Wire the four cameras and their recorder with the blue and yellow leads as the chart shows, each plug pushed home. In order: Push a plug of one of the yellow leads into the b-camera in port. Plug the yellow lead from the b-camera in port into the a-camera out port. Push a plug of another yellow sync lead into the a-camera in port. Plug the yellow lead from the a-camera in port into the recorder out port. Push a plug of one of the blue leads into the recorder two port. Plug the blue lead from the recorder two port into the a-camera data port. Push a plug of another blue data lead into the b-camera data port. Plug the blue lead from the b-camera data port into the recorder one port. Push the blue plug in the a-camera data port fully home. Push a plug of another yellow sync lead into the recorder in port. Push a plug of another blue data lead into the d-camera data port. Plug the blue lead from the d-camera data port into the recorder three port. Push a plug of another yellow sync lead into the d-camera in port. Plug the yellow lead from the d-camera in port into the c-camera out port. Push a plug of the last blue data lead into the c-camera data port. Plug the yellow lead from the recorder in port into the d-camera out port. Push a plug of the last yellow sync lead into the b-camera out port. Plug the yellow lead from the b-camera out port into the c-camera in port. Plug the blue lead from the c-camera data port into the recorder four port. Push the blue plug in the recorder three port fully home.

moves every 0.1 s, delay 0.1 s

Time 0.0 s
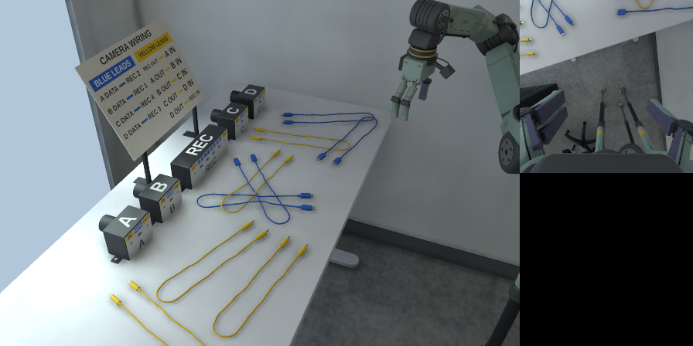C537 R598658532500600500566500575120e665630583

hold
B501501501
B503505502
B505509504
B508514507
B511519509
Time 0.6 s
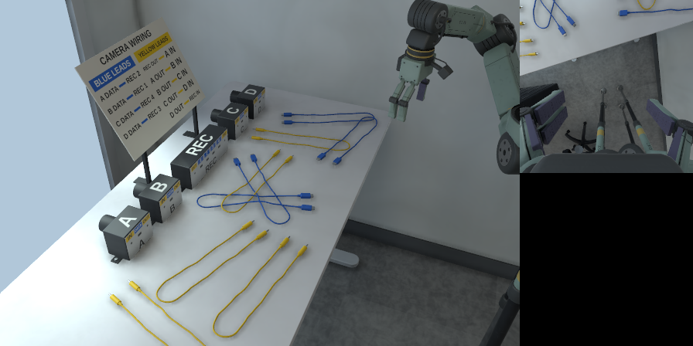C537 R595658531500600500565500576120e663630582

B514524511
B517528514
B518531516
B520534517
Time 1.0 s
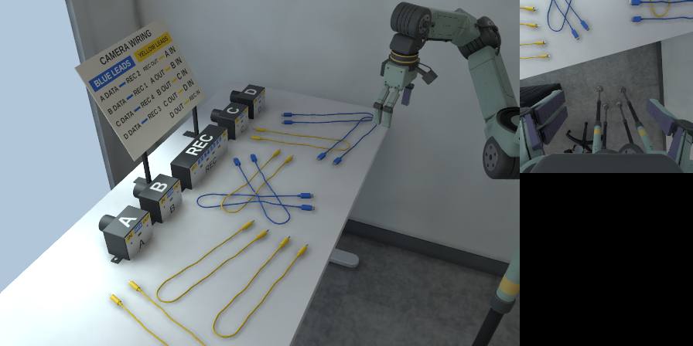C537 R583658524500600500563500578120e648630577

B522536517
B523538519
B524542520
B524543521
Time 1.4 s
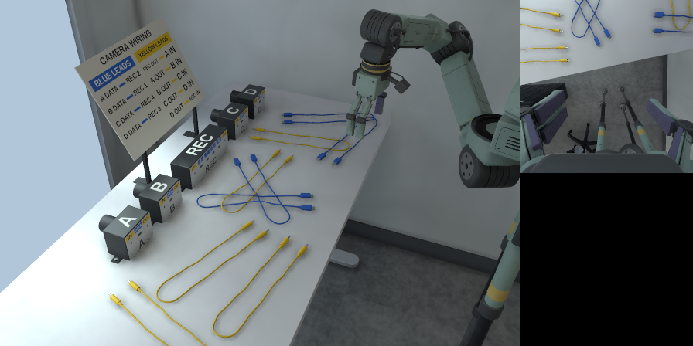C537 R563658511500600500559500581120e625630568

B525544521
B526544522
B527545522
B526544522
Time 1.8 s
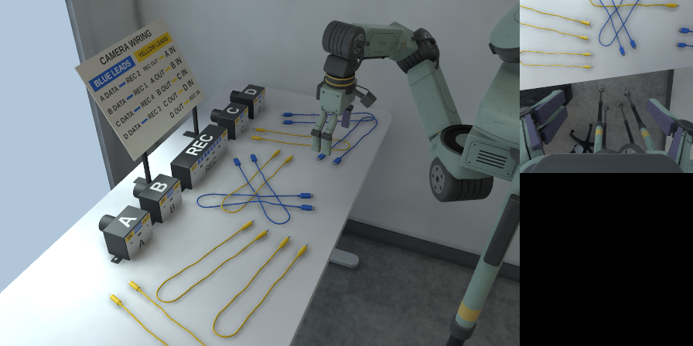C537 R537658492500600500553500585120e592630551

B525544521
B524542520
B523540519
B521536518
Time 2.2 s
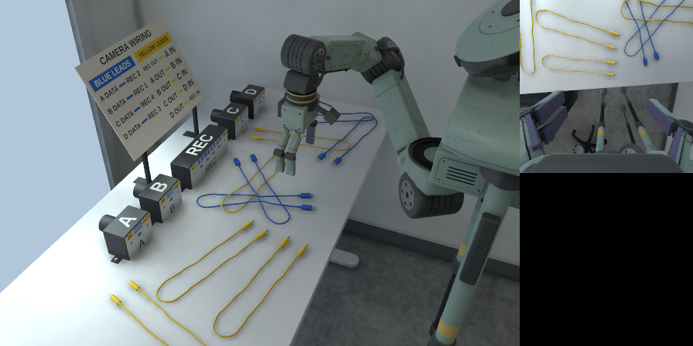C537 R515658474500600500547500588120e567630537

B520534517
B518530515
B516527513
B514523511
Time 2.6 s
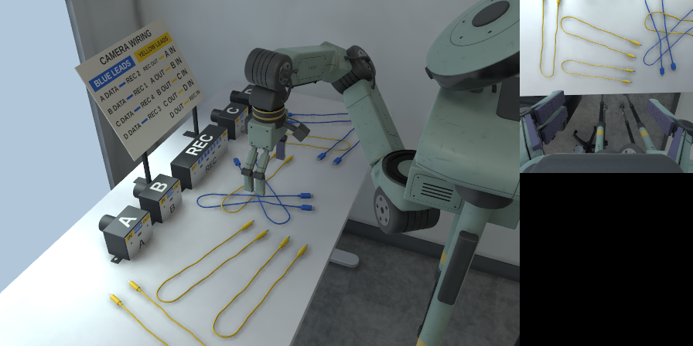C537 R500658459500600500543500590120e549630525

B511518509
B508513507
B505509505
B502505502
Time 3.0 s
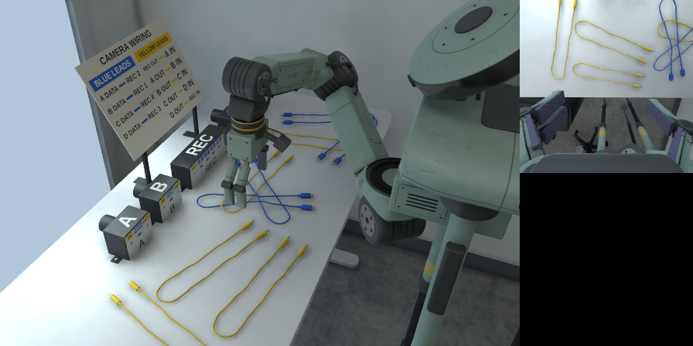C537 R492658452500600500541500591120e541630520

hold
hold
hold
hold
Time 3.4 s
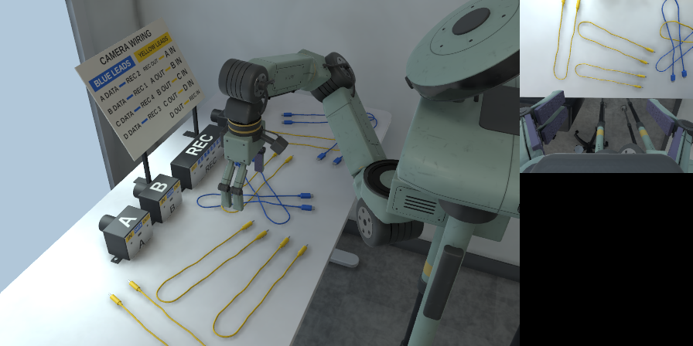C537 R492658451500600500541500591120e541630519

hold
hold
R500501499499501500500
R501502498498503500500
R502502496496505499500
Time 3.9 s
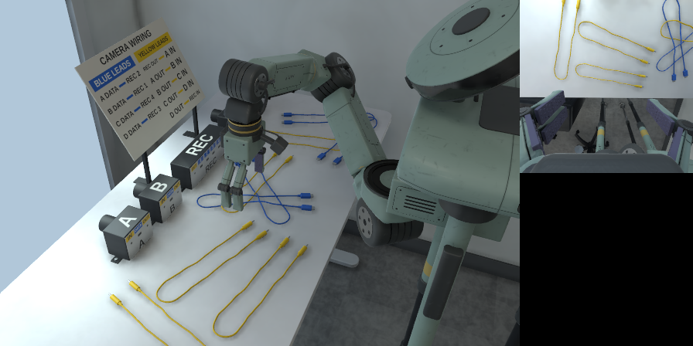C537 R492659450500600499542501591120e541630520

R503503494495507499500
R503504493494508498500e508501503
R504504492492510498500e511501504
R505504490491513498500e512502505
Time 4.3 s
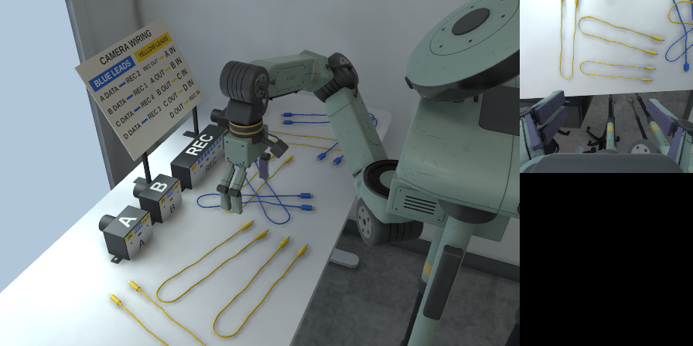C537 R493660447502599489553508584120e545631521

R505504488490514497500e512503506
R506504486488517495500e514504506
R505502485486519494500e516505507
R505501484485521494500e518506507
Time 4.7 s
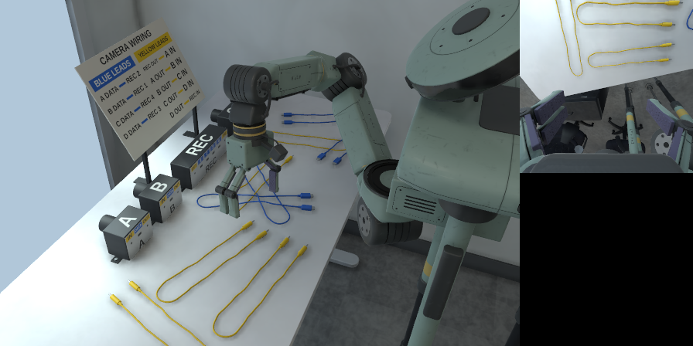C537 R495662442503597475570516569120e549631522

R505499483484523492500e520506507
R505497483483525490500e521507507
R503494482481526489500e523508507
R501491482479528487500e525508506
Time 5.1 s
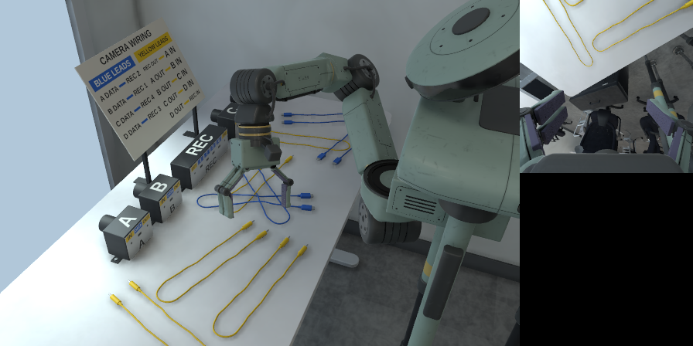C537 R497661434500586448594518530120e559634526

R499488483478530484500
R497484485477531482500
R494481487475533480500
R490478491473534478500
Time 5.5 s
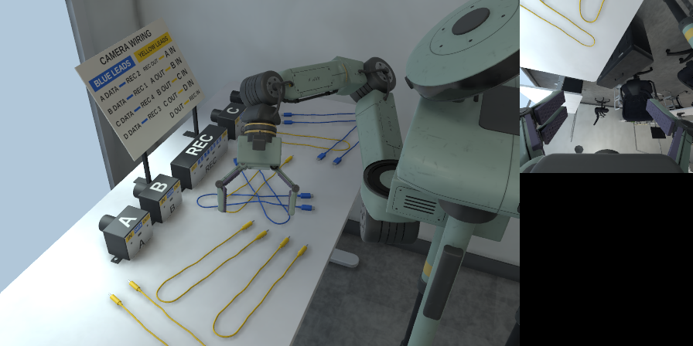C537 R496655428492568427599499488120e568636527

R487475496470535475500
R484473502468534473500
R480473509466534473500
R477472517463535471500e536513497
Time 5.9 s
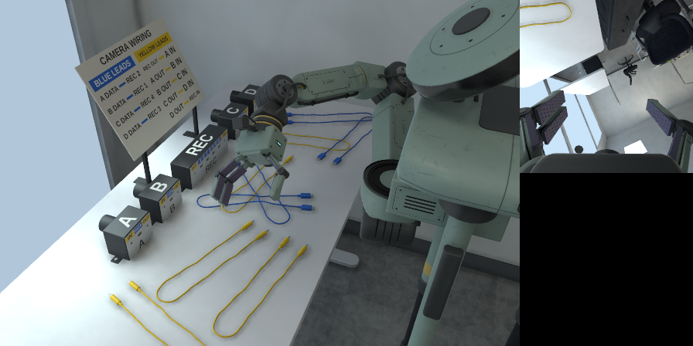C537 R489643428466534412568444452120e586640527

R476473527460534470500e537514495
R475475537457533470500e538512492
R474477548452534470500e540511489
R477480558449534472500e539510486
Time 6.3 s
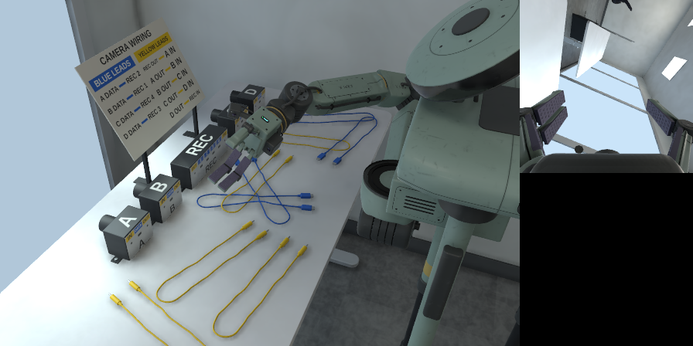C537 R480633440437507423519405476120e598644524

R481485567447535475500
R487491570451533480500
R493497567458531485500
R499503559466528487500e520503487
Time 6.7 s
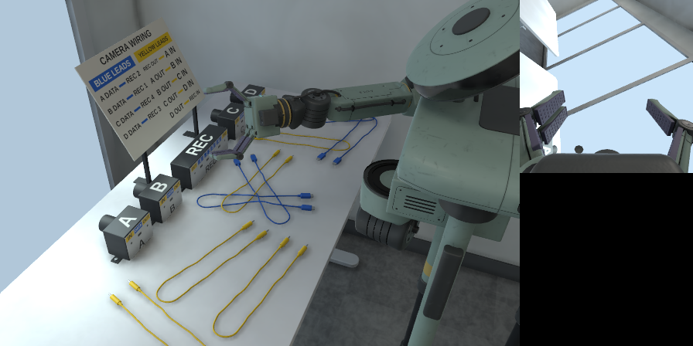C537 R473628469407490465491413548120e614647518

R503508547475524488500e513502491
R505514538481521487500e508499493
R505520527485517485500e503495496
R505527518485514481500e497492499
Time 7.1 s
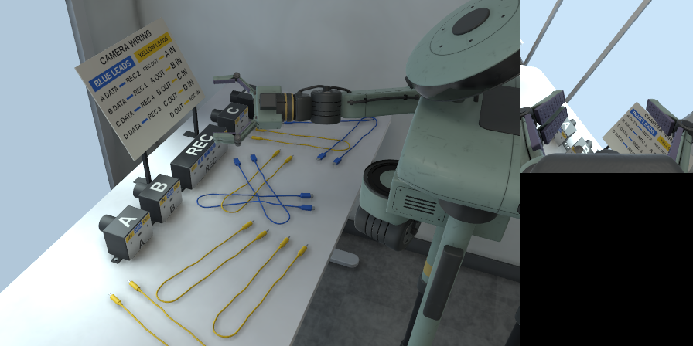C537 R474632488400502501499437578120e621648513

R504536506482511478500e488492505
R500549493477508473500e474491514
R495557478473505469500e458487522
R492556468474504469500e447485524
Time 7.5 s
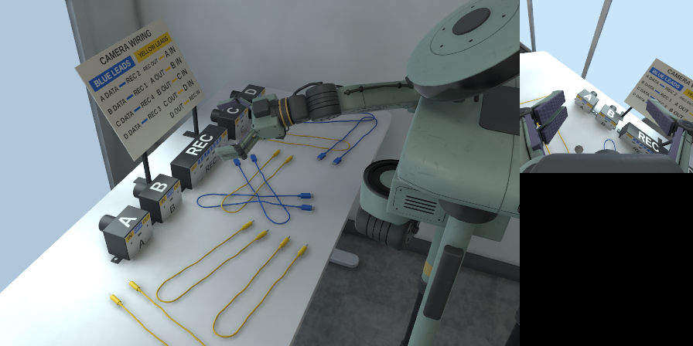C537 R475653487411544506492470595120e611644518

R493550463478504472500e442487522
R497544461481504473500e441488518
R502540461484504473500e441489513
R508536462488505473500e441490508
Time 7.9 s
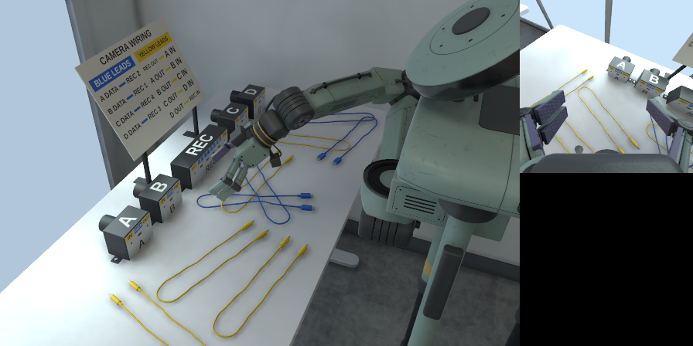C537 R473673471435576493493503600120e586639526

R513533464491506472500e441491504
R517530467493510471500e442491500
R519525477494517472500e449494497
R518519491495524475500e462499497
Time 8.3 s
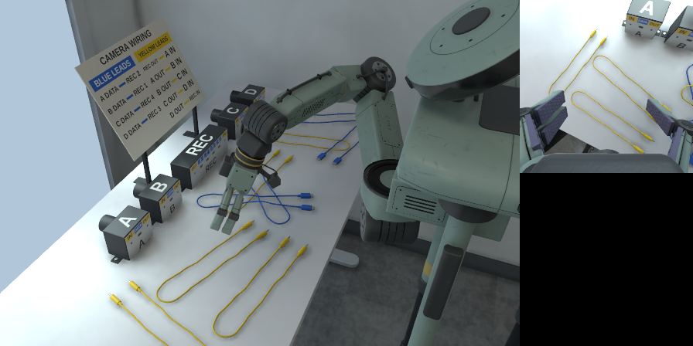C537 R480686457470595490513514598120e563636527

R514513505496530481500e478504500
R509509516497534486500e491508503
R506507522498535490500e500509504
R504506525498535493500e506510505
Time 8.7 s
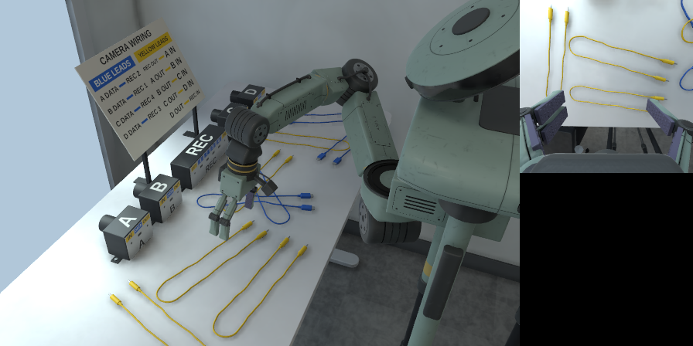C537 R485691463489599494560511579120e557639528

R503505526499534495500e509509505
R503504526499534496500e511509505
R504504525499532496500e511510505
R504504525500530497500e512510505
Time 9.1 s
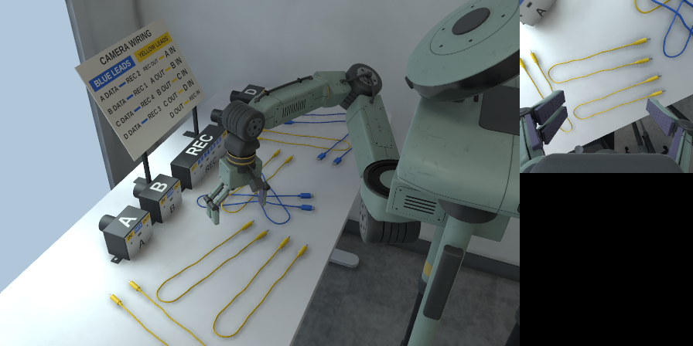C537 R486693474493600497591507540120e562643530

R504504525500530498500e512510504
R505504523500528498500e512508503
R506504521500526498500e512508503
R506504520500524498500e511507502
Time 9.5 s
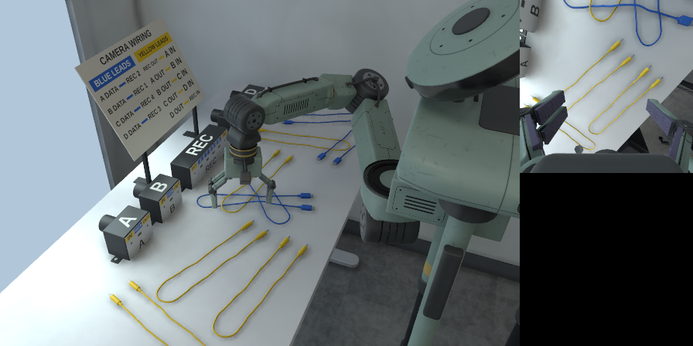C537 R488694483495600498600505504120e566646531

R506504519500523498500e510507502
R505504517500520498500e508505501
R505504515500518498500e508505501
R505503513500517499500e507506501
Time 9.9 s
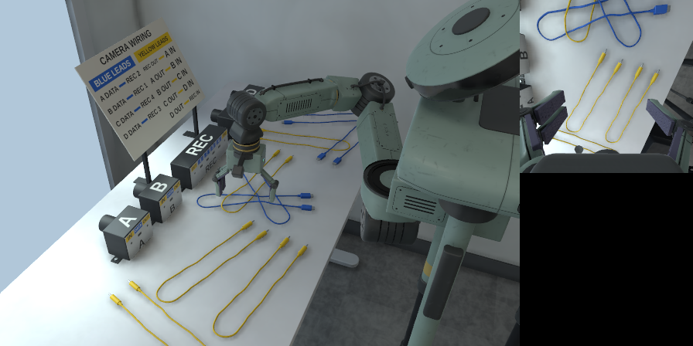C537 R490696491498600499596502471120e571649532

R505502511501515499500e506505501
R504502509501512499500e505503501
R503502508500510499500e504504501
R503502507500508499500
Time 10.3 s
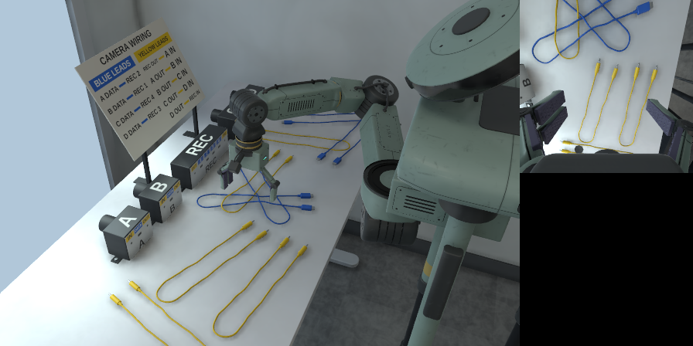C537 R493697495499600500587500450120e574652533

R502502505500506499500
R501500503501504500500
hold
hold
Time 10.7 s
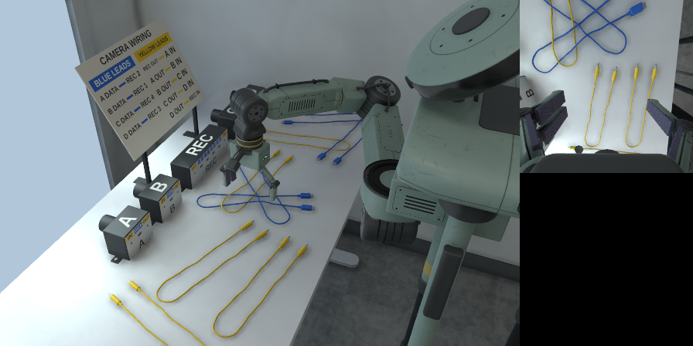C537 R493697497500600500583500445120e575652532

hold
R499503502500502500460
R497507505500504500460e502494498
R493516510499507500460e502491497
R491526513500510500460e499497499
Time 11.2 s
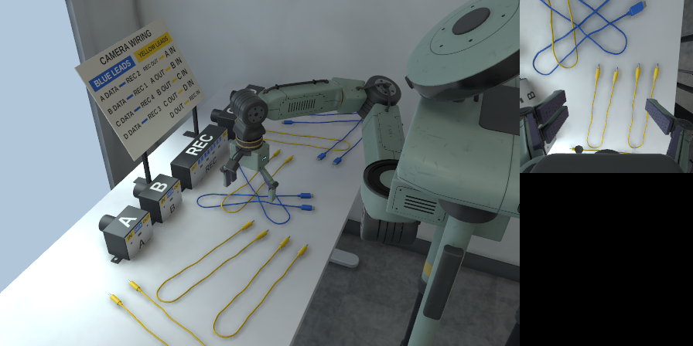C537 R492700498500600500581500441112e575650532

R491536513500510500460e497509503
R493541509500507500460e496517505
R496539505500504500460e498518505
R499531501500501501460e500514503
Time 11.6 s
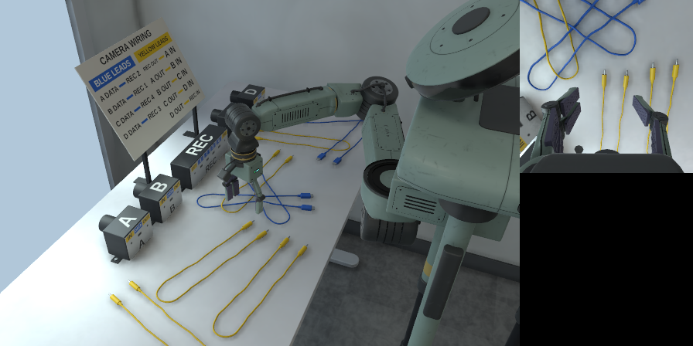C537 R489715503501600500573499431076e574655533

R500520500500500501460
R500510500500500500460
hold
hold
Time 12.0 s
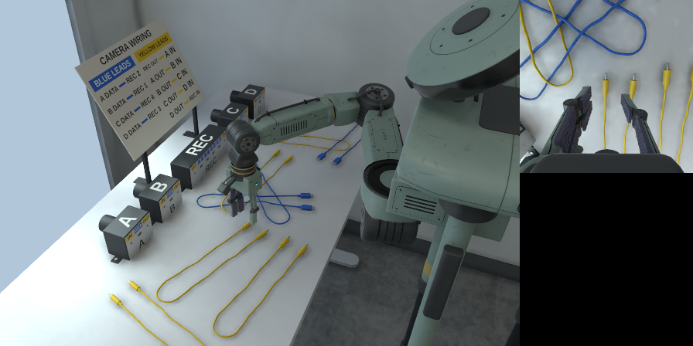C537 R489723504500600500572499431044e574658534

hold
hold
hold
R500502500
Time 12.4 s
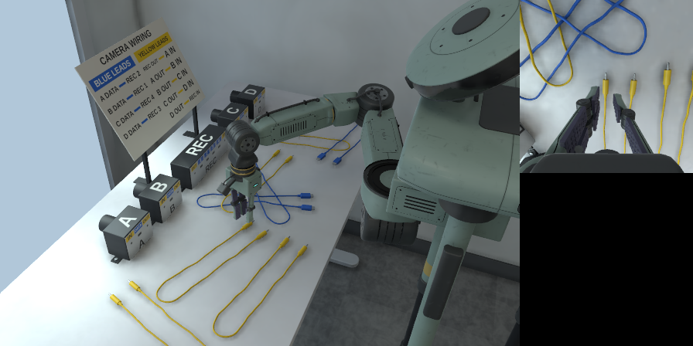C537 R489723503500600500572499431022e574658534

R500505500500501500500
R500511501
R499516501
R499518501
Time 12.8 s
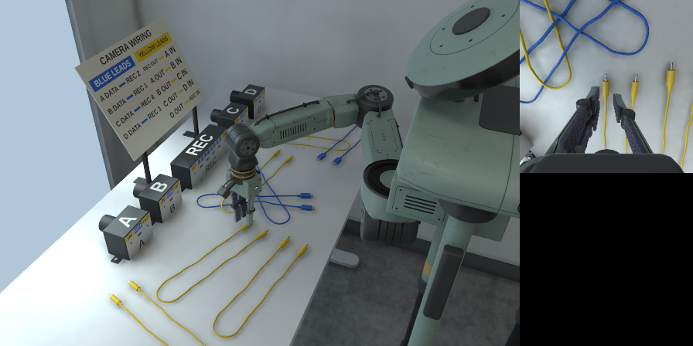C537 R488727504500600499572499430022e573660534

R500517500
R500512500
R500506500
R500502500
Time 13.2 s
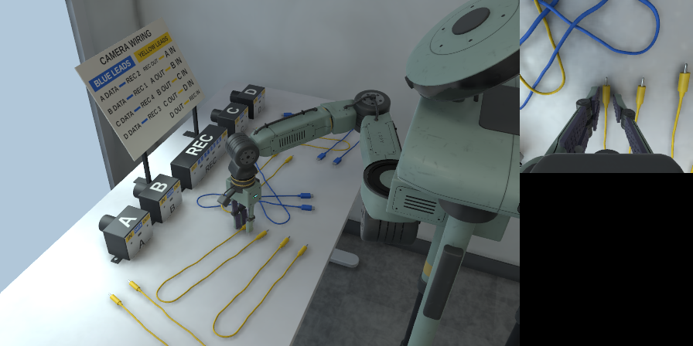C537 R488732504500600499572499431022e573663535

hold
hold
R500500500500500500478
hold
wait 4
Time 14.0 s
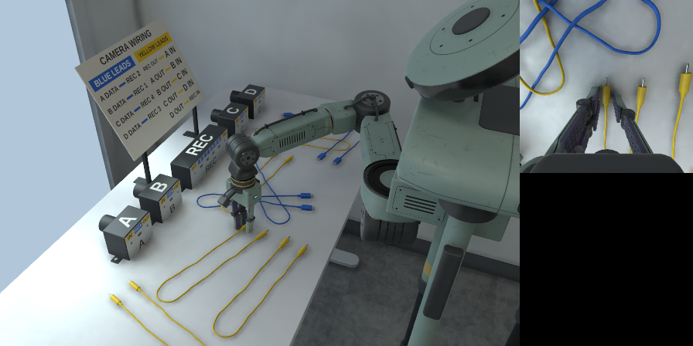C537 R488732504500600500572500431018e573663535

hold
hold
hold
hold
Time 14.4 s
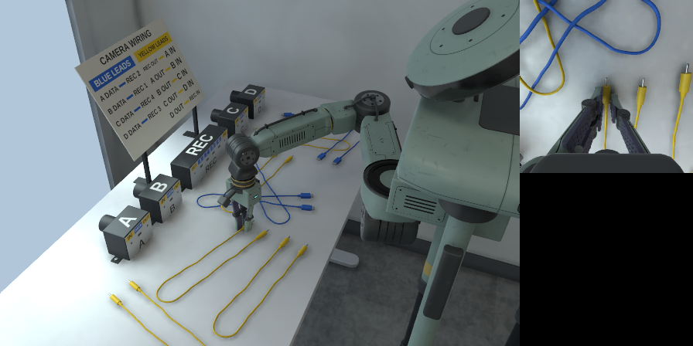C537 R488732504500600500572499430011e573663535

R500498500
R500494500
R500483500
R500469500e502482497
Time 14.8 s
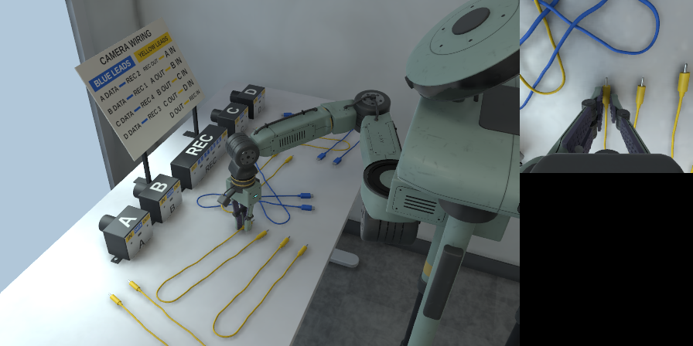C537 R488731504500600500572499430010e573663535

R498463500500497500500e500479496
R494467500500492500500
R487477501500483500500
R481488501500474500500
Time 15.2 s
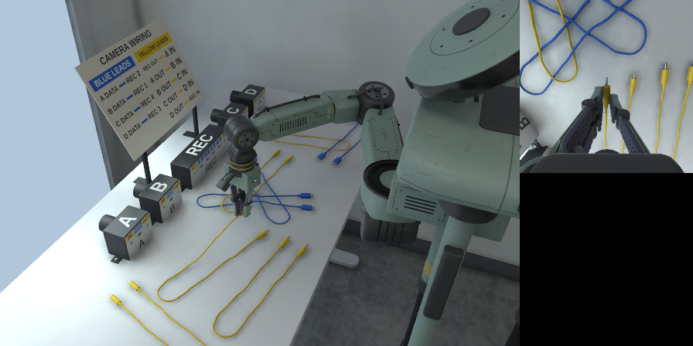C537 R487718504500600500576500434010e573656534

R477497501500468500500
R474500501500464500500e474507501
R473501502500463500500e474506500
R472500501501461500500e472507499
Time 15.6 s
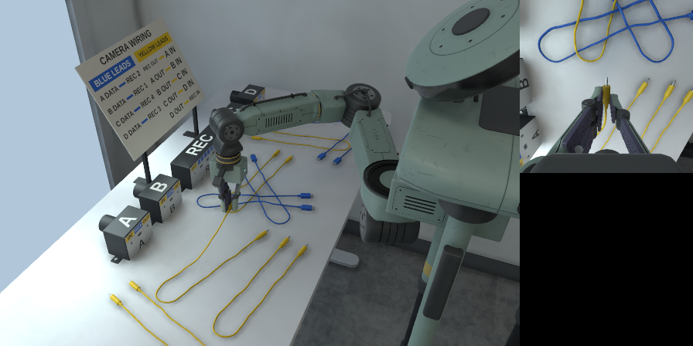C537 R476714504500600499598499481010e560658534

R472500501501462501500e473507498
R472500501500462501500e475506497
R472501502500461500500e474506496
R472501502500461500500e474506495
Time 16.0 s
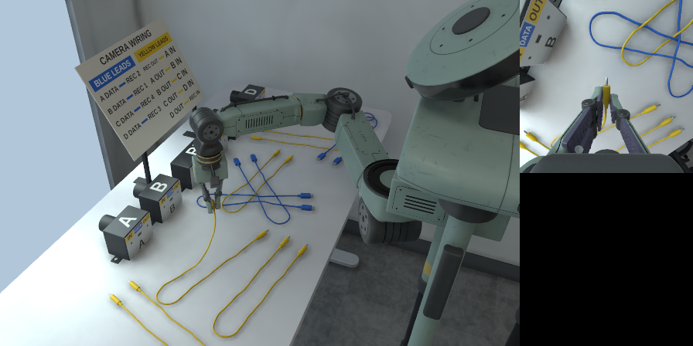C537 R464714505500600500593500537010e548661533

R473501501500462501500e476507495
R474502501500462501500e477505494
R476507501500467501500
R481515502501475501500
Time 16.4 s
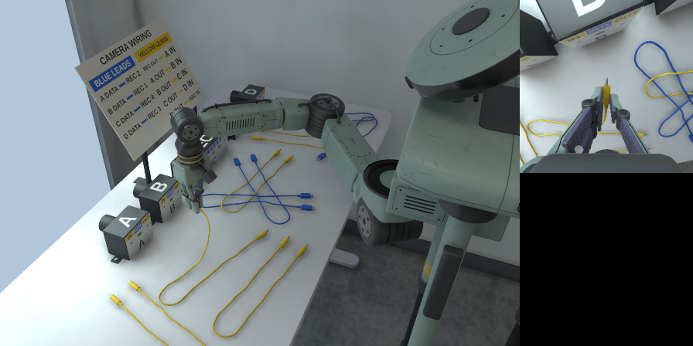C537 R453715506500600499560500580010e538664530

R485517502501483501500
R487512503500492500500
R488507505500497500500
R488503506
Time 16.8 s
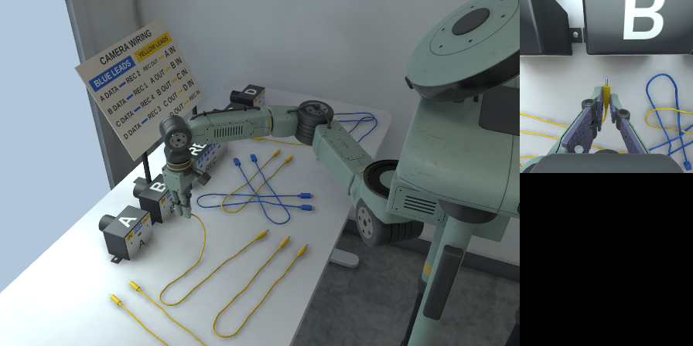C537 R446721507500600500542500591010e533668529

R490500505
R493500502
R497500501
hold
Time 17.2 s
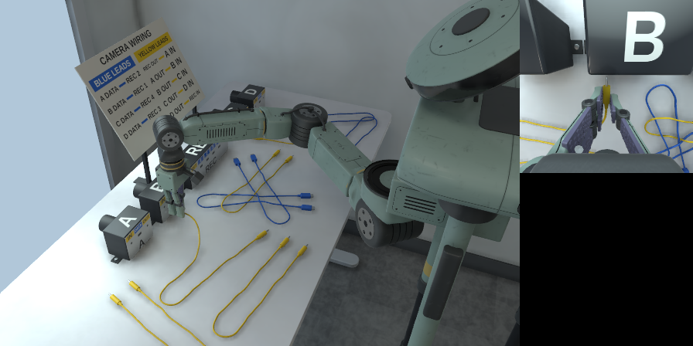C537 R443722508500600500541500591010e531668528

hold
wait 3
R499499500
R497499500
R496500501
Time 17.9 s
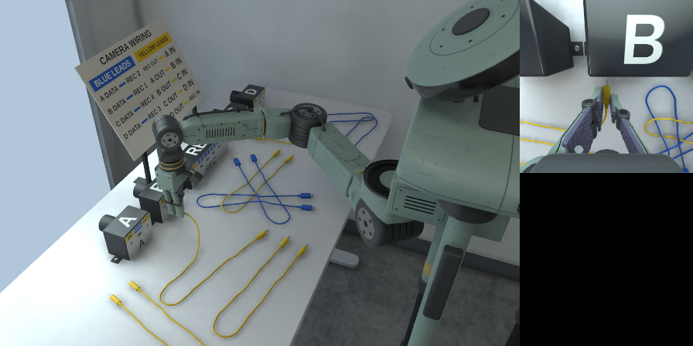C537 R442721509500600500542500591010e530668528

R496500502
R496500502
R496500501
R496500501
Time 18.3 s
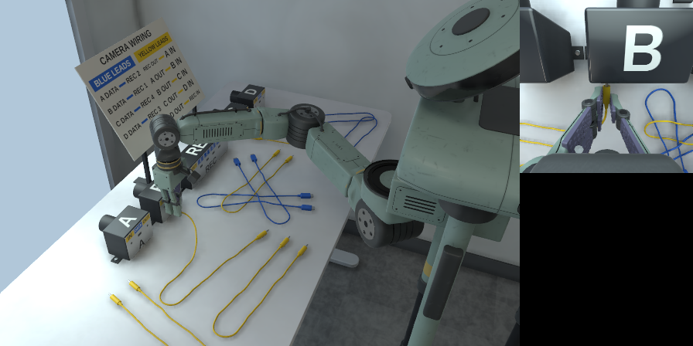C537 R440721509500600500542500591010e529668527

R495500502
R494500503
R494500503e497495498
R494500503e497496498
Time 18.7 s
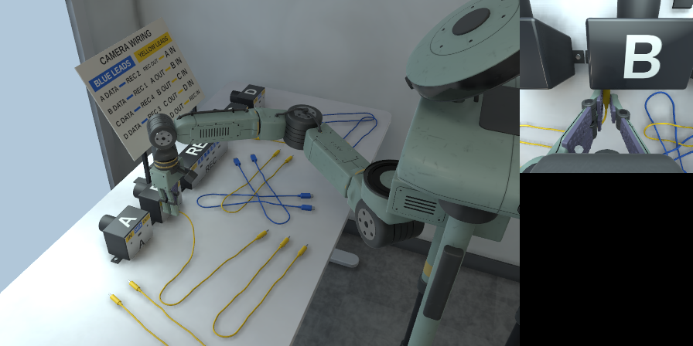C537 R439721510501600500541500591010e527667526

R492500503501500502500
R491500504
R492500504501500503500
hold
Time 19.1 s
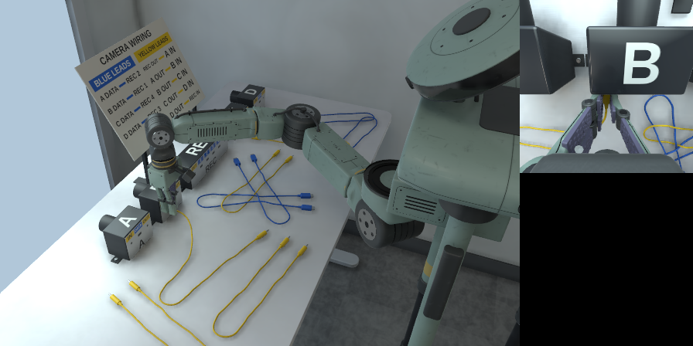C537 R437721511500600500541500591010e526667526

hold
R497500501501500502500
R500500500500500501500
R501500499500500500500
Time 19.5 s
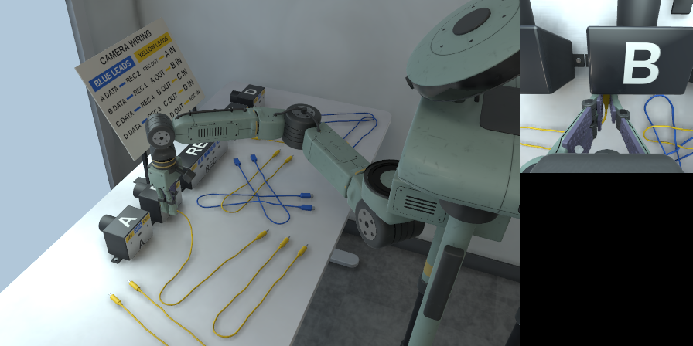C537 R437721511500600500541500591010e526668526

hold
hold
R500500500500500500511
hold
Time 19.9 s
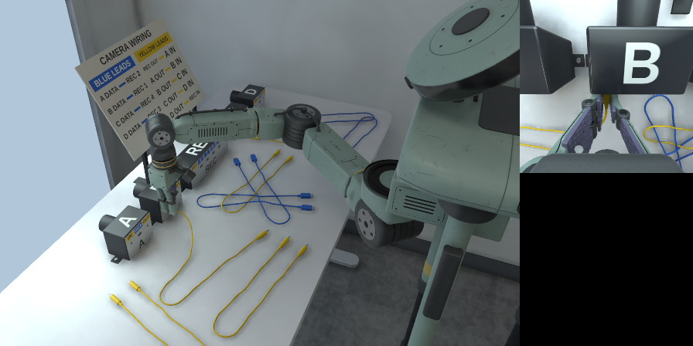C537 R437721511500600500541500591011e526667526

hold
hold
hold
hold
R501498499
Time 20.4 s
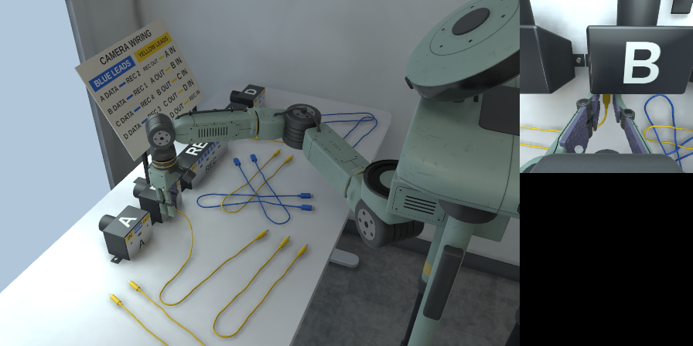C537 R438721511500600500541500591022e526668526

R502495499
R505490498
R510483496
R514481494500503500500
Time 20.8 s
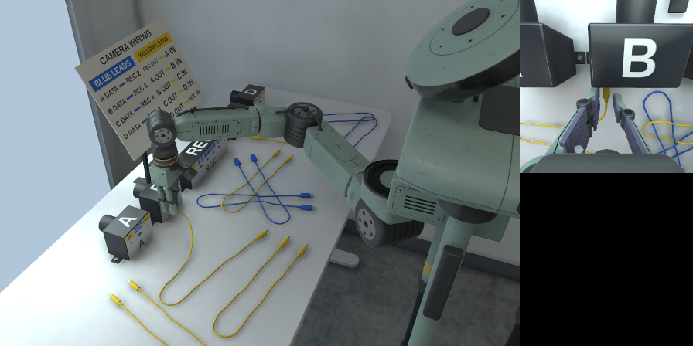C537 R440717509500600500541500591022e528666527

R518486494499507500500e513489505
R522492493499514500500e518492507
R526497493500522499500e521497508
R530499492500529499500e523497508
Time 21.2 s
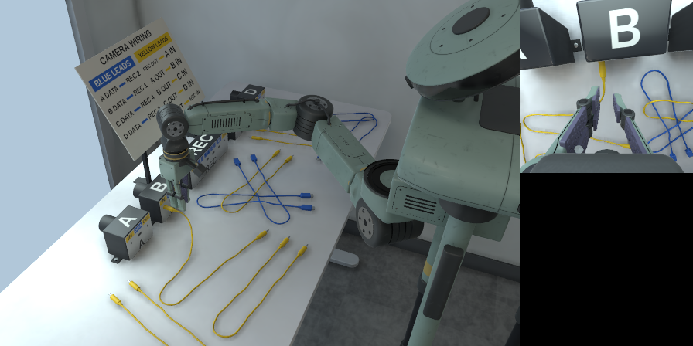C537 R449713507500600500559500581022e536663529

R533500491500533500500e527495508
R535500491499534500500e530495508
R535500491499534500500e531495507
R535500492499535499500e529494505
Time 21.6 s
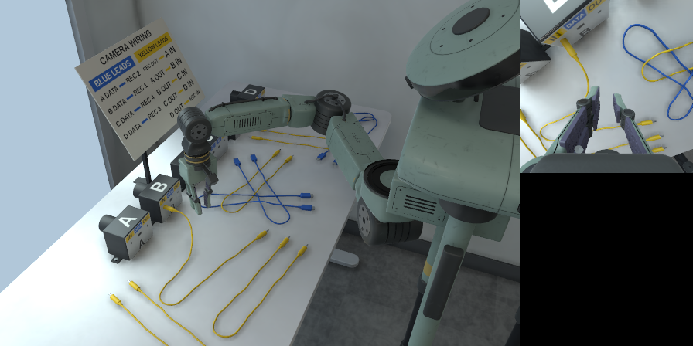C537 R464713503499600500590501544022e549660533

R535500491499535499500e530494504
R534500491499535499500e531492503
R535500491500535500500
R535500491500535499500
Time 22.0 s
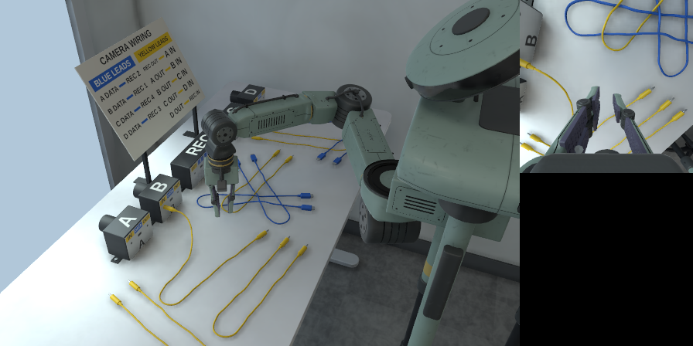C537 R477713499500600500600500499022e559658534

R534500491499535499500
R533502492499534499500
R531506492500531500500e529491496
R526512494500526500500
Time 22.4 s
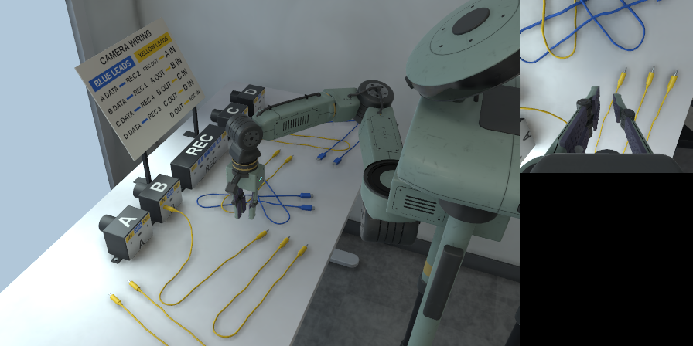C537 R493714495499600500585501447022e575654533

R519520495500519499500
R510521497499511499500
R504516499
R501507500500501500500
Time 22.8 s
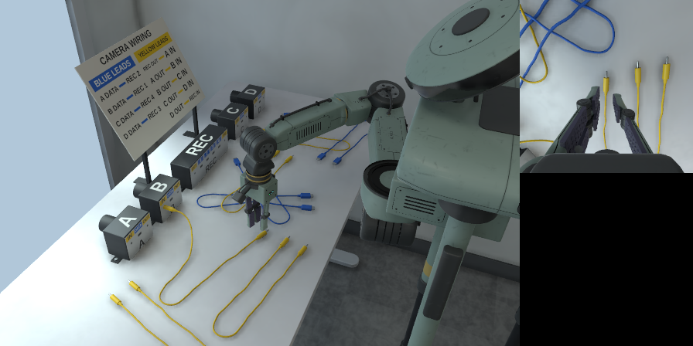C537 R498721493500600500573500431022e580655533

R500502500
R500501500
hold
hold
hold
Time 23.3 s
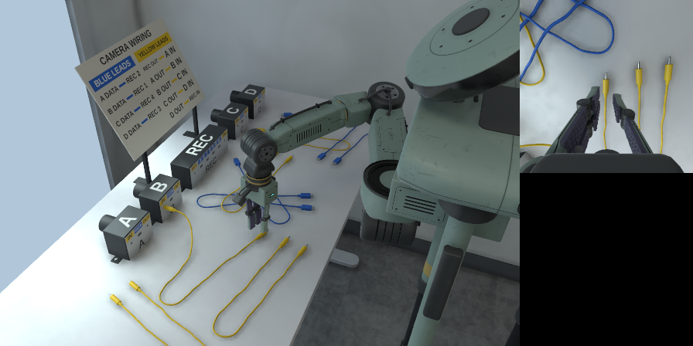C537 R498723494500600500572500431022e580656533

R500501500
R500504501
R499511501500501500500
R499517501
R500519500
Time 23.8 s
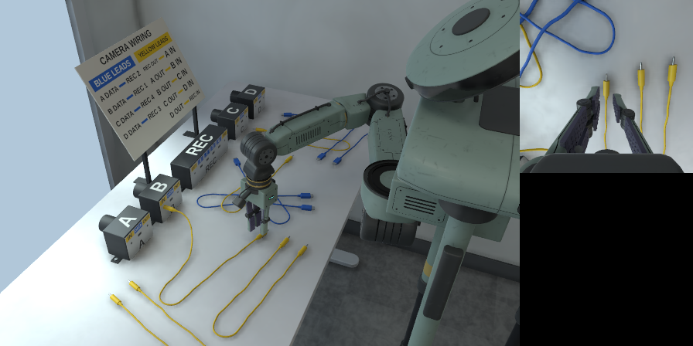C537 R498727494500600500572500430022e579658533

R500518500e498504501
R500512500e499503501
R500506500e501502501
hold
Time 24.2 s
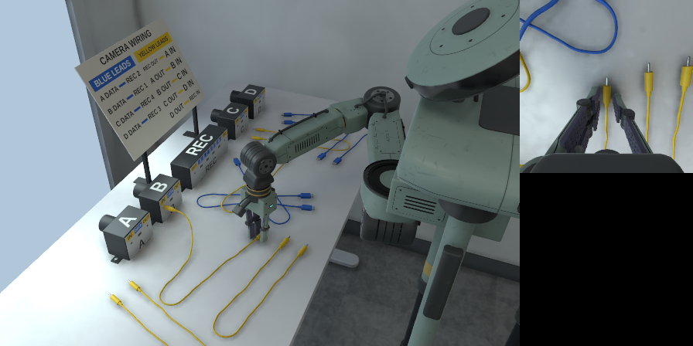C537 R498732494500600500572500430022e579660534

R500501500
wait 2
R500501500500500500490
R500501500500500500490
R500501500500500500490
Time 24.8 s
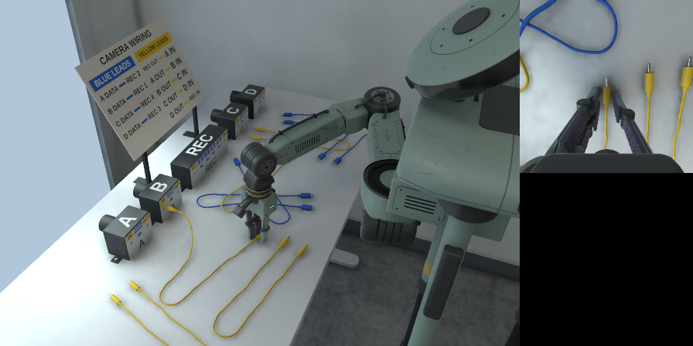C537 R498732494500600500572500430021e579660534

R500500501500500500484
hold
R500500500
hold
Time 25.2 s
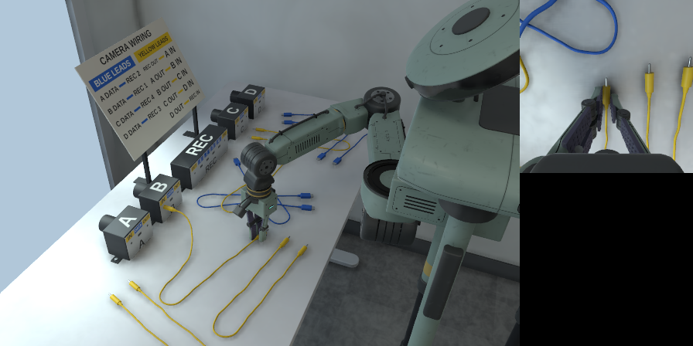C537 R498733494500600500572500430011e579660534

hold
R500498500
R500493500
R500483500
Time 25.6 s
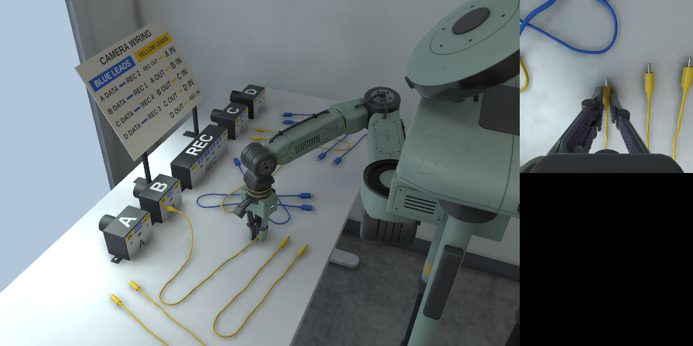C537 R498732494500600500572500431010e579660534

R499470500
R496463500500497500500
R491465499500492500500
R483476498500484499500
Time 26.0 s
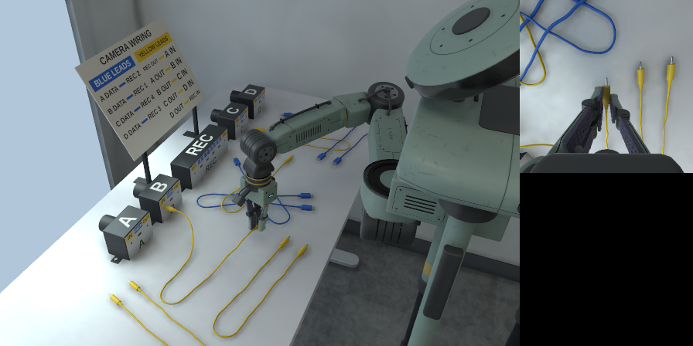C537 R497719494500600500574501433010e578654533

R472488497500474499500e468498502
R464497496500467500500e463504503
R461500495500464501500e459508501
R460500495500463501500e458509499
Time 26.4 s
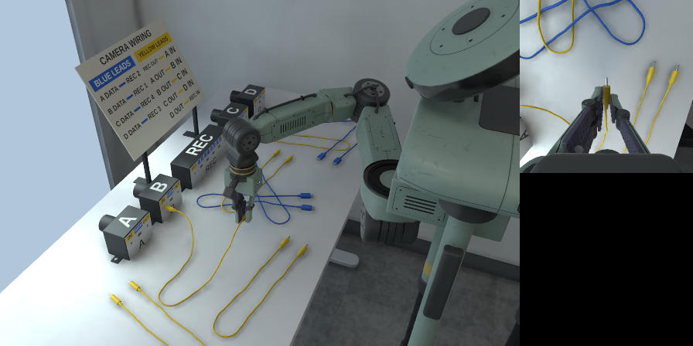C537 R485714492500600500594500467010e563655534

R458500495500461500500e456510497
R459500495500461500500e459509495
R459501495500461501500e461508493
R459500495500461501500e462507491
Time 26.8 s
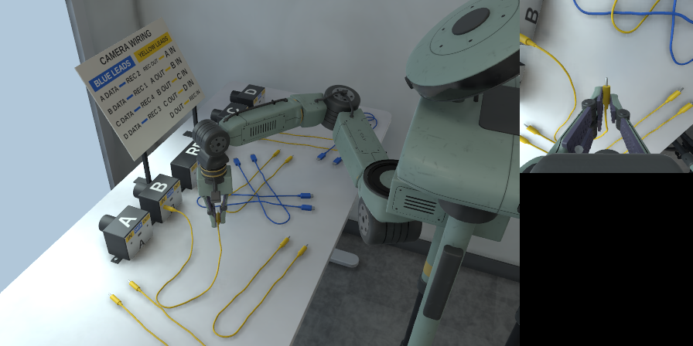C537 R467714490501600500597499523010e545659532

R458500495500461501500e462507489
R459502495500462501500e465507488
R461503495500463501500e467508487
R466507496501468501500e471507487
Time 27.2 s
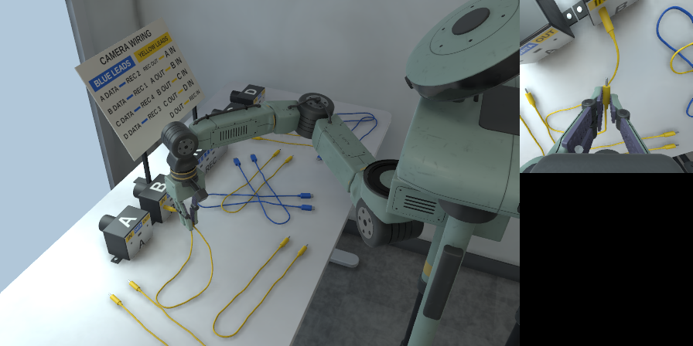C537 R449715488501600499569500572010e528662526

R473515498501475501500
R479517500500483501500
R484513503500492501500
R487506504500497501500
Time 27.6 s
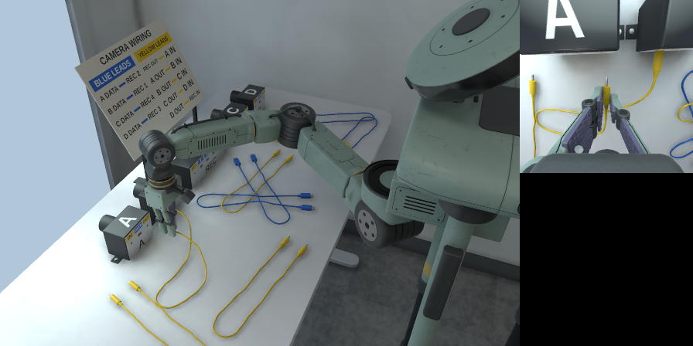C537 R438721488501600500542500591010e521666523

R488502505
R490500504
R494500503
R497500502
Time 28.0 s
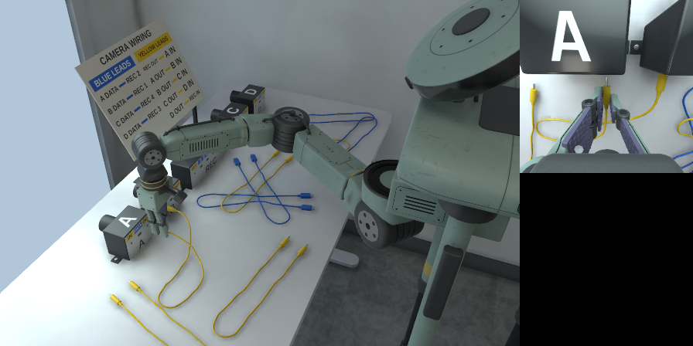C537 R434722489500600500541500591010e518667521

hold
R500500500
hold
hold
hold
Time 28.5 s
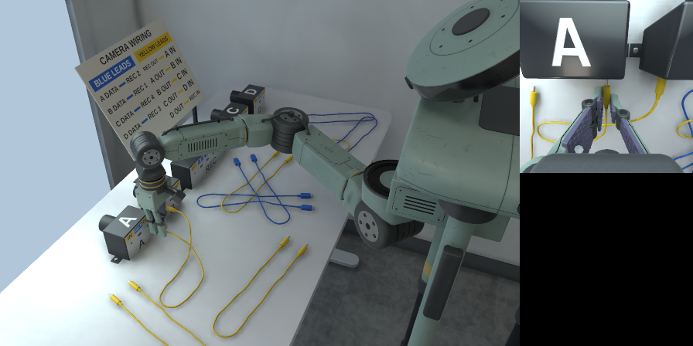C537 R433722490500600500541500591010e518667521

R499500500
hold
R498500500
R498500501
R498500501
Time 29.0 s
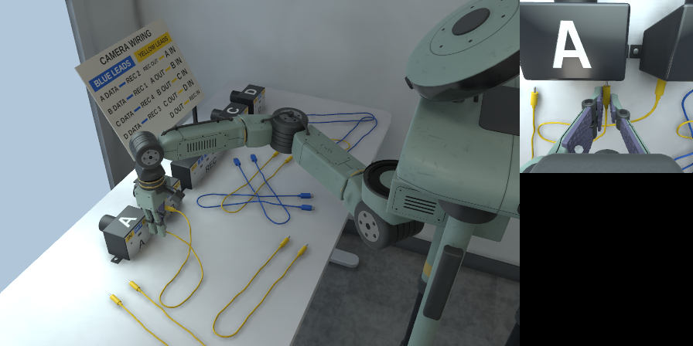C537 R432722490500600500541500591010e517667521

R497500501
R496500502
R495500502
R494500503
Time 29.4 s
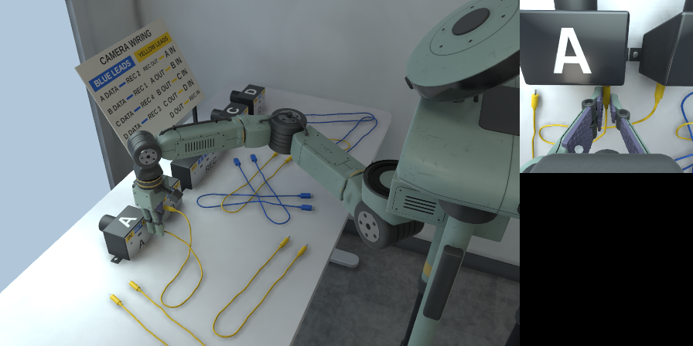C537 R431722491500600500541500591010e516667520

R493500503
R493500503e498497498
R493500503501500502500e497496498
R491500504501500503500
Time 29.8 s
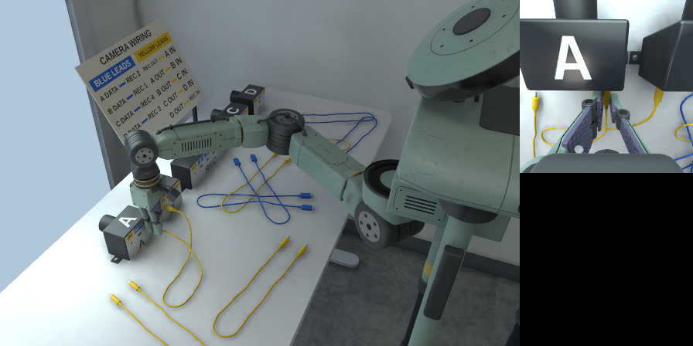C537 R430722491501600499541500591010e515667519

R490500505501500504500
R491500504
hold
R497500501501501501500
R501500500500501500500
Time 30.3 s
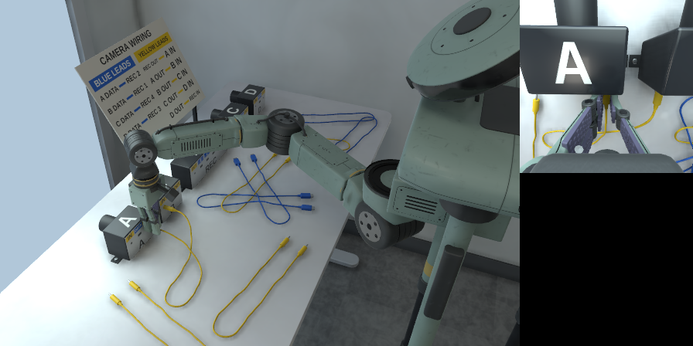C537 R429722492500600500541500591010e515667519

R502500499
R502500499500500500500
hold
hold
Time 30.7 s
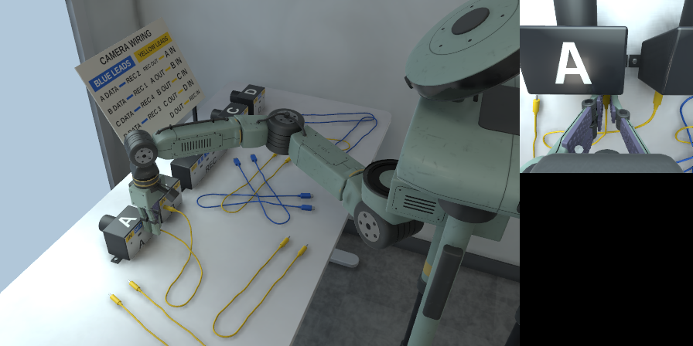C537 R429722492500600500541500591010e515667519

R501500499500500500511
hold
hold
hold
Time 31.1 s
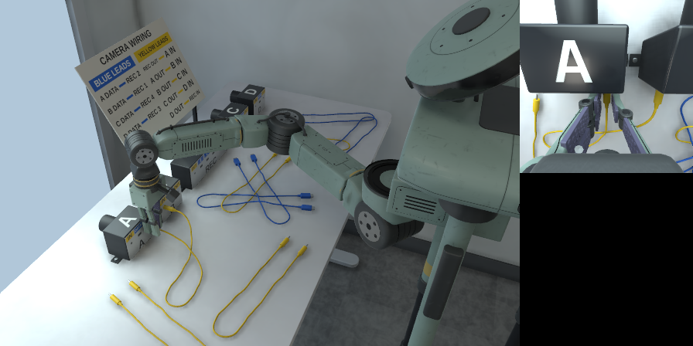C537 R429722491500600500541500591022e515667519

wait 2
R501498500
R502495500
R505489498
R509482495
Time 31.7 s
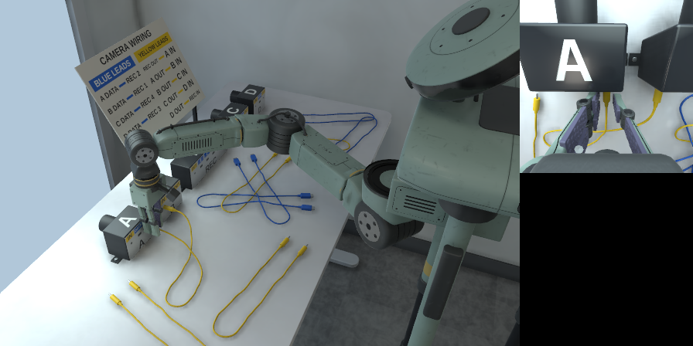C537 R430721491500600500541500591021e516667519

R509481489500501500500
R505485482500502499500e499489497
R496492468500505499500e487491489
R485497454500508500500e473496479
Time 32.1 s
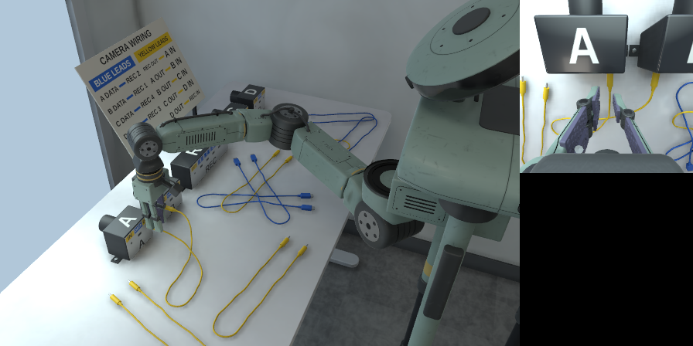C537 R433714487500600500542500591022e517663519

R477500442500510500500e465497470
R473500436500512500500e460497462
R472502434500512500500e459498456
R473506437500511500500e465501456
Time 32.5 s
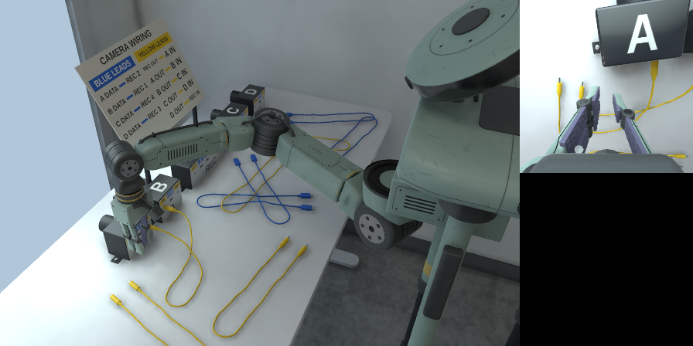C537 R423713461500600500557500582022e498661502

R478513449500509501500
R485520464500507501500
R491521479499504501500
R496516492
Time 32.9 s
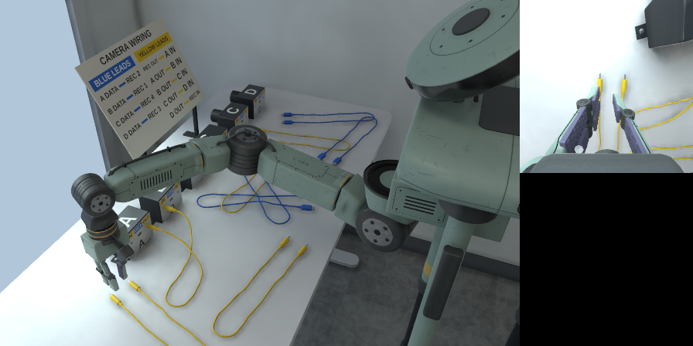C537 R414719441501600501566499575022e489665490

R499509499
R501503500500500500500
hold
R500500500
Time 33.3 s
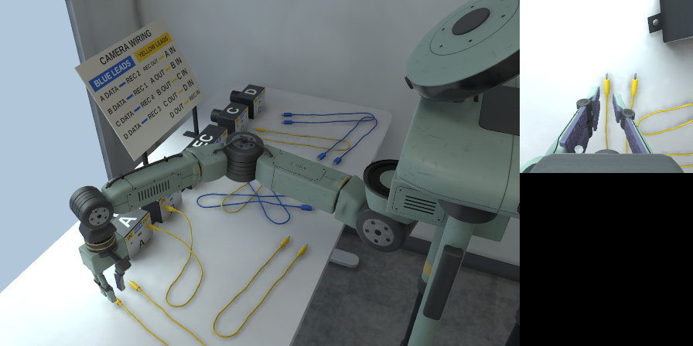C537 R414722440500600500567500574022e489666490

hold
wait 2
R500502501
R500505501
R499511500500499500500
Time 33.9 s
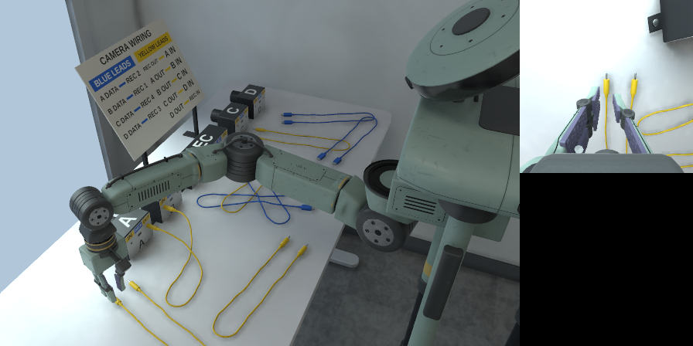C537 R414723440500600500567500574022e489666490

R499516500e501504501
R500519500
R500518501
R500513500
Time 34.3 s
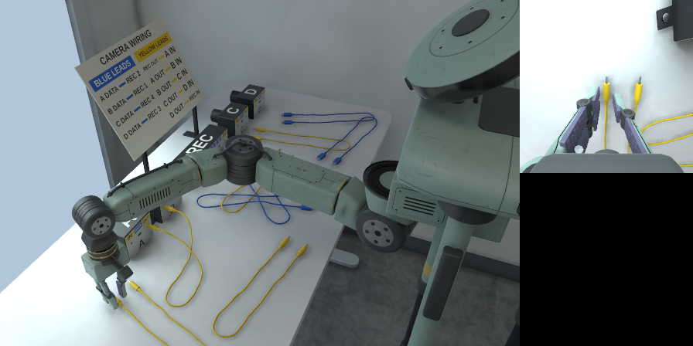C537 R414730440500600500566500575022e489668490

R500508500
hold
hold
R500501500500500500478
hold
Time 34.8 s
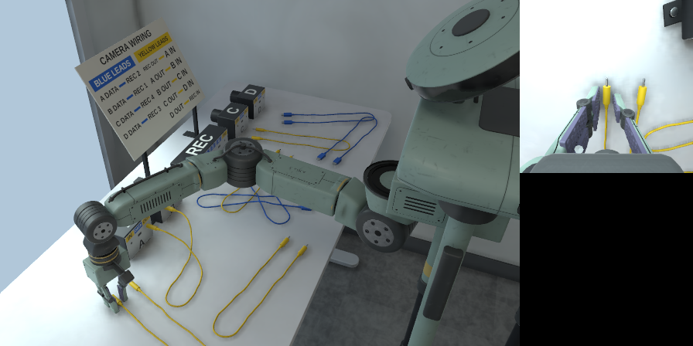C537 R414732440500600500566500575022e489670490

hold
hold
hold
hold
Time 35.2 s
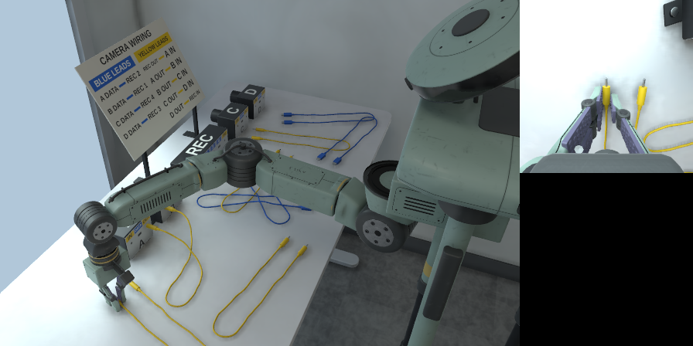C537 R414733440500600500566500575011e489671490

hold
hold
hold
R500497500
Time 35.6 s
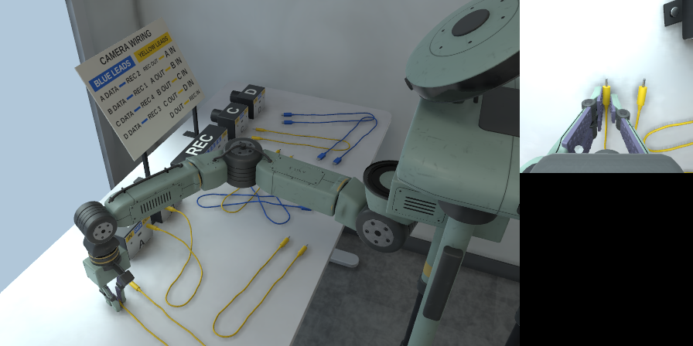C537 R414733440500600500566500575010e489671490

R500491500
R500478501
R501467502
R504463507500498500500e505481505
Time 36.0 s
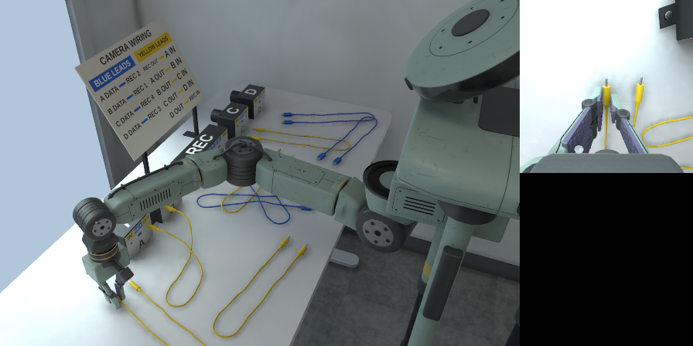C537 R414728440500600500566500575010e489669490

R509467516500495500500e509481512
R517478531500492500500e519486526
R525491542500488499500
R529501549500486499500
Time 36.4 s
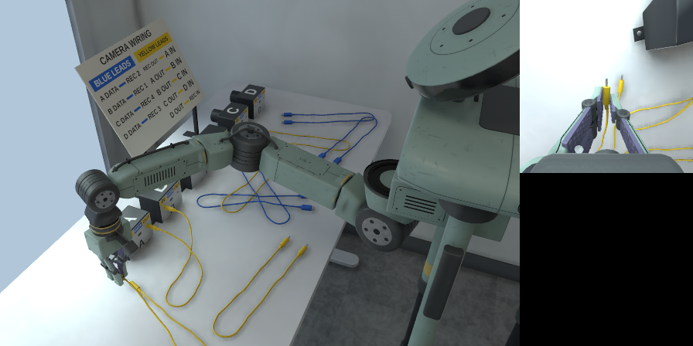C537 R419715450499600500559500581010e497661501

R529508550500486499500e534505539
R522513540500489499500
R514516528500492499500
R503515517
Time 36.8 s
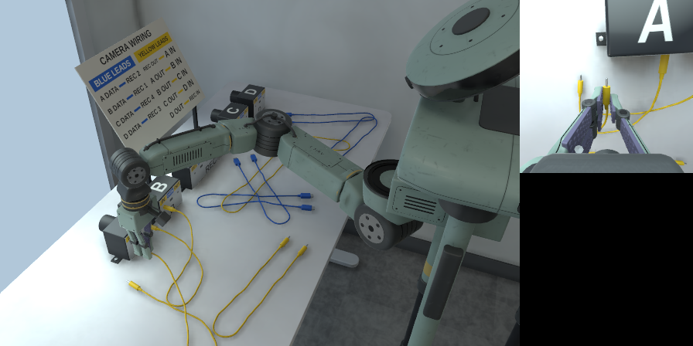C537 R430718468500600500543500590010e509665514

R493508510
R489503506
R490501505
R493500503
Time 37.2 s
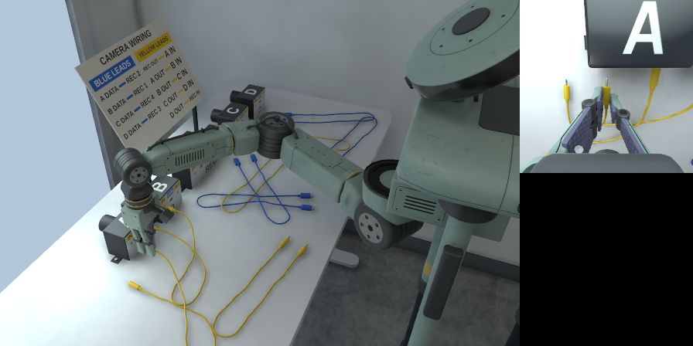C537 R427721473501600500542500591010e508666513

R496500502500499501500
R498500501
hold
hold
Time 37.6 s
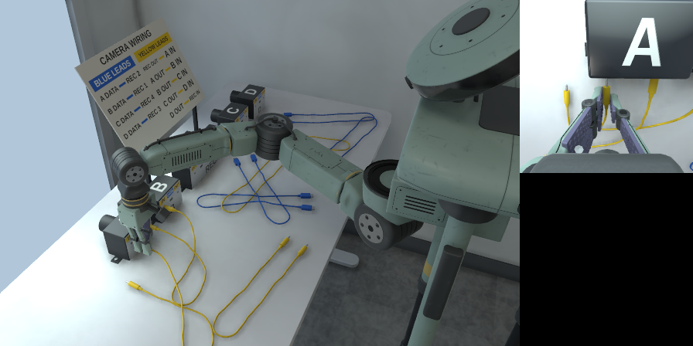C537 R426721473500600500541500591010e507667513

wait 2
R499500500
R498501500
R497501501
R497500501
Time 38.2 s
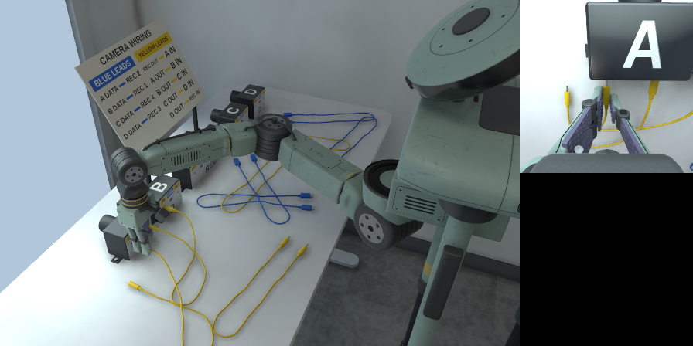C537 R425722474500600500541500591010e507667512

R497500501
R496500502
R496500502
R495500502
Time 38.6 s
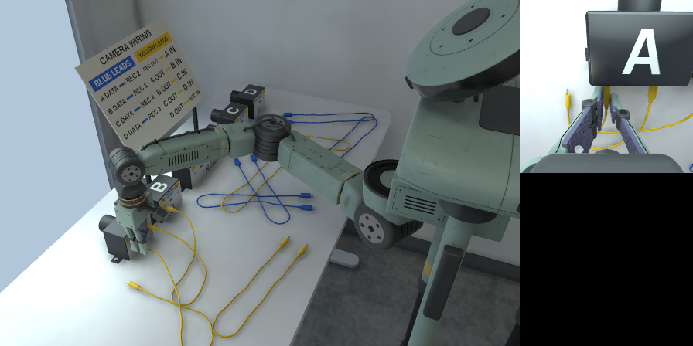C537 R424722474500600500541500591010e506667512

R494500502e496495496
R493500503e497497497
R493500503e497498497
R492500503500500502500e497501498
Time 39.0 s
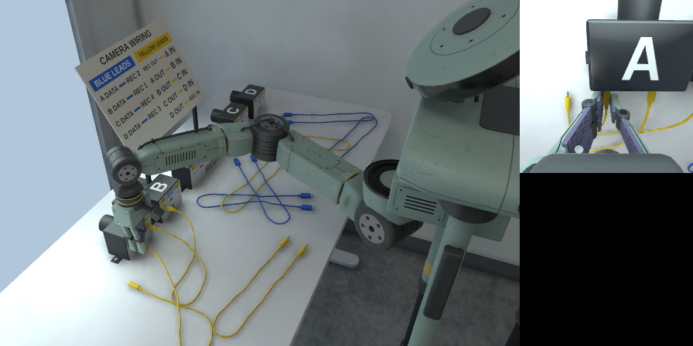C537 R422722475501600500541500591010e505666510

R491500504501500503500e499500499
R489500504
R492500503501500503500
R493500503
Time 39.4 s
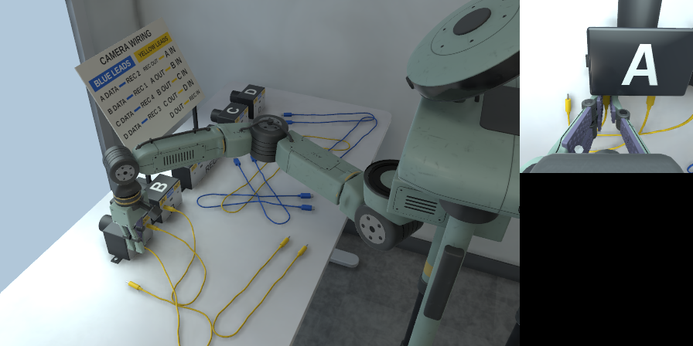C537 R421722475500600500541500591010e504666510

R497500501500501502500
R500500500500501501500
R501500499500500500500
hold
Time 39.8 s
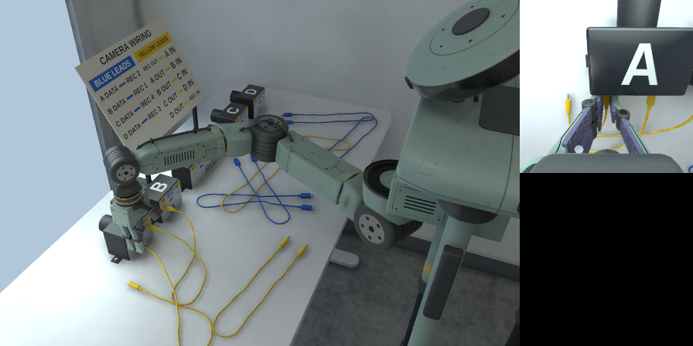C537 R421722475500600500541500591010e505666510

hold
R500500500500500500511
hold
hold
hold
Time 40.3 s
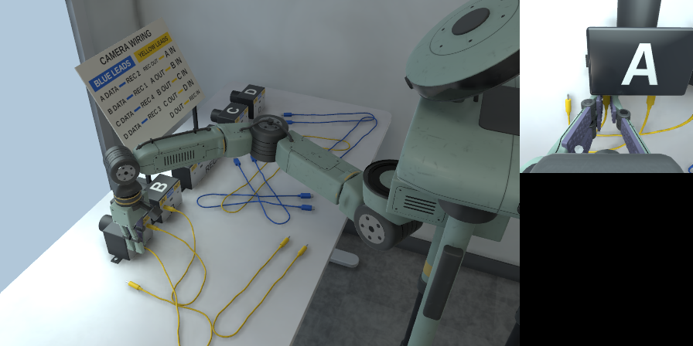C537 R421722475500600500541500591018e505666510

hold
R501497499
R503493499
R507486497
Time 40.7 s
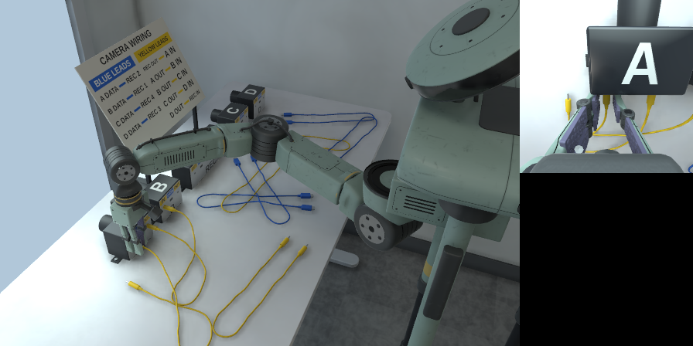C537 R422721475500600500541500591021e505666510

R510480493
R510482484500502500500
R506488474500504500500e497491495
R500499462500505500500e488495487
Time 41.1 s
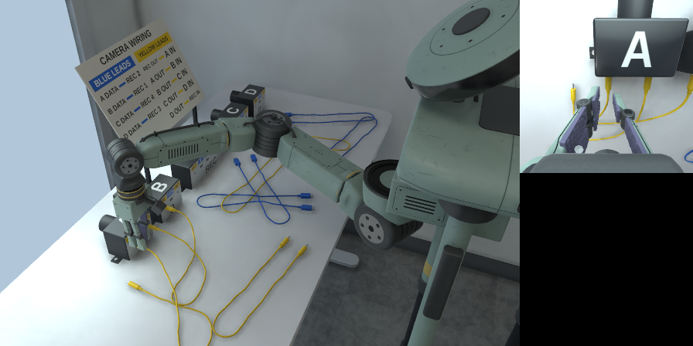C537 R425714470500600500543500590022e505662510

R495508456500507499500e481500480
R493517460500506499500e482507481
R494521471500504500500e486511486
R497519484499503500500e494509494
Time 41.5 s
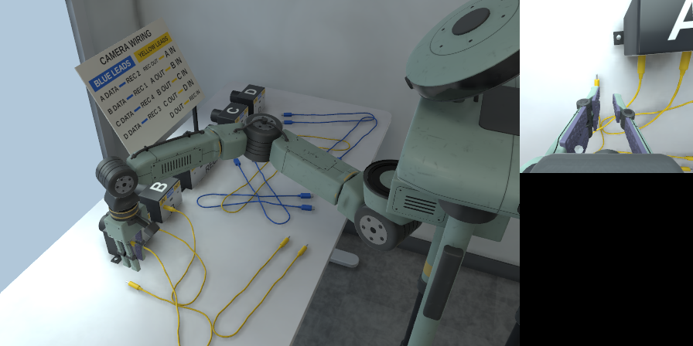C537 R424717455500600501550499587022e499663504

R499511494
R500504500
R500501500
hold
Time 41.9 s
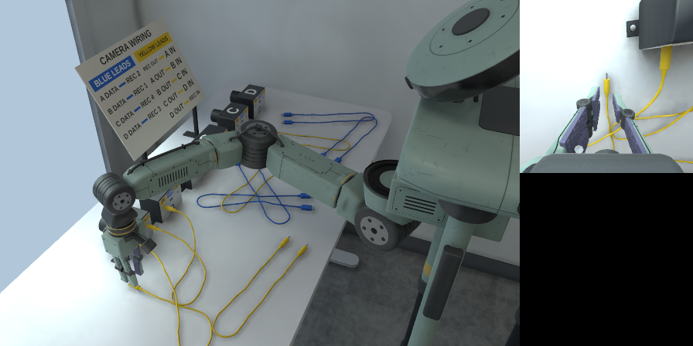C537 R423722451500600500552500585022e497665502

hold
hold
R500502500
R500504500500499500500
R500510500500498500500
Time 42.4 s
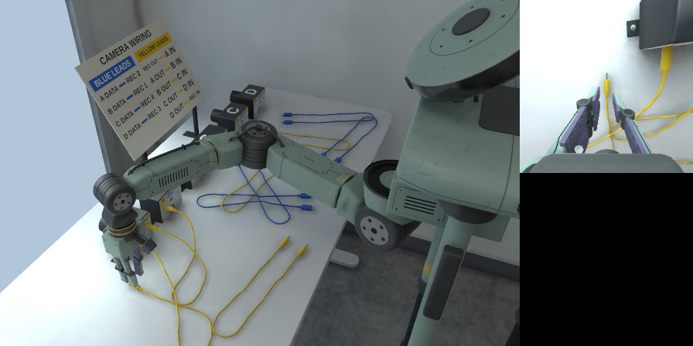C537 R423723451500600500552500586022e497666502

R500516500
R501519500500499500500
R501517500
R500512500
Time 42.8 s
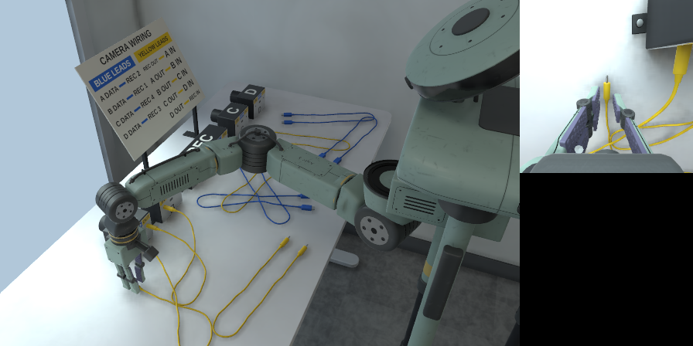C537 R423730451500600500550500587021e497670503

R500508500
hold
hold
hold
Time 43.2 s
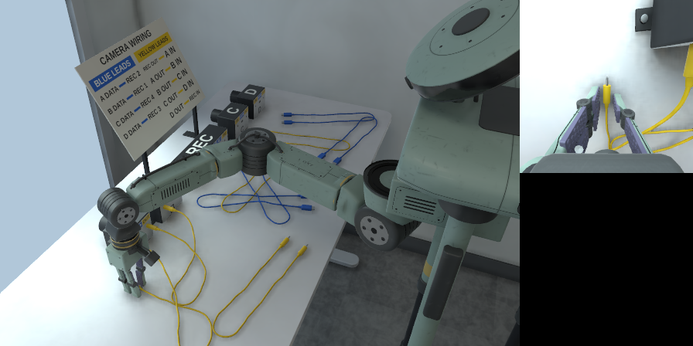C537 R423732451500600500550500587021e497671503

R500500501500500500478
hold
R500500500
hold
hold
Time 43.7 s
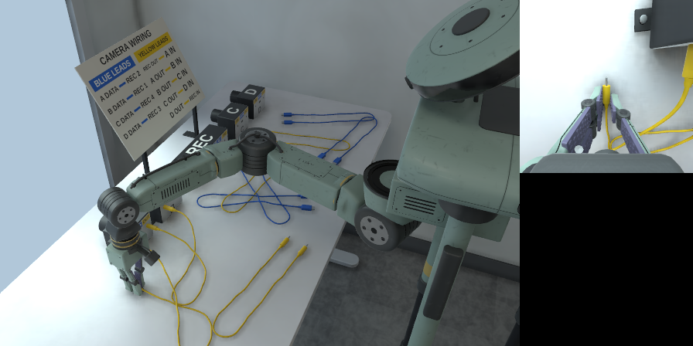C537 R423732451500600500550500587011e497671503

hold
hold
hold
R500497500
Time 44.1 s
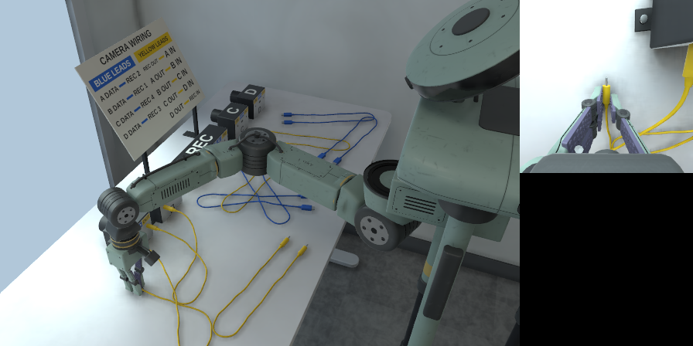C537 R423732451500600500550500587011e497671503

R500493500
R500483500e500488499
R500470501
R502464506
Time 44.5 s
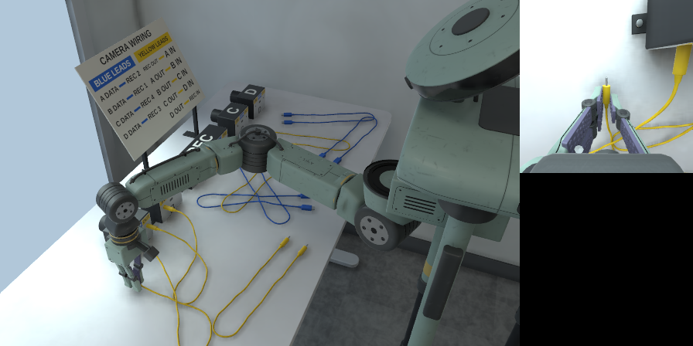C537 R423725451500600500550500587010e497667503

R506466514
R513477528500499500500e518487518
R520488544e528492528
R525496556500498500500e536499534
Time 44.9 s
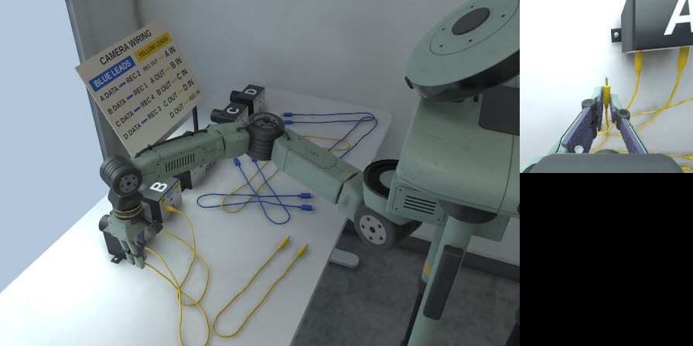C537 R427715460500600500549500587010e502662506

R528500563e542501535
R529500566500498499500e545503533
R529500565500498499500e544503528
R529500565501498499500e544502524
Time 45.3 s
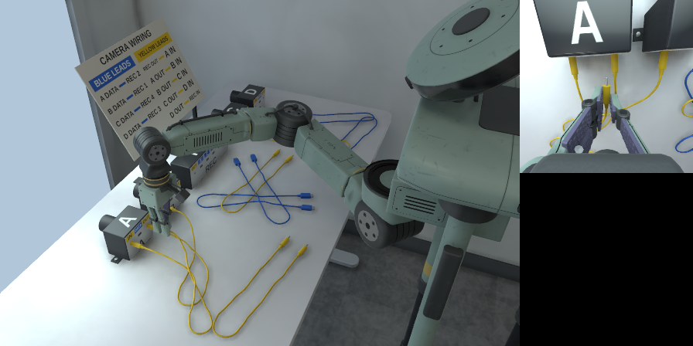C537 R441714490499600499547501588011e524663524

R529500566501498499500e542503520
R528500564500498500500e539502516
R529501566500498500500e540502514
R528501564500498500500e536504511
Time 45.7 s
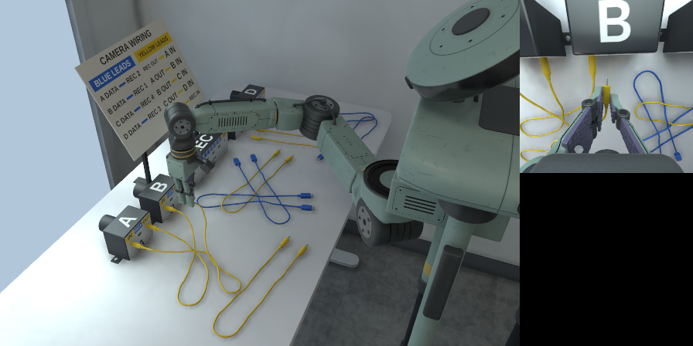C537 R452714515500600499544501590011e538664530

R527503562501498499500e531504508
R524508555501498499500e524503505
R518515542
R509516530
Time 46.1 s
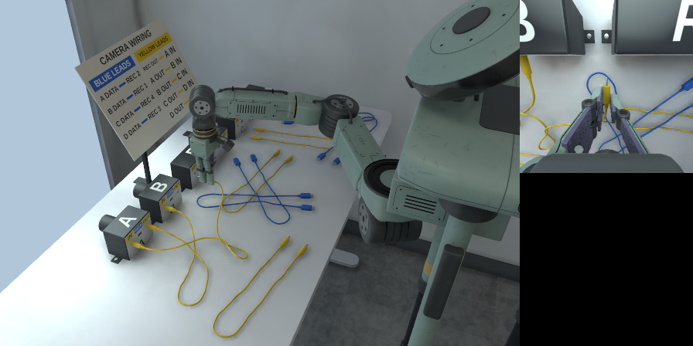C537 R464718541500600499542501591011e553667534

R498511516
R491507509501499500500
R488503506
R490501504
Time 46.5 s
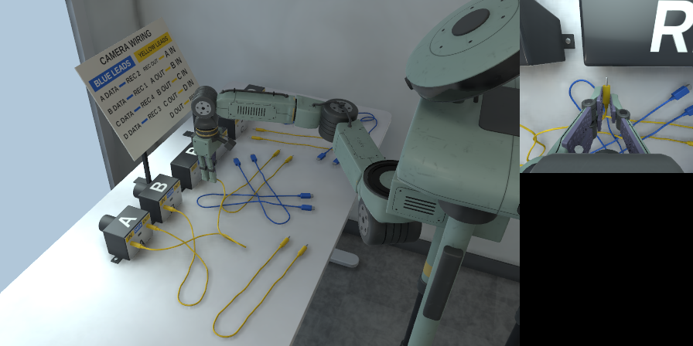C537 R461721547500600500541500591011e550669534

R493500502
R496500501
hold
hold
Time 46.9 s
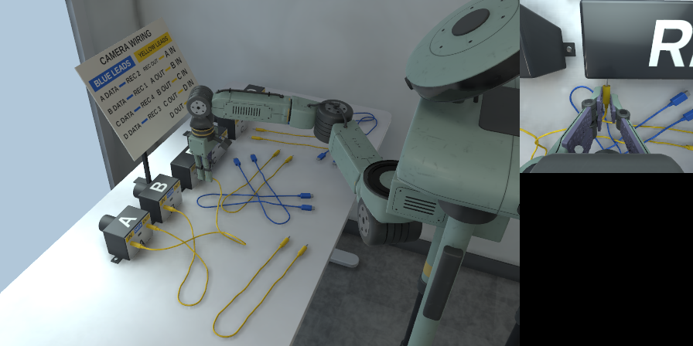C537 R459721548500600500541500591011e548669534

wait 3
R500499501
hold
R498500501
R497500501
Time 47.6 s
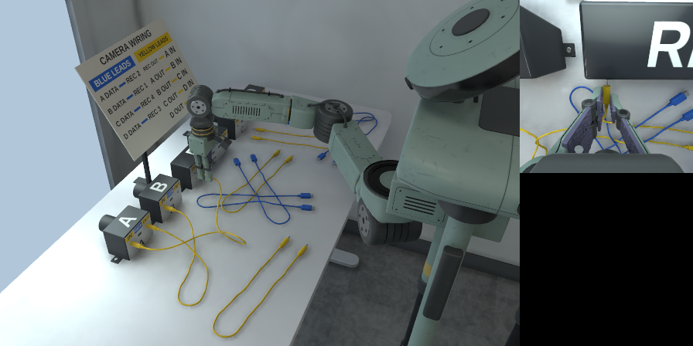C537 R459721548500600500541500591011e548669534

R497500501
R497500502
R496500503
R495500502
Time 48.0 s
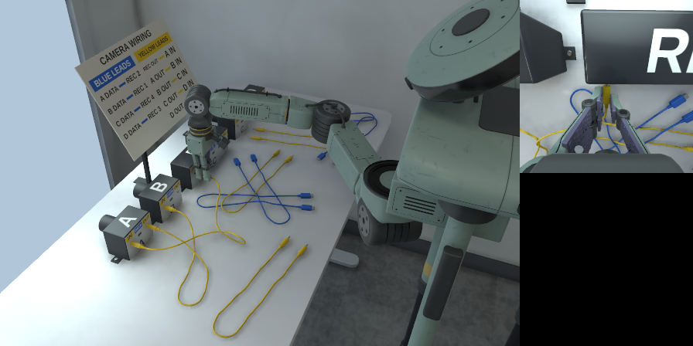C537 R458721549500600500541500591011e546669533

R495500502
R494500503
R493500503
R493500503501501502500
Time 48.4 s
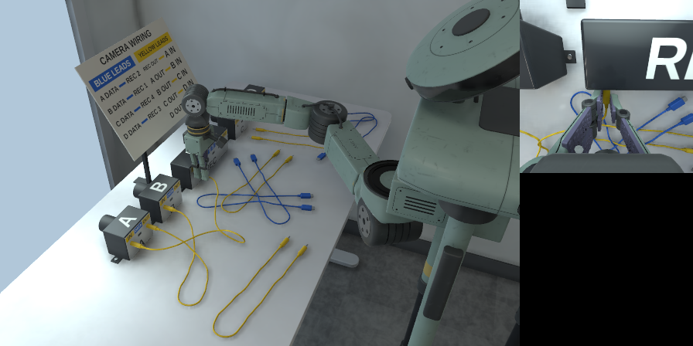C537 R456721549501600499541500591011e544669533

R491500504
R492500504501500503500e500497499
R493500503
R494500503
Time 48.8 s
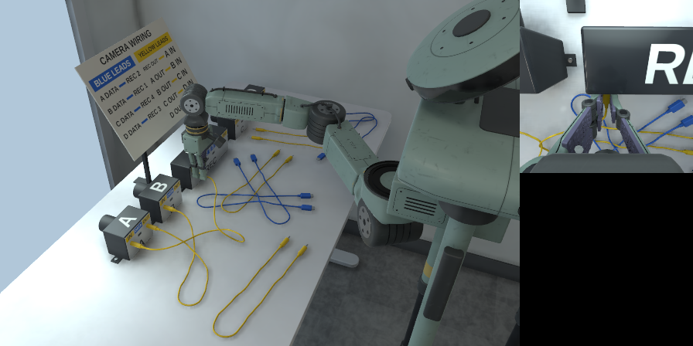C537 R455721550500600499541501591011e543668532

R497500501501500502500
R501500500501500501500
hold
R501500500500500500500
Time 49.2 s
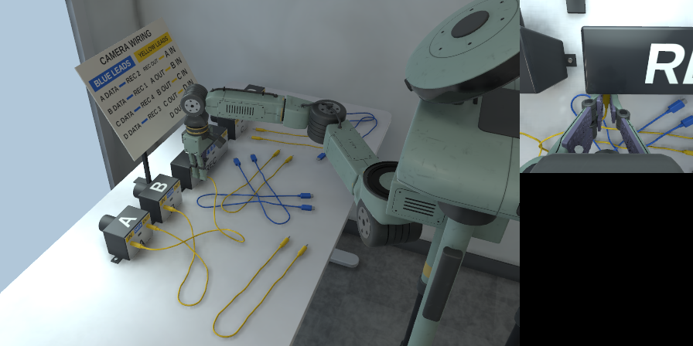C537 R455721550500600500541500591010e544668533

hold
hold
R501500500500500500511
hold
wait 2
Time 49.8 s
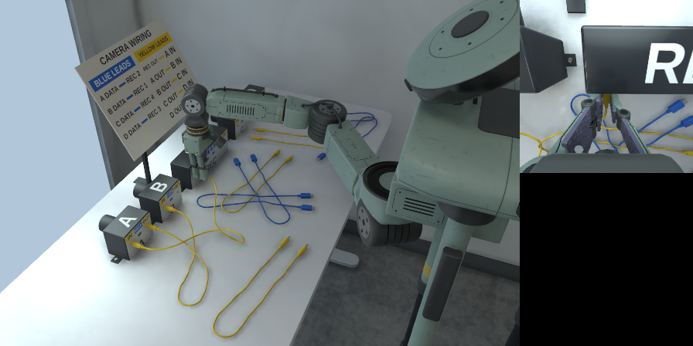C537 R455721550500600500541500591017e544668533

hold
hold
R500498499
R501495499
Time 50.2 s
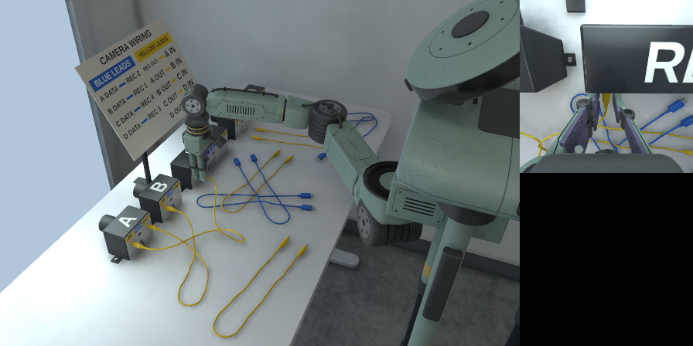C537 R455721550500600500541500591022e544668533

R505489498
R511482496
R516481500500504500500
R519487509500510500500
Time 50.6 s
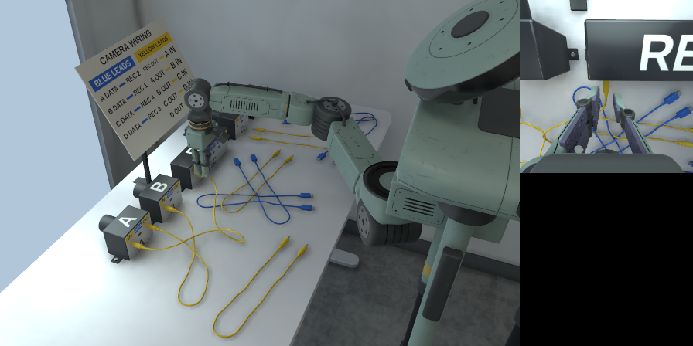C537 R459716548499600500542500591022e547666533

R524493525500520500500e519494503
R528497541500529500500e517495503
R531501550499535500500e517498502
R533506554499538500500e515503502
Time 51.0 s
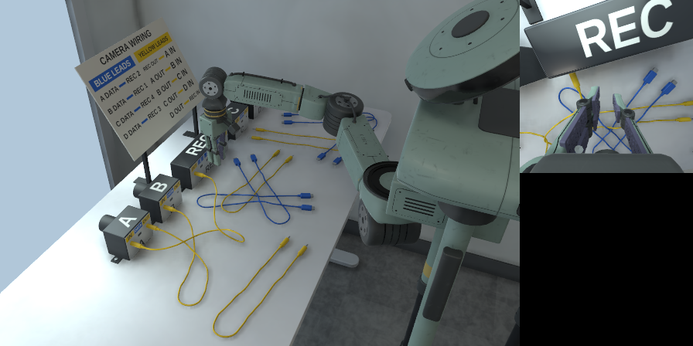C537 R469713561500600500569500572022e554664534

R529513548500534499500e511506501
R520520533501524499500
R513522520501515500500
R505516509
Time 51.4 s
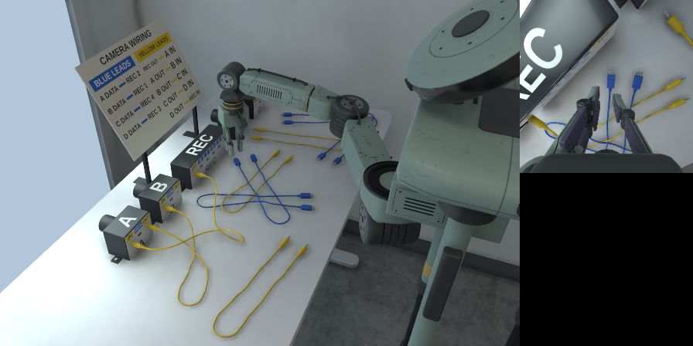C537 R481720579500600500594500534022e559668535

R501509502500501500500
hold
hold
hold
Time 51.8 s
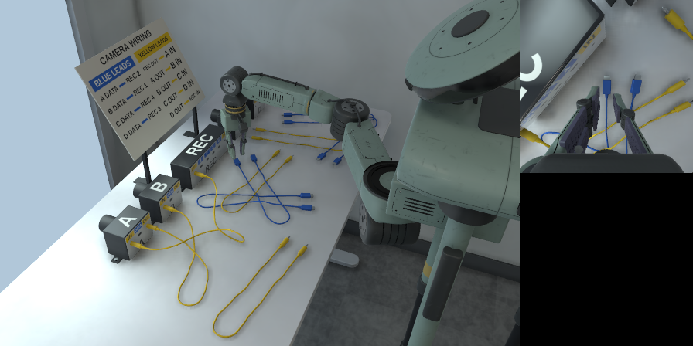C537 R481722580500600500594500533022e559669535

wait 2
R500502500500500500504
R500504500
R500510500
R500516500
R500519500
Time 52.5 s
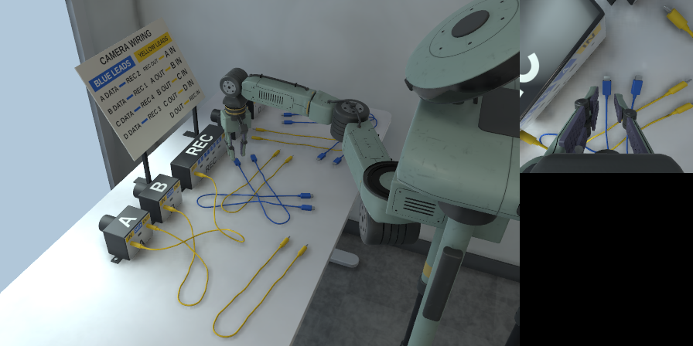C537 R481724580500600500594500533026e560670535

R500518499
R500512499e502503500
R500506500
R500502501
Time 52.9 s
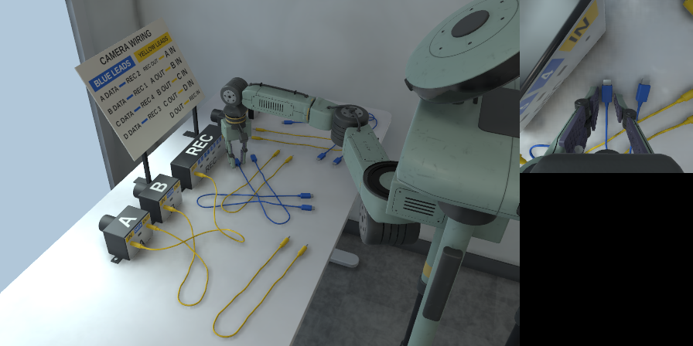C537 R481732580500600500594500533026e560673536

hold
hold
hold
R500500500500500500474
hold
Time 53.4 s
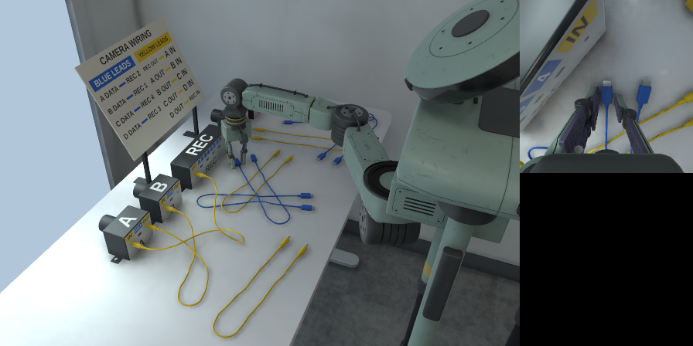C537 R481732580500600500594500533026e560673536

hold
hold
hold
hold
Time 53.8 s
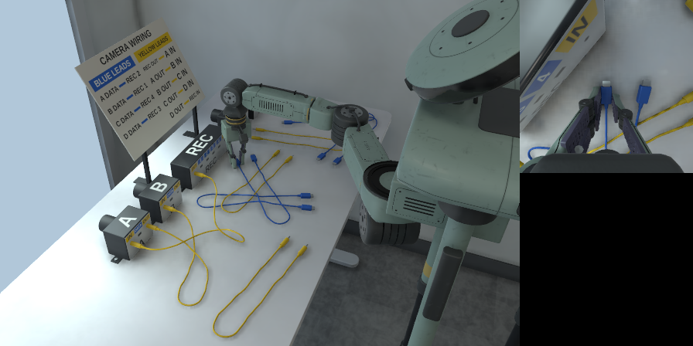C537 R481732580500600500594500533016e560673536

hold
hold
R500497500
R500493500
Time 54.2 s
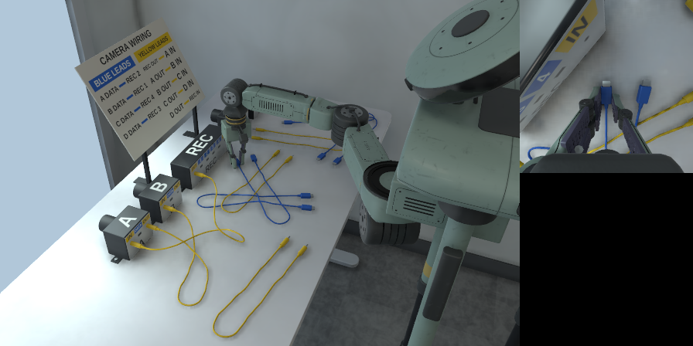C537 R481732580500600500594500533016e560673536

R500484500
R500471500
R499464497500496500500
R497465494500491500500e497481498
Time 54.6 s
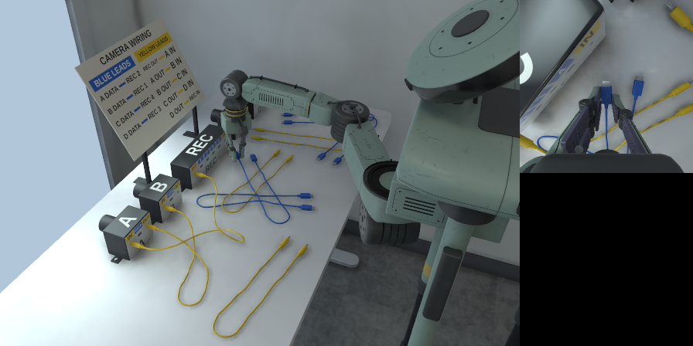C537 R481723580500600500594501534017e560670535

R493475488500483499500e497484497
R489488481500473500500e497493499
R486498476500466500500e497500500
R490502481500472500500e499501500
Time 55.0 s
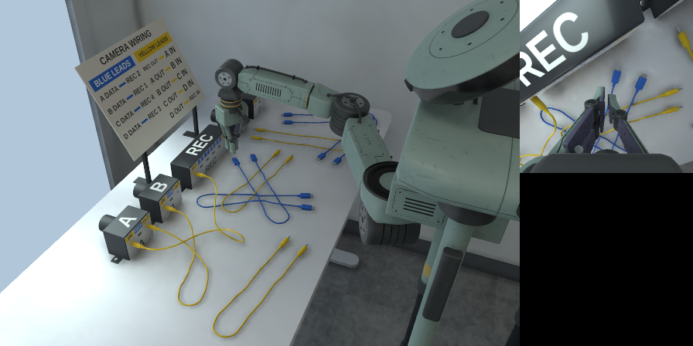C537 R477714572500600500575500566000e559665535

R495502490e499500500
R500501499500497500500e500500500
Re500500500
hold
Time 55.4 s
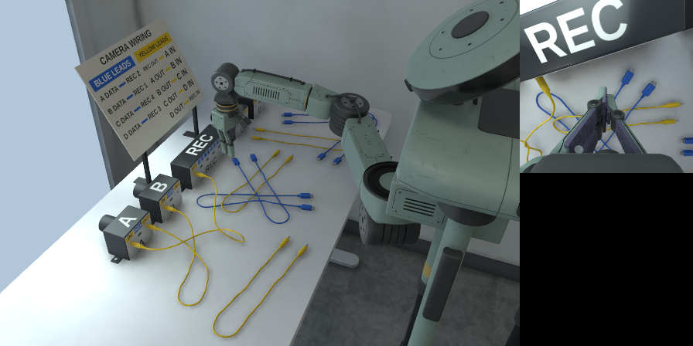C537 R476715570500600500566500575000e558665535

R500500500500500500526
R502499499
R504497498
R510490496
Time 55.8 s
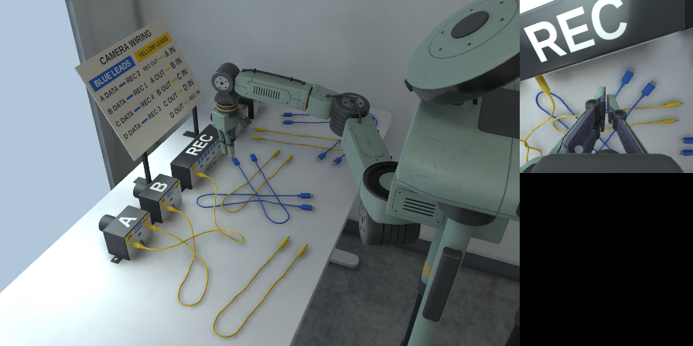C537 R476715570500600500566500575006e559665535

R517484492
R521481490
R521482491
R517486494
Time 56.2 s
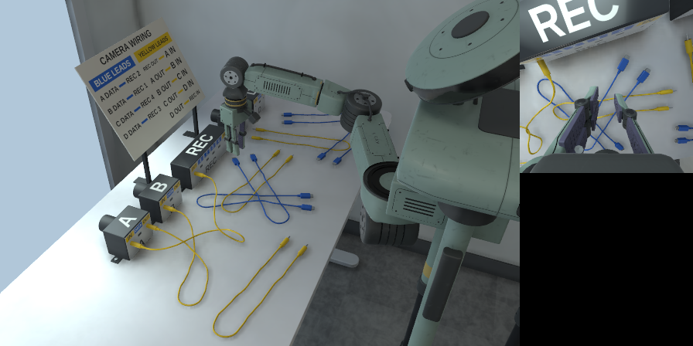C537 R484707566500600501566500575026e568661535

R509492496
R503497498
hold
hold
hold
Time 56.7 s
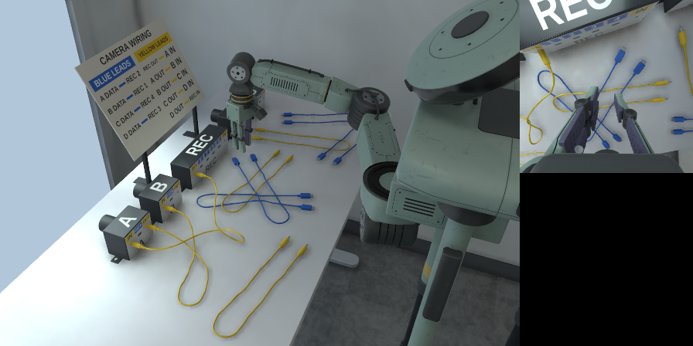C537 R487705565500600500566500575026e571661534

hold
R499501504500503500500e499496499
R496503510500508500500
R491512521500517500500
R486524531500525500500
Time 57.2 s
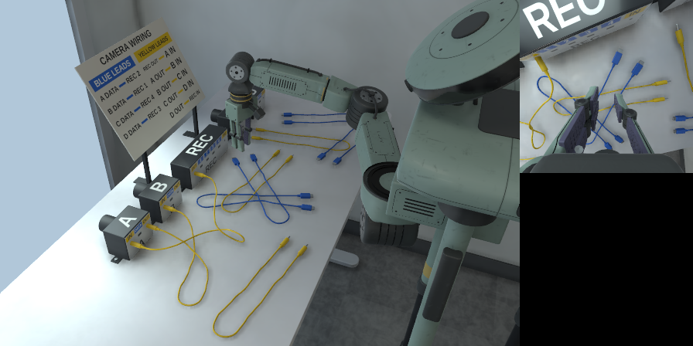C537 R485707569500600500575500566026e567661534

R486534531500526500500
R489537526500522500500
R493529516500514500500e487512500
R497517507501506500500
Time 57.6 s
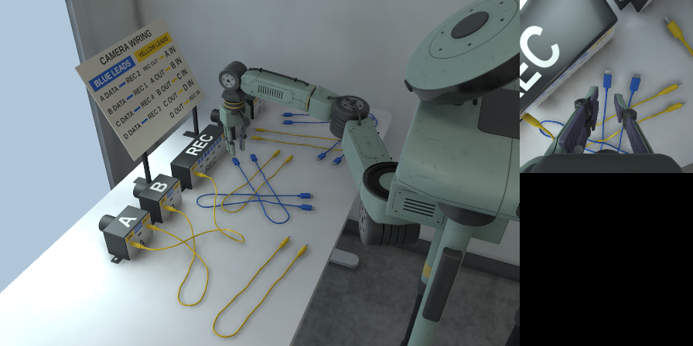C537 R480721580500600499592500540026e558668535

R500507502
hold
R500501500
hold
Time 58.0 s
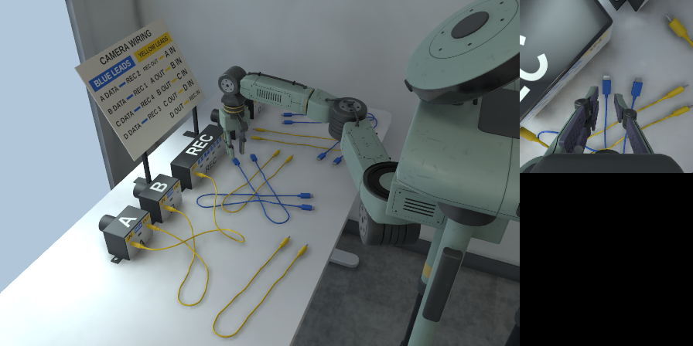C537 R480723581500600500592500538026e558668535

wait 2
R500501500
R500504499
R500510499
R500515499
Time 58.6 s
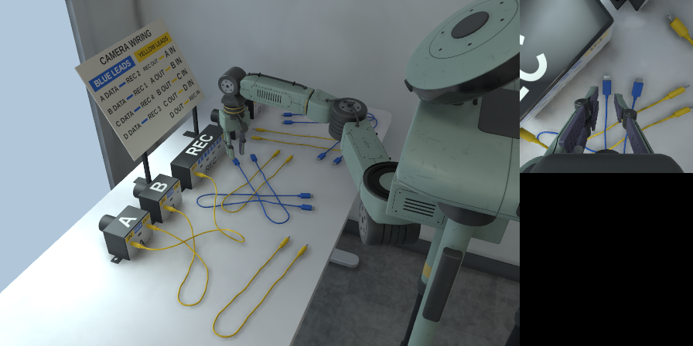C537 R480724580500600500592500539026e558669535

R501518500
R501517500
R500513500
R499506500
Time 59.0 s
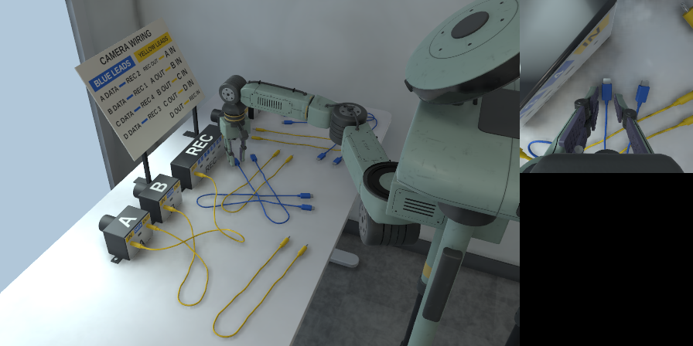C537 R480731580500600500592500538026e559673535

R500502500
hold
hold
hold
R500500500500500500474
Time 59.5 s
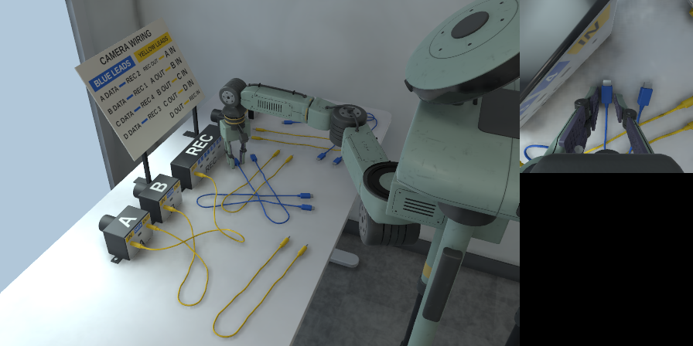C537 R480732580500600500592500539026e559673535

hold
hold
hold
hold
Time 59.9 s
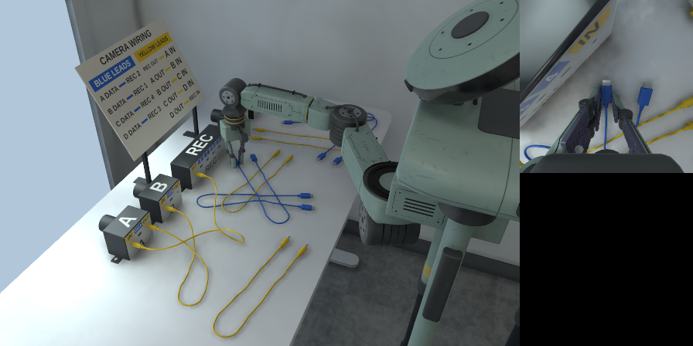C537 R480732580500600500592500539017e559673535

hold
hold
hold
R500498500
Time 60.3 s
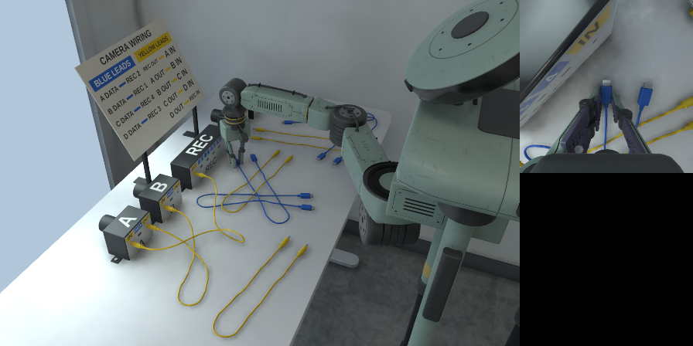C537 R480732580500600500592500539016e559673535

R500494500
R500484500e501490499
R500472500e498483499
R499465498500497500500e498481498
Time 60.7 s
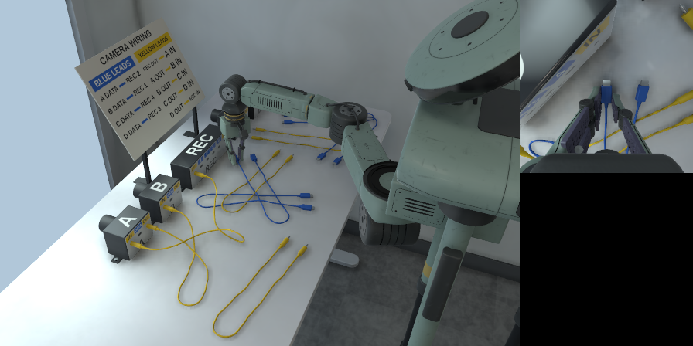C537 R480725580500600500592500539016e559669535

R497467494500492500500e498484498
R493475488500484500500e498487498
R490486481500475500500
R488497475499468500500
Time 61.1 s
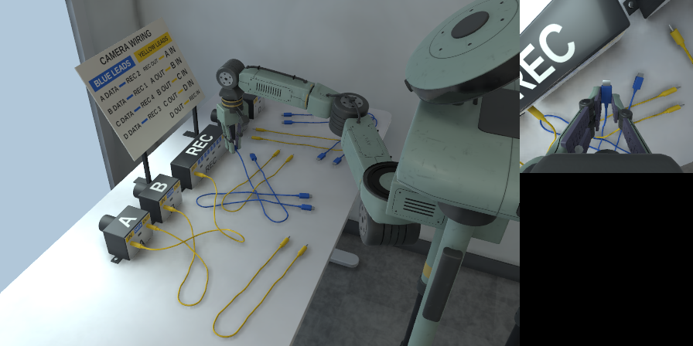C537 R478715575500600501581500559016e558664535

R487503473499465500500
R488508475500468500500e497504501
R490514482500475500500e496505501
R491515491500485500500
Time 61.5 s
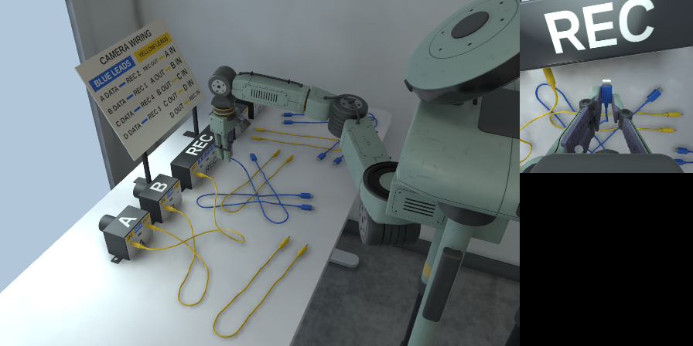C537 R473718565500600500547500588016e557666535

R489511498500493500500
R488505502
R488502505
R491500505500500500500
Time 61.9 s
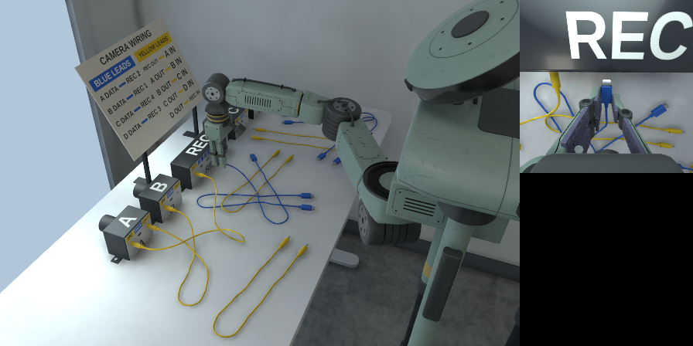C537 R468721565500600500541500591016e554668535

R494500503
hold
hold
hold
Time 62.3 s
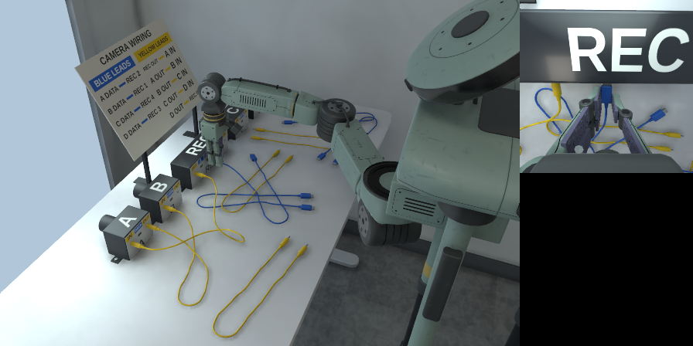C537 R466721566500600500541500591016e550668534

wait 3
R499500501
hold
R498500501
R498500501
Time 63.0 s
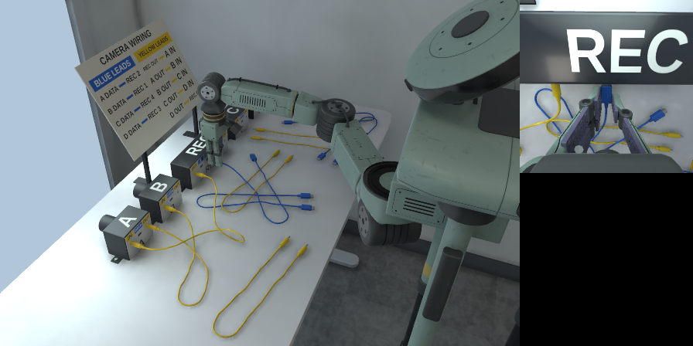C537 R466721567500600500541500591016e550668534

R497500501
R497500501
R496500502
R494500503
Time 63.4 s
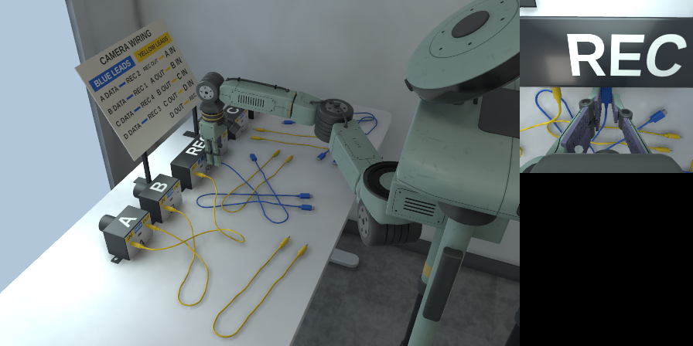C537 R465721567500600500541500591016e548668534

R492500503
R491500504501500503500
R490501505502500504500
R489501505502500504500
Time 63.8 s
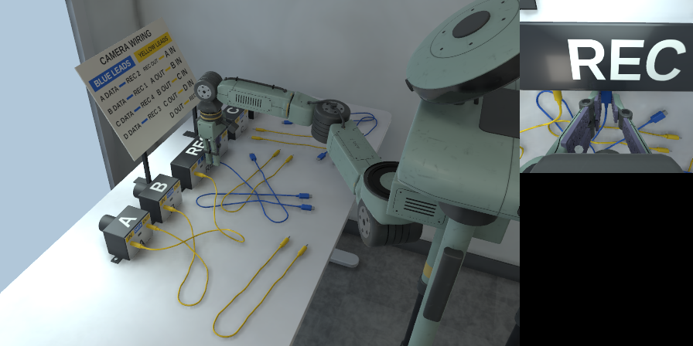C537 R464721568500600499541500591016e546669533

R491500504
hold
R496500502501500502500
R500500500501500500500
R501500499
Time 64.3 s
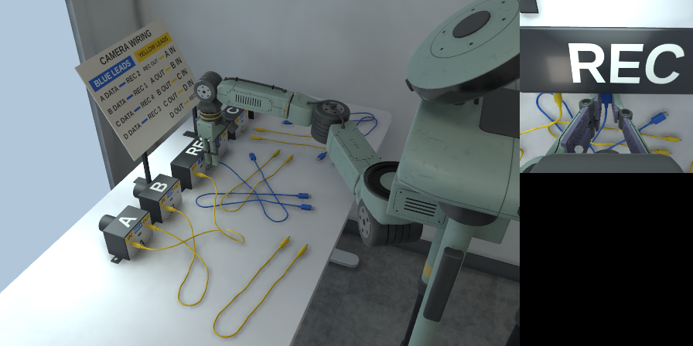C537 R463721568500600500541500591016e546669533

hold
hold
R500500500499500500510
Re500495499
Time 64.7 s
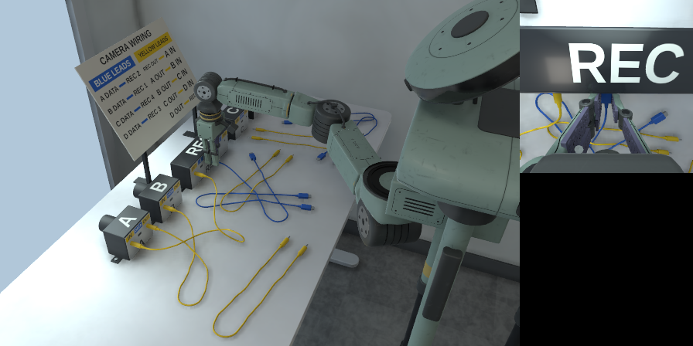C537 R463721568500600500541500591016e547669533

hold
hold
hold
R501497499
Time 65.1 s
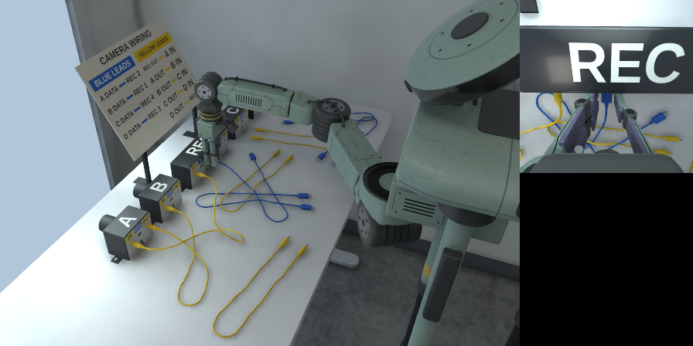C537 R463721568500600500541500591026e547667533

R503493498
R508485497
R514481497500502500500
R520484502500508500500
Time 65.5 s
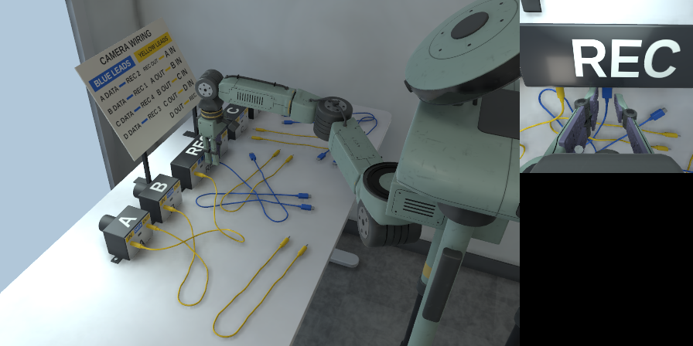C537 R466716567500600500541500591026e550665534

R525491510500515500500
R531496521500525500500
R536500530499534500500e523497502
R539504535499538500500
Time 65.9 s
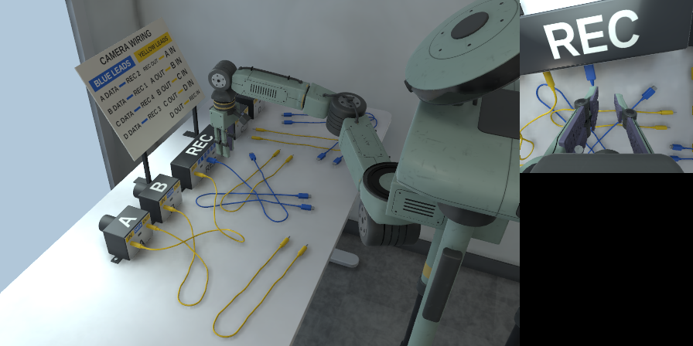C537 R478713573500600500565500576026e560664535

R539508535500538500500
R531516528500530499500
R520522518500519499500
R509520508500510500500
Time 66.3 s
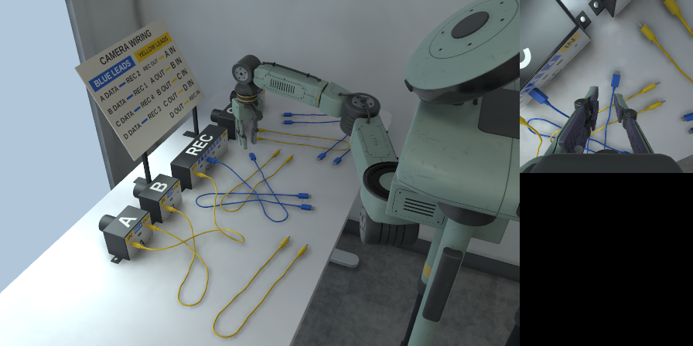C537 R492718586500600499593500536026e567667535

R504512503
R501505500
hold
hold
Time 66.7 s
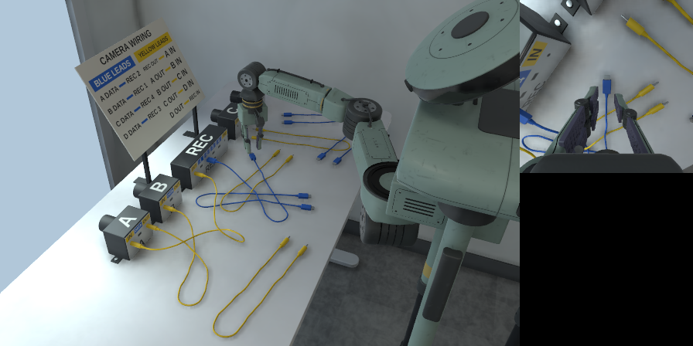C537 R494722587500600499595501531026e568669536

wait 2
R499502500500501500500
R500504500
R500510500e501501500
R500516500
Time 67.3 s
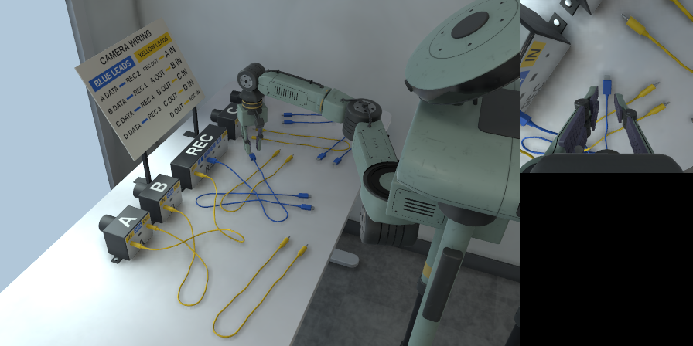C537 R494724587500600500595501530026e568669536

R500518500
R500518499
R500513500
R500507500501500500500
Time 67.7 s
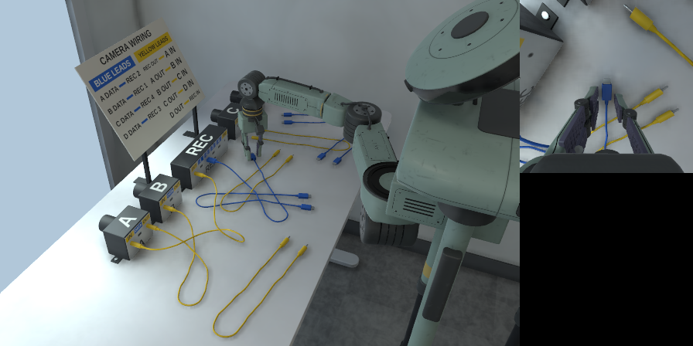C537 R494731587500600499595500530026e568673536

hold
hold
hold
R500500500500500500474
hold
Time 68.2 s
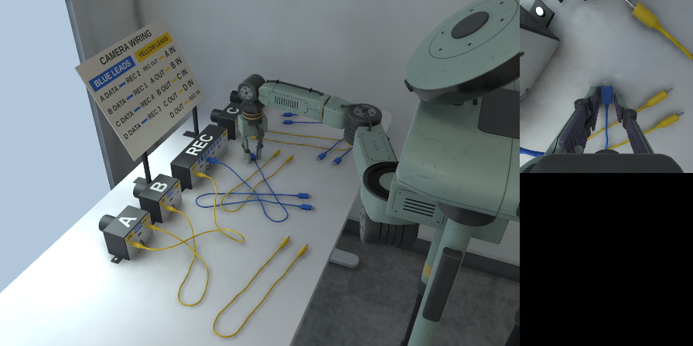C537 R494732587500600500595500530026e569673536

hold
hold
hold
hold
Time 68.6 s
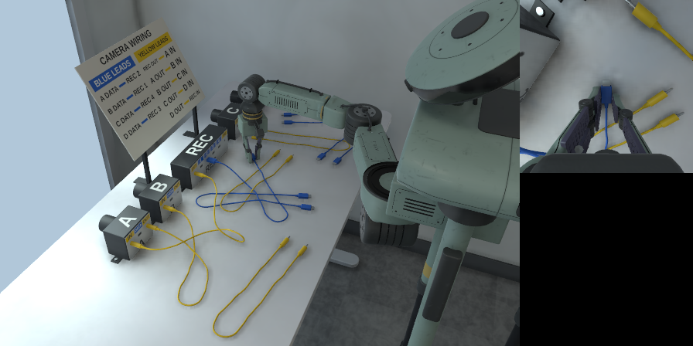C537 R494732587500600500595500530017e569673536

hold
hold
R500497500
R500493500
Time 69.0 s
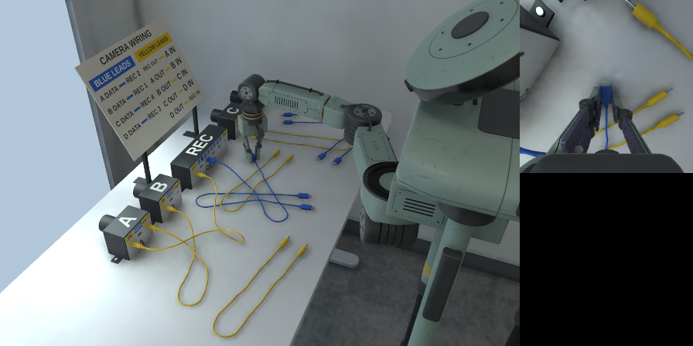C537 R494732587500600500595500530016e569673536

R500483500
R499469499
R496462494500499500500e498479498
R492466485500497500500e497481499
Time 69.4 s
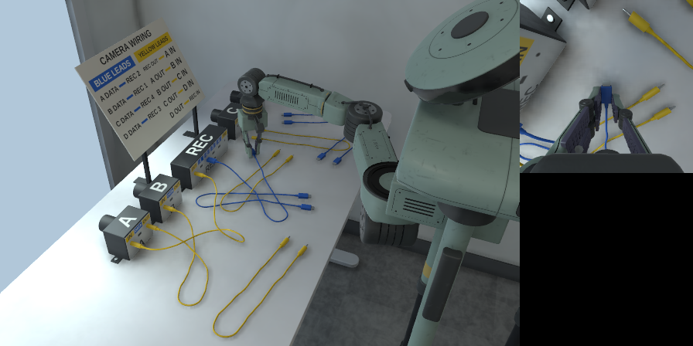C537 R494723587499600500595500530016e568668535

R484477470499493499500e498486498
R475490455499490499500e496494499
R468497444500487500500e493498500
R465500438500486500500e491499499
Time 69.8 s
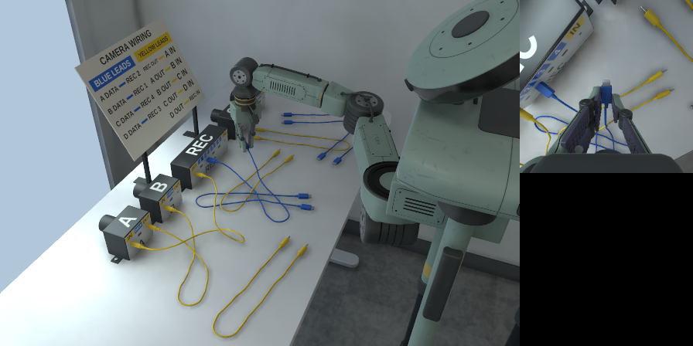C537 R487714575500600500592500538016e568664535

R465500436499486500500e484498499
R466500437499486500500e478500499
R465500436499485500500e473500498
R465501437499486500500e469499496
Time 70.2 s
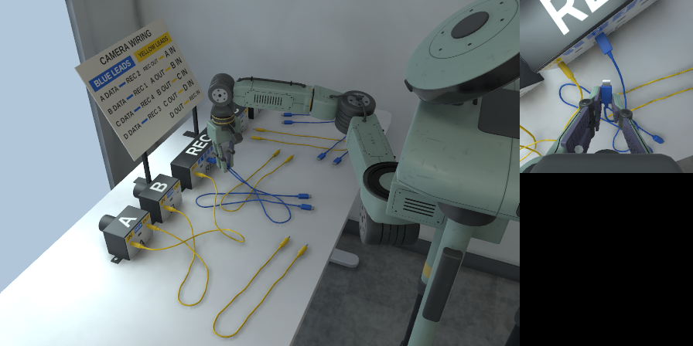C537 R472714548500600501582499557016e561663535

R464500435499486500500e464498494
R465500436500486500500e462499492
R465499436499485501500e458499489
R464500436499485501500e456500486
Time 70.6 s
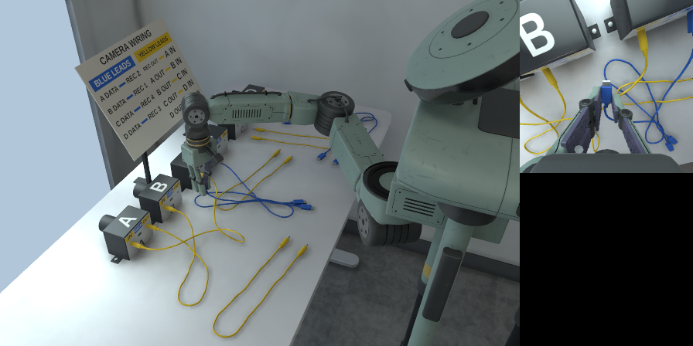C537 R455714517500600501566499575016e541662531

R465501437499486500500e453500482
R466502438500486500500e454500479
R470506445500488501500e459503479
R475513456500490501500e468507482
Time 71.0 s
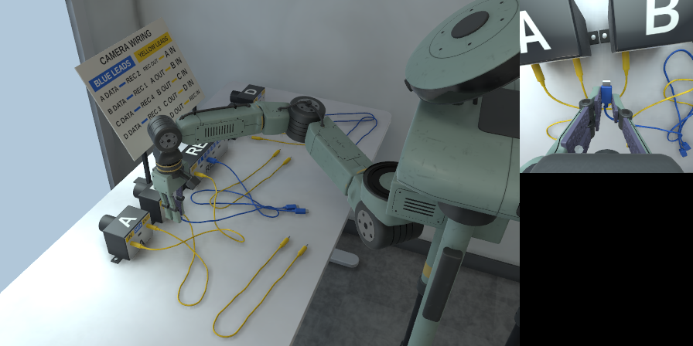C537 R440715490500600500548499587016e521662522

R481515473499493500500e477507486
R485512489e486506491
R487507500500499501500
R488503505
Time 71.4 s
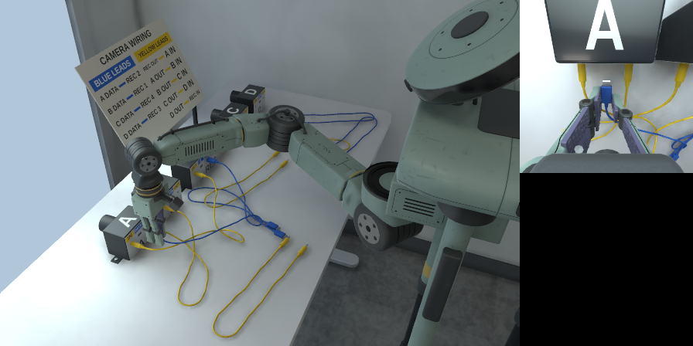C537 R432720480501600500541500591016e514665518

R490500505
R493500503
hold
R499500501
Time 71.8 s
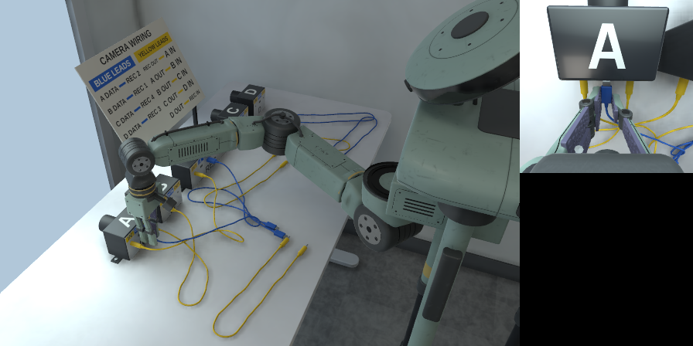C537 R428721482500600500541500591016e512665516

hold
hold
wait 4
R499501501499500499500
R499501501499500498500
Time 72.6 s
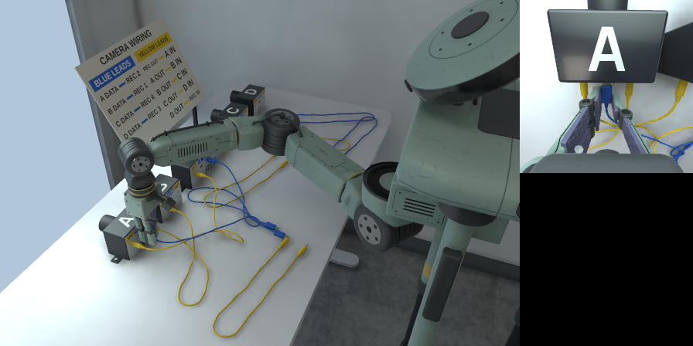C537 R428721482500600500541500591016e512666516

R499501500499500498500
hold
R500500500
hold
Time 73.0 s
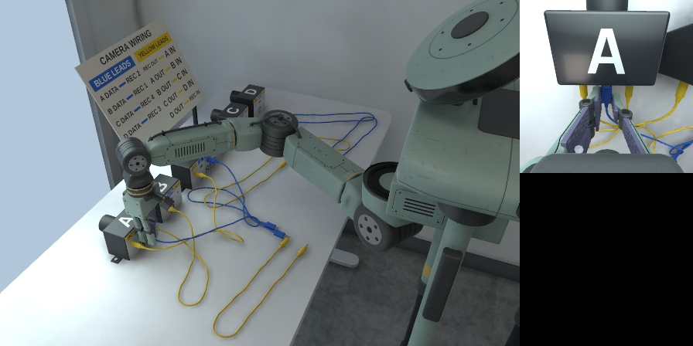C537 R428721482502600499541500591016e511666515

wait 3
R500500500500500499500
R500499500499500498500
R500499499499500498500
hold
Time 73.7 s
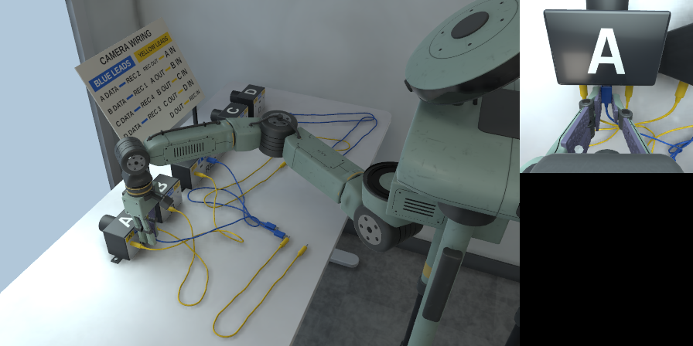C537 R428721482504600498541500591016e510666515

R500500500500500499500
hold
hold
hold
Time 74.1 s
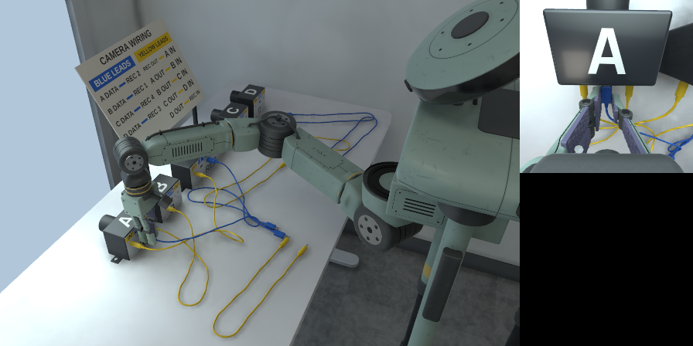C537 R428721482505600498541500591016e510666515

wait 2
R499500501
R498500501
R498500501
R498500501
R497500501
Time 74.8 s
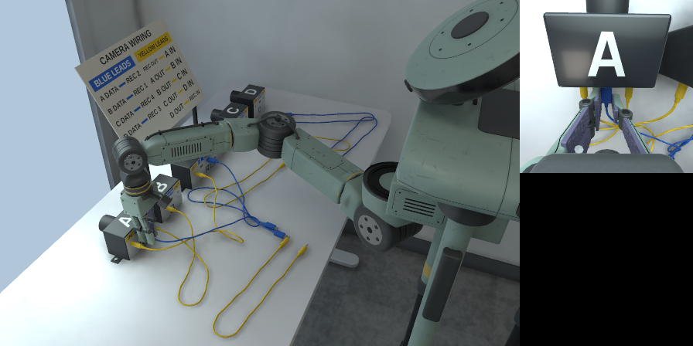C537 R427721483505600498541500591016e509666514

R497500501
R497500501
hold
R498500501
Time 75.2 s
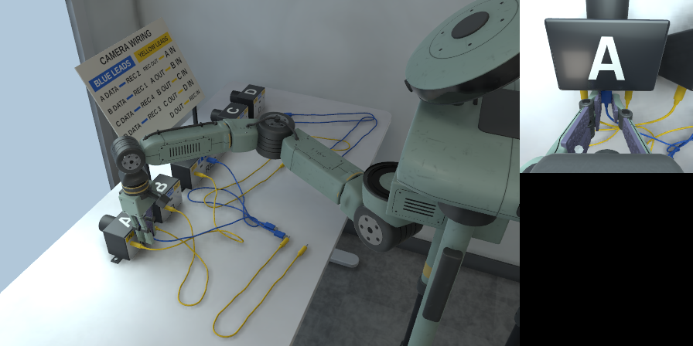C537 R426721483505600498541500591016e508666514

R497500501
R496500501
hold
hold
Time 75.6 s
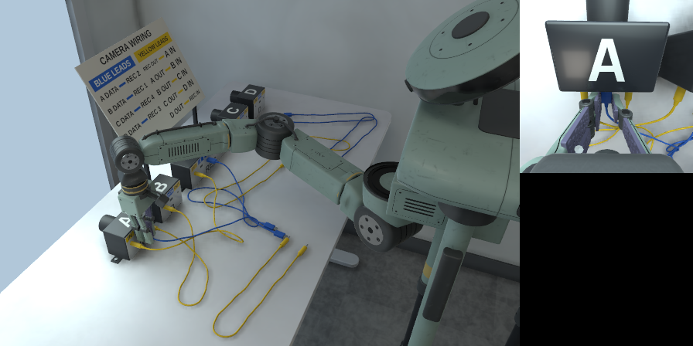C537 R426721483506600498541500591016e508666513

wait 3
R499500501
hold
R500500500
hold
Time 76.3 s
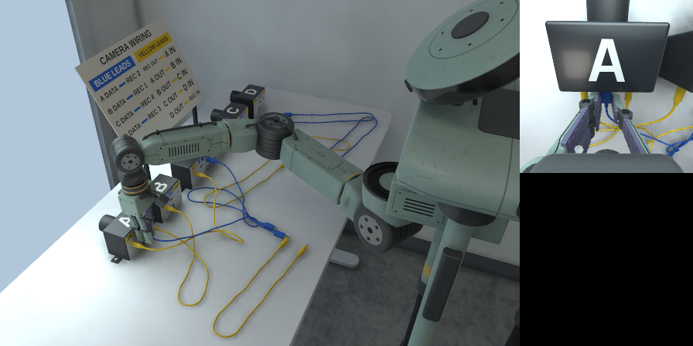C537 R426721483505600498541500591016e508666513

hold
hold
R499500500500501500510
hold
R500500500500500500500
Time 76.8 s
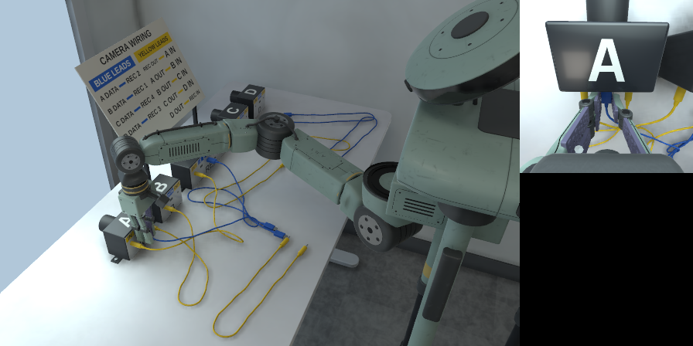C537 R426721483505600498541500591018e508666513

hold
R500500500500500501500
R500500500501500502500
R501500500501500503500
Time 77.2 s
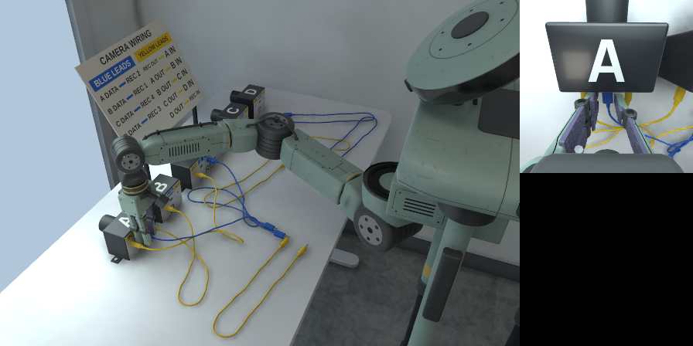C537 R426721483504600498541500591026e509666514

R501500500501500503500
R501500500501500503500
hold
hold
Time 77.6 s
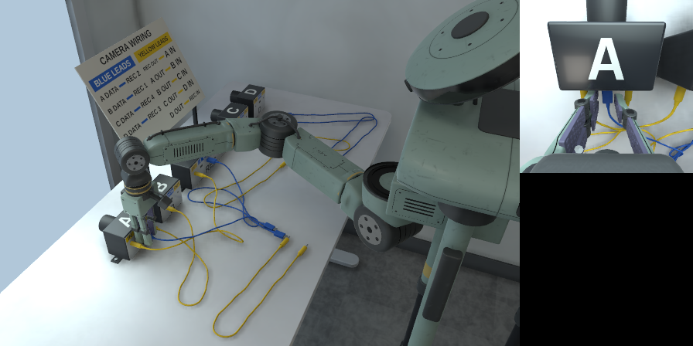C537 R426721483500600500541500591026e511666515

R500500500500500500474
hold
hold
hold
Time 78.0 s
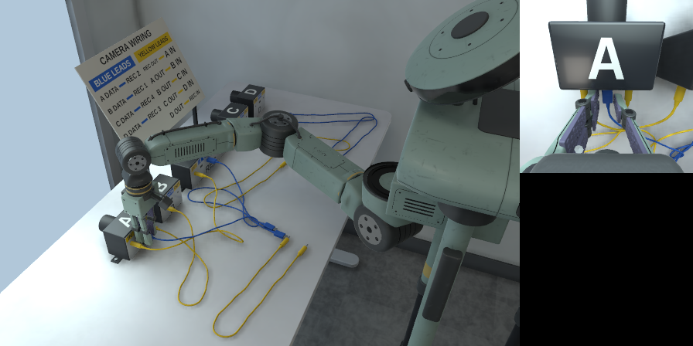C537 R426721483500600500541500591018e511666515

hold
hold
hold
hold
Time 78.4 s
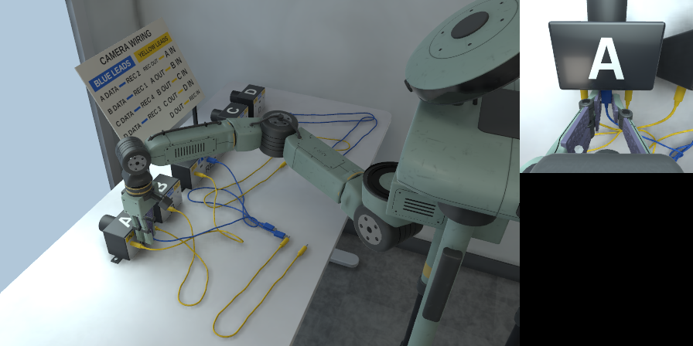C537 R426721483500600500541500591016e511666515

R499500500
R497500501
R494500503501500501500
R491500504501500502500
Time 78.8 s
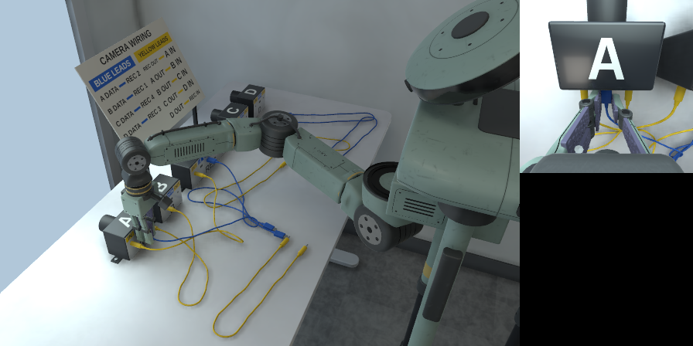C537 R426721483501600500541500591016e510666515

R489500505501500503500e498497498
R491500504501500503500e500495499
Re501497500
hold
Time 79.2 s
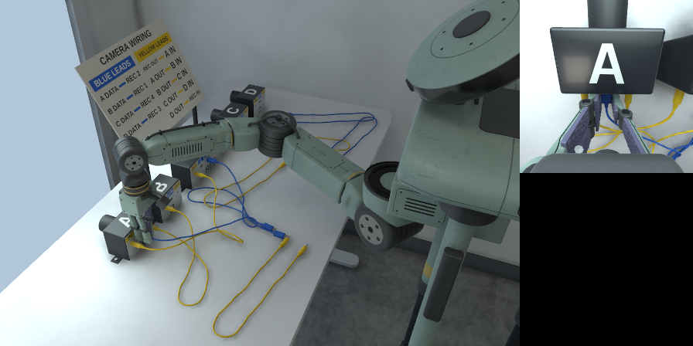C537 R425721484501600500541500591016e509665514

R493500504
R497500502501500502500
R500500500500500501500
R501500500
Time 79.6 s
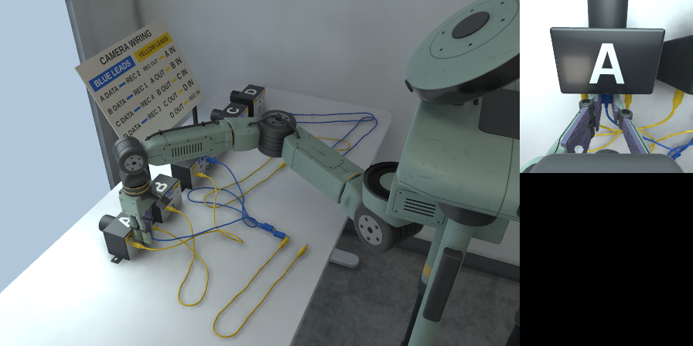C537 R425721484500600500541500591016e510665514

hold
hold
hold
R501500500500500500510
hold
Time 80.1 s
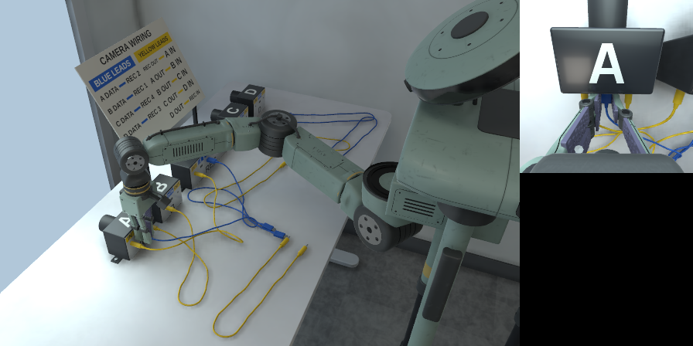C537 R425721484500600500541500591017e510666515

hold
hold
R500498500
R501495499
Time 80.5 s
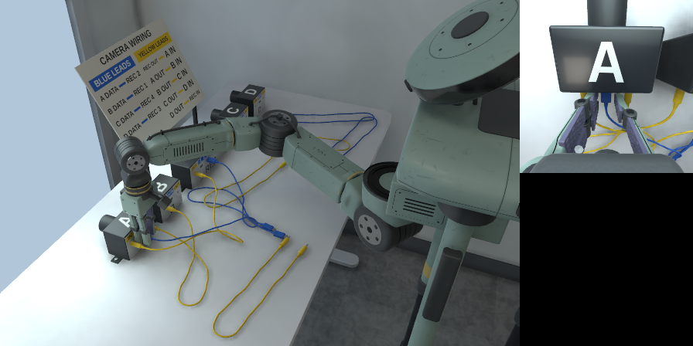C537 R425721484500600500541500591026e510666515

R505490498
R510484496
R515482495500497500500
R519487496500491499500
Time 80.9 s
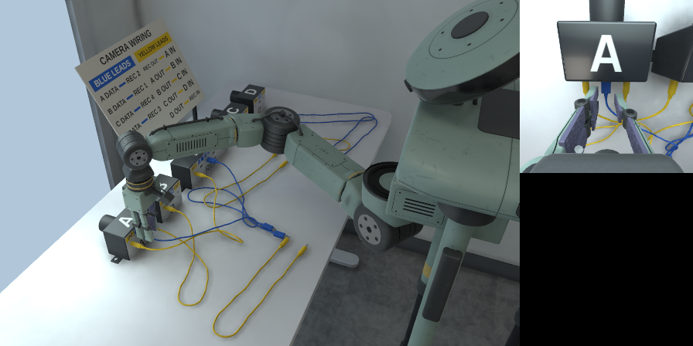C537 R428716482499600500540500592026e512664516

R523493500500483499500e516496511
R527497504500474500500e522499515
R530499506500467500500e524503516
R534501506500462499500e527506517
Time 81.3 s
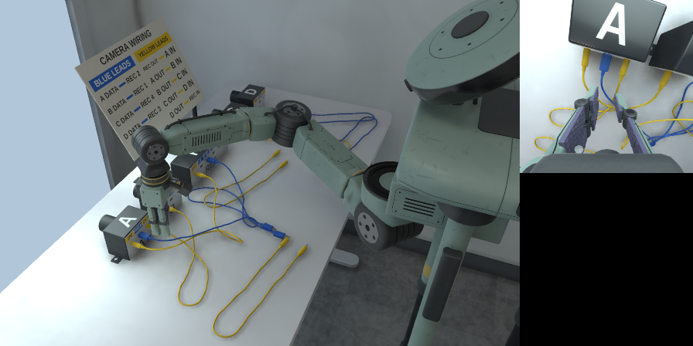C537 R439713483499600500511500599026e519662521

R534501507500461499500e528505516
R535500507499461499500e529505515
R536500507499461499500e530507514
R535500507500461499500e530509513
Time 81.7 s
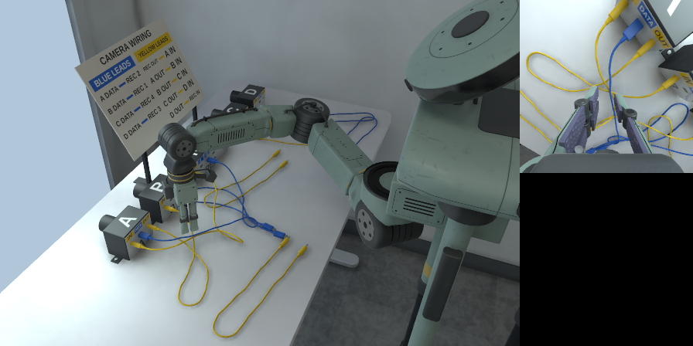C537 R456713486499600500449500586026e534665529

R535500507500460499500e529508511
R535500507500460499500e531505510
R535500507500460499500e534493508
R535500507500461500500e537493507
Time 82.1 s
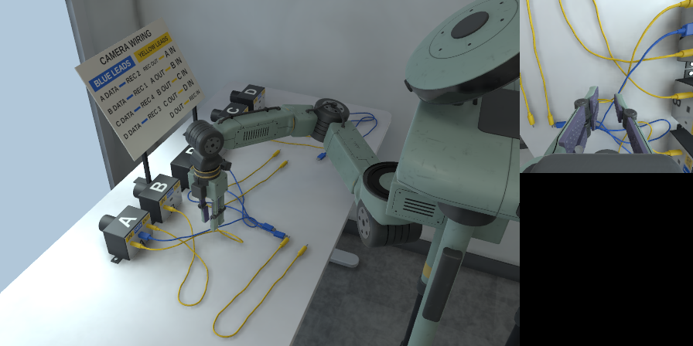C537 R469713488500600500413500549026e545667533

R536500508500461499500e534503506
R534500507500461499500e535503505
R534500507500461499500e537494502
R535500507500461499500e537498501
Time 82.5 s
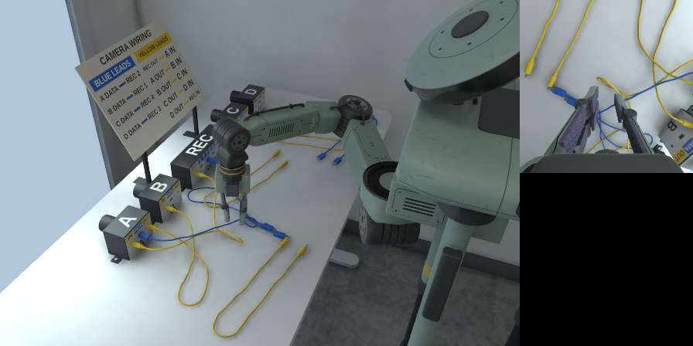C537 R486713492500600501401500486026e565665535

R535500507499461499500e537505500
R534500507500460500500e540498497
R534502507500461500500e539500495
R533505507500464499500e536508495
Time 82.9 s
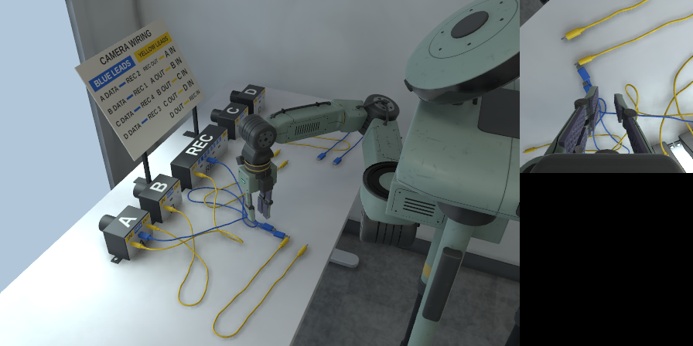C537 R501713495499600500425500434026e582666534

R527512506500470499500e534504494
R518520504500478499500e525502495
R511521502500487499500e514506497
R505516501500494500500e505508498
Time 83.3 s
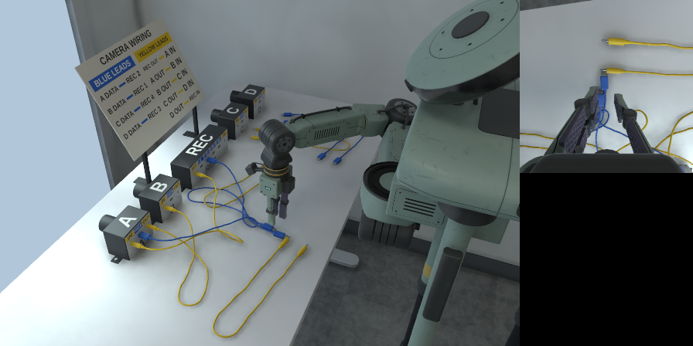C537 R510720497500600500451500413026e592669532

R501509500
hold
hold
hold
hold
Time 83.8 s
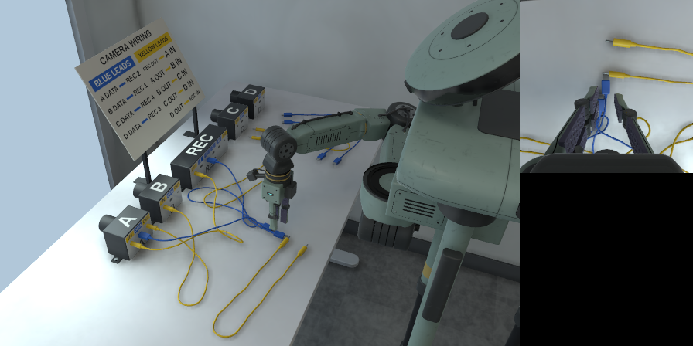C537 R510722497500600500453500412026e593670532

hold
R502501500
R504502499
R507507497500499500500
R509512496500498500500
R507515498
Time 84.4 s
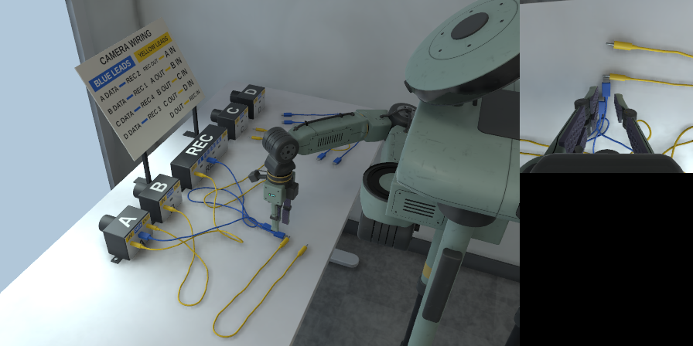C537 R512725496500600500454500411026e596672531

R504516499
R501514499
R499509500
R497504501
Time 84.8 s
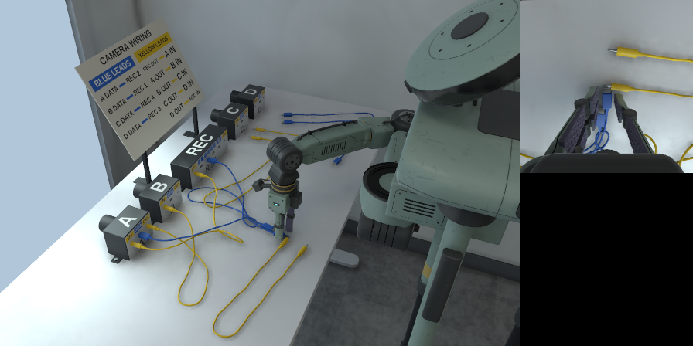C537 R514730495500600500454500411026e597675531

R495501503
R491500505e491496502
R487500506
R488500506
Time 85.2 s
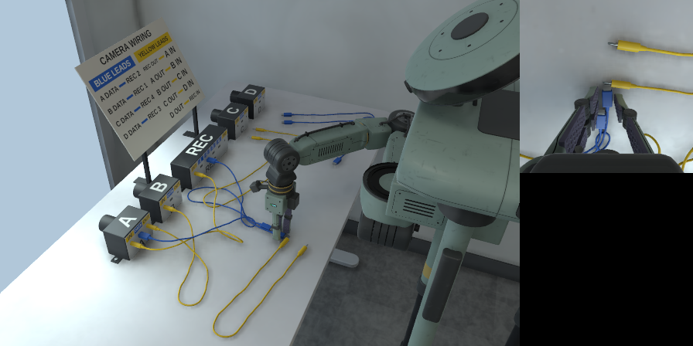C537 R511731497500600500454500411026e593675532

R491500505
R497500502500500500500
R502500499
R506500497
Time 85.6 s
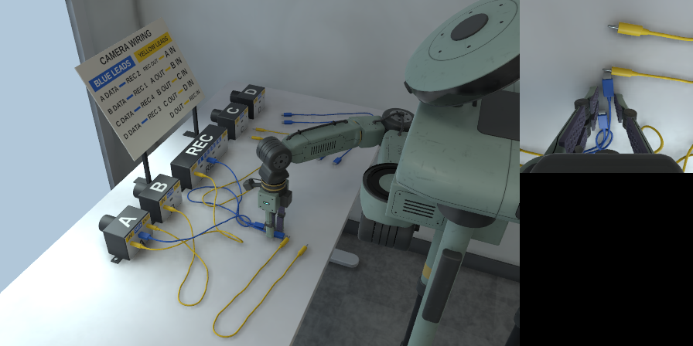C537 R508731498500600500454500411026e591675533

R507501496
R505502498
R502502499
hold
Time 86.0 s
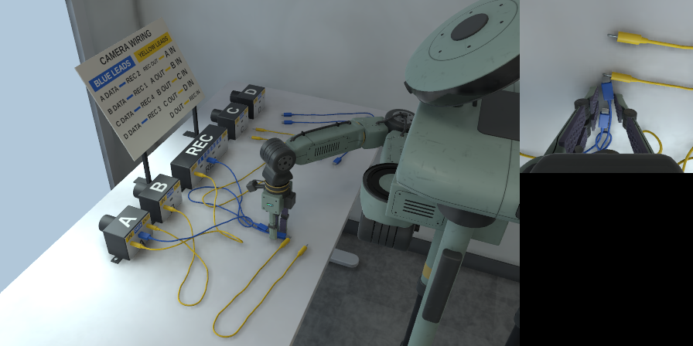C537 R510732497500600500454500411026e594676532

hold
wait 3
R501500500
R502500500
R503500499
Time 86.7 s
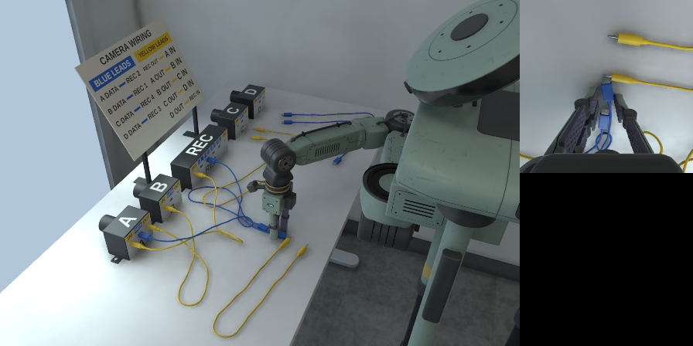C537 R511732497500600500454500411026e594676532

hold
R501500500
hold
hold
hold
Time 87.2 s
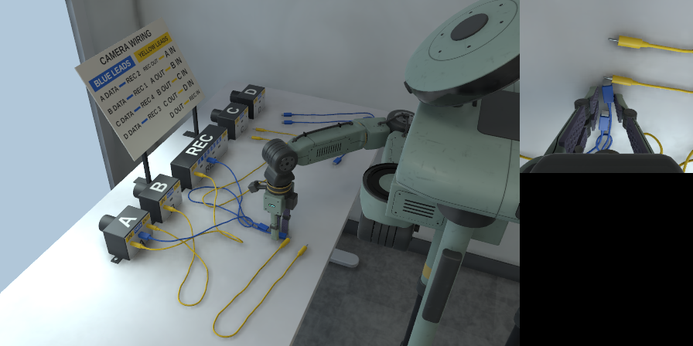C537 R511732497500600500454500411026e595676532

R500500500500500500474
hold
hold
hold
hold
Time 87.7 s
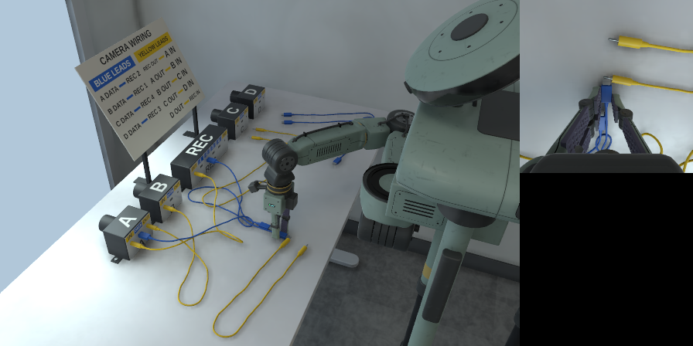C537 R511732497500600500454500411017e595676532

hold
hold
R500498500
R500493500
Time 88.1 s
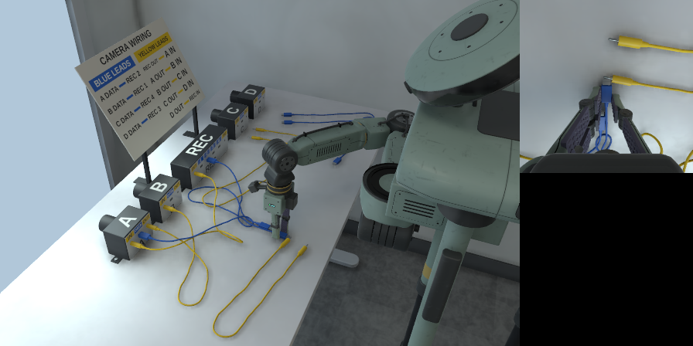C537 R511732497500600500454500411016e595676532

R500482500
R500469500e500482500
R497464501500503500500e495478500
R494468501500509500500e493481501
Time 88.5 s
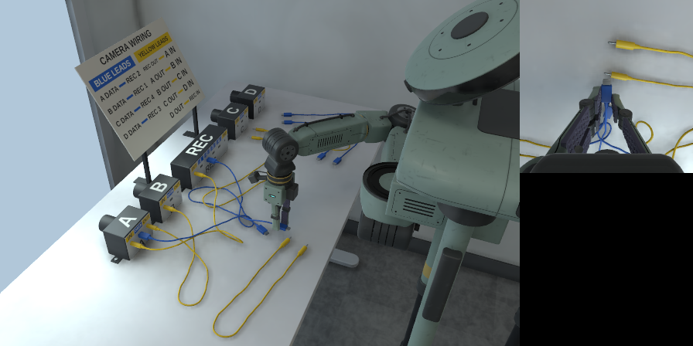C537 R511720497500600500453500412016e594669532

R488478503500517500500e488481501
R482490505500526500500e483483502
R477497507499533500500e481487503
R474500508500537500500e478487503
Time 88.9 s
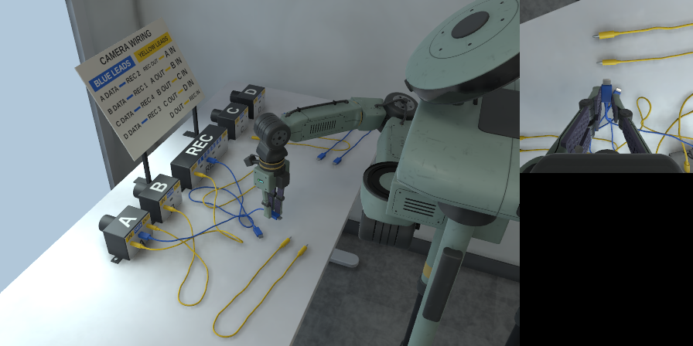C537 R505714498500600500429500429017e589663532

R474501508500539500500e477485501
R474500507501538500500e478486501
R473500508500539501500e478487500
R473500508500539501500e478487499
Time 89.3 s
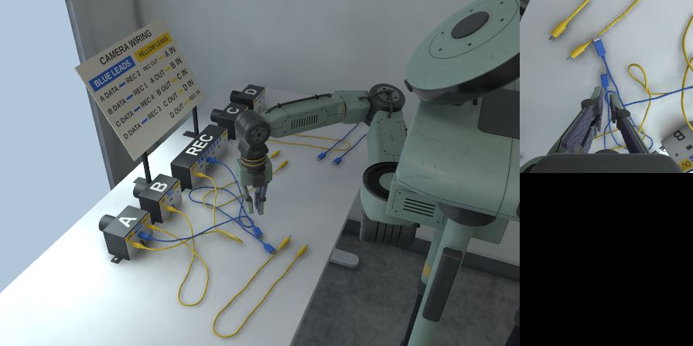C537 R494714502501600500402501479008e580658533

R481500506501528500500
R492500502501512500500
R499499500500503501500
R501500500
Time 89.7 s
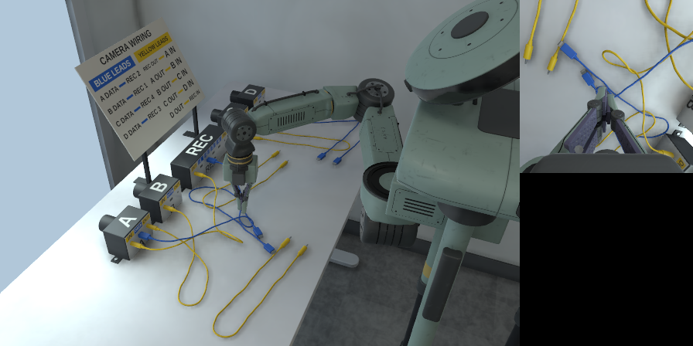C537 R487714504500600500401500512000e573654533

hold
R500500500500500500526
hold
R500499500
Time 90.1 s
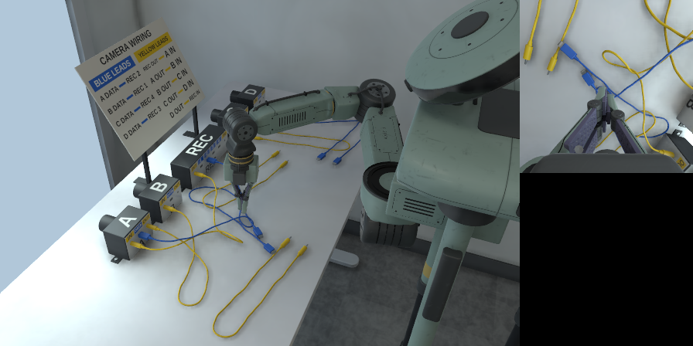C537 R487714504500600500401500512003e573654533

R500499500
hold
hold
hold
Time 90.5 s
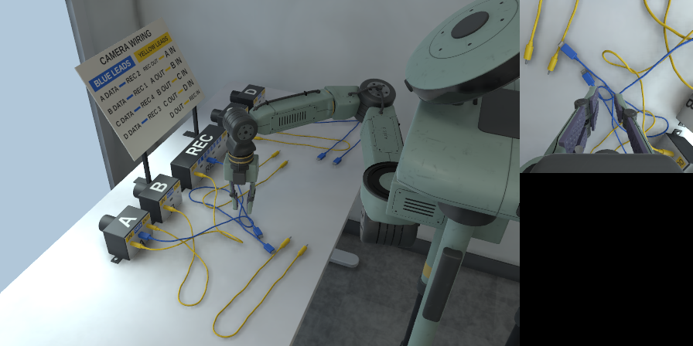C537 R487714504500600500401500512026e573654533

R500499500
R501498499500499500500
R505498495500494500500
R509498489500487500500
R517499480500477500500
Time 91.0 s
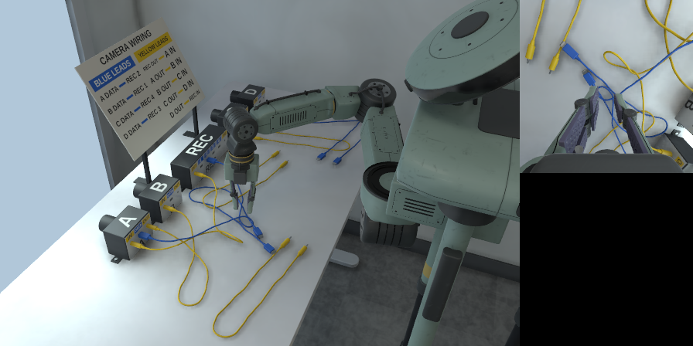C537 R489713502500600500400500506026e574654533

R523500472500467500500e510505500
R527504469500462500500e511507500
R526508469500463500500
R521515476500471499500
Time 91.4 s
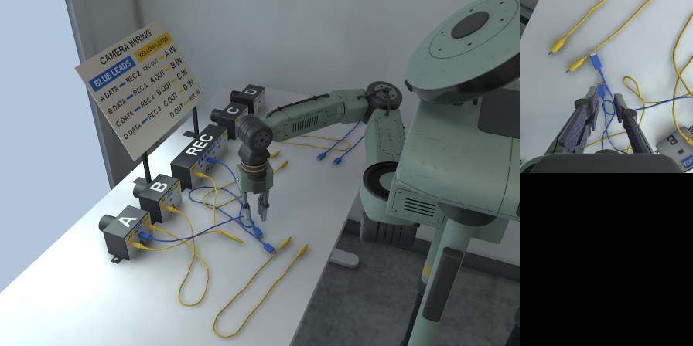C537 R497714492500600500406500465026e578656533

R514521484499480499500
R507519491499490500500
R503513497500497500500
R501506499
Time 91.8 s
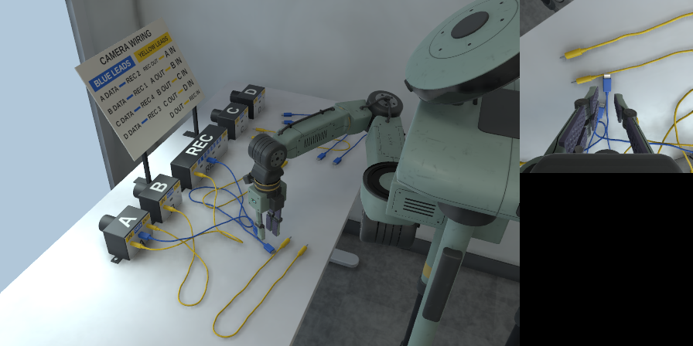C537 R504722485500600500422500437026e579664534

hold
R499500500
hold
hold
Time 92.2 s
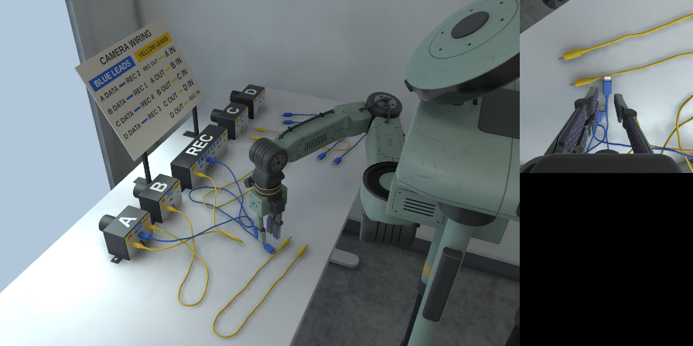C537 R504723484500600500422500437026e579664534

hold
R500501500
R499504500
R499510500499501500500e500502500
R499515500
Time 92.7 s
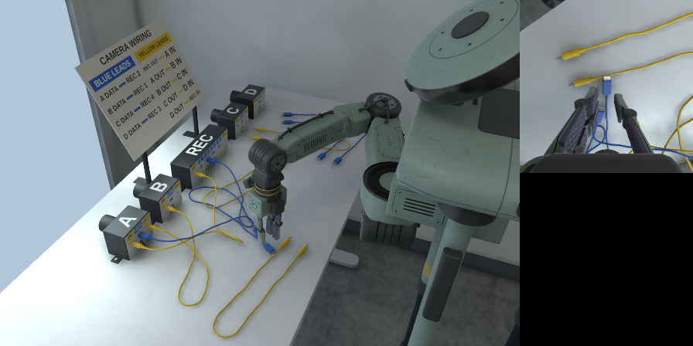C537 R503725484500600500422500438026e579665534

R500518500
R500517499
R500512500
R500506500
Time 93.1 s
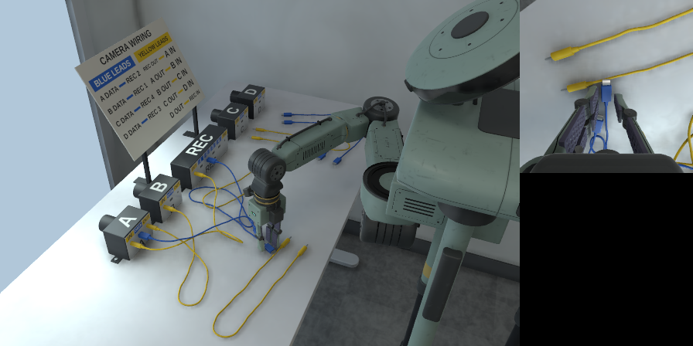C537 R503731484500600499422500438026e579668535

hold
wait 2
R501500500500500500474
hold
hold
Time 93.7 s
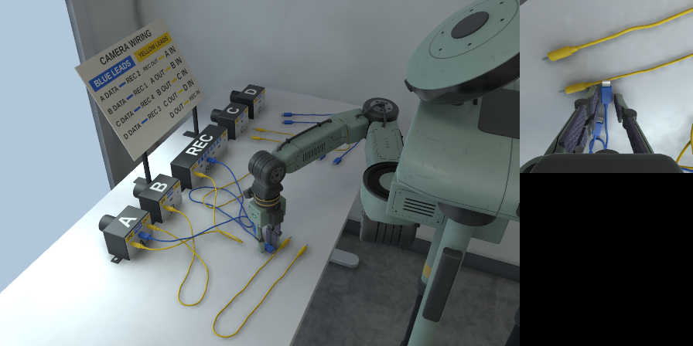C537 R503732484500600499422500438024e579668535

hold
hold
hold
hold
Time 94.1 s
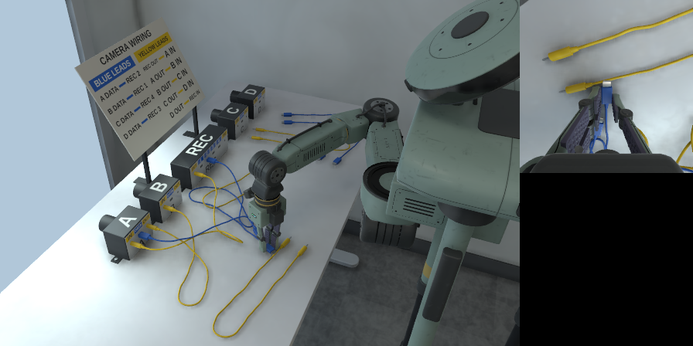C537 R503732484500600499422500438017e579668535

hold
R500498500
R500494500
R499483500
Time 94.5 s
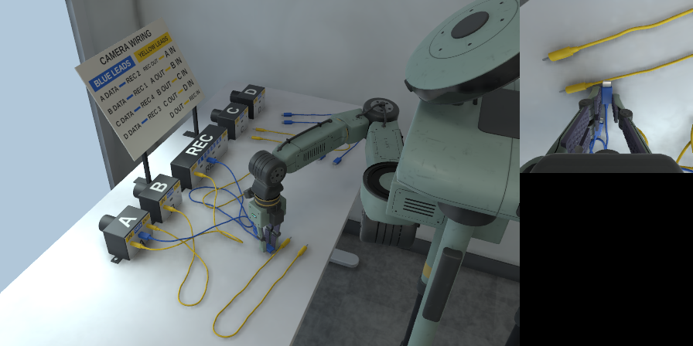C537 R503731484500600499422500438016e579668535

R499469500e501482498
R497463502500504500500
R493467504500510499500
R487477507500519499500
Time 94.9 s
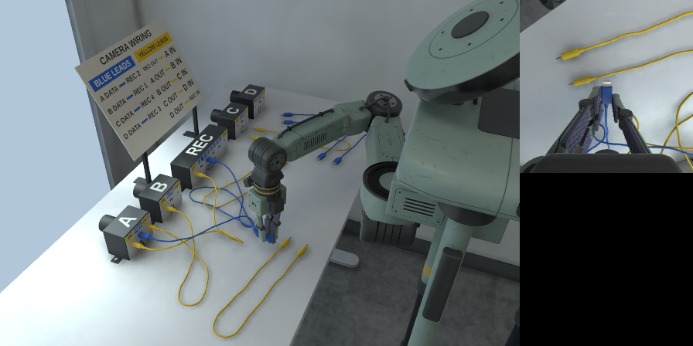C537 R503719485500600500419499441016e578660534

R480489511500528500500e489484498
R475497515500535500500e487484498
R473500516500539500500e485486498
R472500516501540500500e483487498
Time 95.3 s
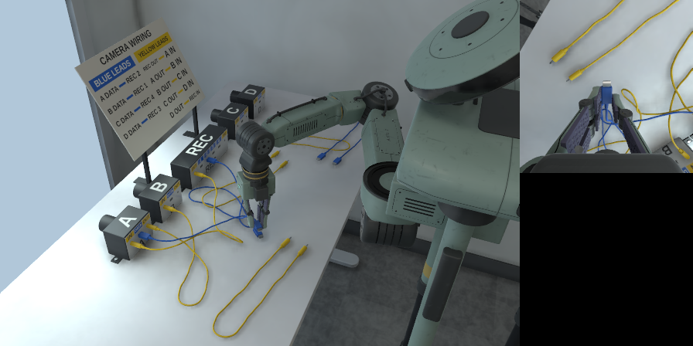C537 R494714490501600499402501481016e572654533

R472500516501541500500e481488497
R472500515501540501500e482489497
R472500516501540501500e482489496
R472500516500540500500e481490496
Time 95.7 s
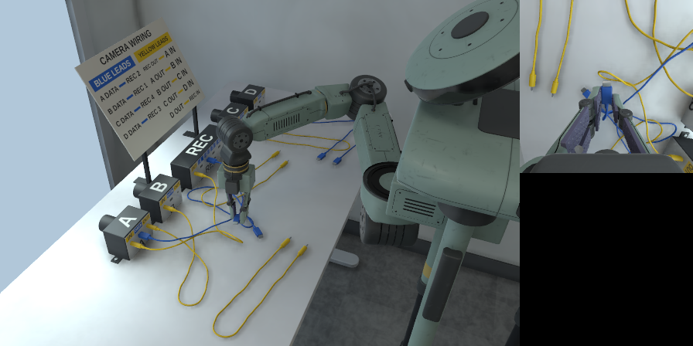C537 R482714497500600500408501540016e564649532

R472500516500540500500e481494497
R472500516501540501500e479507500
R472500516501540501500e479509500
R472501516500541500500e478502497
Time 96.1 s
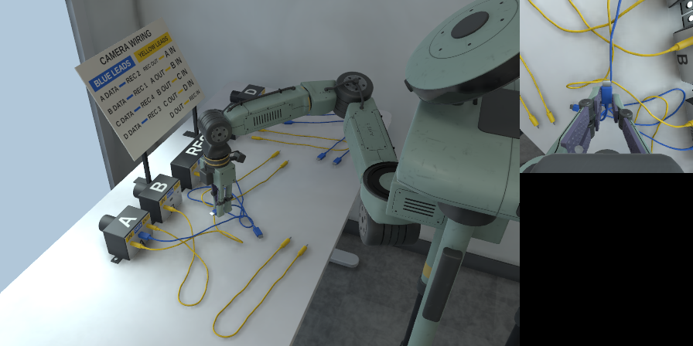C537 R470714504500600499447501585016e554650531

R472500516501541500500e478496495
R473500515501540500500e479495494
R473501515501539501500e478495493
R476507514500535501500e481498494
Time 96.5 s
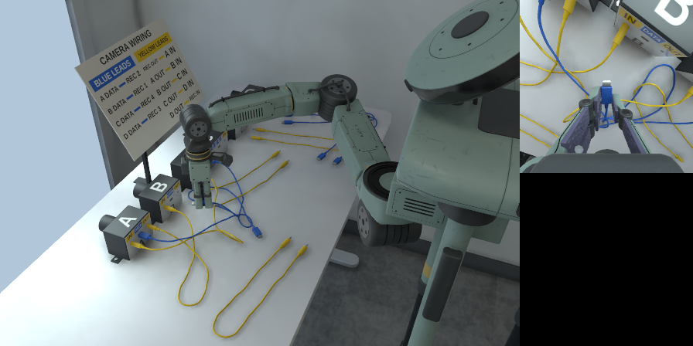C537 R458715511501600500505500600016e544648528

R481513511500527500500e484503496
R484515509501518500500e486508498
R487512506501509501500e488508499
R488507505500504501500e490505498
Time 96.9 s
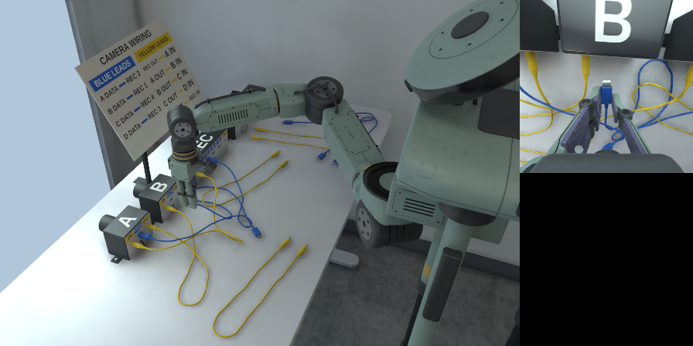C537 R449720515501600500539500592016e538651527

R488502506
R489500505
R493500503
R497500501
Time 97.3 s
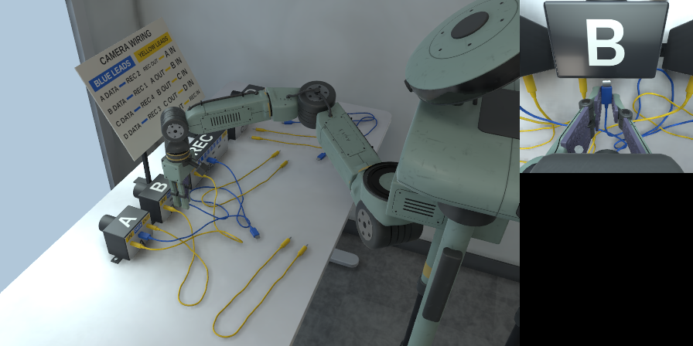C537 R445721517500600499541501591016e534652526

hold
hold
hold
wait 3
R500500500500500499500
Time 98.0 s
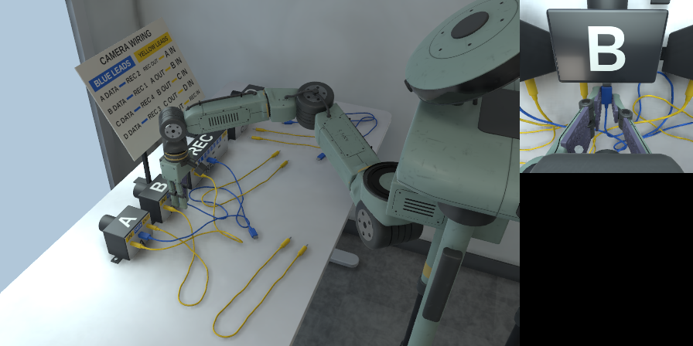C537 R444721517500600500541500591016e534652526

R500501500499500498500
R499501500499500498500
R499501500499500498500
hold
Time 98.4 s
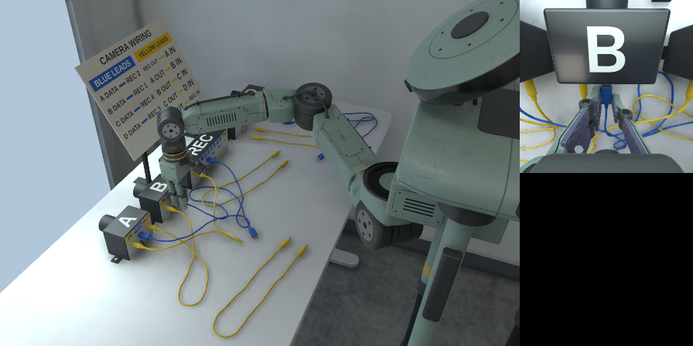C537 R444721517502600499541500591016e533653526

hold
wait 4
R500499501
hold
R499500501
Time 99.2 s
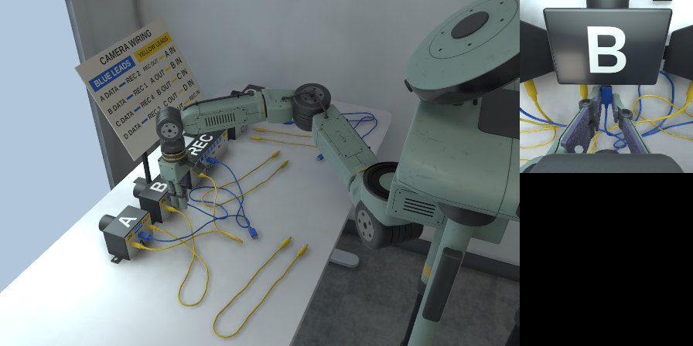C537 R444721517503600498541500591016e532653526

R498500501
R497500501
R496500501
R496500502
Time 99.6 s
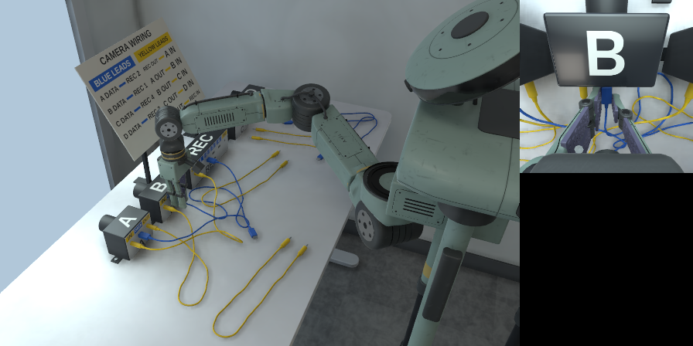C537 R443721518503600498541500591016e531654525

R495500503
R493500503501500501500
R491500504
R489500505501500503500
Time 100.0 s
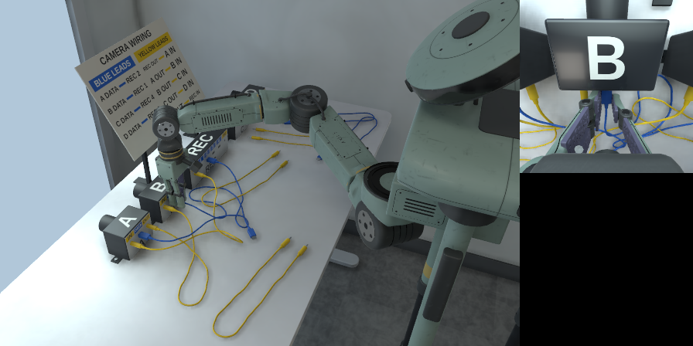C537 R442721518504600498541500591016e529654524

R488500506502500504500
hold
hold
R497500501500500502500
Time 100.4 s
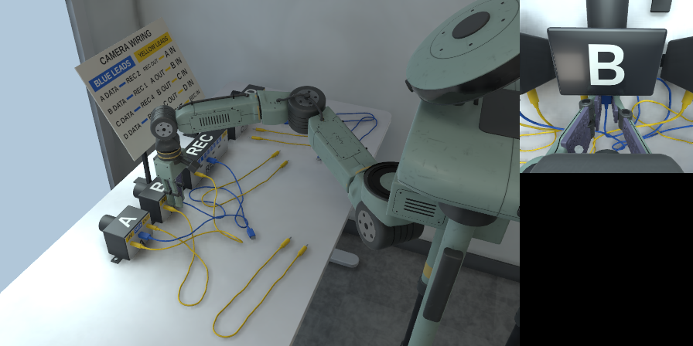C537 R441721519503600499541500591016e529654524

R501500500500500501500
R502500499500500500500
hold
hold
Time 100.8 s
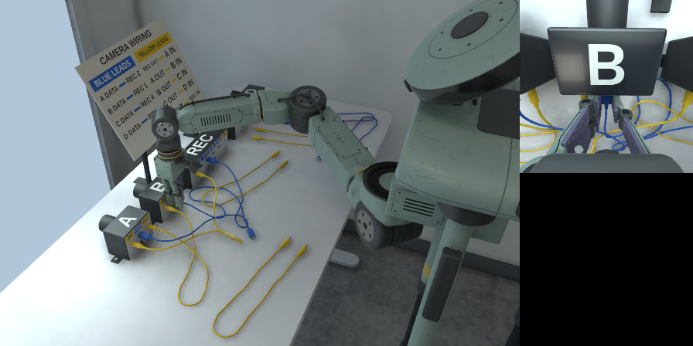C537 R441721519503600499541500591016e530654525

R501500499500500499510
hold
hold
hold
R501498500
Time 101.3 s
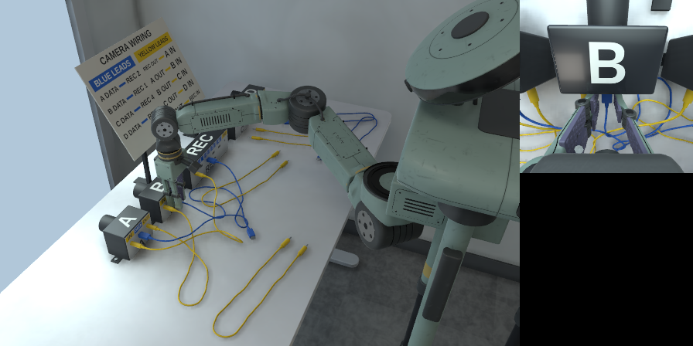C537 R441721519503600499541500591026e529654525

R502495500e504495500
R506489498e506490500
R511483495e511487501
R515482493499496500500e516489503
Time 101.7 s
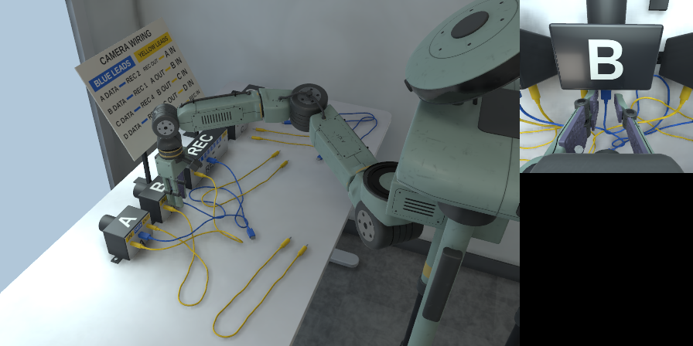C537 R443719518503600499541499591026e531652525

R517486493499489500500e517491504
R520493492500480500500
R523498492500471500500
R525500491500464500500e522502508
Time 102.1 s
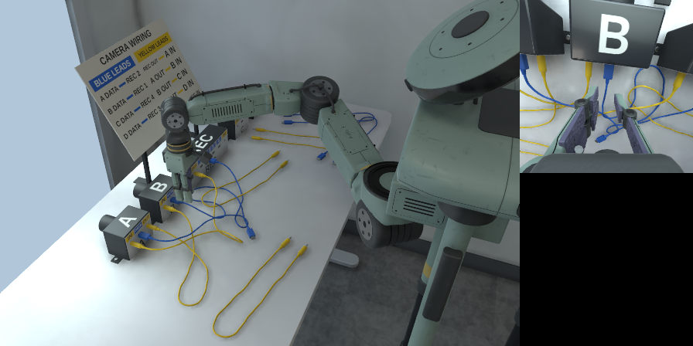C537 R451713515503600500520500598026e540649527

R526500491500461499500e522502507
R528500489500459499500e523503507
R527500489499459500500e524505507
R527501490499459500500e523505506
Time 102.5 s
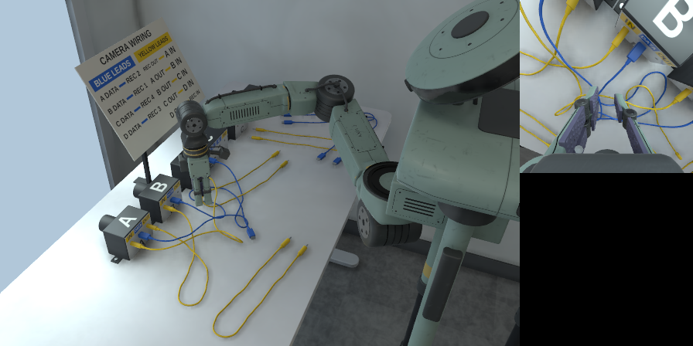C537 R461713511503600502470499595026e548649530

R527500490500460499500e522505505
R528500490500458499500e523507505
R527500490500459499500e523509505
R527500490499458500500e524509504
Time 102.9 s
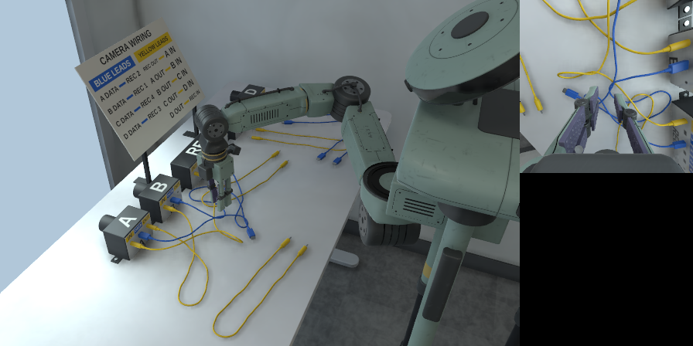C537 R474713506502600503416500555026e561653532

R528500489499458499500e524510504
R527502490500460499500e523510503
R526505490500461500500e522512502
R521511492498468500500
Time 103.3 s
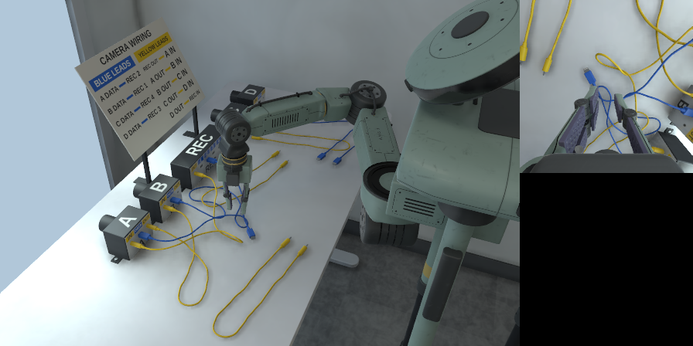C537 R486713502500600504400500497026e571657534

R516520494497476499500
R509523496497486498500
R504517498
R501508500499498500500
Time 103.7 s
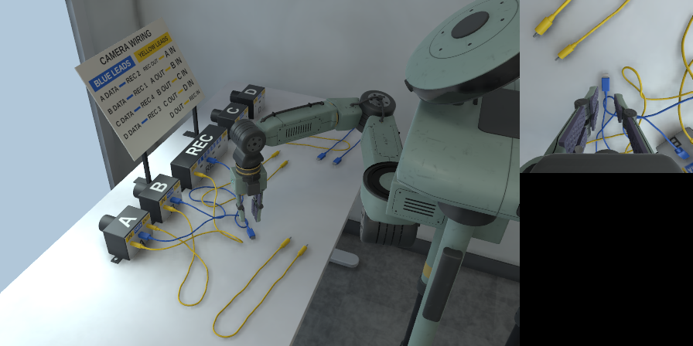C537 R492721499500600500406500467026e575665535

R500503500
hold
hold
hold
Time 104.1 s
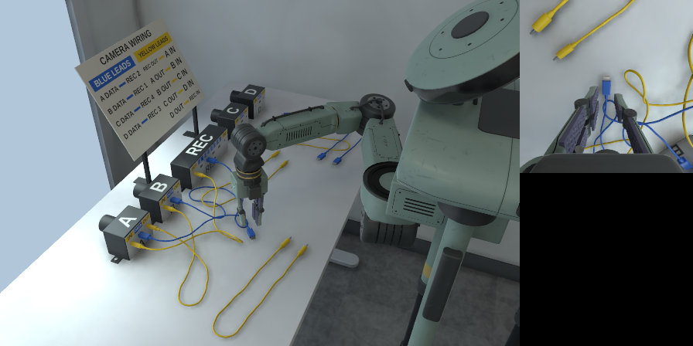C537 R492722499500600499406500466026e575666535

hold
R500501501
R500504501501501499500
R500510501
R500516501e500505501
R500518500e501507501
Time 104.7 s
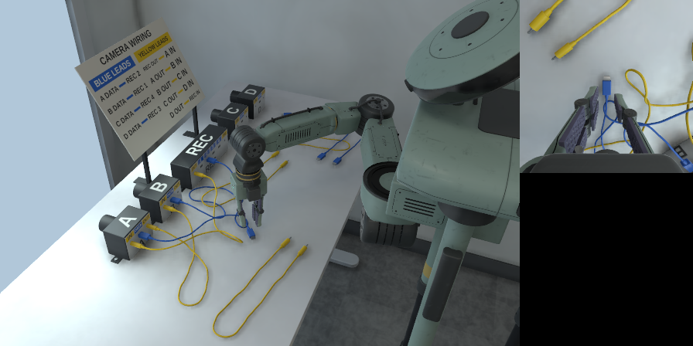C537 R492725500501600500406501467026e575667535

R500518500e501507501
R499512500
R500506500
R500502500
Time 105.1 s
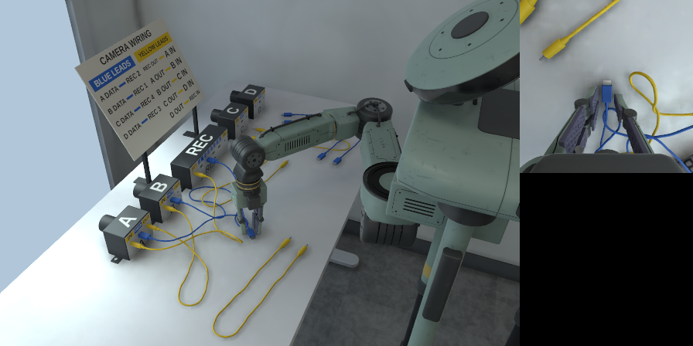C537 R492732500501600500406501467026e575669535

hold
hold
R500500500500500500474
hold
hold
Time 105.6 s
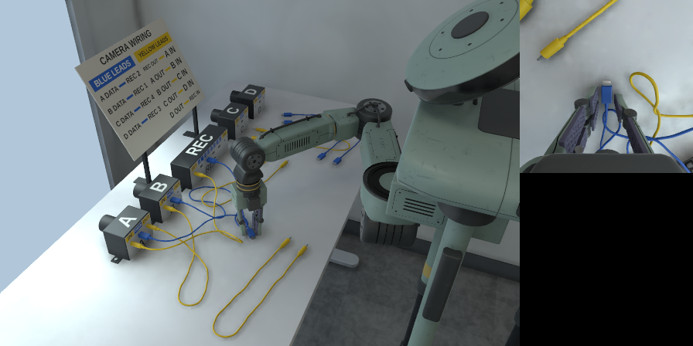C537 R492732500501600500406501467026e575669535

hold
hold
hold
hold
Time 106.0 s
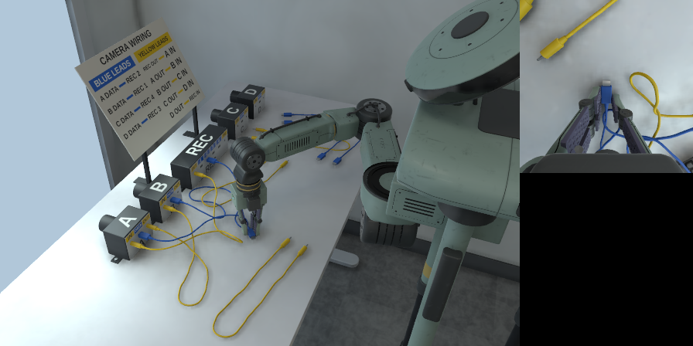C537 R492732500501600500406501467016e575669535

hold
R500499500
R500496500
R500489500
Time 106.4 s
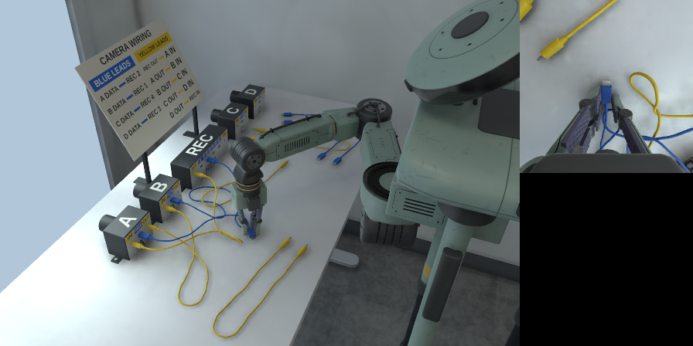C537 R492732500501600500406501467016e575669535

R500476500
R500465501500502500500
R497464505499507500500e500479497
R495470511499513500500
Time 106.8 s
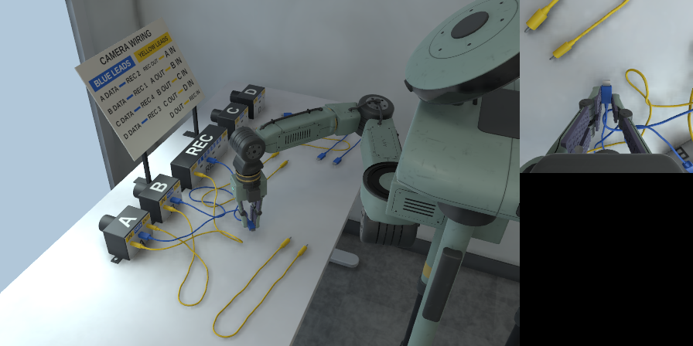C537 R492721500500600500405500469016e575663534

R492483519500523500500
R489494526500531500500
R487499531500537500500e496491498
R486500532501539500500e495489498
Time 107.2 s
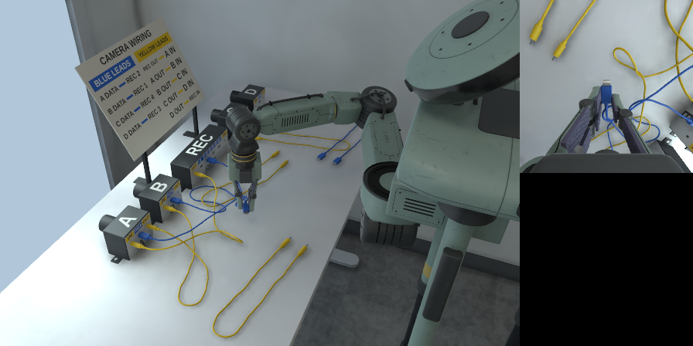C537 R488714507500600499400500499016e575660534

R486500532501539500500e494493499
R486500532501539500500e491494499
R486501533501540500500e491494499
R486500533501540500500e490495499
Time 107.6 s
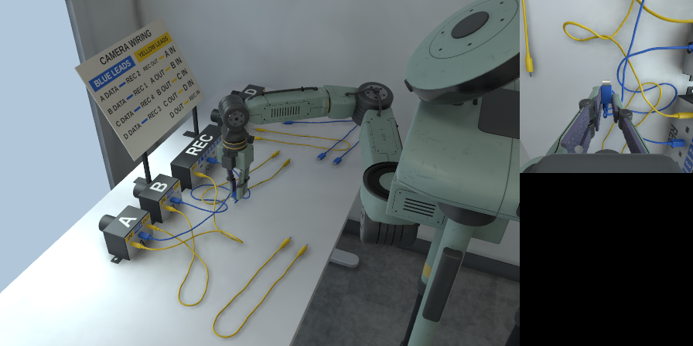C537 R482714523501600499421501561016e571656533

R486500533501540500500e489495499
R485500533501541501500e487495499
R485500533501540501500e486496499
R487500533501539500500e485498499
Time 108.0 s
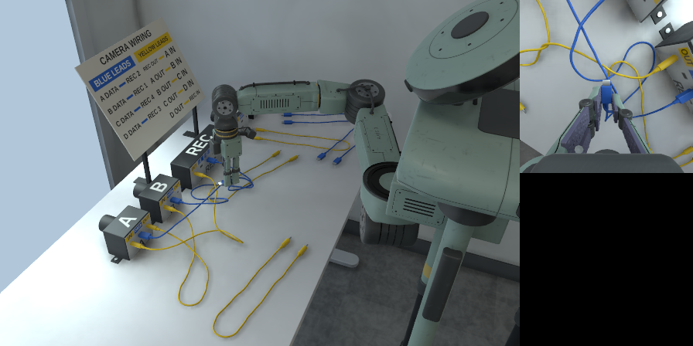C537 R476714535500600499462501593016e566654533

R487501533501539500500e483499499
R488504531501537500500e483500499
R489510527501531500500e484502499
R492516521502523500500e488506500
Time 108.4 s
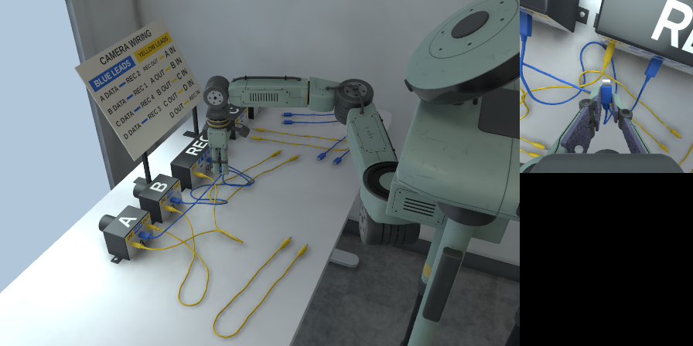C537 R469715550500600498525502597016e557655533

R492514515502513499500
R491510512502506499500
R491505511
R491502510
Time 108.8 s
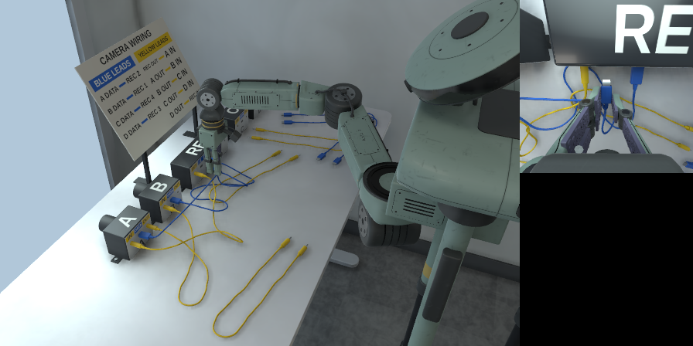C537 R465720554500600499541501591016e553657533

R494501508
R497501506
hold
hold
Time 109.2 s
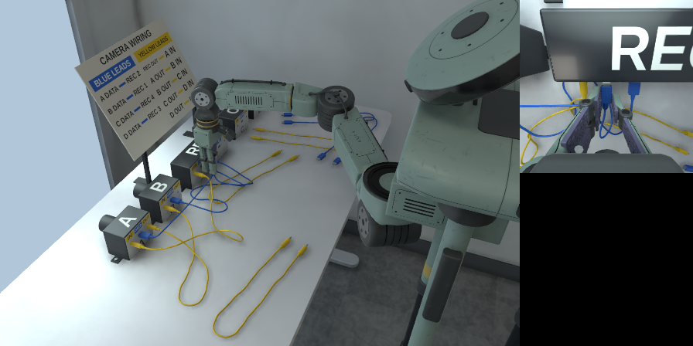C537 R462721557500600499542501591016e549658532

hold
hold
hold
hold
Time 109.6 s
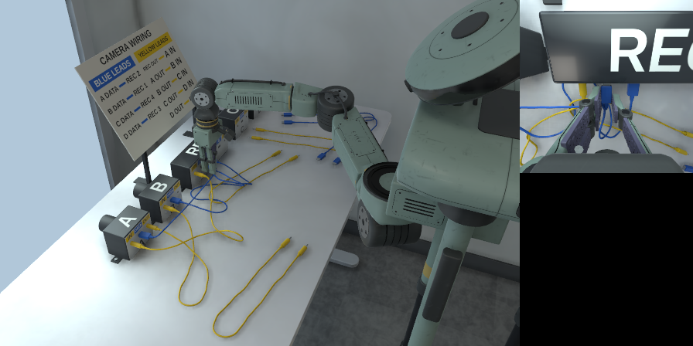C537 R462721557500600499542501591016e549658532

hold
hold
R502502503
R502502504
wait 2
R503501503
hold
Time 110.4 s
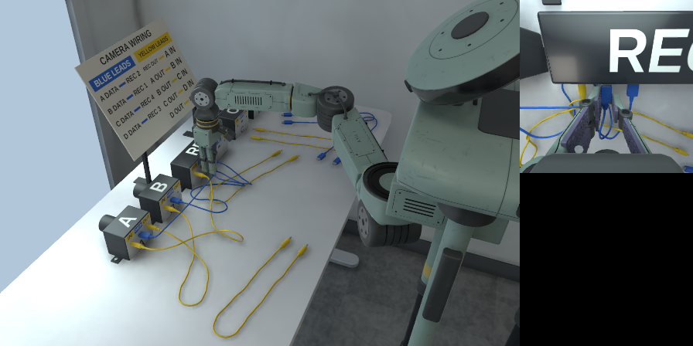C537 R462721557500600499542501591016e549658532

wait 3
R502501504
R501502505
hold
R500501505
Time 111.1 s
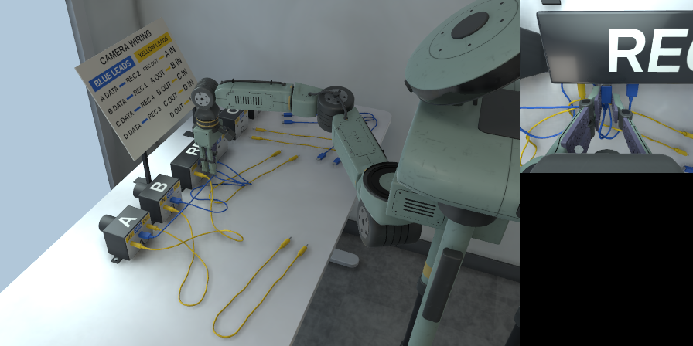C537 R462721557500600499542501591016e548659532

R499500505
R499501505
R498502506
R496502507
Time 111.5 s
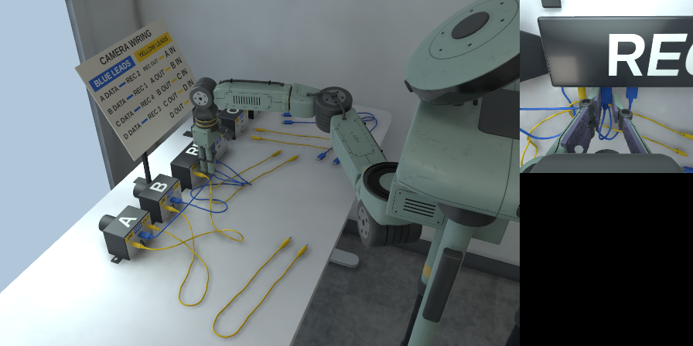C537 R461721558500600499542501591016e547659532

R495502507
R494502507502499502500
R492502508503499503500
R491502509503499503500
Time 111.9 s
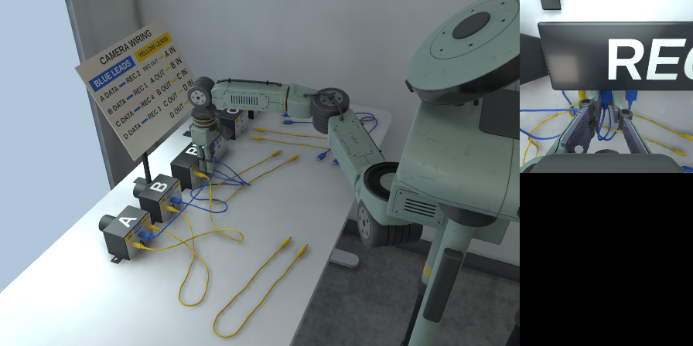C537 R460721558500600498542502591016e545660532

hold
hold
R498502505503500501500
R502502503502500500500e505495500
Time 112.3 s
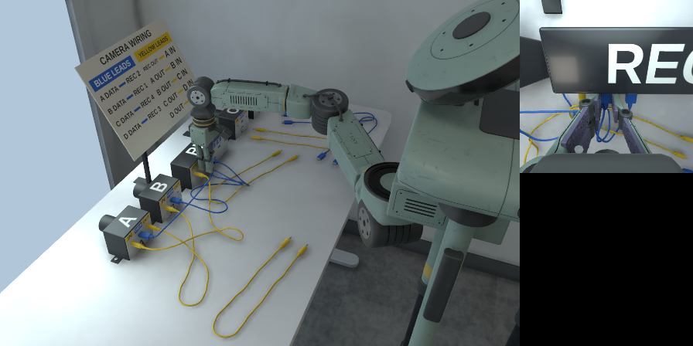C537 R459721559500600498541502591016e545660531

R503501503
hold
hold
R502501503501499499510
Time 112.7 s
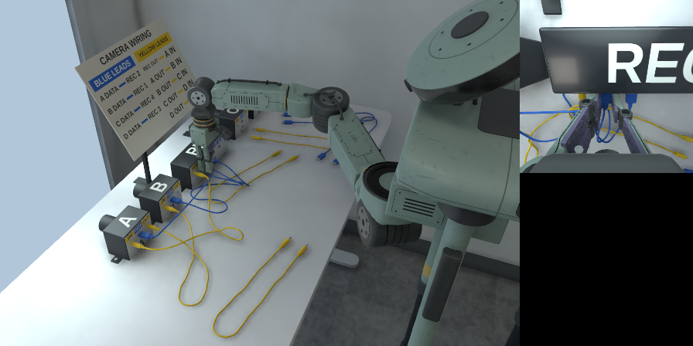C537 R459721559500600499542501591016e546659532

hold
hold
hold
R500501500
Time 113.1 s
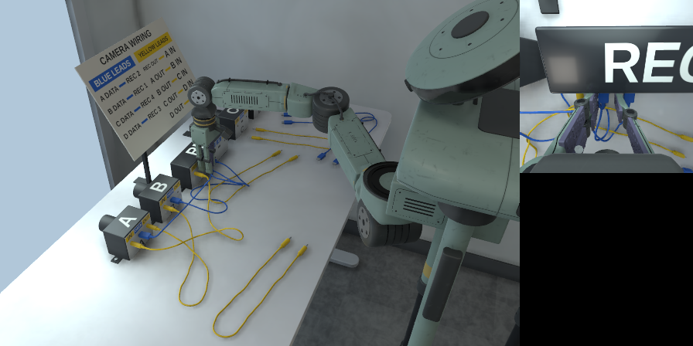C537 R460721559500600499542501591027e545659532

R500501499
hold
R499501499
hold
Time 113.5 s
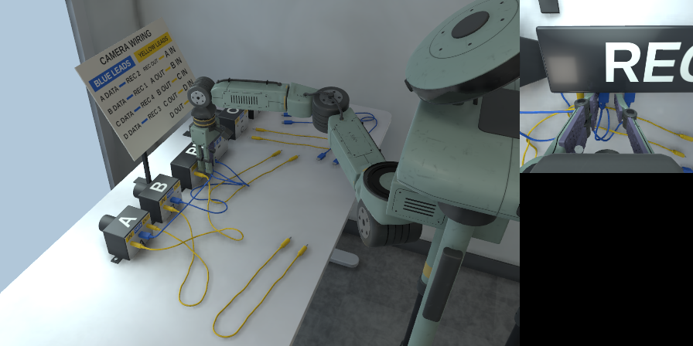C537 R460721559501600500542500591026e545659531

hold
hold
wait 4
R500498499
R500494499
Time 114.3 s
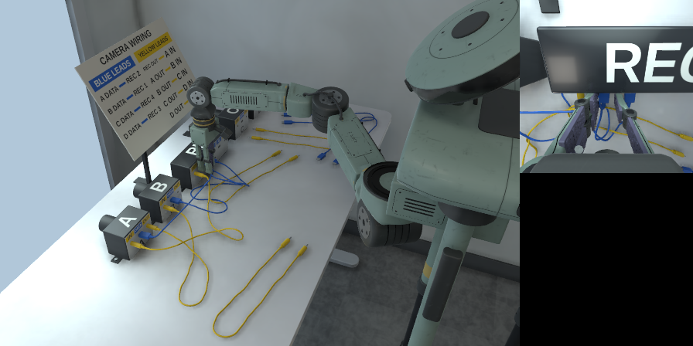C537 R460721559501600500542500591026e545659531

R500487500
R501482500
R501484499
R501490500
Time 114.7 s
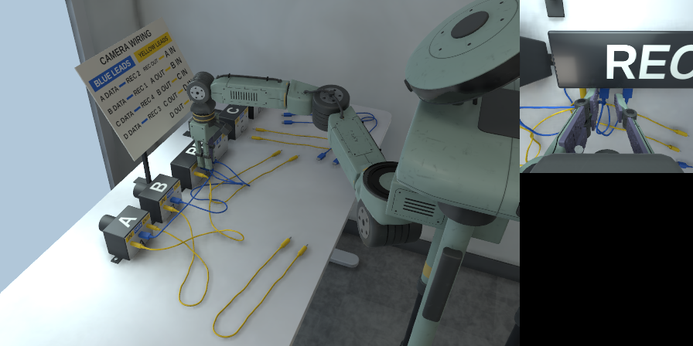C537 R460715559500600500541500591026e545656531

R500496500
hold
hold
R500500500
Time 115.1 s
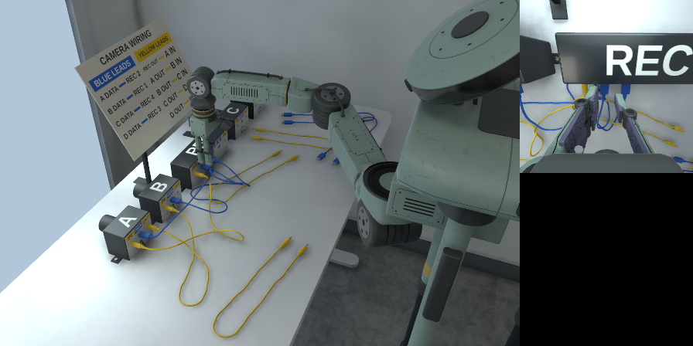C537 R460713559500600500541500591026e545656531

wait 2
R498500496500500500495
R496500490
R492500482e497495498
R489500478e495495497
R491501482e495498498
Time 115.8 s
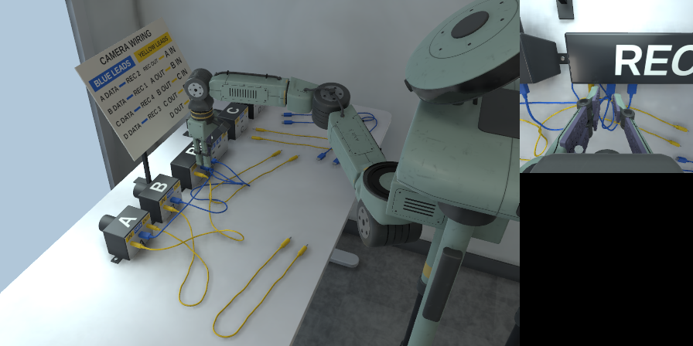C537 R457713553501600500541500591021e544654530

R494504489
R497511495
R499518499
R500521500
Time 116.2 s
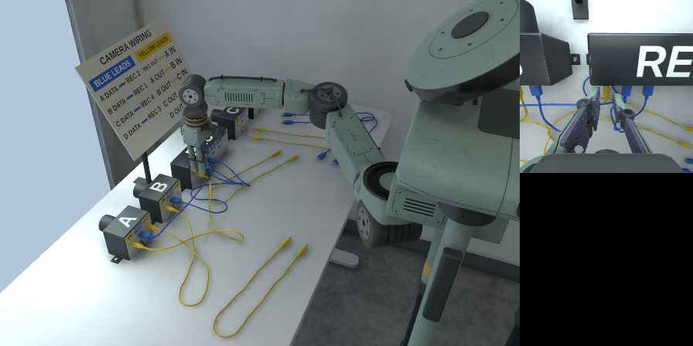C537 R455716549501600500541500591021e543656530

R501521500
R500516500
R500509500
R500503500e500499500
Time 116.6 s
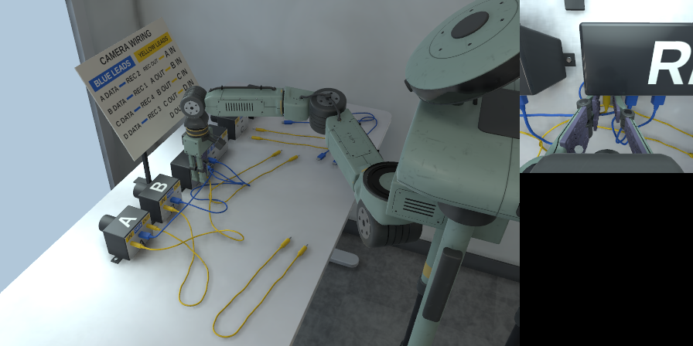C537 R455724549501600500541500591021e543660531

Re501495499
hold
hold
R501500500
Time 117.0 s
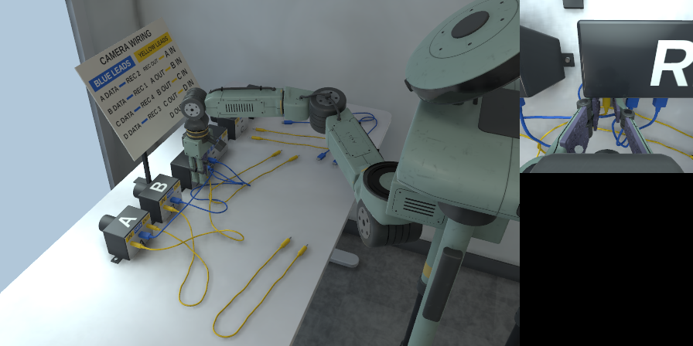C537 R455724549500600500541500591021e543659531

R502500499
R505500498
R509500496
R514500494
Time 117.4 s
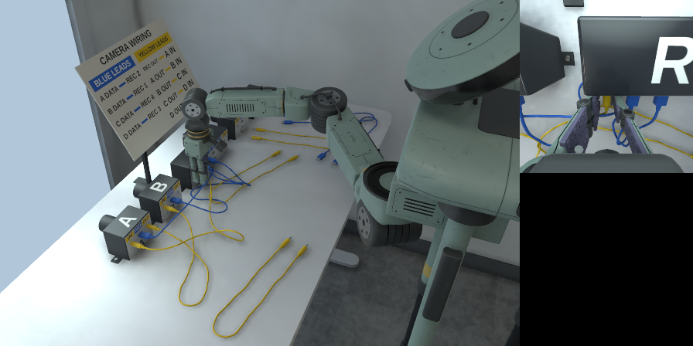C537 R457724549500600500541500591021e546658532

R517500493
R518502493
R518503493
R515504495
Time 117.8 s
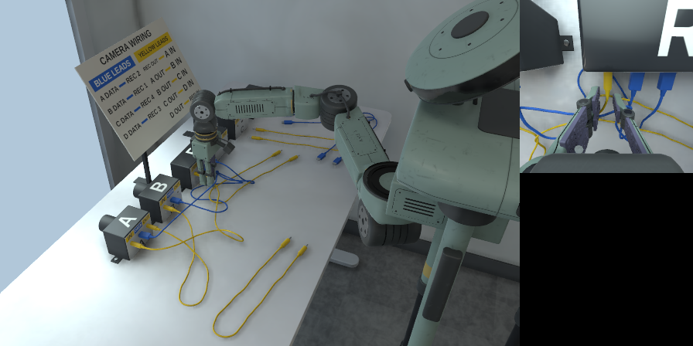C537 R462724546500600500541500591021e552658533

R512505496
R509504498
hold
R503501502
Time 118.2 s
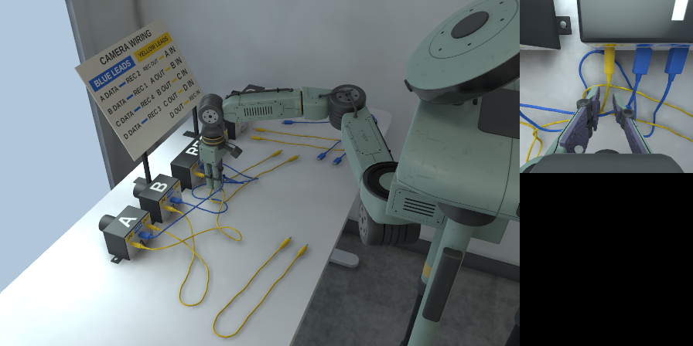C537 R467726543500600500541500591021e557658533

hold
hold
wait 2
R499501502
R496499503
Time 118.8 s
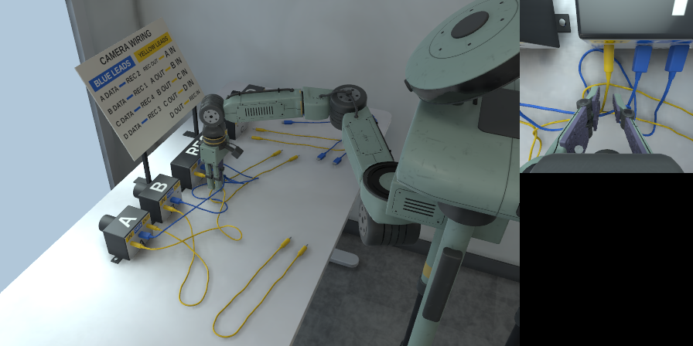C537 R467726543500600500542500591021e557658533

R493492503e493493497
R492484503
R494474502
R497468500
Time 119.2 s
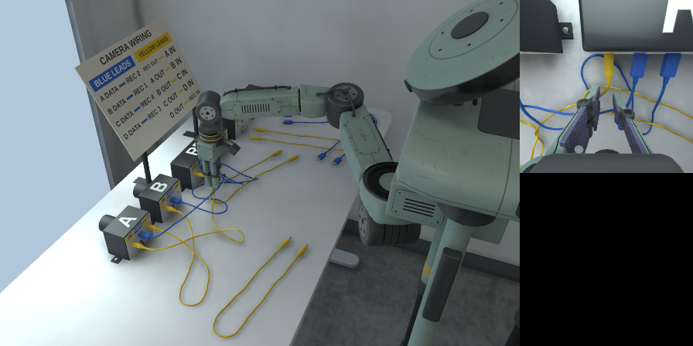C537 R465723544500600500542500591021e554656533

R499475500
R500485500
hold
R500499500
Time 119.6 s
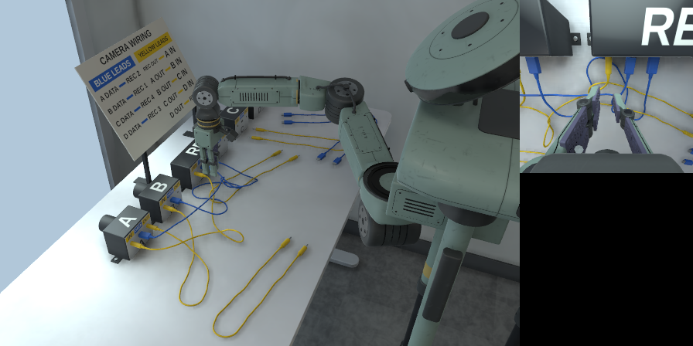C537 R464712544500600500541500591021e554652531

R500500500
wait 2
R499500504500500500505
R498500510e497499499
R496500521e493500499
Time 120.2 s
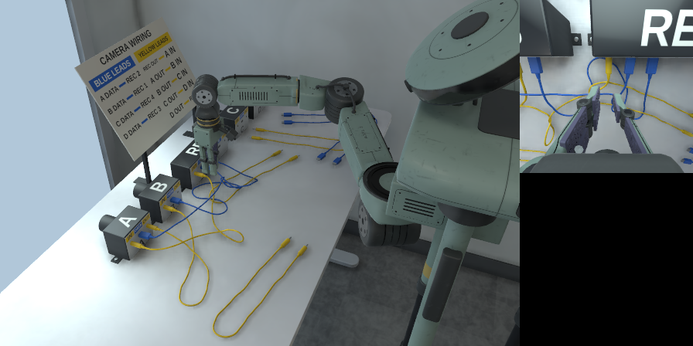C537 R464712545500600500541500591022e553652531

R495500529e490504499
R496501527e490505499
R497501519
R498499510
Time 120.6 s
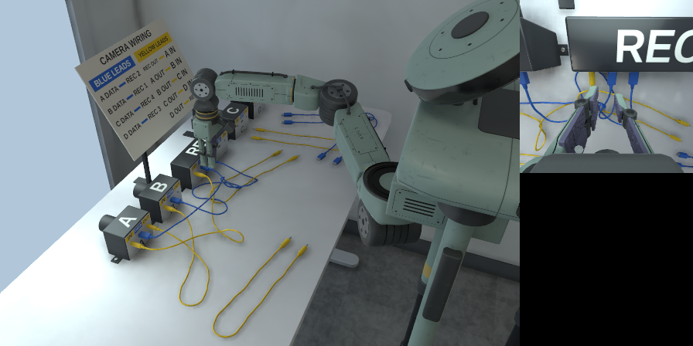C537 R462712556501600499541500591026e548654531

hold
hold
hold
hold
hold
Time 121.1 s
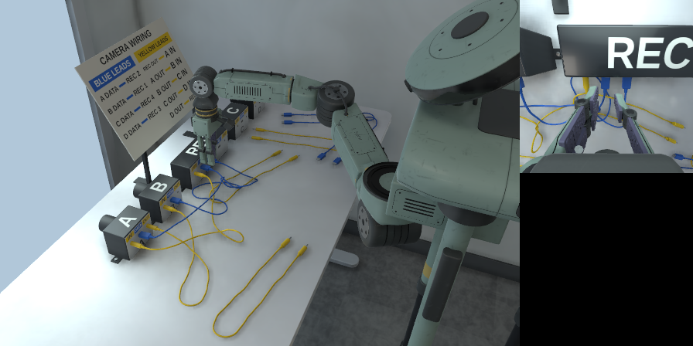C537 R462712558500600500541500591026e548654531

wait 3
R499500501
R498500501
R496502501
R494504502
R494509502
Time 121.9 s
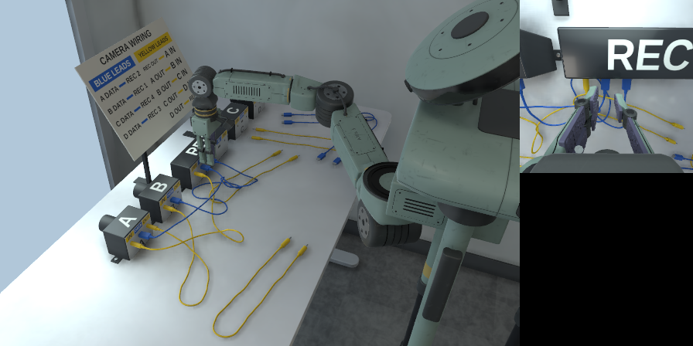C537 R461712558500600500541500591026e546655531

R495514501
R497517501
R499516500
R500512500
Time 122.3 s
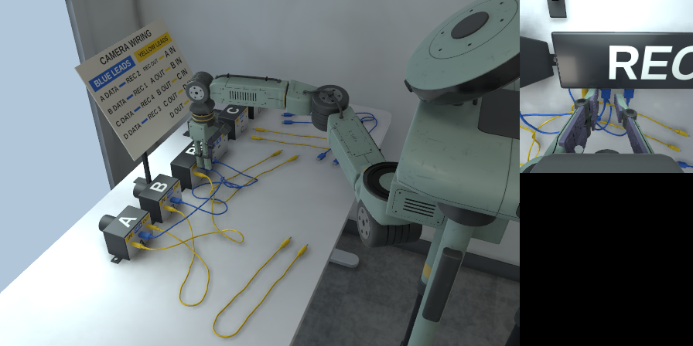C537 R459718559501600500541500591026e545658531

R501507500
R500503500
R500501500
hold
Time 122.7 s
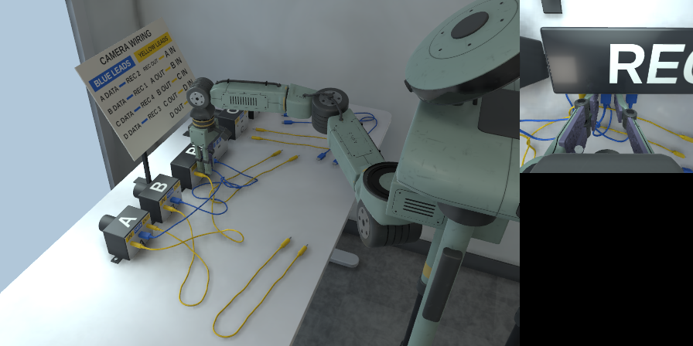C537 R459721559501600500541500591026e545660531

hold
R500499500500499500474
hold
R500500500
hold
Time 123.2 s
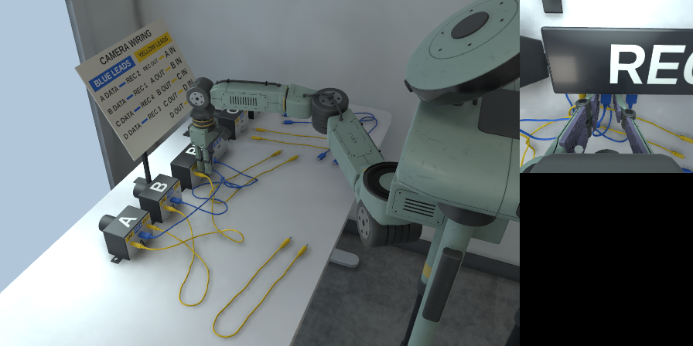C537 R459721559501600500540500591020e545659531

hold
hold
hold
hold
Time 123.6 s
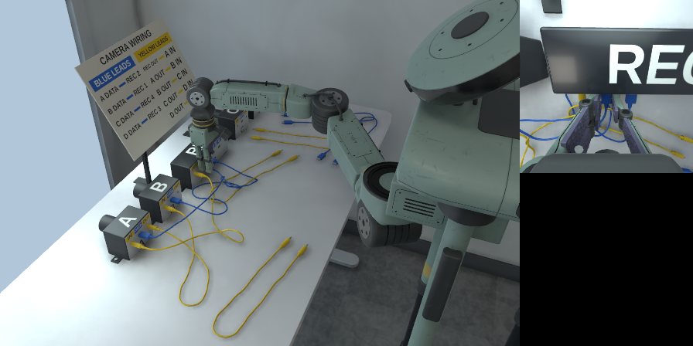C537 R459721559500600500541500591016e545659531

R499500500500500501500
R497500502
R495500503501500502500
R492500504e499497498
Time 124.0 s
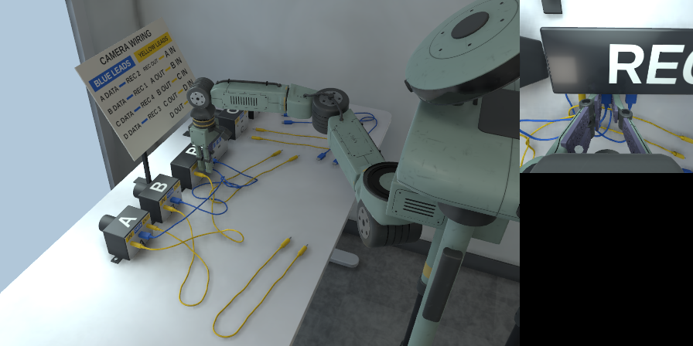C537 R459721559500600500541500591016e545660531

R492500504501500503500
R492500504
hold
R492500504502500503500
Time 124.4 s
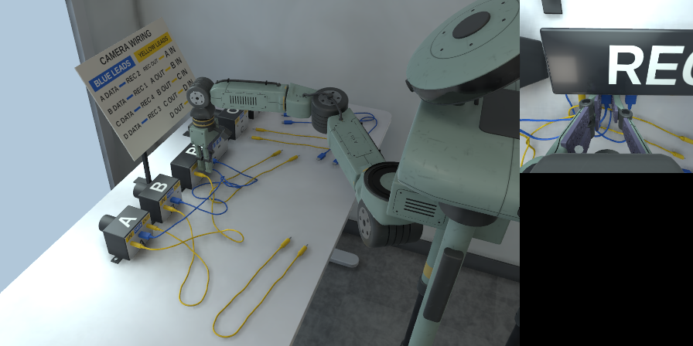C537 R459721559500600499541501591016e544659531

R495500503502500502500
R499500501501500501500
R501500500
R501500500
R501500500500500500500
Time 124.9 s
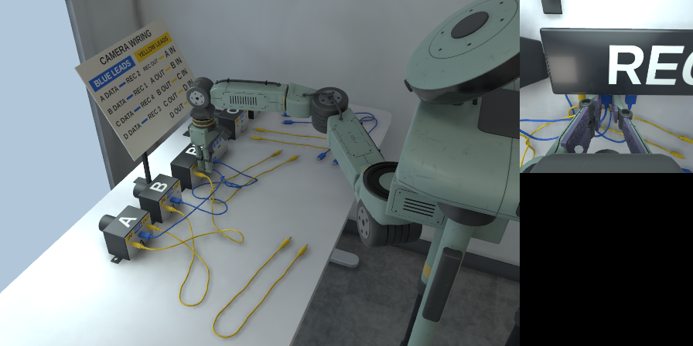C537 R459721559500600500541500591016e545659531

hold
hold
R501500500500500500510
hold
hold
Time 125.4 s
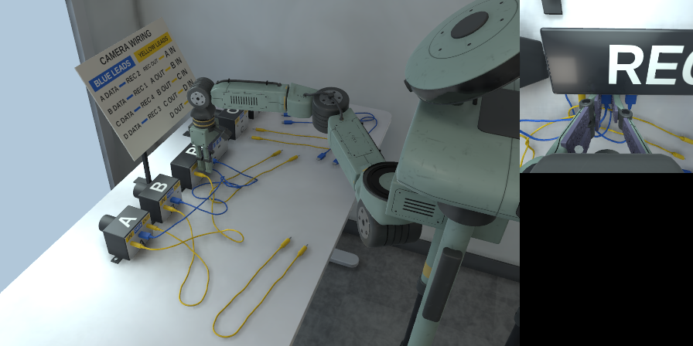C537 R459721559500600500541500591019e546659532

hold
R500498499
R501495499
R505490498
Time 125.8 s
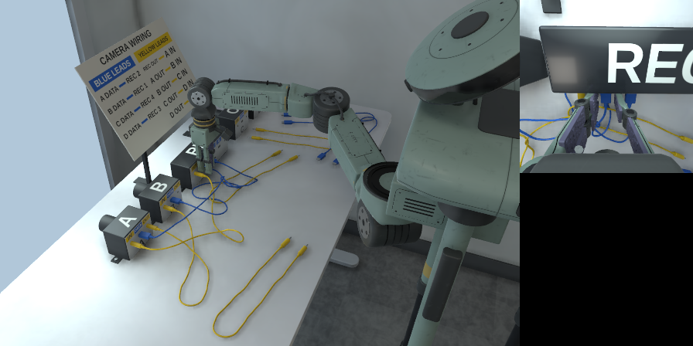C537 R459720559500600500541500591026e546658532

R510484495
R509482489
R503486480e507489499
R493493468e499489497
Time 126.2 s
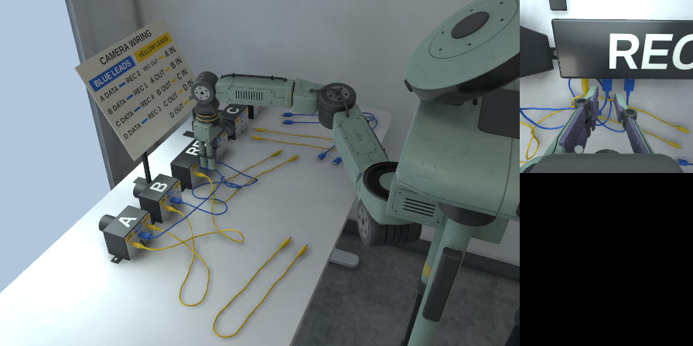C537 R462714555499600500541500591026e550654532

R482498454e488491495
R473500442e478496494
R469501437e472497492
R468501435e467496489
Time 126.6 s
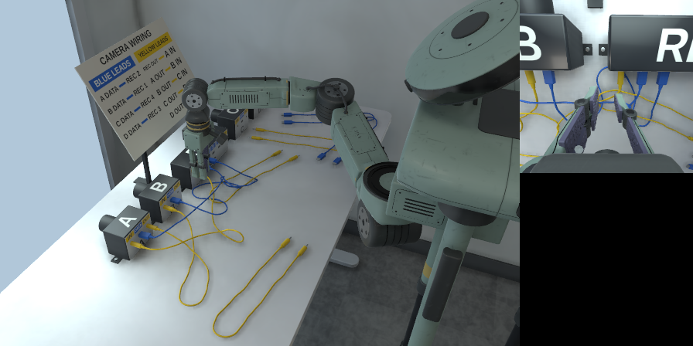C537 R454713534500600500541500591026e543652529

R468500435e465496486
R468499435e462496483
R467500433e459498480
R470500437e461500479
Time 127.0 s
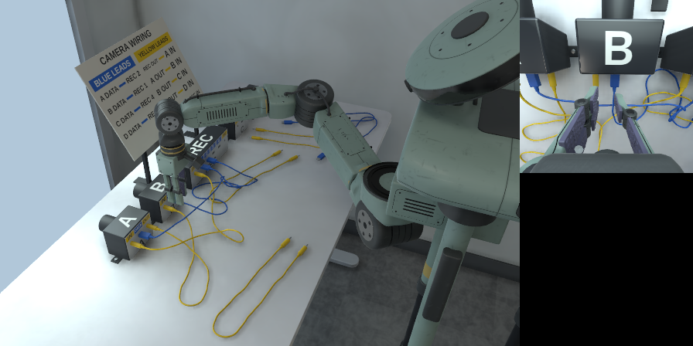C537 R440713506500600500541500591026e526650522

R473500444e464501478
R478500455e471502481
R487500473e482500487
R493499486
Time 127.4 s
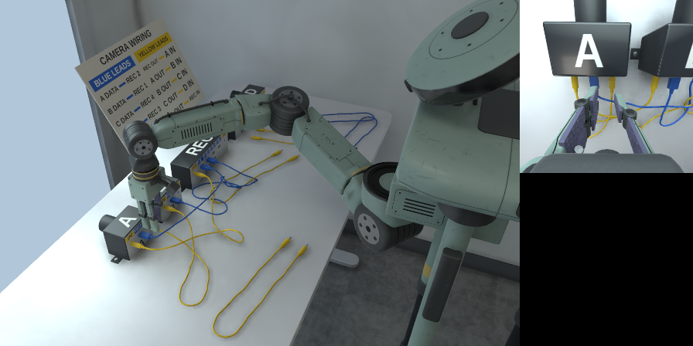C537 R429713484500600500541500591026e514650514

R498497496
R500497499
R500498500
hold
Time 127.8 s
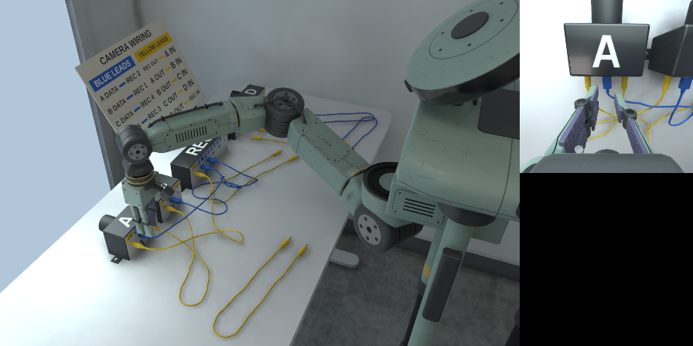C537 R428712482500600500541500591026e513650513

hold
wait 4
R499500501
R498500501
R496501502
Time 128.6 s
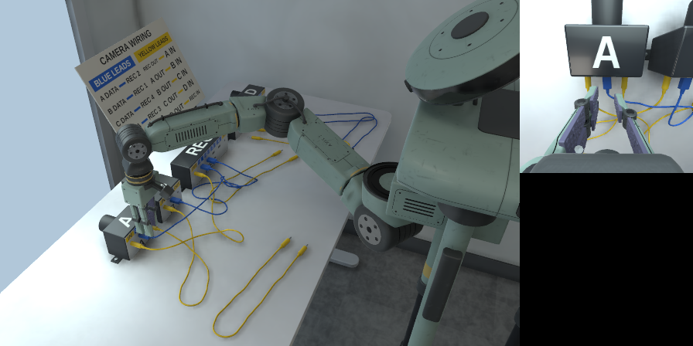C537 R428712483500600500541500591026e513650513

R495504503
R495509503
R496514503500501500500
R498516502
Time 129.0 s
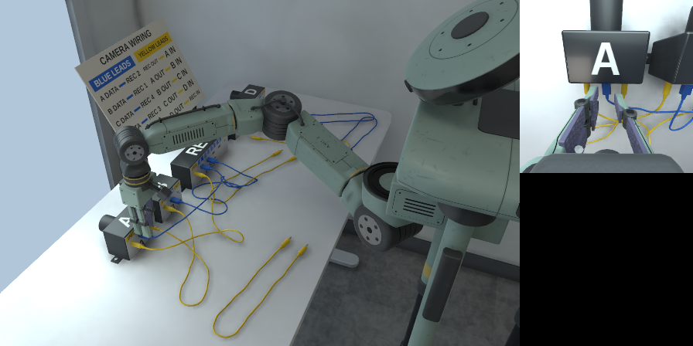C537 R426715484500600500541500591026e512652513

R499517501
R500513500
R500506499
R500502500
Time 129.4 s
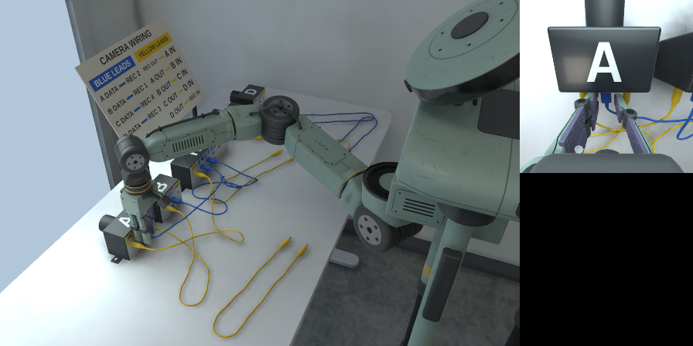C537 R426721484500600500541500591026e511655513

hold
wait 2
R500500500500500500474
hold
hold
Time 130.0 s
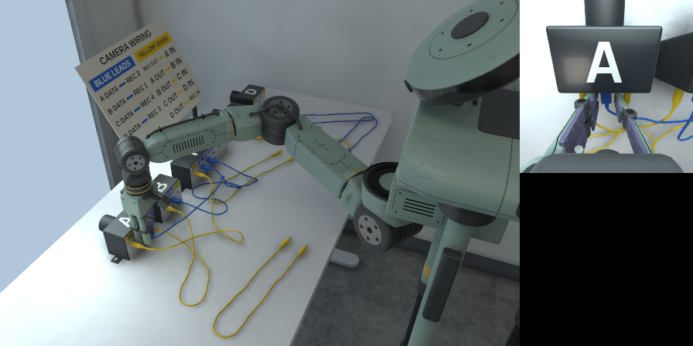C537 R426721484500600500541500591023e511655513

hold
hold
hold
hold
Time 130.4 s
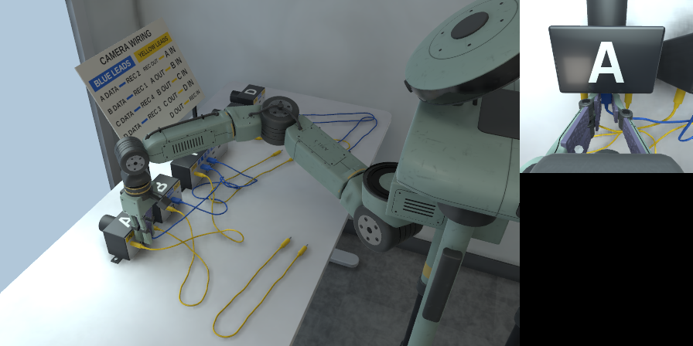C537 R425721483500600500541500591016e511655513

hold
R500499502
R497499502501500500500
R495499503501500501500
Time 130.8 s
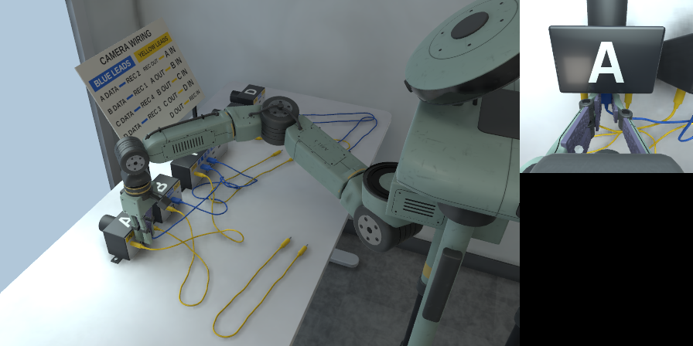C537 R425721484500600500541500591016e511656513

R492500504501501503500e499496498
R492500504
R492499504502500503500
hold
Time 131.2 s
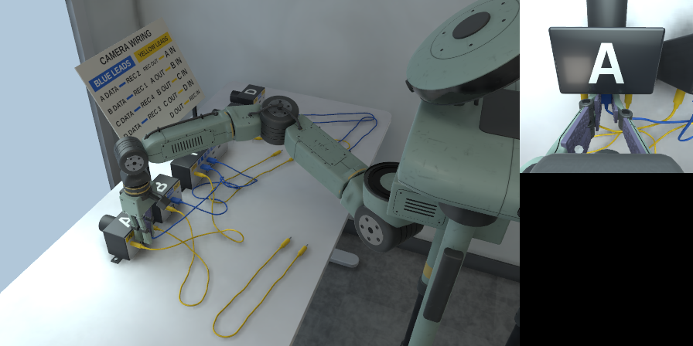C537 R425721484500600500541500591016e510655512

hold
R495499503500500502500
R499499501500500501500
R501499500500500500500
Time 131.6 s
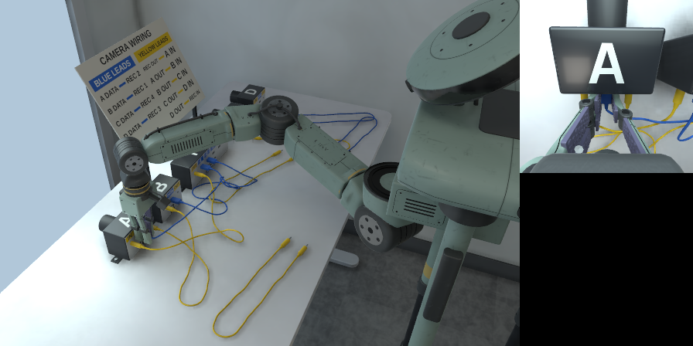C537 R425721484500600500541500591016e511655513

R501499500
hold
hold
R501499500500500500510
hold
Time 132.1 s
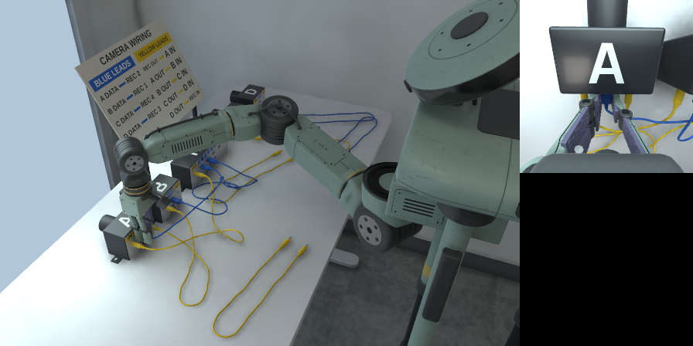C537 R425721484500600500541500591016e511655513

hold
hold
R500499500
R501497500
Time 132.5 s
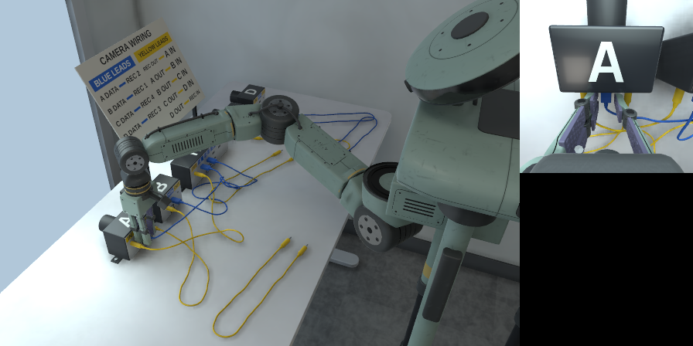C537 R425721484500600500541500591026e511654513

R504492498
R508486496
R512483494
R517485493
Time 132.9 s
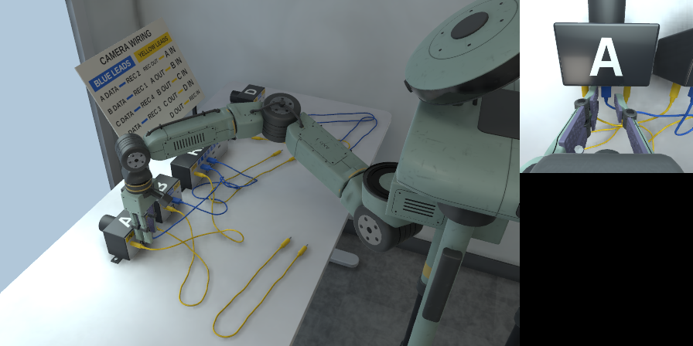C537 R427717483500600500541500591026e512653513

R518490492e513489506
R518496492e512492506
R514500494e508495504
R508500496
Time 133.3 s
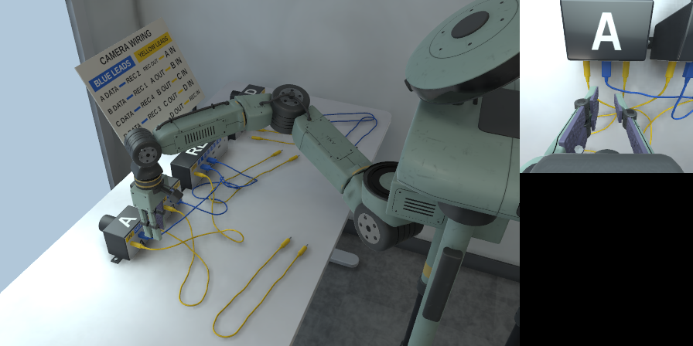C537 R435713479500600500541500591026e518648516

R504500498
R502500500
hold
hold
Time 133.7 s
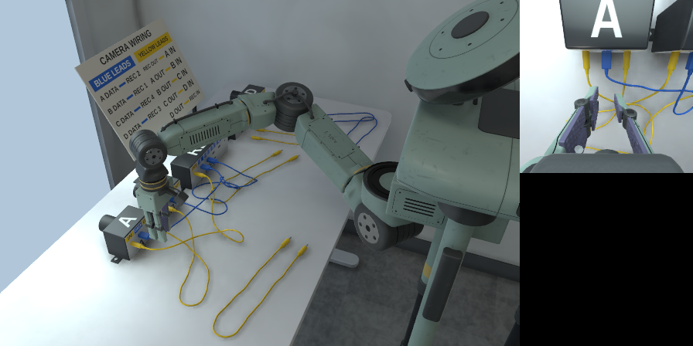C537 R437713479500600500541500591026e519648516

hold
B500499500
B500496500
B500491500
R500500500 B500486500
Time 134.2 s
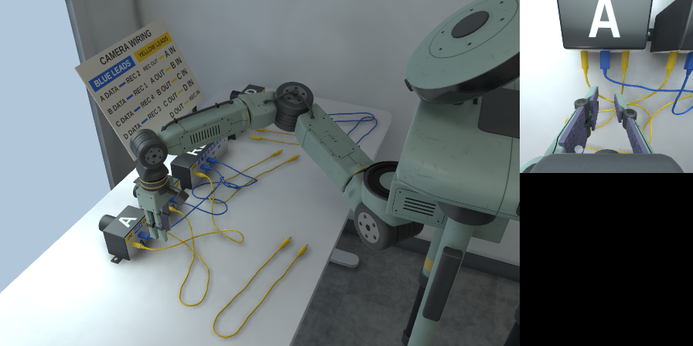C537 R438713480500600500541500591026e520648518

B500482500
B500478500
B500474500
B500469500
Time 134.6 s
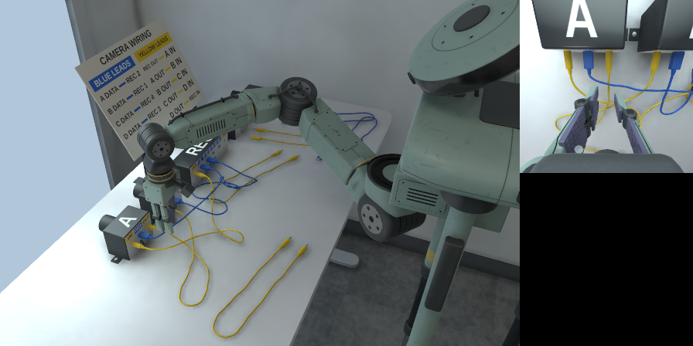C537 R441713488500600500541500591026e523648526

B500466500
B500464500
B500462500
B500460500
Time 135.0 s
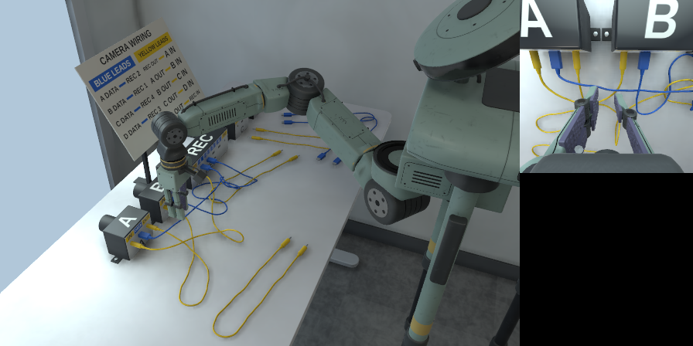C537 R447713500500600500541500591026e528648537

B500458500
B500456500
B500455500
B500455500
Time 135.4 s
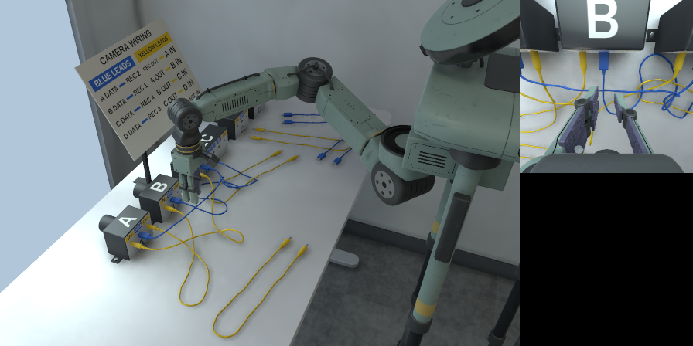C537 R454713517500600500541500591026e535648553

B500457501
B500458501
B500459500
B500460500
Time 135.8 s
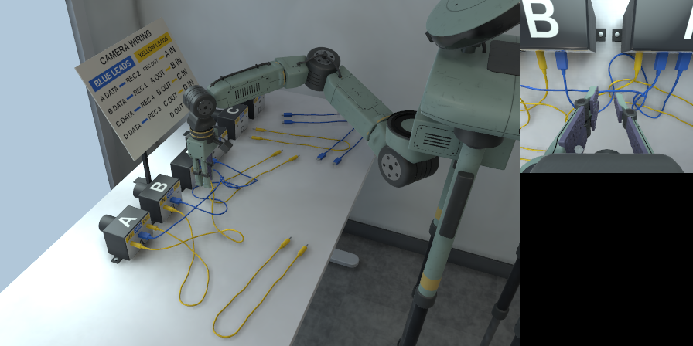C537 R462713534500600500541500591026e543648570

B500464500
B500466500
B500470500
B500473500
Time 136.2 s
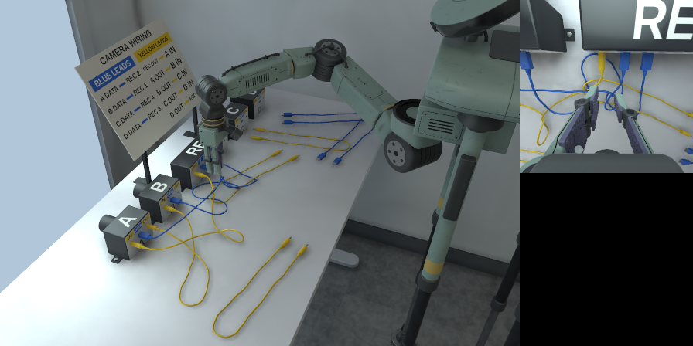C537 R469713549500600500541500591026e550648588

B500477500
B500481500
B500486500
B500491500
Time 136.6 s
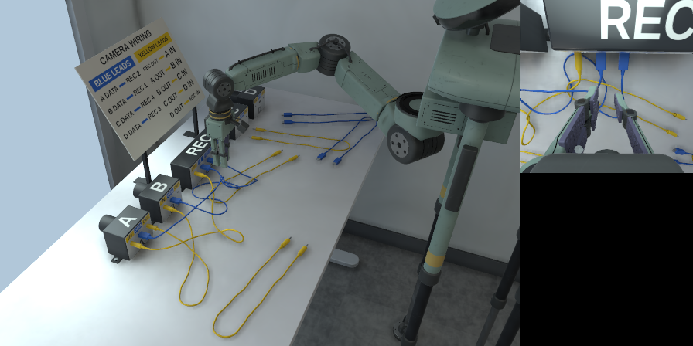C537 R472713557500600500541500591026e554648595

B500495500
hold
hold
hold
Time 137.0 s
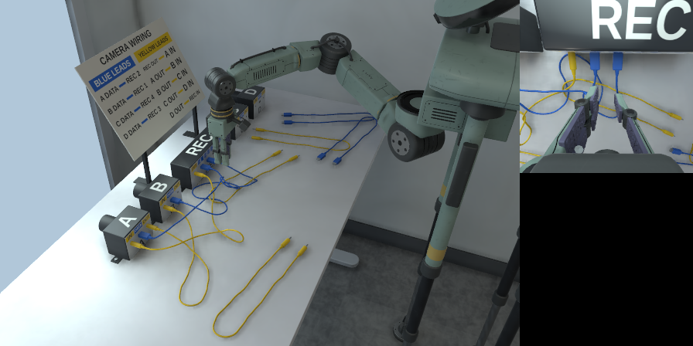C537 R473713558500600500541500591026e554648596

R501500501500502500496
R503500503500505500500
R509500508500512500500
R515500512500520500500e515507512
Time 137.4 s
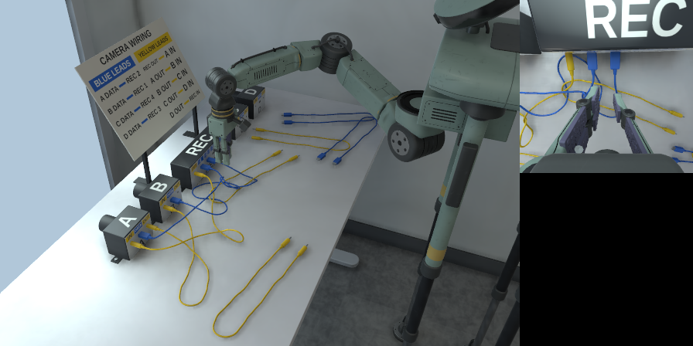C537 R473713559500600500546500589022e555648597

R520500518500529500500e522507516
R523500521500534500500e526498514
R526500523500538500500e530496514
R527500523500538500500e530505515
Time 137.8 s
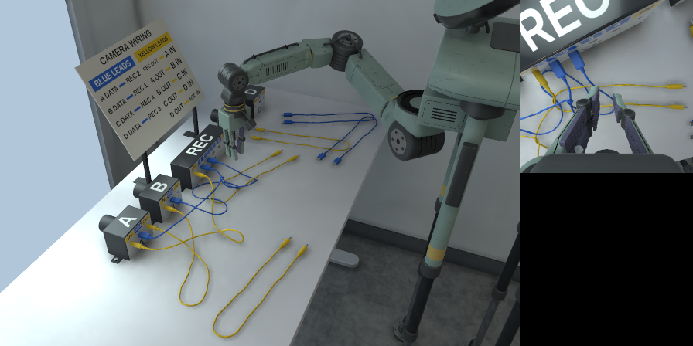C537 R484713568500600500583500555022e567648604

R527500524500539500500e531503513
R526500523499539499500e531495509
R527500523500539499500e531495508
R527500523500539499500e531505510
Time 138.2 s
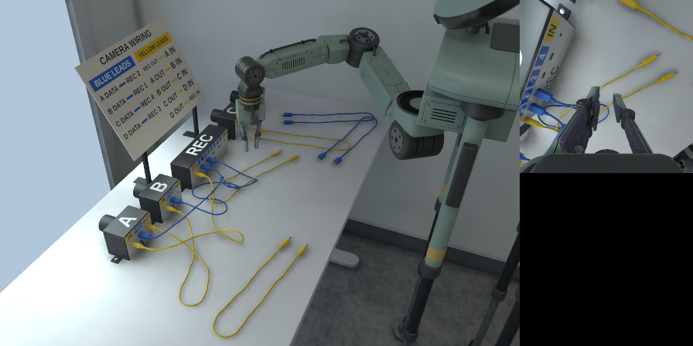C537 R494713577500600500600500508022e577648608

R527500524500539500500e532505509
R526501523500538500500e531498505
R524504521500536500500e529494502
R522510520500533499500e525496501
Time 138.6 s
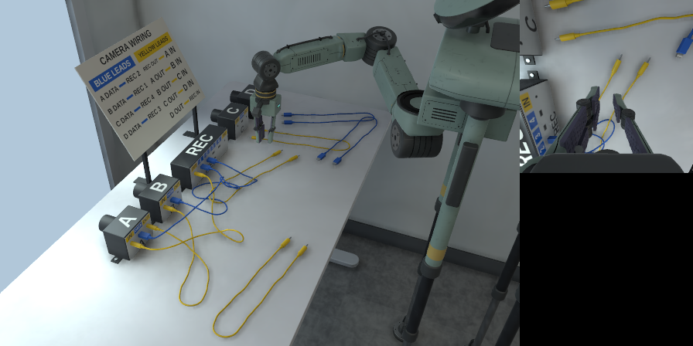C537 R505713587500600500588500453022e591649611

R516517515500524499500e517502502
R511522509500516500500e511505502
R505518504500507500500
R502511502
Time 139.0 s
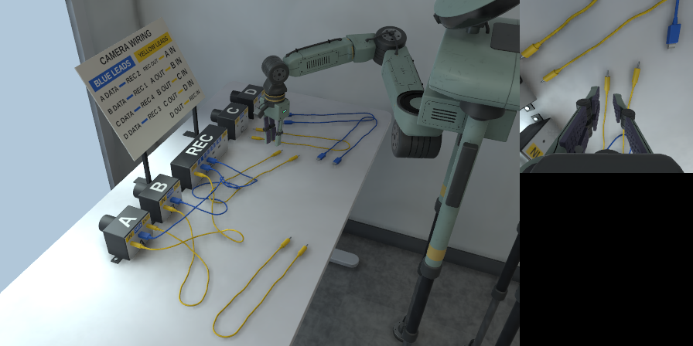C537 R512721592500600500568500427022e600649612

R500504500500501500500
R500501500
hold
hold
hold
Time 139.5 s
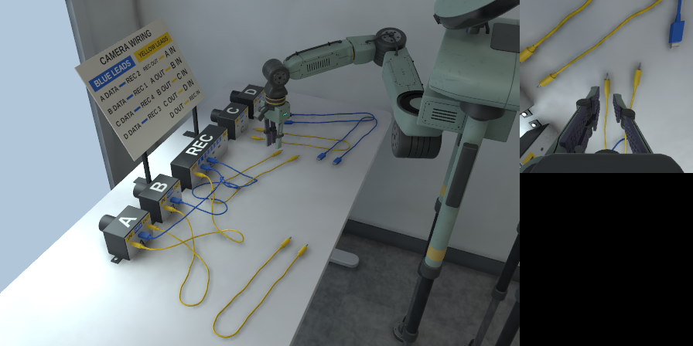C537 R512722593500600500568500426022e600650612

R500502500500499500500
R500504500
R501510499
R501516499
R500518500
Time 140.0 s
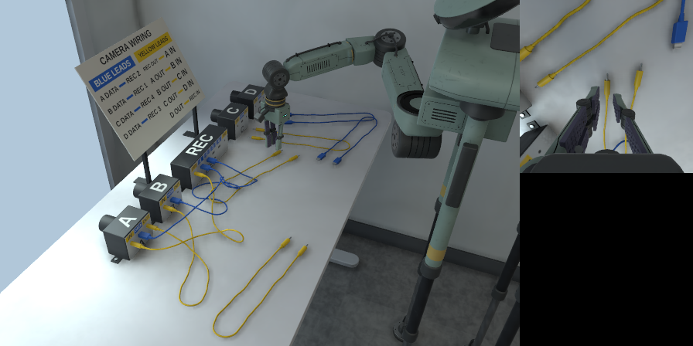C537 R512726592500600500568500427022e599652612

R500517500
R500513500
R500507500
hold
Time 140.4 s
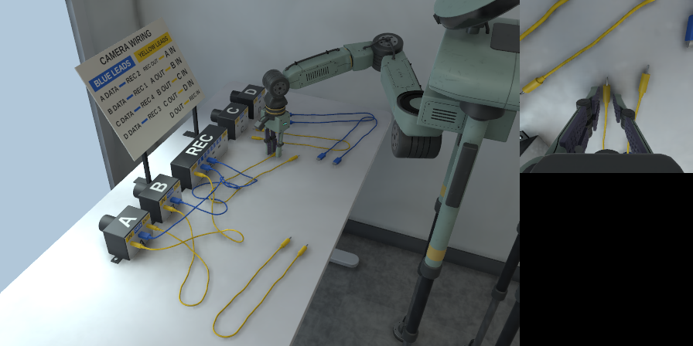C537 R512732592500600500568500427022e599655613

hold
hold
R500500500500500500478
hold
hold
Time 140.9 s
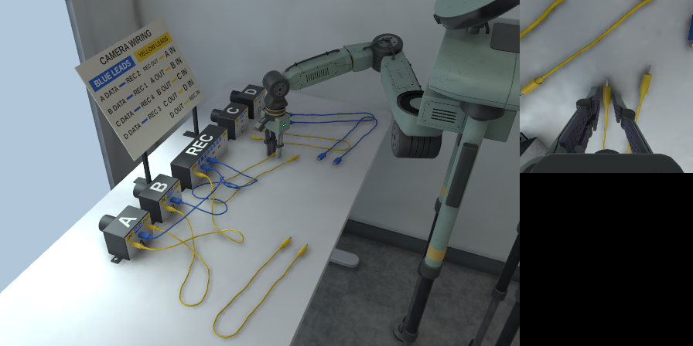C537 R512732592500600500568500427018e599655613

hold
hold
hold
hold
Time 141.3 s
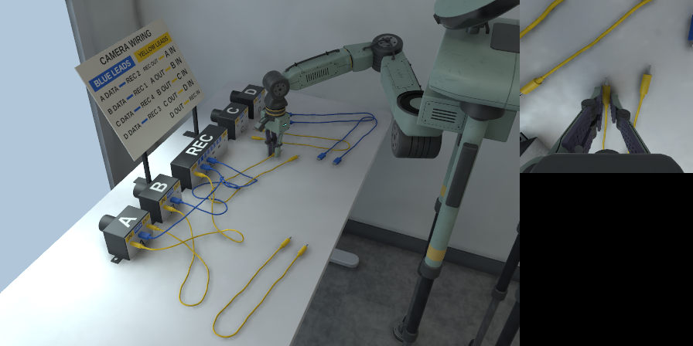C537 R512732592500600500568500427011e599655613

hold
R500498500
R500493500
R500483500e501488497
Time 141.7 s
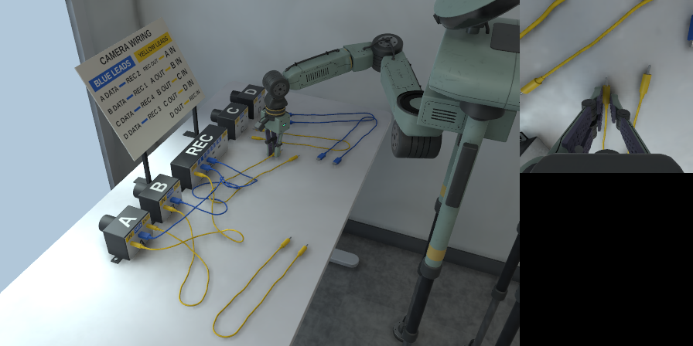C537 R512731592500600500568500427011e599655613

R500470500e502482495
R498464500500496500500e502483495
R496466500500491500500
R492476499500483500500
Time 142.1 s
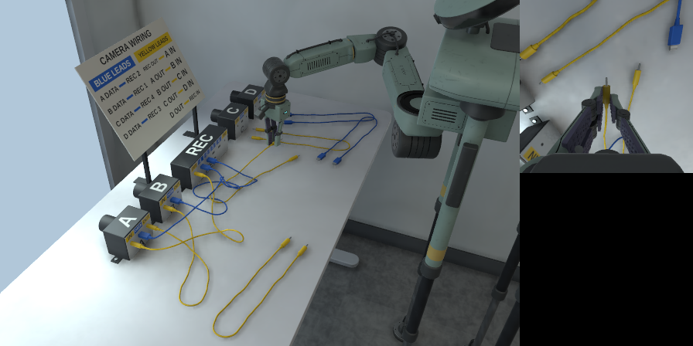C537 R511717592500600500573500431011e600648611

R488489499500474499500
R485497499500467499500e483507501
R482500499500462500500e482508501
R481500499500461501500
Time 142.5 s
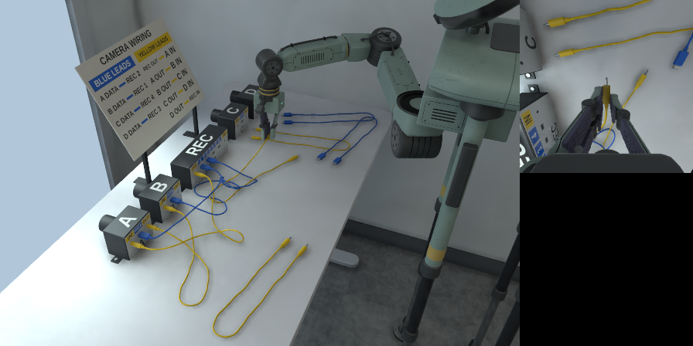C537 R506714592501600500593499463011e595650611

R481500498500460501500
R482501498500461500500e482510500
R482500499501461500500e481506498
R482500499501460500500e482507498
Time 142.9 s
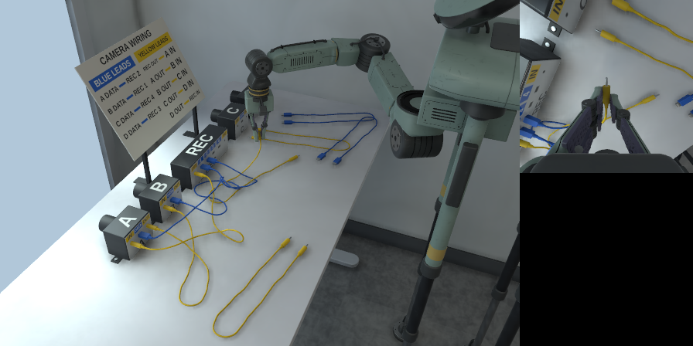C537 R497714591500600500596500528011e585655612

R482500498500460500500e483509498
R482501498500461500500e484510498
R483503499500463500500e484508497
R485507499500467501500e487509498
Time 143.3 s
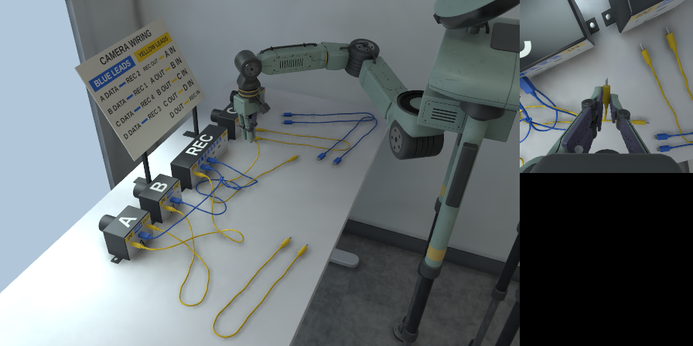C537 R491715591500600500570500572011e579658611

R487514499500474500500e490512499
R489516501500483500500e491511499
R489512503500492500500e491506498
R489507504500497501500
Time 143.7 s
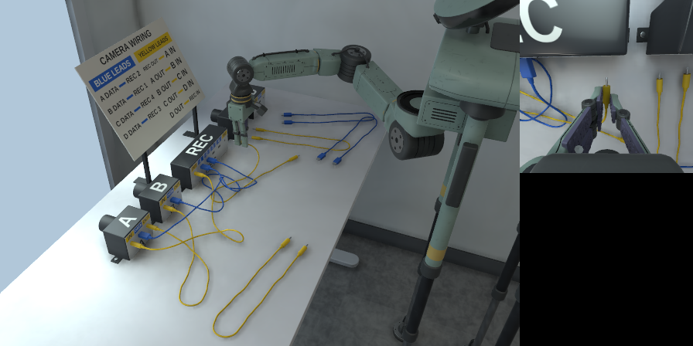C537 R485721591501600500542500591011e573663610

R488502505
R490500505
R493500503
R497500501
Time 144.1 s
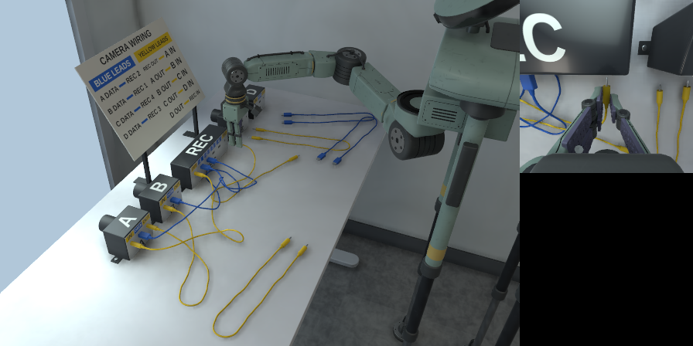C537 R480721593500600500541500591011e569664609

hold
hold
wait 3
R499500501
hold
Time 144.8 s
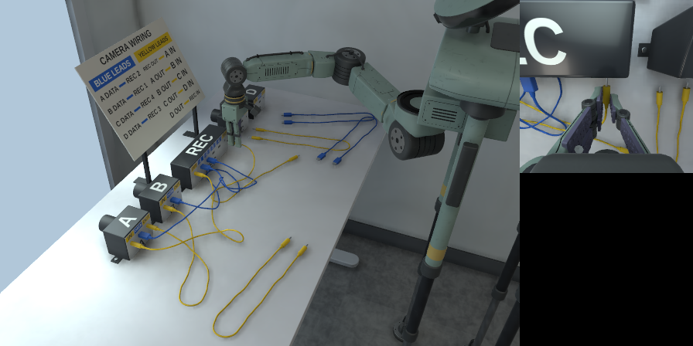C537 R480721593500600500541500591011e569664609

R498500501
R497500501
R496500501
R496500502
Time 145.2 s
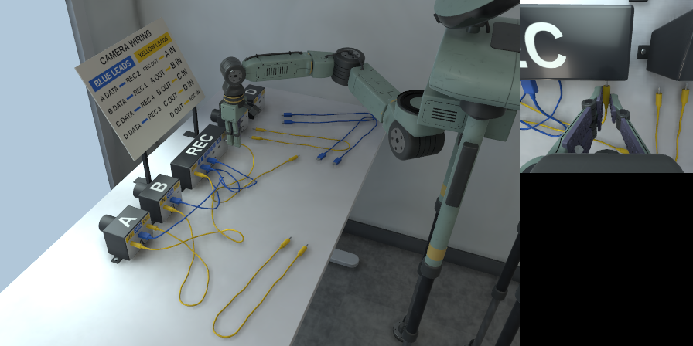C537 R479721594500600500541500591011e568664608

R496500502
R495500502
R494500503
R493500503
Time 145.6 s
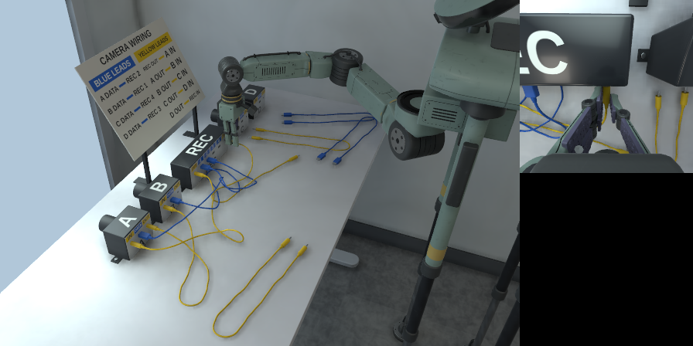C537 R478721594500600500541500591011e567664608

R493500503
R493500504501500502500
R491500504
R490500505502500503500
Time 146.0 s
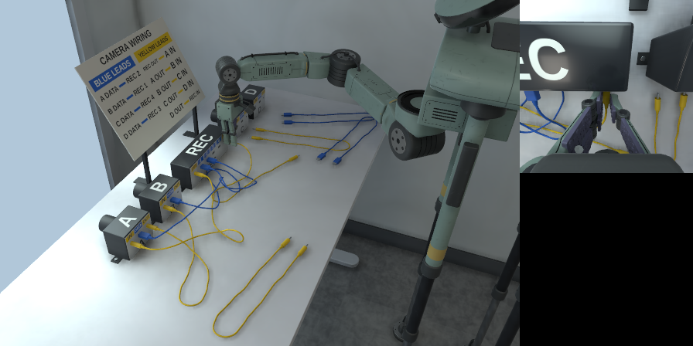C537 R476721595501600500541500591011e565665607

hold
R493500503
R497500502500500502500
R501500500500500501500
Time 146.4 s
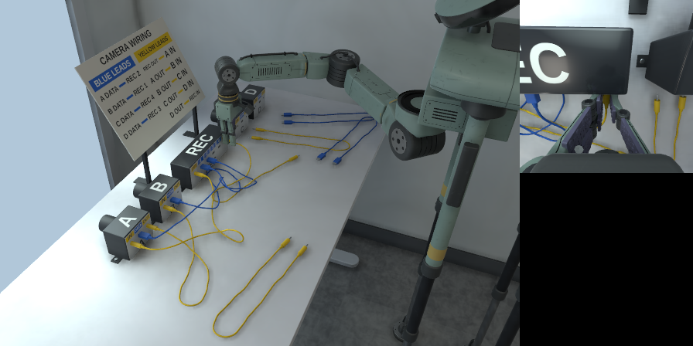C537 R476721595501600500541499591011e565665607

Re504497501
hold
hold
hold
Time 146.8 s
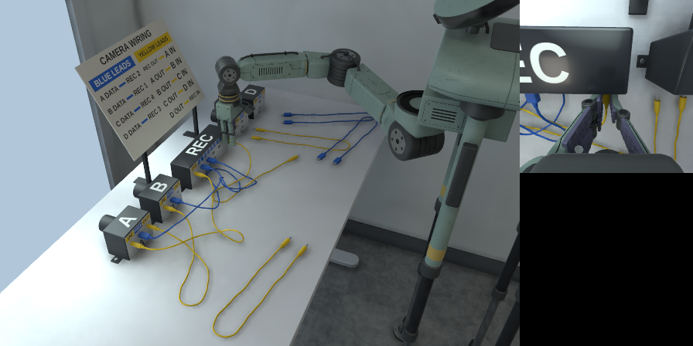C537 R476721595500600500541500591011e565664607

R501500500500500500511
hold
hold
hold
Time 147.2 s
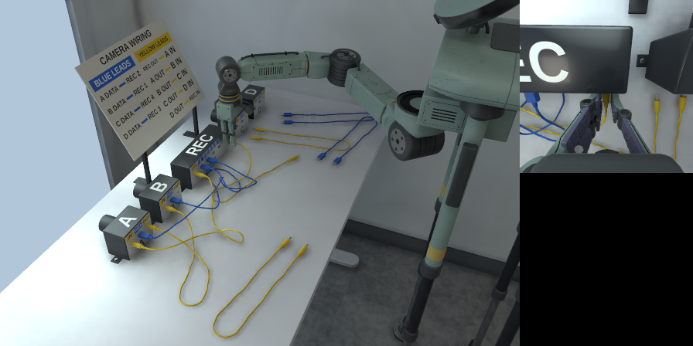C537 R476721595500600500541500591021e566664607

hold
hold
R500498499
R501496499
R504490498
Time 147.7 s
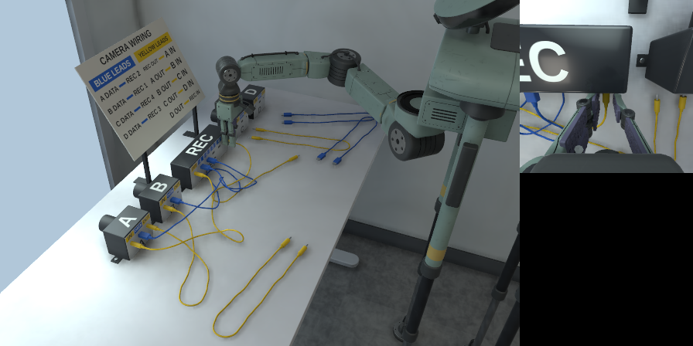C537 R476721595500600500541500591022e566664607

R510483497
R515482499
R519486506500498500500
R524492519500496499500e524495508
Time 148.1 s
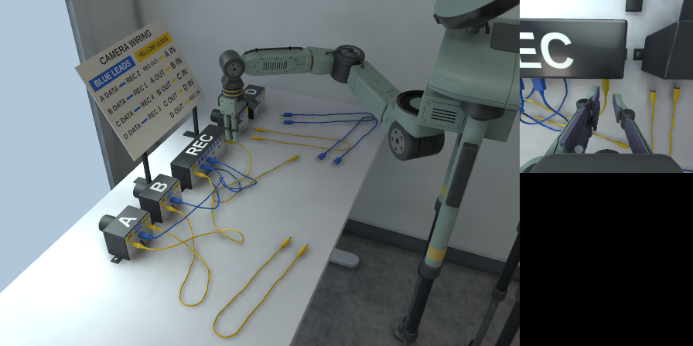C537 R481714594500600500540500592022e571661609

R529497535499494499500e532498510
R534499547499492500500e537502511
R538500553500490500500e539504510
R540500557500489500500e537504508
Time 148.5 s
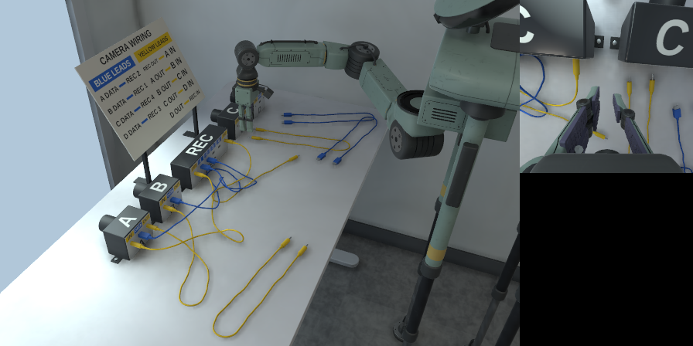C537 R494713610500600500531500595022e587661613

R540500557500490499500e535503505
R541501558500490499500e533503503
R540500557501490500500e530503502
R539502555501490500500e523504502
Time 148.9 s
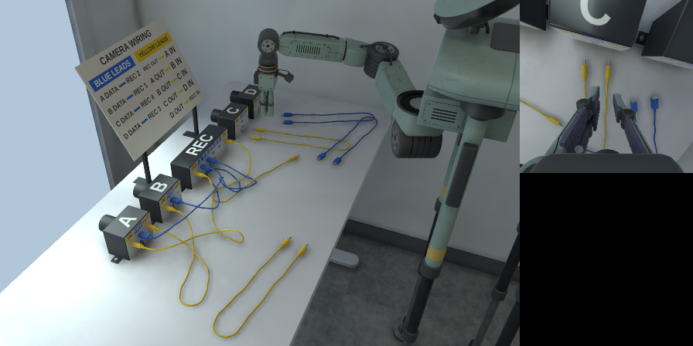C537 R512713635500600499516501599022e601663615

R537506552500490500500e519505501
R530514542500492499500e512509501
R521521530501495499500e508511501
R512521517501497500500e506510501
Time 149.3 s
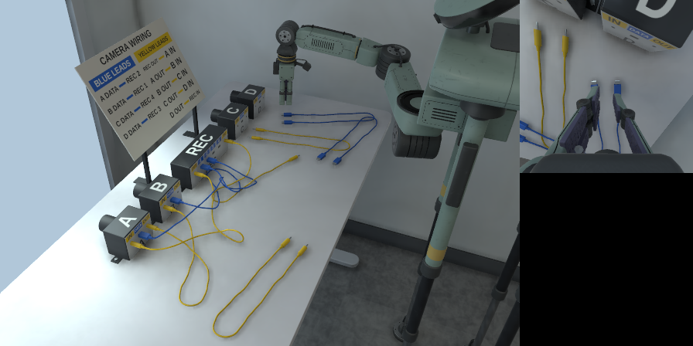C537 R526717655500600499503501600022e607666615

R504514507
R501507501
hold
R500501500
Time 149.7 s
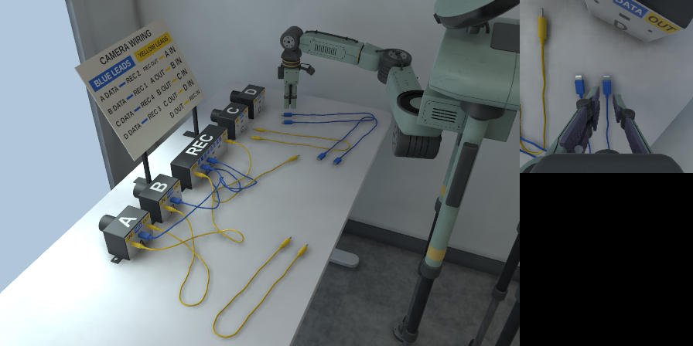C537 R528722658500600500501500600022e608668615

hold
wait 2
R500502500500499500504
R501504500500498500500
R501510501500498500500
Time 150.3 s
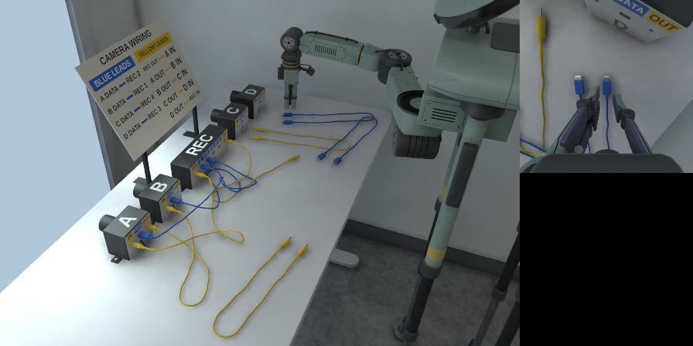C537 R528723658500600500500500600024e608669615

R501516501500498500500
R501519500
R501518500
R500512500
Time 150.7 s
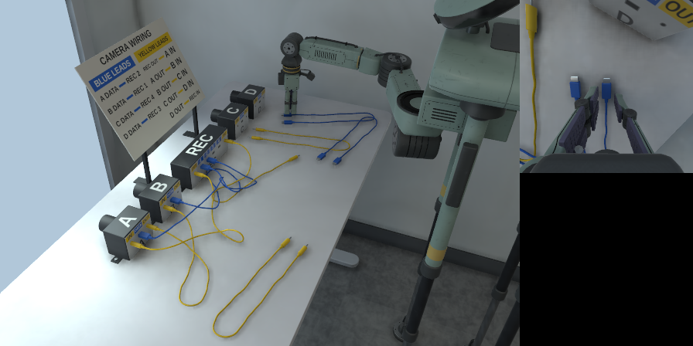C537 R529730658500600500498500600026e608673616

R500507500
hold
hold
hold
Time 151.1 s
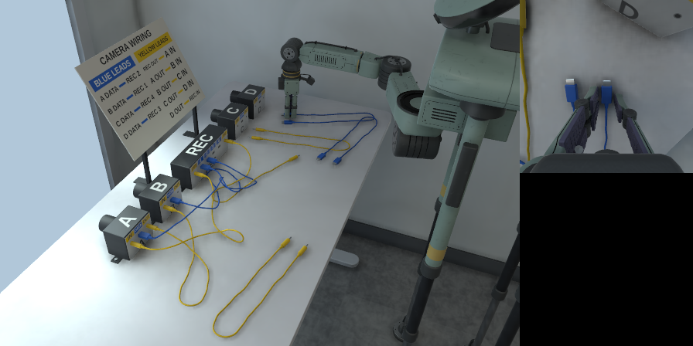C537 R529732658500600500498500600026e609674616

R500500500500500500474
hold
hold
hold
hold
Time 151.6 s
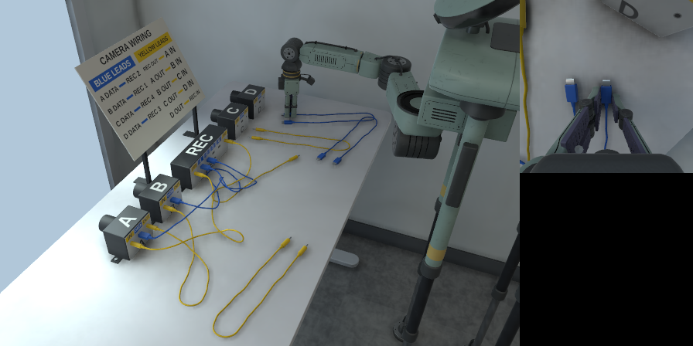C537 R529732658500600500498500600017e609674616

hold
hold
hold
R500498500
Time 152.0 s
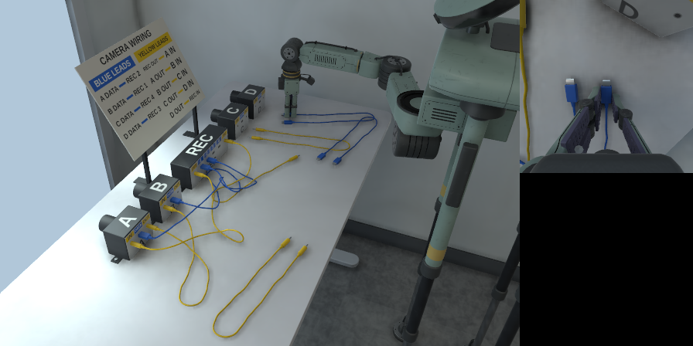C537 R529732658500600500498500600016e609674616

R500494500e499492500
R500484500
R499470500
R495464500500503500500
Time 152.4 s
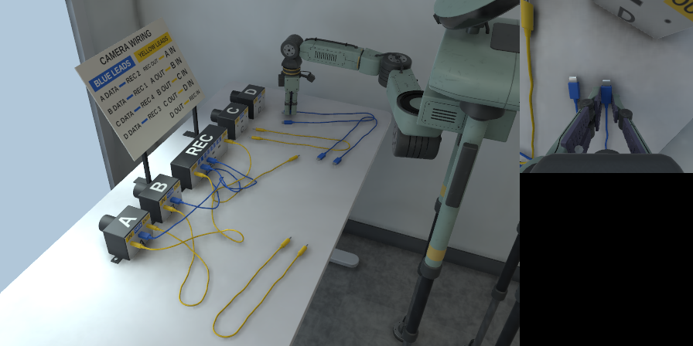C537 R529725658500600500498500600016e608670615

R489466499500509500500
R482477498500516499500
R473490498500523500500e473491499
R471504498500524500500
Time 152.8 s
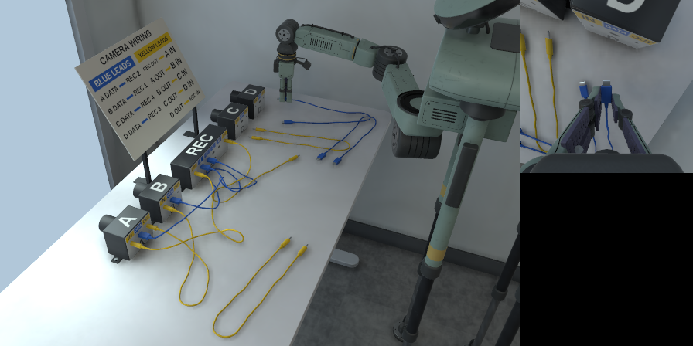C537 R521715658500600500521500598016e600664615

R476514498500519500500
R482516500500513500500
R486511503
R488505505501502500500
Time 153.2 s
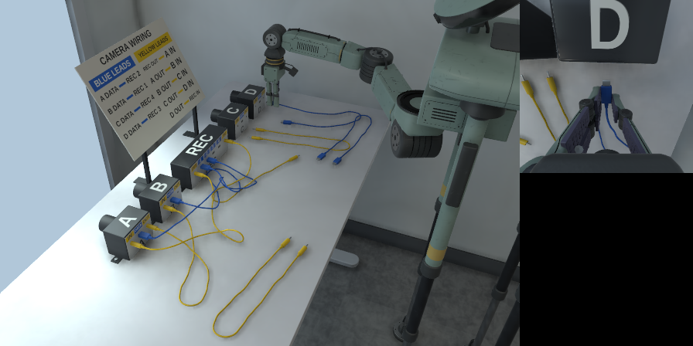C537 R513720658501600499540500592016e593666615

R488502505
R490500504
R494500503
R497500502
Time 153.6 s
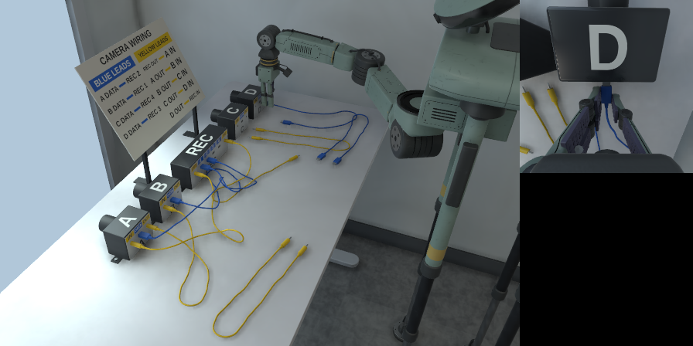C537 R508721660501600500541500591016e586667614

hold
hold
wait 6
R499500501
R498500501
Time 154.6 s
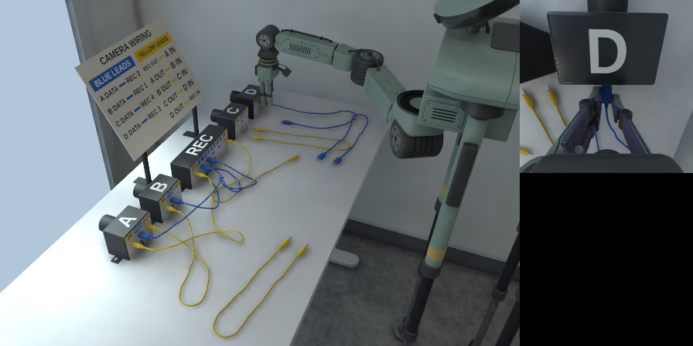C537 R508721660501600500541500591016e585668614

R497500501
R496500502
R494500503
R493500503501500501500
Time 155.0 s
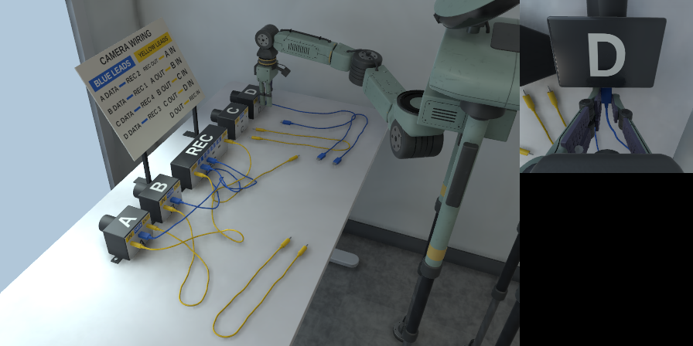C537 R507721661501600500541500591016e583668613

R491500503501500502500
R490500504501500503500
R489500505502500504500
hold
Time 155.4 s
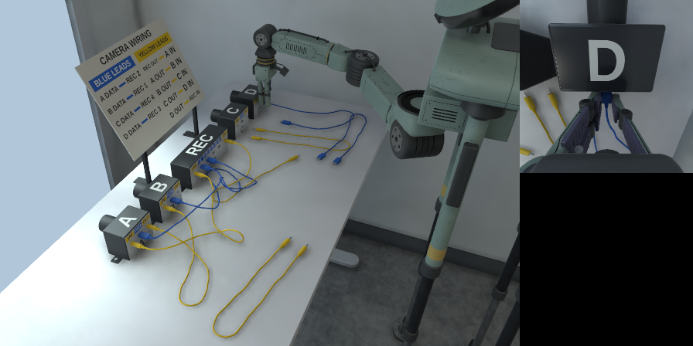C537 R506721661500600499541500591016e581668613

R493500503
R497500501501500501500
R501500499501500500500e504495501
R502500499
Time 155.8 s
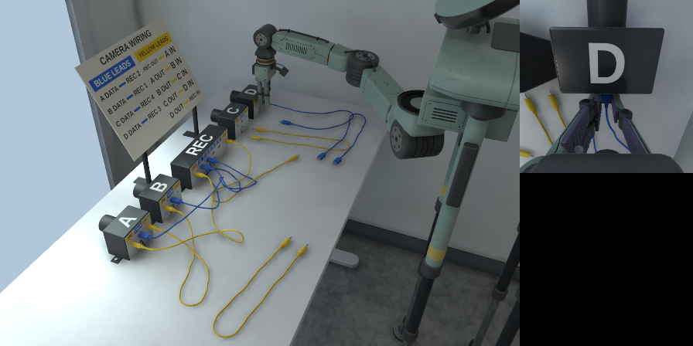C537 R506721661500600500541500591016e581668613

hold
hold
R501500499499499499510
hold
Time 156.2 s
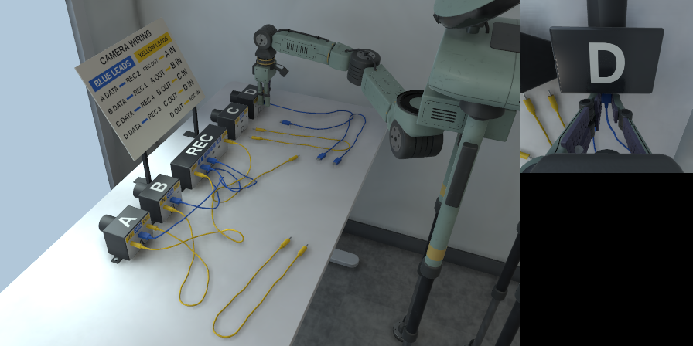C537 R506721661500600501541499591017e582667613

R500500500500500500500
hold
R501499500
R501497500
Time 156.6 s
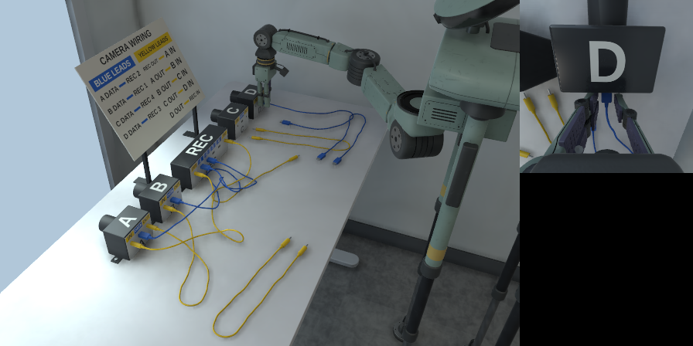C537 R506721661500600500541500591026e582667613

R502493499
R507487497
R513482493
R519484487
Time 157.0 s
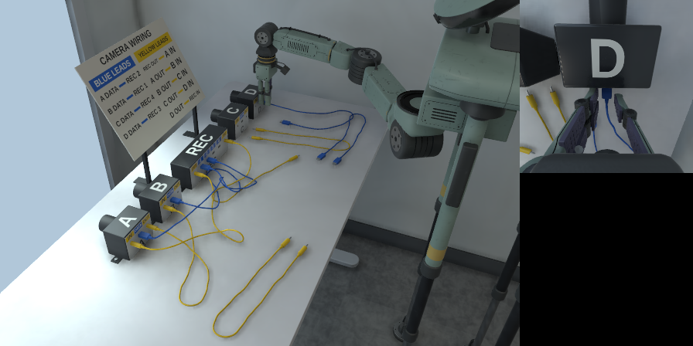C537 R507718660500600500541500591026e584666613

R524490480499501500500
R530499473e545497503
R532508468499502500500e546500502
R527517471e540506500
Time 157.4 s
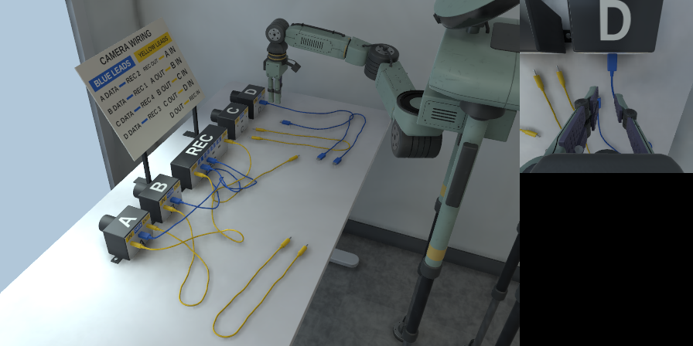C537 R519714650500600501542499591026e604663615

R519522478499501500500
R511519487
R504511495
R501505499
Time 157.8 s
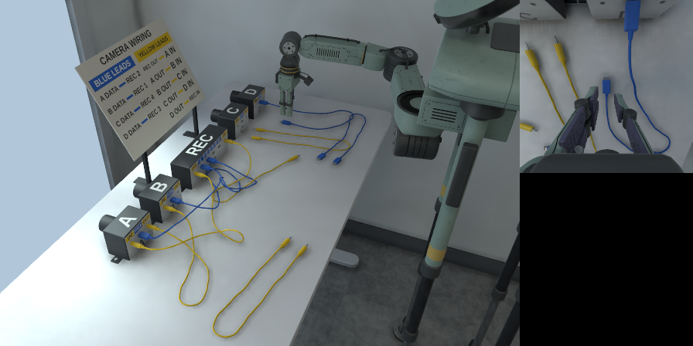C537 R526721643500600500543500590026e612667615

hold
hold
hold
hold
R500502500
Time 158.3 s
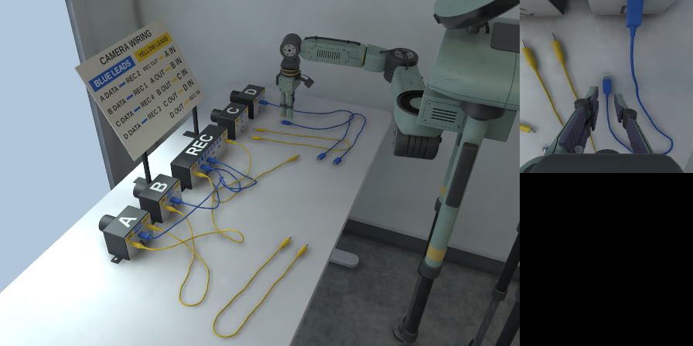C537 R526722642500600500543500590026e612667615

R500505500500499500500
R500511500
R500516500500499500500
R500518501500499500500
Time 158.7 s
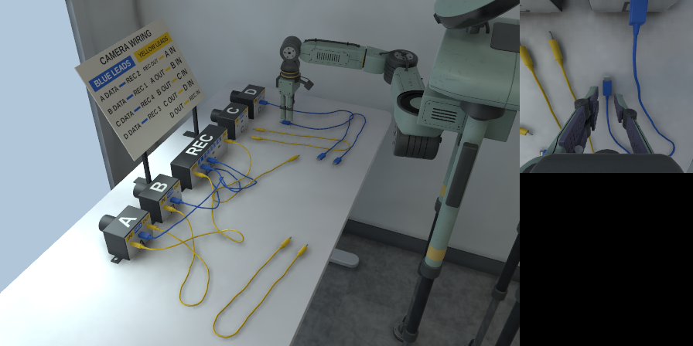C537 R526727642500600500542500591026e612670615

R500517501
R500512500e501503500
R500507500
hold
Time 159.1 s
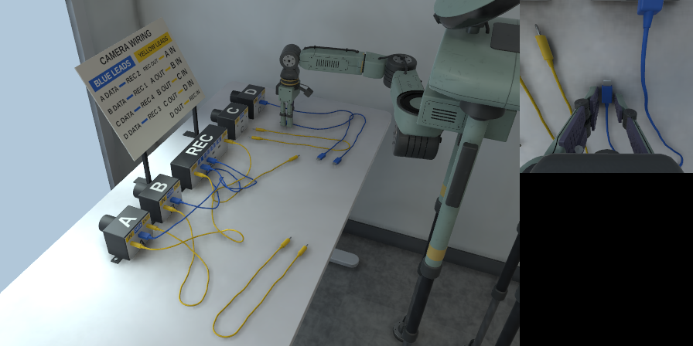C537 R526732643500600500541500591026e613672615

hold
hold
R500500500500500500474
hold
hold
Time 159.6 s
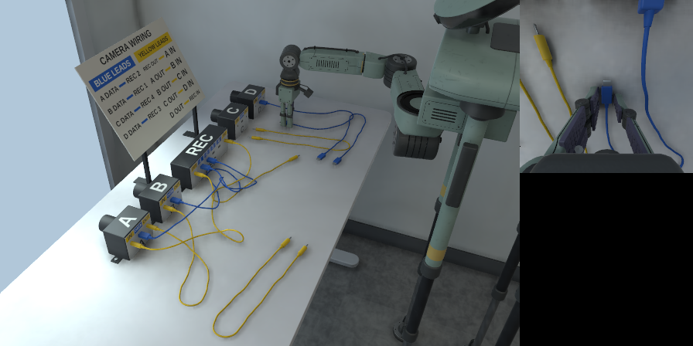C537 R526732643500600500541500591019e613672615

hold
hold
hold
hold
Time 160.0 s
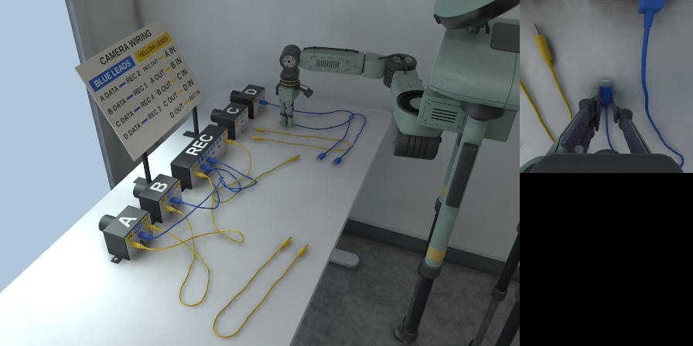C537 R526732643500600500541500591016e613672615

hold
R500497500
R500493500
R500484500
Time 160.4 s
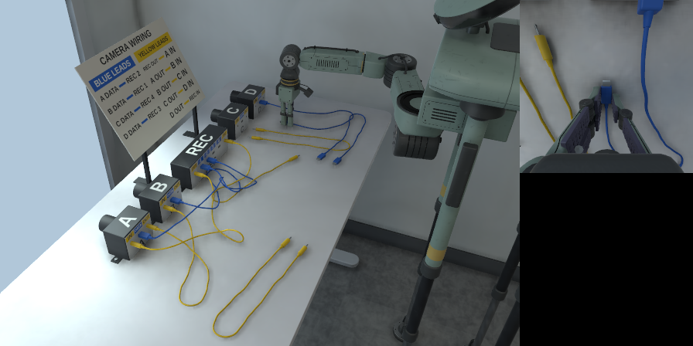C537 R526731643500600500541500591016e613671615

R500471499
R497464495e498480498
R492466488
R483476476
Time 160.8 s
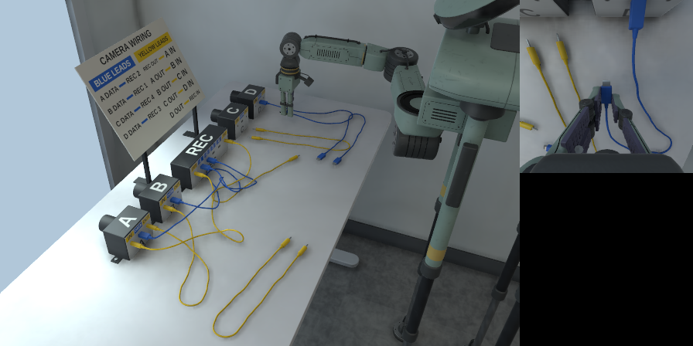C537 R525718640500600500542500591017e611665615

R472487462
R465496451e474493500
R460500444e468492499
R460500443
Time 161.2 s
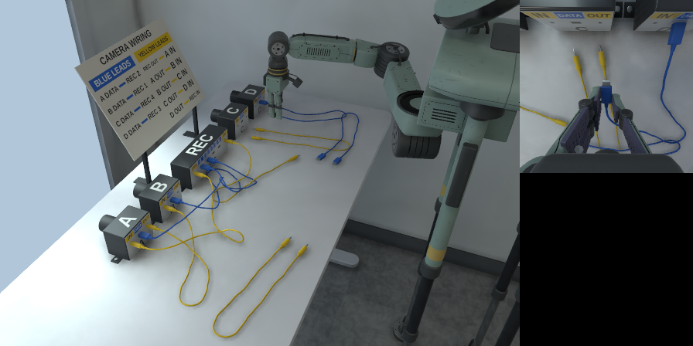C537 R511714621500600500541500591017e601661615

R459501441
R459501442e457499494
R459500442e453495490
R460501443e452496487
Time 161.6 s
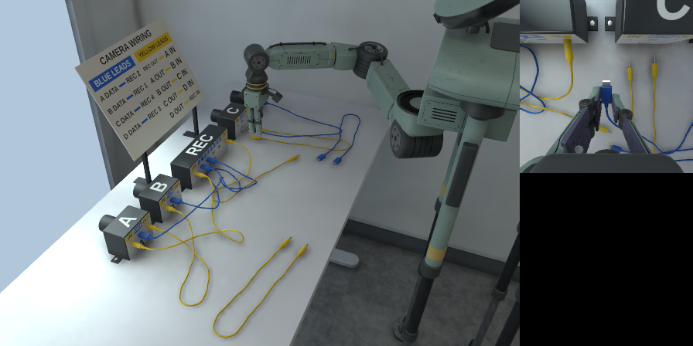C537 R493714596501600500541500591016e582660612

R461503445e452499484
R466507452e458502484
R474513465e468506487
R480515479
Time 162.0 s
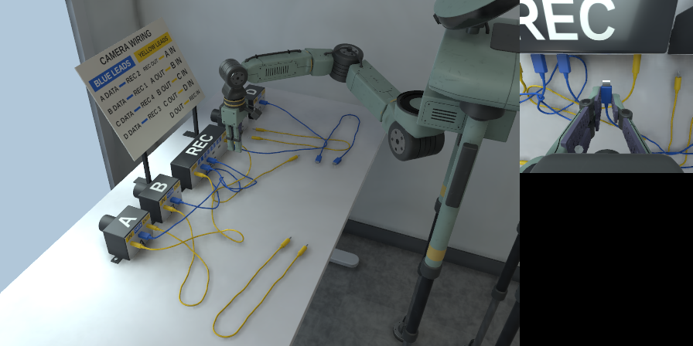C537 R479718576501600500541500591016e564661606

R484512492
R487506501
R488502505500499500500
R491501505
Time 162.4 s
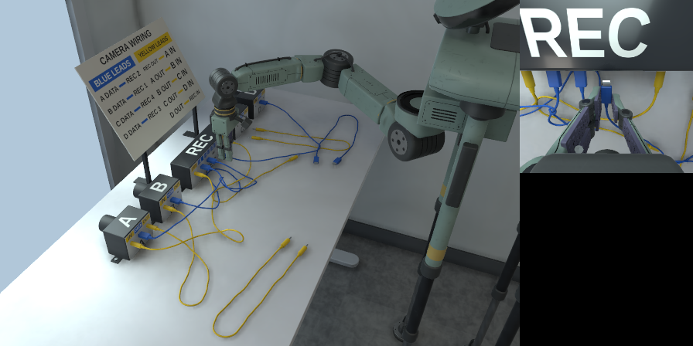C537 R473721574500600500541500591016e559663604

R494500503
R497500502
hold
hold
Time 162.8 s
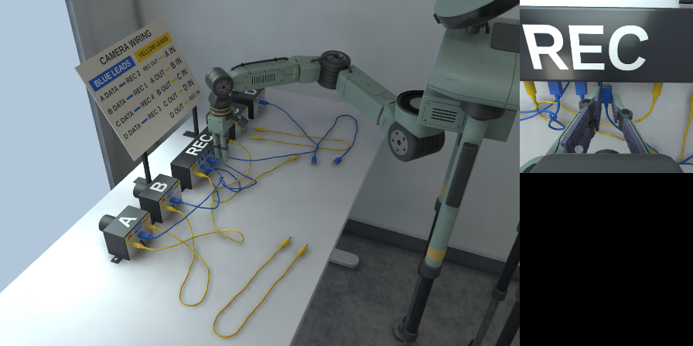C537 R471721575500600500541500591016e557664602

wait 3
R499500500
R498500501
R497500501
R497500502
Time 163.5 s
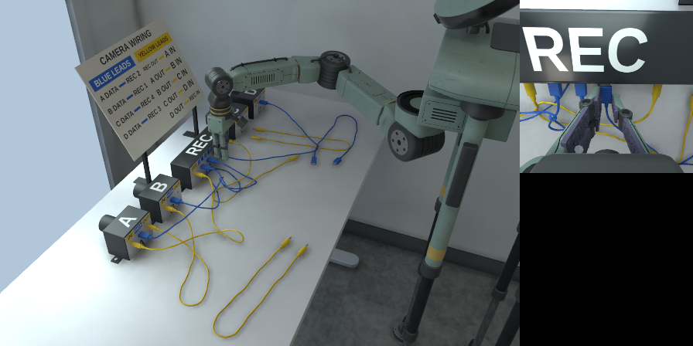C537 R470721576500600500541500591016e556664602

R497500501
R496500501
R495500502
R494500503
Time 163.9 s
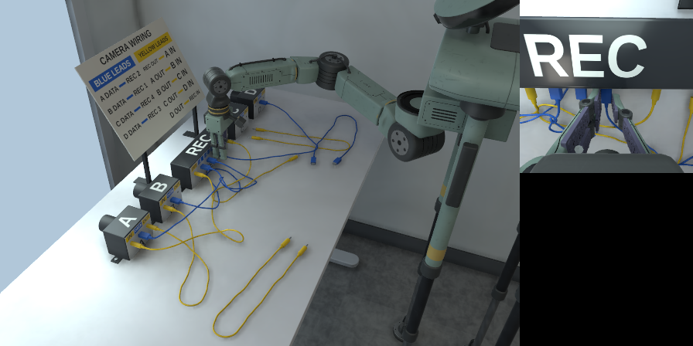C537 R469721576501600500541500591016e555664602

R493500503501500502500
R491500504
R489500505501501504500
R487500506502501505500
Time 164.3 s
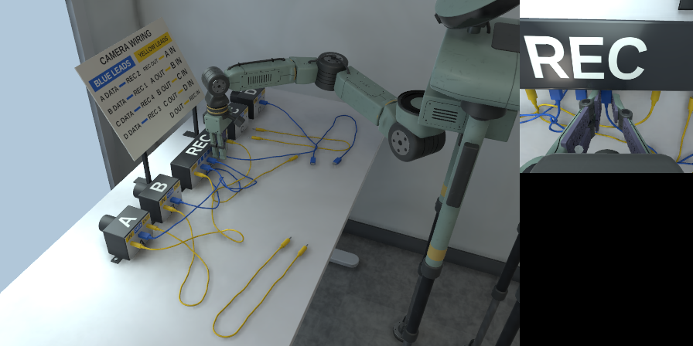C537 R469721576502600499540500592016e554664601

R489500505
R492500504
R496500502501500502500e501495500
R500500501500500501500
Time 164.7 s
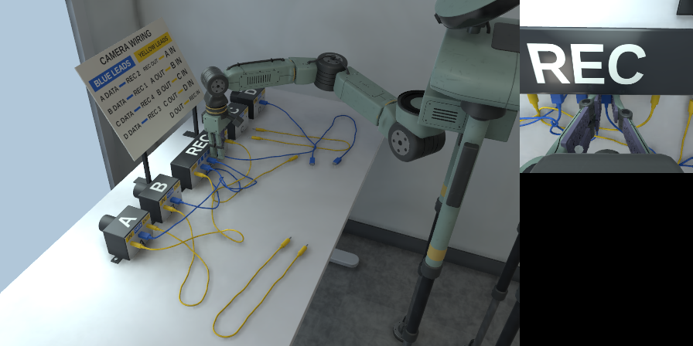C537 R467721577501600500541500591016e554664601

R501500500
hold
hold
R497500502
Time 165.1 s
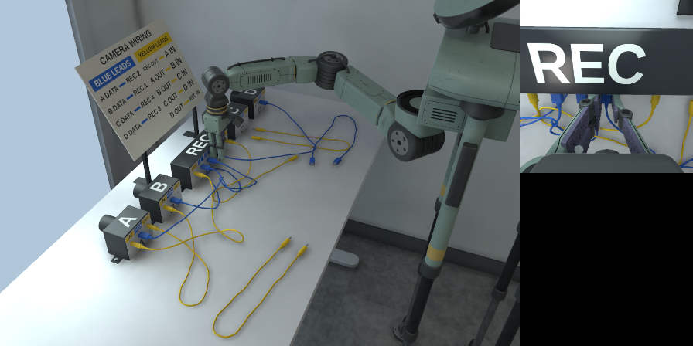C537 R467721577500600500541500591016e555664601

R494500503501500501500
R491500504502501503500
R489500505502501504500
R489500506502500505500
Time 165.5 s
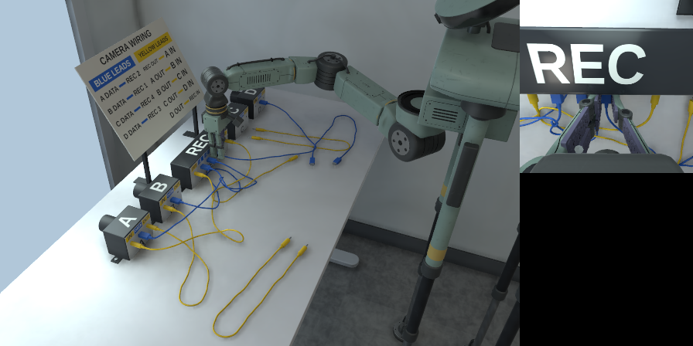C537 R467721577501600500541500591016e554664600

hold
hold
R490500505502501504500
R495500503501501502500
R500500501500500501500
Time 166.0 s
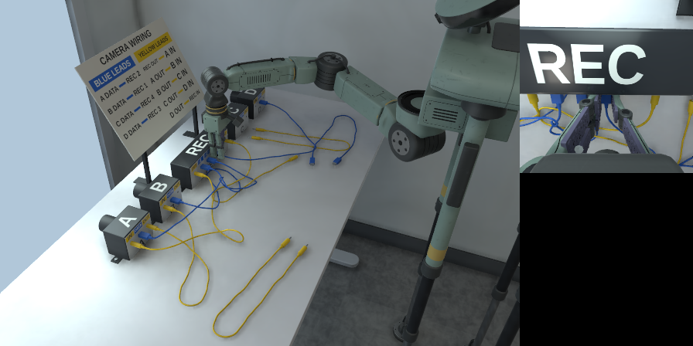C537 R467721577501600500541500591016e554664601

R501500500
hold
hold
R501500500500500500510
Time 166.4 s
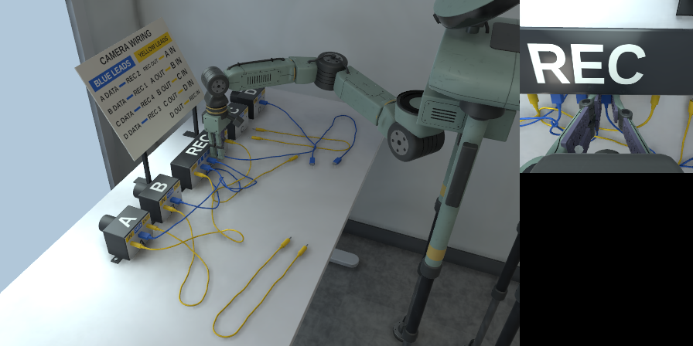C537 R467721577500600500541500591016e554664601

hold
hold
hold
hold
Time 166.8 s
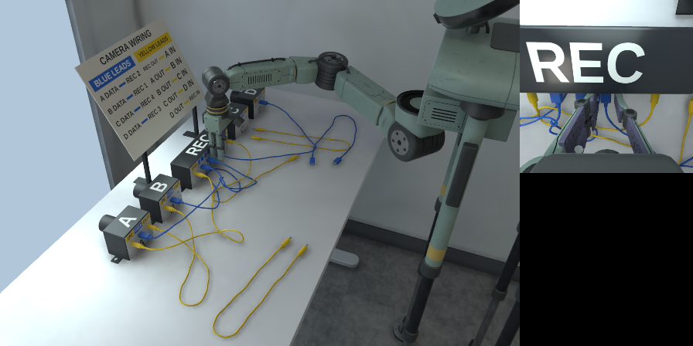C537 R468721577500600500541500591026e555664601

R500498500
R502494499
R507487497
R512482497e509487503
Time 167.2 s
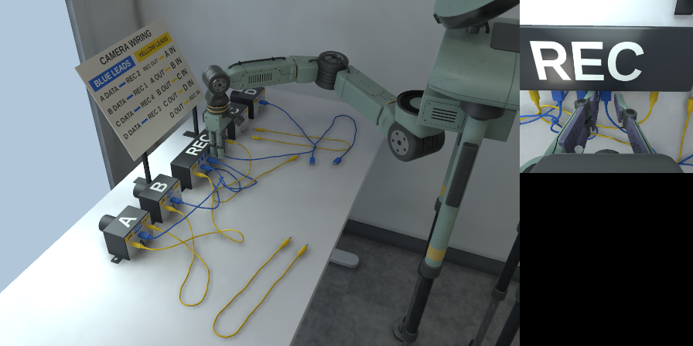C537 R469718576500600500541500591026e556663602

R515483502
R518488511500499499500
R521494527500498499500
R524498542500497500500e530501515
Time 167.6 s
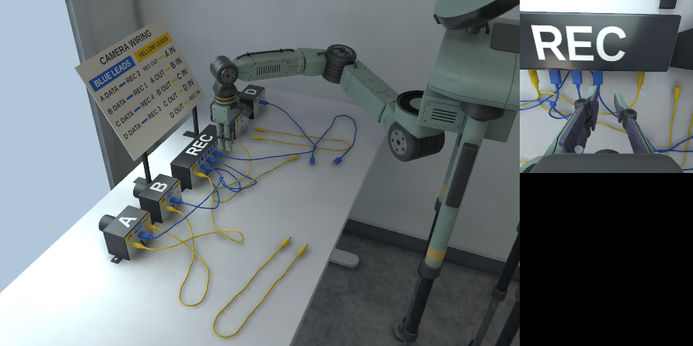C537 R475713579500600501540499592026e561659604

R528500554499496500500e535502516
R531500560499495500500e538502515
R532501563500495500500e538504513
R532501562501495500500e533504510
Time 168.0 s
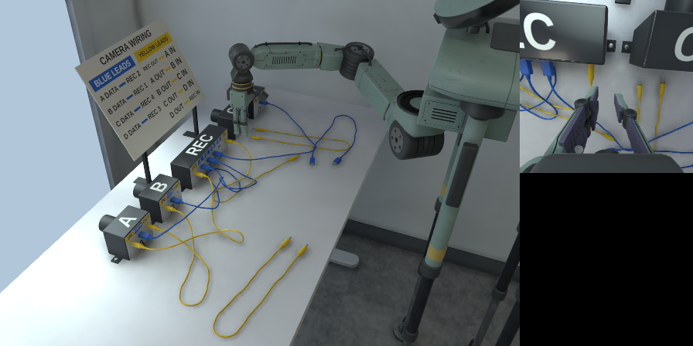C537 R488713603500600499534501594026e575660610

R530505558501496499500e528504507
R526510550500497499500e523506505
R519517537500497500500
R512521523
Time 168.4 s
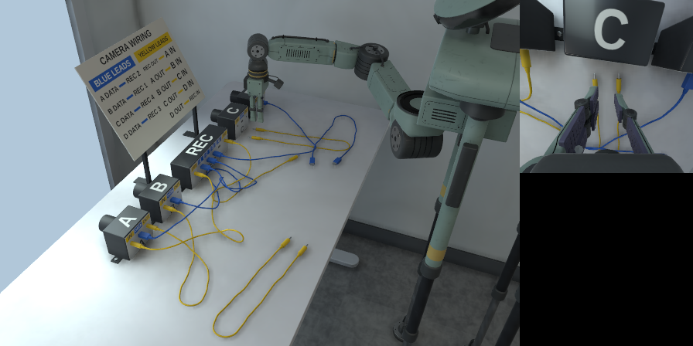C537 R500716626500600499528501596026e588663614

R505518512501499500500
R501511504
hold
R500501499
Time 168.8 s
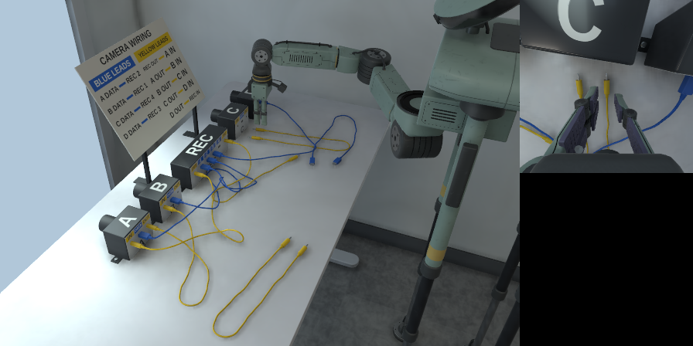C537 R502722631500600500527500596026e591667615

hold
hold
hold
R500502500500499500500
R501504500
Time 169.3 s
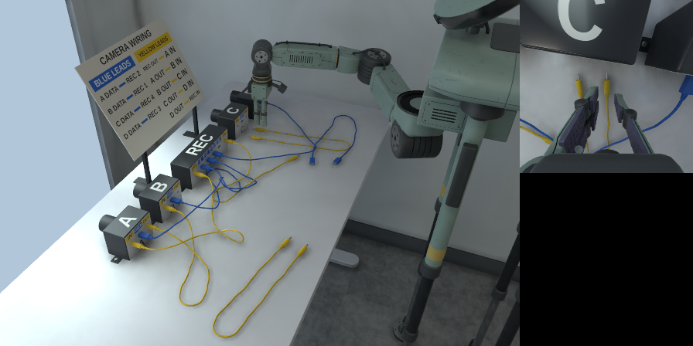C537 R502723630500600500526500596026e591667615

R501510501500498500500
R501516501500498500500
R500519500
R500518500e499506501
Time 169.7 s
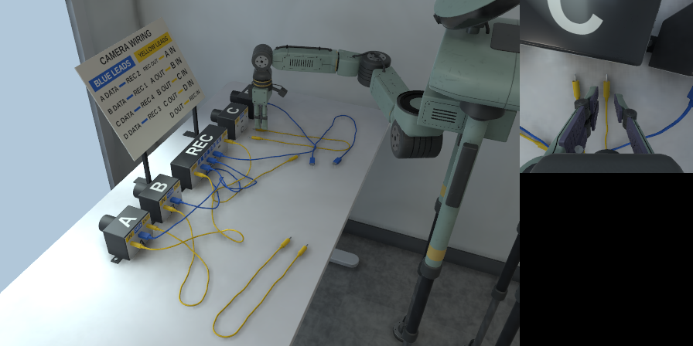C537 R502729631500600500524500597026e591671615

R500512500
R500506500
R500503500
hold
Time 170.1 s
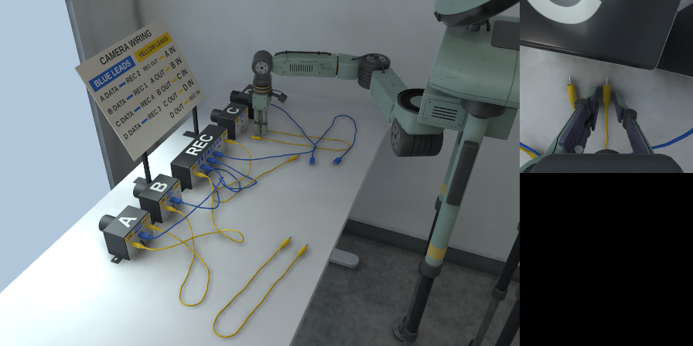C537 R502732631500600500524500597026e592672615

hold
R500500500500500500474
hold
hold
hold
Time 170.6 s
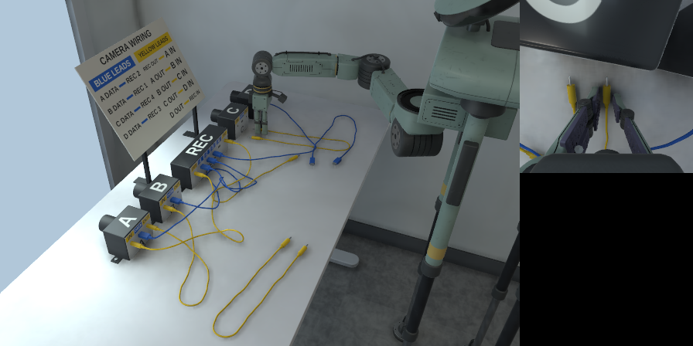C537 R502732631500600500524500597017e592672615

hold
hold
hold
hold
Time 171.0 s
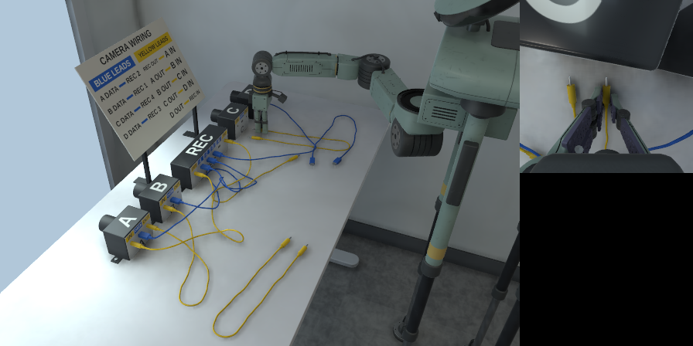C537 R502732631500600500524500597011e592672615

R500499500
R500496500
R500490500
R500477500
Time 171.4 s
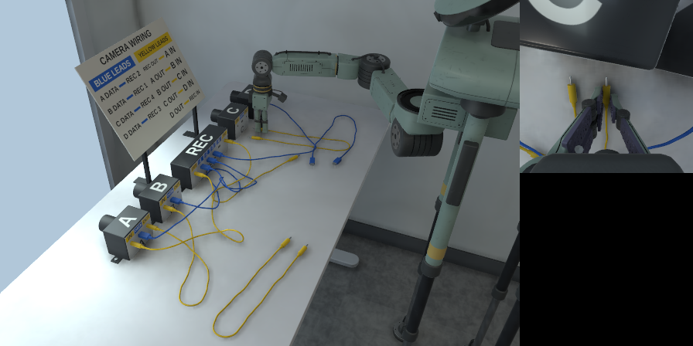C537 R502730631500600500524500597011e592671615

R501466503
R506464510500503499500e502480498
R511469520500506499500
R516484530500508500500
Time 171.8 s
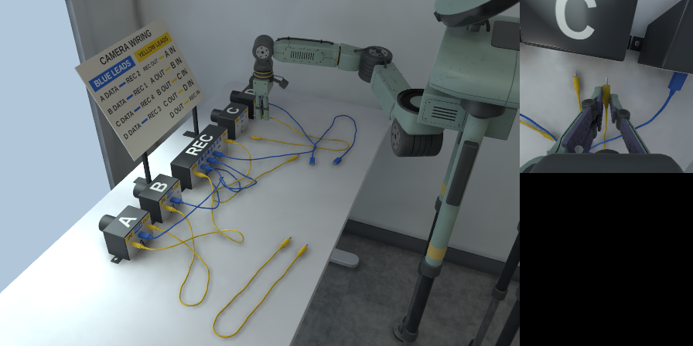C537 R505716635500600500529500596011e592664615

R519498536500510500500
R517510532500509500500e509503501
R510516523500506500500
R500514513500503500500
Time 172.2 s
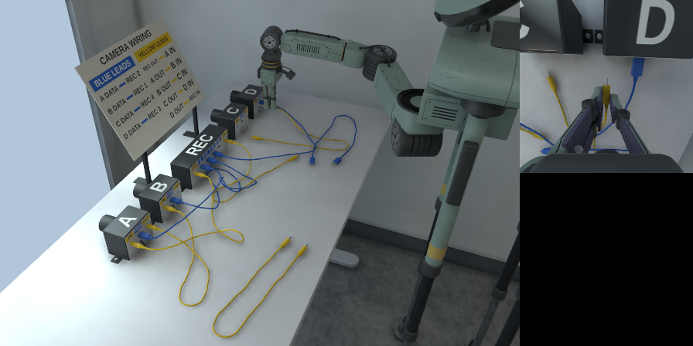C537 R511718647500600500539500592011e595664615

R492510507
R488504505
R489501505501500500500
R492500504
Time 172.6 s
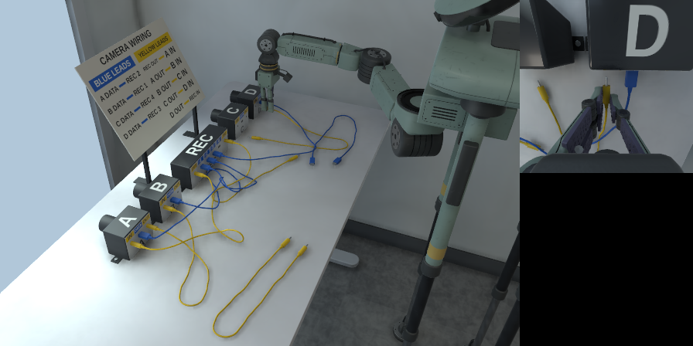C537 R507721650500600500541500591011e590667615

R496500502
hold
hold
hold
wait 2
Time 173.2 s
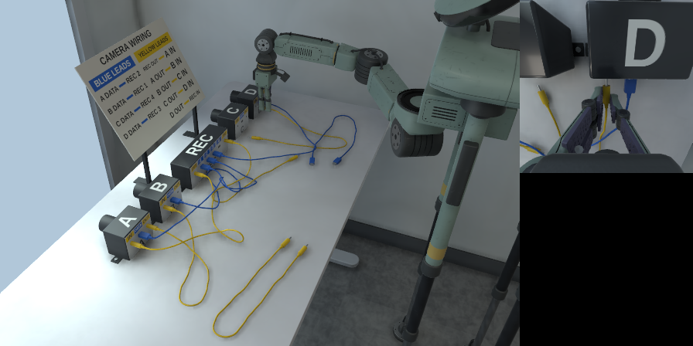C537 R506721651500600500541500591011e589667614

R499500501
hold
R498500501
R497500501
R497500501
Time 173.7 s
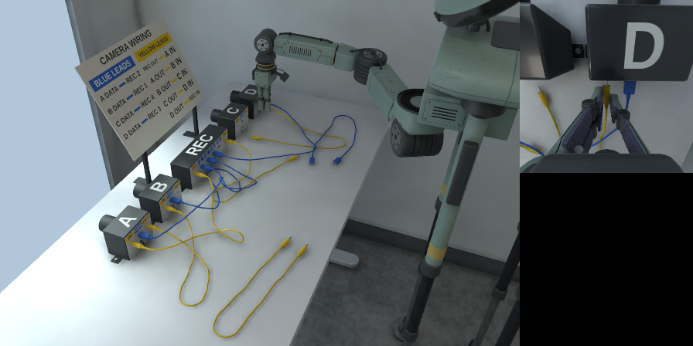C537 R505721652500600500541500591011e587667614

R497500501
R496500502
R495500502
R494500502
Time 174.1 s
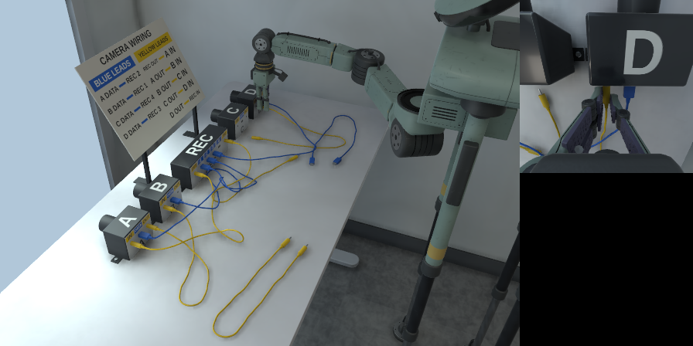C537 R504721652500600500541500591011e585667614

R494500503
R493500503501500501500
R493500503501500502500
R492500504
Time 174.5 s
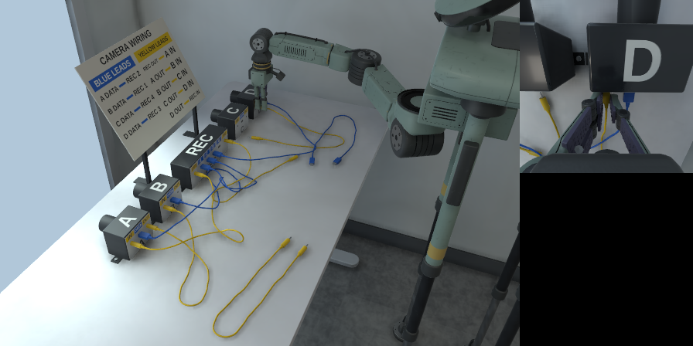C537 R502721653500600500541500591011e583667613

R492500504501500503500
hold
R493500503
R497500502501500501500
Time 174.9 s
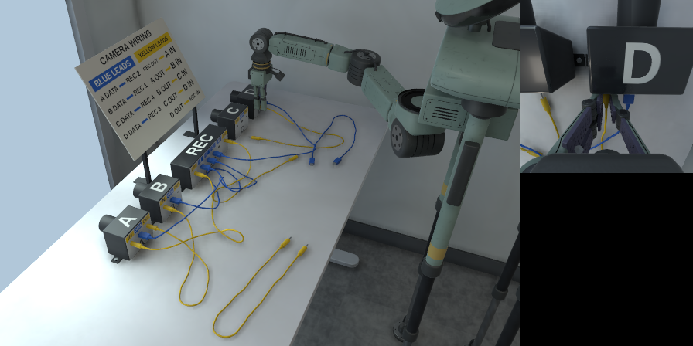C537 R502721653500600499541501591011e582668613

R500500500501500500500
R501500500
hold
hold
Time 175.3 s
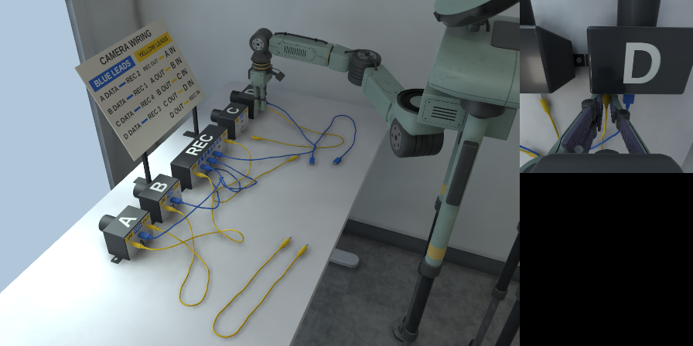C537 R502721653500600500541500591011e583668613

hold
R500500500500500500511
hold
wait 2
R500499500
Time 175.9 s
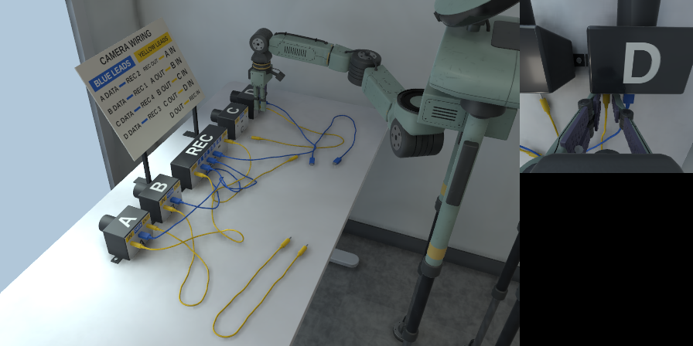C537 R502721653500600500541500591022e583668613

R501497500
R502494499
R507487497e507490501
R510482493e514488501
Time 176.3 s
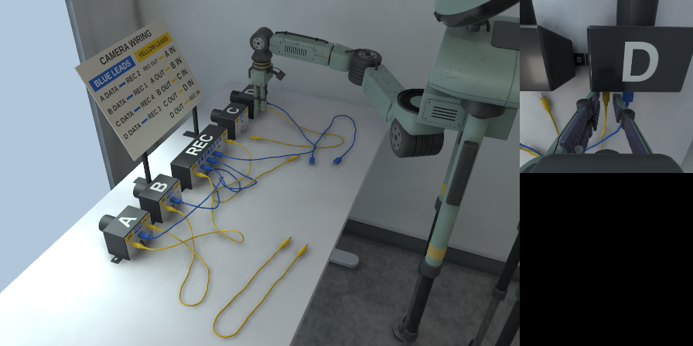C537 R503719653500600500541500591022e585666614

R510483486500499500500e515490502
R505488477499498500500e515493501
R496495463499496500500e508496501
R489499450500495500500e502498501
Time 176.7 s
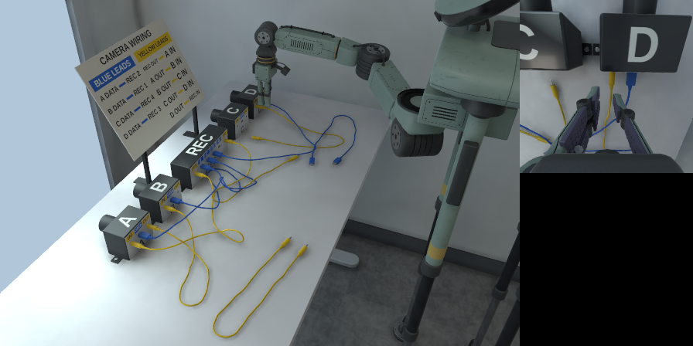C537 R506713645500600500539500592022e591662614

R485504443500494500500e498501500
R486510446499494500500e493505500
R489518458499495499500e493508500
R492521471499497500500e495508500
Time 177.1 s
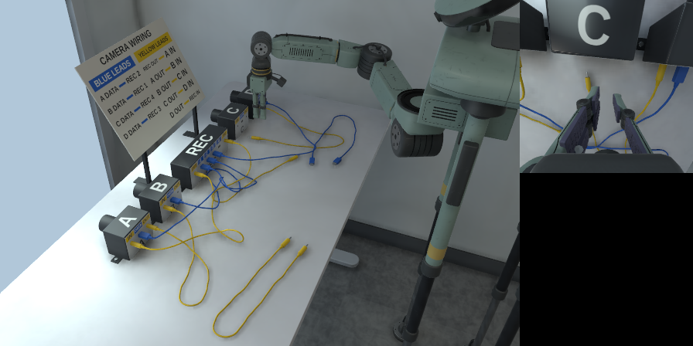C537 R500716622500600501531499595022e589664614

R496518485499498500500e497510501
R499511495e500508501
Re500501500
R500502500
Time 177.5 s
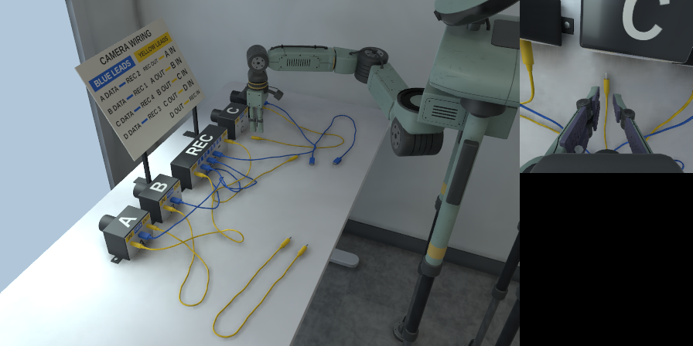C537 R499722617500600500528500596022e589666614

hold
hold
hold
hold
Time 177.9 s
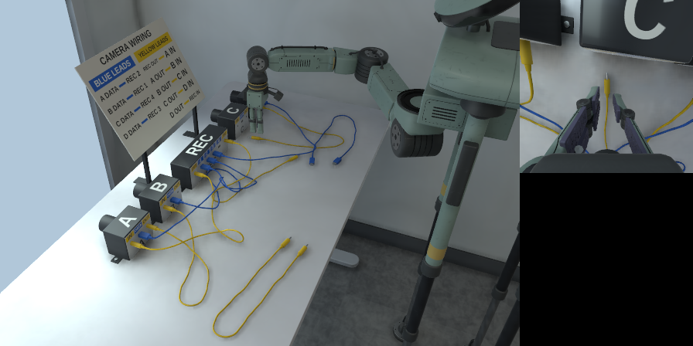C537 R498722617500600500528500596022e589666614

R500502501
R500505501500499500500
R500511501500498500500
R500516500500498500500
R500518500
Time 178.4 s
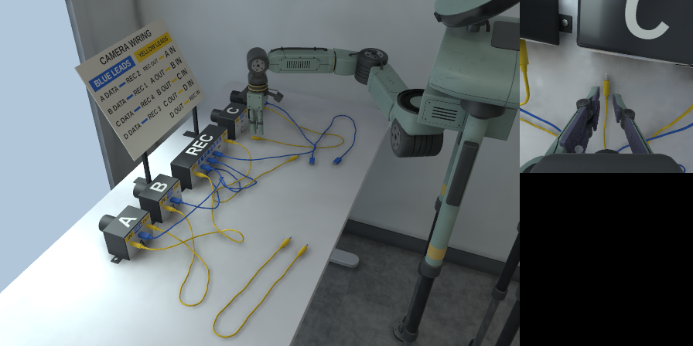C537 R498726617500600500527500596022e589669615

R500517500
R500513500
R500507500
hold
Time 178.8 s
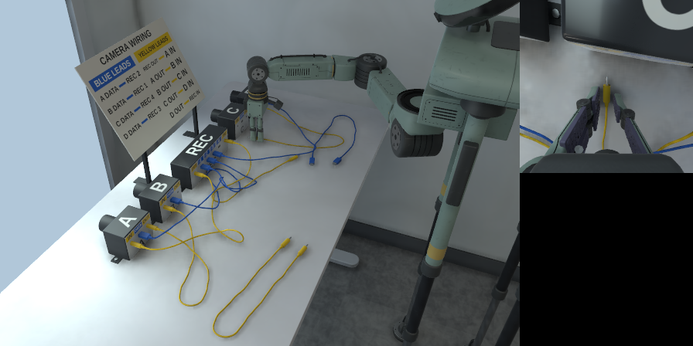C537 R498732617500600500526500597022e589672615

hold
hold
R500500500500500500478
hold
hold
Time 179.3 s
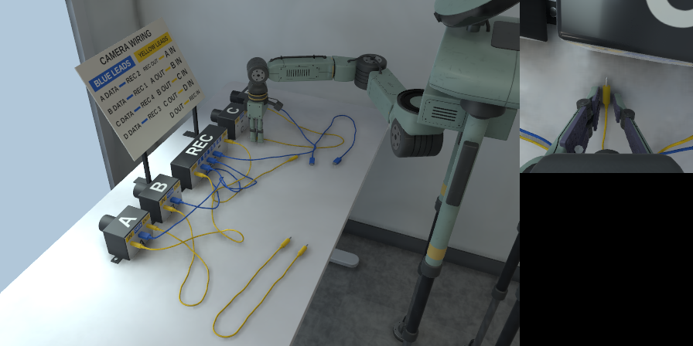C537 R498732617500600500526500596017e589672615

hold
hold
hold
hold
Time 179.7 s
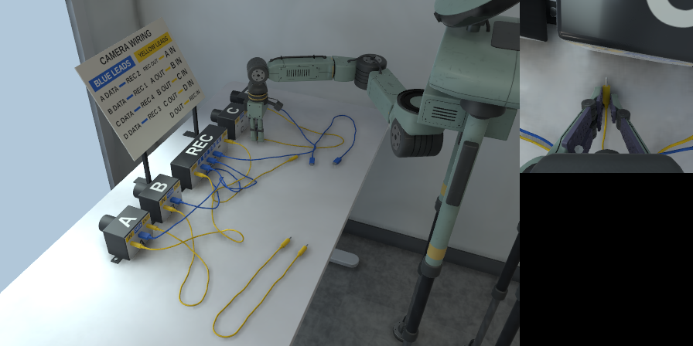C537 R498732617500600500526500596011e589672615

hold
R500498500
R500494500
R500484501
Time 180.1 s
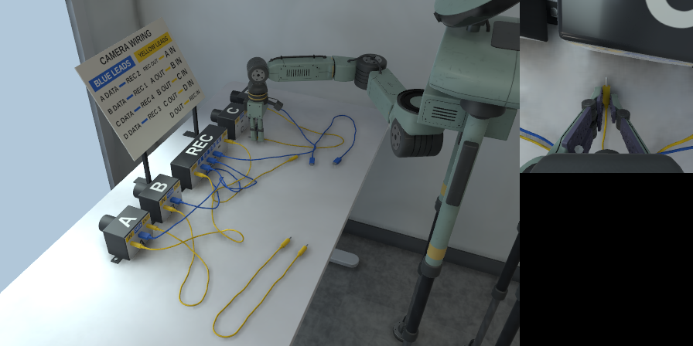C537 R498731617500600500526500597011e589671615

R500471501e500484499
R502465505500502500500e501478498
R506466513500505500500
R510476522500508500500
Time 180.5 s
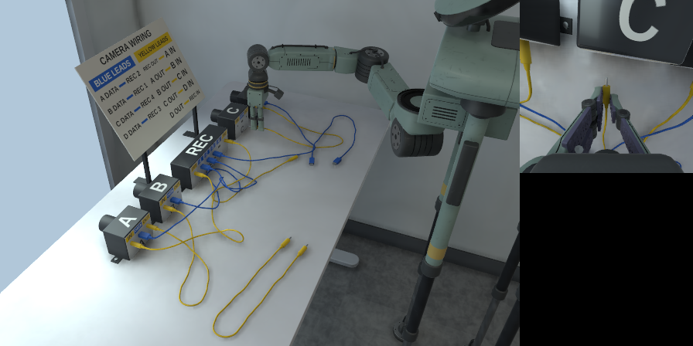C537 R499720619500600500528500596011e589666614

R511491527500510500500
R509504525500509500500
R505514515500505500500
R499516507
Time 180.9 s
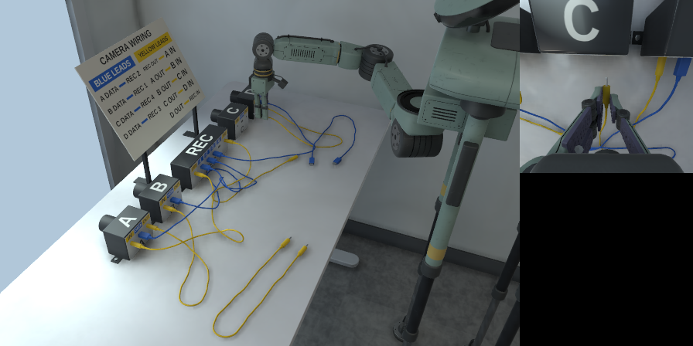C537 R503718629500600500540501591011e592665615

R493512505e491504500
R489506505e487499499
R488503505
R490501504
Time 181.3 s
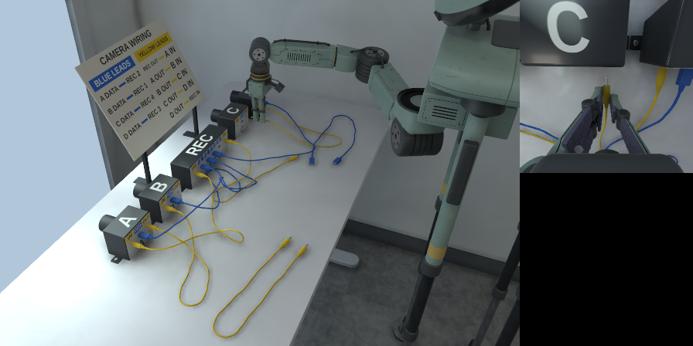C537 R499721631500600500541500591011e588666614

R494500503
R497499501
hold
hold
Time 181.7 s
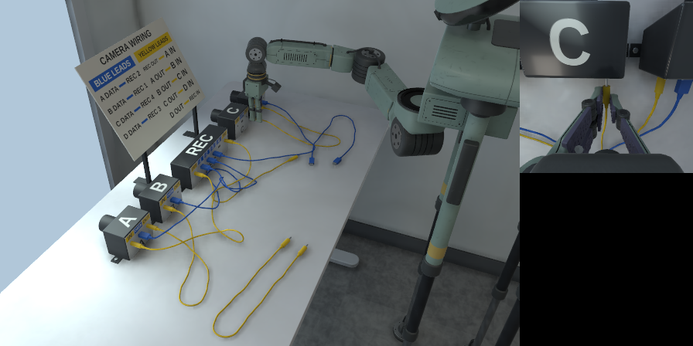C537 R498721632500600500540500591011e586666614

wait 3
R500500501
R499501501
R498501501
R497500501
R497500502
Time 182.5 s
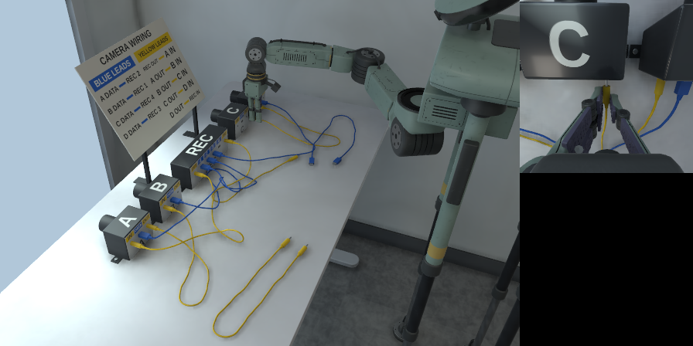C537 R497721633500600500541500591011e585666614

R497500502
R496500502
R494500502
R494500503
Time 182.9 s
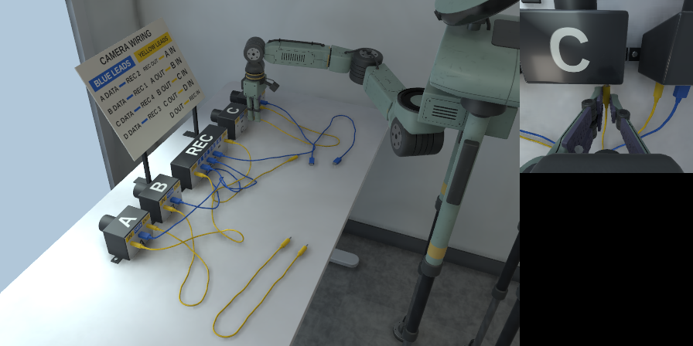C537 R496721633500600500540500591011e584666614

R493500503
R493500504501501501500
R492500504
R491501505502500503500
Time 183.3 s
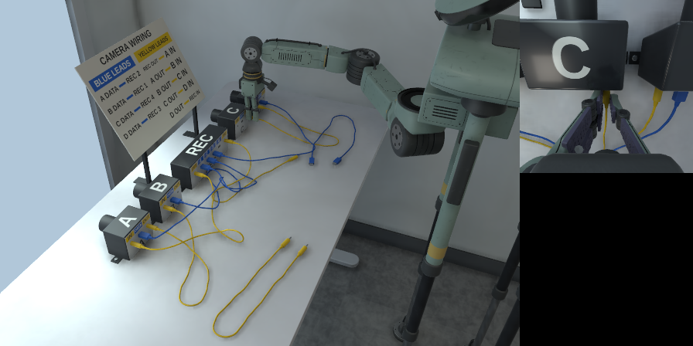C537 R494721634501600499541500591011e581667613

R490501505502500504500
R491500505
R493500504
R497500502501501501500
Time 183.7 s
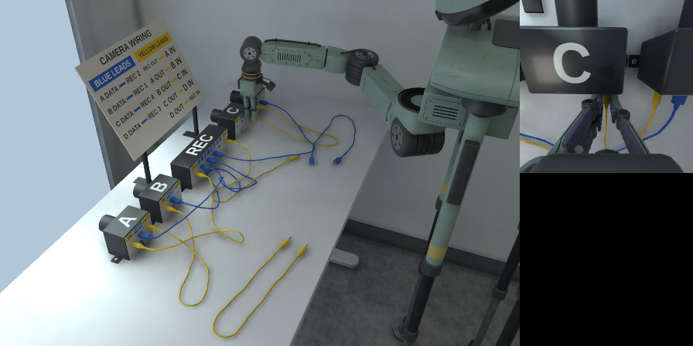C537 R493721634500600500540500591011e580667613

R501500500
R501500500500500500500
R501500500500500500500
hold
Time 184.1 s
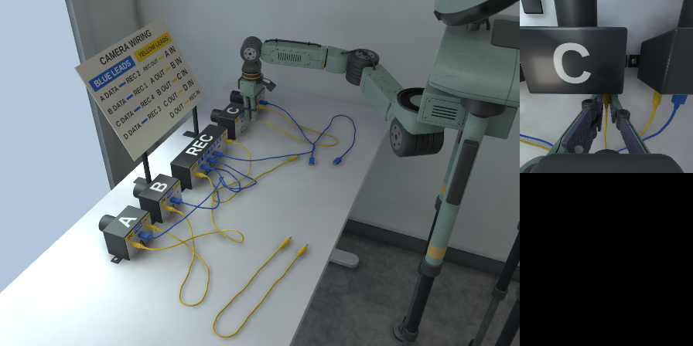C537 R493721634500600500541500591011e581667613

hold
R501500500500500499511
hold
R500500500500500500500
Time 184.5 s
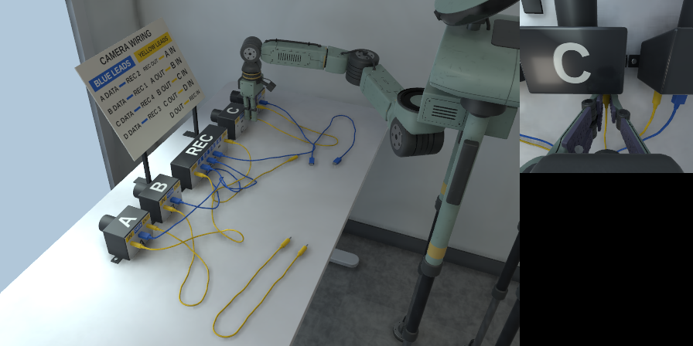C537 R494721634500600500541500591015e581667613

hold
R500499500
R501497500
R503493499
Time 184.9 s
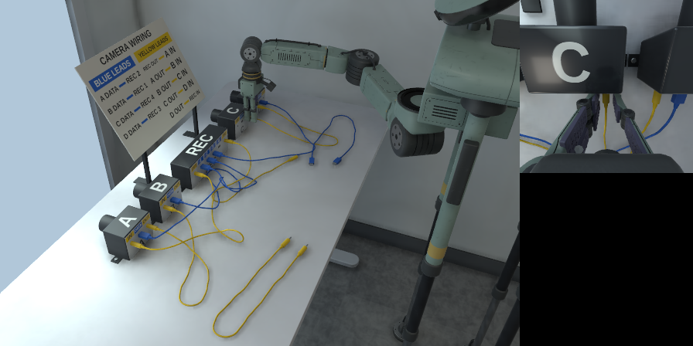C537 R494721634500600500541500591022e581667613

R507487496e508489500
R512481494500499500500
R517483491500495500500
R519488486499489500500
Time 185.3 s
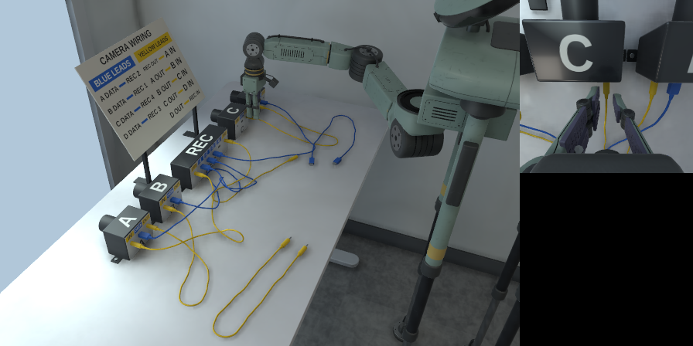C537 R497715632500600501540500592022e587663613

R523495479499479499500
R526498473500471499500e528501504
R529500469500465500500e531501503
R531500466499462500500e532503502
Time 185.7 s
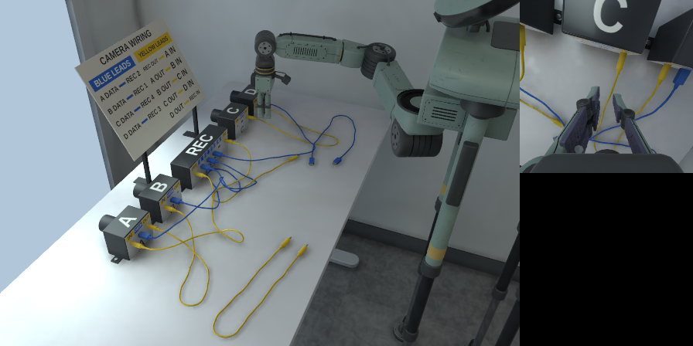C537 R506713624500600501513499599022e595663615

R532501465499461499500e530506501
R532500465499460499500e529506500
R532501465499461499500e526504498
R531501465499461499500e526506498
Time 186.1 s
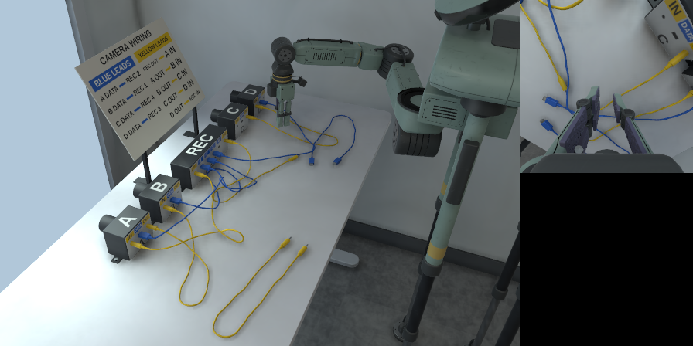C537 R520713609500600501457499590022e609664615

R532500465499460499500e525509498
R531500466499461500500e524509497
R530505467499463500500e524501495
R527510471499467499500e522493494
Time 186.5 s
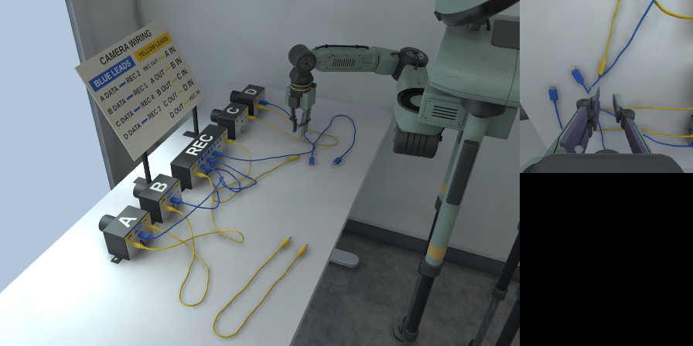C537 R535713593499600501411499546022e623667613

R521516478499475499500e517501496
R514522485499483499500e509510498
R506519492499491500500
R502511497
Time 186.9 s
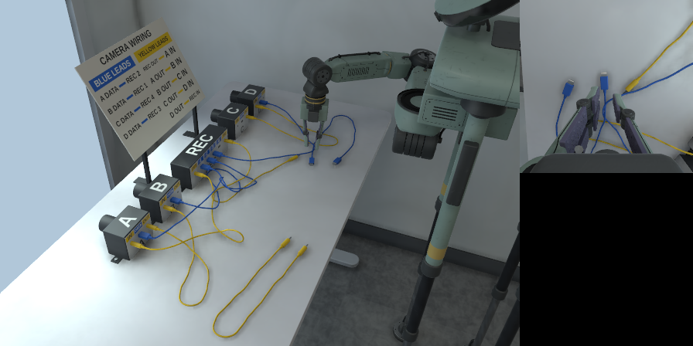C537 R542719584500600500401500516022e628668612

R500504500
R500502500
hold
hold
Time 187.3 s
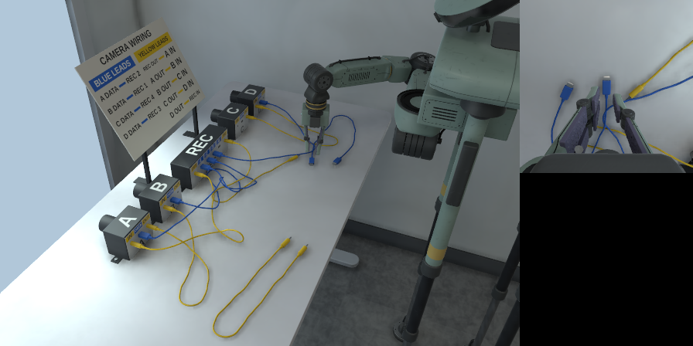C537 R543723584500600500401500513022e629670612

hold
R500501501500500500504
R500504501
R500510501
R500516501
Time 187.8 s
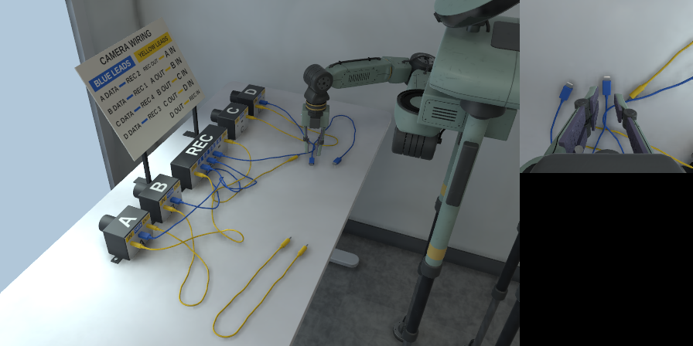C537 R543724584500600500401500513026e629671612

R500519501
R500518500
R500512500
R500506500
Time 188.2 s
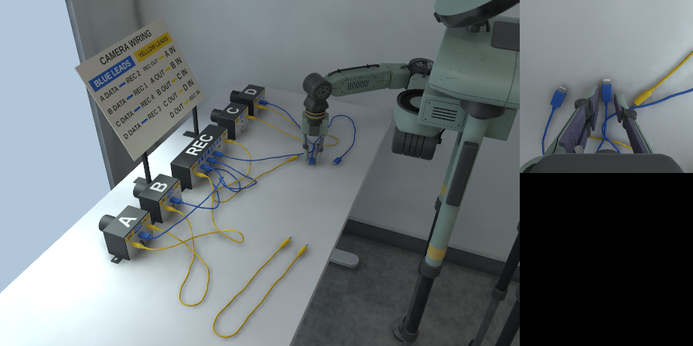C537 R543732584500600500401500513026e629675612

R500502500
hold
hold
R500500500500500500474
hold
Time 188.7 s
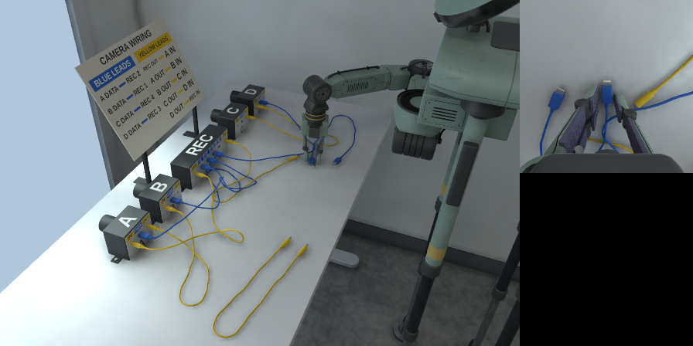C537 R543732584500600500401500513026e629675612

hold
hold
hold
hold
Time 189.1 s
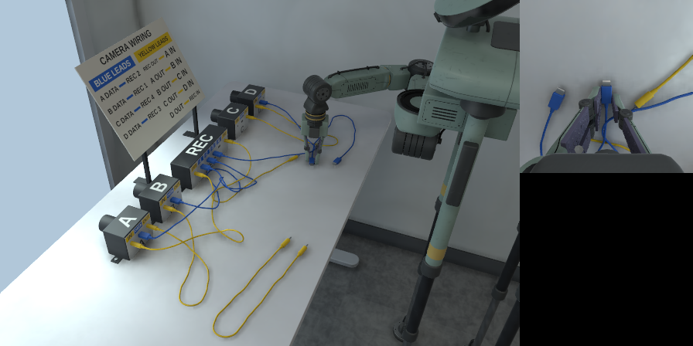C537 R543732584500600500401500513016e629675612

hold
R500496500
R500490500
R500478500e499486500
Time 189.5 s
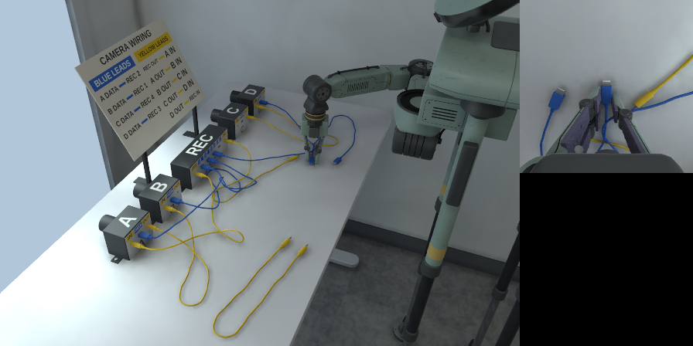C537 R543731584500600500401500513016e629675612

R499467501500501499500e496478500
R495465504500505499500
R491471507500510500500
R484480514500519500500
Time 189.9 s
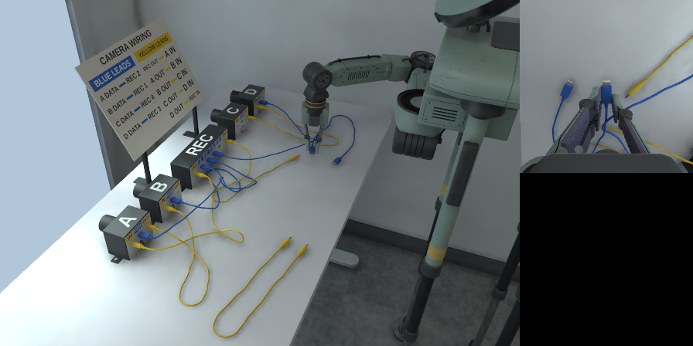C537 R542720585500600500401500516016e628668612

R477491520500528500500
R471498524500534500500e477487503
R469500526501537500500e477487503
R469500526501538501500e477492503
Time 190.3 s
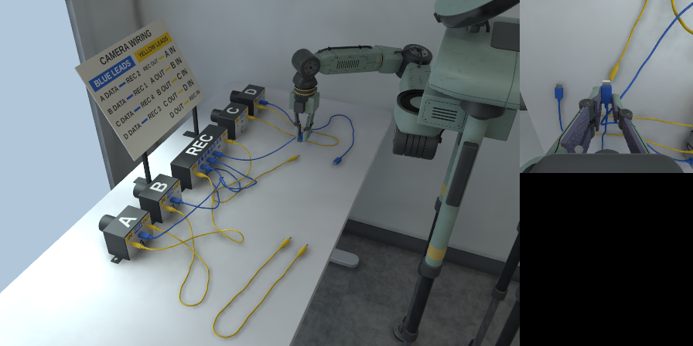C537 R531714594501600499418501557016e617661614

R468501527501539501500e474493502
R468501527501538500500e473492501
R468500527501539500500e471493500
R468500528501540501500e472496500
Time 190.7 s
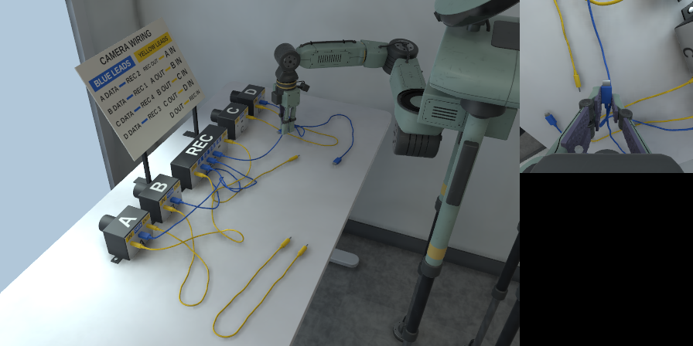C537 R518714606501600499462501593016e605658614

R468500527501539501500e472497499
R469503526501537500500e471498498
R471506524501534500500e473499497
R477511520501528501500
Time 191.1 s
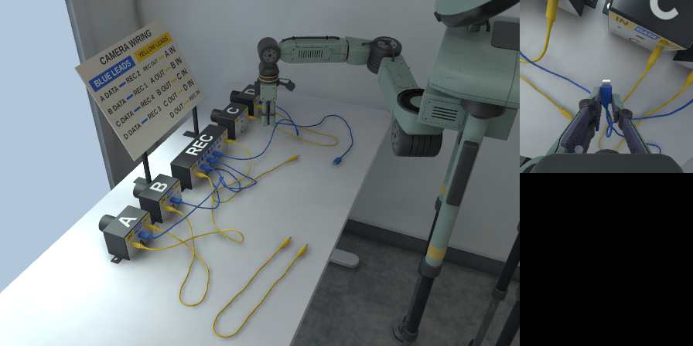C537 R506715616501600499511501599016e596658614

R483515514501519501500
R486513510501510501500
R487508506500504500500
R488503506
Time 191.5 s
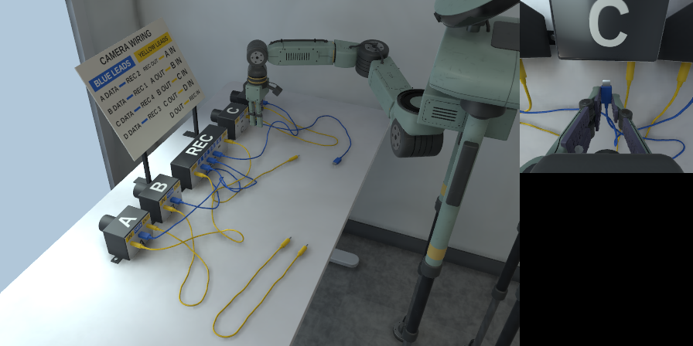C537 R498720622500600500540500592016e587660613

R489501505
R492500503
R496500501
hold
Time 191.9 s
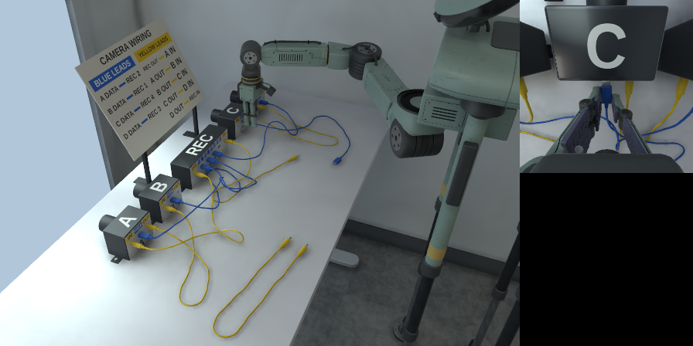C537 R493721624501600500541500591016e582661612

hold
R500500500
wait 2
R499500500
R499500501
R498501501
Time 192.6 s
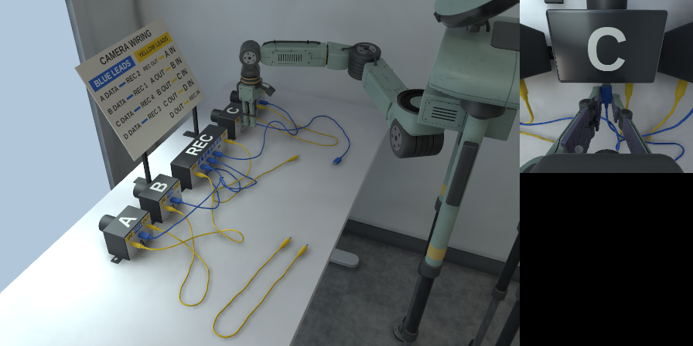C537 R493721625500600500541500591016e582662612

R497501501
R497500501
R497500501
R496500502
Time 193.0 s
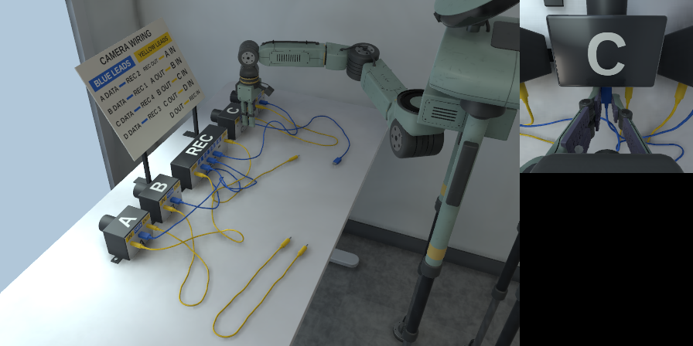C537 R492721625500600500541500591016e581662612

R495500503
R493500503501500501500
R492500504501500502500
R491500504501500503500
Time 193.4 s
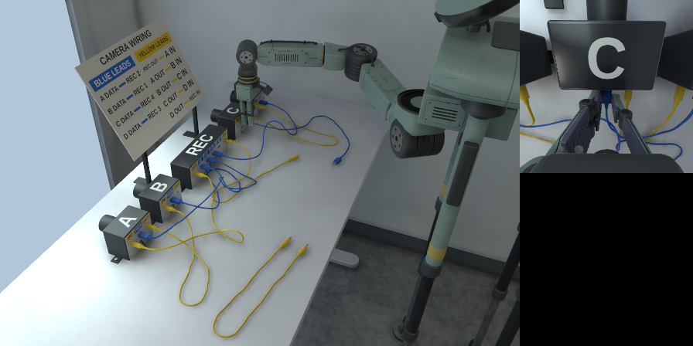C537 R491721626502600500541500591016e579662612

R489500505502500504500e500496499
R488500505e497498499
R489500505502500504500e498501500
hold
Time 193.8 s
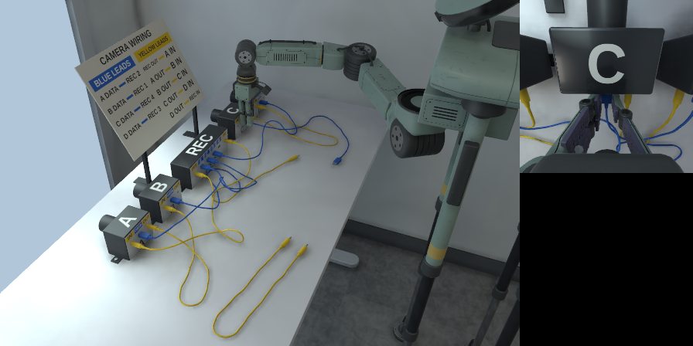C537 R490721626501600500541500591016e578662611

hold
R495500502501500503500
R500500500501500501500
R501500500
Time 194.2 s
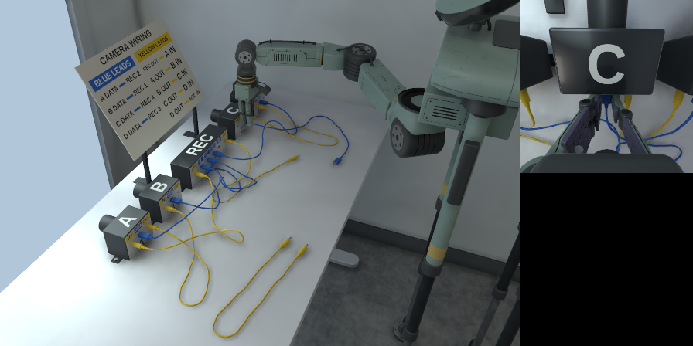C537 R489721626500600500541500591016e578662612

R501500500
R501500500500500500500
hold
hold
R501499500500500500510
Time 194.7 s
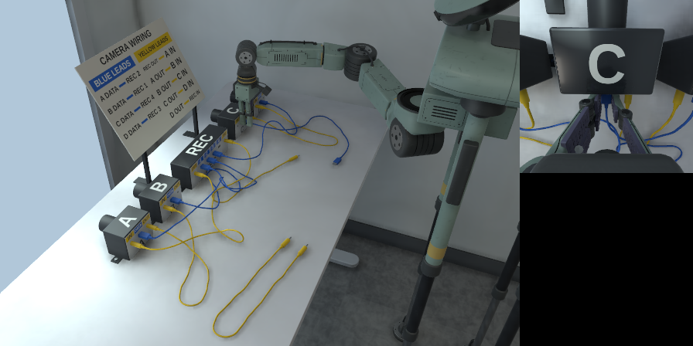C537 R489721626500600500541500591016e579662612

hold
hold
hold
R500499499
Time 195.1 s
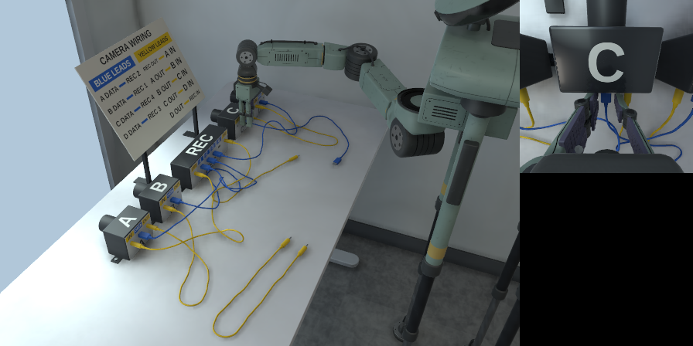C537 R490721626500600500541500591026e579662612

R501496499
R505490498
R510483496e511487500
R514482493500503500500
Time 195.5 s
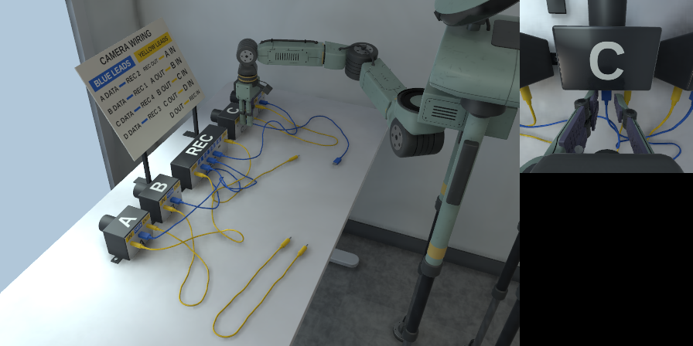C537 R491719626500600500541500591026e580661612

R515487490500508499500
R515493487499514499500
R514497484499521500500
R515499482500527500500e517492501
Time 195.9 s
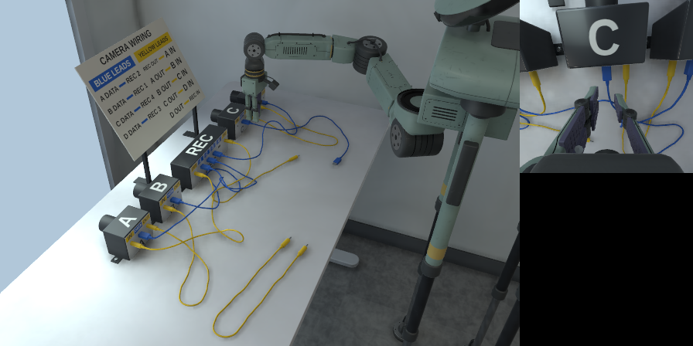C537 R498713620500600500554500584026e588656613

R516500480500531500500e517490500
R517501479499532500500e517491500
R517500479499533500500e517490499
R516500479499532500500e515489498
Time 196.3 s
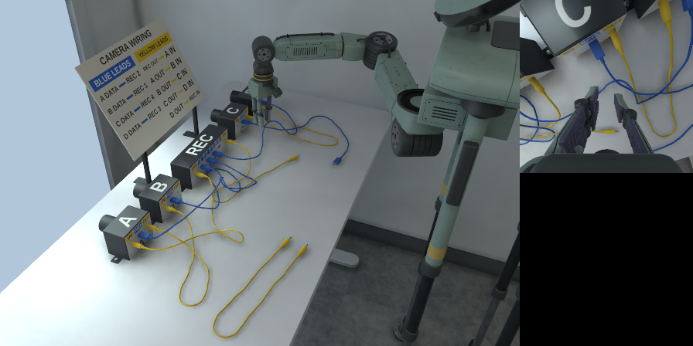C537 R505713612500600500586500552026e596651612

R517500478500533500500
R517500479500533499500
R516499479499532500500
R517500478499533500500e514502501
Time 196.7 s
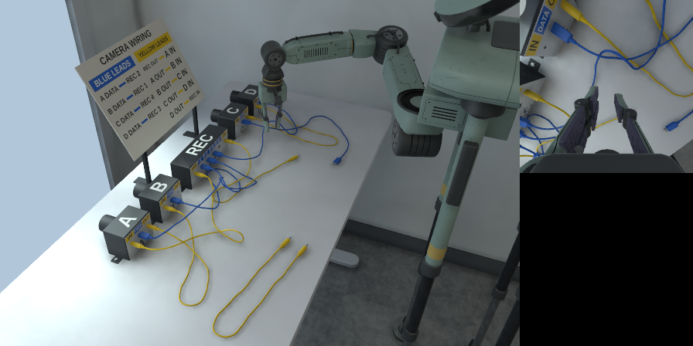C537 R512713603500600501600500506026e602647611

R518500479499533500500e514503501
R517501479499533500500
R516500479500532499500
R516502479500532499500e510502500
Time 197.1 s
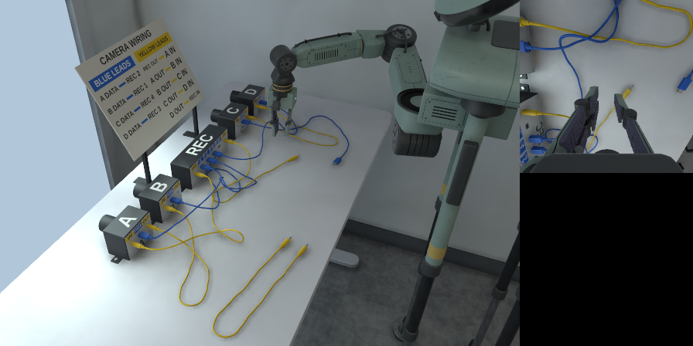C537 R518713595499600500593501464026e607647611

R515505481500530500500e511508502
R513512484499525500500e509505501
R509520489499518500500e504502500
R506522493500511500500
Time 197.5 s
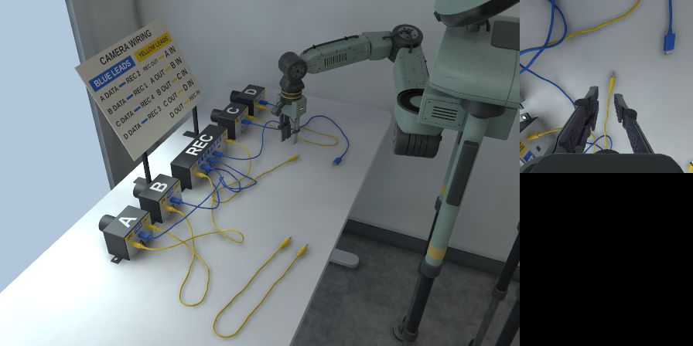C537 R525717586500600500567500426026e611648611

R502516497
R500507499500501500500
R500503500
hold
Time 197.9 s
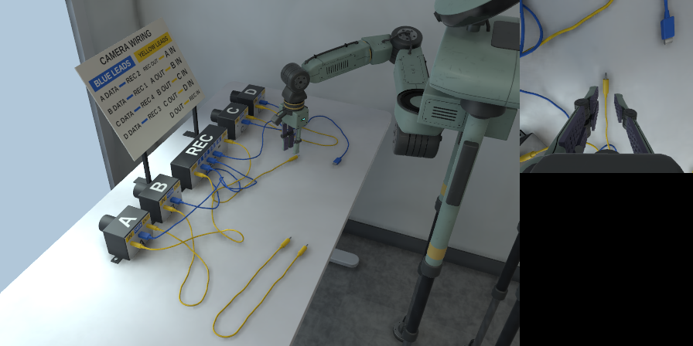C537 R526722584500600500562500422026e611649612

hold
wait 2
R500501500
R499504501
R499511501500499500500
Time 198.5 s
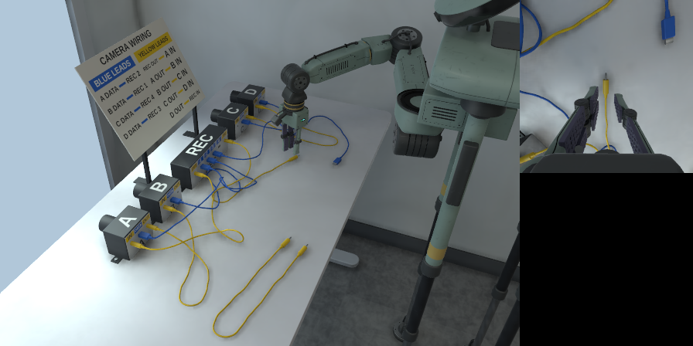C537 R526723585500600500562500422026e611649612

R499516501
R500518500
R500517500
R500512500
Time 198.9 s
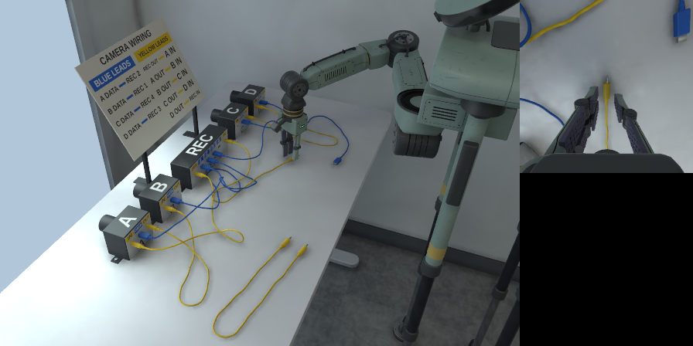C537 R526730585500600500563500422026e610653613

R500506500
R501503500
hold
hold
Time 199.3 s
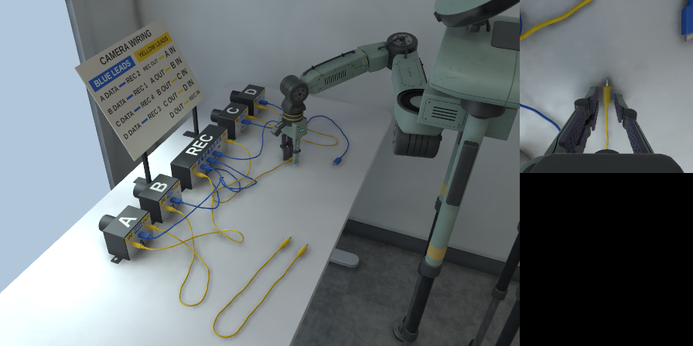C537 R526732585500600500563500422026e610654613

hold
R500500500500500500474
hold
hold
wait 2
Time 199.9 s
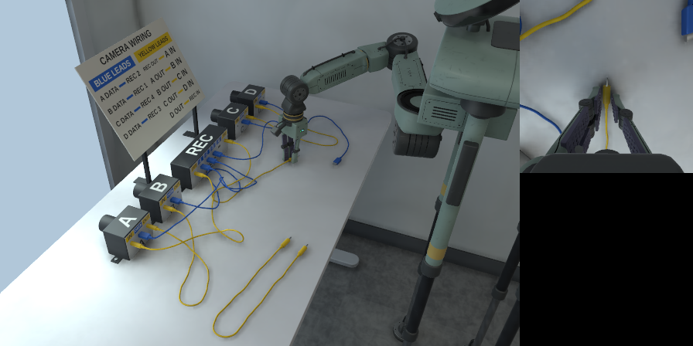C537 R526732585500600500563500422013e610654613

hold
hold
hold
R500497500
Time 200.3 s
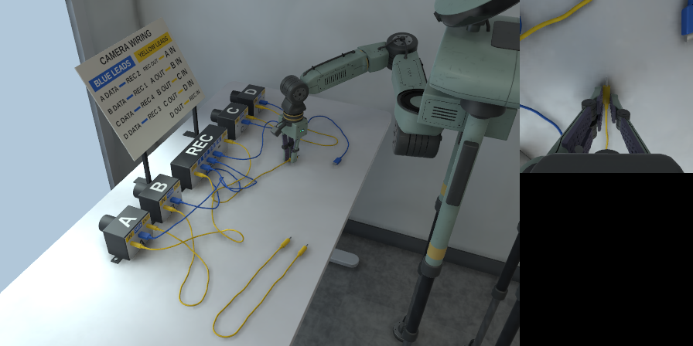C537 R526732585500600500563500422011e610654613

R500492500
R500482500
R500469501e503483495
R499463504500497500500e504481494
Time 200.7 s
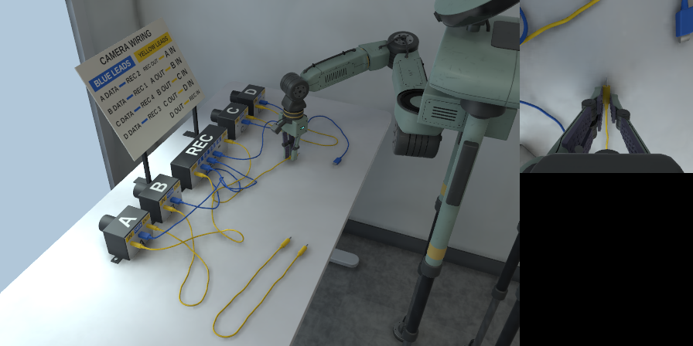C537 R526728585500600500563500422011e611653613

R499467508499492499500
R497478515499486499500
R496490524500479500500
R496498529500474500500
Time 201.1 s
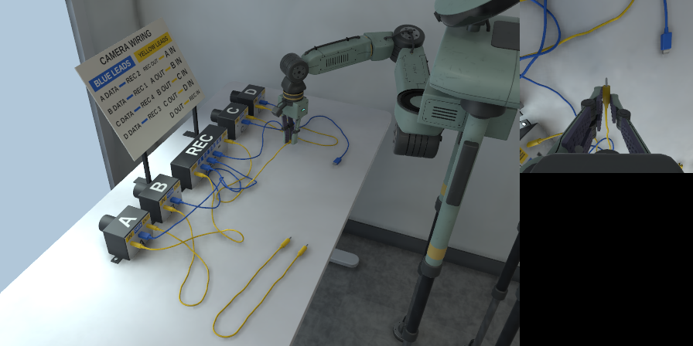C537 R525714590500600500574500433012e613649611

R496500532500471500500e502511503
R495500533500470500500e500510503
R495500533501470500500e499510503
R495501533501469500500e498511503
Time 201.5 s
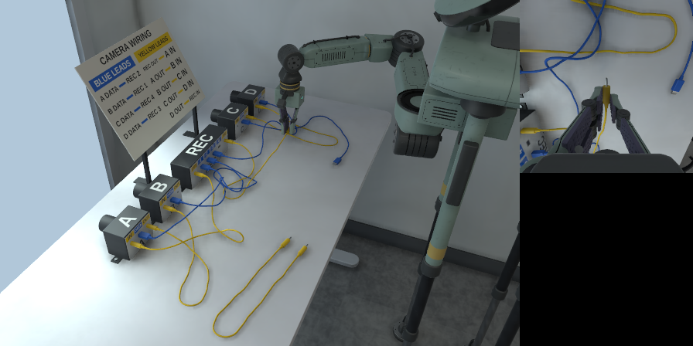C537 R523714602500600499593499464011e613653612

R496501533501469500500e497509502
R495500533500470501500e497508502
R495499533500470500500
R495500533501469500500
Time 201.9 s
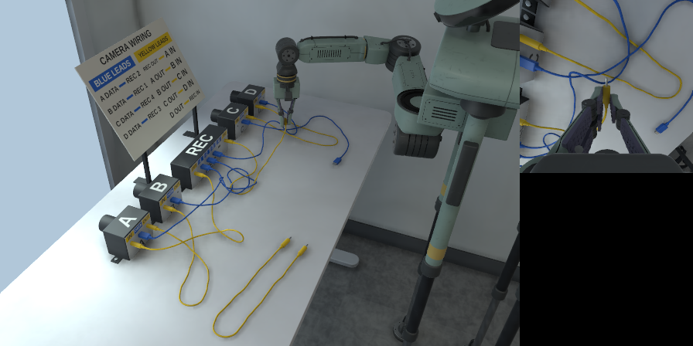C537 R521714616500600499600500508011e612657614

R495501533501469500500
R496500534501469500500
R495499533501469501500e491503501
R495500532500470501500e489503501
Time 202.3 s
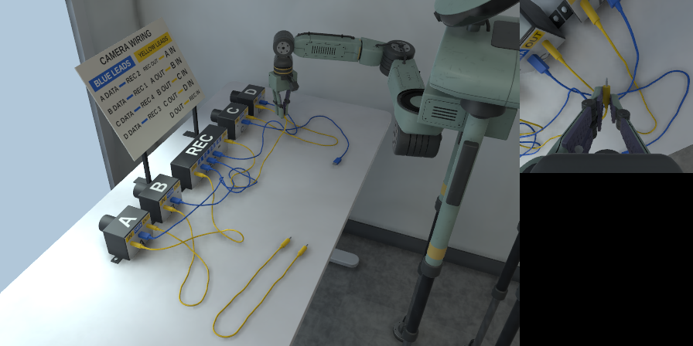C537 R519714632500600499583500556011e607661615

R496500533500470500500e486503501
R496500530501472500500e486503501
R496500526501476500500e488502500
R497500518501483500500
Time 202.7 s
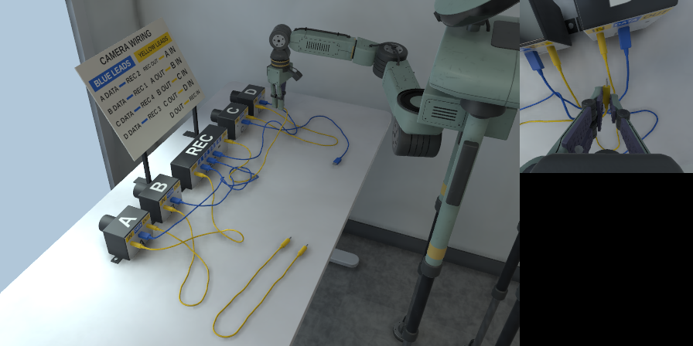C537 R517714645500600499553500585011e601663615

R499500510501490500500
R499500505501495501500
hold
hold
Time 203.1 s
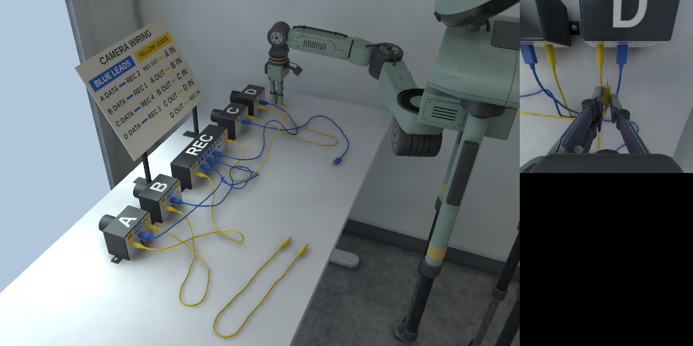C537 R517714649500600500541500591011e600663615

hold
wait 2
R501500504
R502500509
R503503520
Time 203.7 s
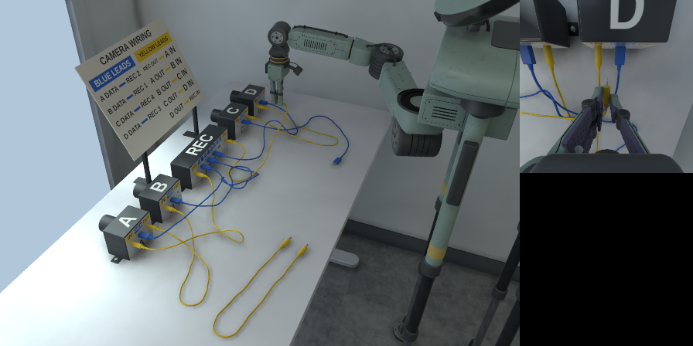C537 R517714651500600500541500591011e600664615

R504508529
R504514532
R501516528e485505500
R496512518
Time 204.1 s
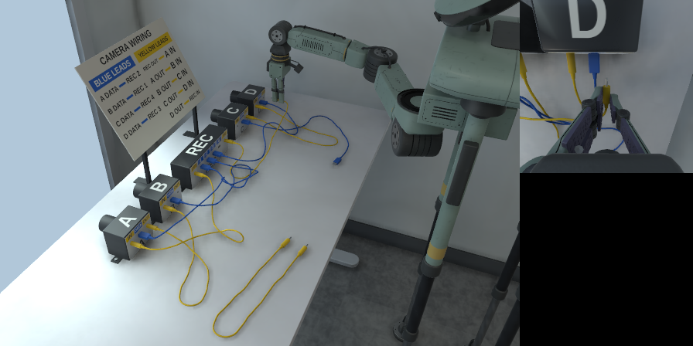C537 R519719662500600499541501591011e596666615

R491506510
R490502506
R489501505
R492500503
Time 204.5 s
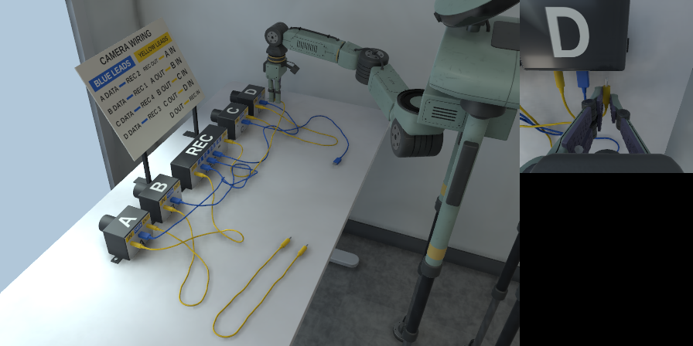C537 R515721667500600500541500591011e589667615

R496500502
R499500501
hold
hold
hold
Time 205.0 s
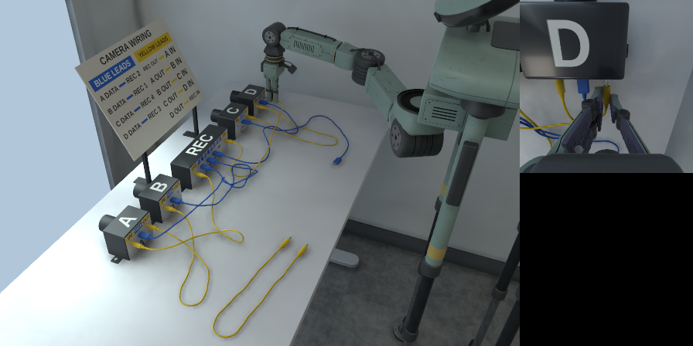C537 R513721667500600500541500591011e586667614

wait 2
R499500500
R498500501
R497500501
R497500501
R497500501
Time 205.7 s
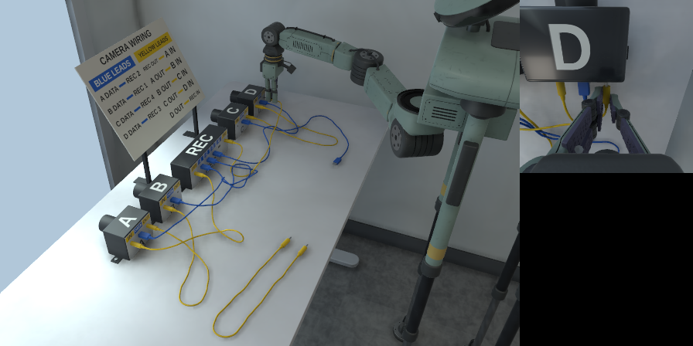C537 R512721668500600500541500591011e585667614

R496500502
R495500502
R494499503
R493499503
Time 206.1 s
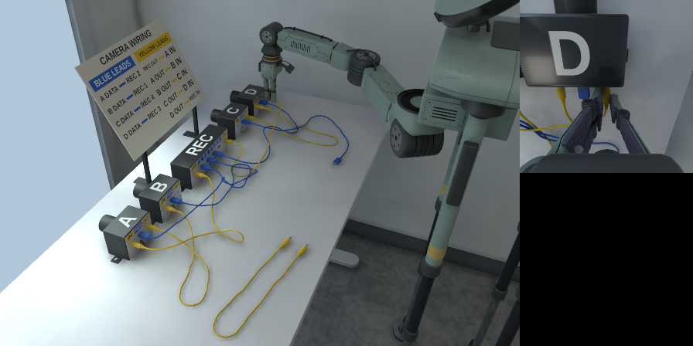C537 R511721669500600500541500591011e582668613

R492499503
R492499503
R491499504502499503500
R490499504
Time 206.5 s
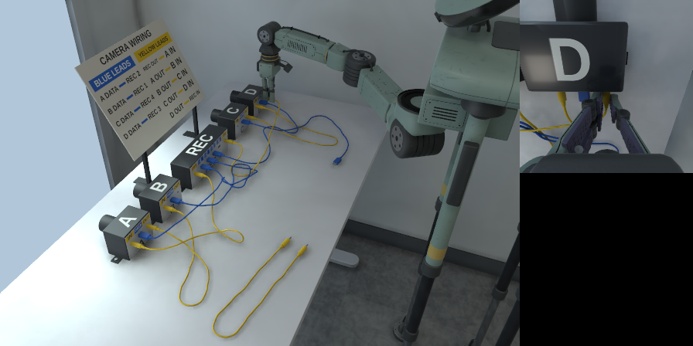C537 R510721669501600499541500591011e579668612

R491499504
hold
R497499501501500502500
R500499499501500501500
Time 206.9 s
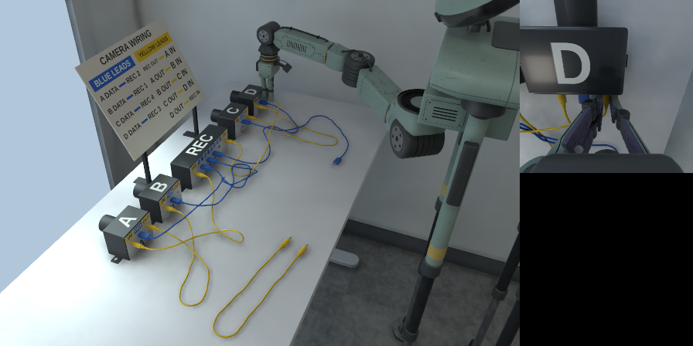C537 R509721670500600500541500591011e578668612

R501499499
hold
hold
R498499500
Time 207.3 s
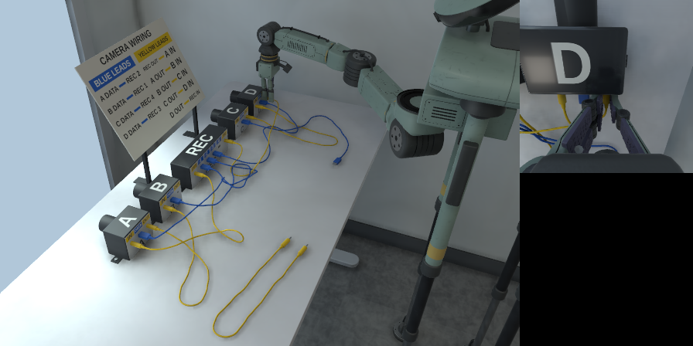C537 R509721669500600500541500591011e579668613

R495499501500500501500
R492499503501500503500
R490500504
hold
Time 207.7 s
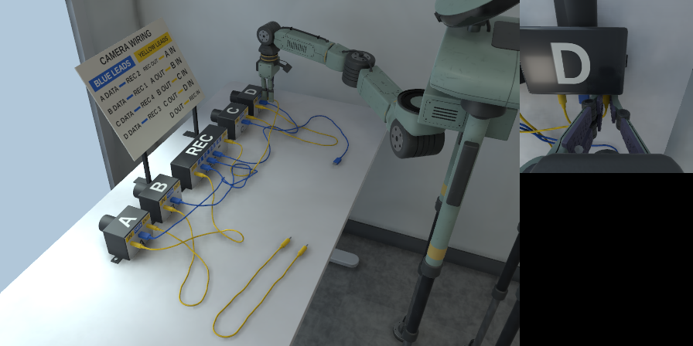C537 R509721670500600499541501591011e578668612

R490500504
hold
R491500503
R495500501502500502500
R500500499501500501500
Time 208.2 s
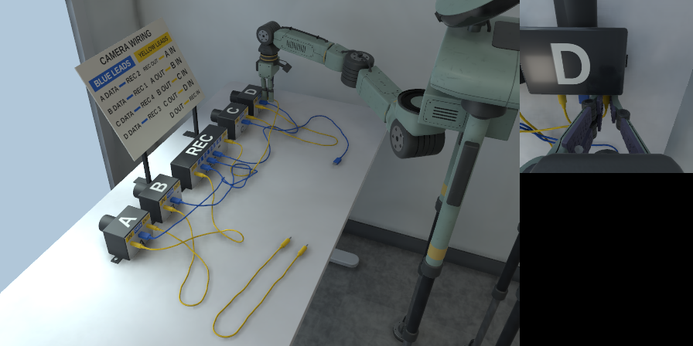C537 R509721670501600499541500591011e578668612

R501500499
hold
hold
R500499499500500500511
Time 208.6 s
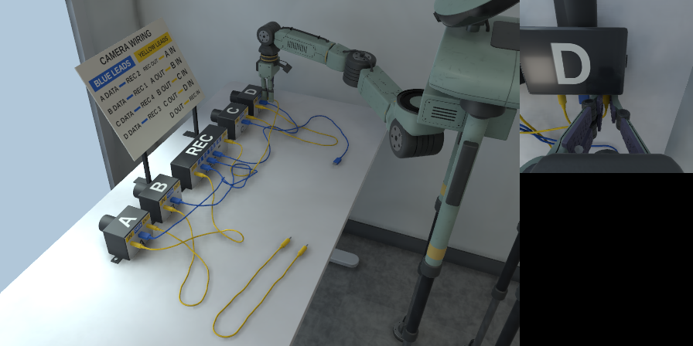C537 R509721669500600500541500591011e579668613

Re501496500
hold
hold
hold
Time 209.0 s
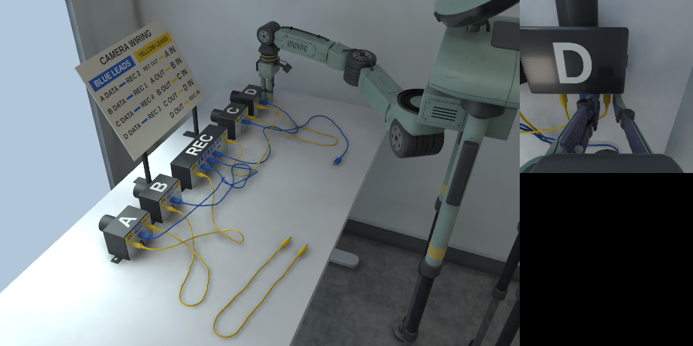C537 R509721669500600500541500591022e579667612

R501498500
R503493499
R507486496
R512481493500498500500
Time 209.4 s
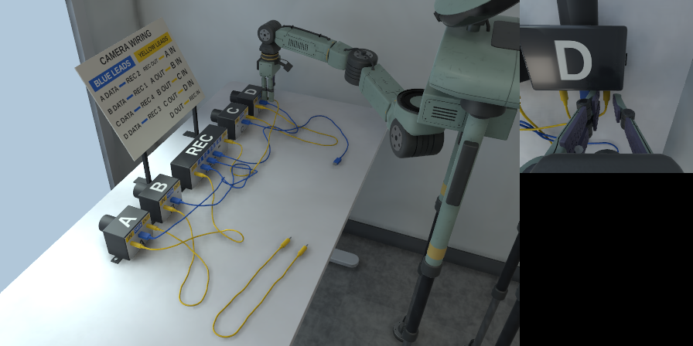C537 R511718668500600500541500591022e582666613

R512483487499494500500
R510488479499488500500
R505495467499479500500e527495503
R502499458500471500500e526497503
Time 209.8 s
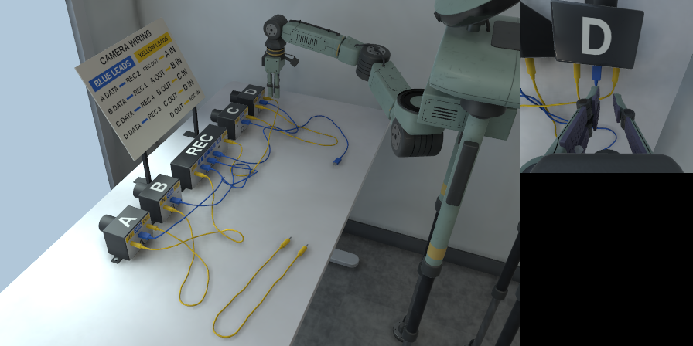C537 R515713659500600500524500597022e593663614

R500500450500464500500e525500502
R500500446499461500500e519501502
R500500446499461499500e514502501
R500501445499461499500e512501500
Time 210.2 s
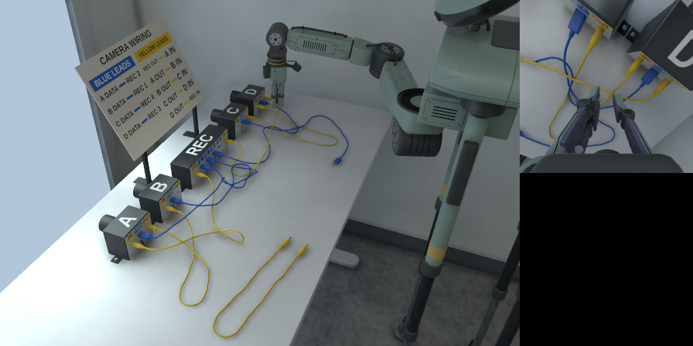C537 R515713637500600501469499595022e602663615

R500501445499461500500
R500500445499460500500
R500500445499460499500e500505501
R500500445499461499500e495501500
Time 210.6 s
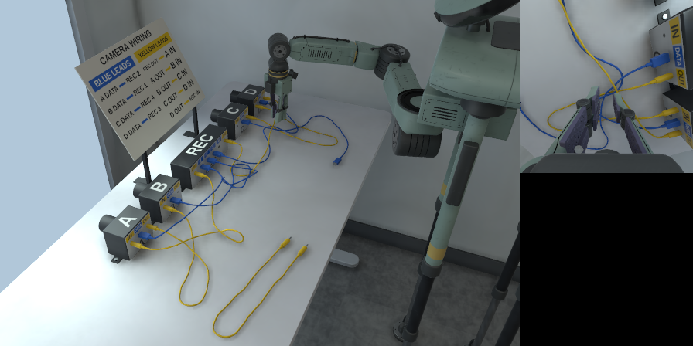C537 R515713617500600501427499568022e605664615

R499500445499461499500e492501500
R499500444498460500500e489503500
R499500444498460500500
R500501445499461500500
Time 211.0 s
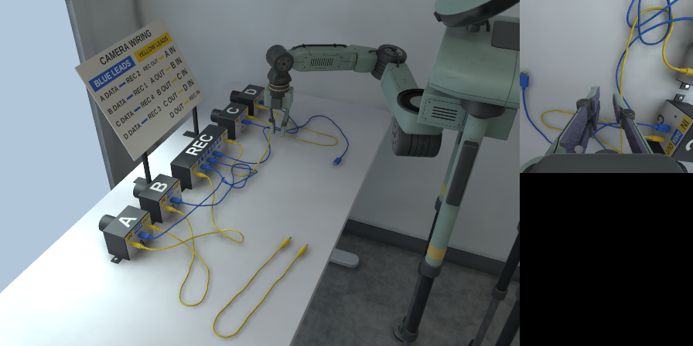C537 R515713593500600500401500517022e602664615

R500500445499461500500e478504499
R500500446499462499500e475500498
R500500446500462500500
R500500446500461500500
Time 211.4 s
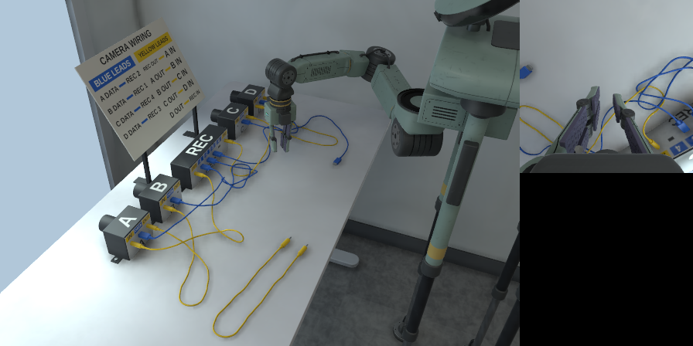C537 R515713566500600501412500453022e590666615

R500500446499461500500
R500500444499461499500e459501490
R500500445499461500500e458500487
R500500445499461500500e456501484
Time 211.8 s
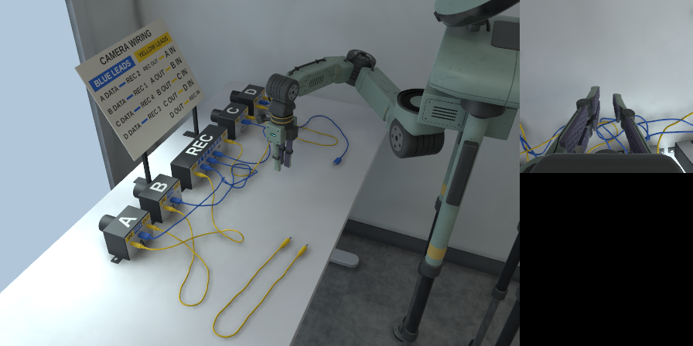C537 R515713543500600501453501412022e573667610

R500500447499462500500e455502480
R500500445499461500500e452502475
R500500446500462500500e453500472
R500500445499462500500e453499466
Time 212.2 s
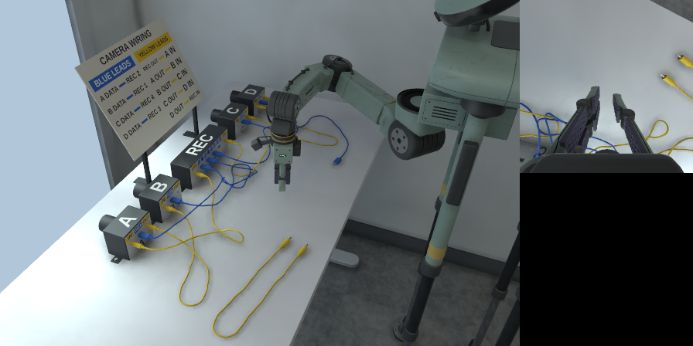C537 R515713523500600500501500400022e558667603

R500500444499461500500e454502463
R500501447499462500500e458502460
R501504449499463500500e462504459
R501509453499466500500e468506462
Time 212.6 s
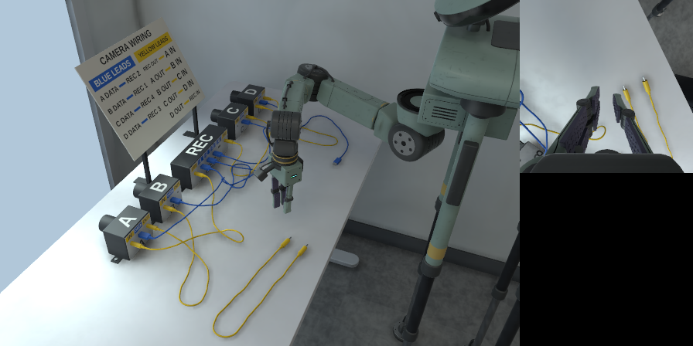C537 R515713496500600500561500421022e534667583

R500516465499475500500
R500522477499483500500
R500519489500492501500
R499511497500498501500
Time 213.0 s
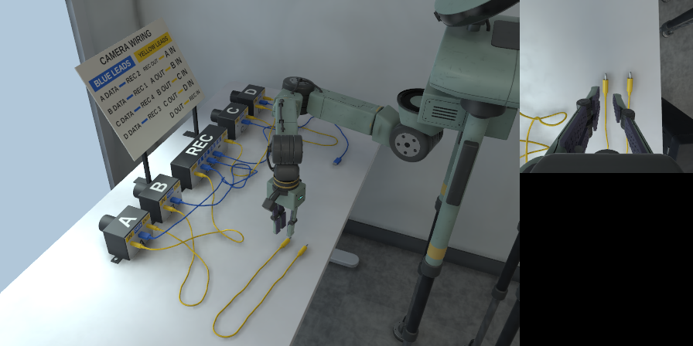C537 R515720486501600500580500440022e527671575

R500505500
hold
R500500500
hold
hold
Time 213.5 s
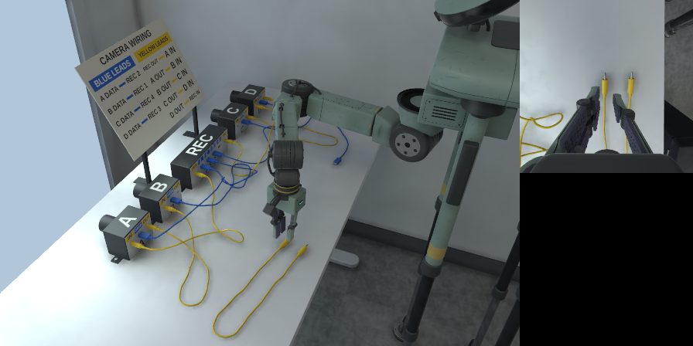C537 R515722485500600500580500440022e526673574

hold
R499502501
R499504501
R498510502500501500500
R498516502
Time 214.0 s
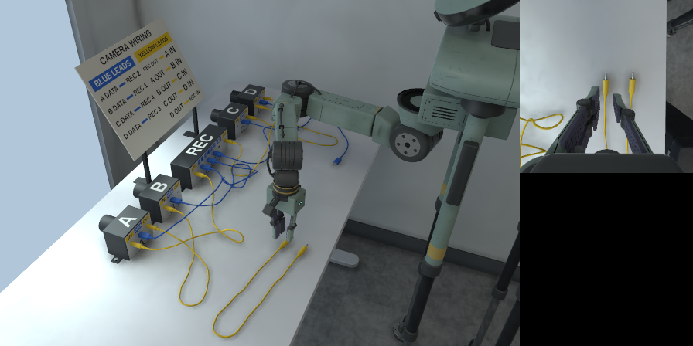C537 R515724485500600500580500440022e527673574

R499518501
R500518500e501508502
R500512499e500503500
R501506500
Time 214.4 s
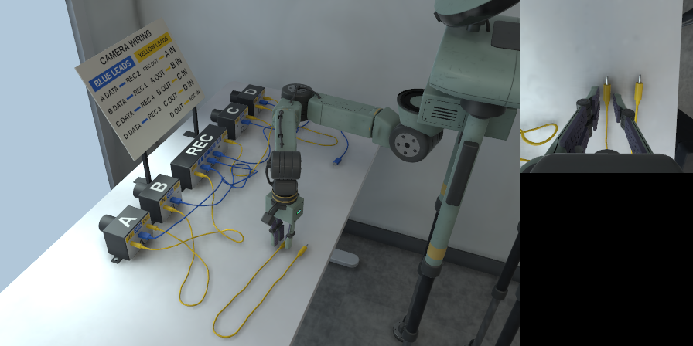C537 R514731486500600500580500440022e527677575

R500502500
hold
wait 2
R500500500500500500478
hold
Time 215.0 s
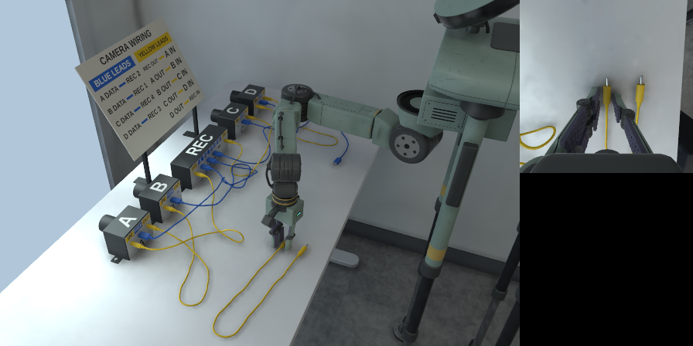C537 R514732486500600500580500440022e527677575

hold
hold
hold
hold
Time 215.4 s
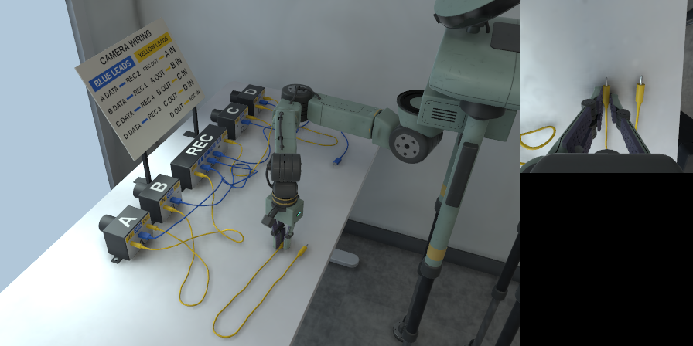C537 R514732486500600500580500440011e527677575

hold
hold
R500498500
R500494500
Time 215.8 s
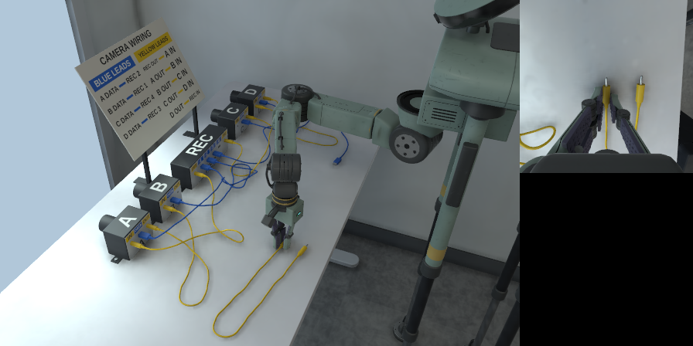C537 R514732486500600500580500440011e527677575

R500483500
R500470500
R499464501500503499500e500481500
R497467502500508499500e501480501
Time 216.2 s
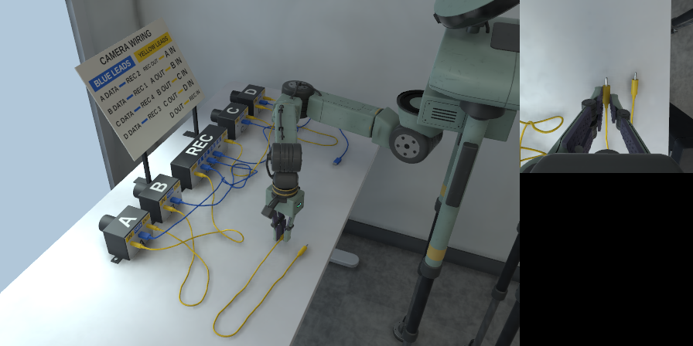C537 R514721486500600500579500438011e527672575

R492476504500516500500
R488488507500525500500
R485496509500533500500
R483500511500536500500e506493508
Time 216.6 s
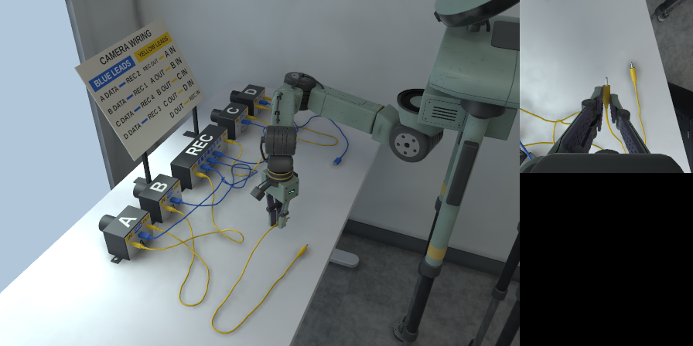C537 R510714488500600500559500419011e528668575

R482500511500537500500e506491507
R483500511500538501500e505492505
R482500511501539501500e504494505
R483500511500538500500e504494504
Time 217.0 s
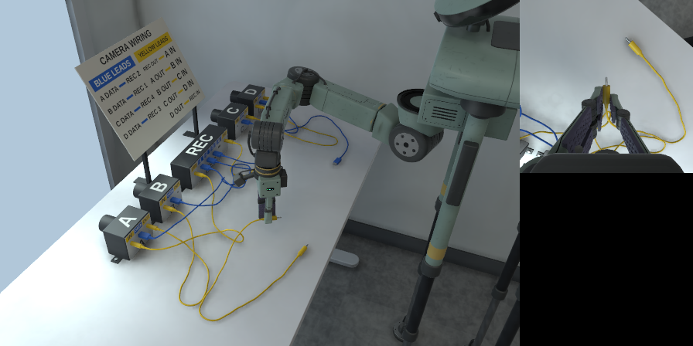C537 R502714493500600500500500400011e530664579

R482500511500539500500e504494504
R482500511500539500500e504494504
R483500510500538500500e503495503
R483500511500539501500e503494502
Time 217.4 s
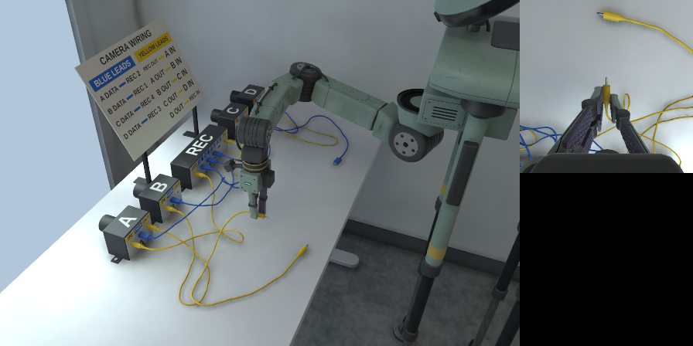C537 R495714498500600500451500413011e532662580

R482500511501538501500e502494501
R482500511500539500500e502494501
R483500510500538500500e501494500
R483500511500538500500e501495500
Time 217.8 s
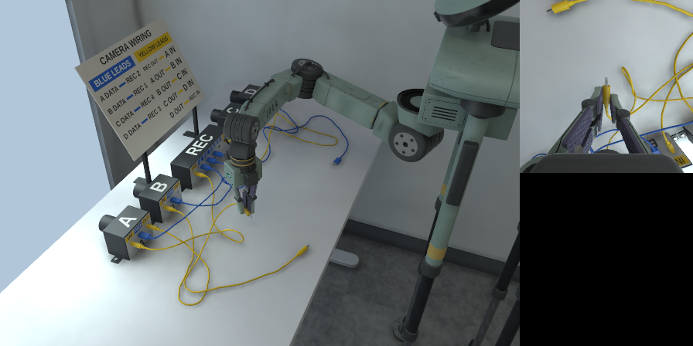C537 R488714502500600500411500454011e533660580

R483500510500538501500e500495498
R482500511500539501500e501494499
R482500511500538500500e500494498
R482500511500538500500e500494498
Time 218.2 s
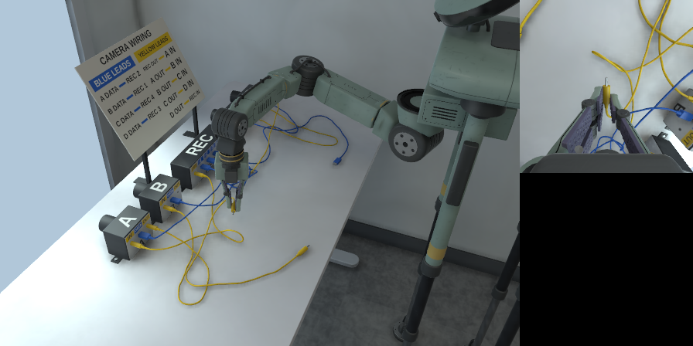C537 R479715508500600500401500516011e533657580

R482500511500539500500e499495497
R483500511500539500500e499495497
R483499510500538501500
R483500510500538501500
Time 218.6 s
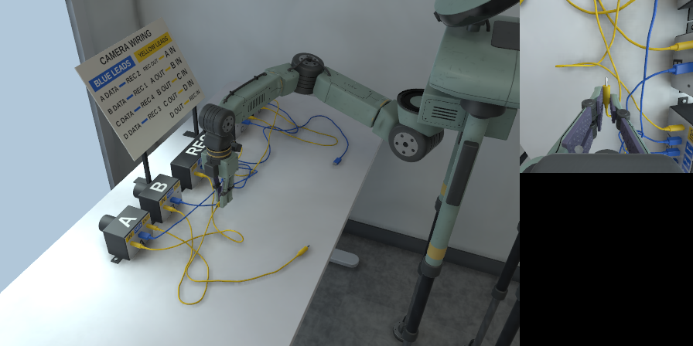C537 R473714512500600500421501562011e533656579

R483500511500539500500e498496496
R482500511500539500500e498495495
R482499511501538500500e497495494
R483500511501538500500e497496494
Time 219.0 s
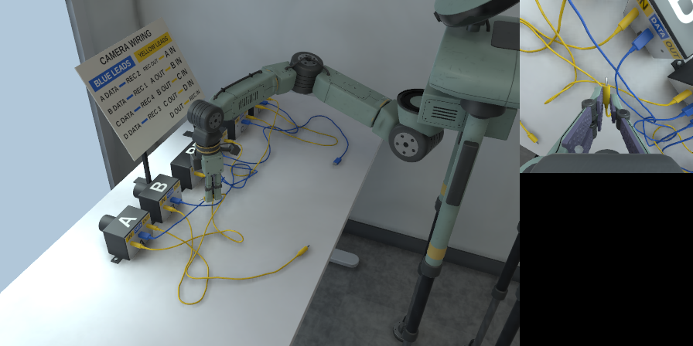C537 R464714517500600500475500597011e531654577

R483501510500537501500e497497495
R484504510500536501500e497499495
R485508509500532500500e496502495
R488514507500524500500e495507496
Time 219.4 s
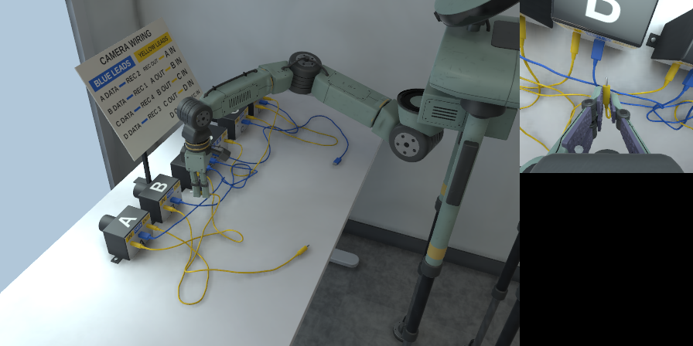C537 R457716521500600500527500596011e530654575

R489516506500516501500e495508497
R489512506500508501500e496506497
R489506506e495504495
R489502505500500500500e495504494
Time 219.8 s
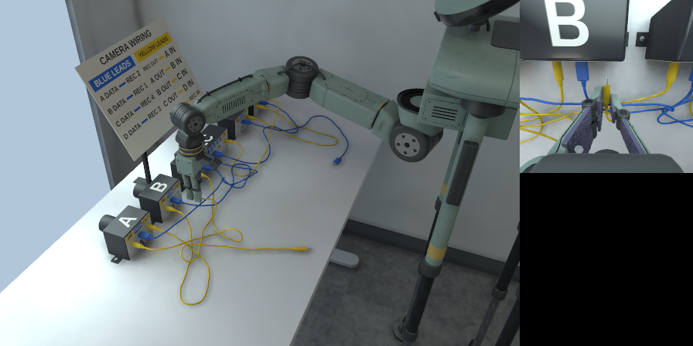C537 R452721524500600500541500591011e528656573

R490500504e496501494
R493500503e497501496
R497500501
hold
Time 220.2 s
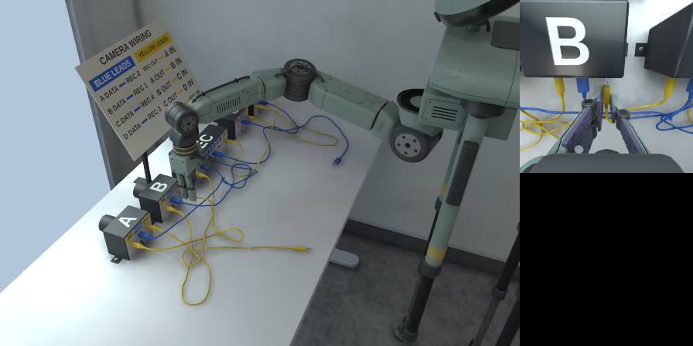C537 R449721525500600500541500591011e527657571

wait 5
R499500500
hold
R498500501
R497500502
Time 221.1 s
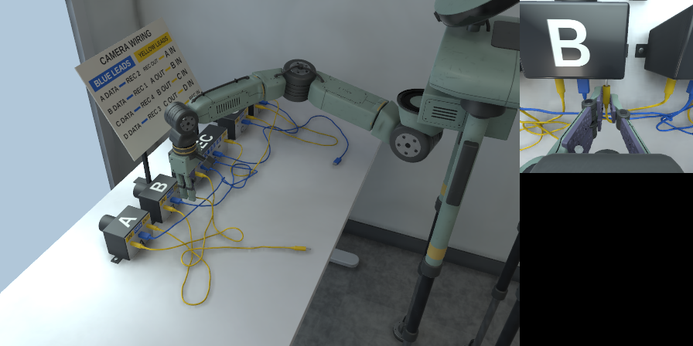C537 R449721525500600500541500591011e527657571

R497500502
R497500501
R496500502
R495500502
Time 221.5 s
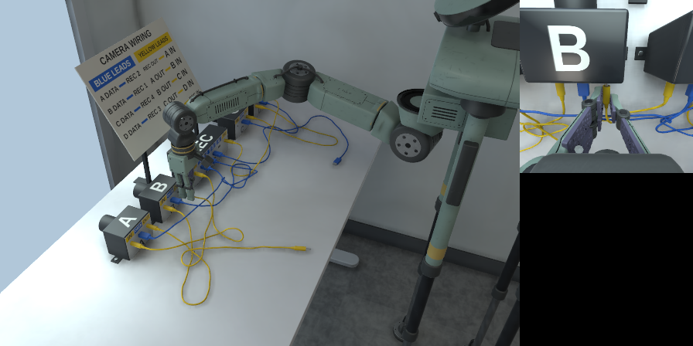C537 R448721526500600500541500591011e526658570

R494500503
R493500503
R493500503
R493500504501500502500
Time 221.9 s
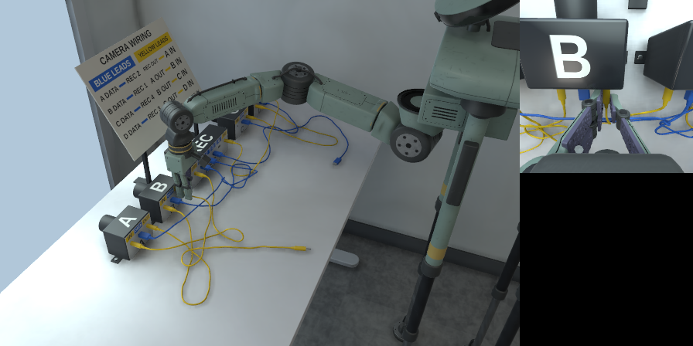C537 R446721526501600500541500591011e525659569

R491500504501500503500
R490500505
R492500504501500503500
hold
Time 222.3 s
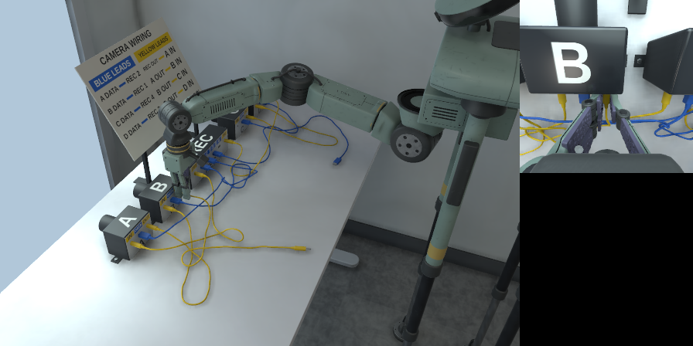C537 R445721527501600500541500591011e525659568

R497500502500500502500
R501500500500500501500
R501500500500500500500
hold
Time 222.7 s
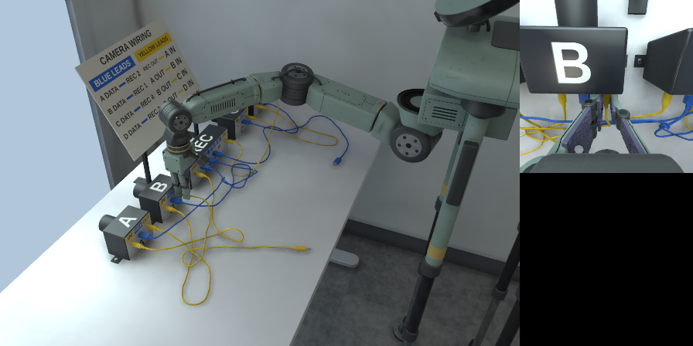C537 R445721527500600500541500591011e525659569

R501500500
hold
hold
R501500500500501500511
hold
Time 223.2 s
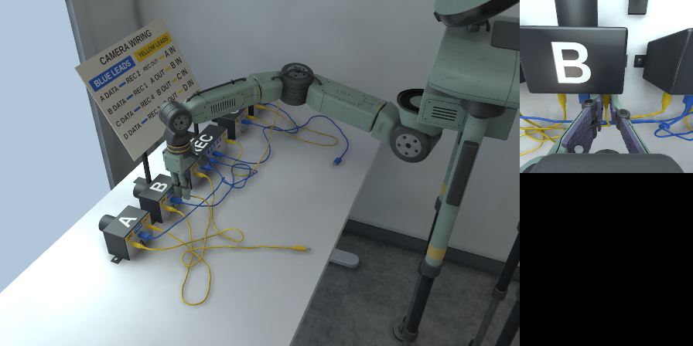C537 R445721527500600500540500591011e525659569

hold
hold
R501498499
R502495499
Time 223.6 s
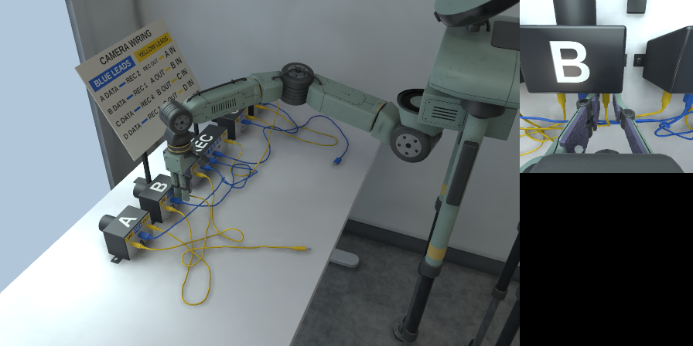C537 R445721527500600500541500591022e525659569

R505489498e502491501
R510483496500499500500e505485503
R514482493500496500500
R517486491500491500500
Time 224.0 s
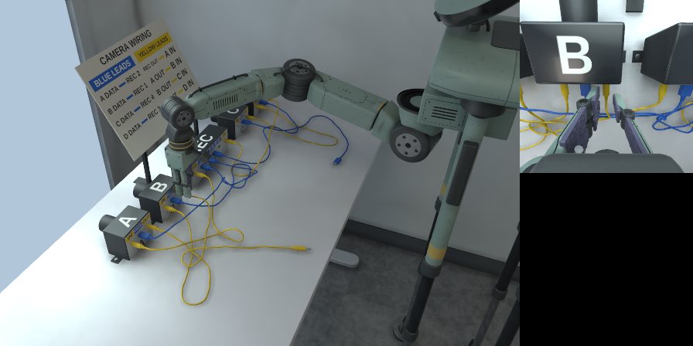C537 R448716526500600500540500592022e527654571

R520493490500483499500
R524497488500474499500
R526500486500467500500e507500511
R528501483499462500500e507499510
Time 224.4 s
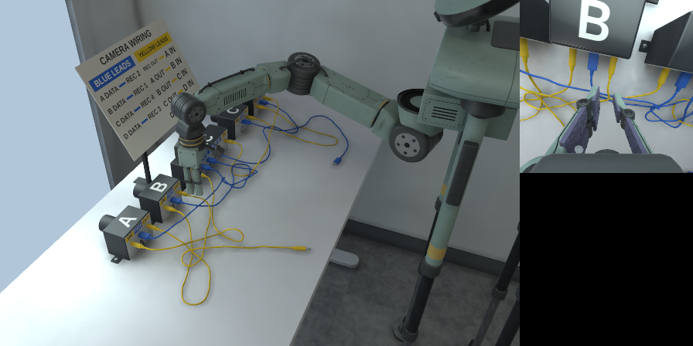C537 R458713521500600500511500599022e531653575

R529500483500460499500e506499508
R529500483500461499500e505502508
R530500483500461499500e504504507
R530500483500460499500e504504507
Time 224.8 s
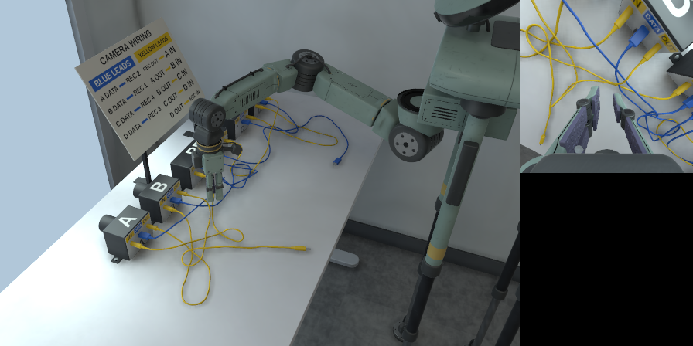C537 R468713514499600500461499592022e533653578

R529500484500461499500e503503505
R530500483500460499500e502504504
R530500482500460499500e501507504
R529500483499460500500e500506502
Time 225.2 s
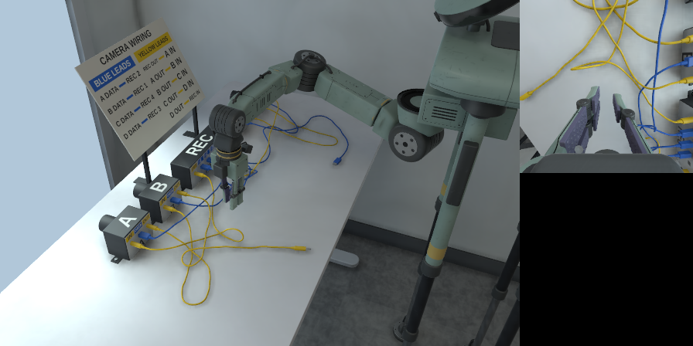C537 R483713506500600500412500548022e534655581

R529500483499461499500e499505501
R530500483500460499500e498504499
R529500484500461500500
R529500484500461500500
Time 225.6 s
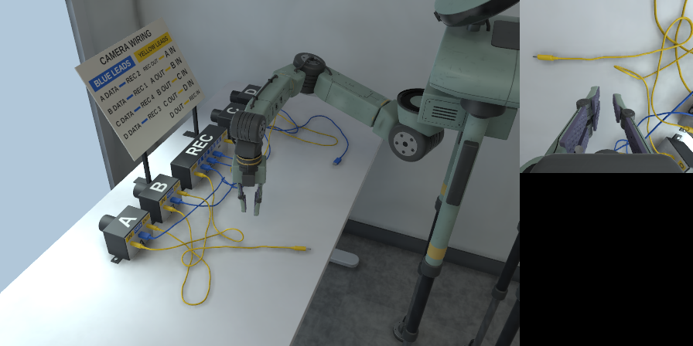C537 R494713500500600500400500498022e534656581

R529500483500461499500e494506494
R530500482500461499500e493505492
R529500483500461500500e493507493
R529500484500460500500e492508491
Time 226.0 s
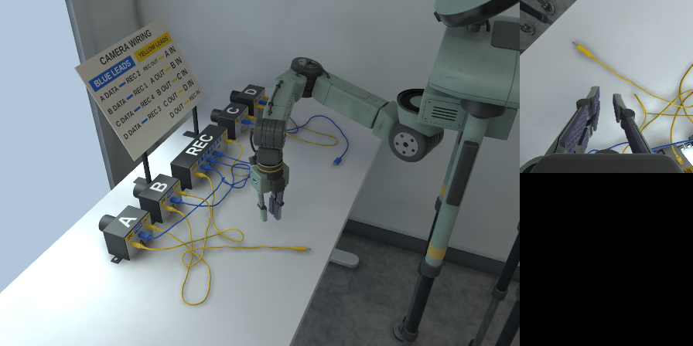C537 R508713491500600500421500438022e531660578

R529503484500461499500e492507491
R527506484500464499500e491507488
R523512487500470499500e492510491
R516520491500479500500
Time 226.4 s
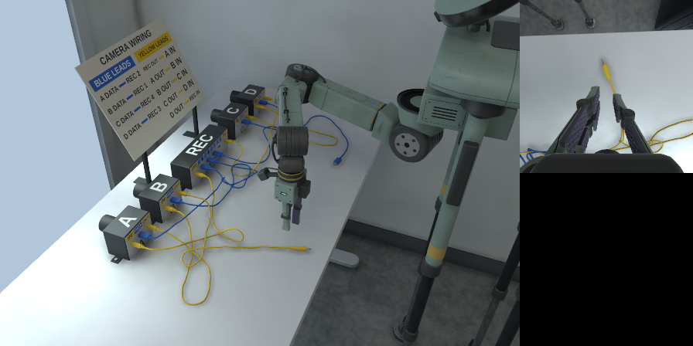C537 R519714485500600500461500408022e528662575

R509521495500488500500
R504515498500494499500
R501508499
hold
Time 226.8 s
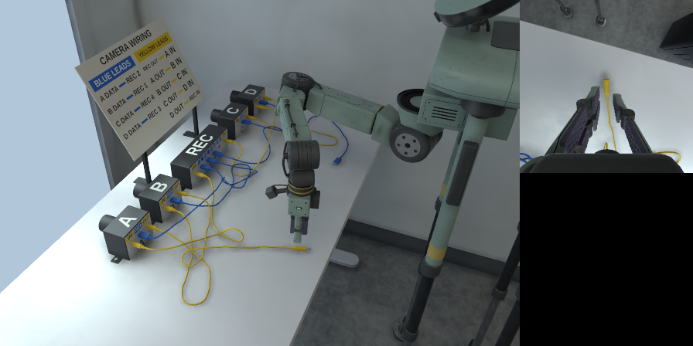C537 R524722483500600501483501402022e526667573

hold
hold
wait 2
R500502500500499500500
R500505500500497500500
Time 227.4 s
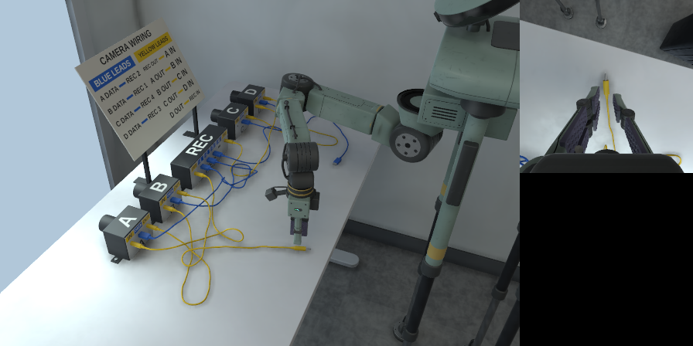C537 R524723483500600500483500401022e526668573

R499510500500496500500
R499515501500496501500
R499518501500497500500
R500518500
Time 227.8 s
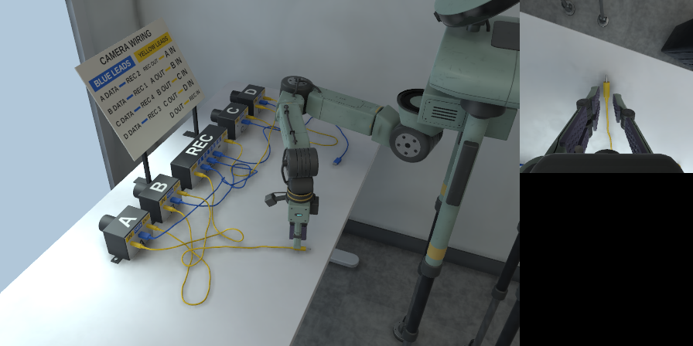C537 R523727483500600500488500401022e526670573

R500513500
R500507500
hold
hold
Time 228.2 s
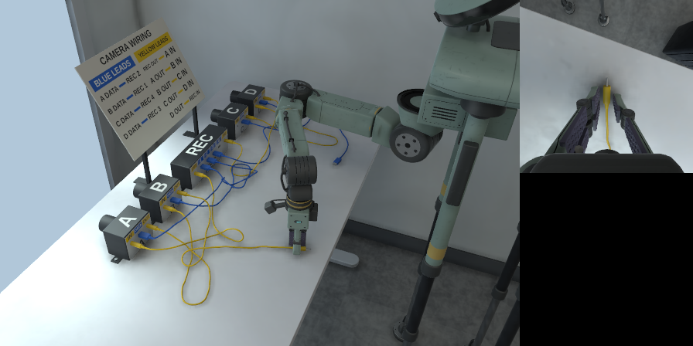C537 R523732483501600500489500401022e526673573

hold
R500500500500500501478
hold
hold
hold
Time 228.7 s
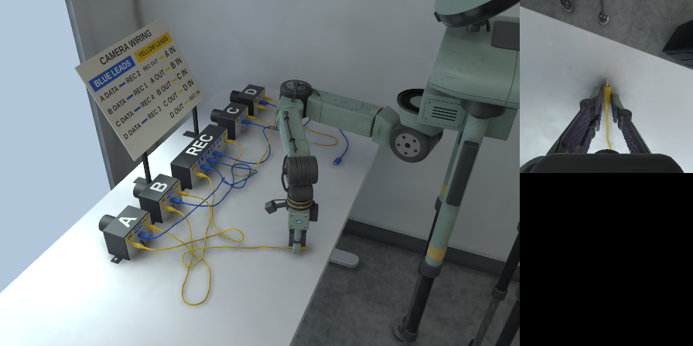C537 R523732483500600500489500401012e526673573

hold
hold
hold
hold
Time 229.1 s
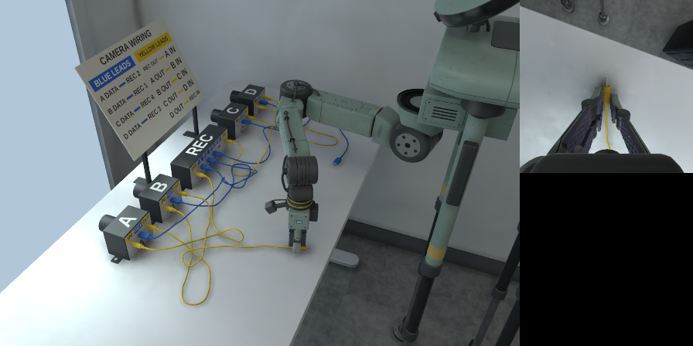C537 R523732483500600500489500401011e526673573

R500497500e500496500
R500493500e500494500
R500484500e501489502
R500471500
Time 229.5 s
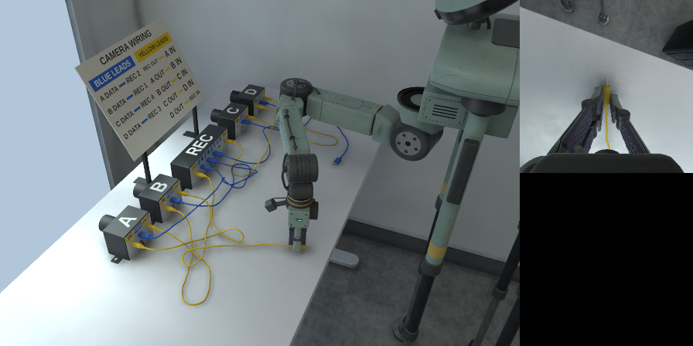C537 R523729483499600500489500401011e526670573

R499464505500503499500
R497465511500509499500
R495477523500517499500
R493489535500527500500e524492531
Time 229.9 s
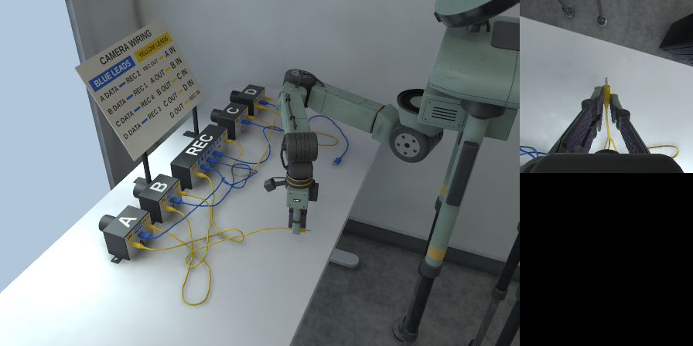C537 R522715488500600500475500403011e530665578

R491497544500534500500e532494538
R489499549500537500500e538496541
R489500551501538500500e540496538
R489500552501539500500e541498534
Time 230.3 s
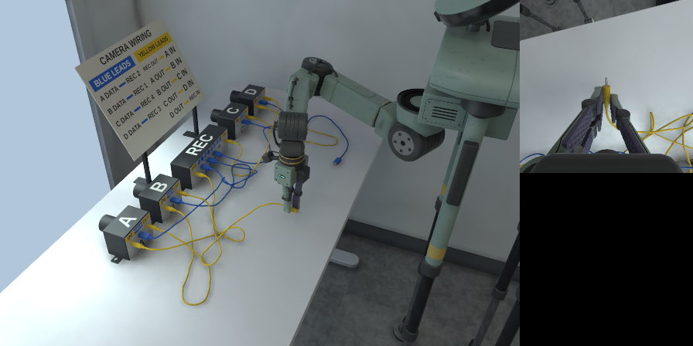C537 R518714508500600499430499429011e545663594

R489500552501540500500e541498530
R489500551500539500500e540496524
R489501552501540500500
R489501551501539500500
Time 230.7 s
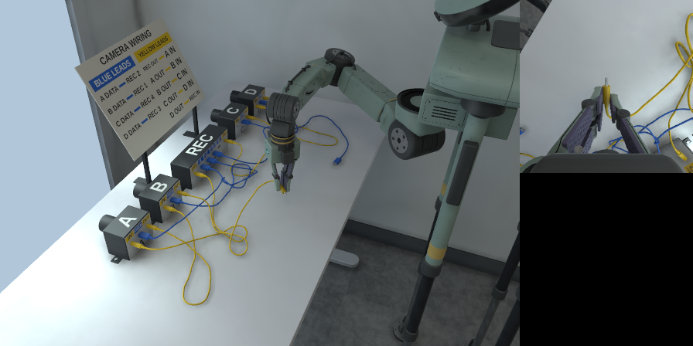C537 R513714531500600500402500481011e563662606

R489500551501538500500
R489499551500539500500e533496512
R489500551500539500500e530493509
R489500552501540500500e526495507
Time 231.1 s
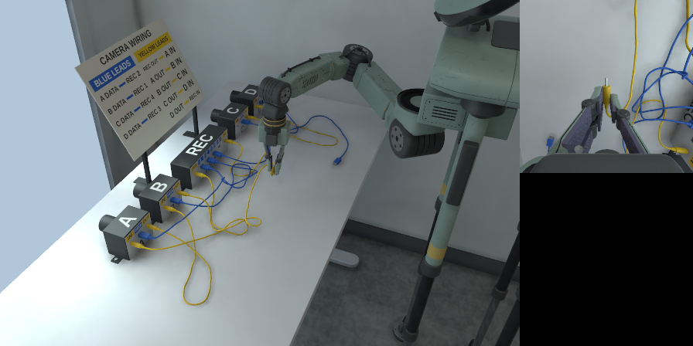C537 R509714553500600499408500539011e578661611

R489500551501539500500e522496505
R489500551501539500500e519496504
R489500552501540500500e516496503
R489500552501540500500e513495502
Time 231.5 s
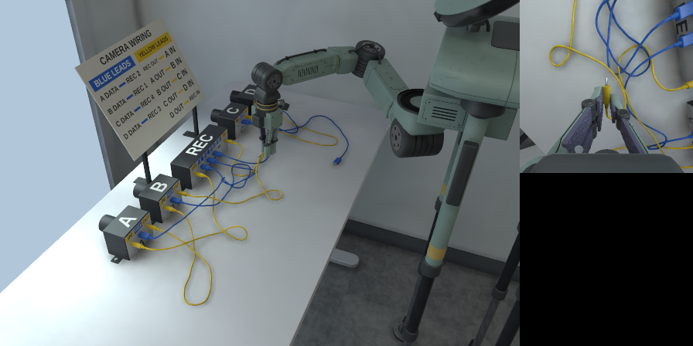C537 R504714575500600500444501583011e586660613

R488500553501540500500e509496501
R489500551501538500500e504497500
R489500551501538501500e503497500
R489502550501538501500e501499500
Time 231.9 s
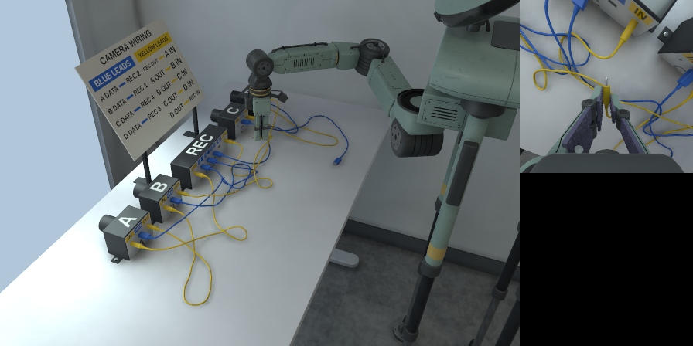C537 R500715594501600500492501600011e588659613

R490507544501534500500e498502500
R492515534500526500500e495505500
R491516523501517500500
R490512513501508500500
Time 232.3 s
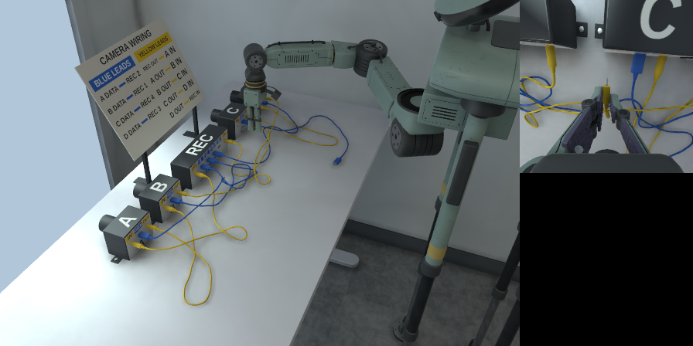C537 R496719612501600499537501593011e587659613

R488507508501503501500
R488503506
R490501504
R493500502
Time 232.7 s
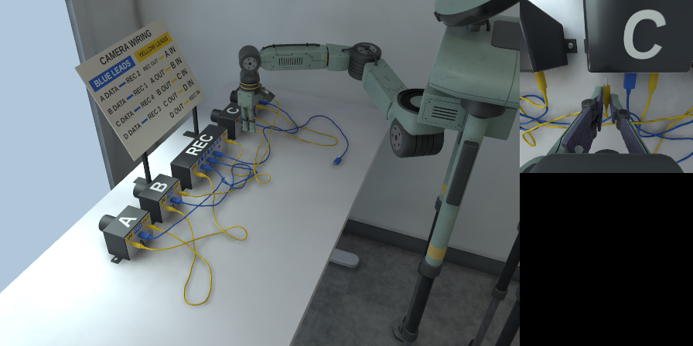C537 R491721616500600500541500591011e581662612

hold
hold
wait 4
R499500501
hold
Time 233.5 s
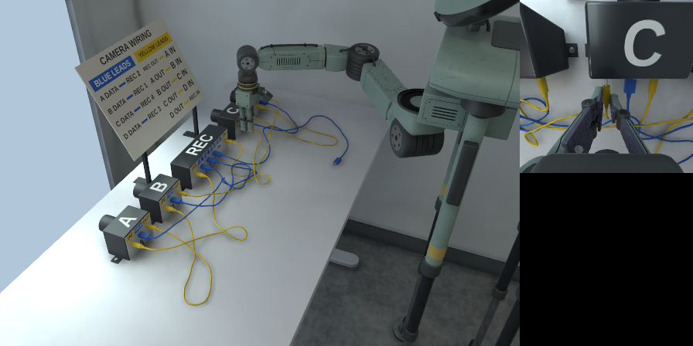C537 R490721616500600500541500591011e581662612

R498500501
R497500501
R496500502
R497500502
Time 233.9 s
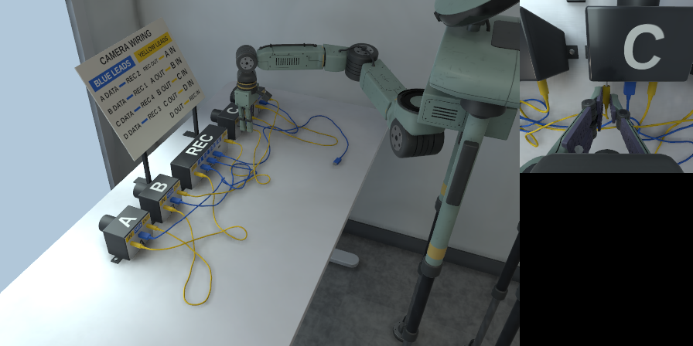C537 R489721616500600500541500591011e580662612

R496500502
R495500502
R494500503
R494500503
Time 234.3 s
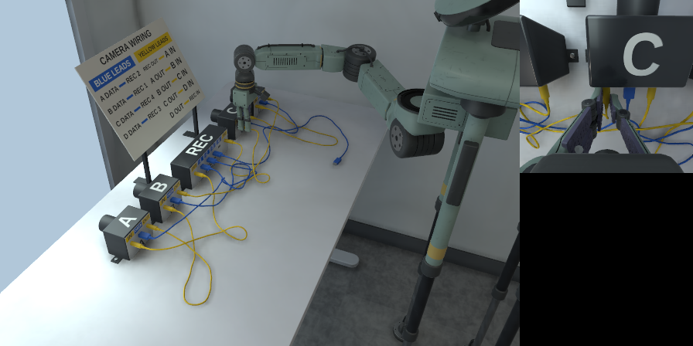C537 R487721617500600500541500591011e577663611

R494500503
R493500504
R492500504501500502500
R492500504502500503500
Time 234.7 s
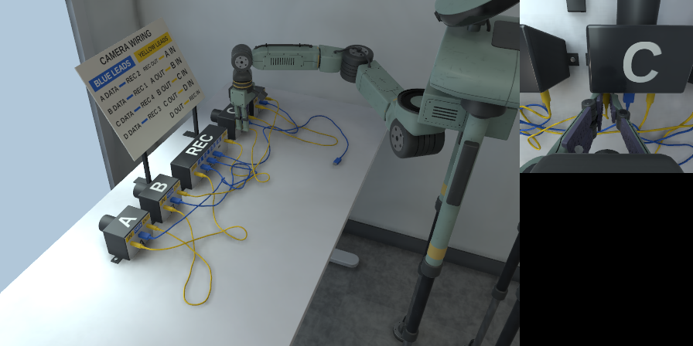C537 R486721618501600500541500591011e576663611

hold
hold
R497500502501500502500
R500500500500500501500e503495500
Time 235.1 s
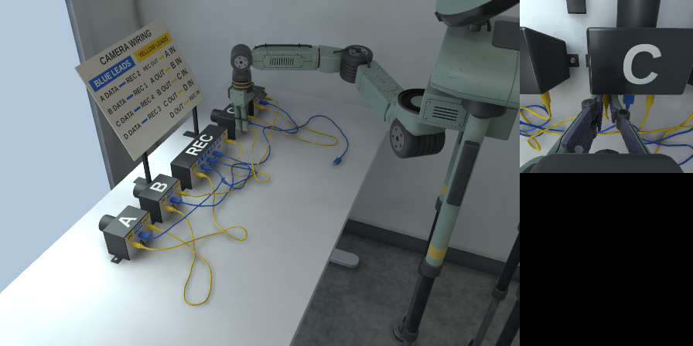C537 R486721618501600500541500591011e575663611

R501500500e503497501
Re501500501
hold
hold
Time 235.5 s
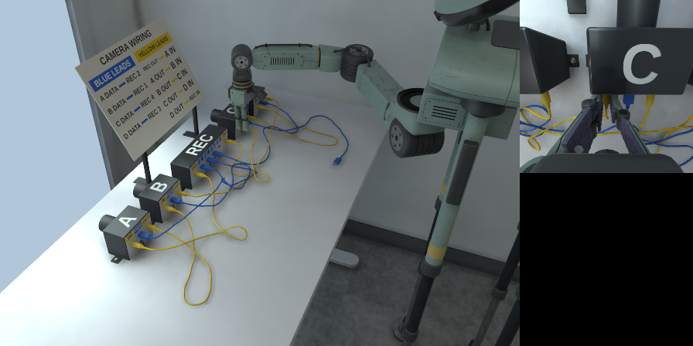C537 R486721618500600500541500591011e576662611

R500500500500500500511
hold
hold
hold
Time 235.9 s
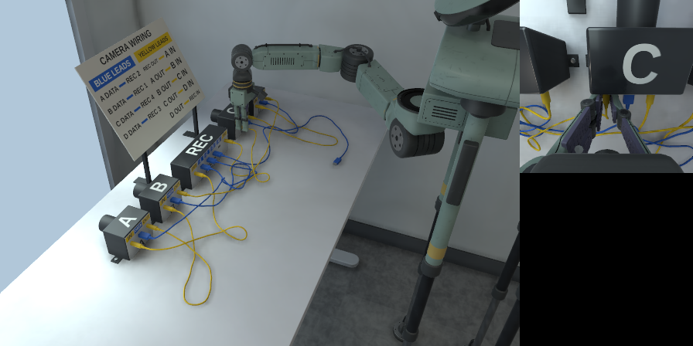C537 R486721618500600500541500591020e576662611

hold
hold
R501499500
R501497500
R504491498
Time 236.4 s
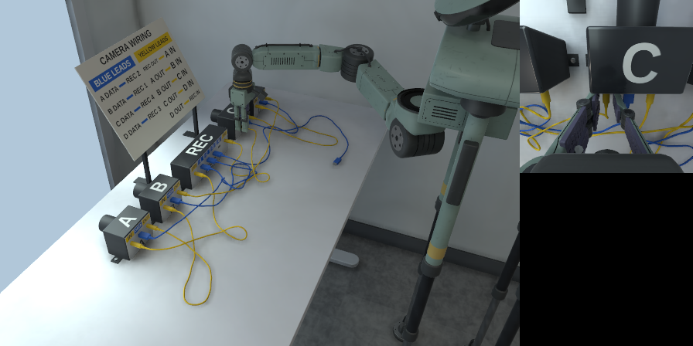C537 R486721618500600500541500591022e576662611

R508485496
R513482495
R517485493
R518490492e518489502
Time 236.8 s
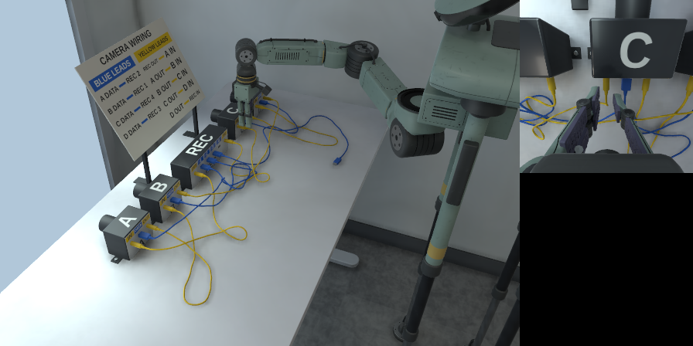C537 R491714615500600500541500591022e582659612

R517495492e516492502
R514498494
R509500496
R504501498
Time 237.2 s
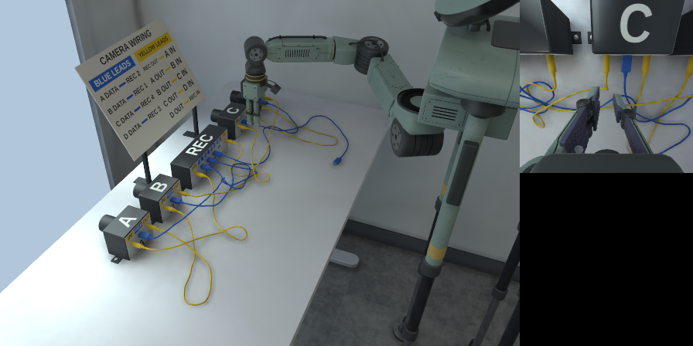C537 R497713613500600500541500591022e588657613

hold
hold
hold
B495500500
B483500500
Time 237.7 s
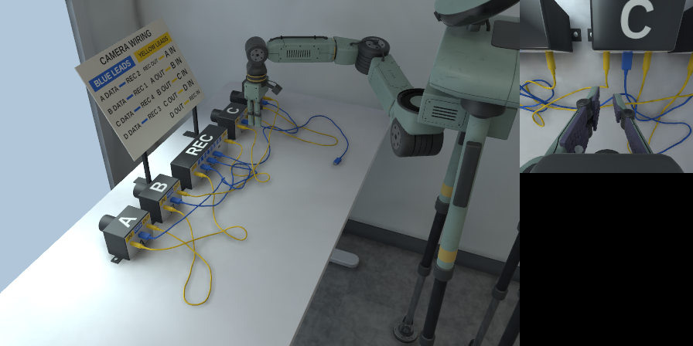C537 R497713613500600500541500591022e588657613

B469501501
B460502501
B463501501
B477501500
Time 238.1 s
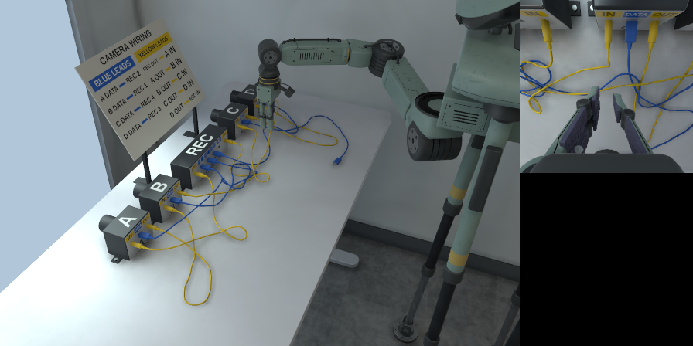C537 R511713605500600500541500591022e601657606

hold
hold
R499501500
hold
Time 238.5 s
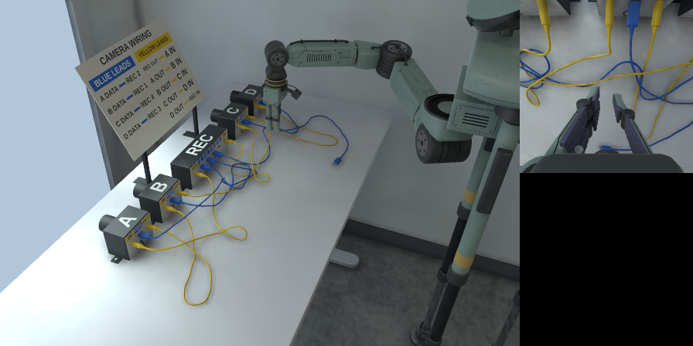C537 R512713605500600500541500591022e603657605

hold
hold
hold
R502500499500498500504
R506500497500495500500
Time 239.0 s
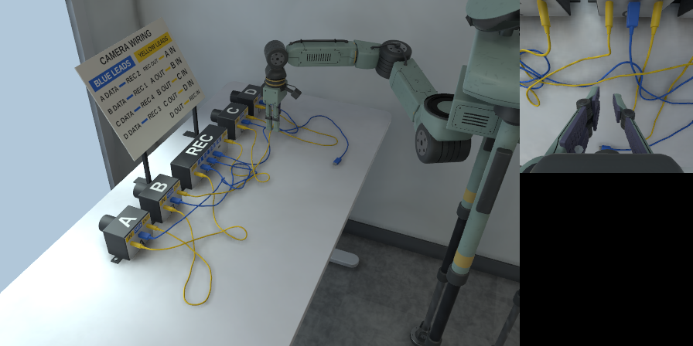C537 R513713605500600500540500592022e603657605

R516500494500488500500
R527500489500480500500
R538500484500472500500e535501503
R546500481500465500500e543502502
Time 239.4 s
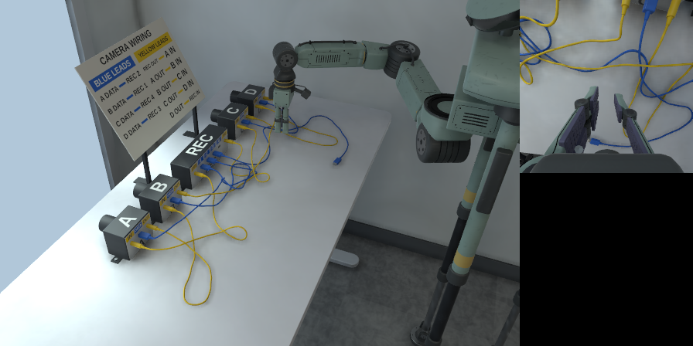C537 R523713600499600500513500599026e614658607

R551500480499461499500e547506501
R551500479499461499500e545507498
R550500479499462499500e546510496
R550501479499461499500e546513494
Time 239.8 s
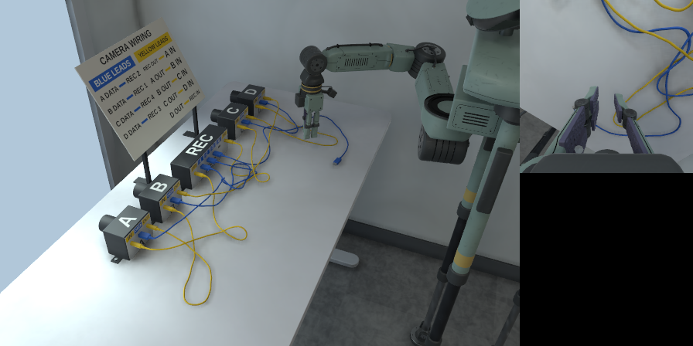C537 R542713593499600500464499593026e629660606

R548504481500463500500e544514491
R543510482500467499500e539514490
R532518487499475499500
R520522492499484499500
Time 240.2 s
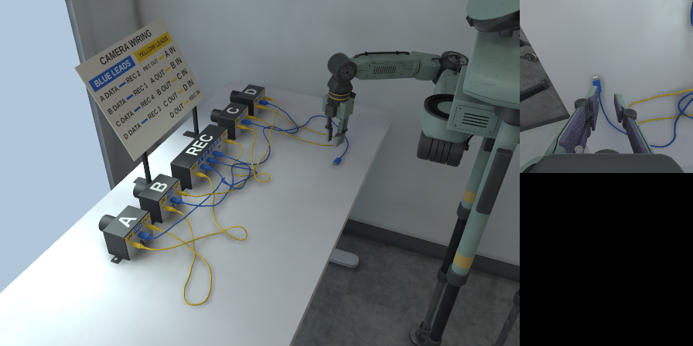C537 R562717584499600500421499561026e651667602

R510518496499492499500
R503511498
hold
R500502500500500500500
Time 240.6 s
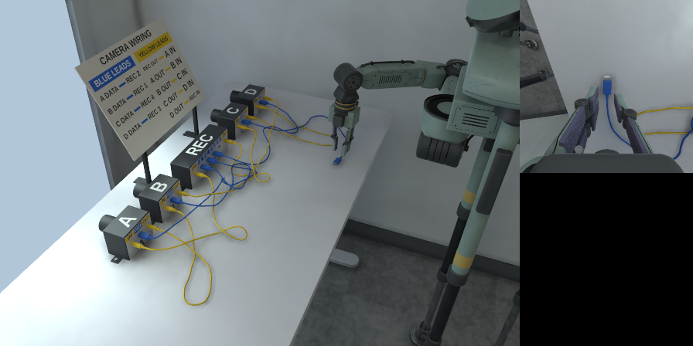C537 R565722583500600500417500556026e653671601

R500500500
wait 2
R500502501
R500504502
R500510502500499500500
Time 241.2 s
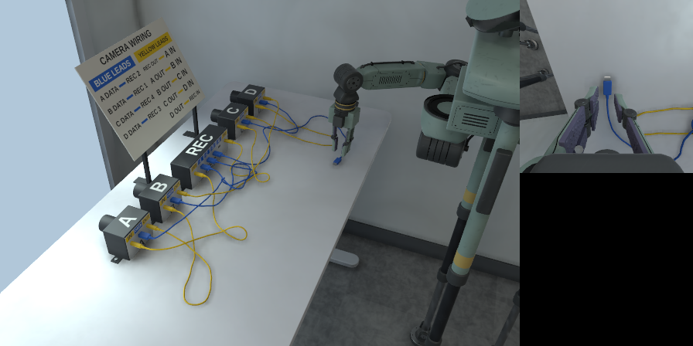C537 R565723583500600500417500556026e653672601

R500515502
R500518501
R500518500e501505500
R500513500
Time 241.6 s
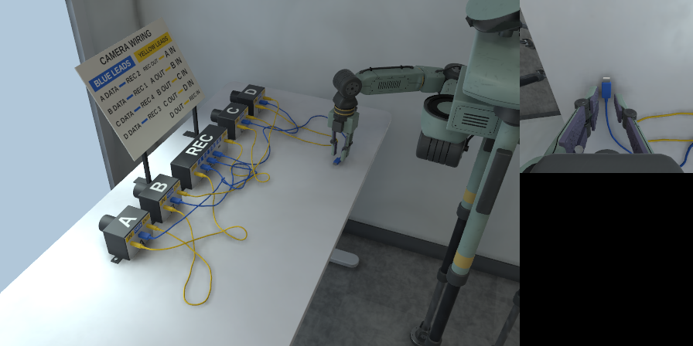C537 R565729584500600500416500555026e654675601

R500506500
R500502500
hold
hold
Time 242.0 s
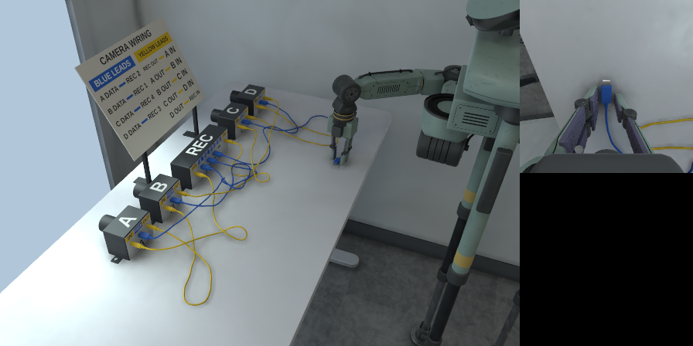C537 R565732584500600500416500555026e654676601

hold
R500500500500500500474
hold
hold
hold
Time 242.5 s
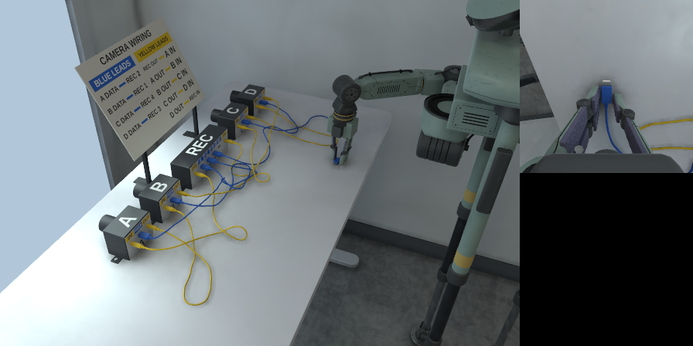C537 R565732584500600500416500555017e654676601

hold
hold
hold
hold
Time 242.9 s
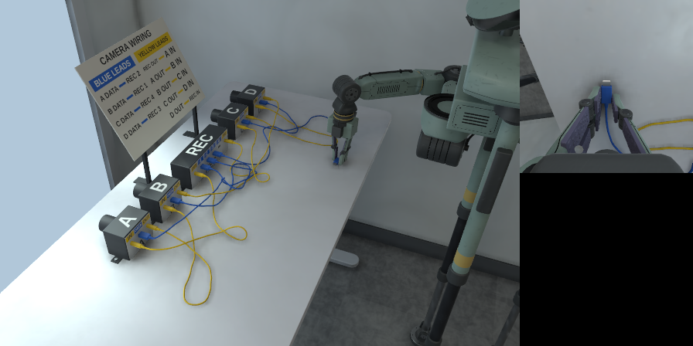C537 R565732584500600500416500555016e654676601

R500498500
R500494500
R500484500
R500471500
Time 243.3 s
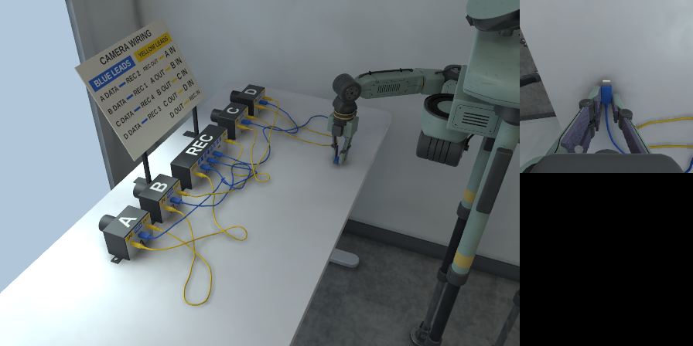C537 R565730584500600500416500555016e654675601

R495464500500502500500
R486466500500507499500
R471476499500514499500e468477510
R455487499500522500500e453479512
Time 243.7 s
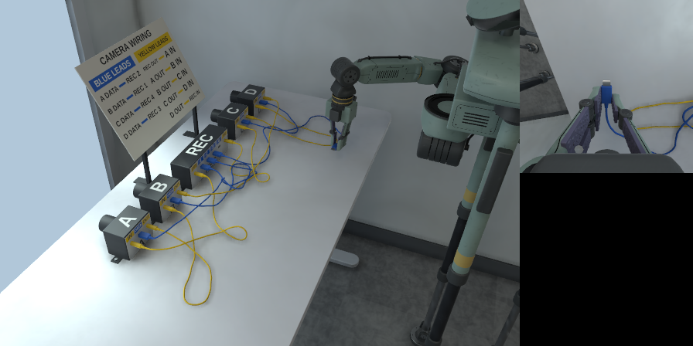C537 R559715584500600500423500564016e646666604

R443496498500528500500e441483511
R434500498500531501500e434487508
R430501498501533501500e431489503
R428500498501535501500e431491498
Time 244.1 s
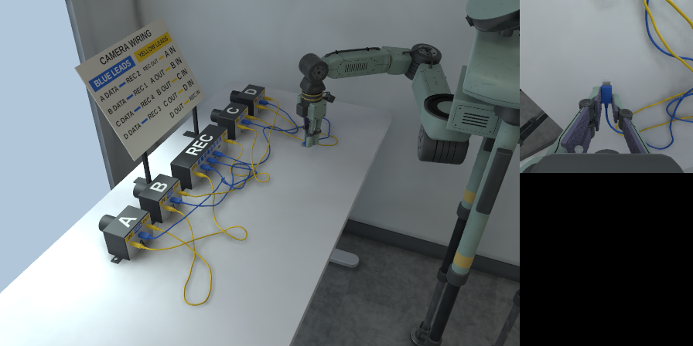C537 R532714583501600500458501591016e618660607

R428500497501535501500e431493492
R429500498501535501500e434495487
R429502498501535501500e437499483
R434505498501532502500e442503480
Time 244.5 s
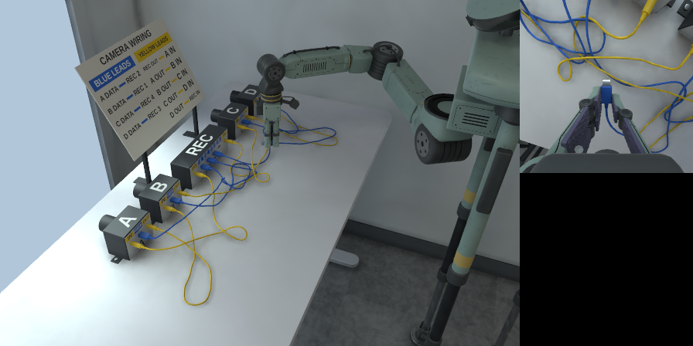C537 R506714582502600499501501600016e596657604

R441509499501528502500e449505479
R455515500501522501500e460507481
R469516502501514501500
R480512504500506501500
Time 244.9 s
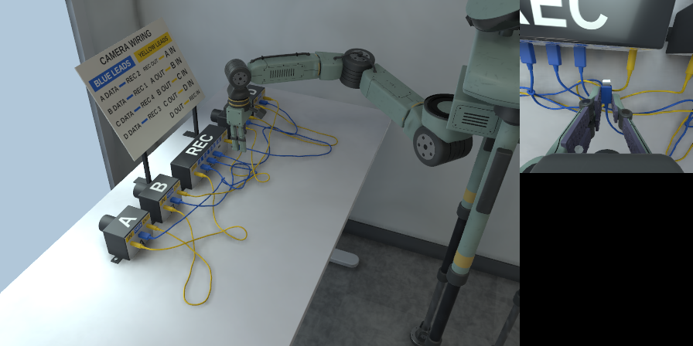C537 R483719581501600500538500593016e573659595

R486506506500502501500
R489503506
R491501504
R494501502
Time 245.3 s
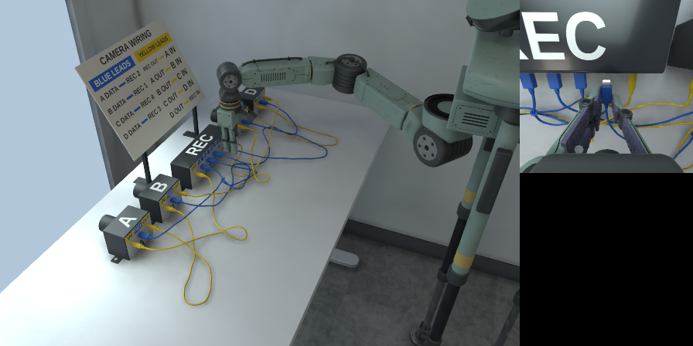C537 R476721584500600500541500591016e566662591

R497500502
hold
hold
hold
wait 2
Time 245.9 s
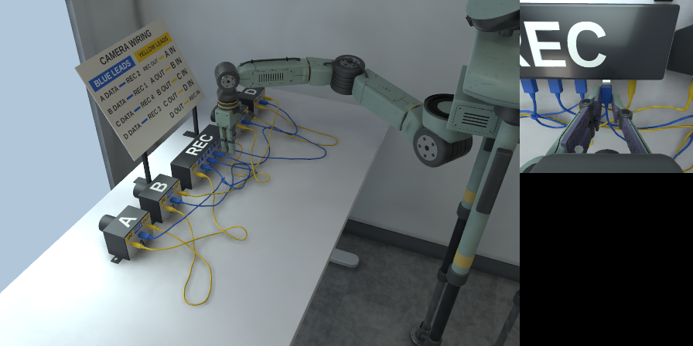C537 R476721584500600500541500591016e566662591

R499500500
R498500501
R496500502
R495500502
R496500502
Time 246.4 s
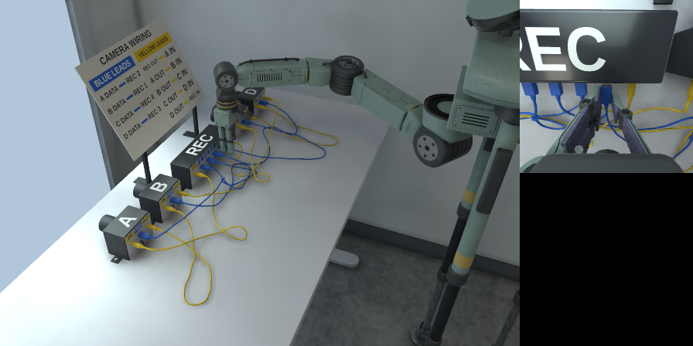C537 R474721585500600500541500591016e564663590

R496500502
R495500502
R494500502
R492500503501500502500
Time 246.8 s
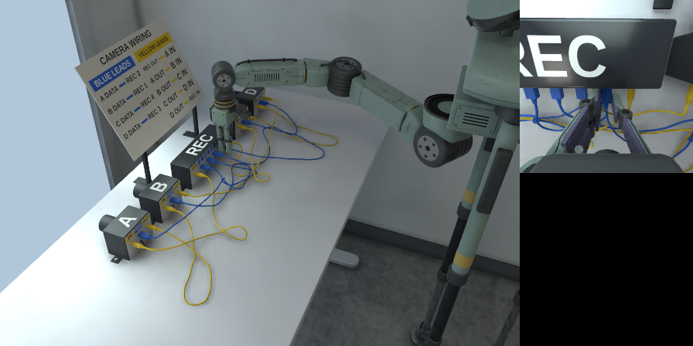C537 R473721585501600499541500591016e562663588

R491500504
R489500505501500504500
R488500506502500505500
R490500504
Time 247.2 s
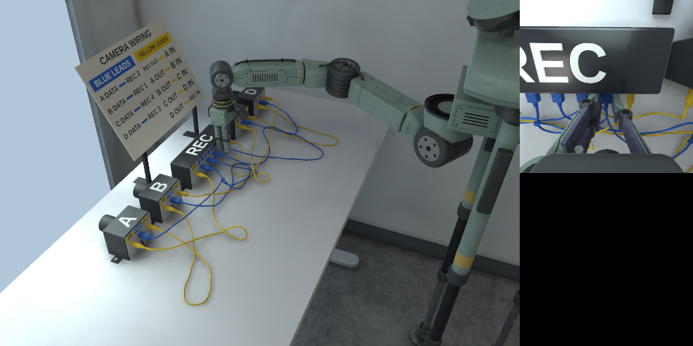C537 R472721586500600500541500591016e562664588

R492500504e500496500
R496500502501500502500e500494500
R501500500500500500500
hold
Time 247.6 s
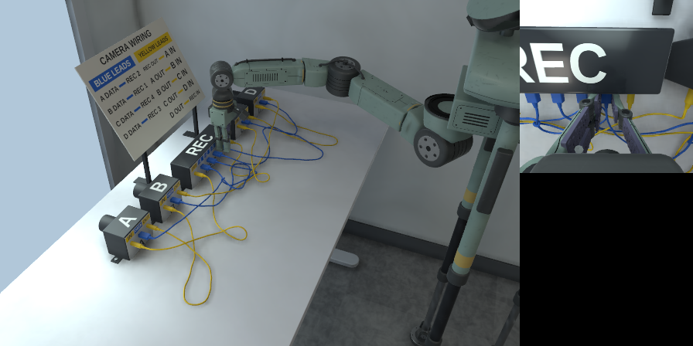C537 R471721586500600500541500591016e562662588

R501500500
hold
hold
R501500500500500500510
hold
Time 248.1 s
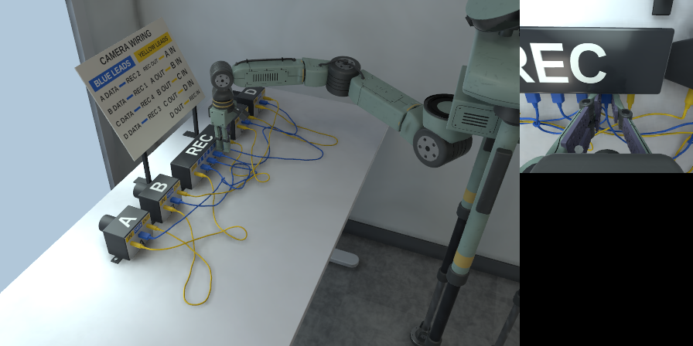C537 R472721586500600500541500591016e562662588

hold
hold
R501498499
R502495499
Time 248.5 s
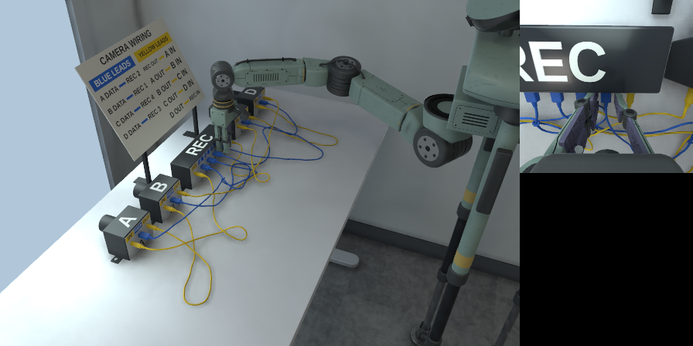C537 R472721586500600500541500591026e562662588

R505489497
R509482494
R507482489
R499488483
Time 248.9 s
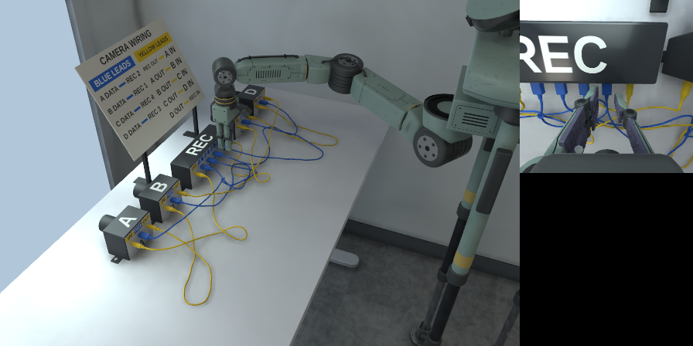C537 R475715584500600500541500591026e565659590

R492494480
R488498481
R490499487
R494498494
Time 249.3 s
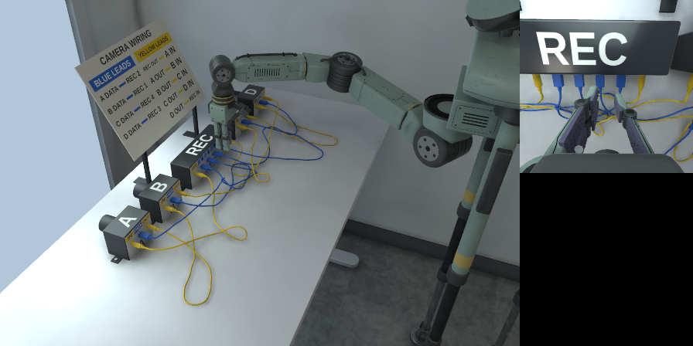C537 R471713576500600500541500591026e560659586

hold
R500498500
hold
hold
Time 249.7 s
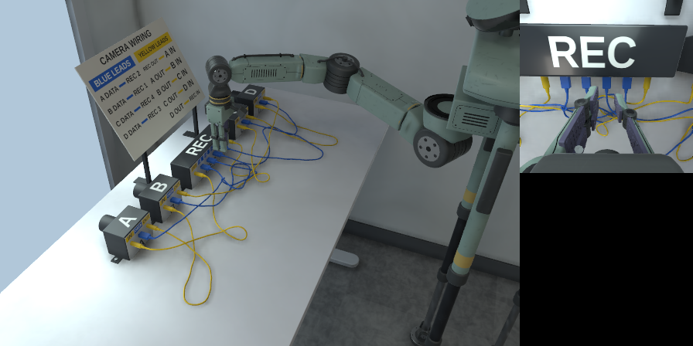C537 R470712576500600500541500591026e560659585

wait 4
R499500501
R498500501
R496501502e497498497
R494503503e494498495
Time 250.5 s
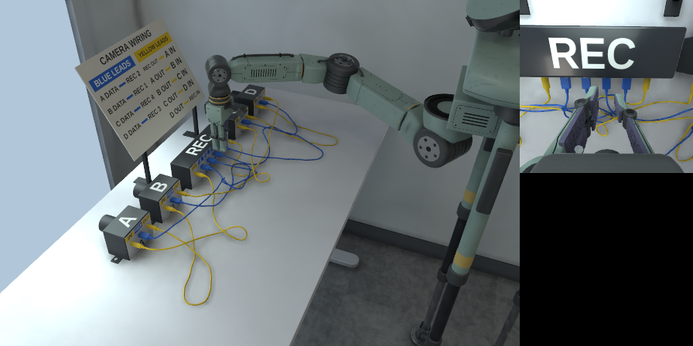C537 R470712576500600500541500591026e559658585

R494508503
R496514502
R498518501
R499517500
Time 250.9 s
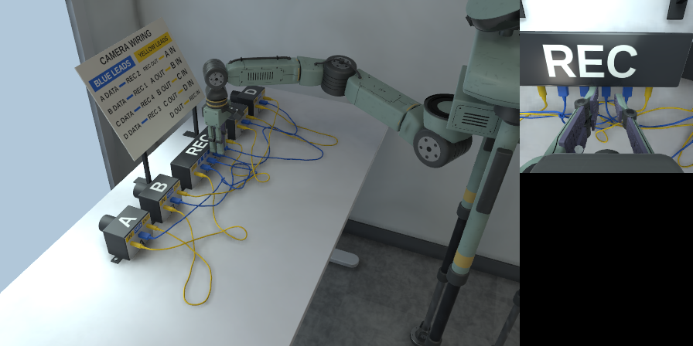C537 R468717577500600500541500591026e558661584

R500512500
R500507500
hold
hold
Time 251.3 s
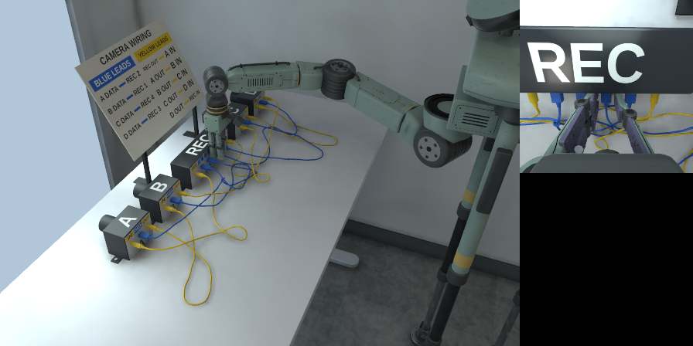C537 R468721577500600500541500591026e558663584

hold
hold
R500500500500500500474
hold
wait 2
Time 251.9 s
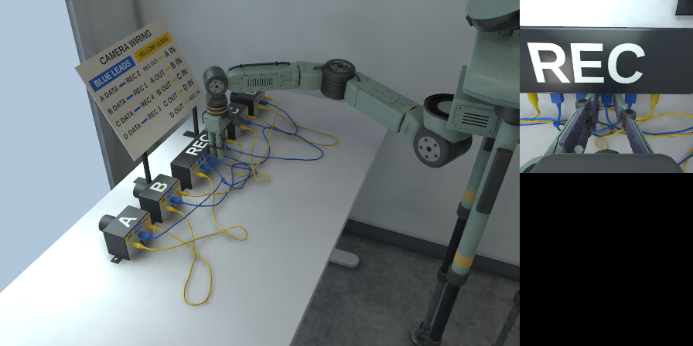C537 R467721577500600500541500591018e558663584

hold
hold
hold
hold
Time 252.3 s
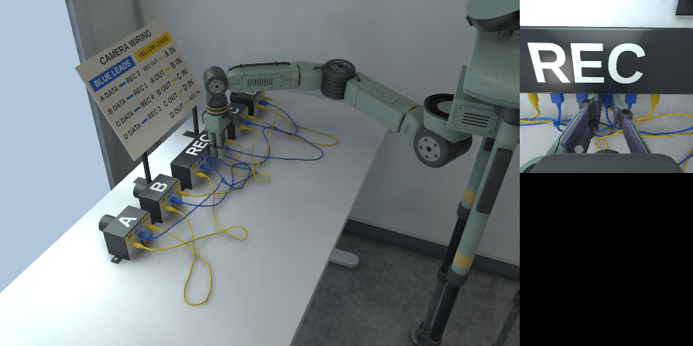C537 R467721577500600500541500591016e558663584

hold
R498500501
R495500502501500501500
R492500503501500503500
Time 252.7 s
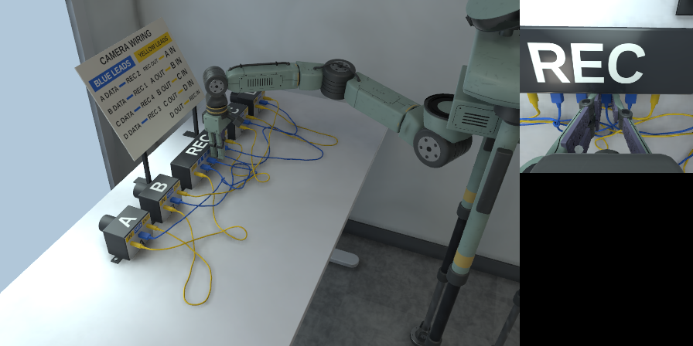C537 R467721577500600500541500591016e557663584

R490500504
R490500505
R490500505502500504500
hold
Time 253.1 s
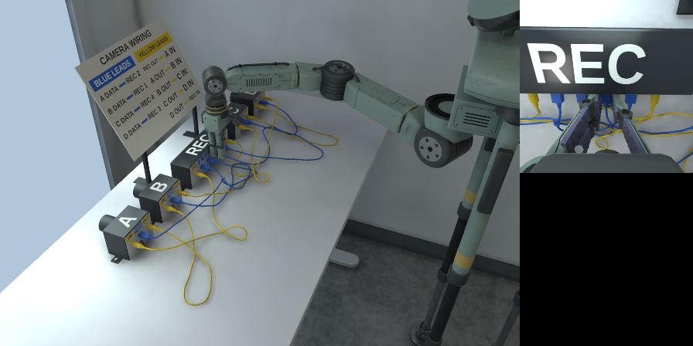C537 R467721577501600500541500591016e556663583

R491500504
R496500502501500503500
R500500501500500502500
R501500500500500501500
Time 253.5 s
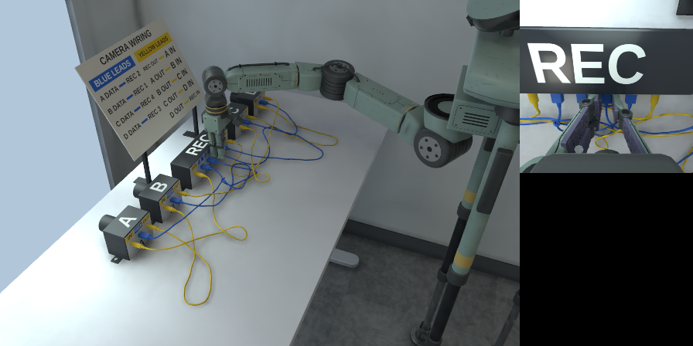C537 R467721577501600500540500591016e557663584

hold
hold
R500500500500500500510
hold
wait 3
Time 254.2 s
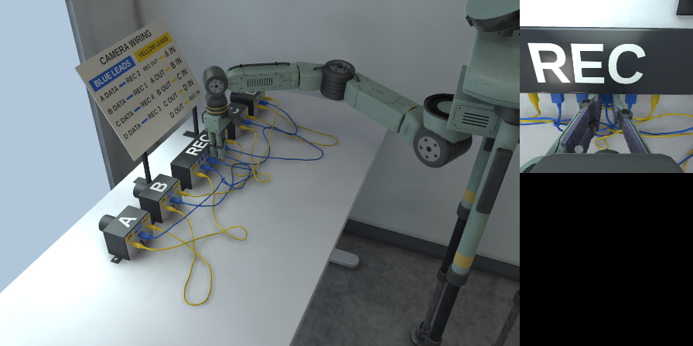C537 R467721577500600500541500591016e557663584

hold
hold
hold
R501498500
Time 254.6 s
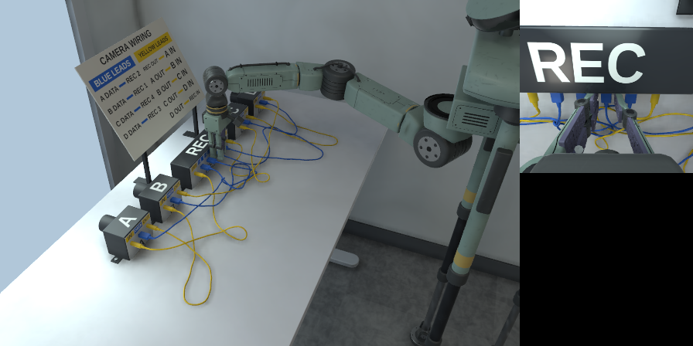C537 R468721577500600500541500591026e558663584

R502494499
R506488497e506490503
R511482495e511486506
R513482495
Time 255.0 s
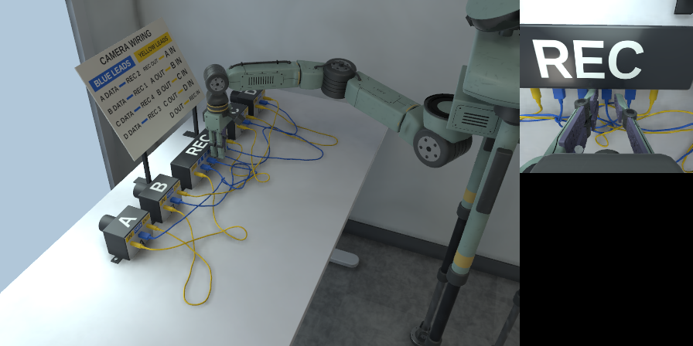C537 R469718576500600500541500591026e559661585

R510488496
R506495497
hold
hold
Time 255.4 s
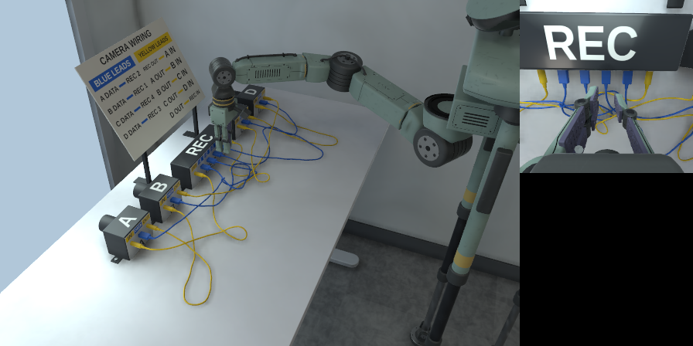C537 R473713574500600500541500591026e563658587

hold
R501500499500500500540
R504498498500500500540
R511493496500500500540
R517488493500500500540
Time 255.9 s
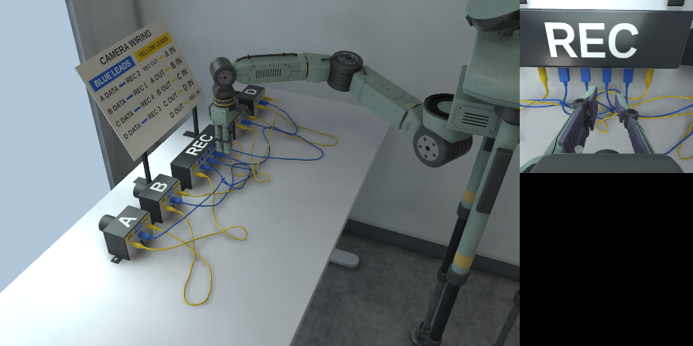C537 R474712574500600500541500591036e564657589

R524484490500500500540e519487510
R528481488500500500540e522486511
R530480487500500500540e522486510
R528481487500500499540e520487508
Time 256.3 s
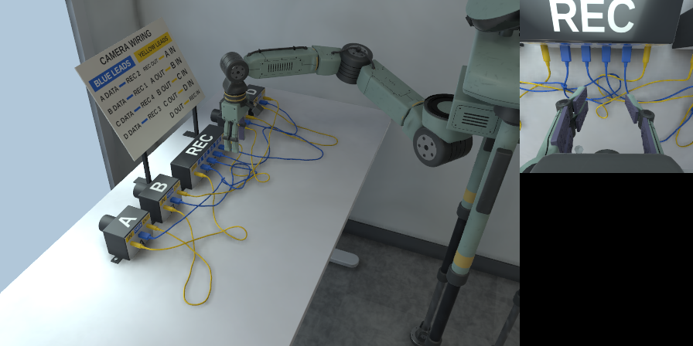C537 R483706570499600500541500591067e571653592

R525484489499500499540e517489506
R521487491499500499536
R514492494
R506495497
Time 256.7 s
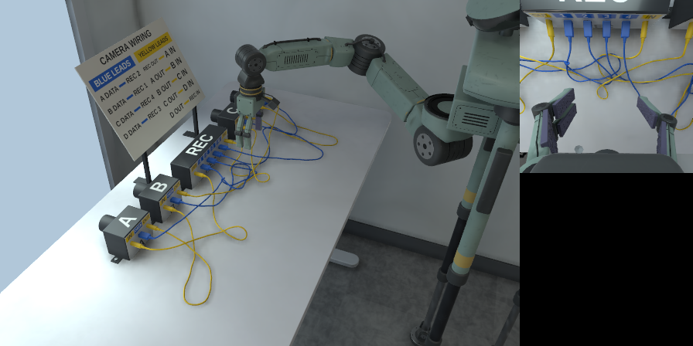C537 R494699565500600500541500591102e579648595

R502498499
hold
hold
hold
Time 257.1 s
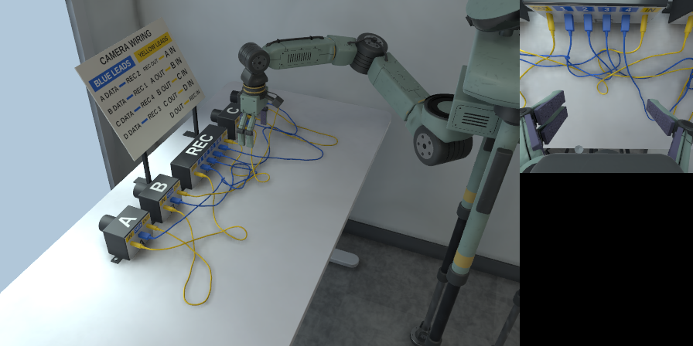C537 R496698564500600500541500591120e580648595

hold
hold
hold
hold
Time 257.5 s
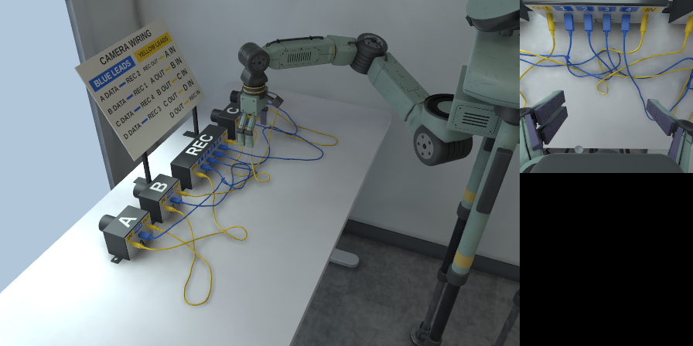C537 R496698564500600500541500591120e580648595

hold
hold
hold
hold
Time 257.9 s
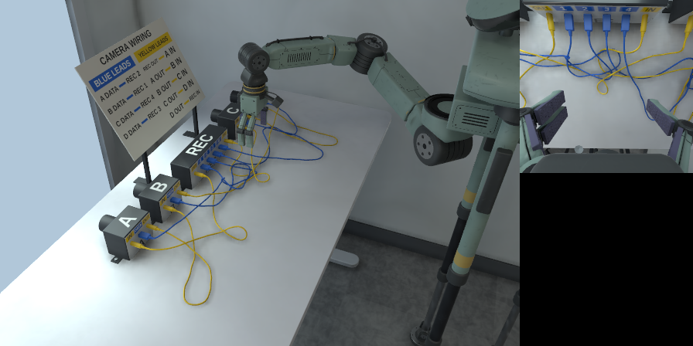C537 R496698564500600500541500591120e580648595

done
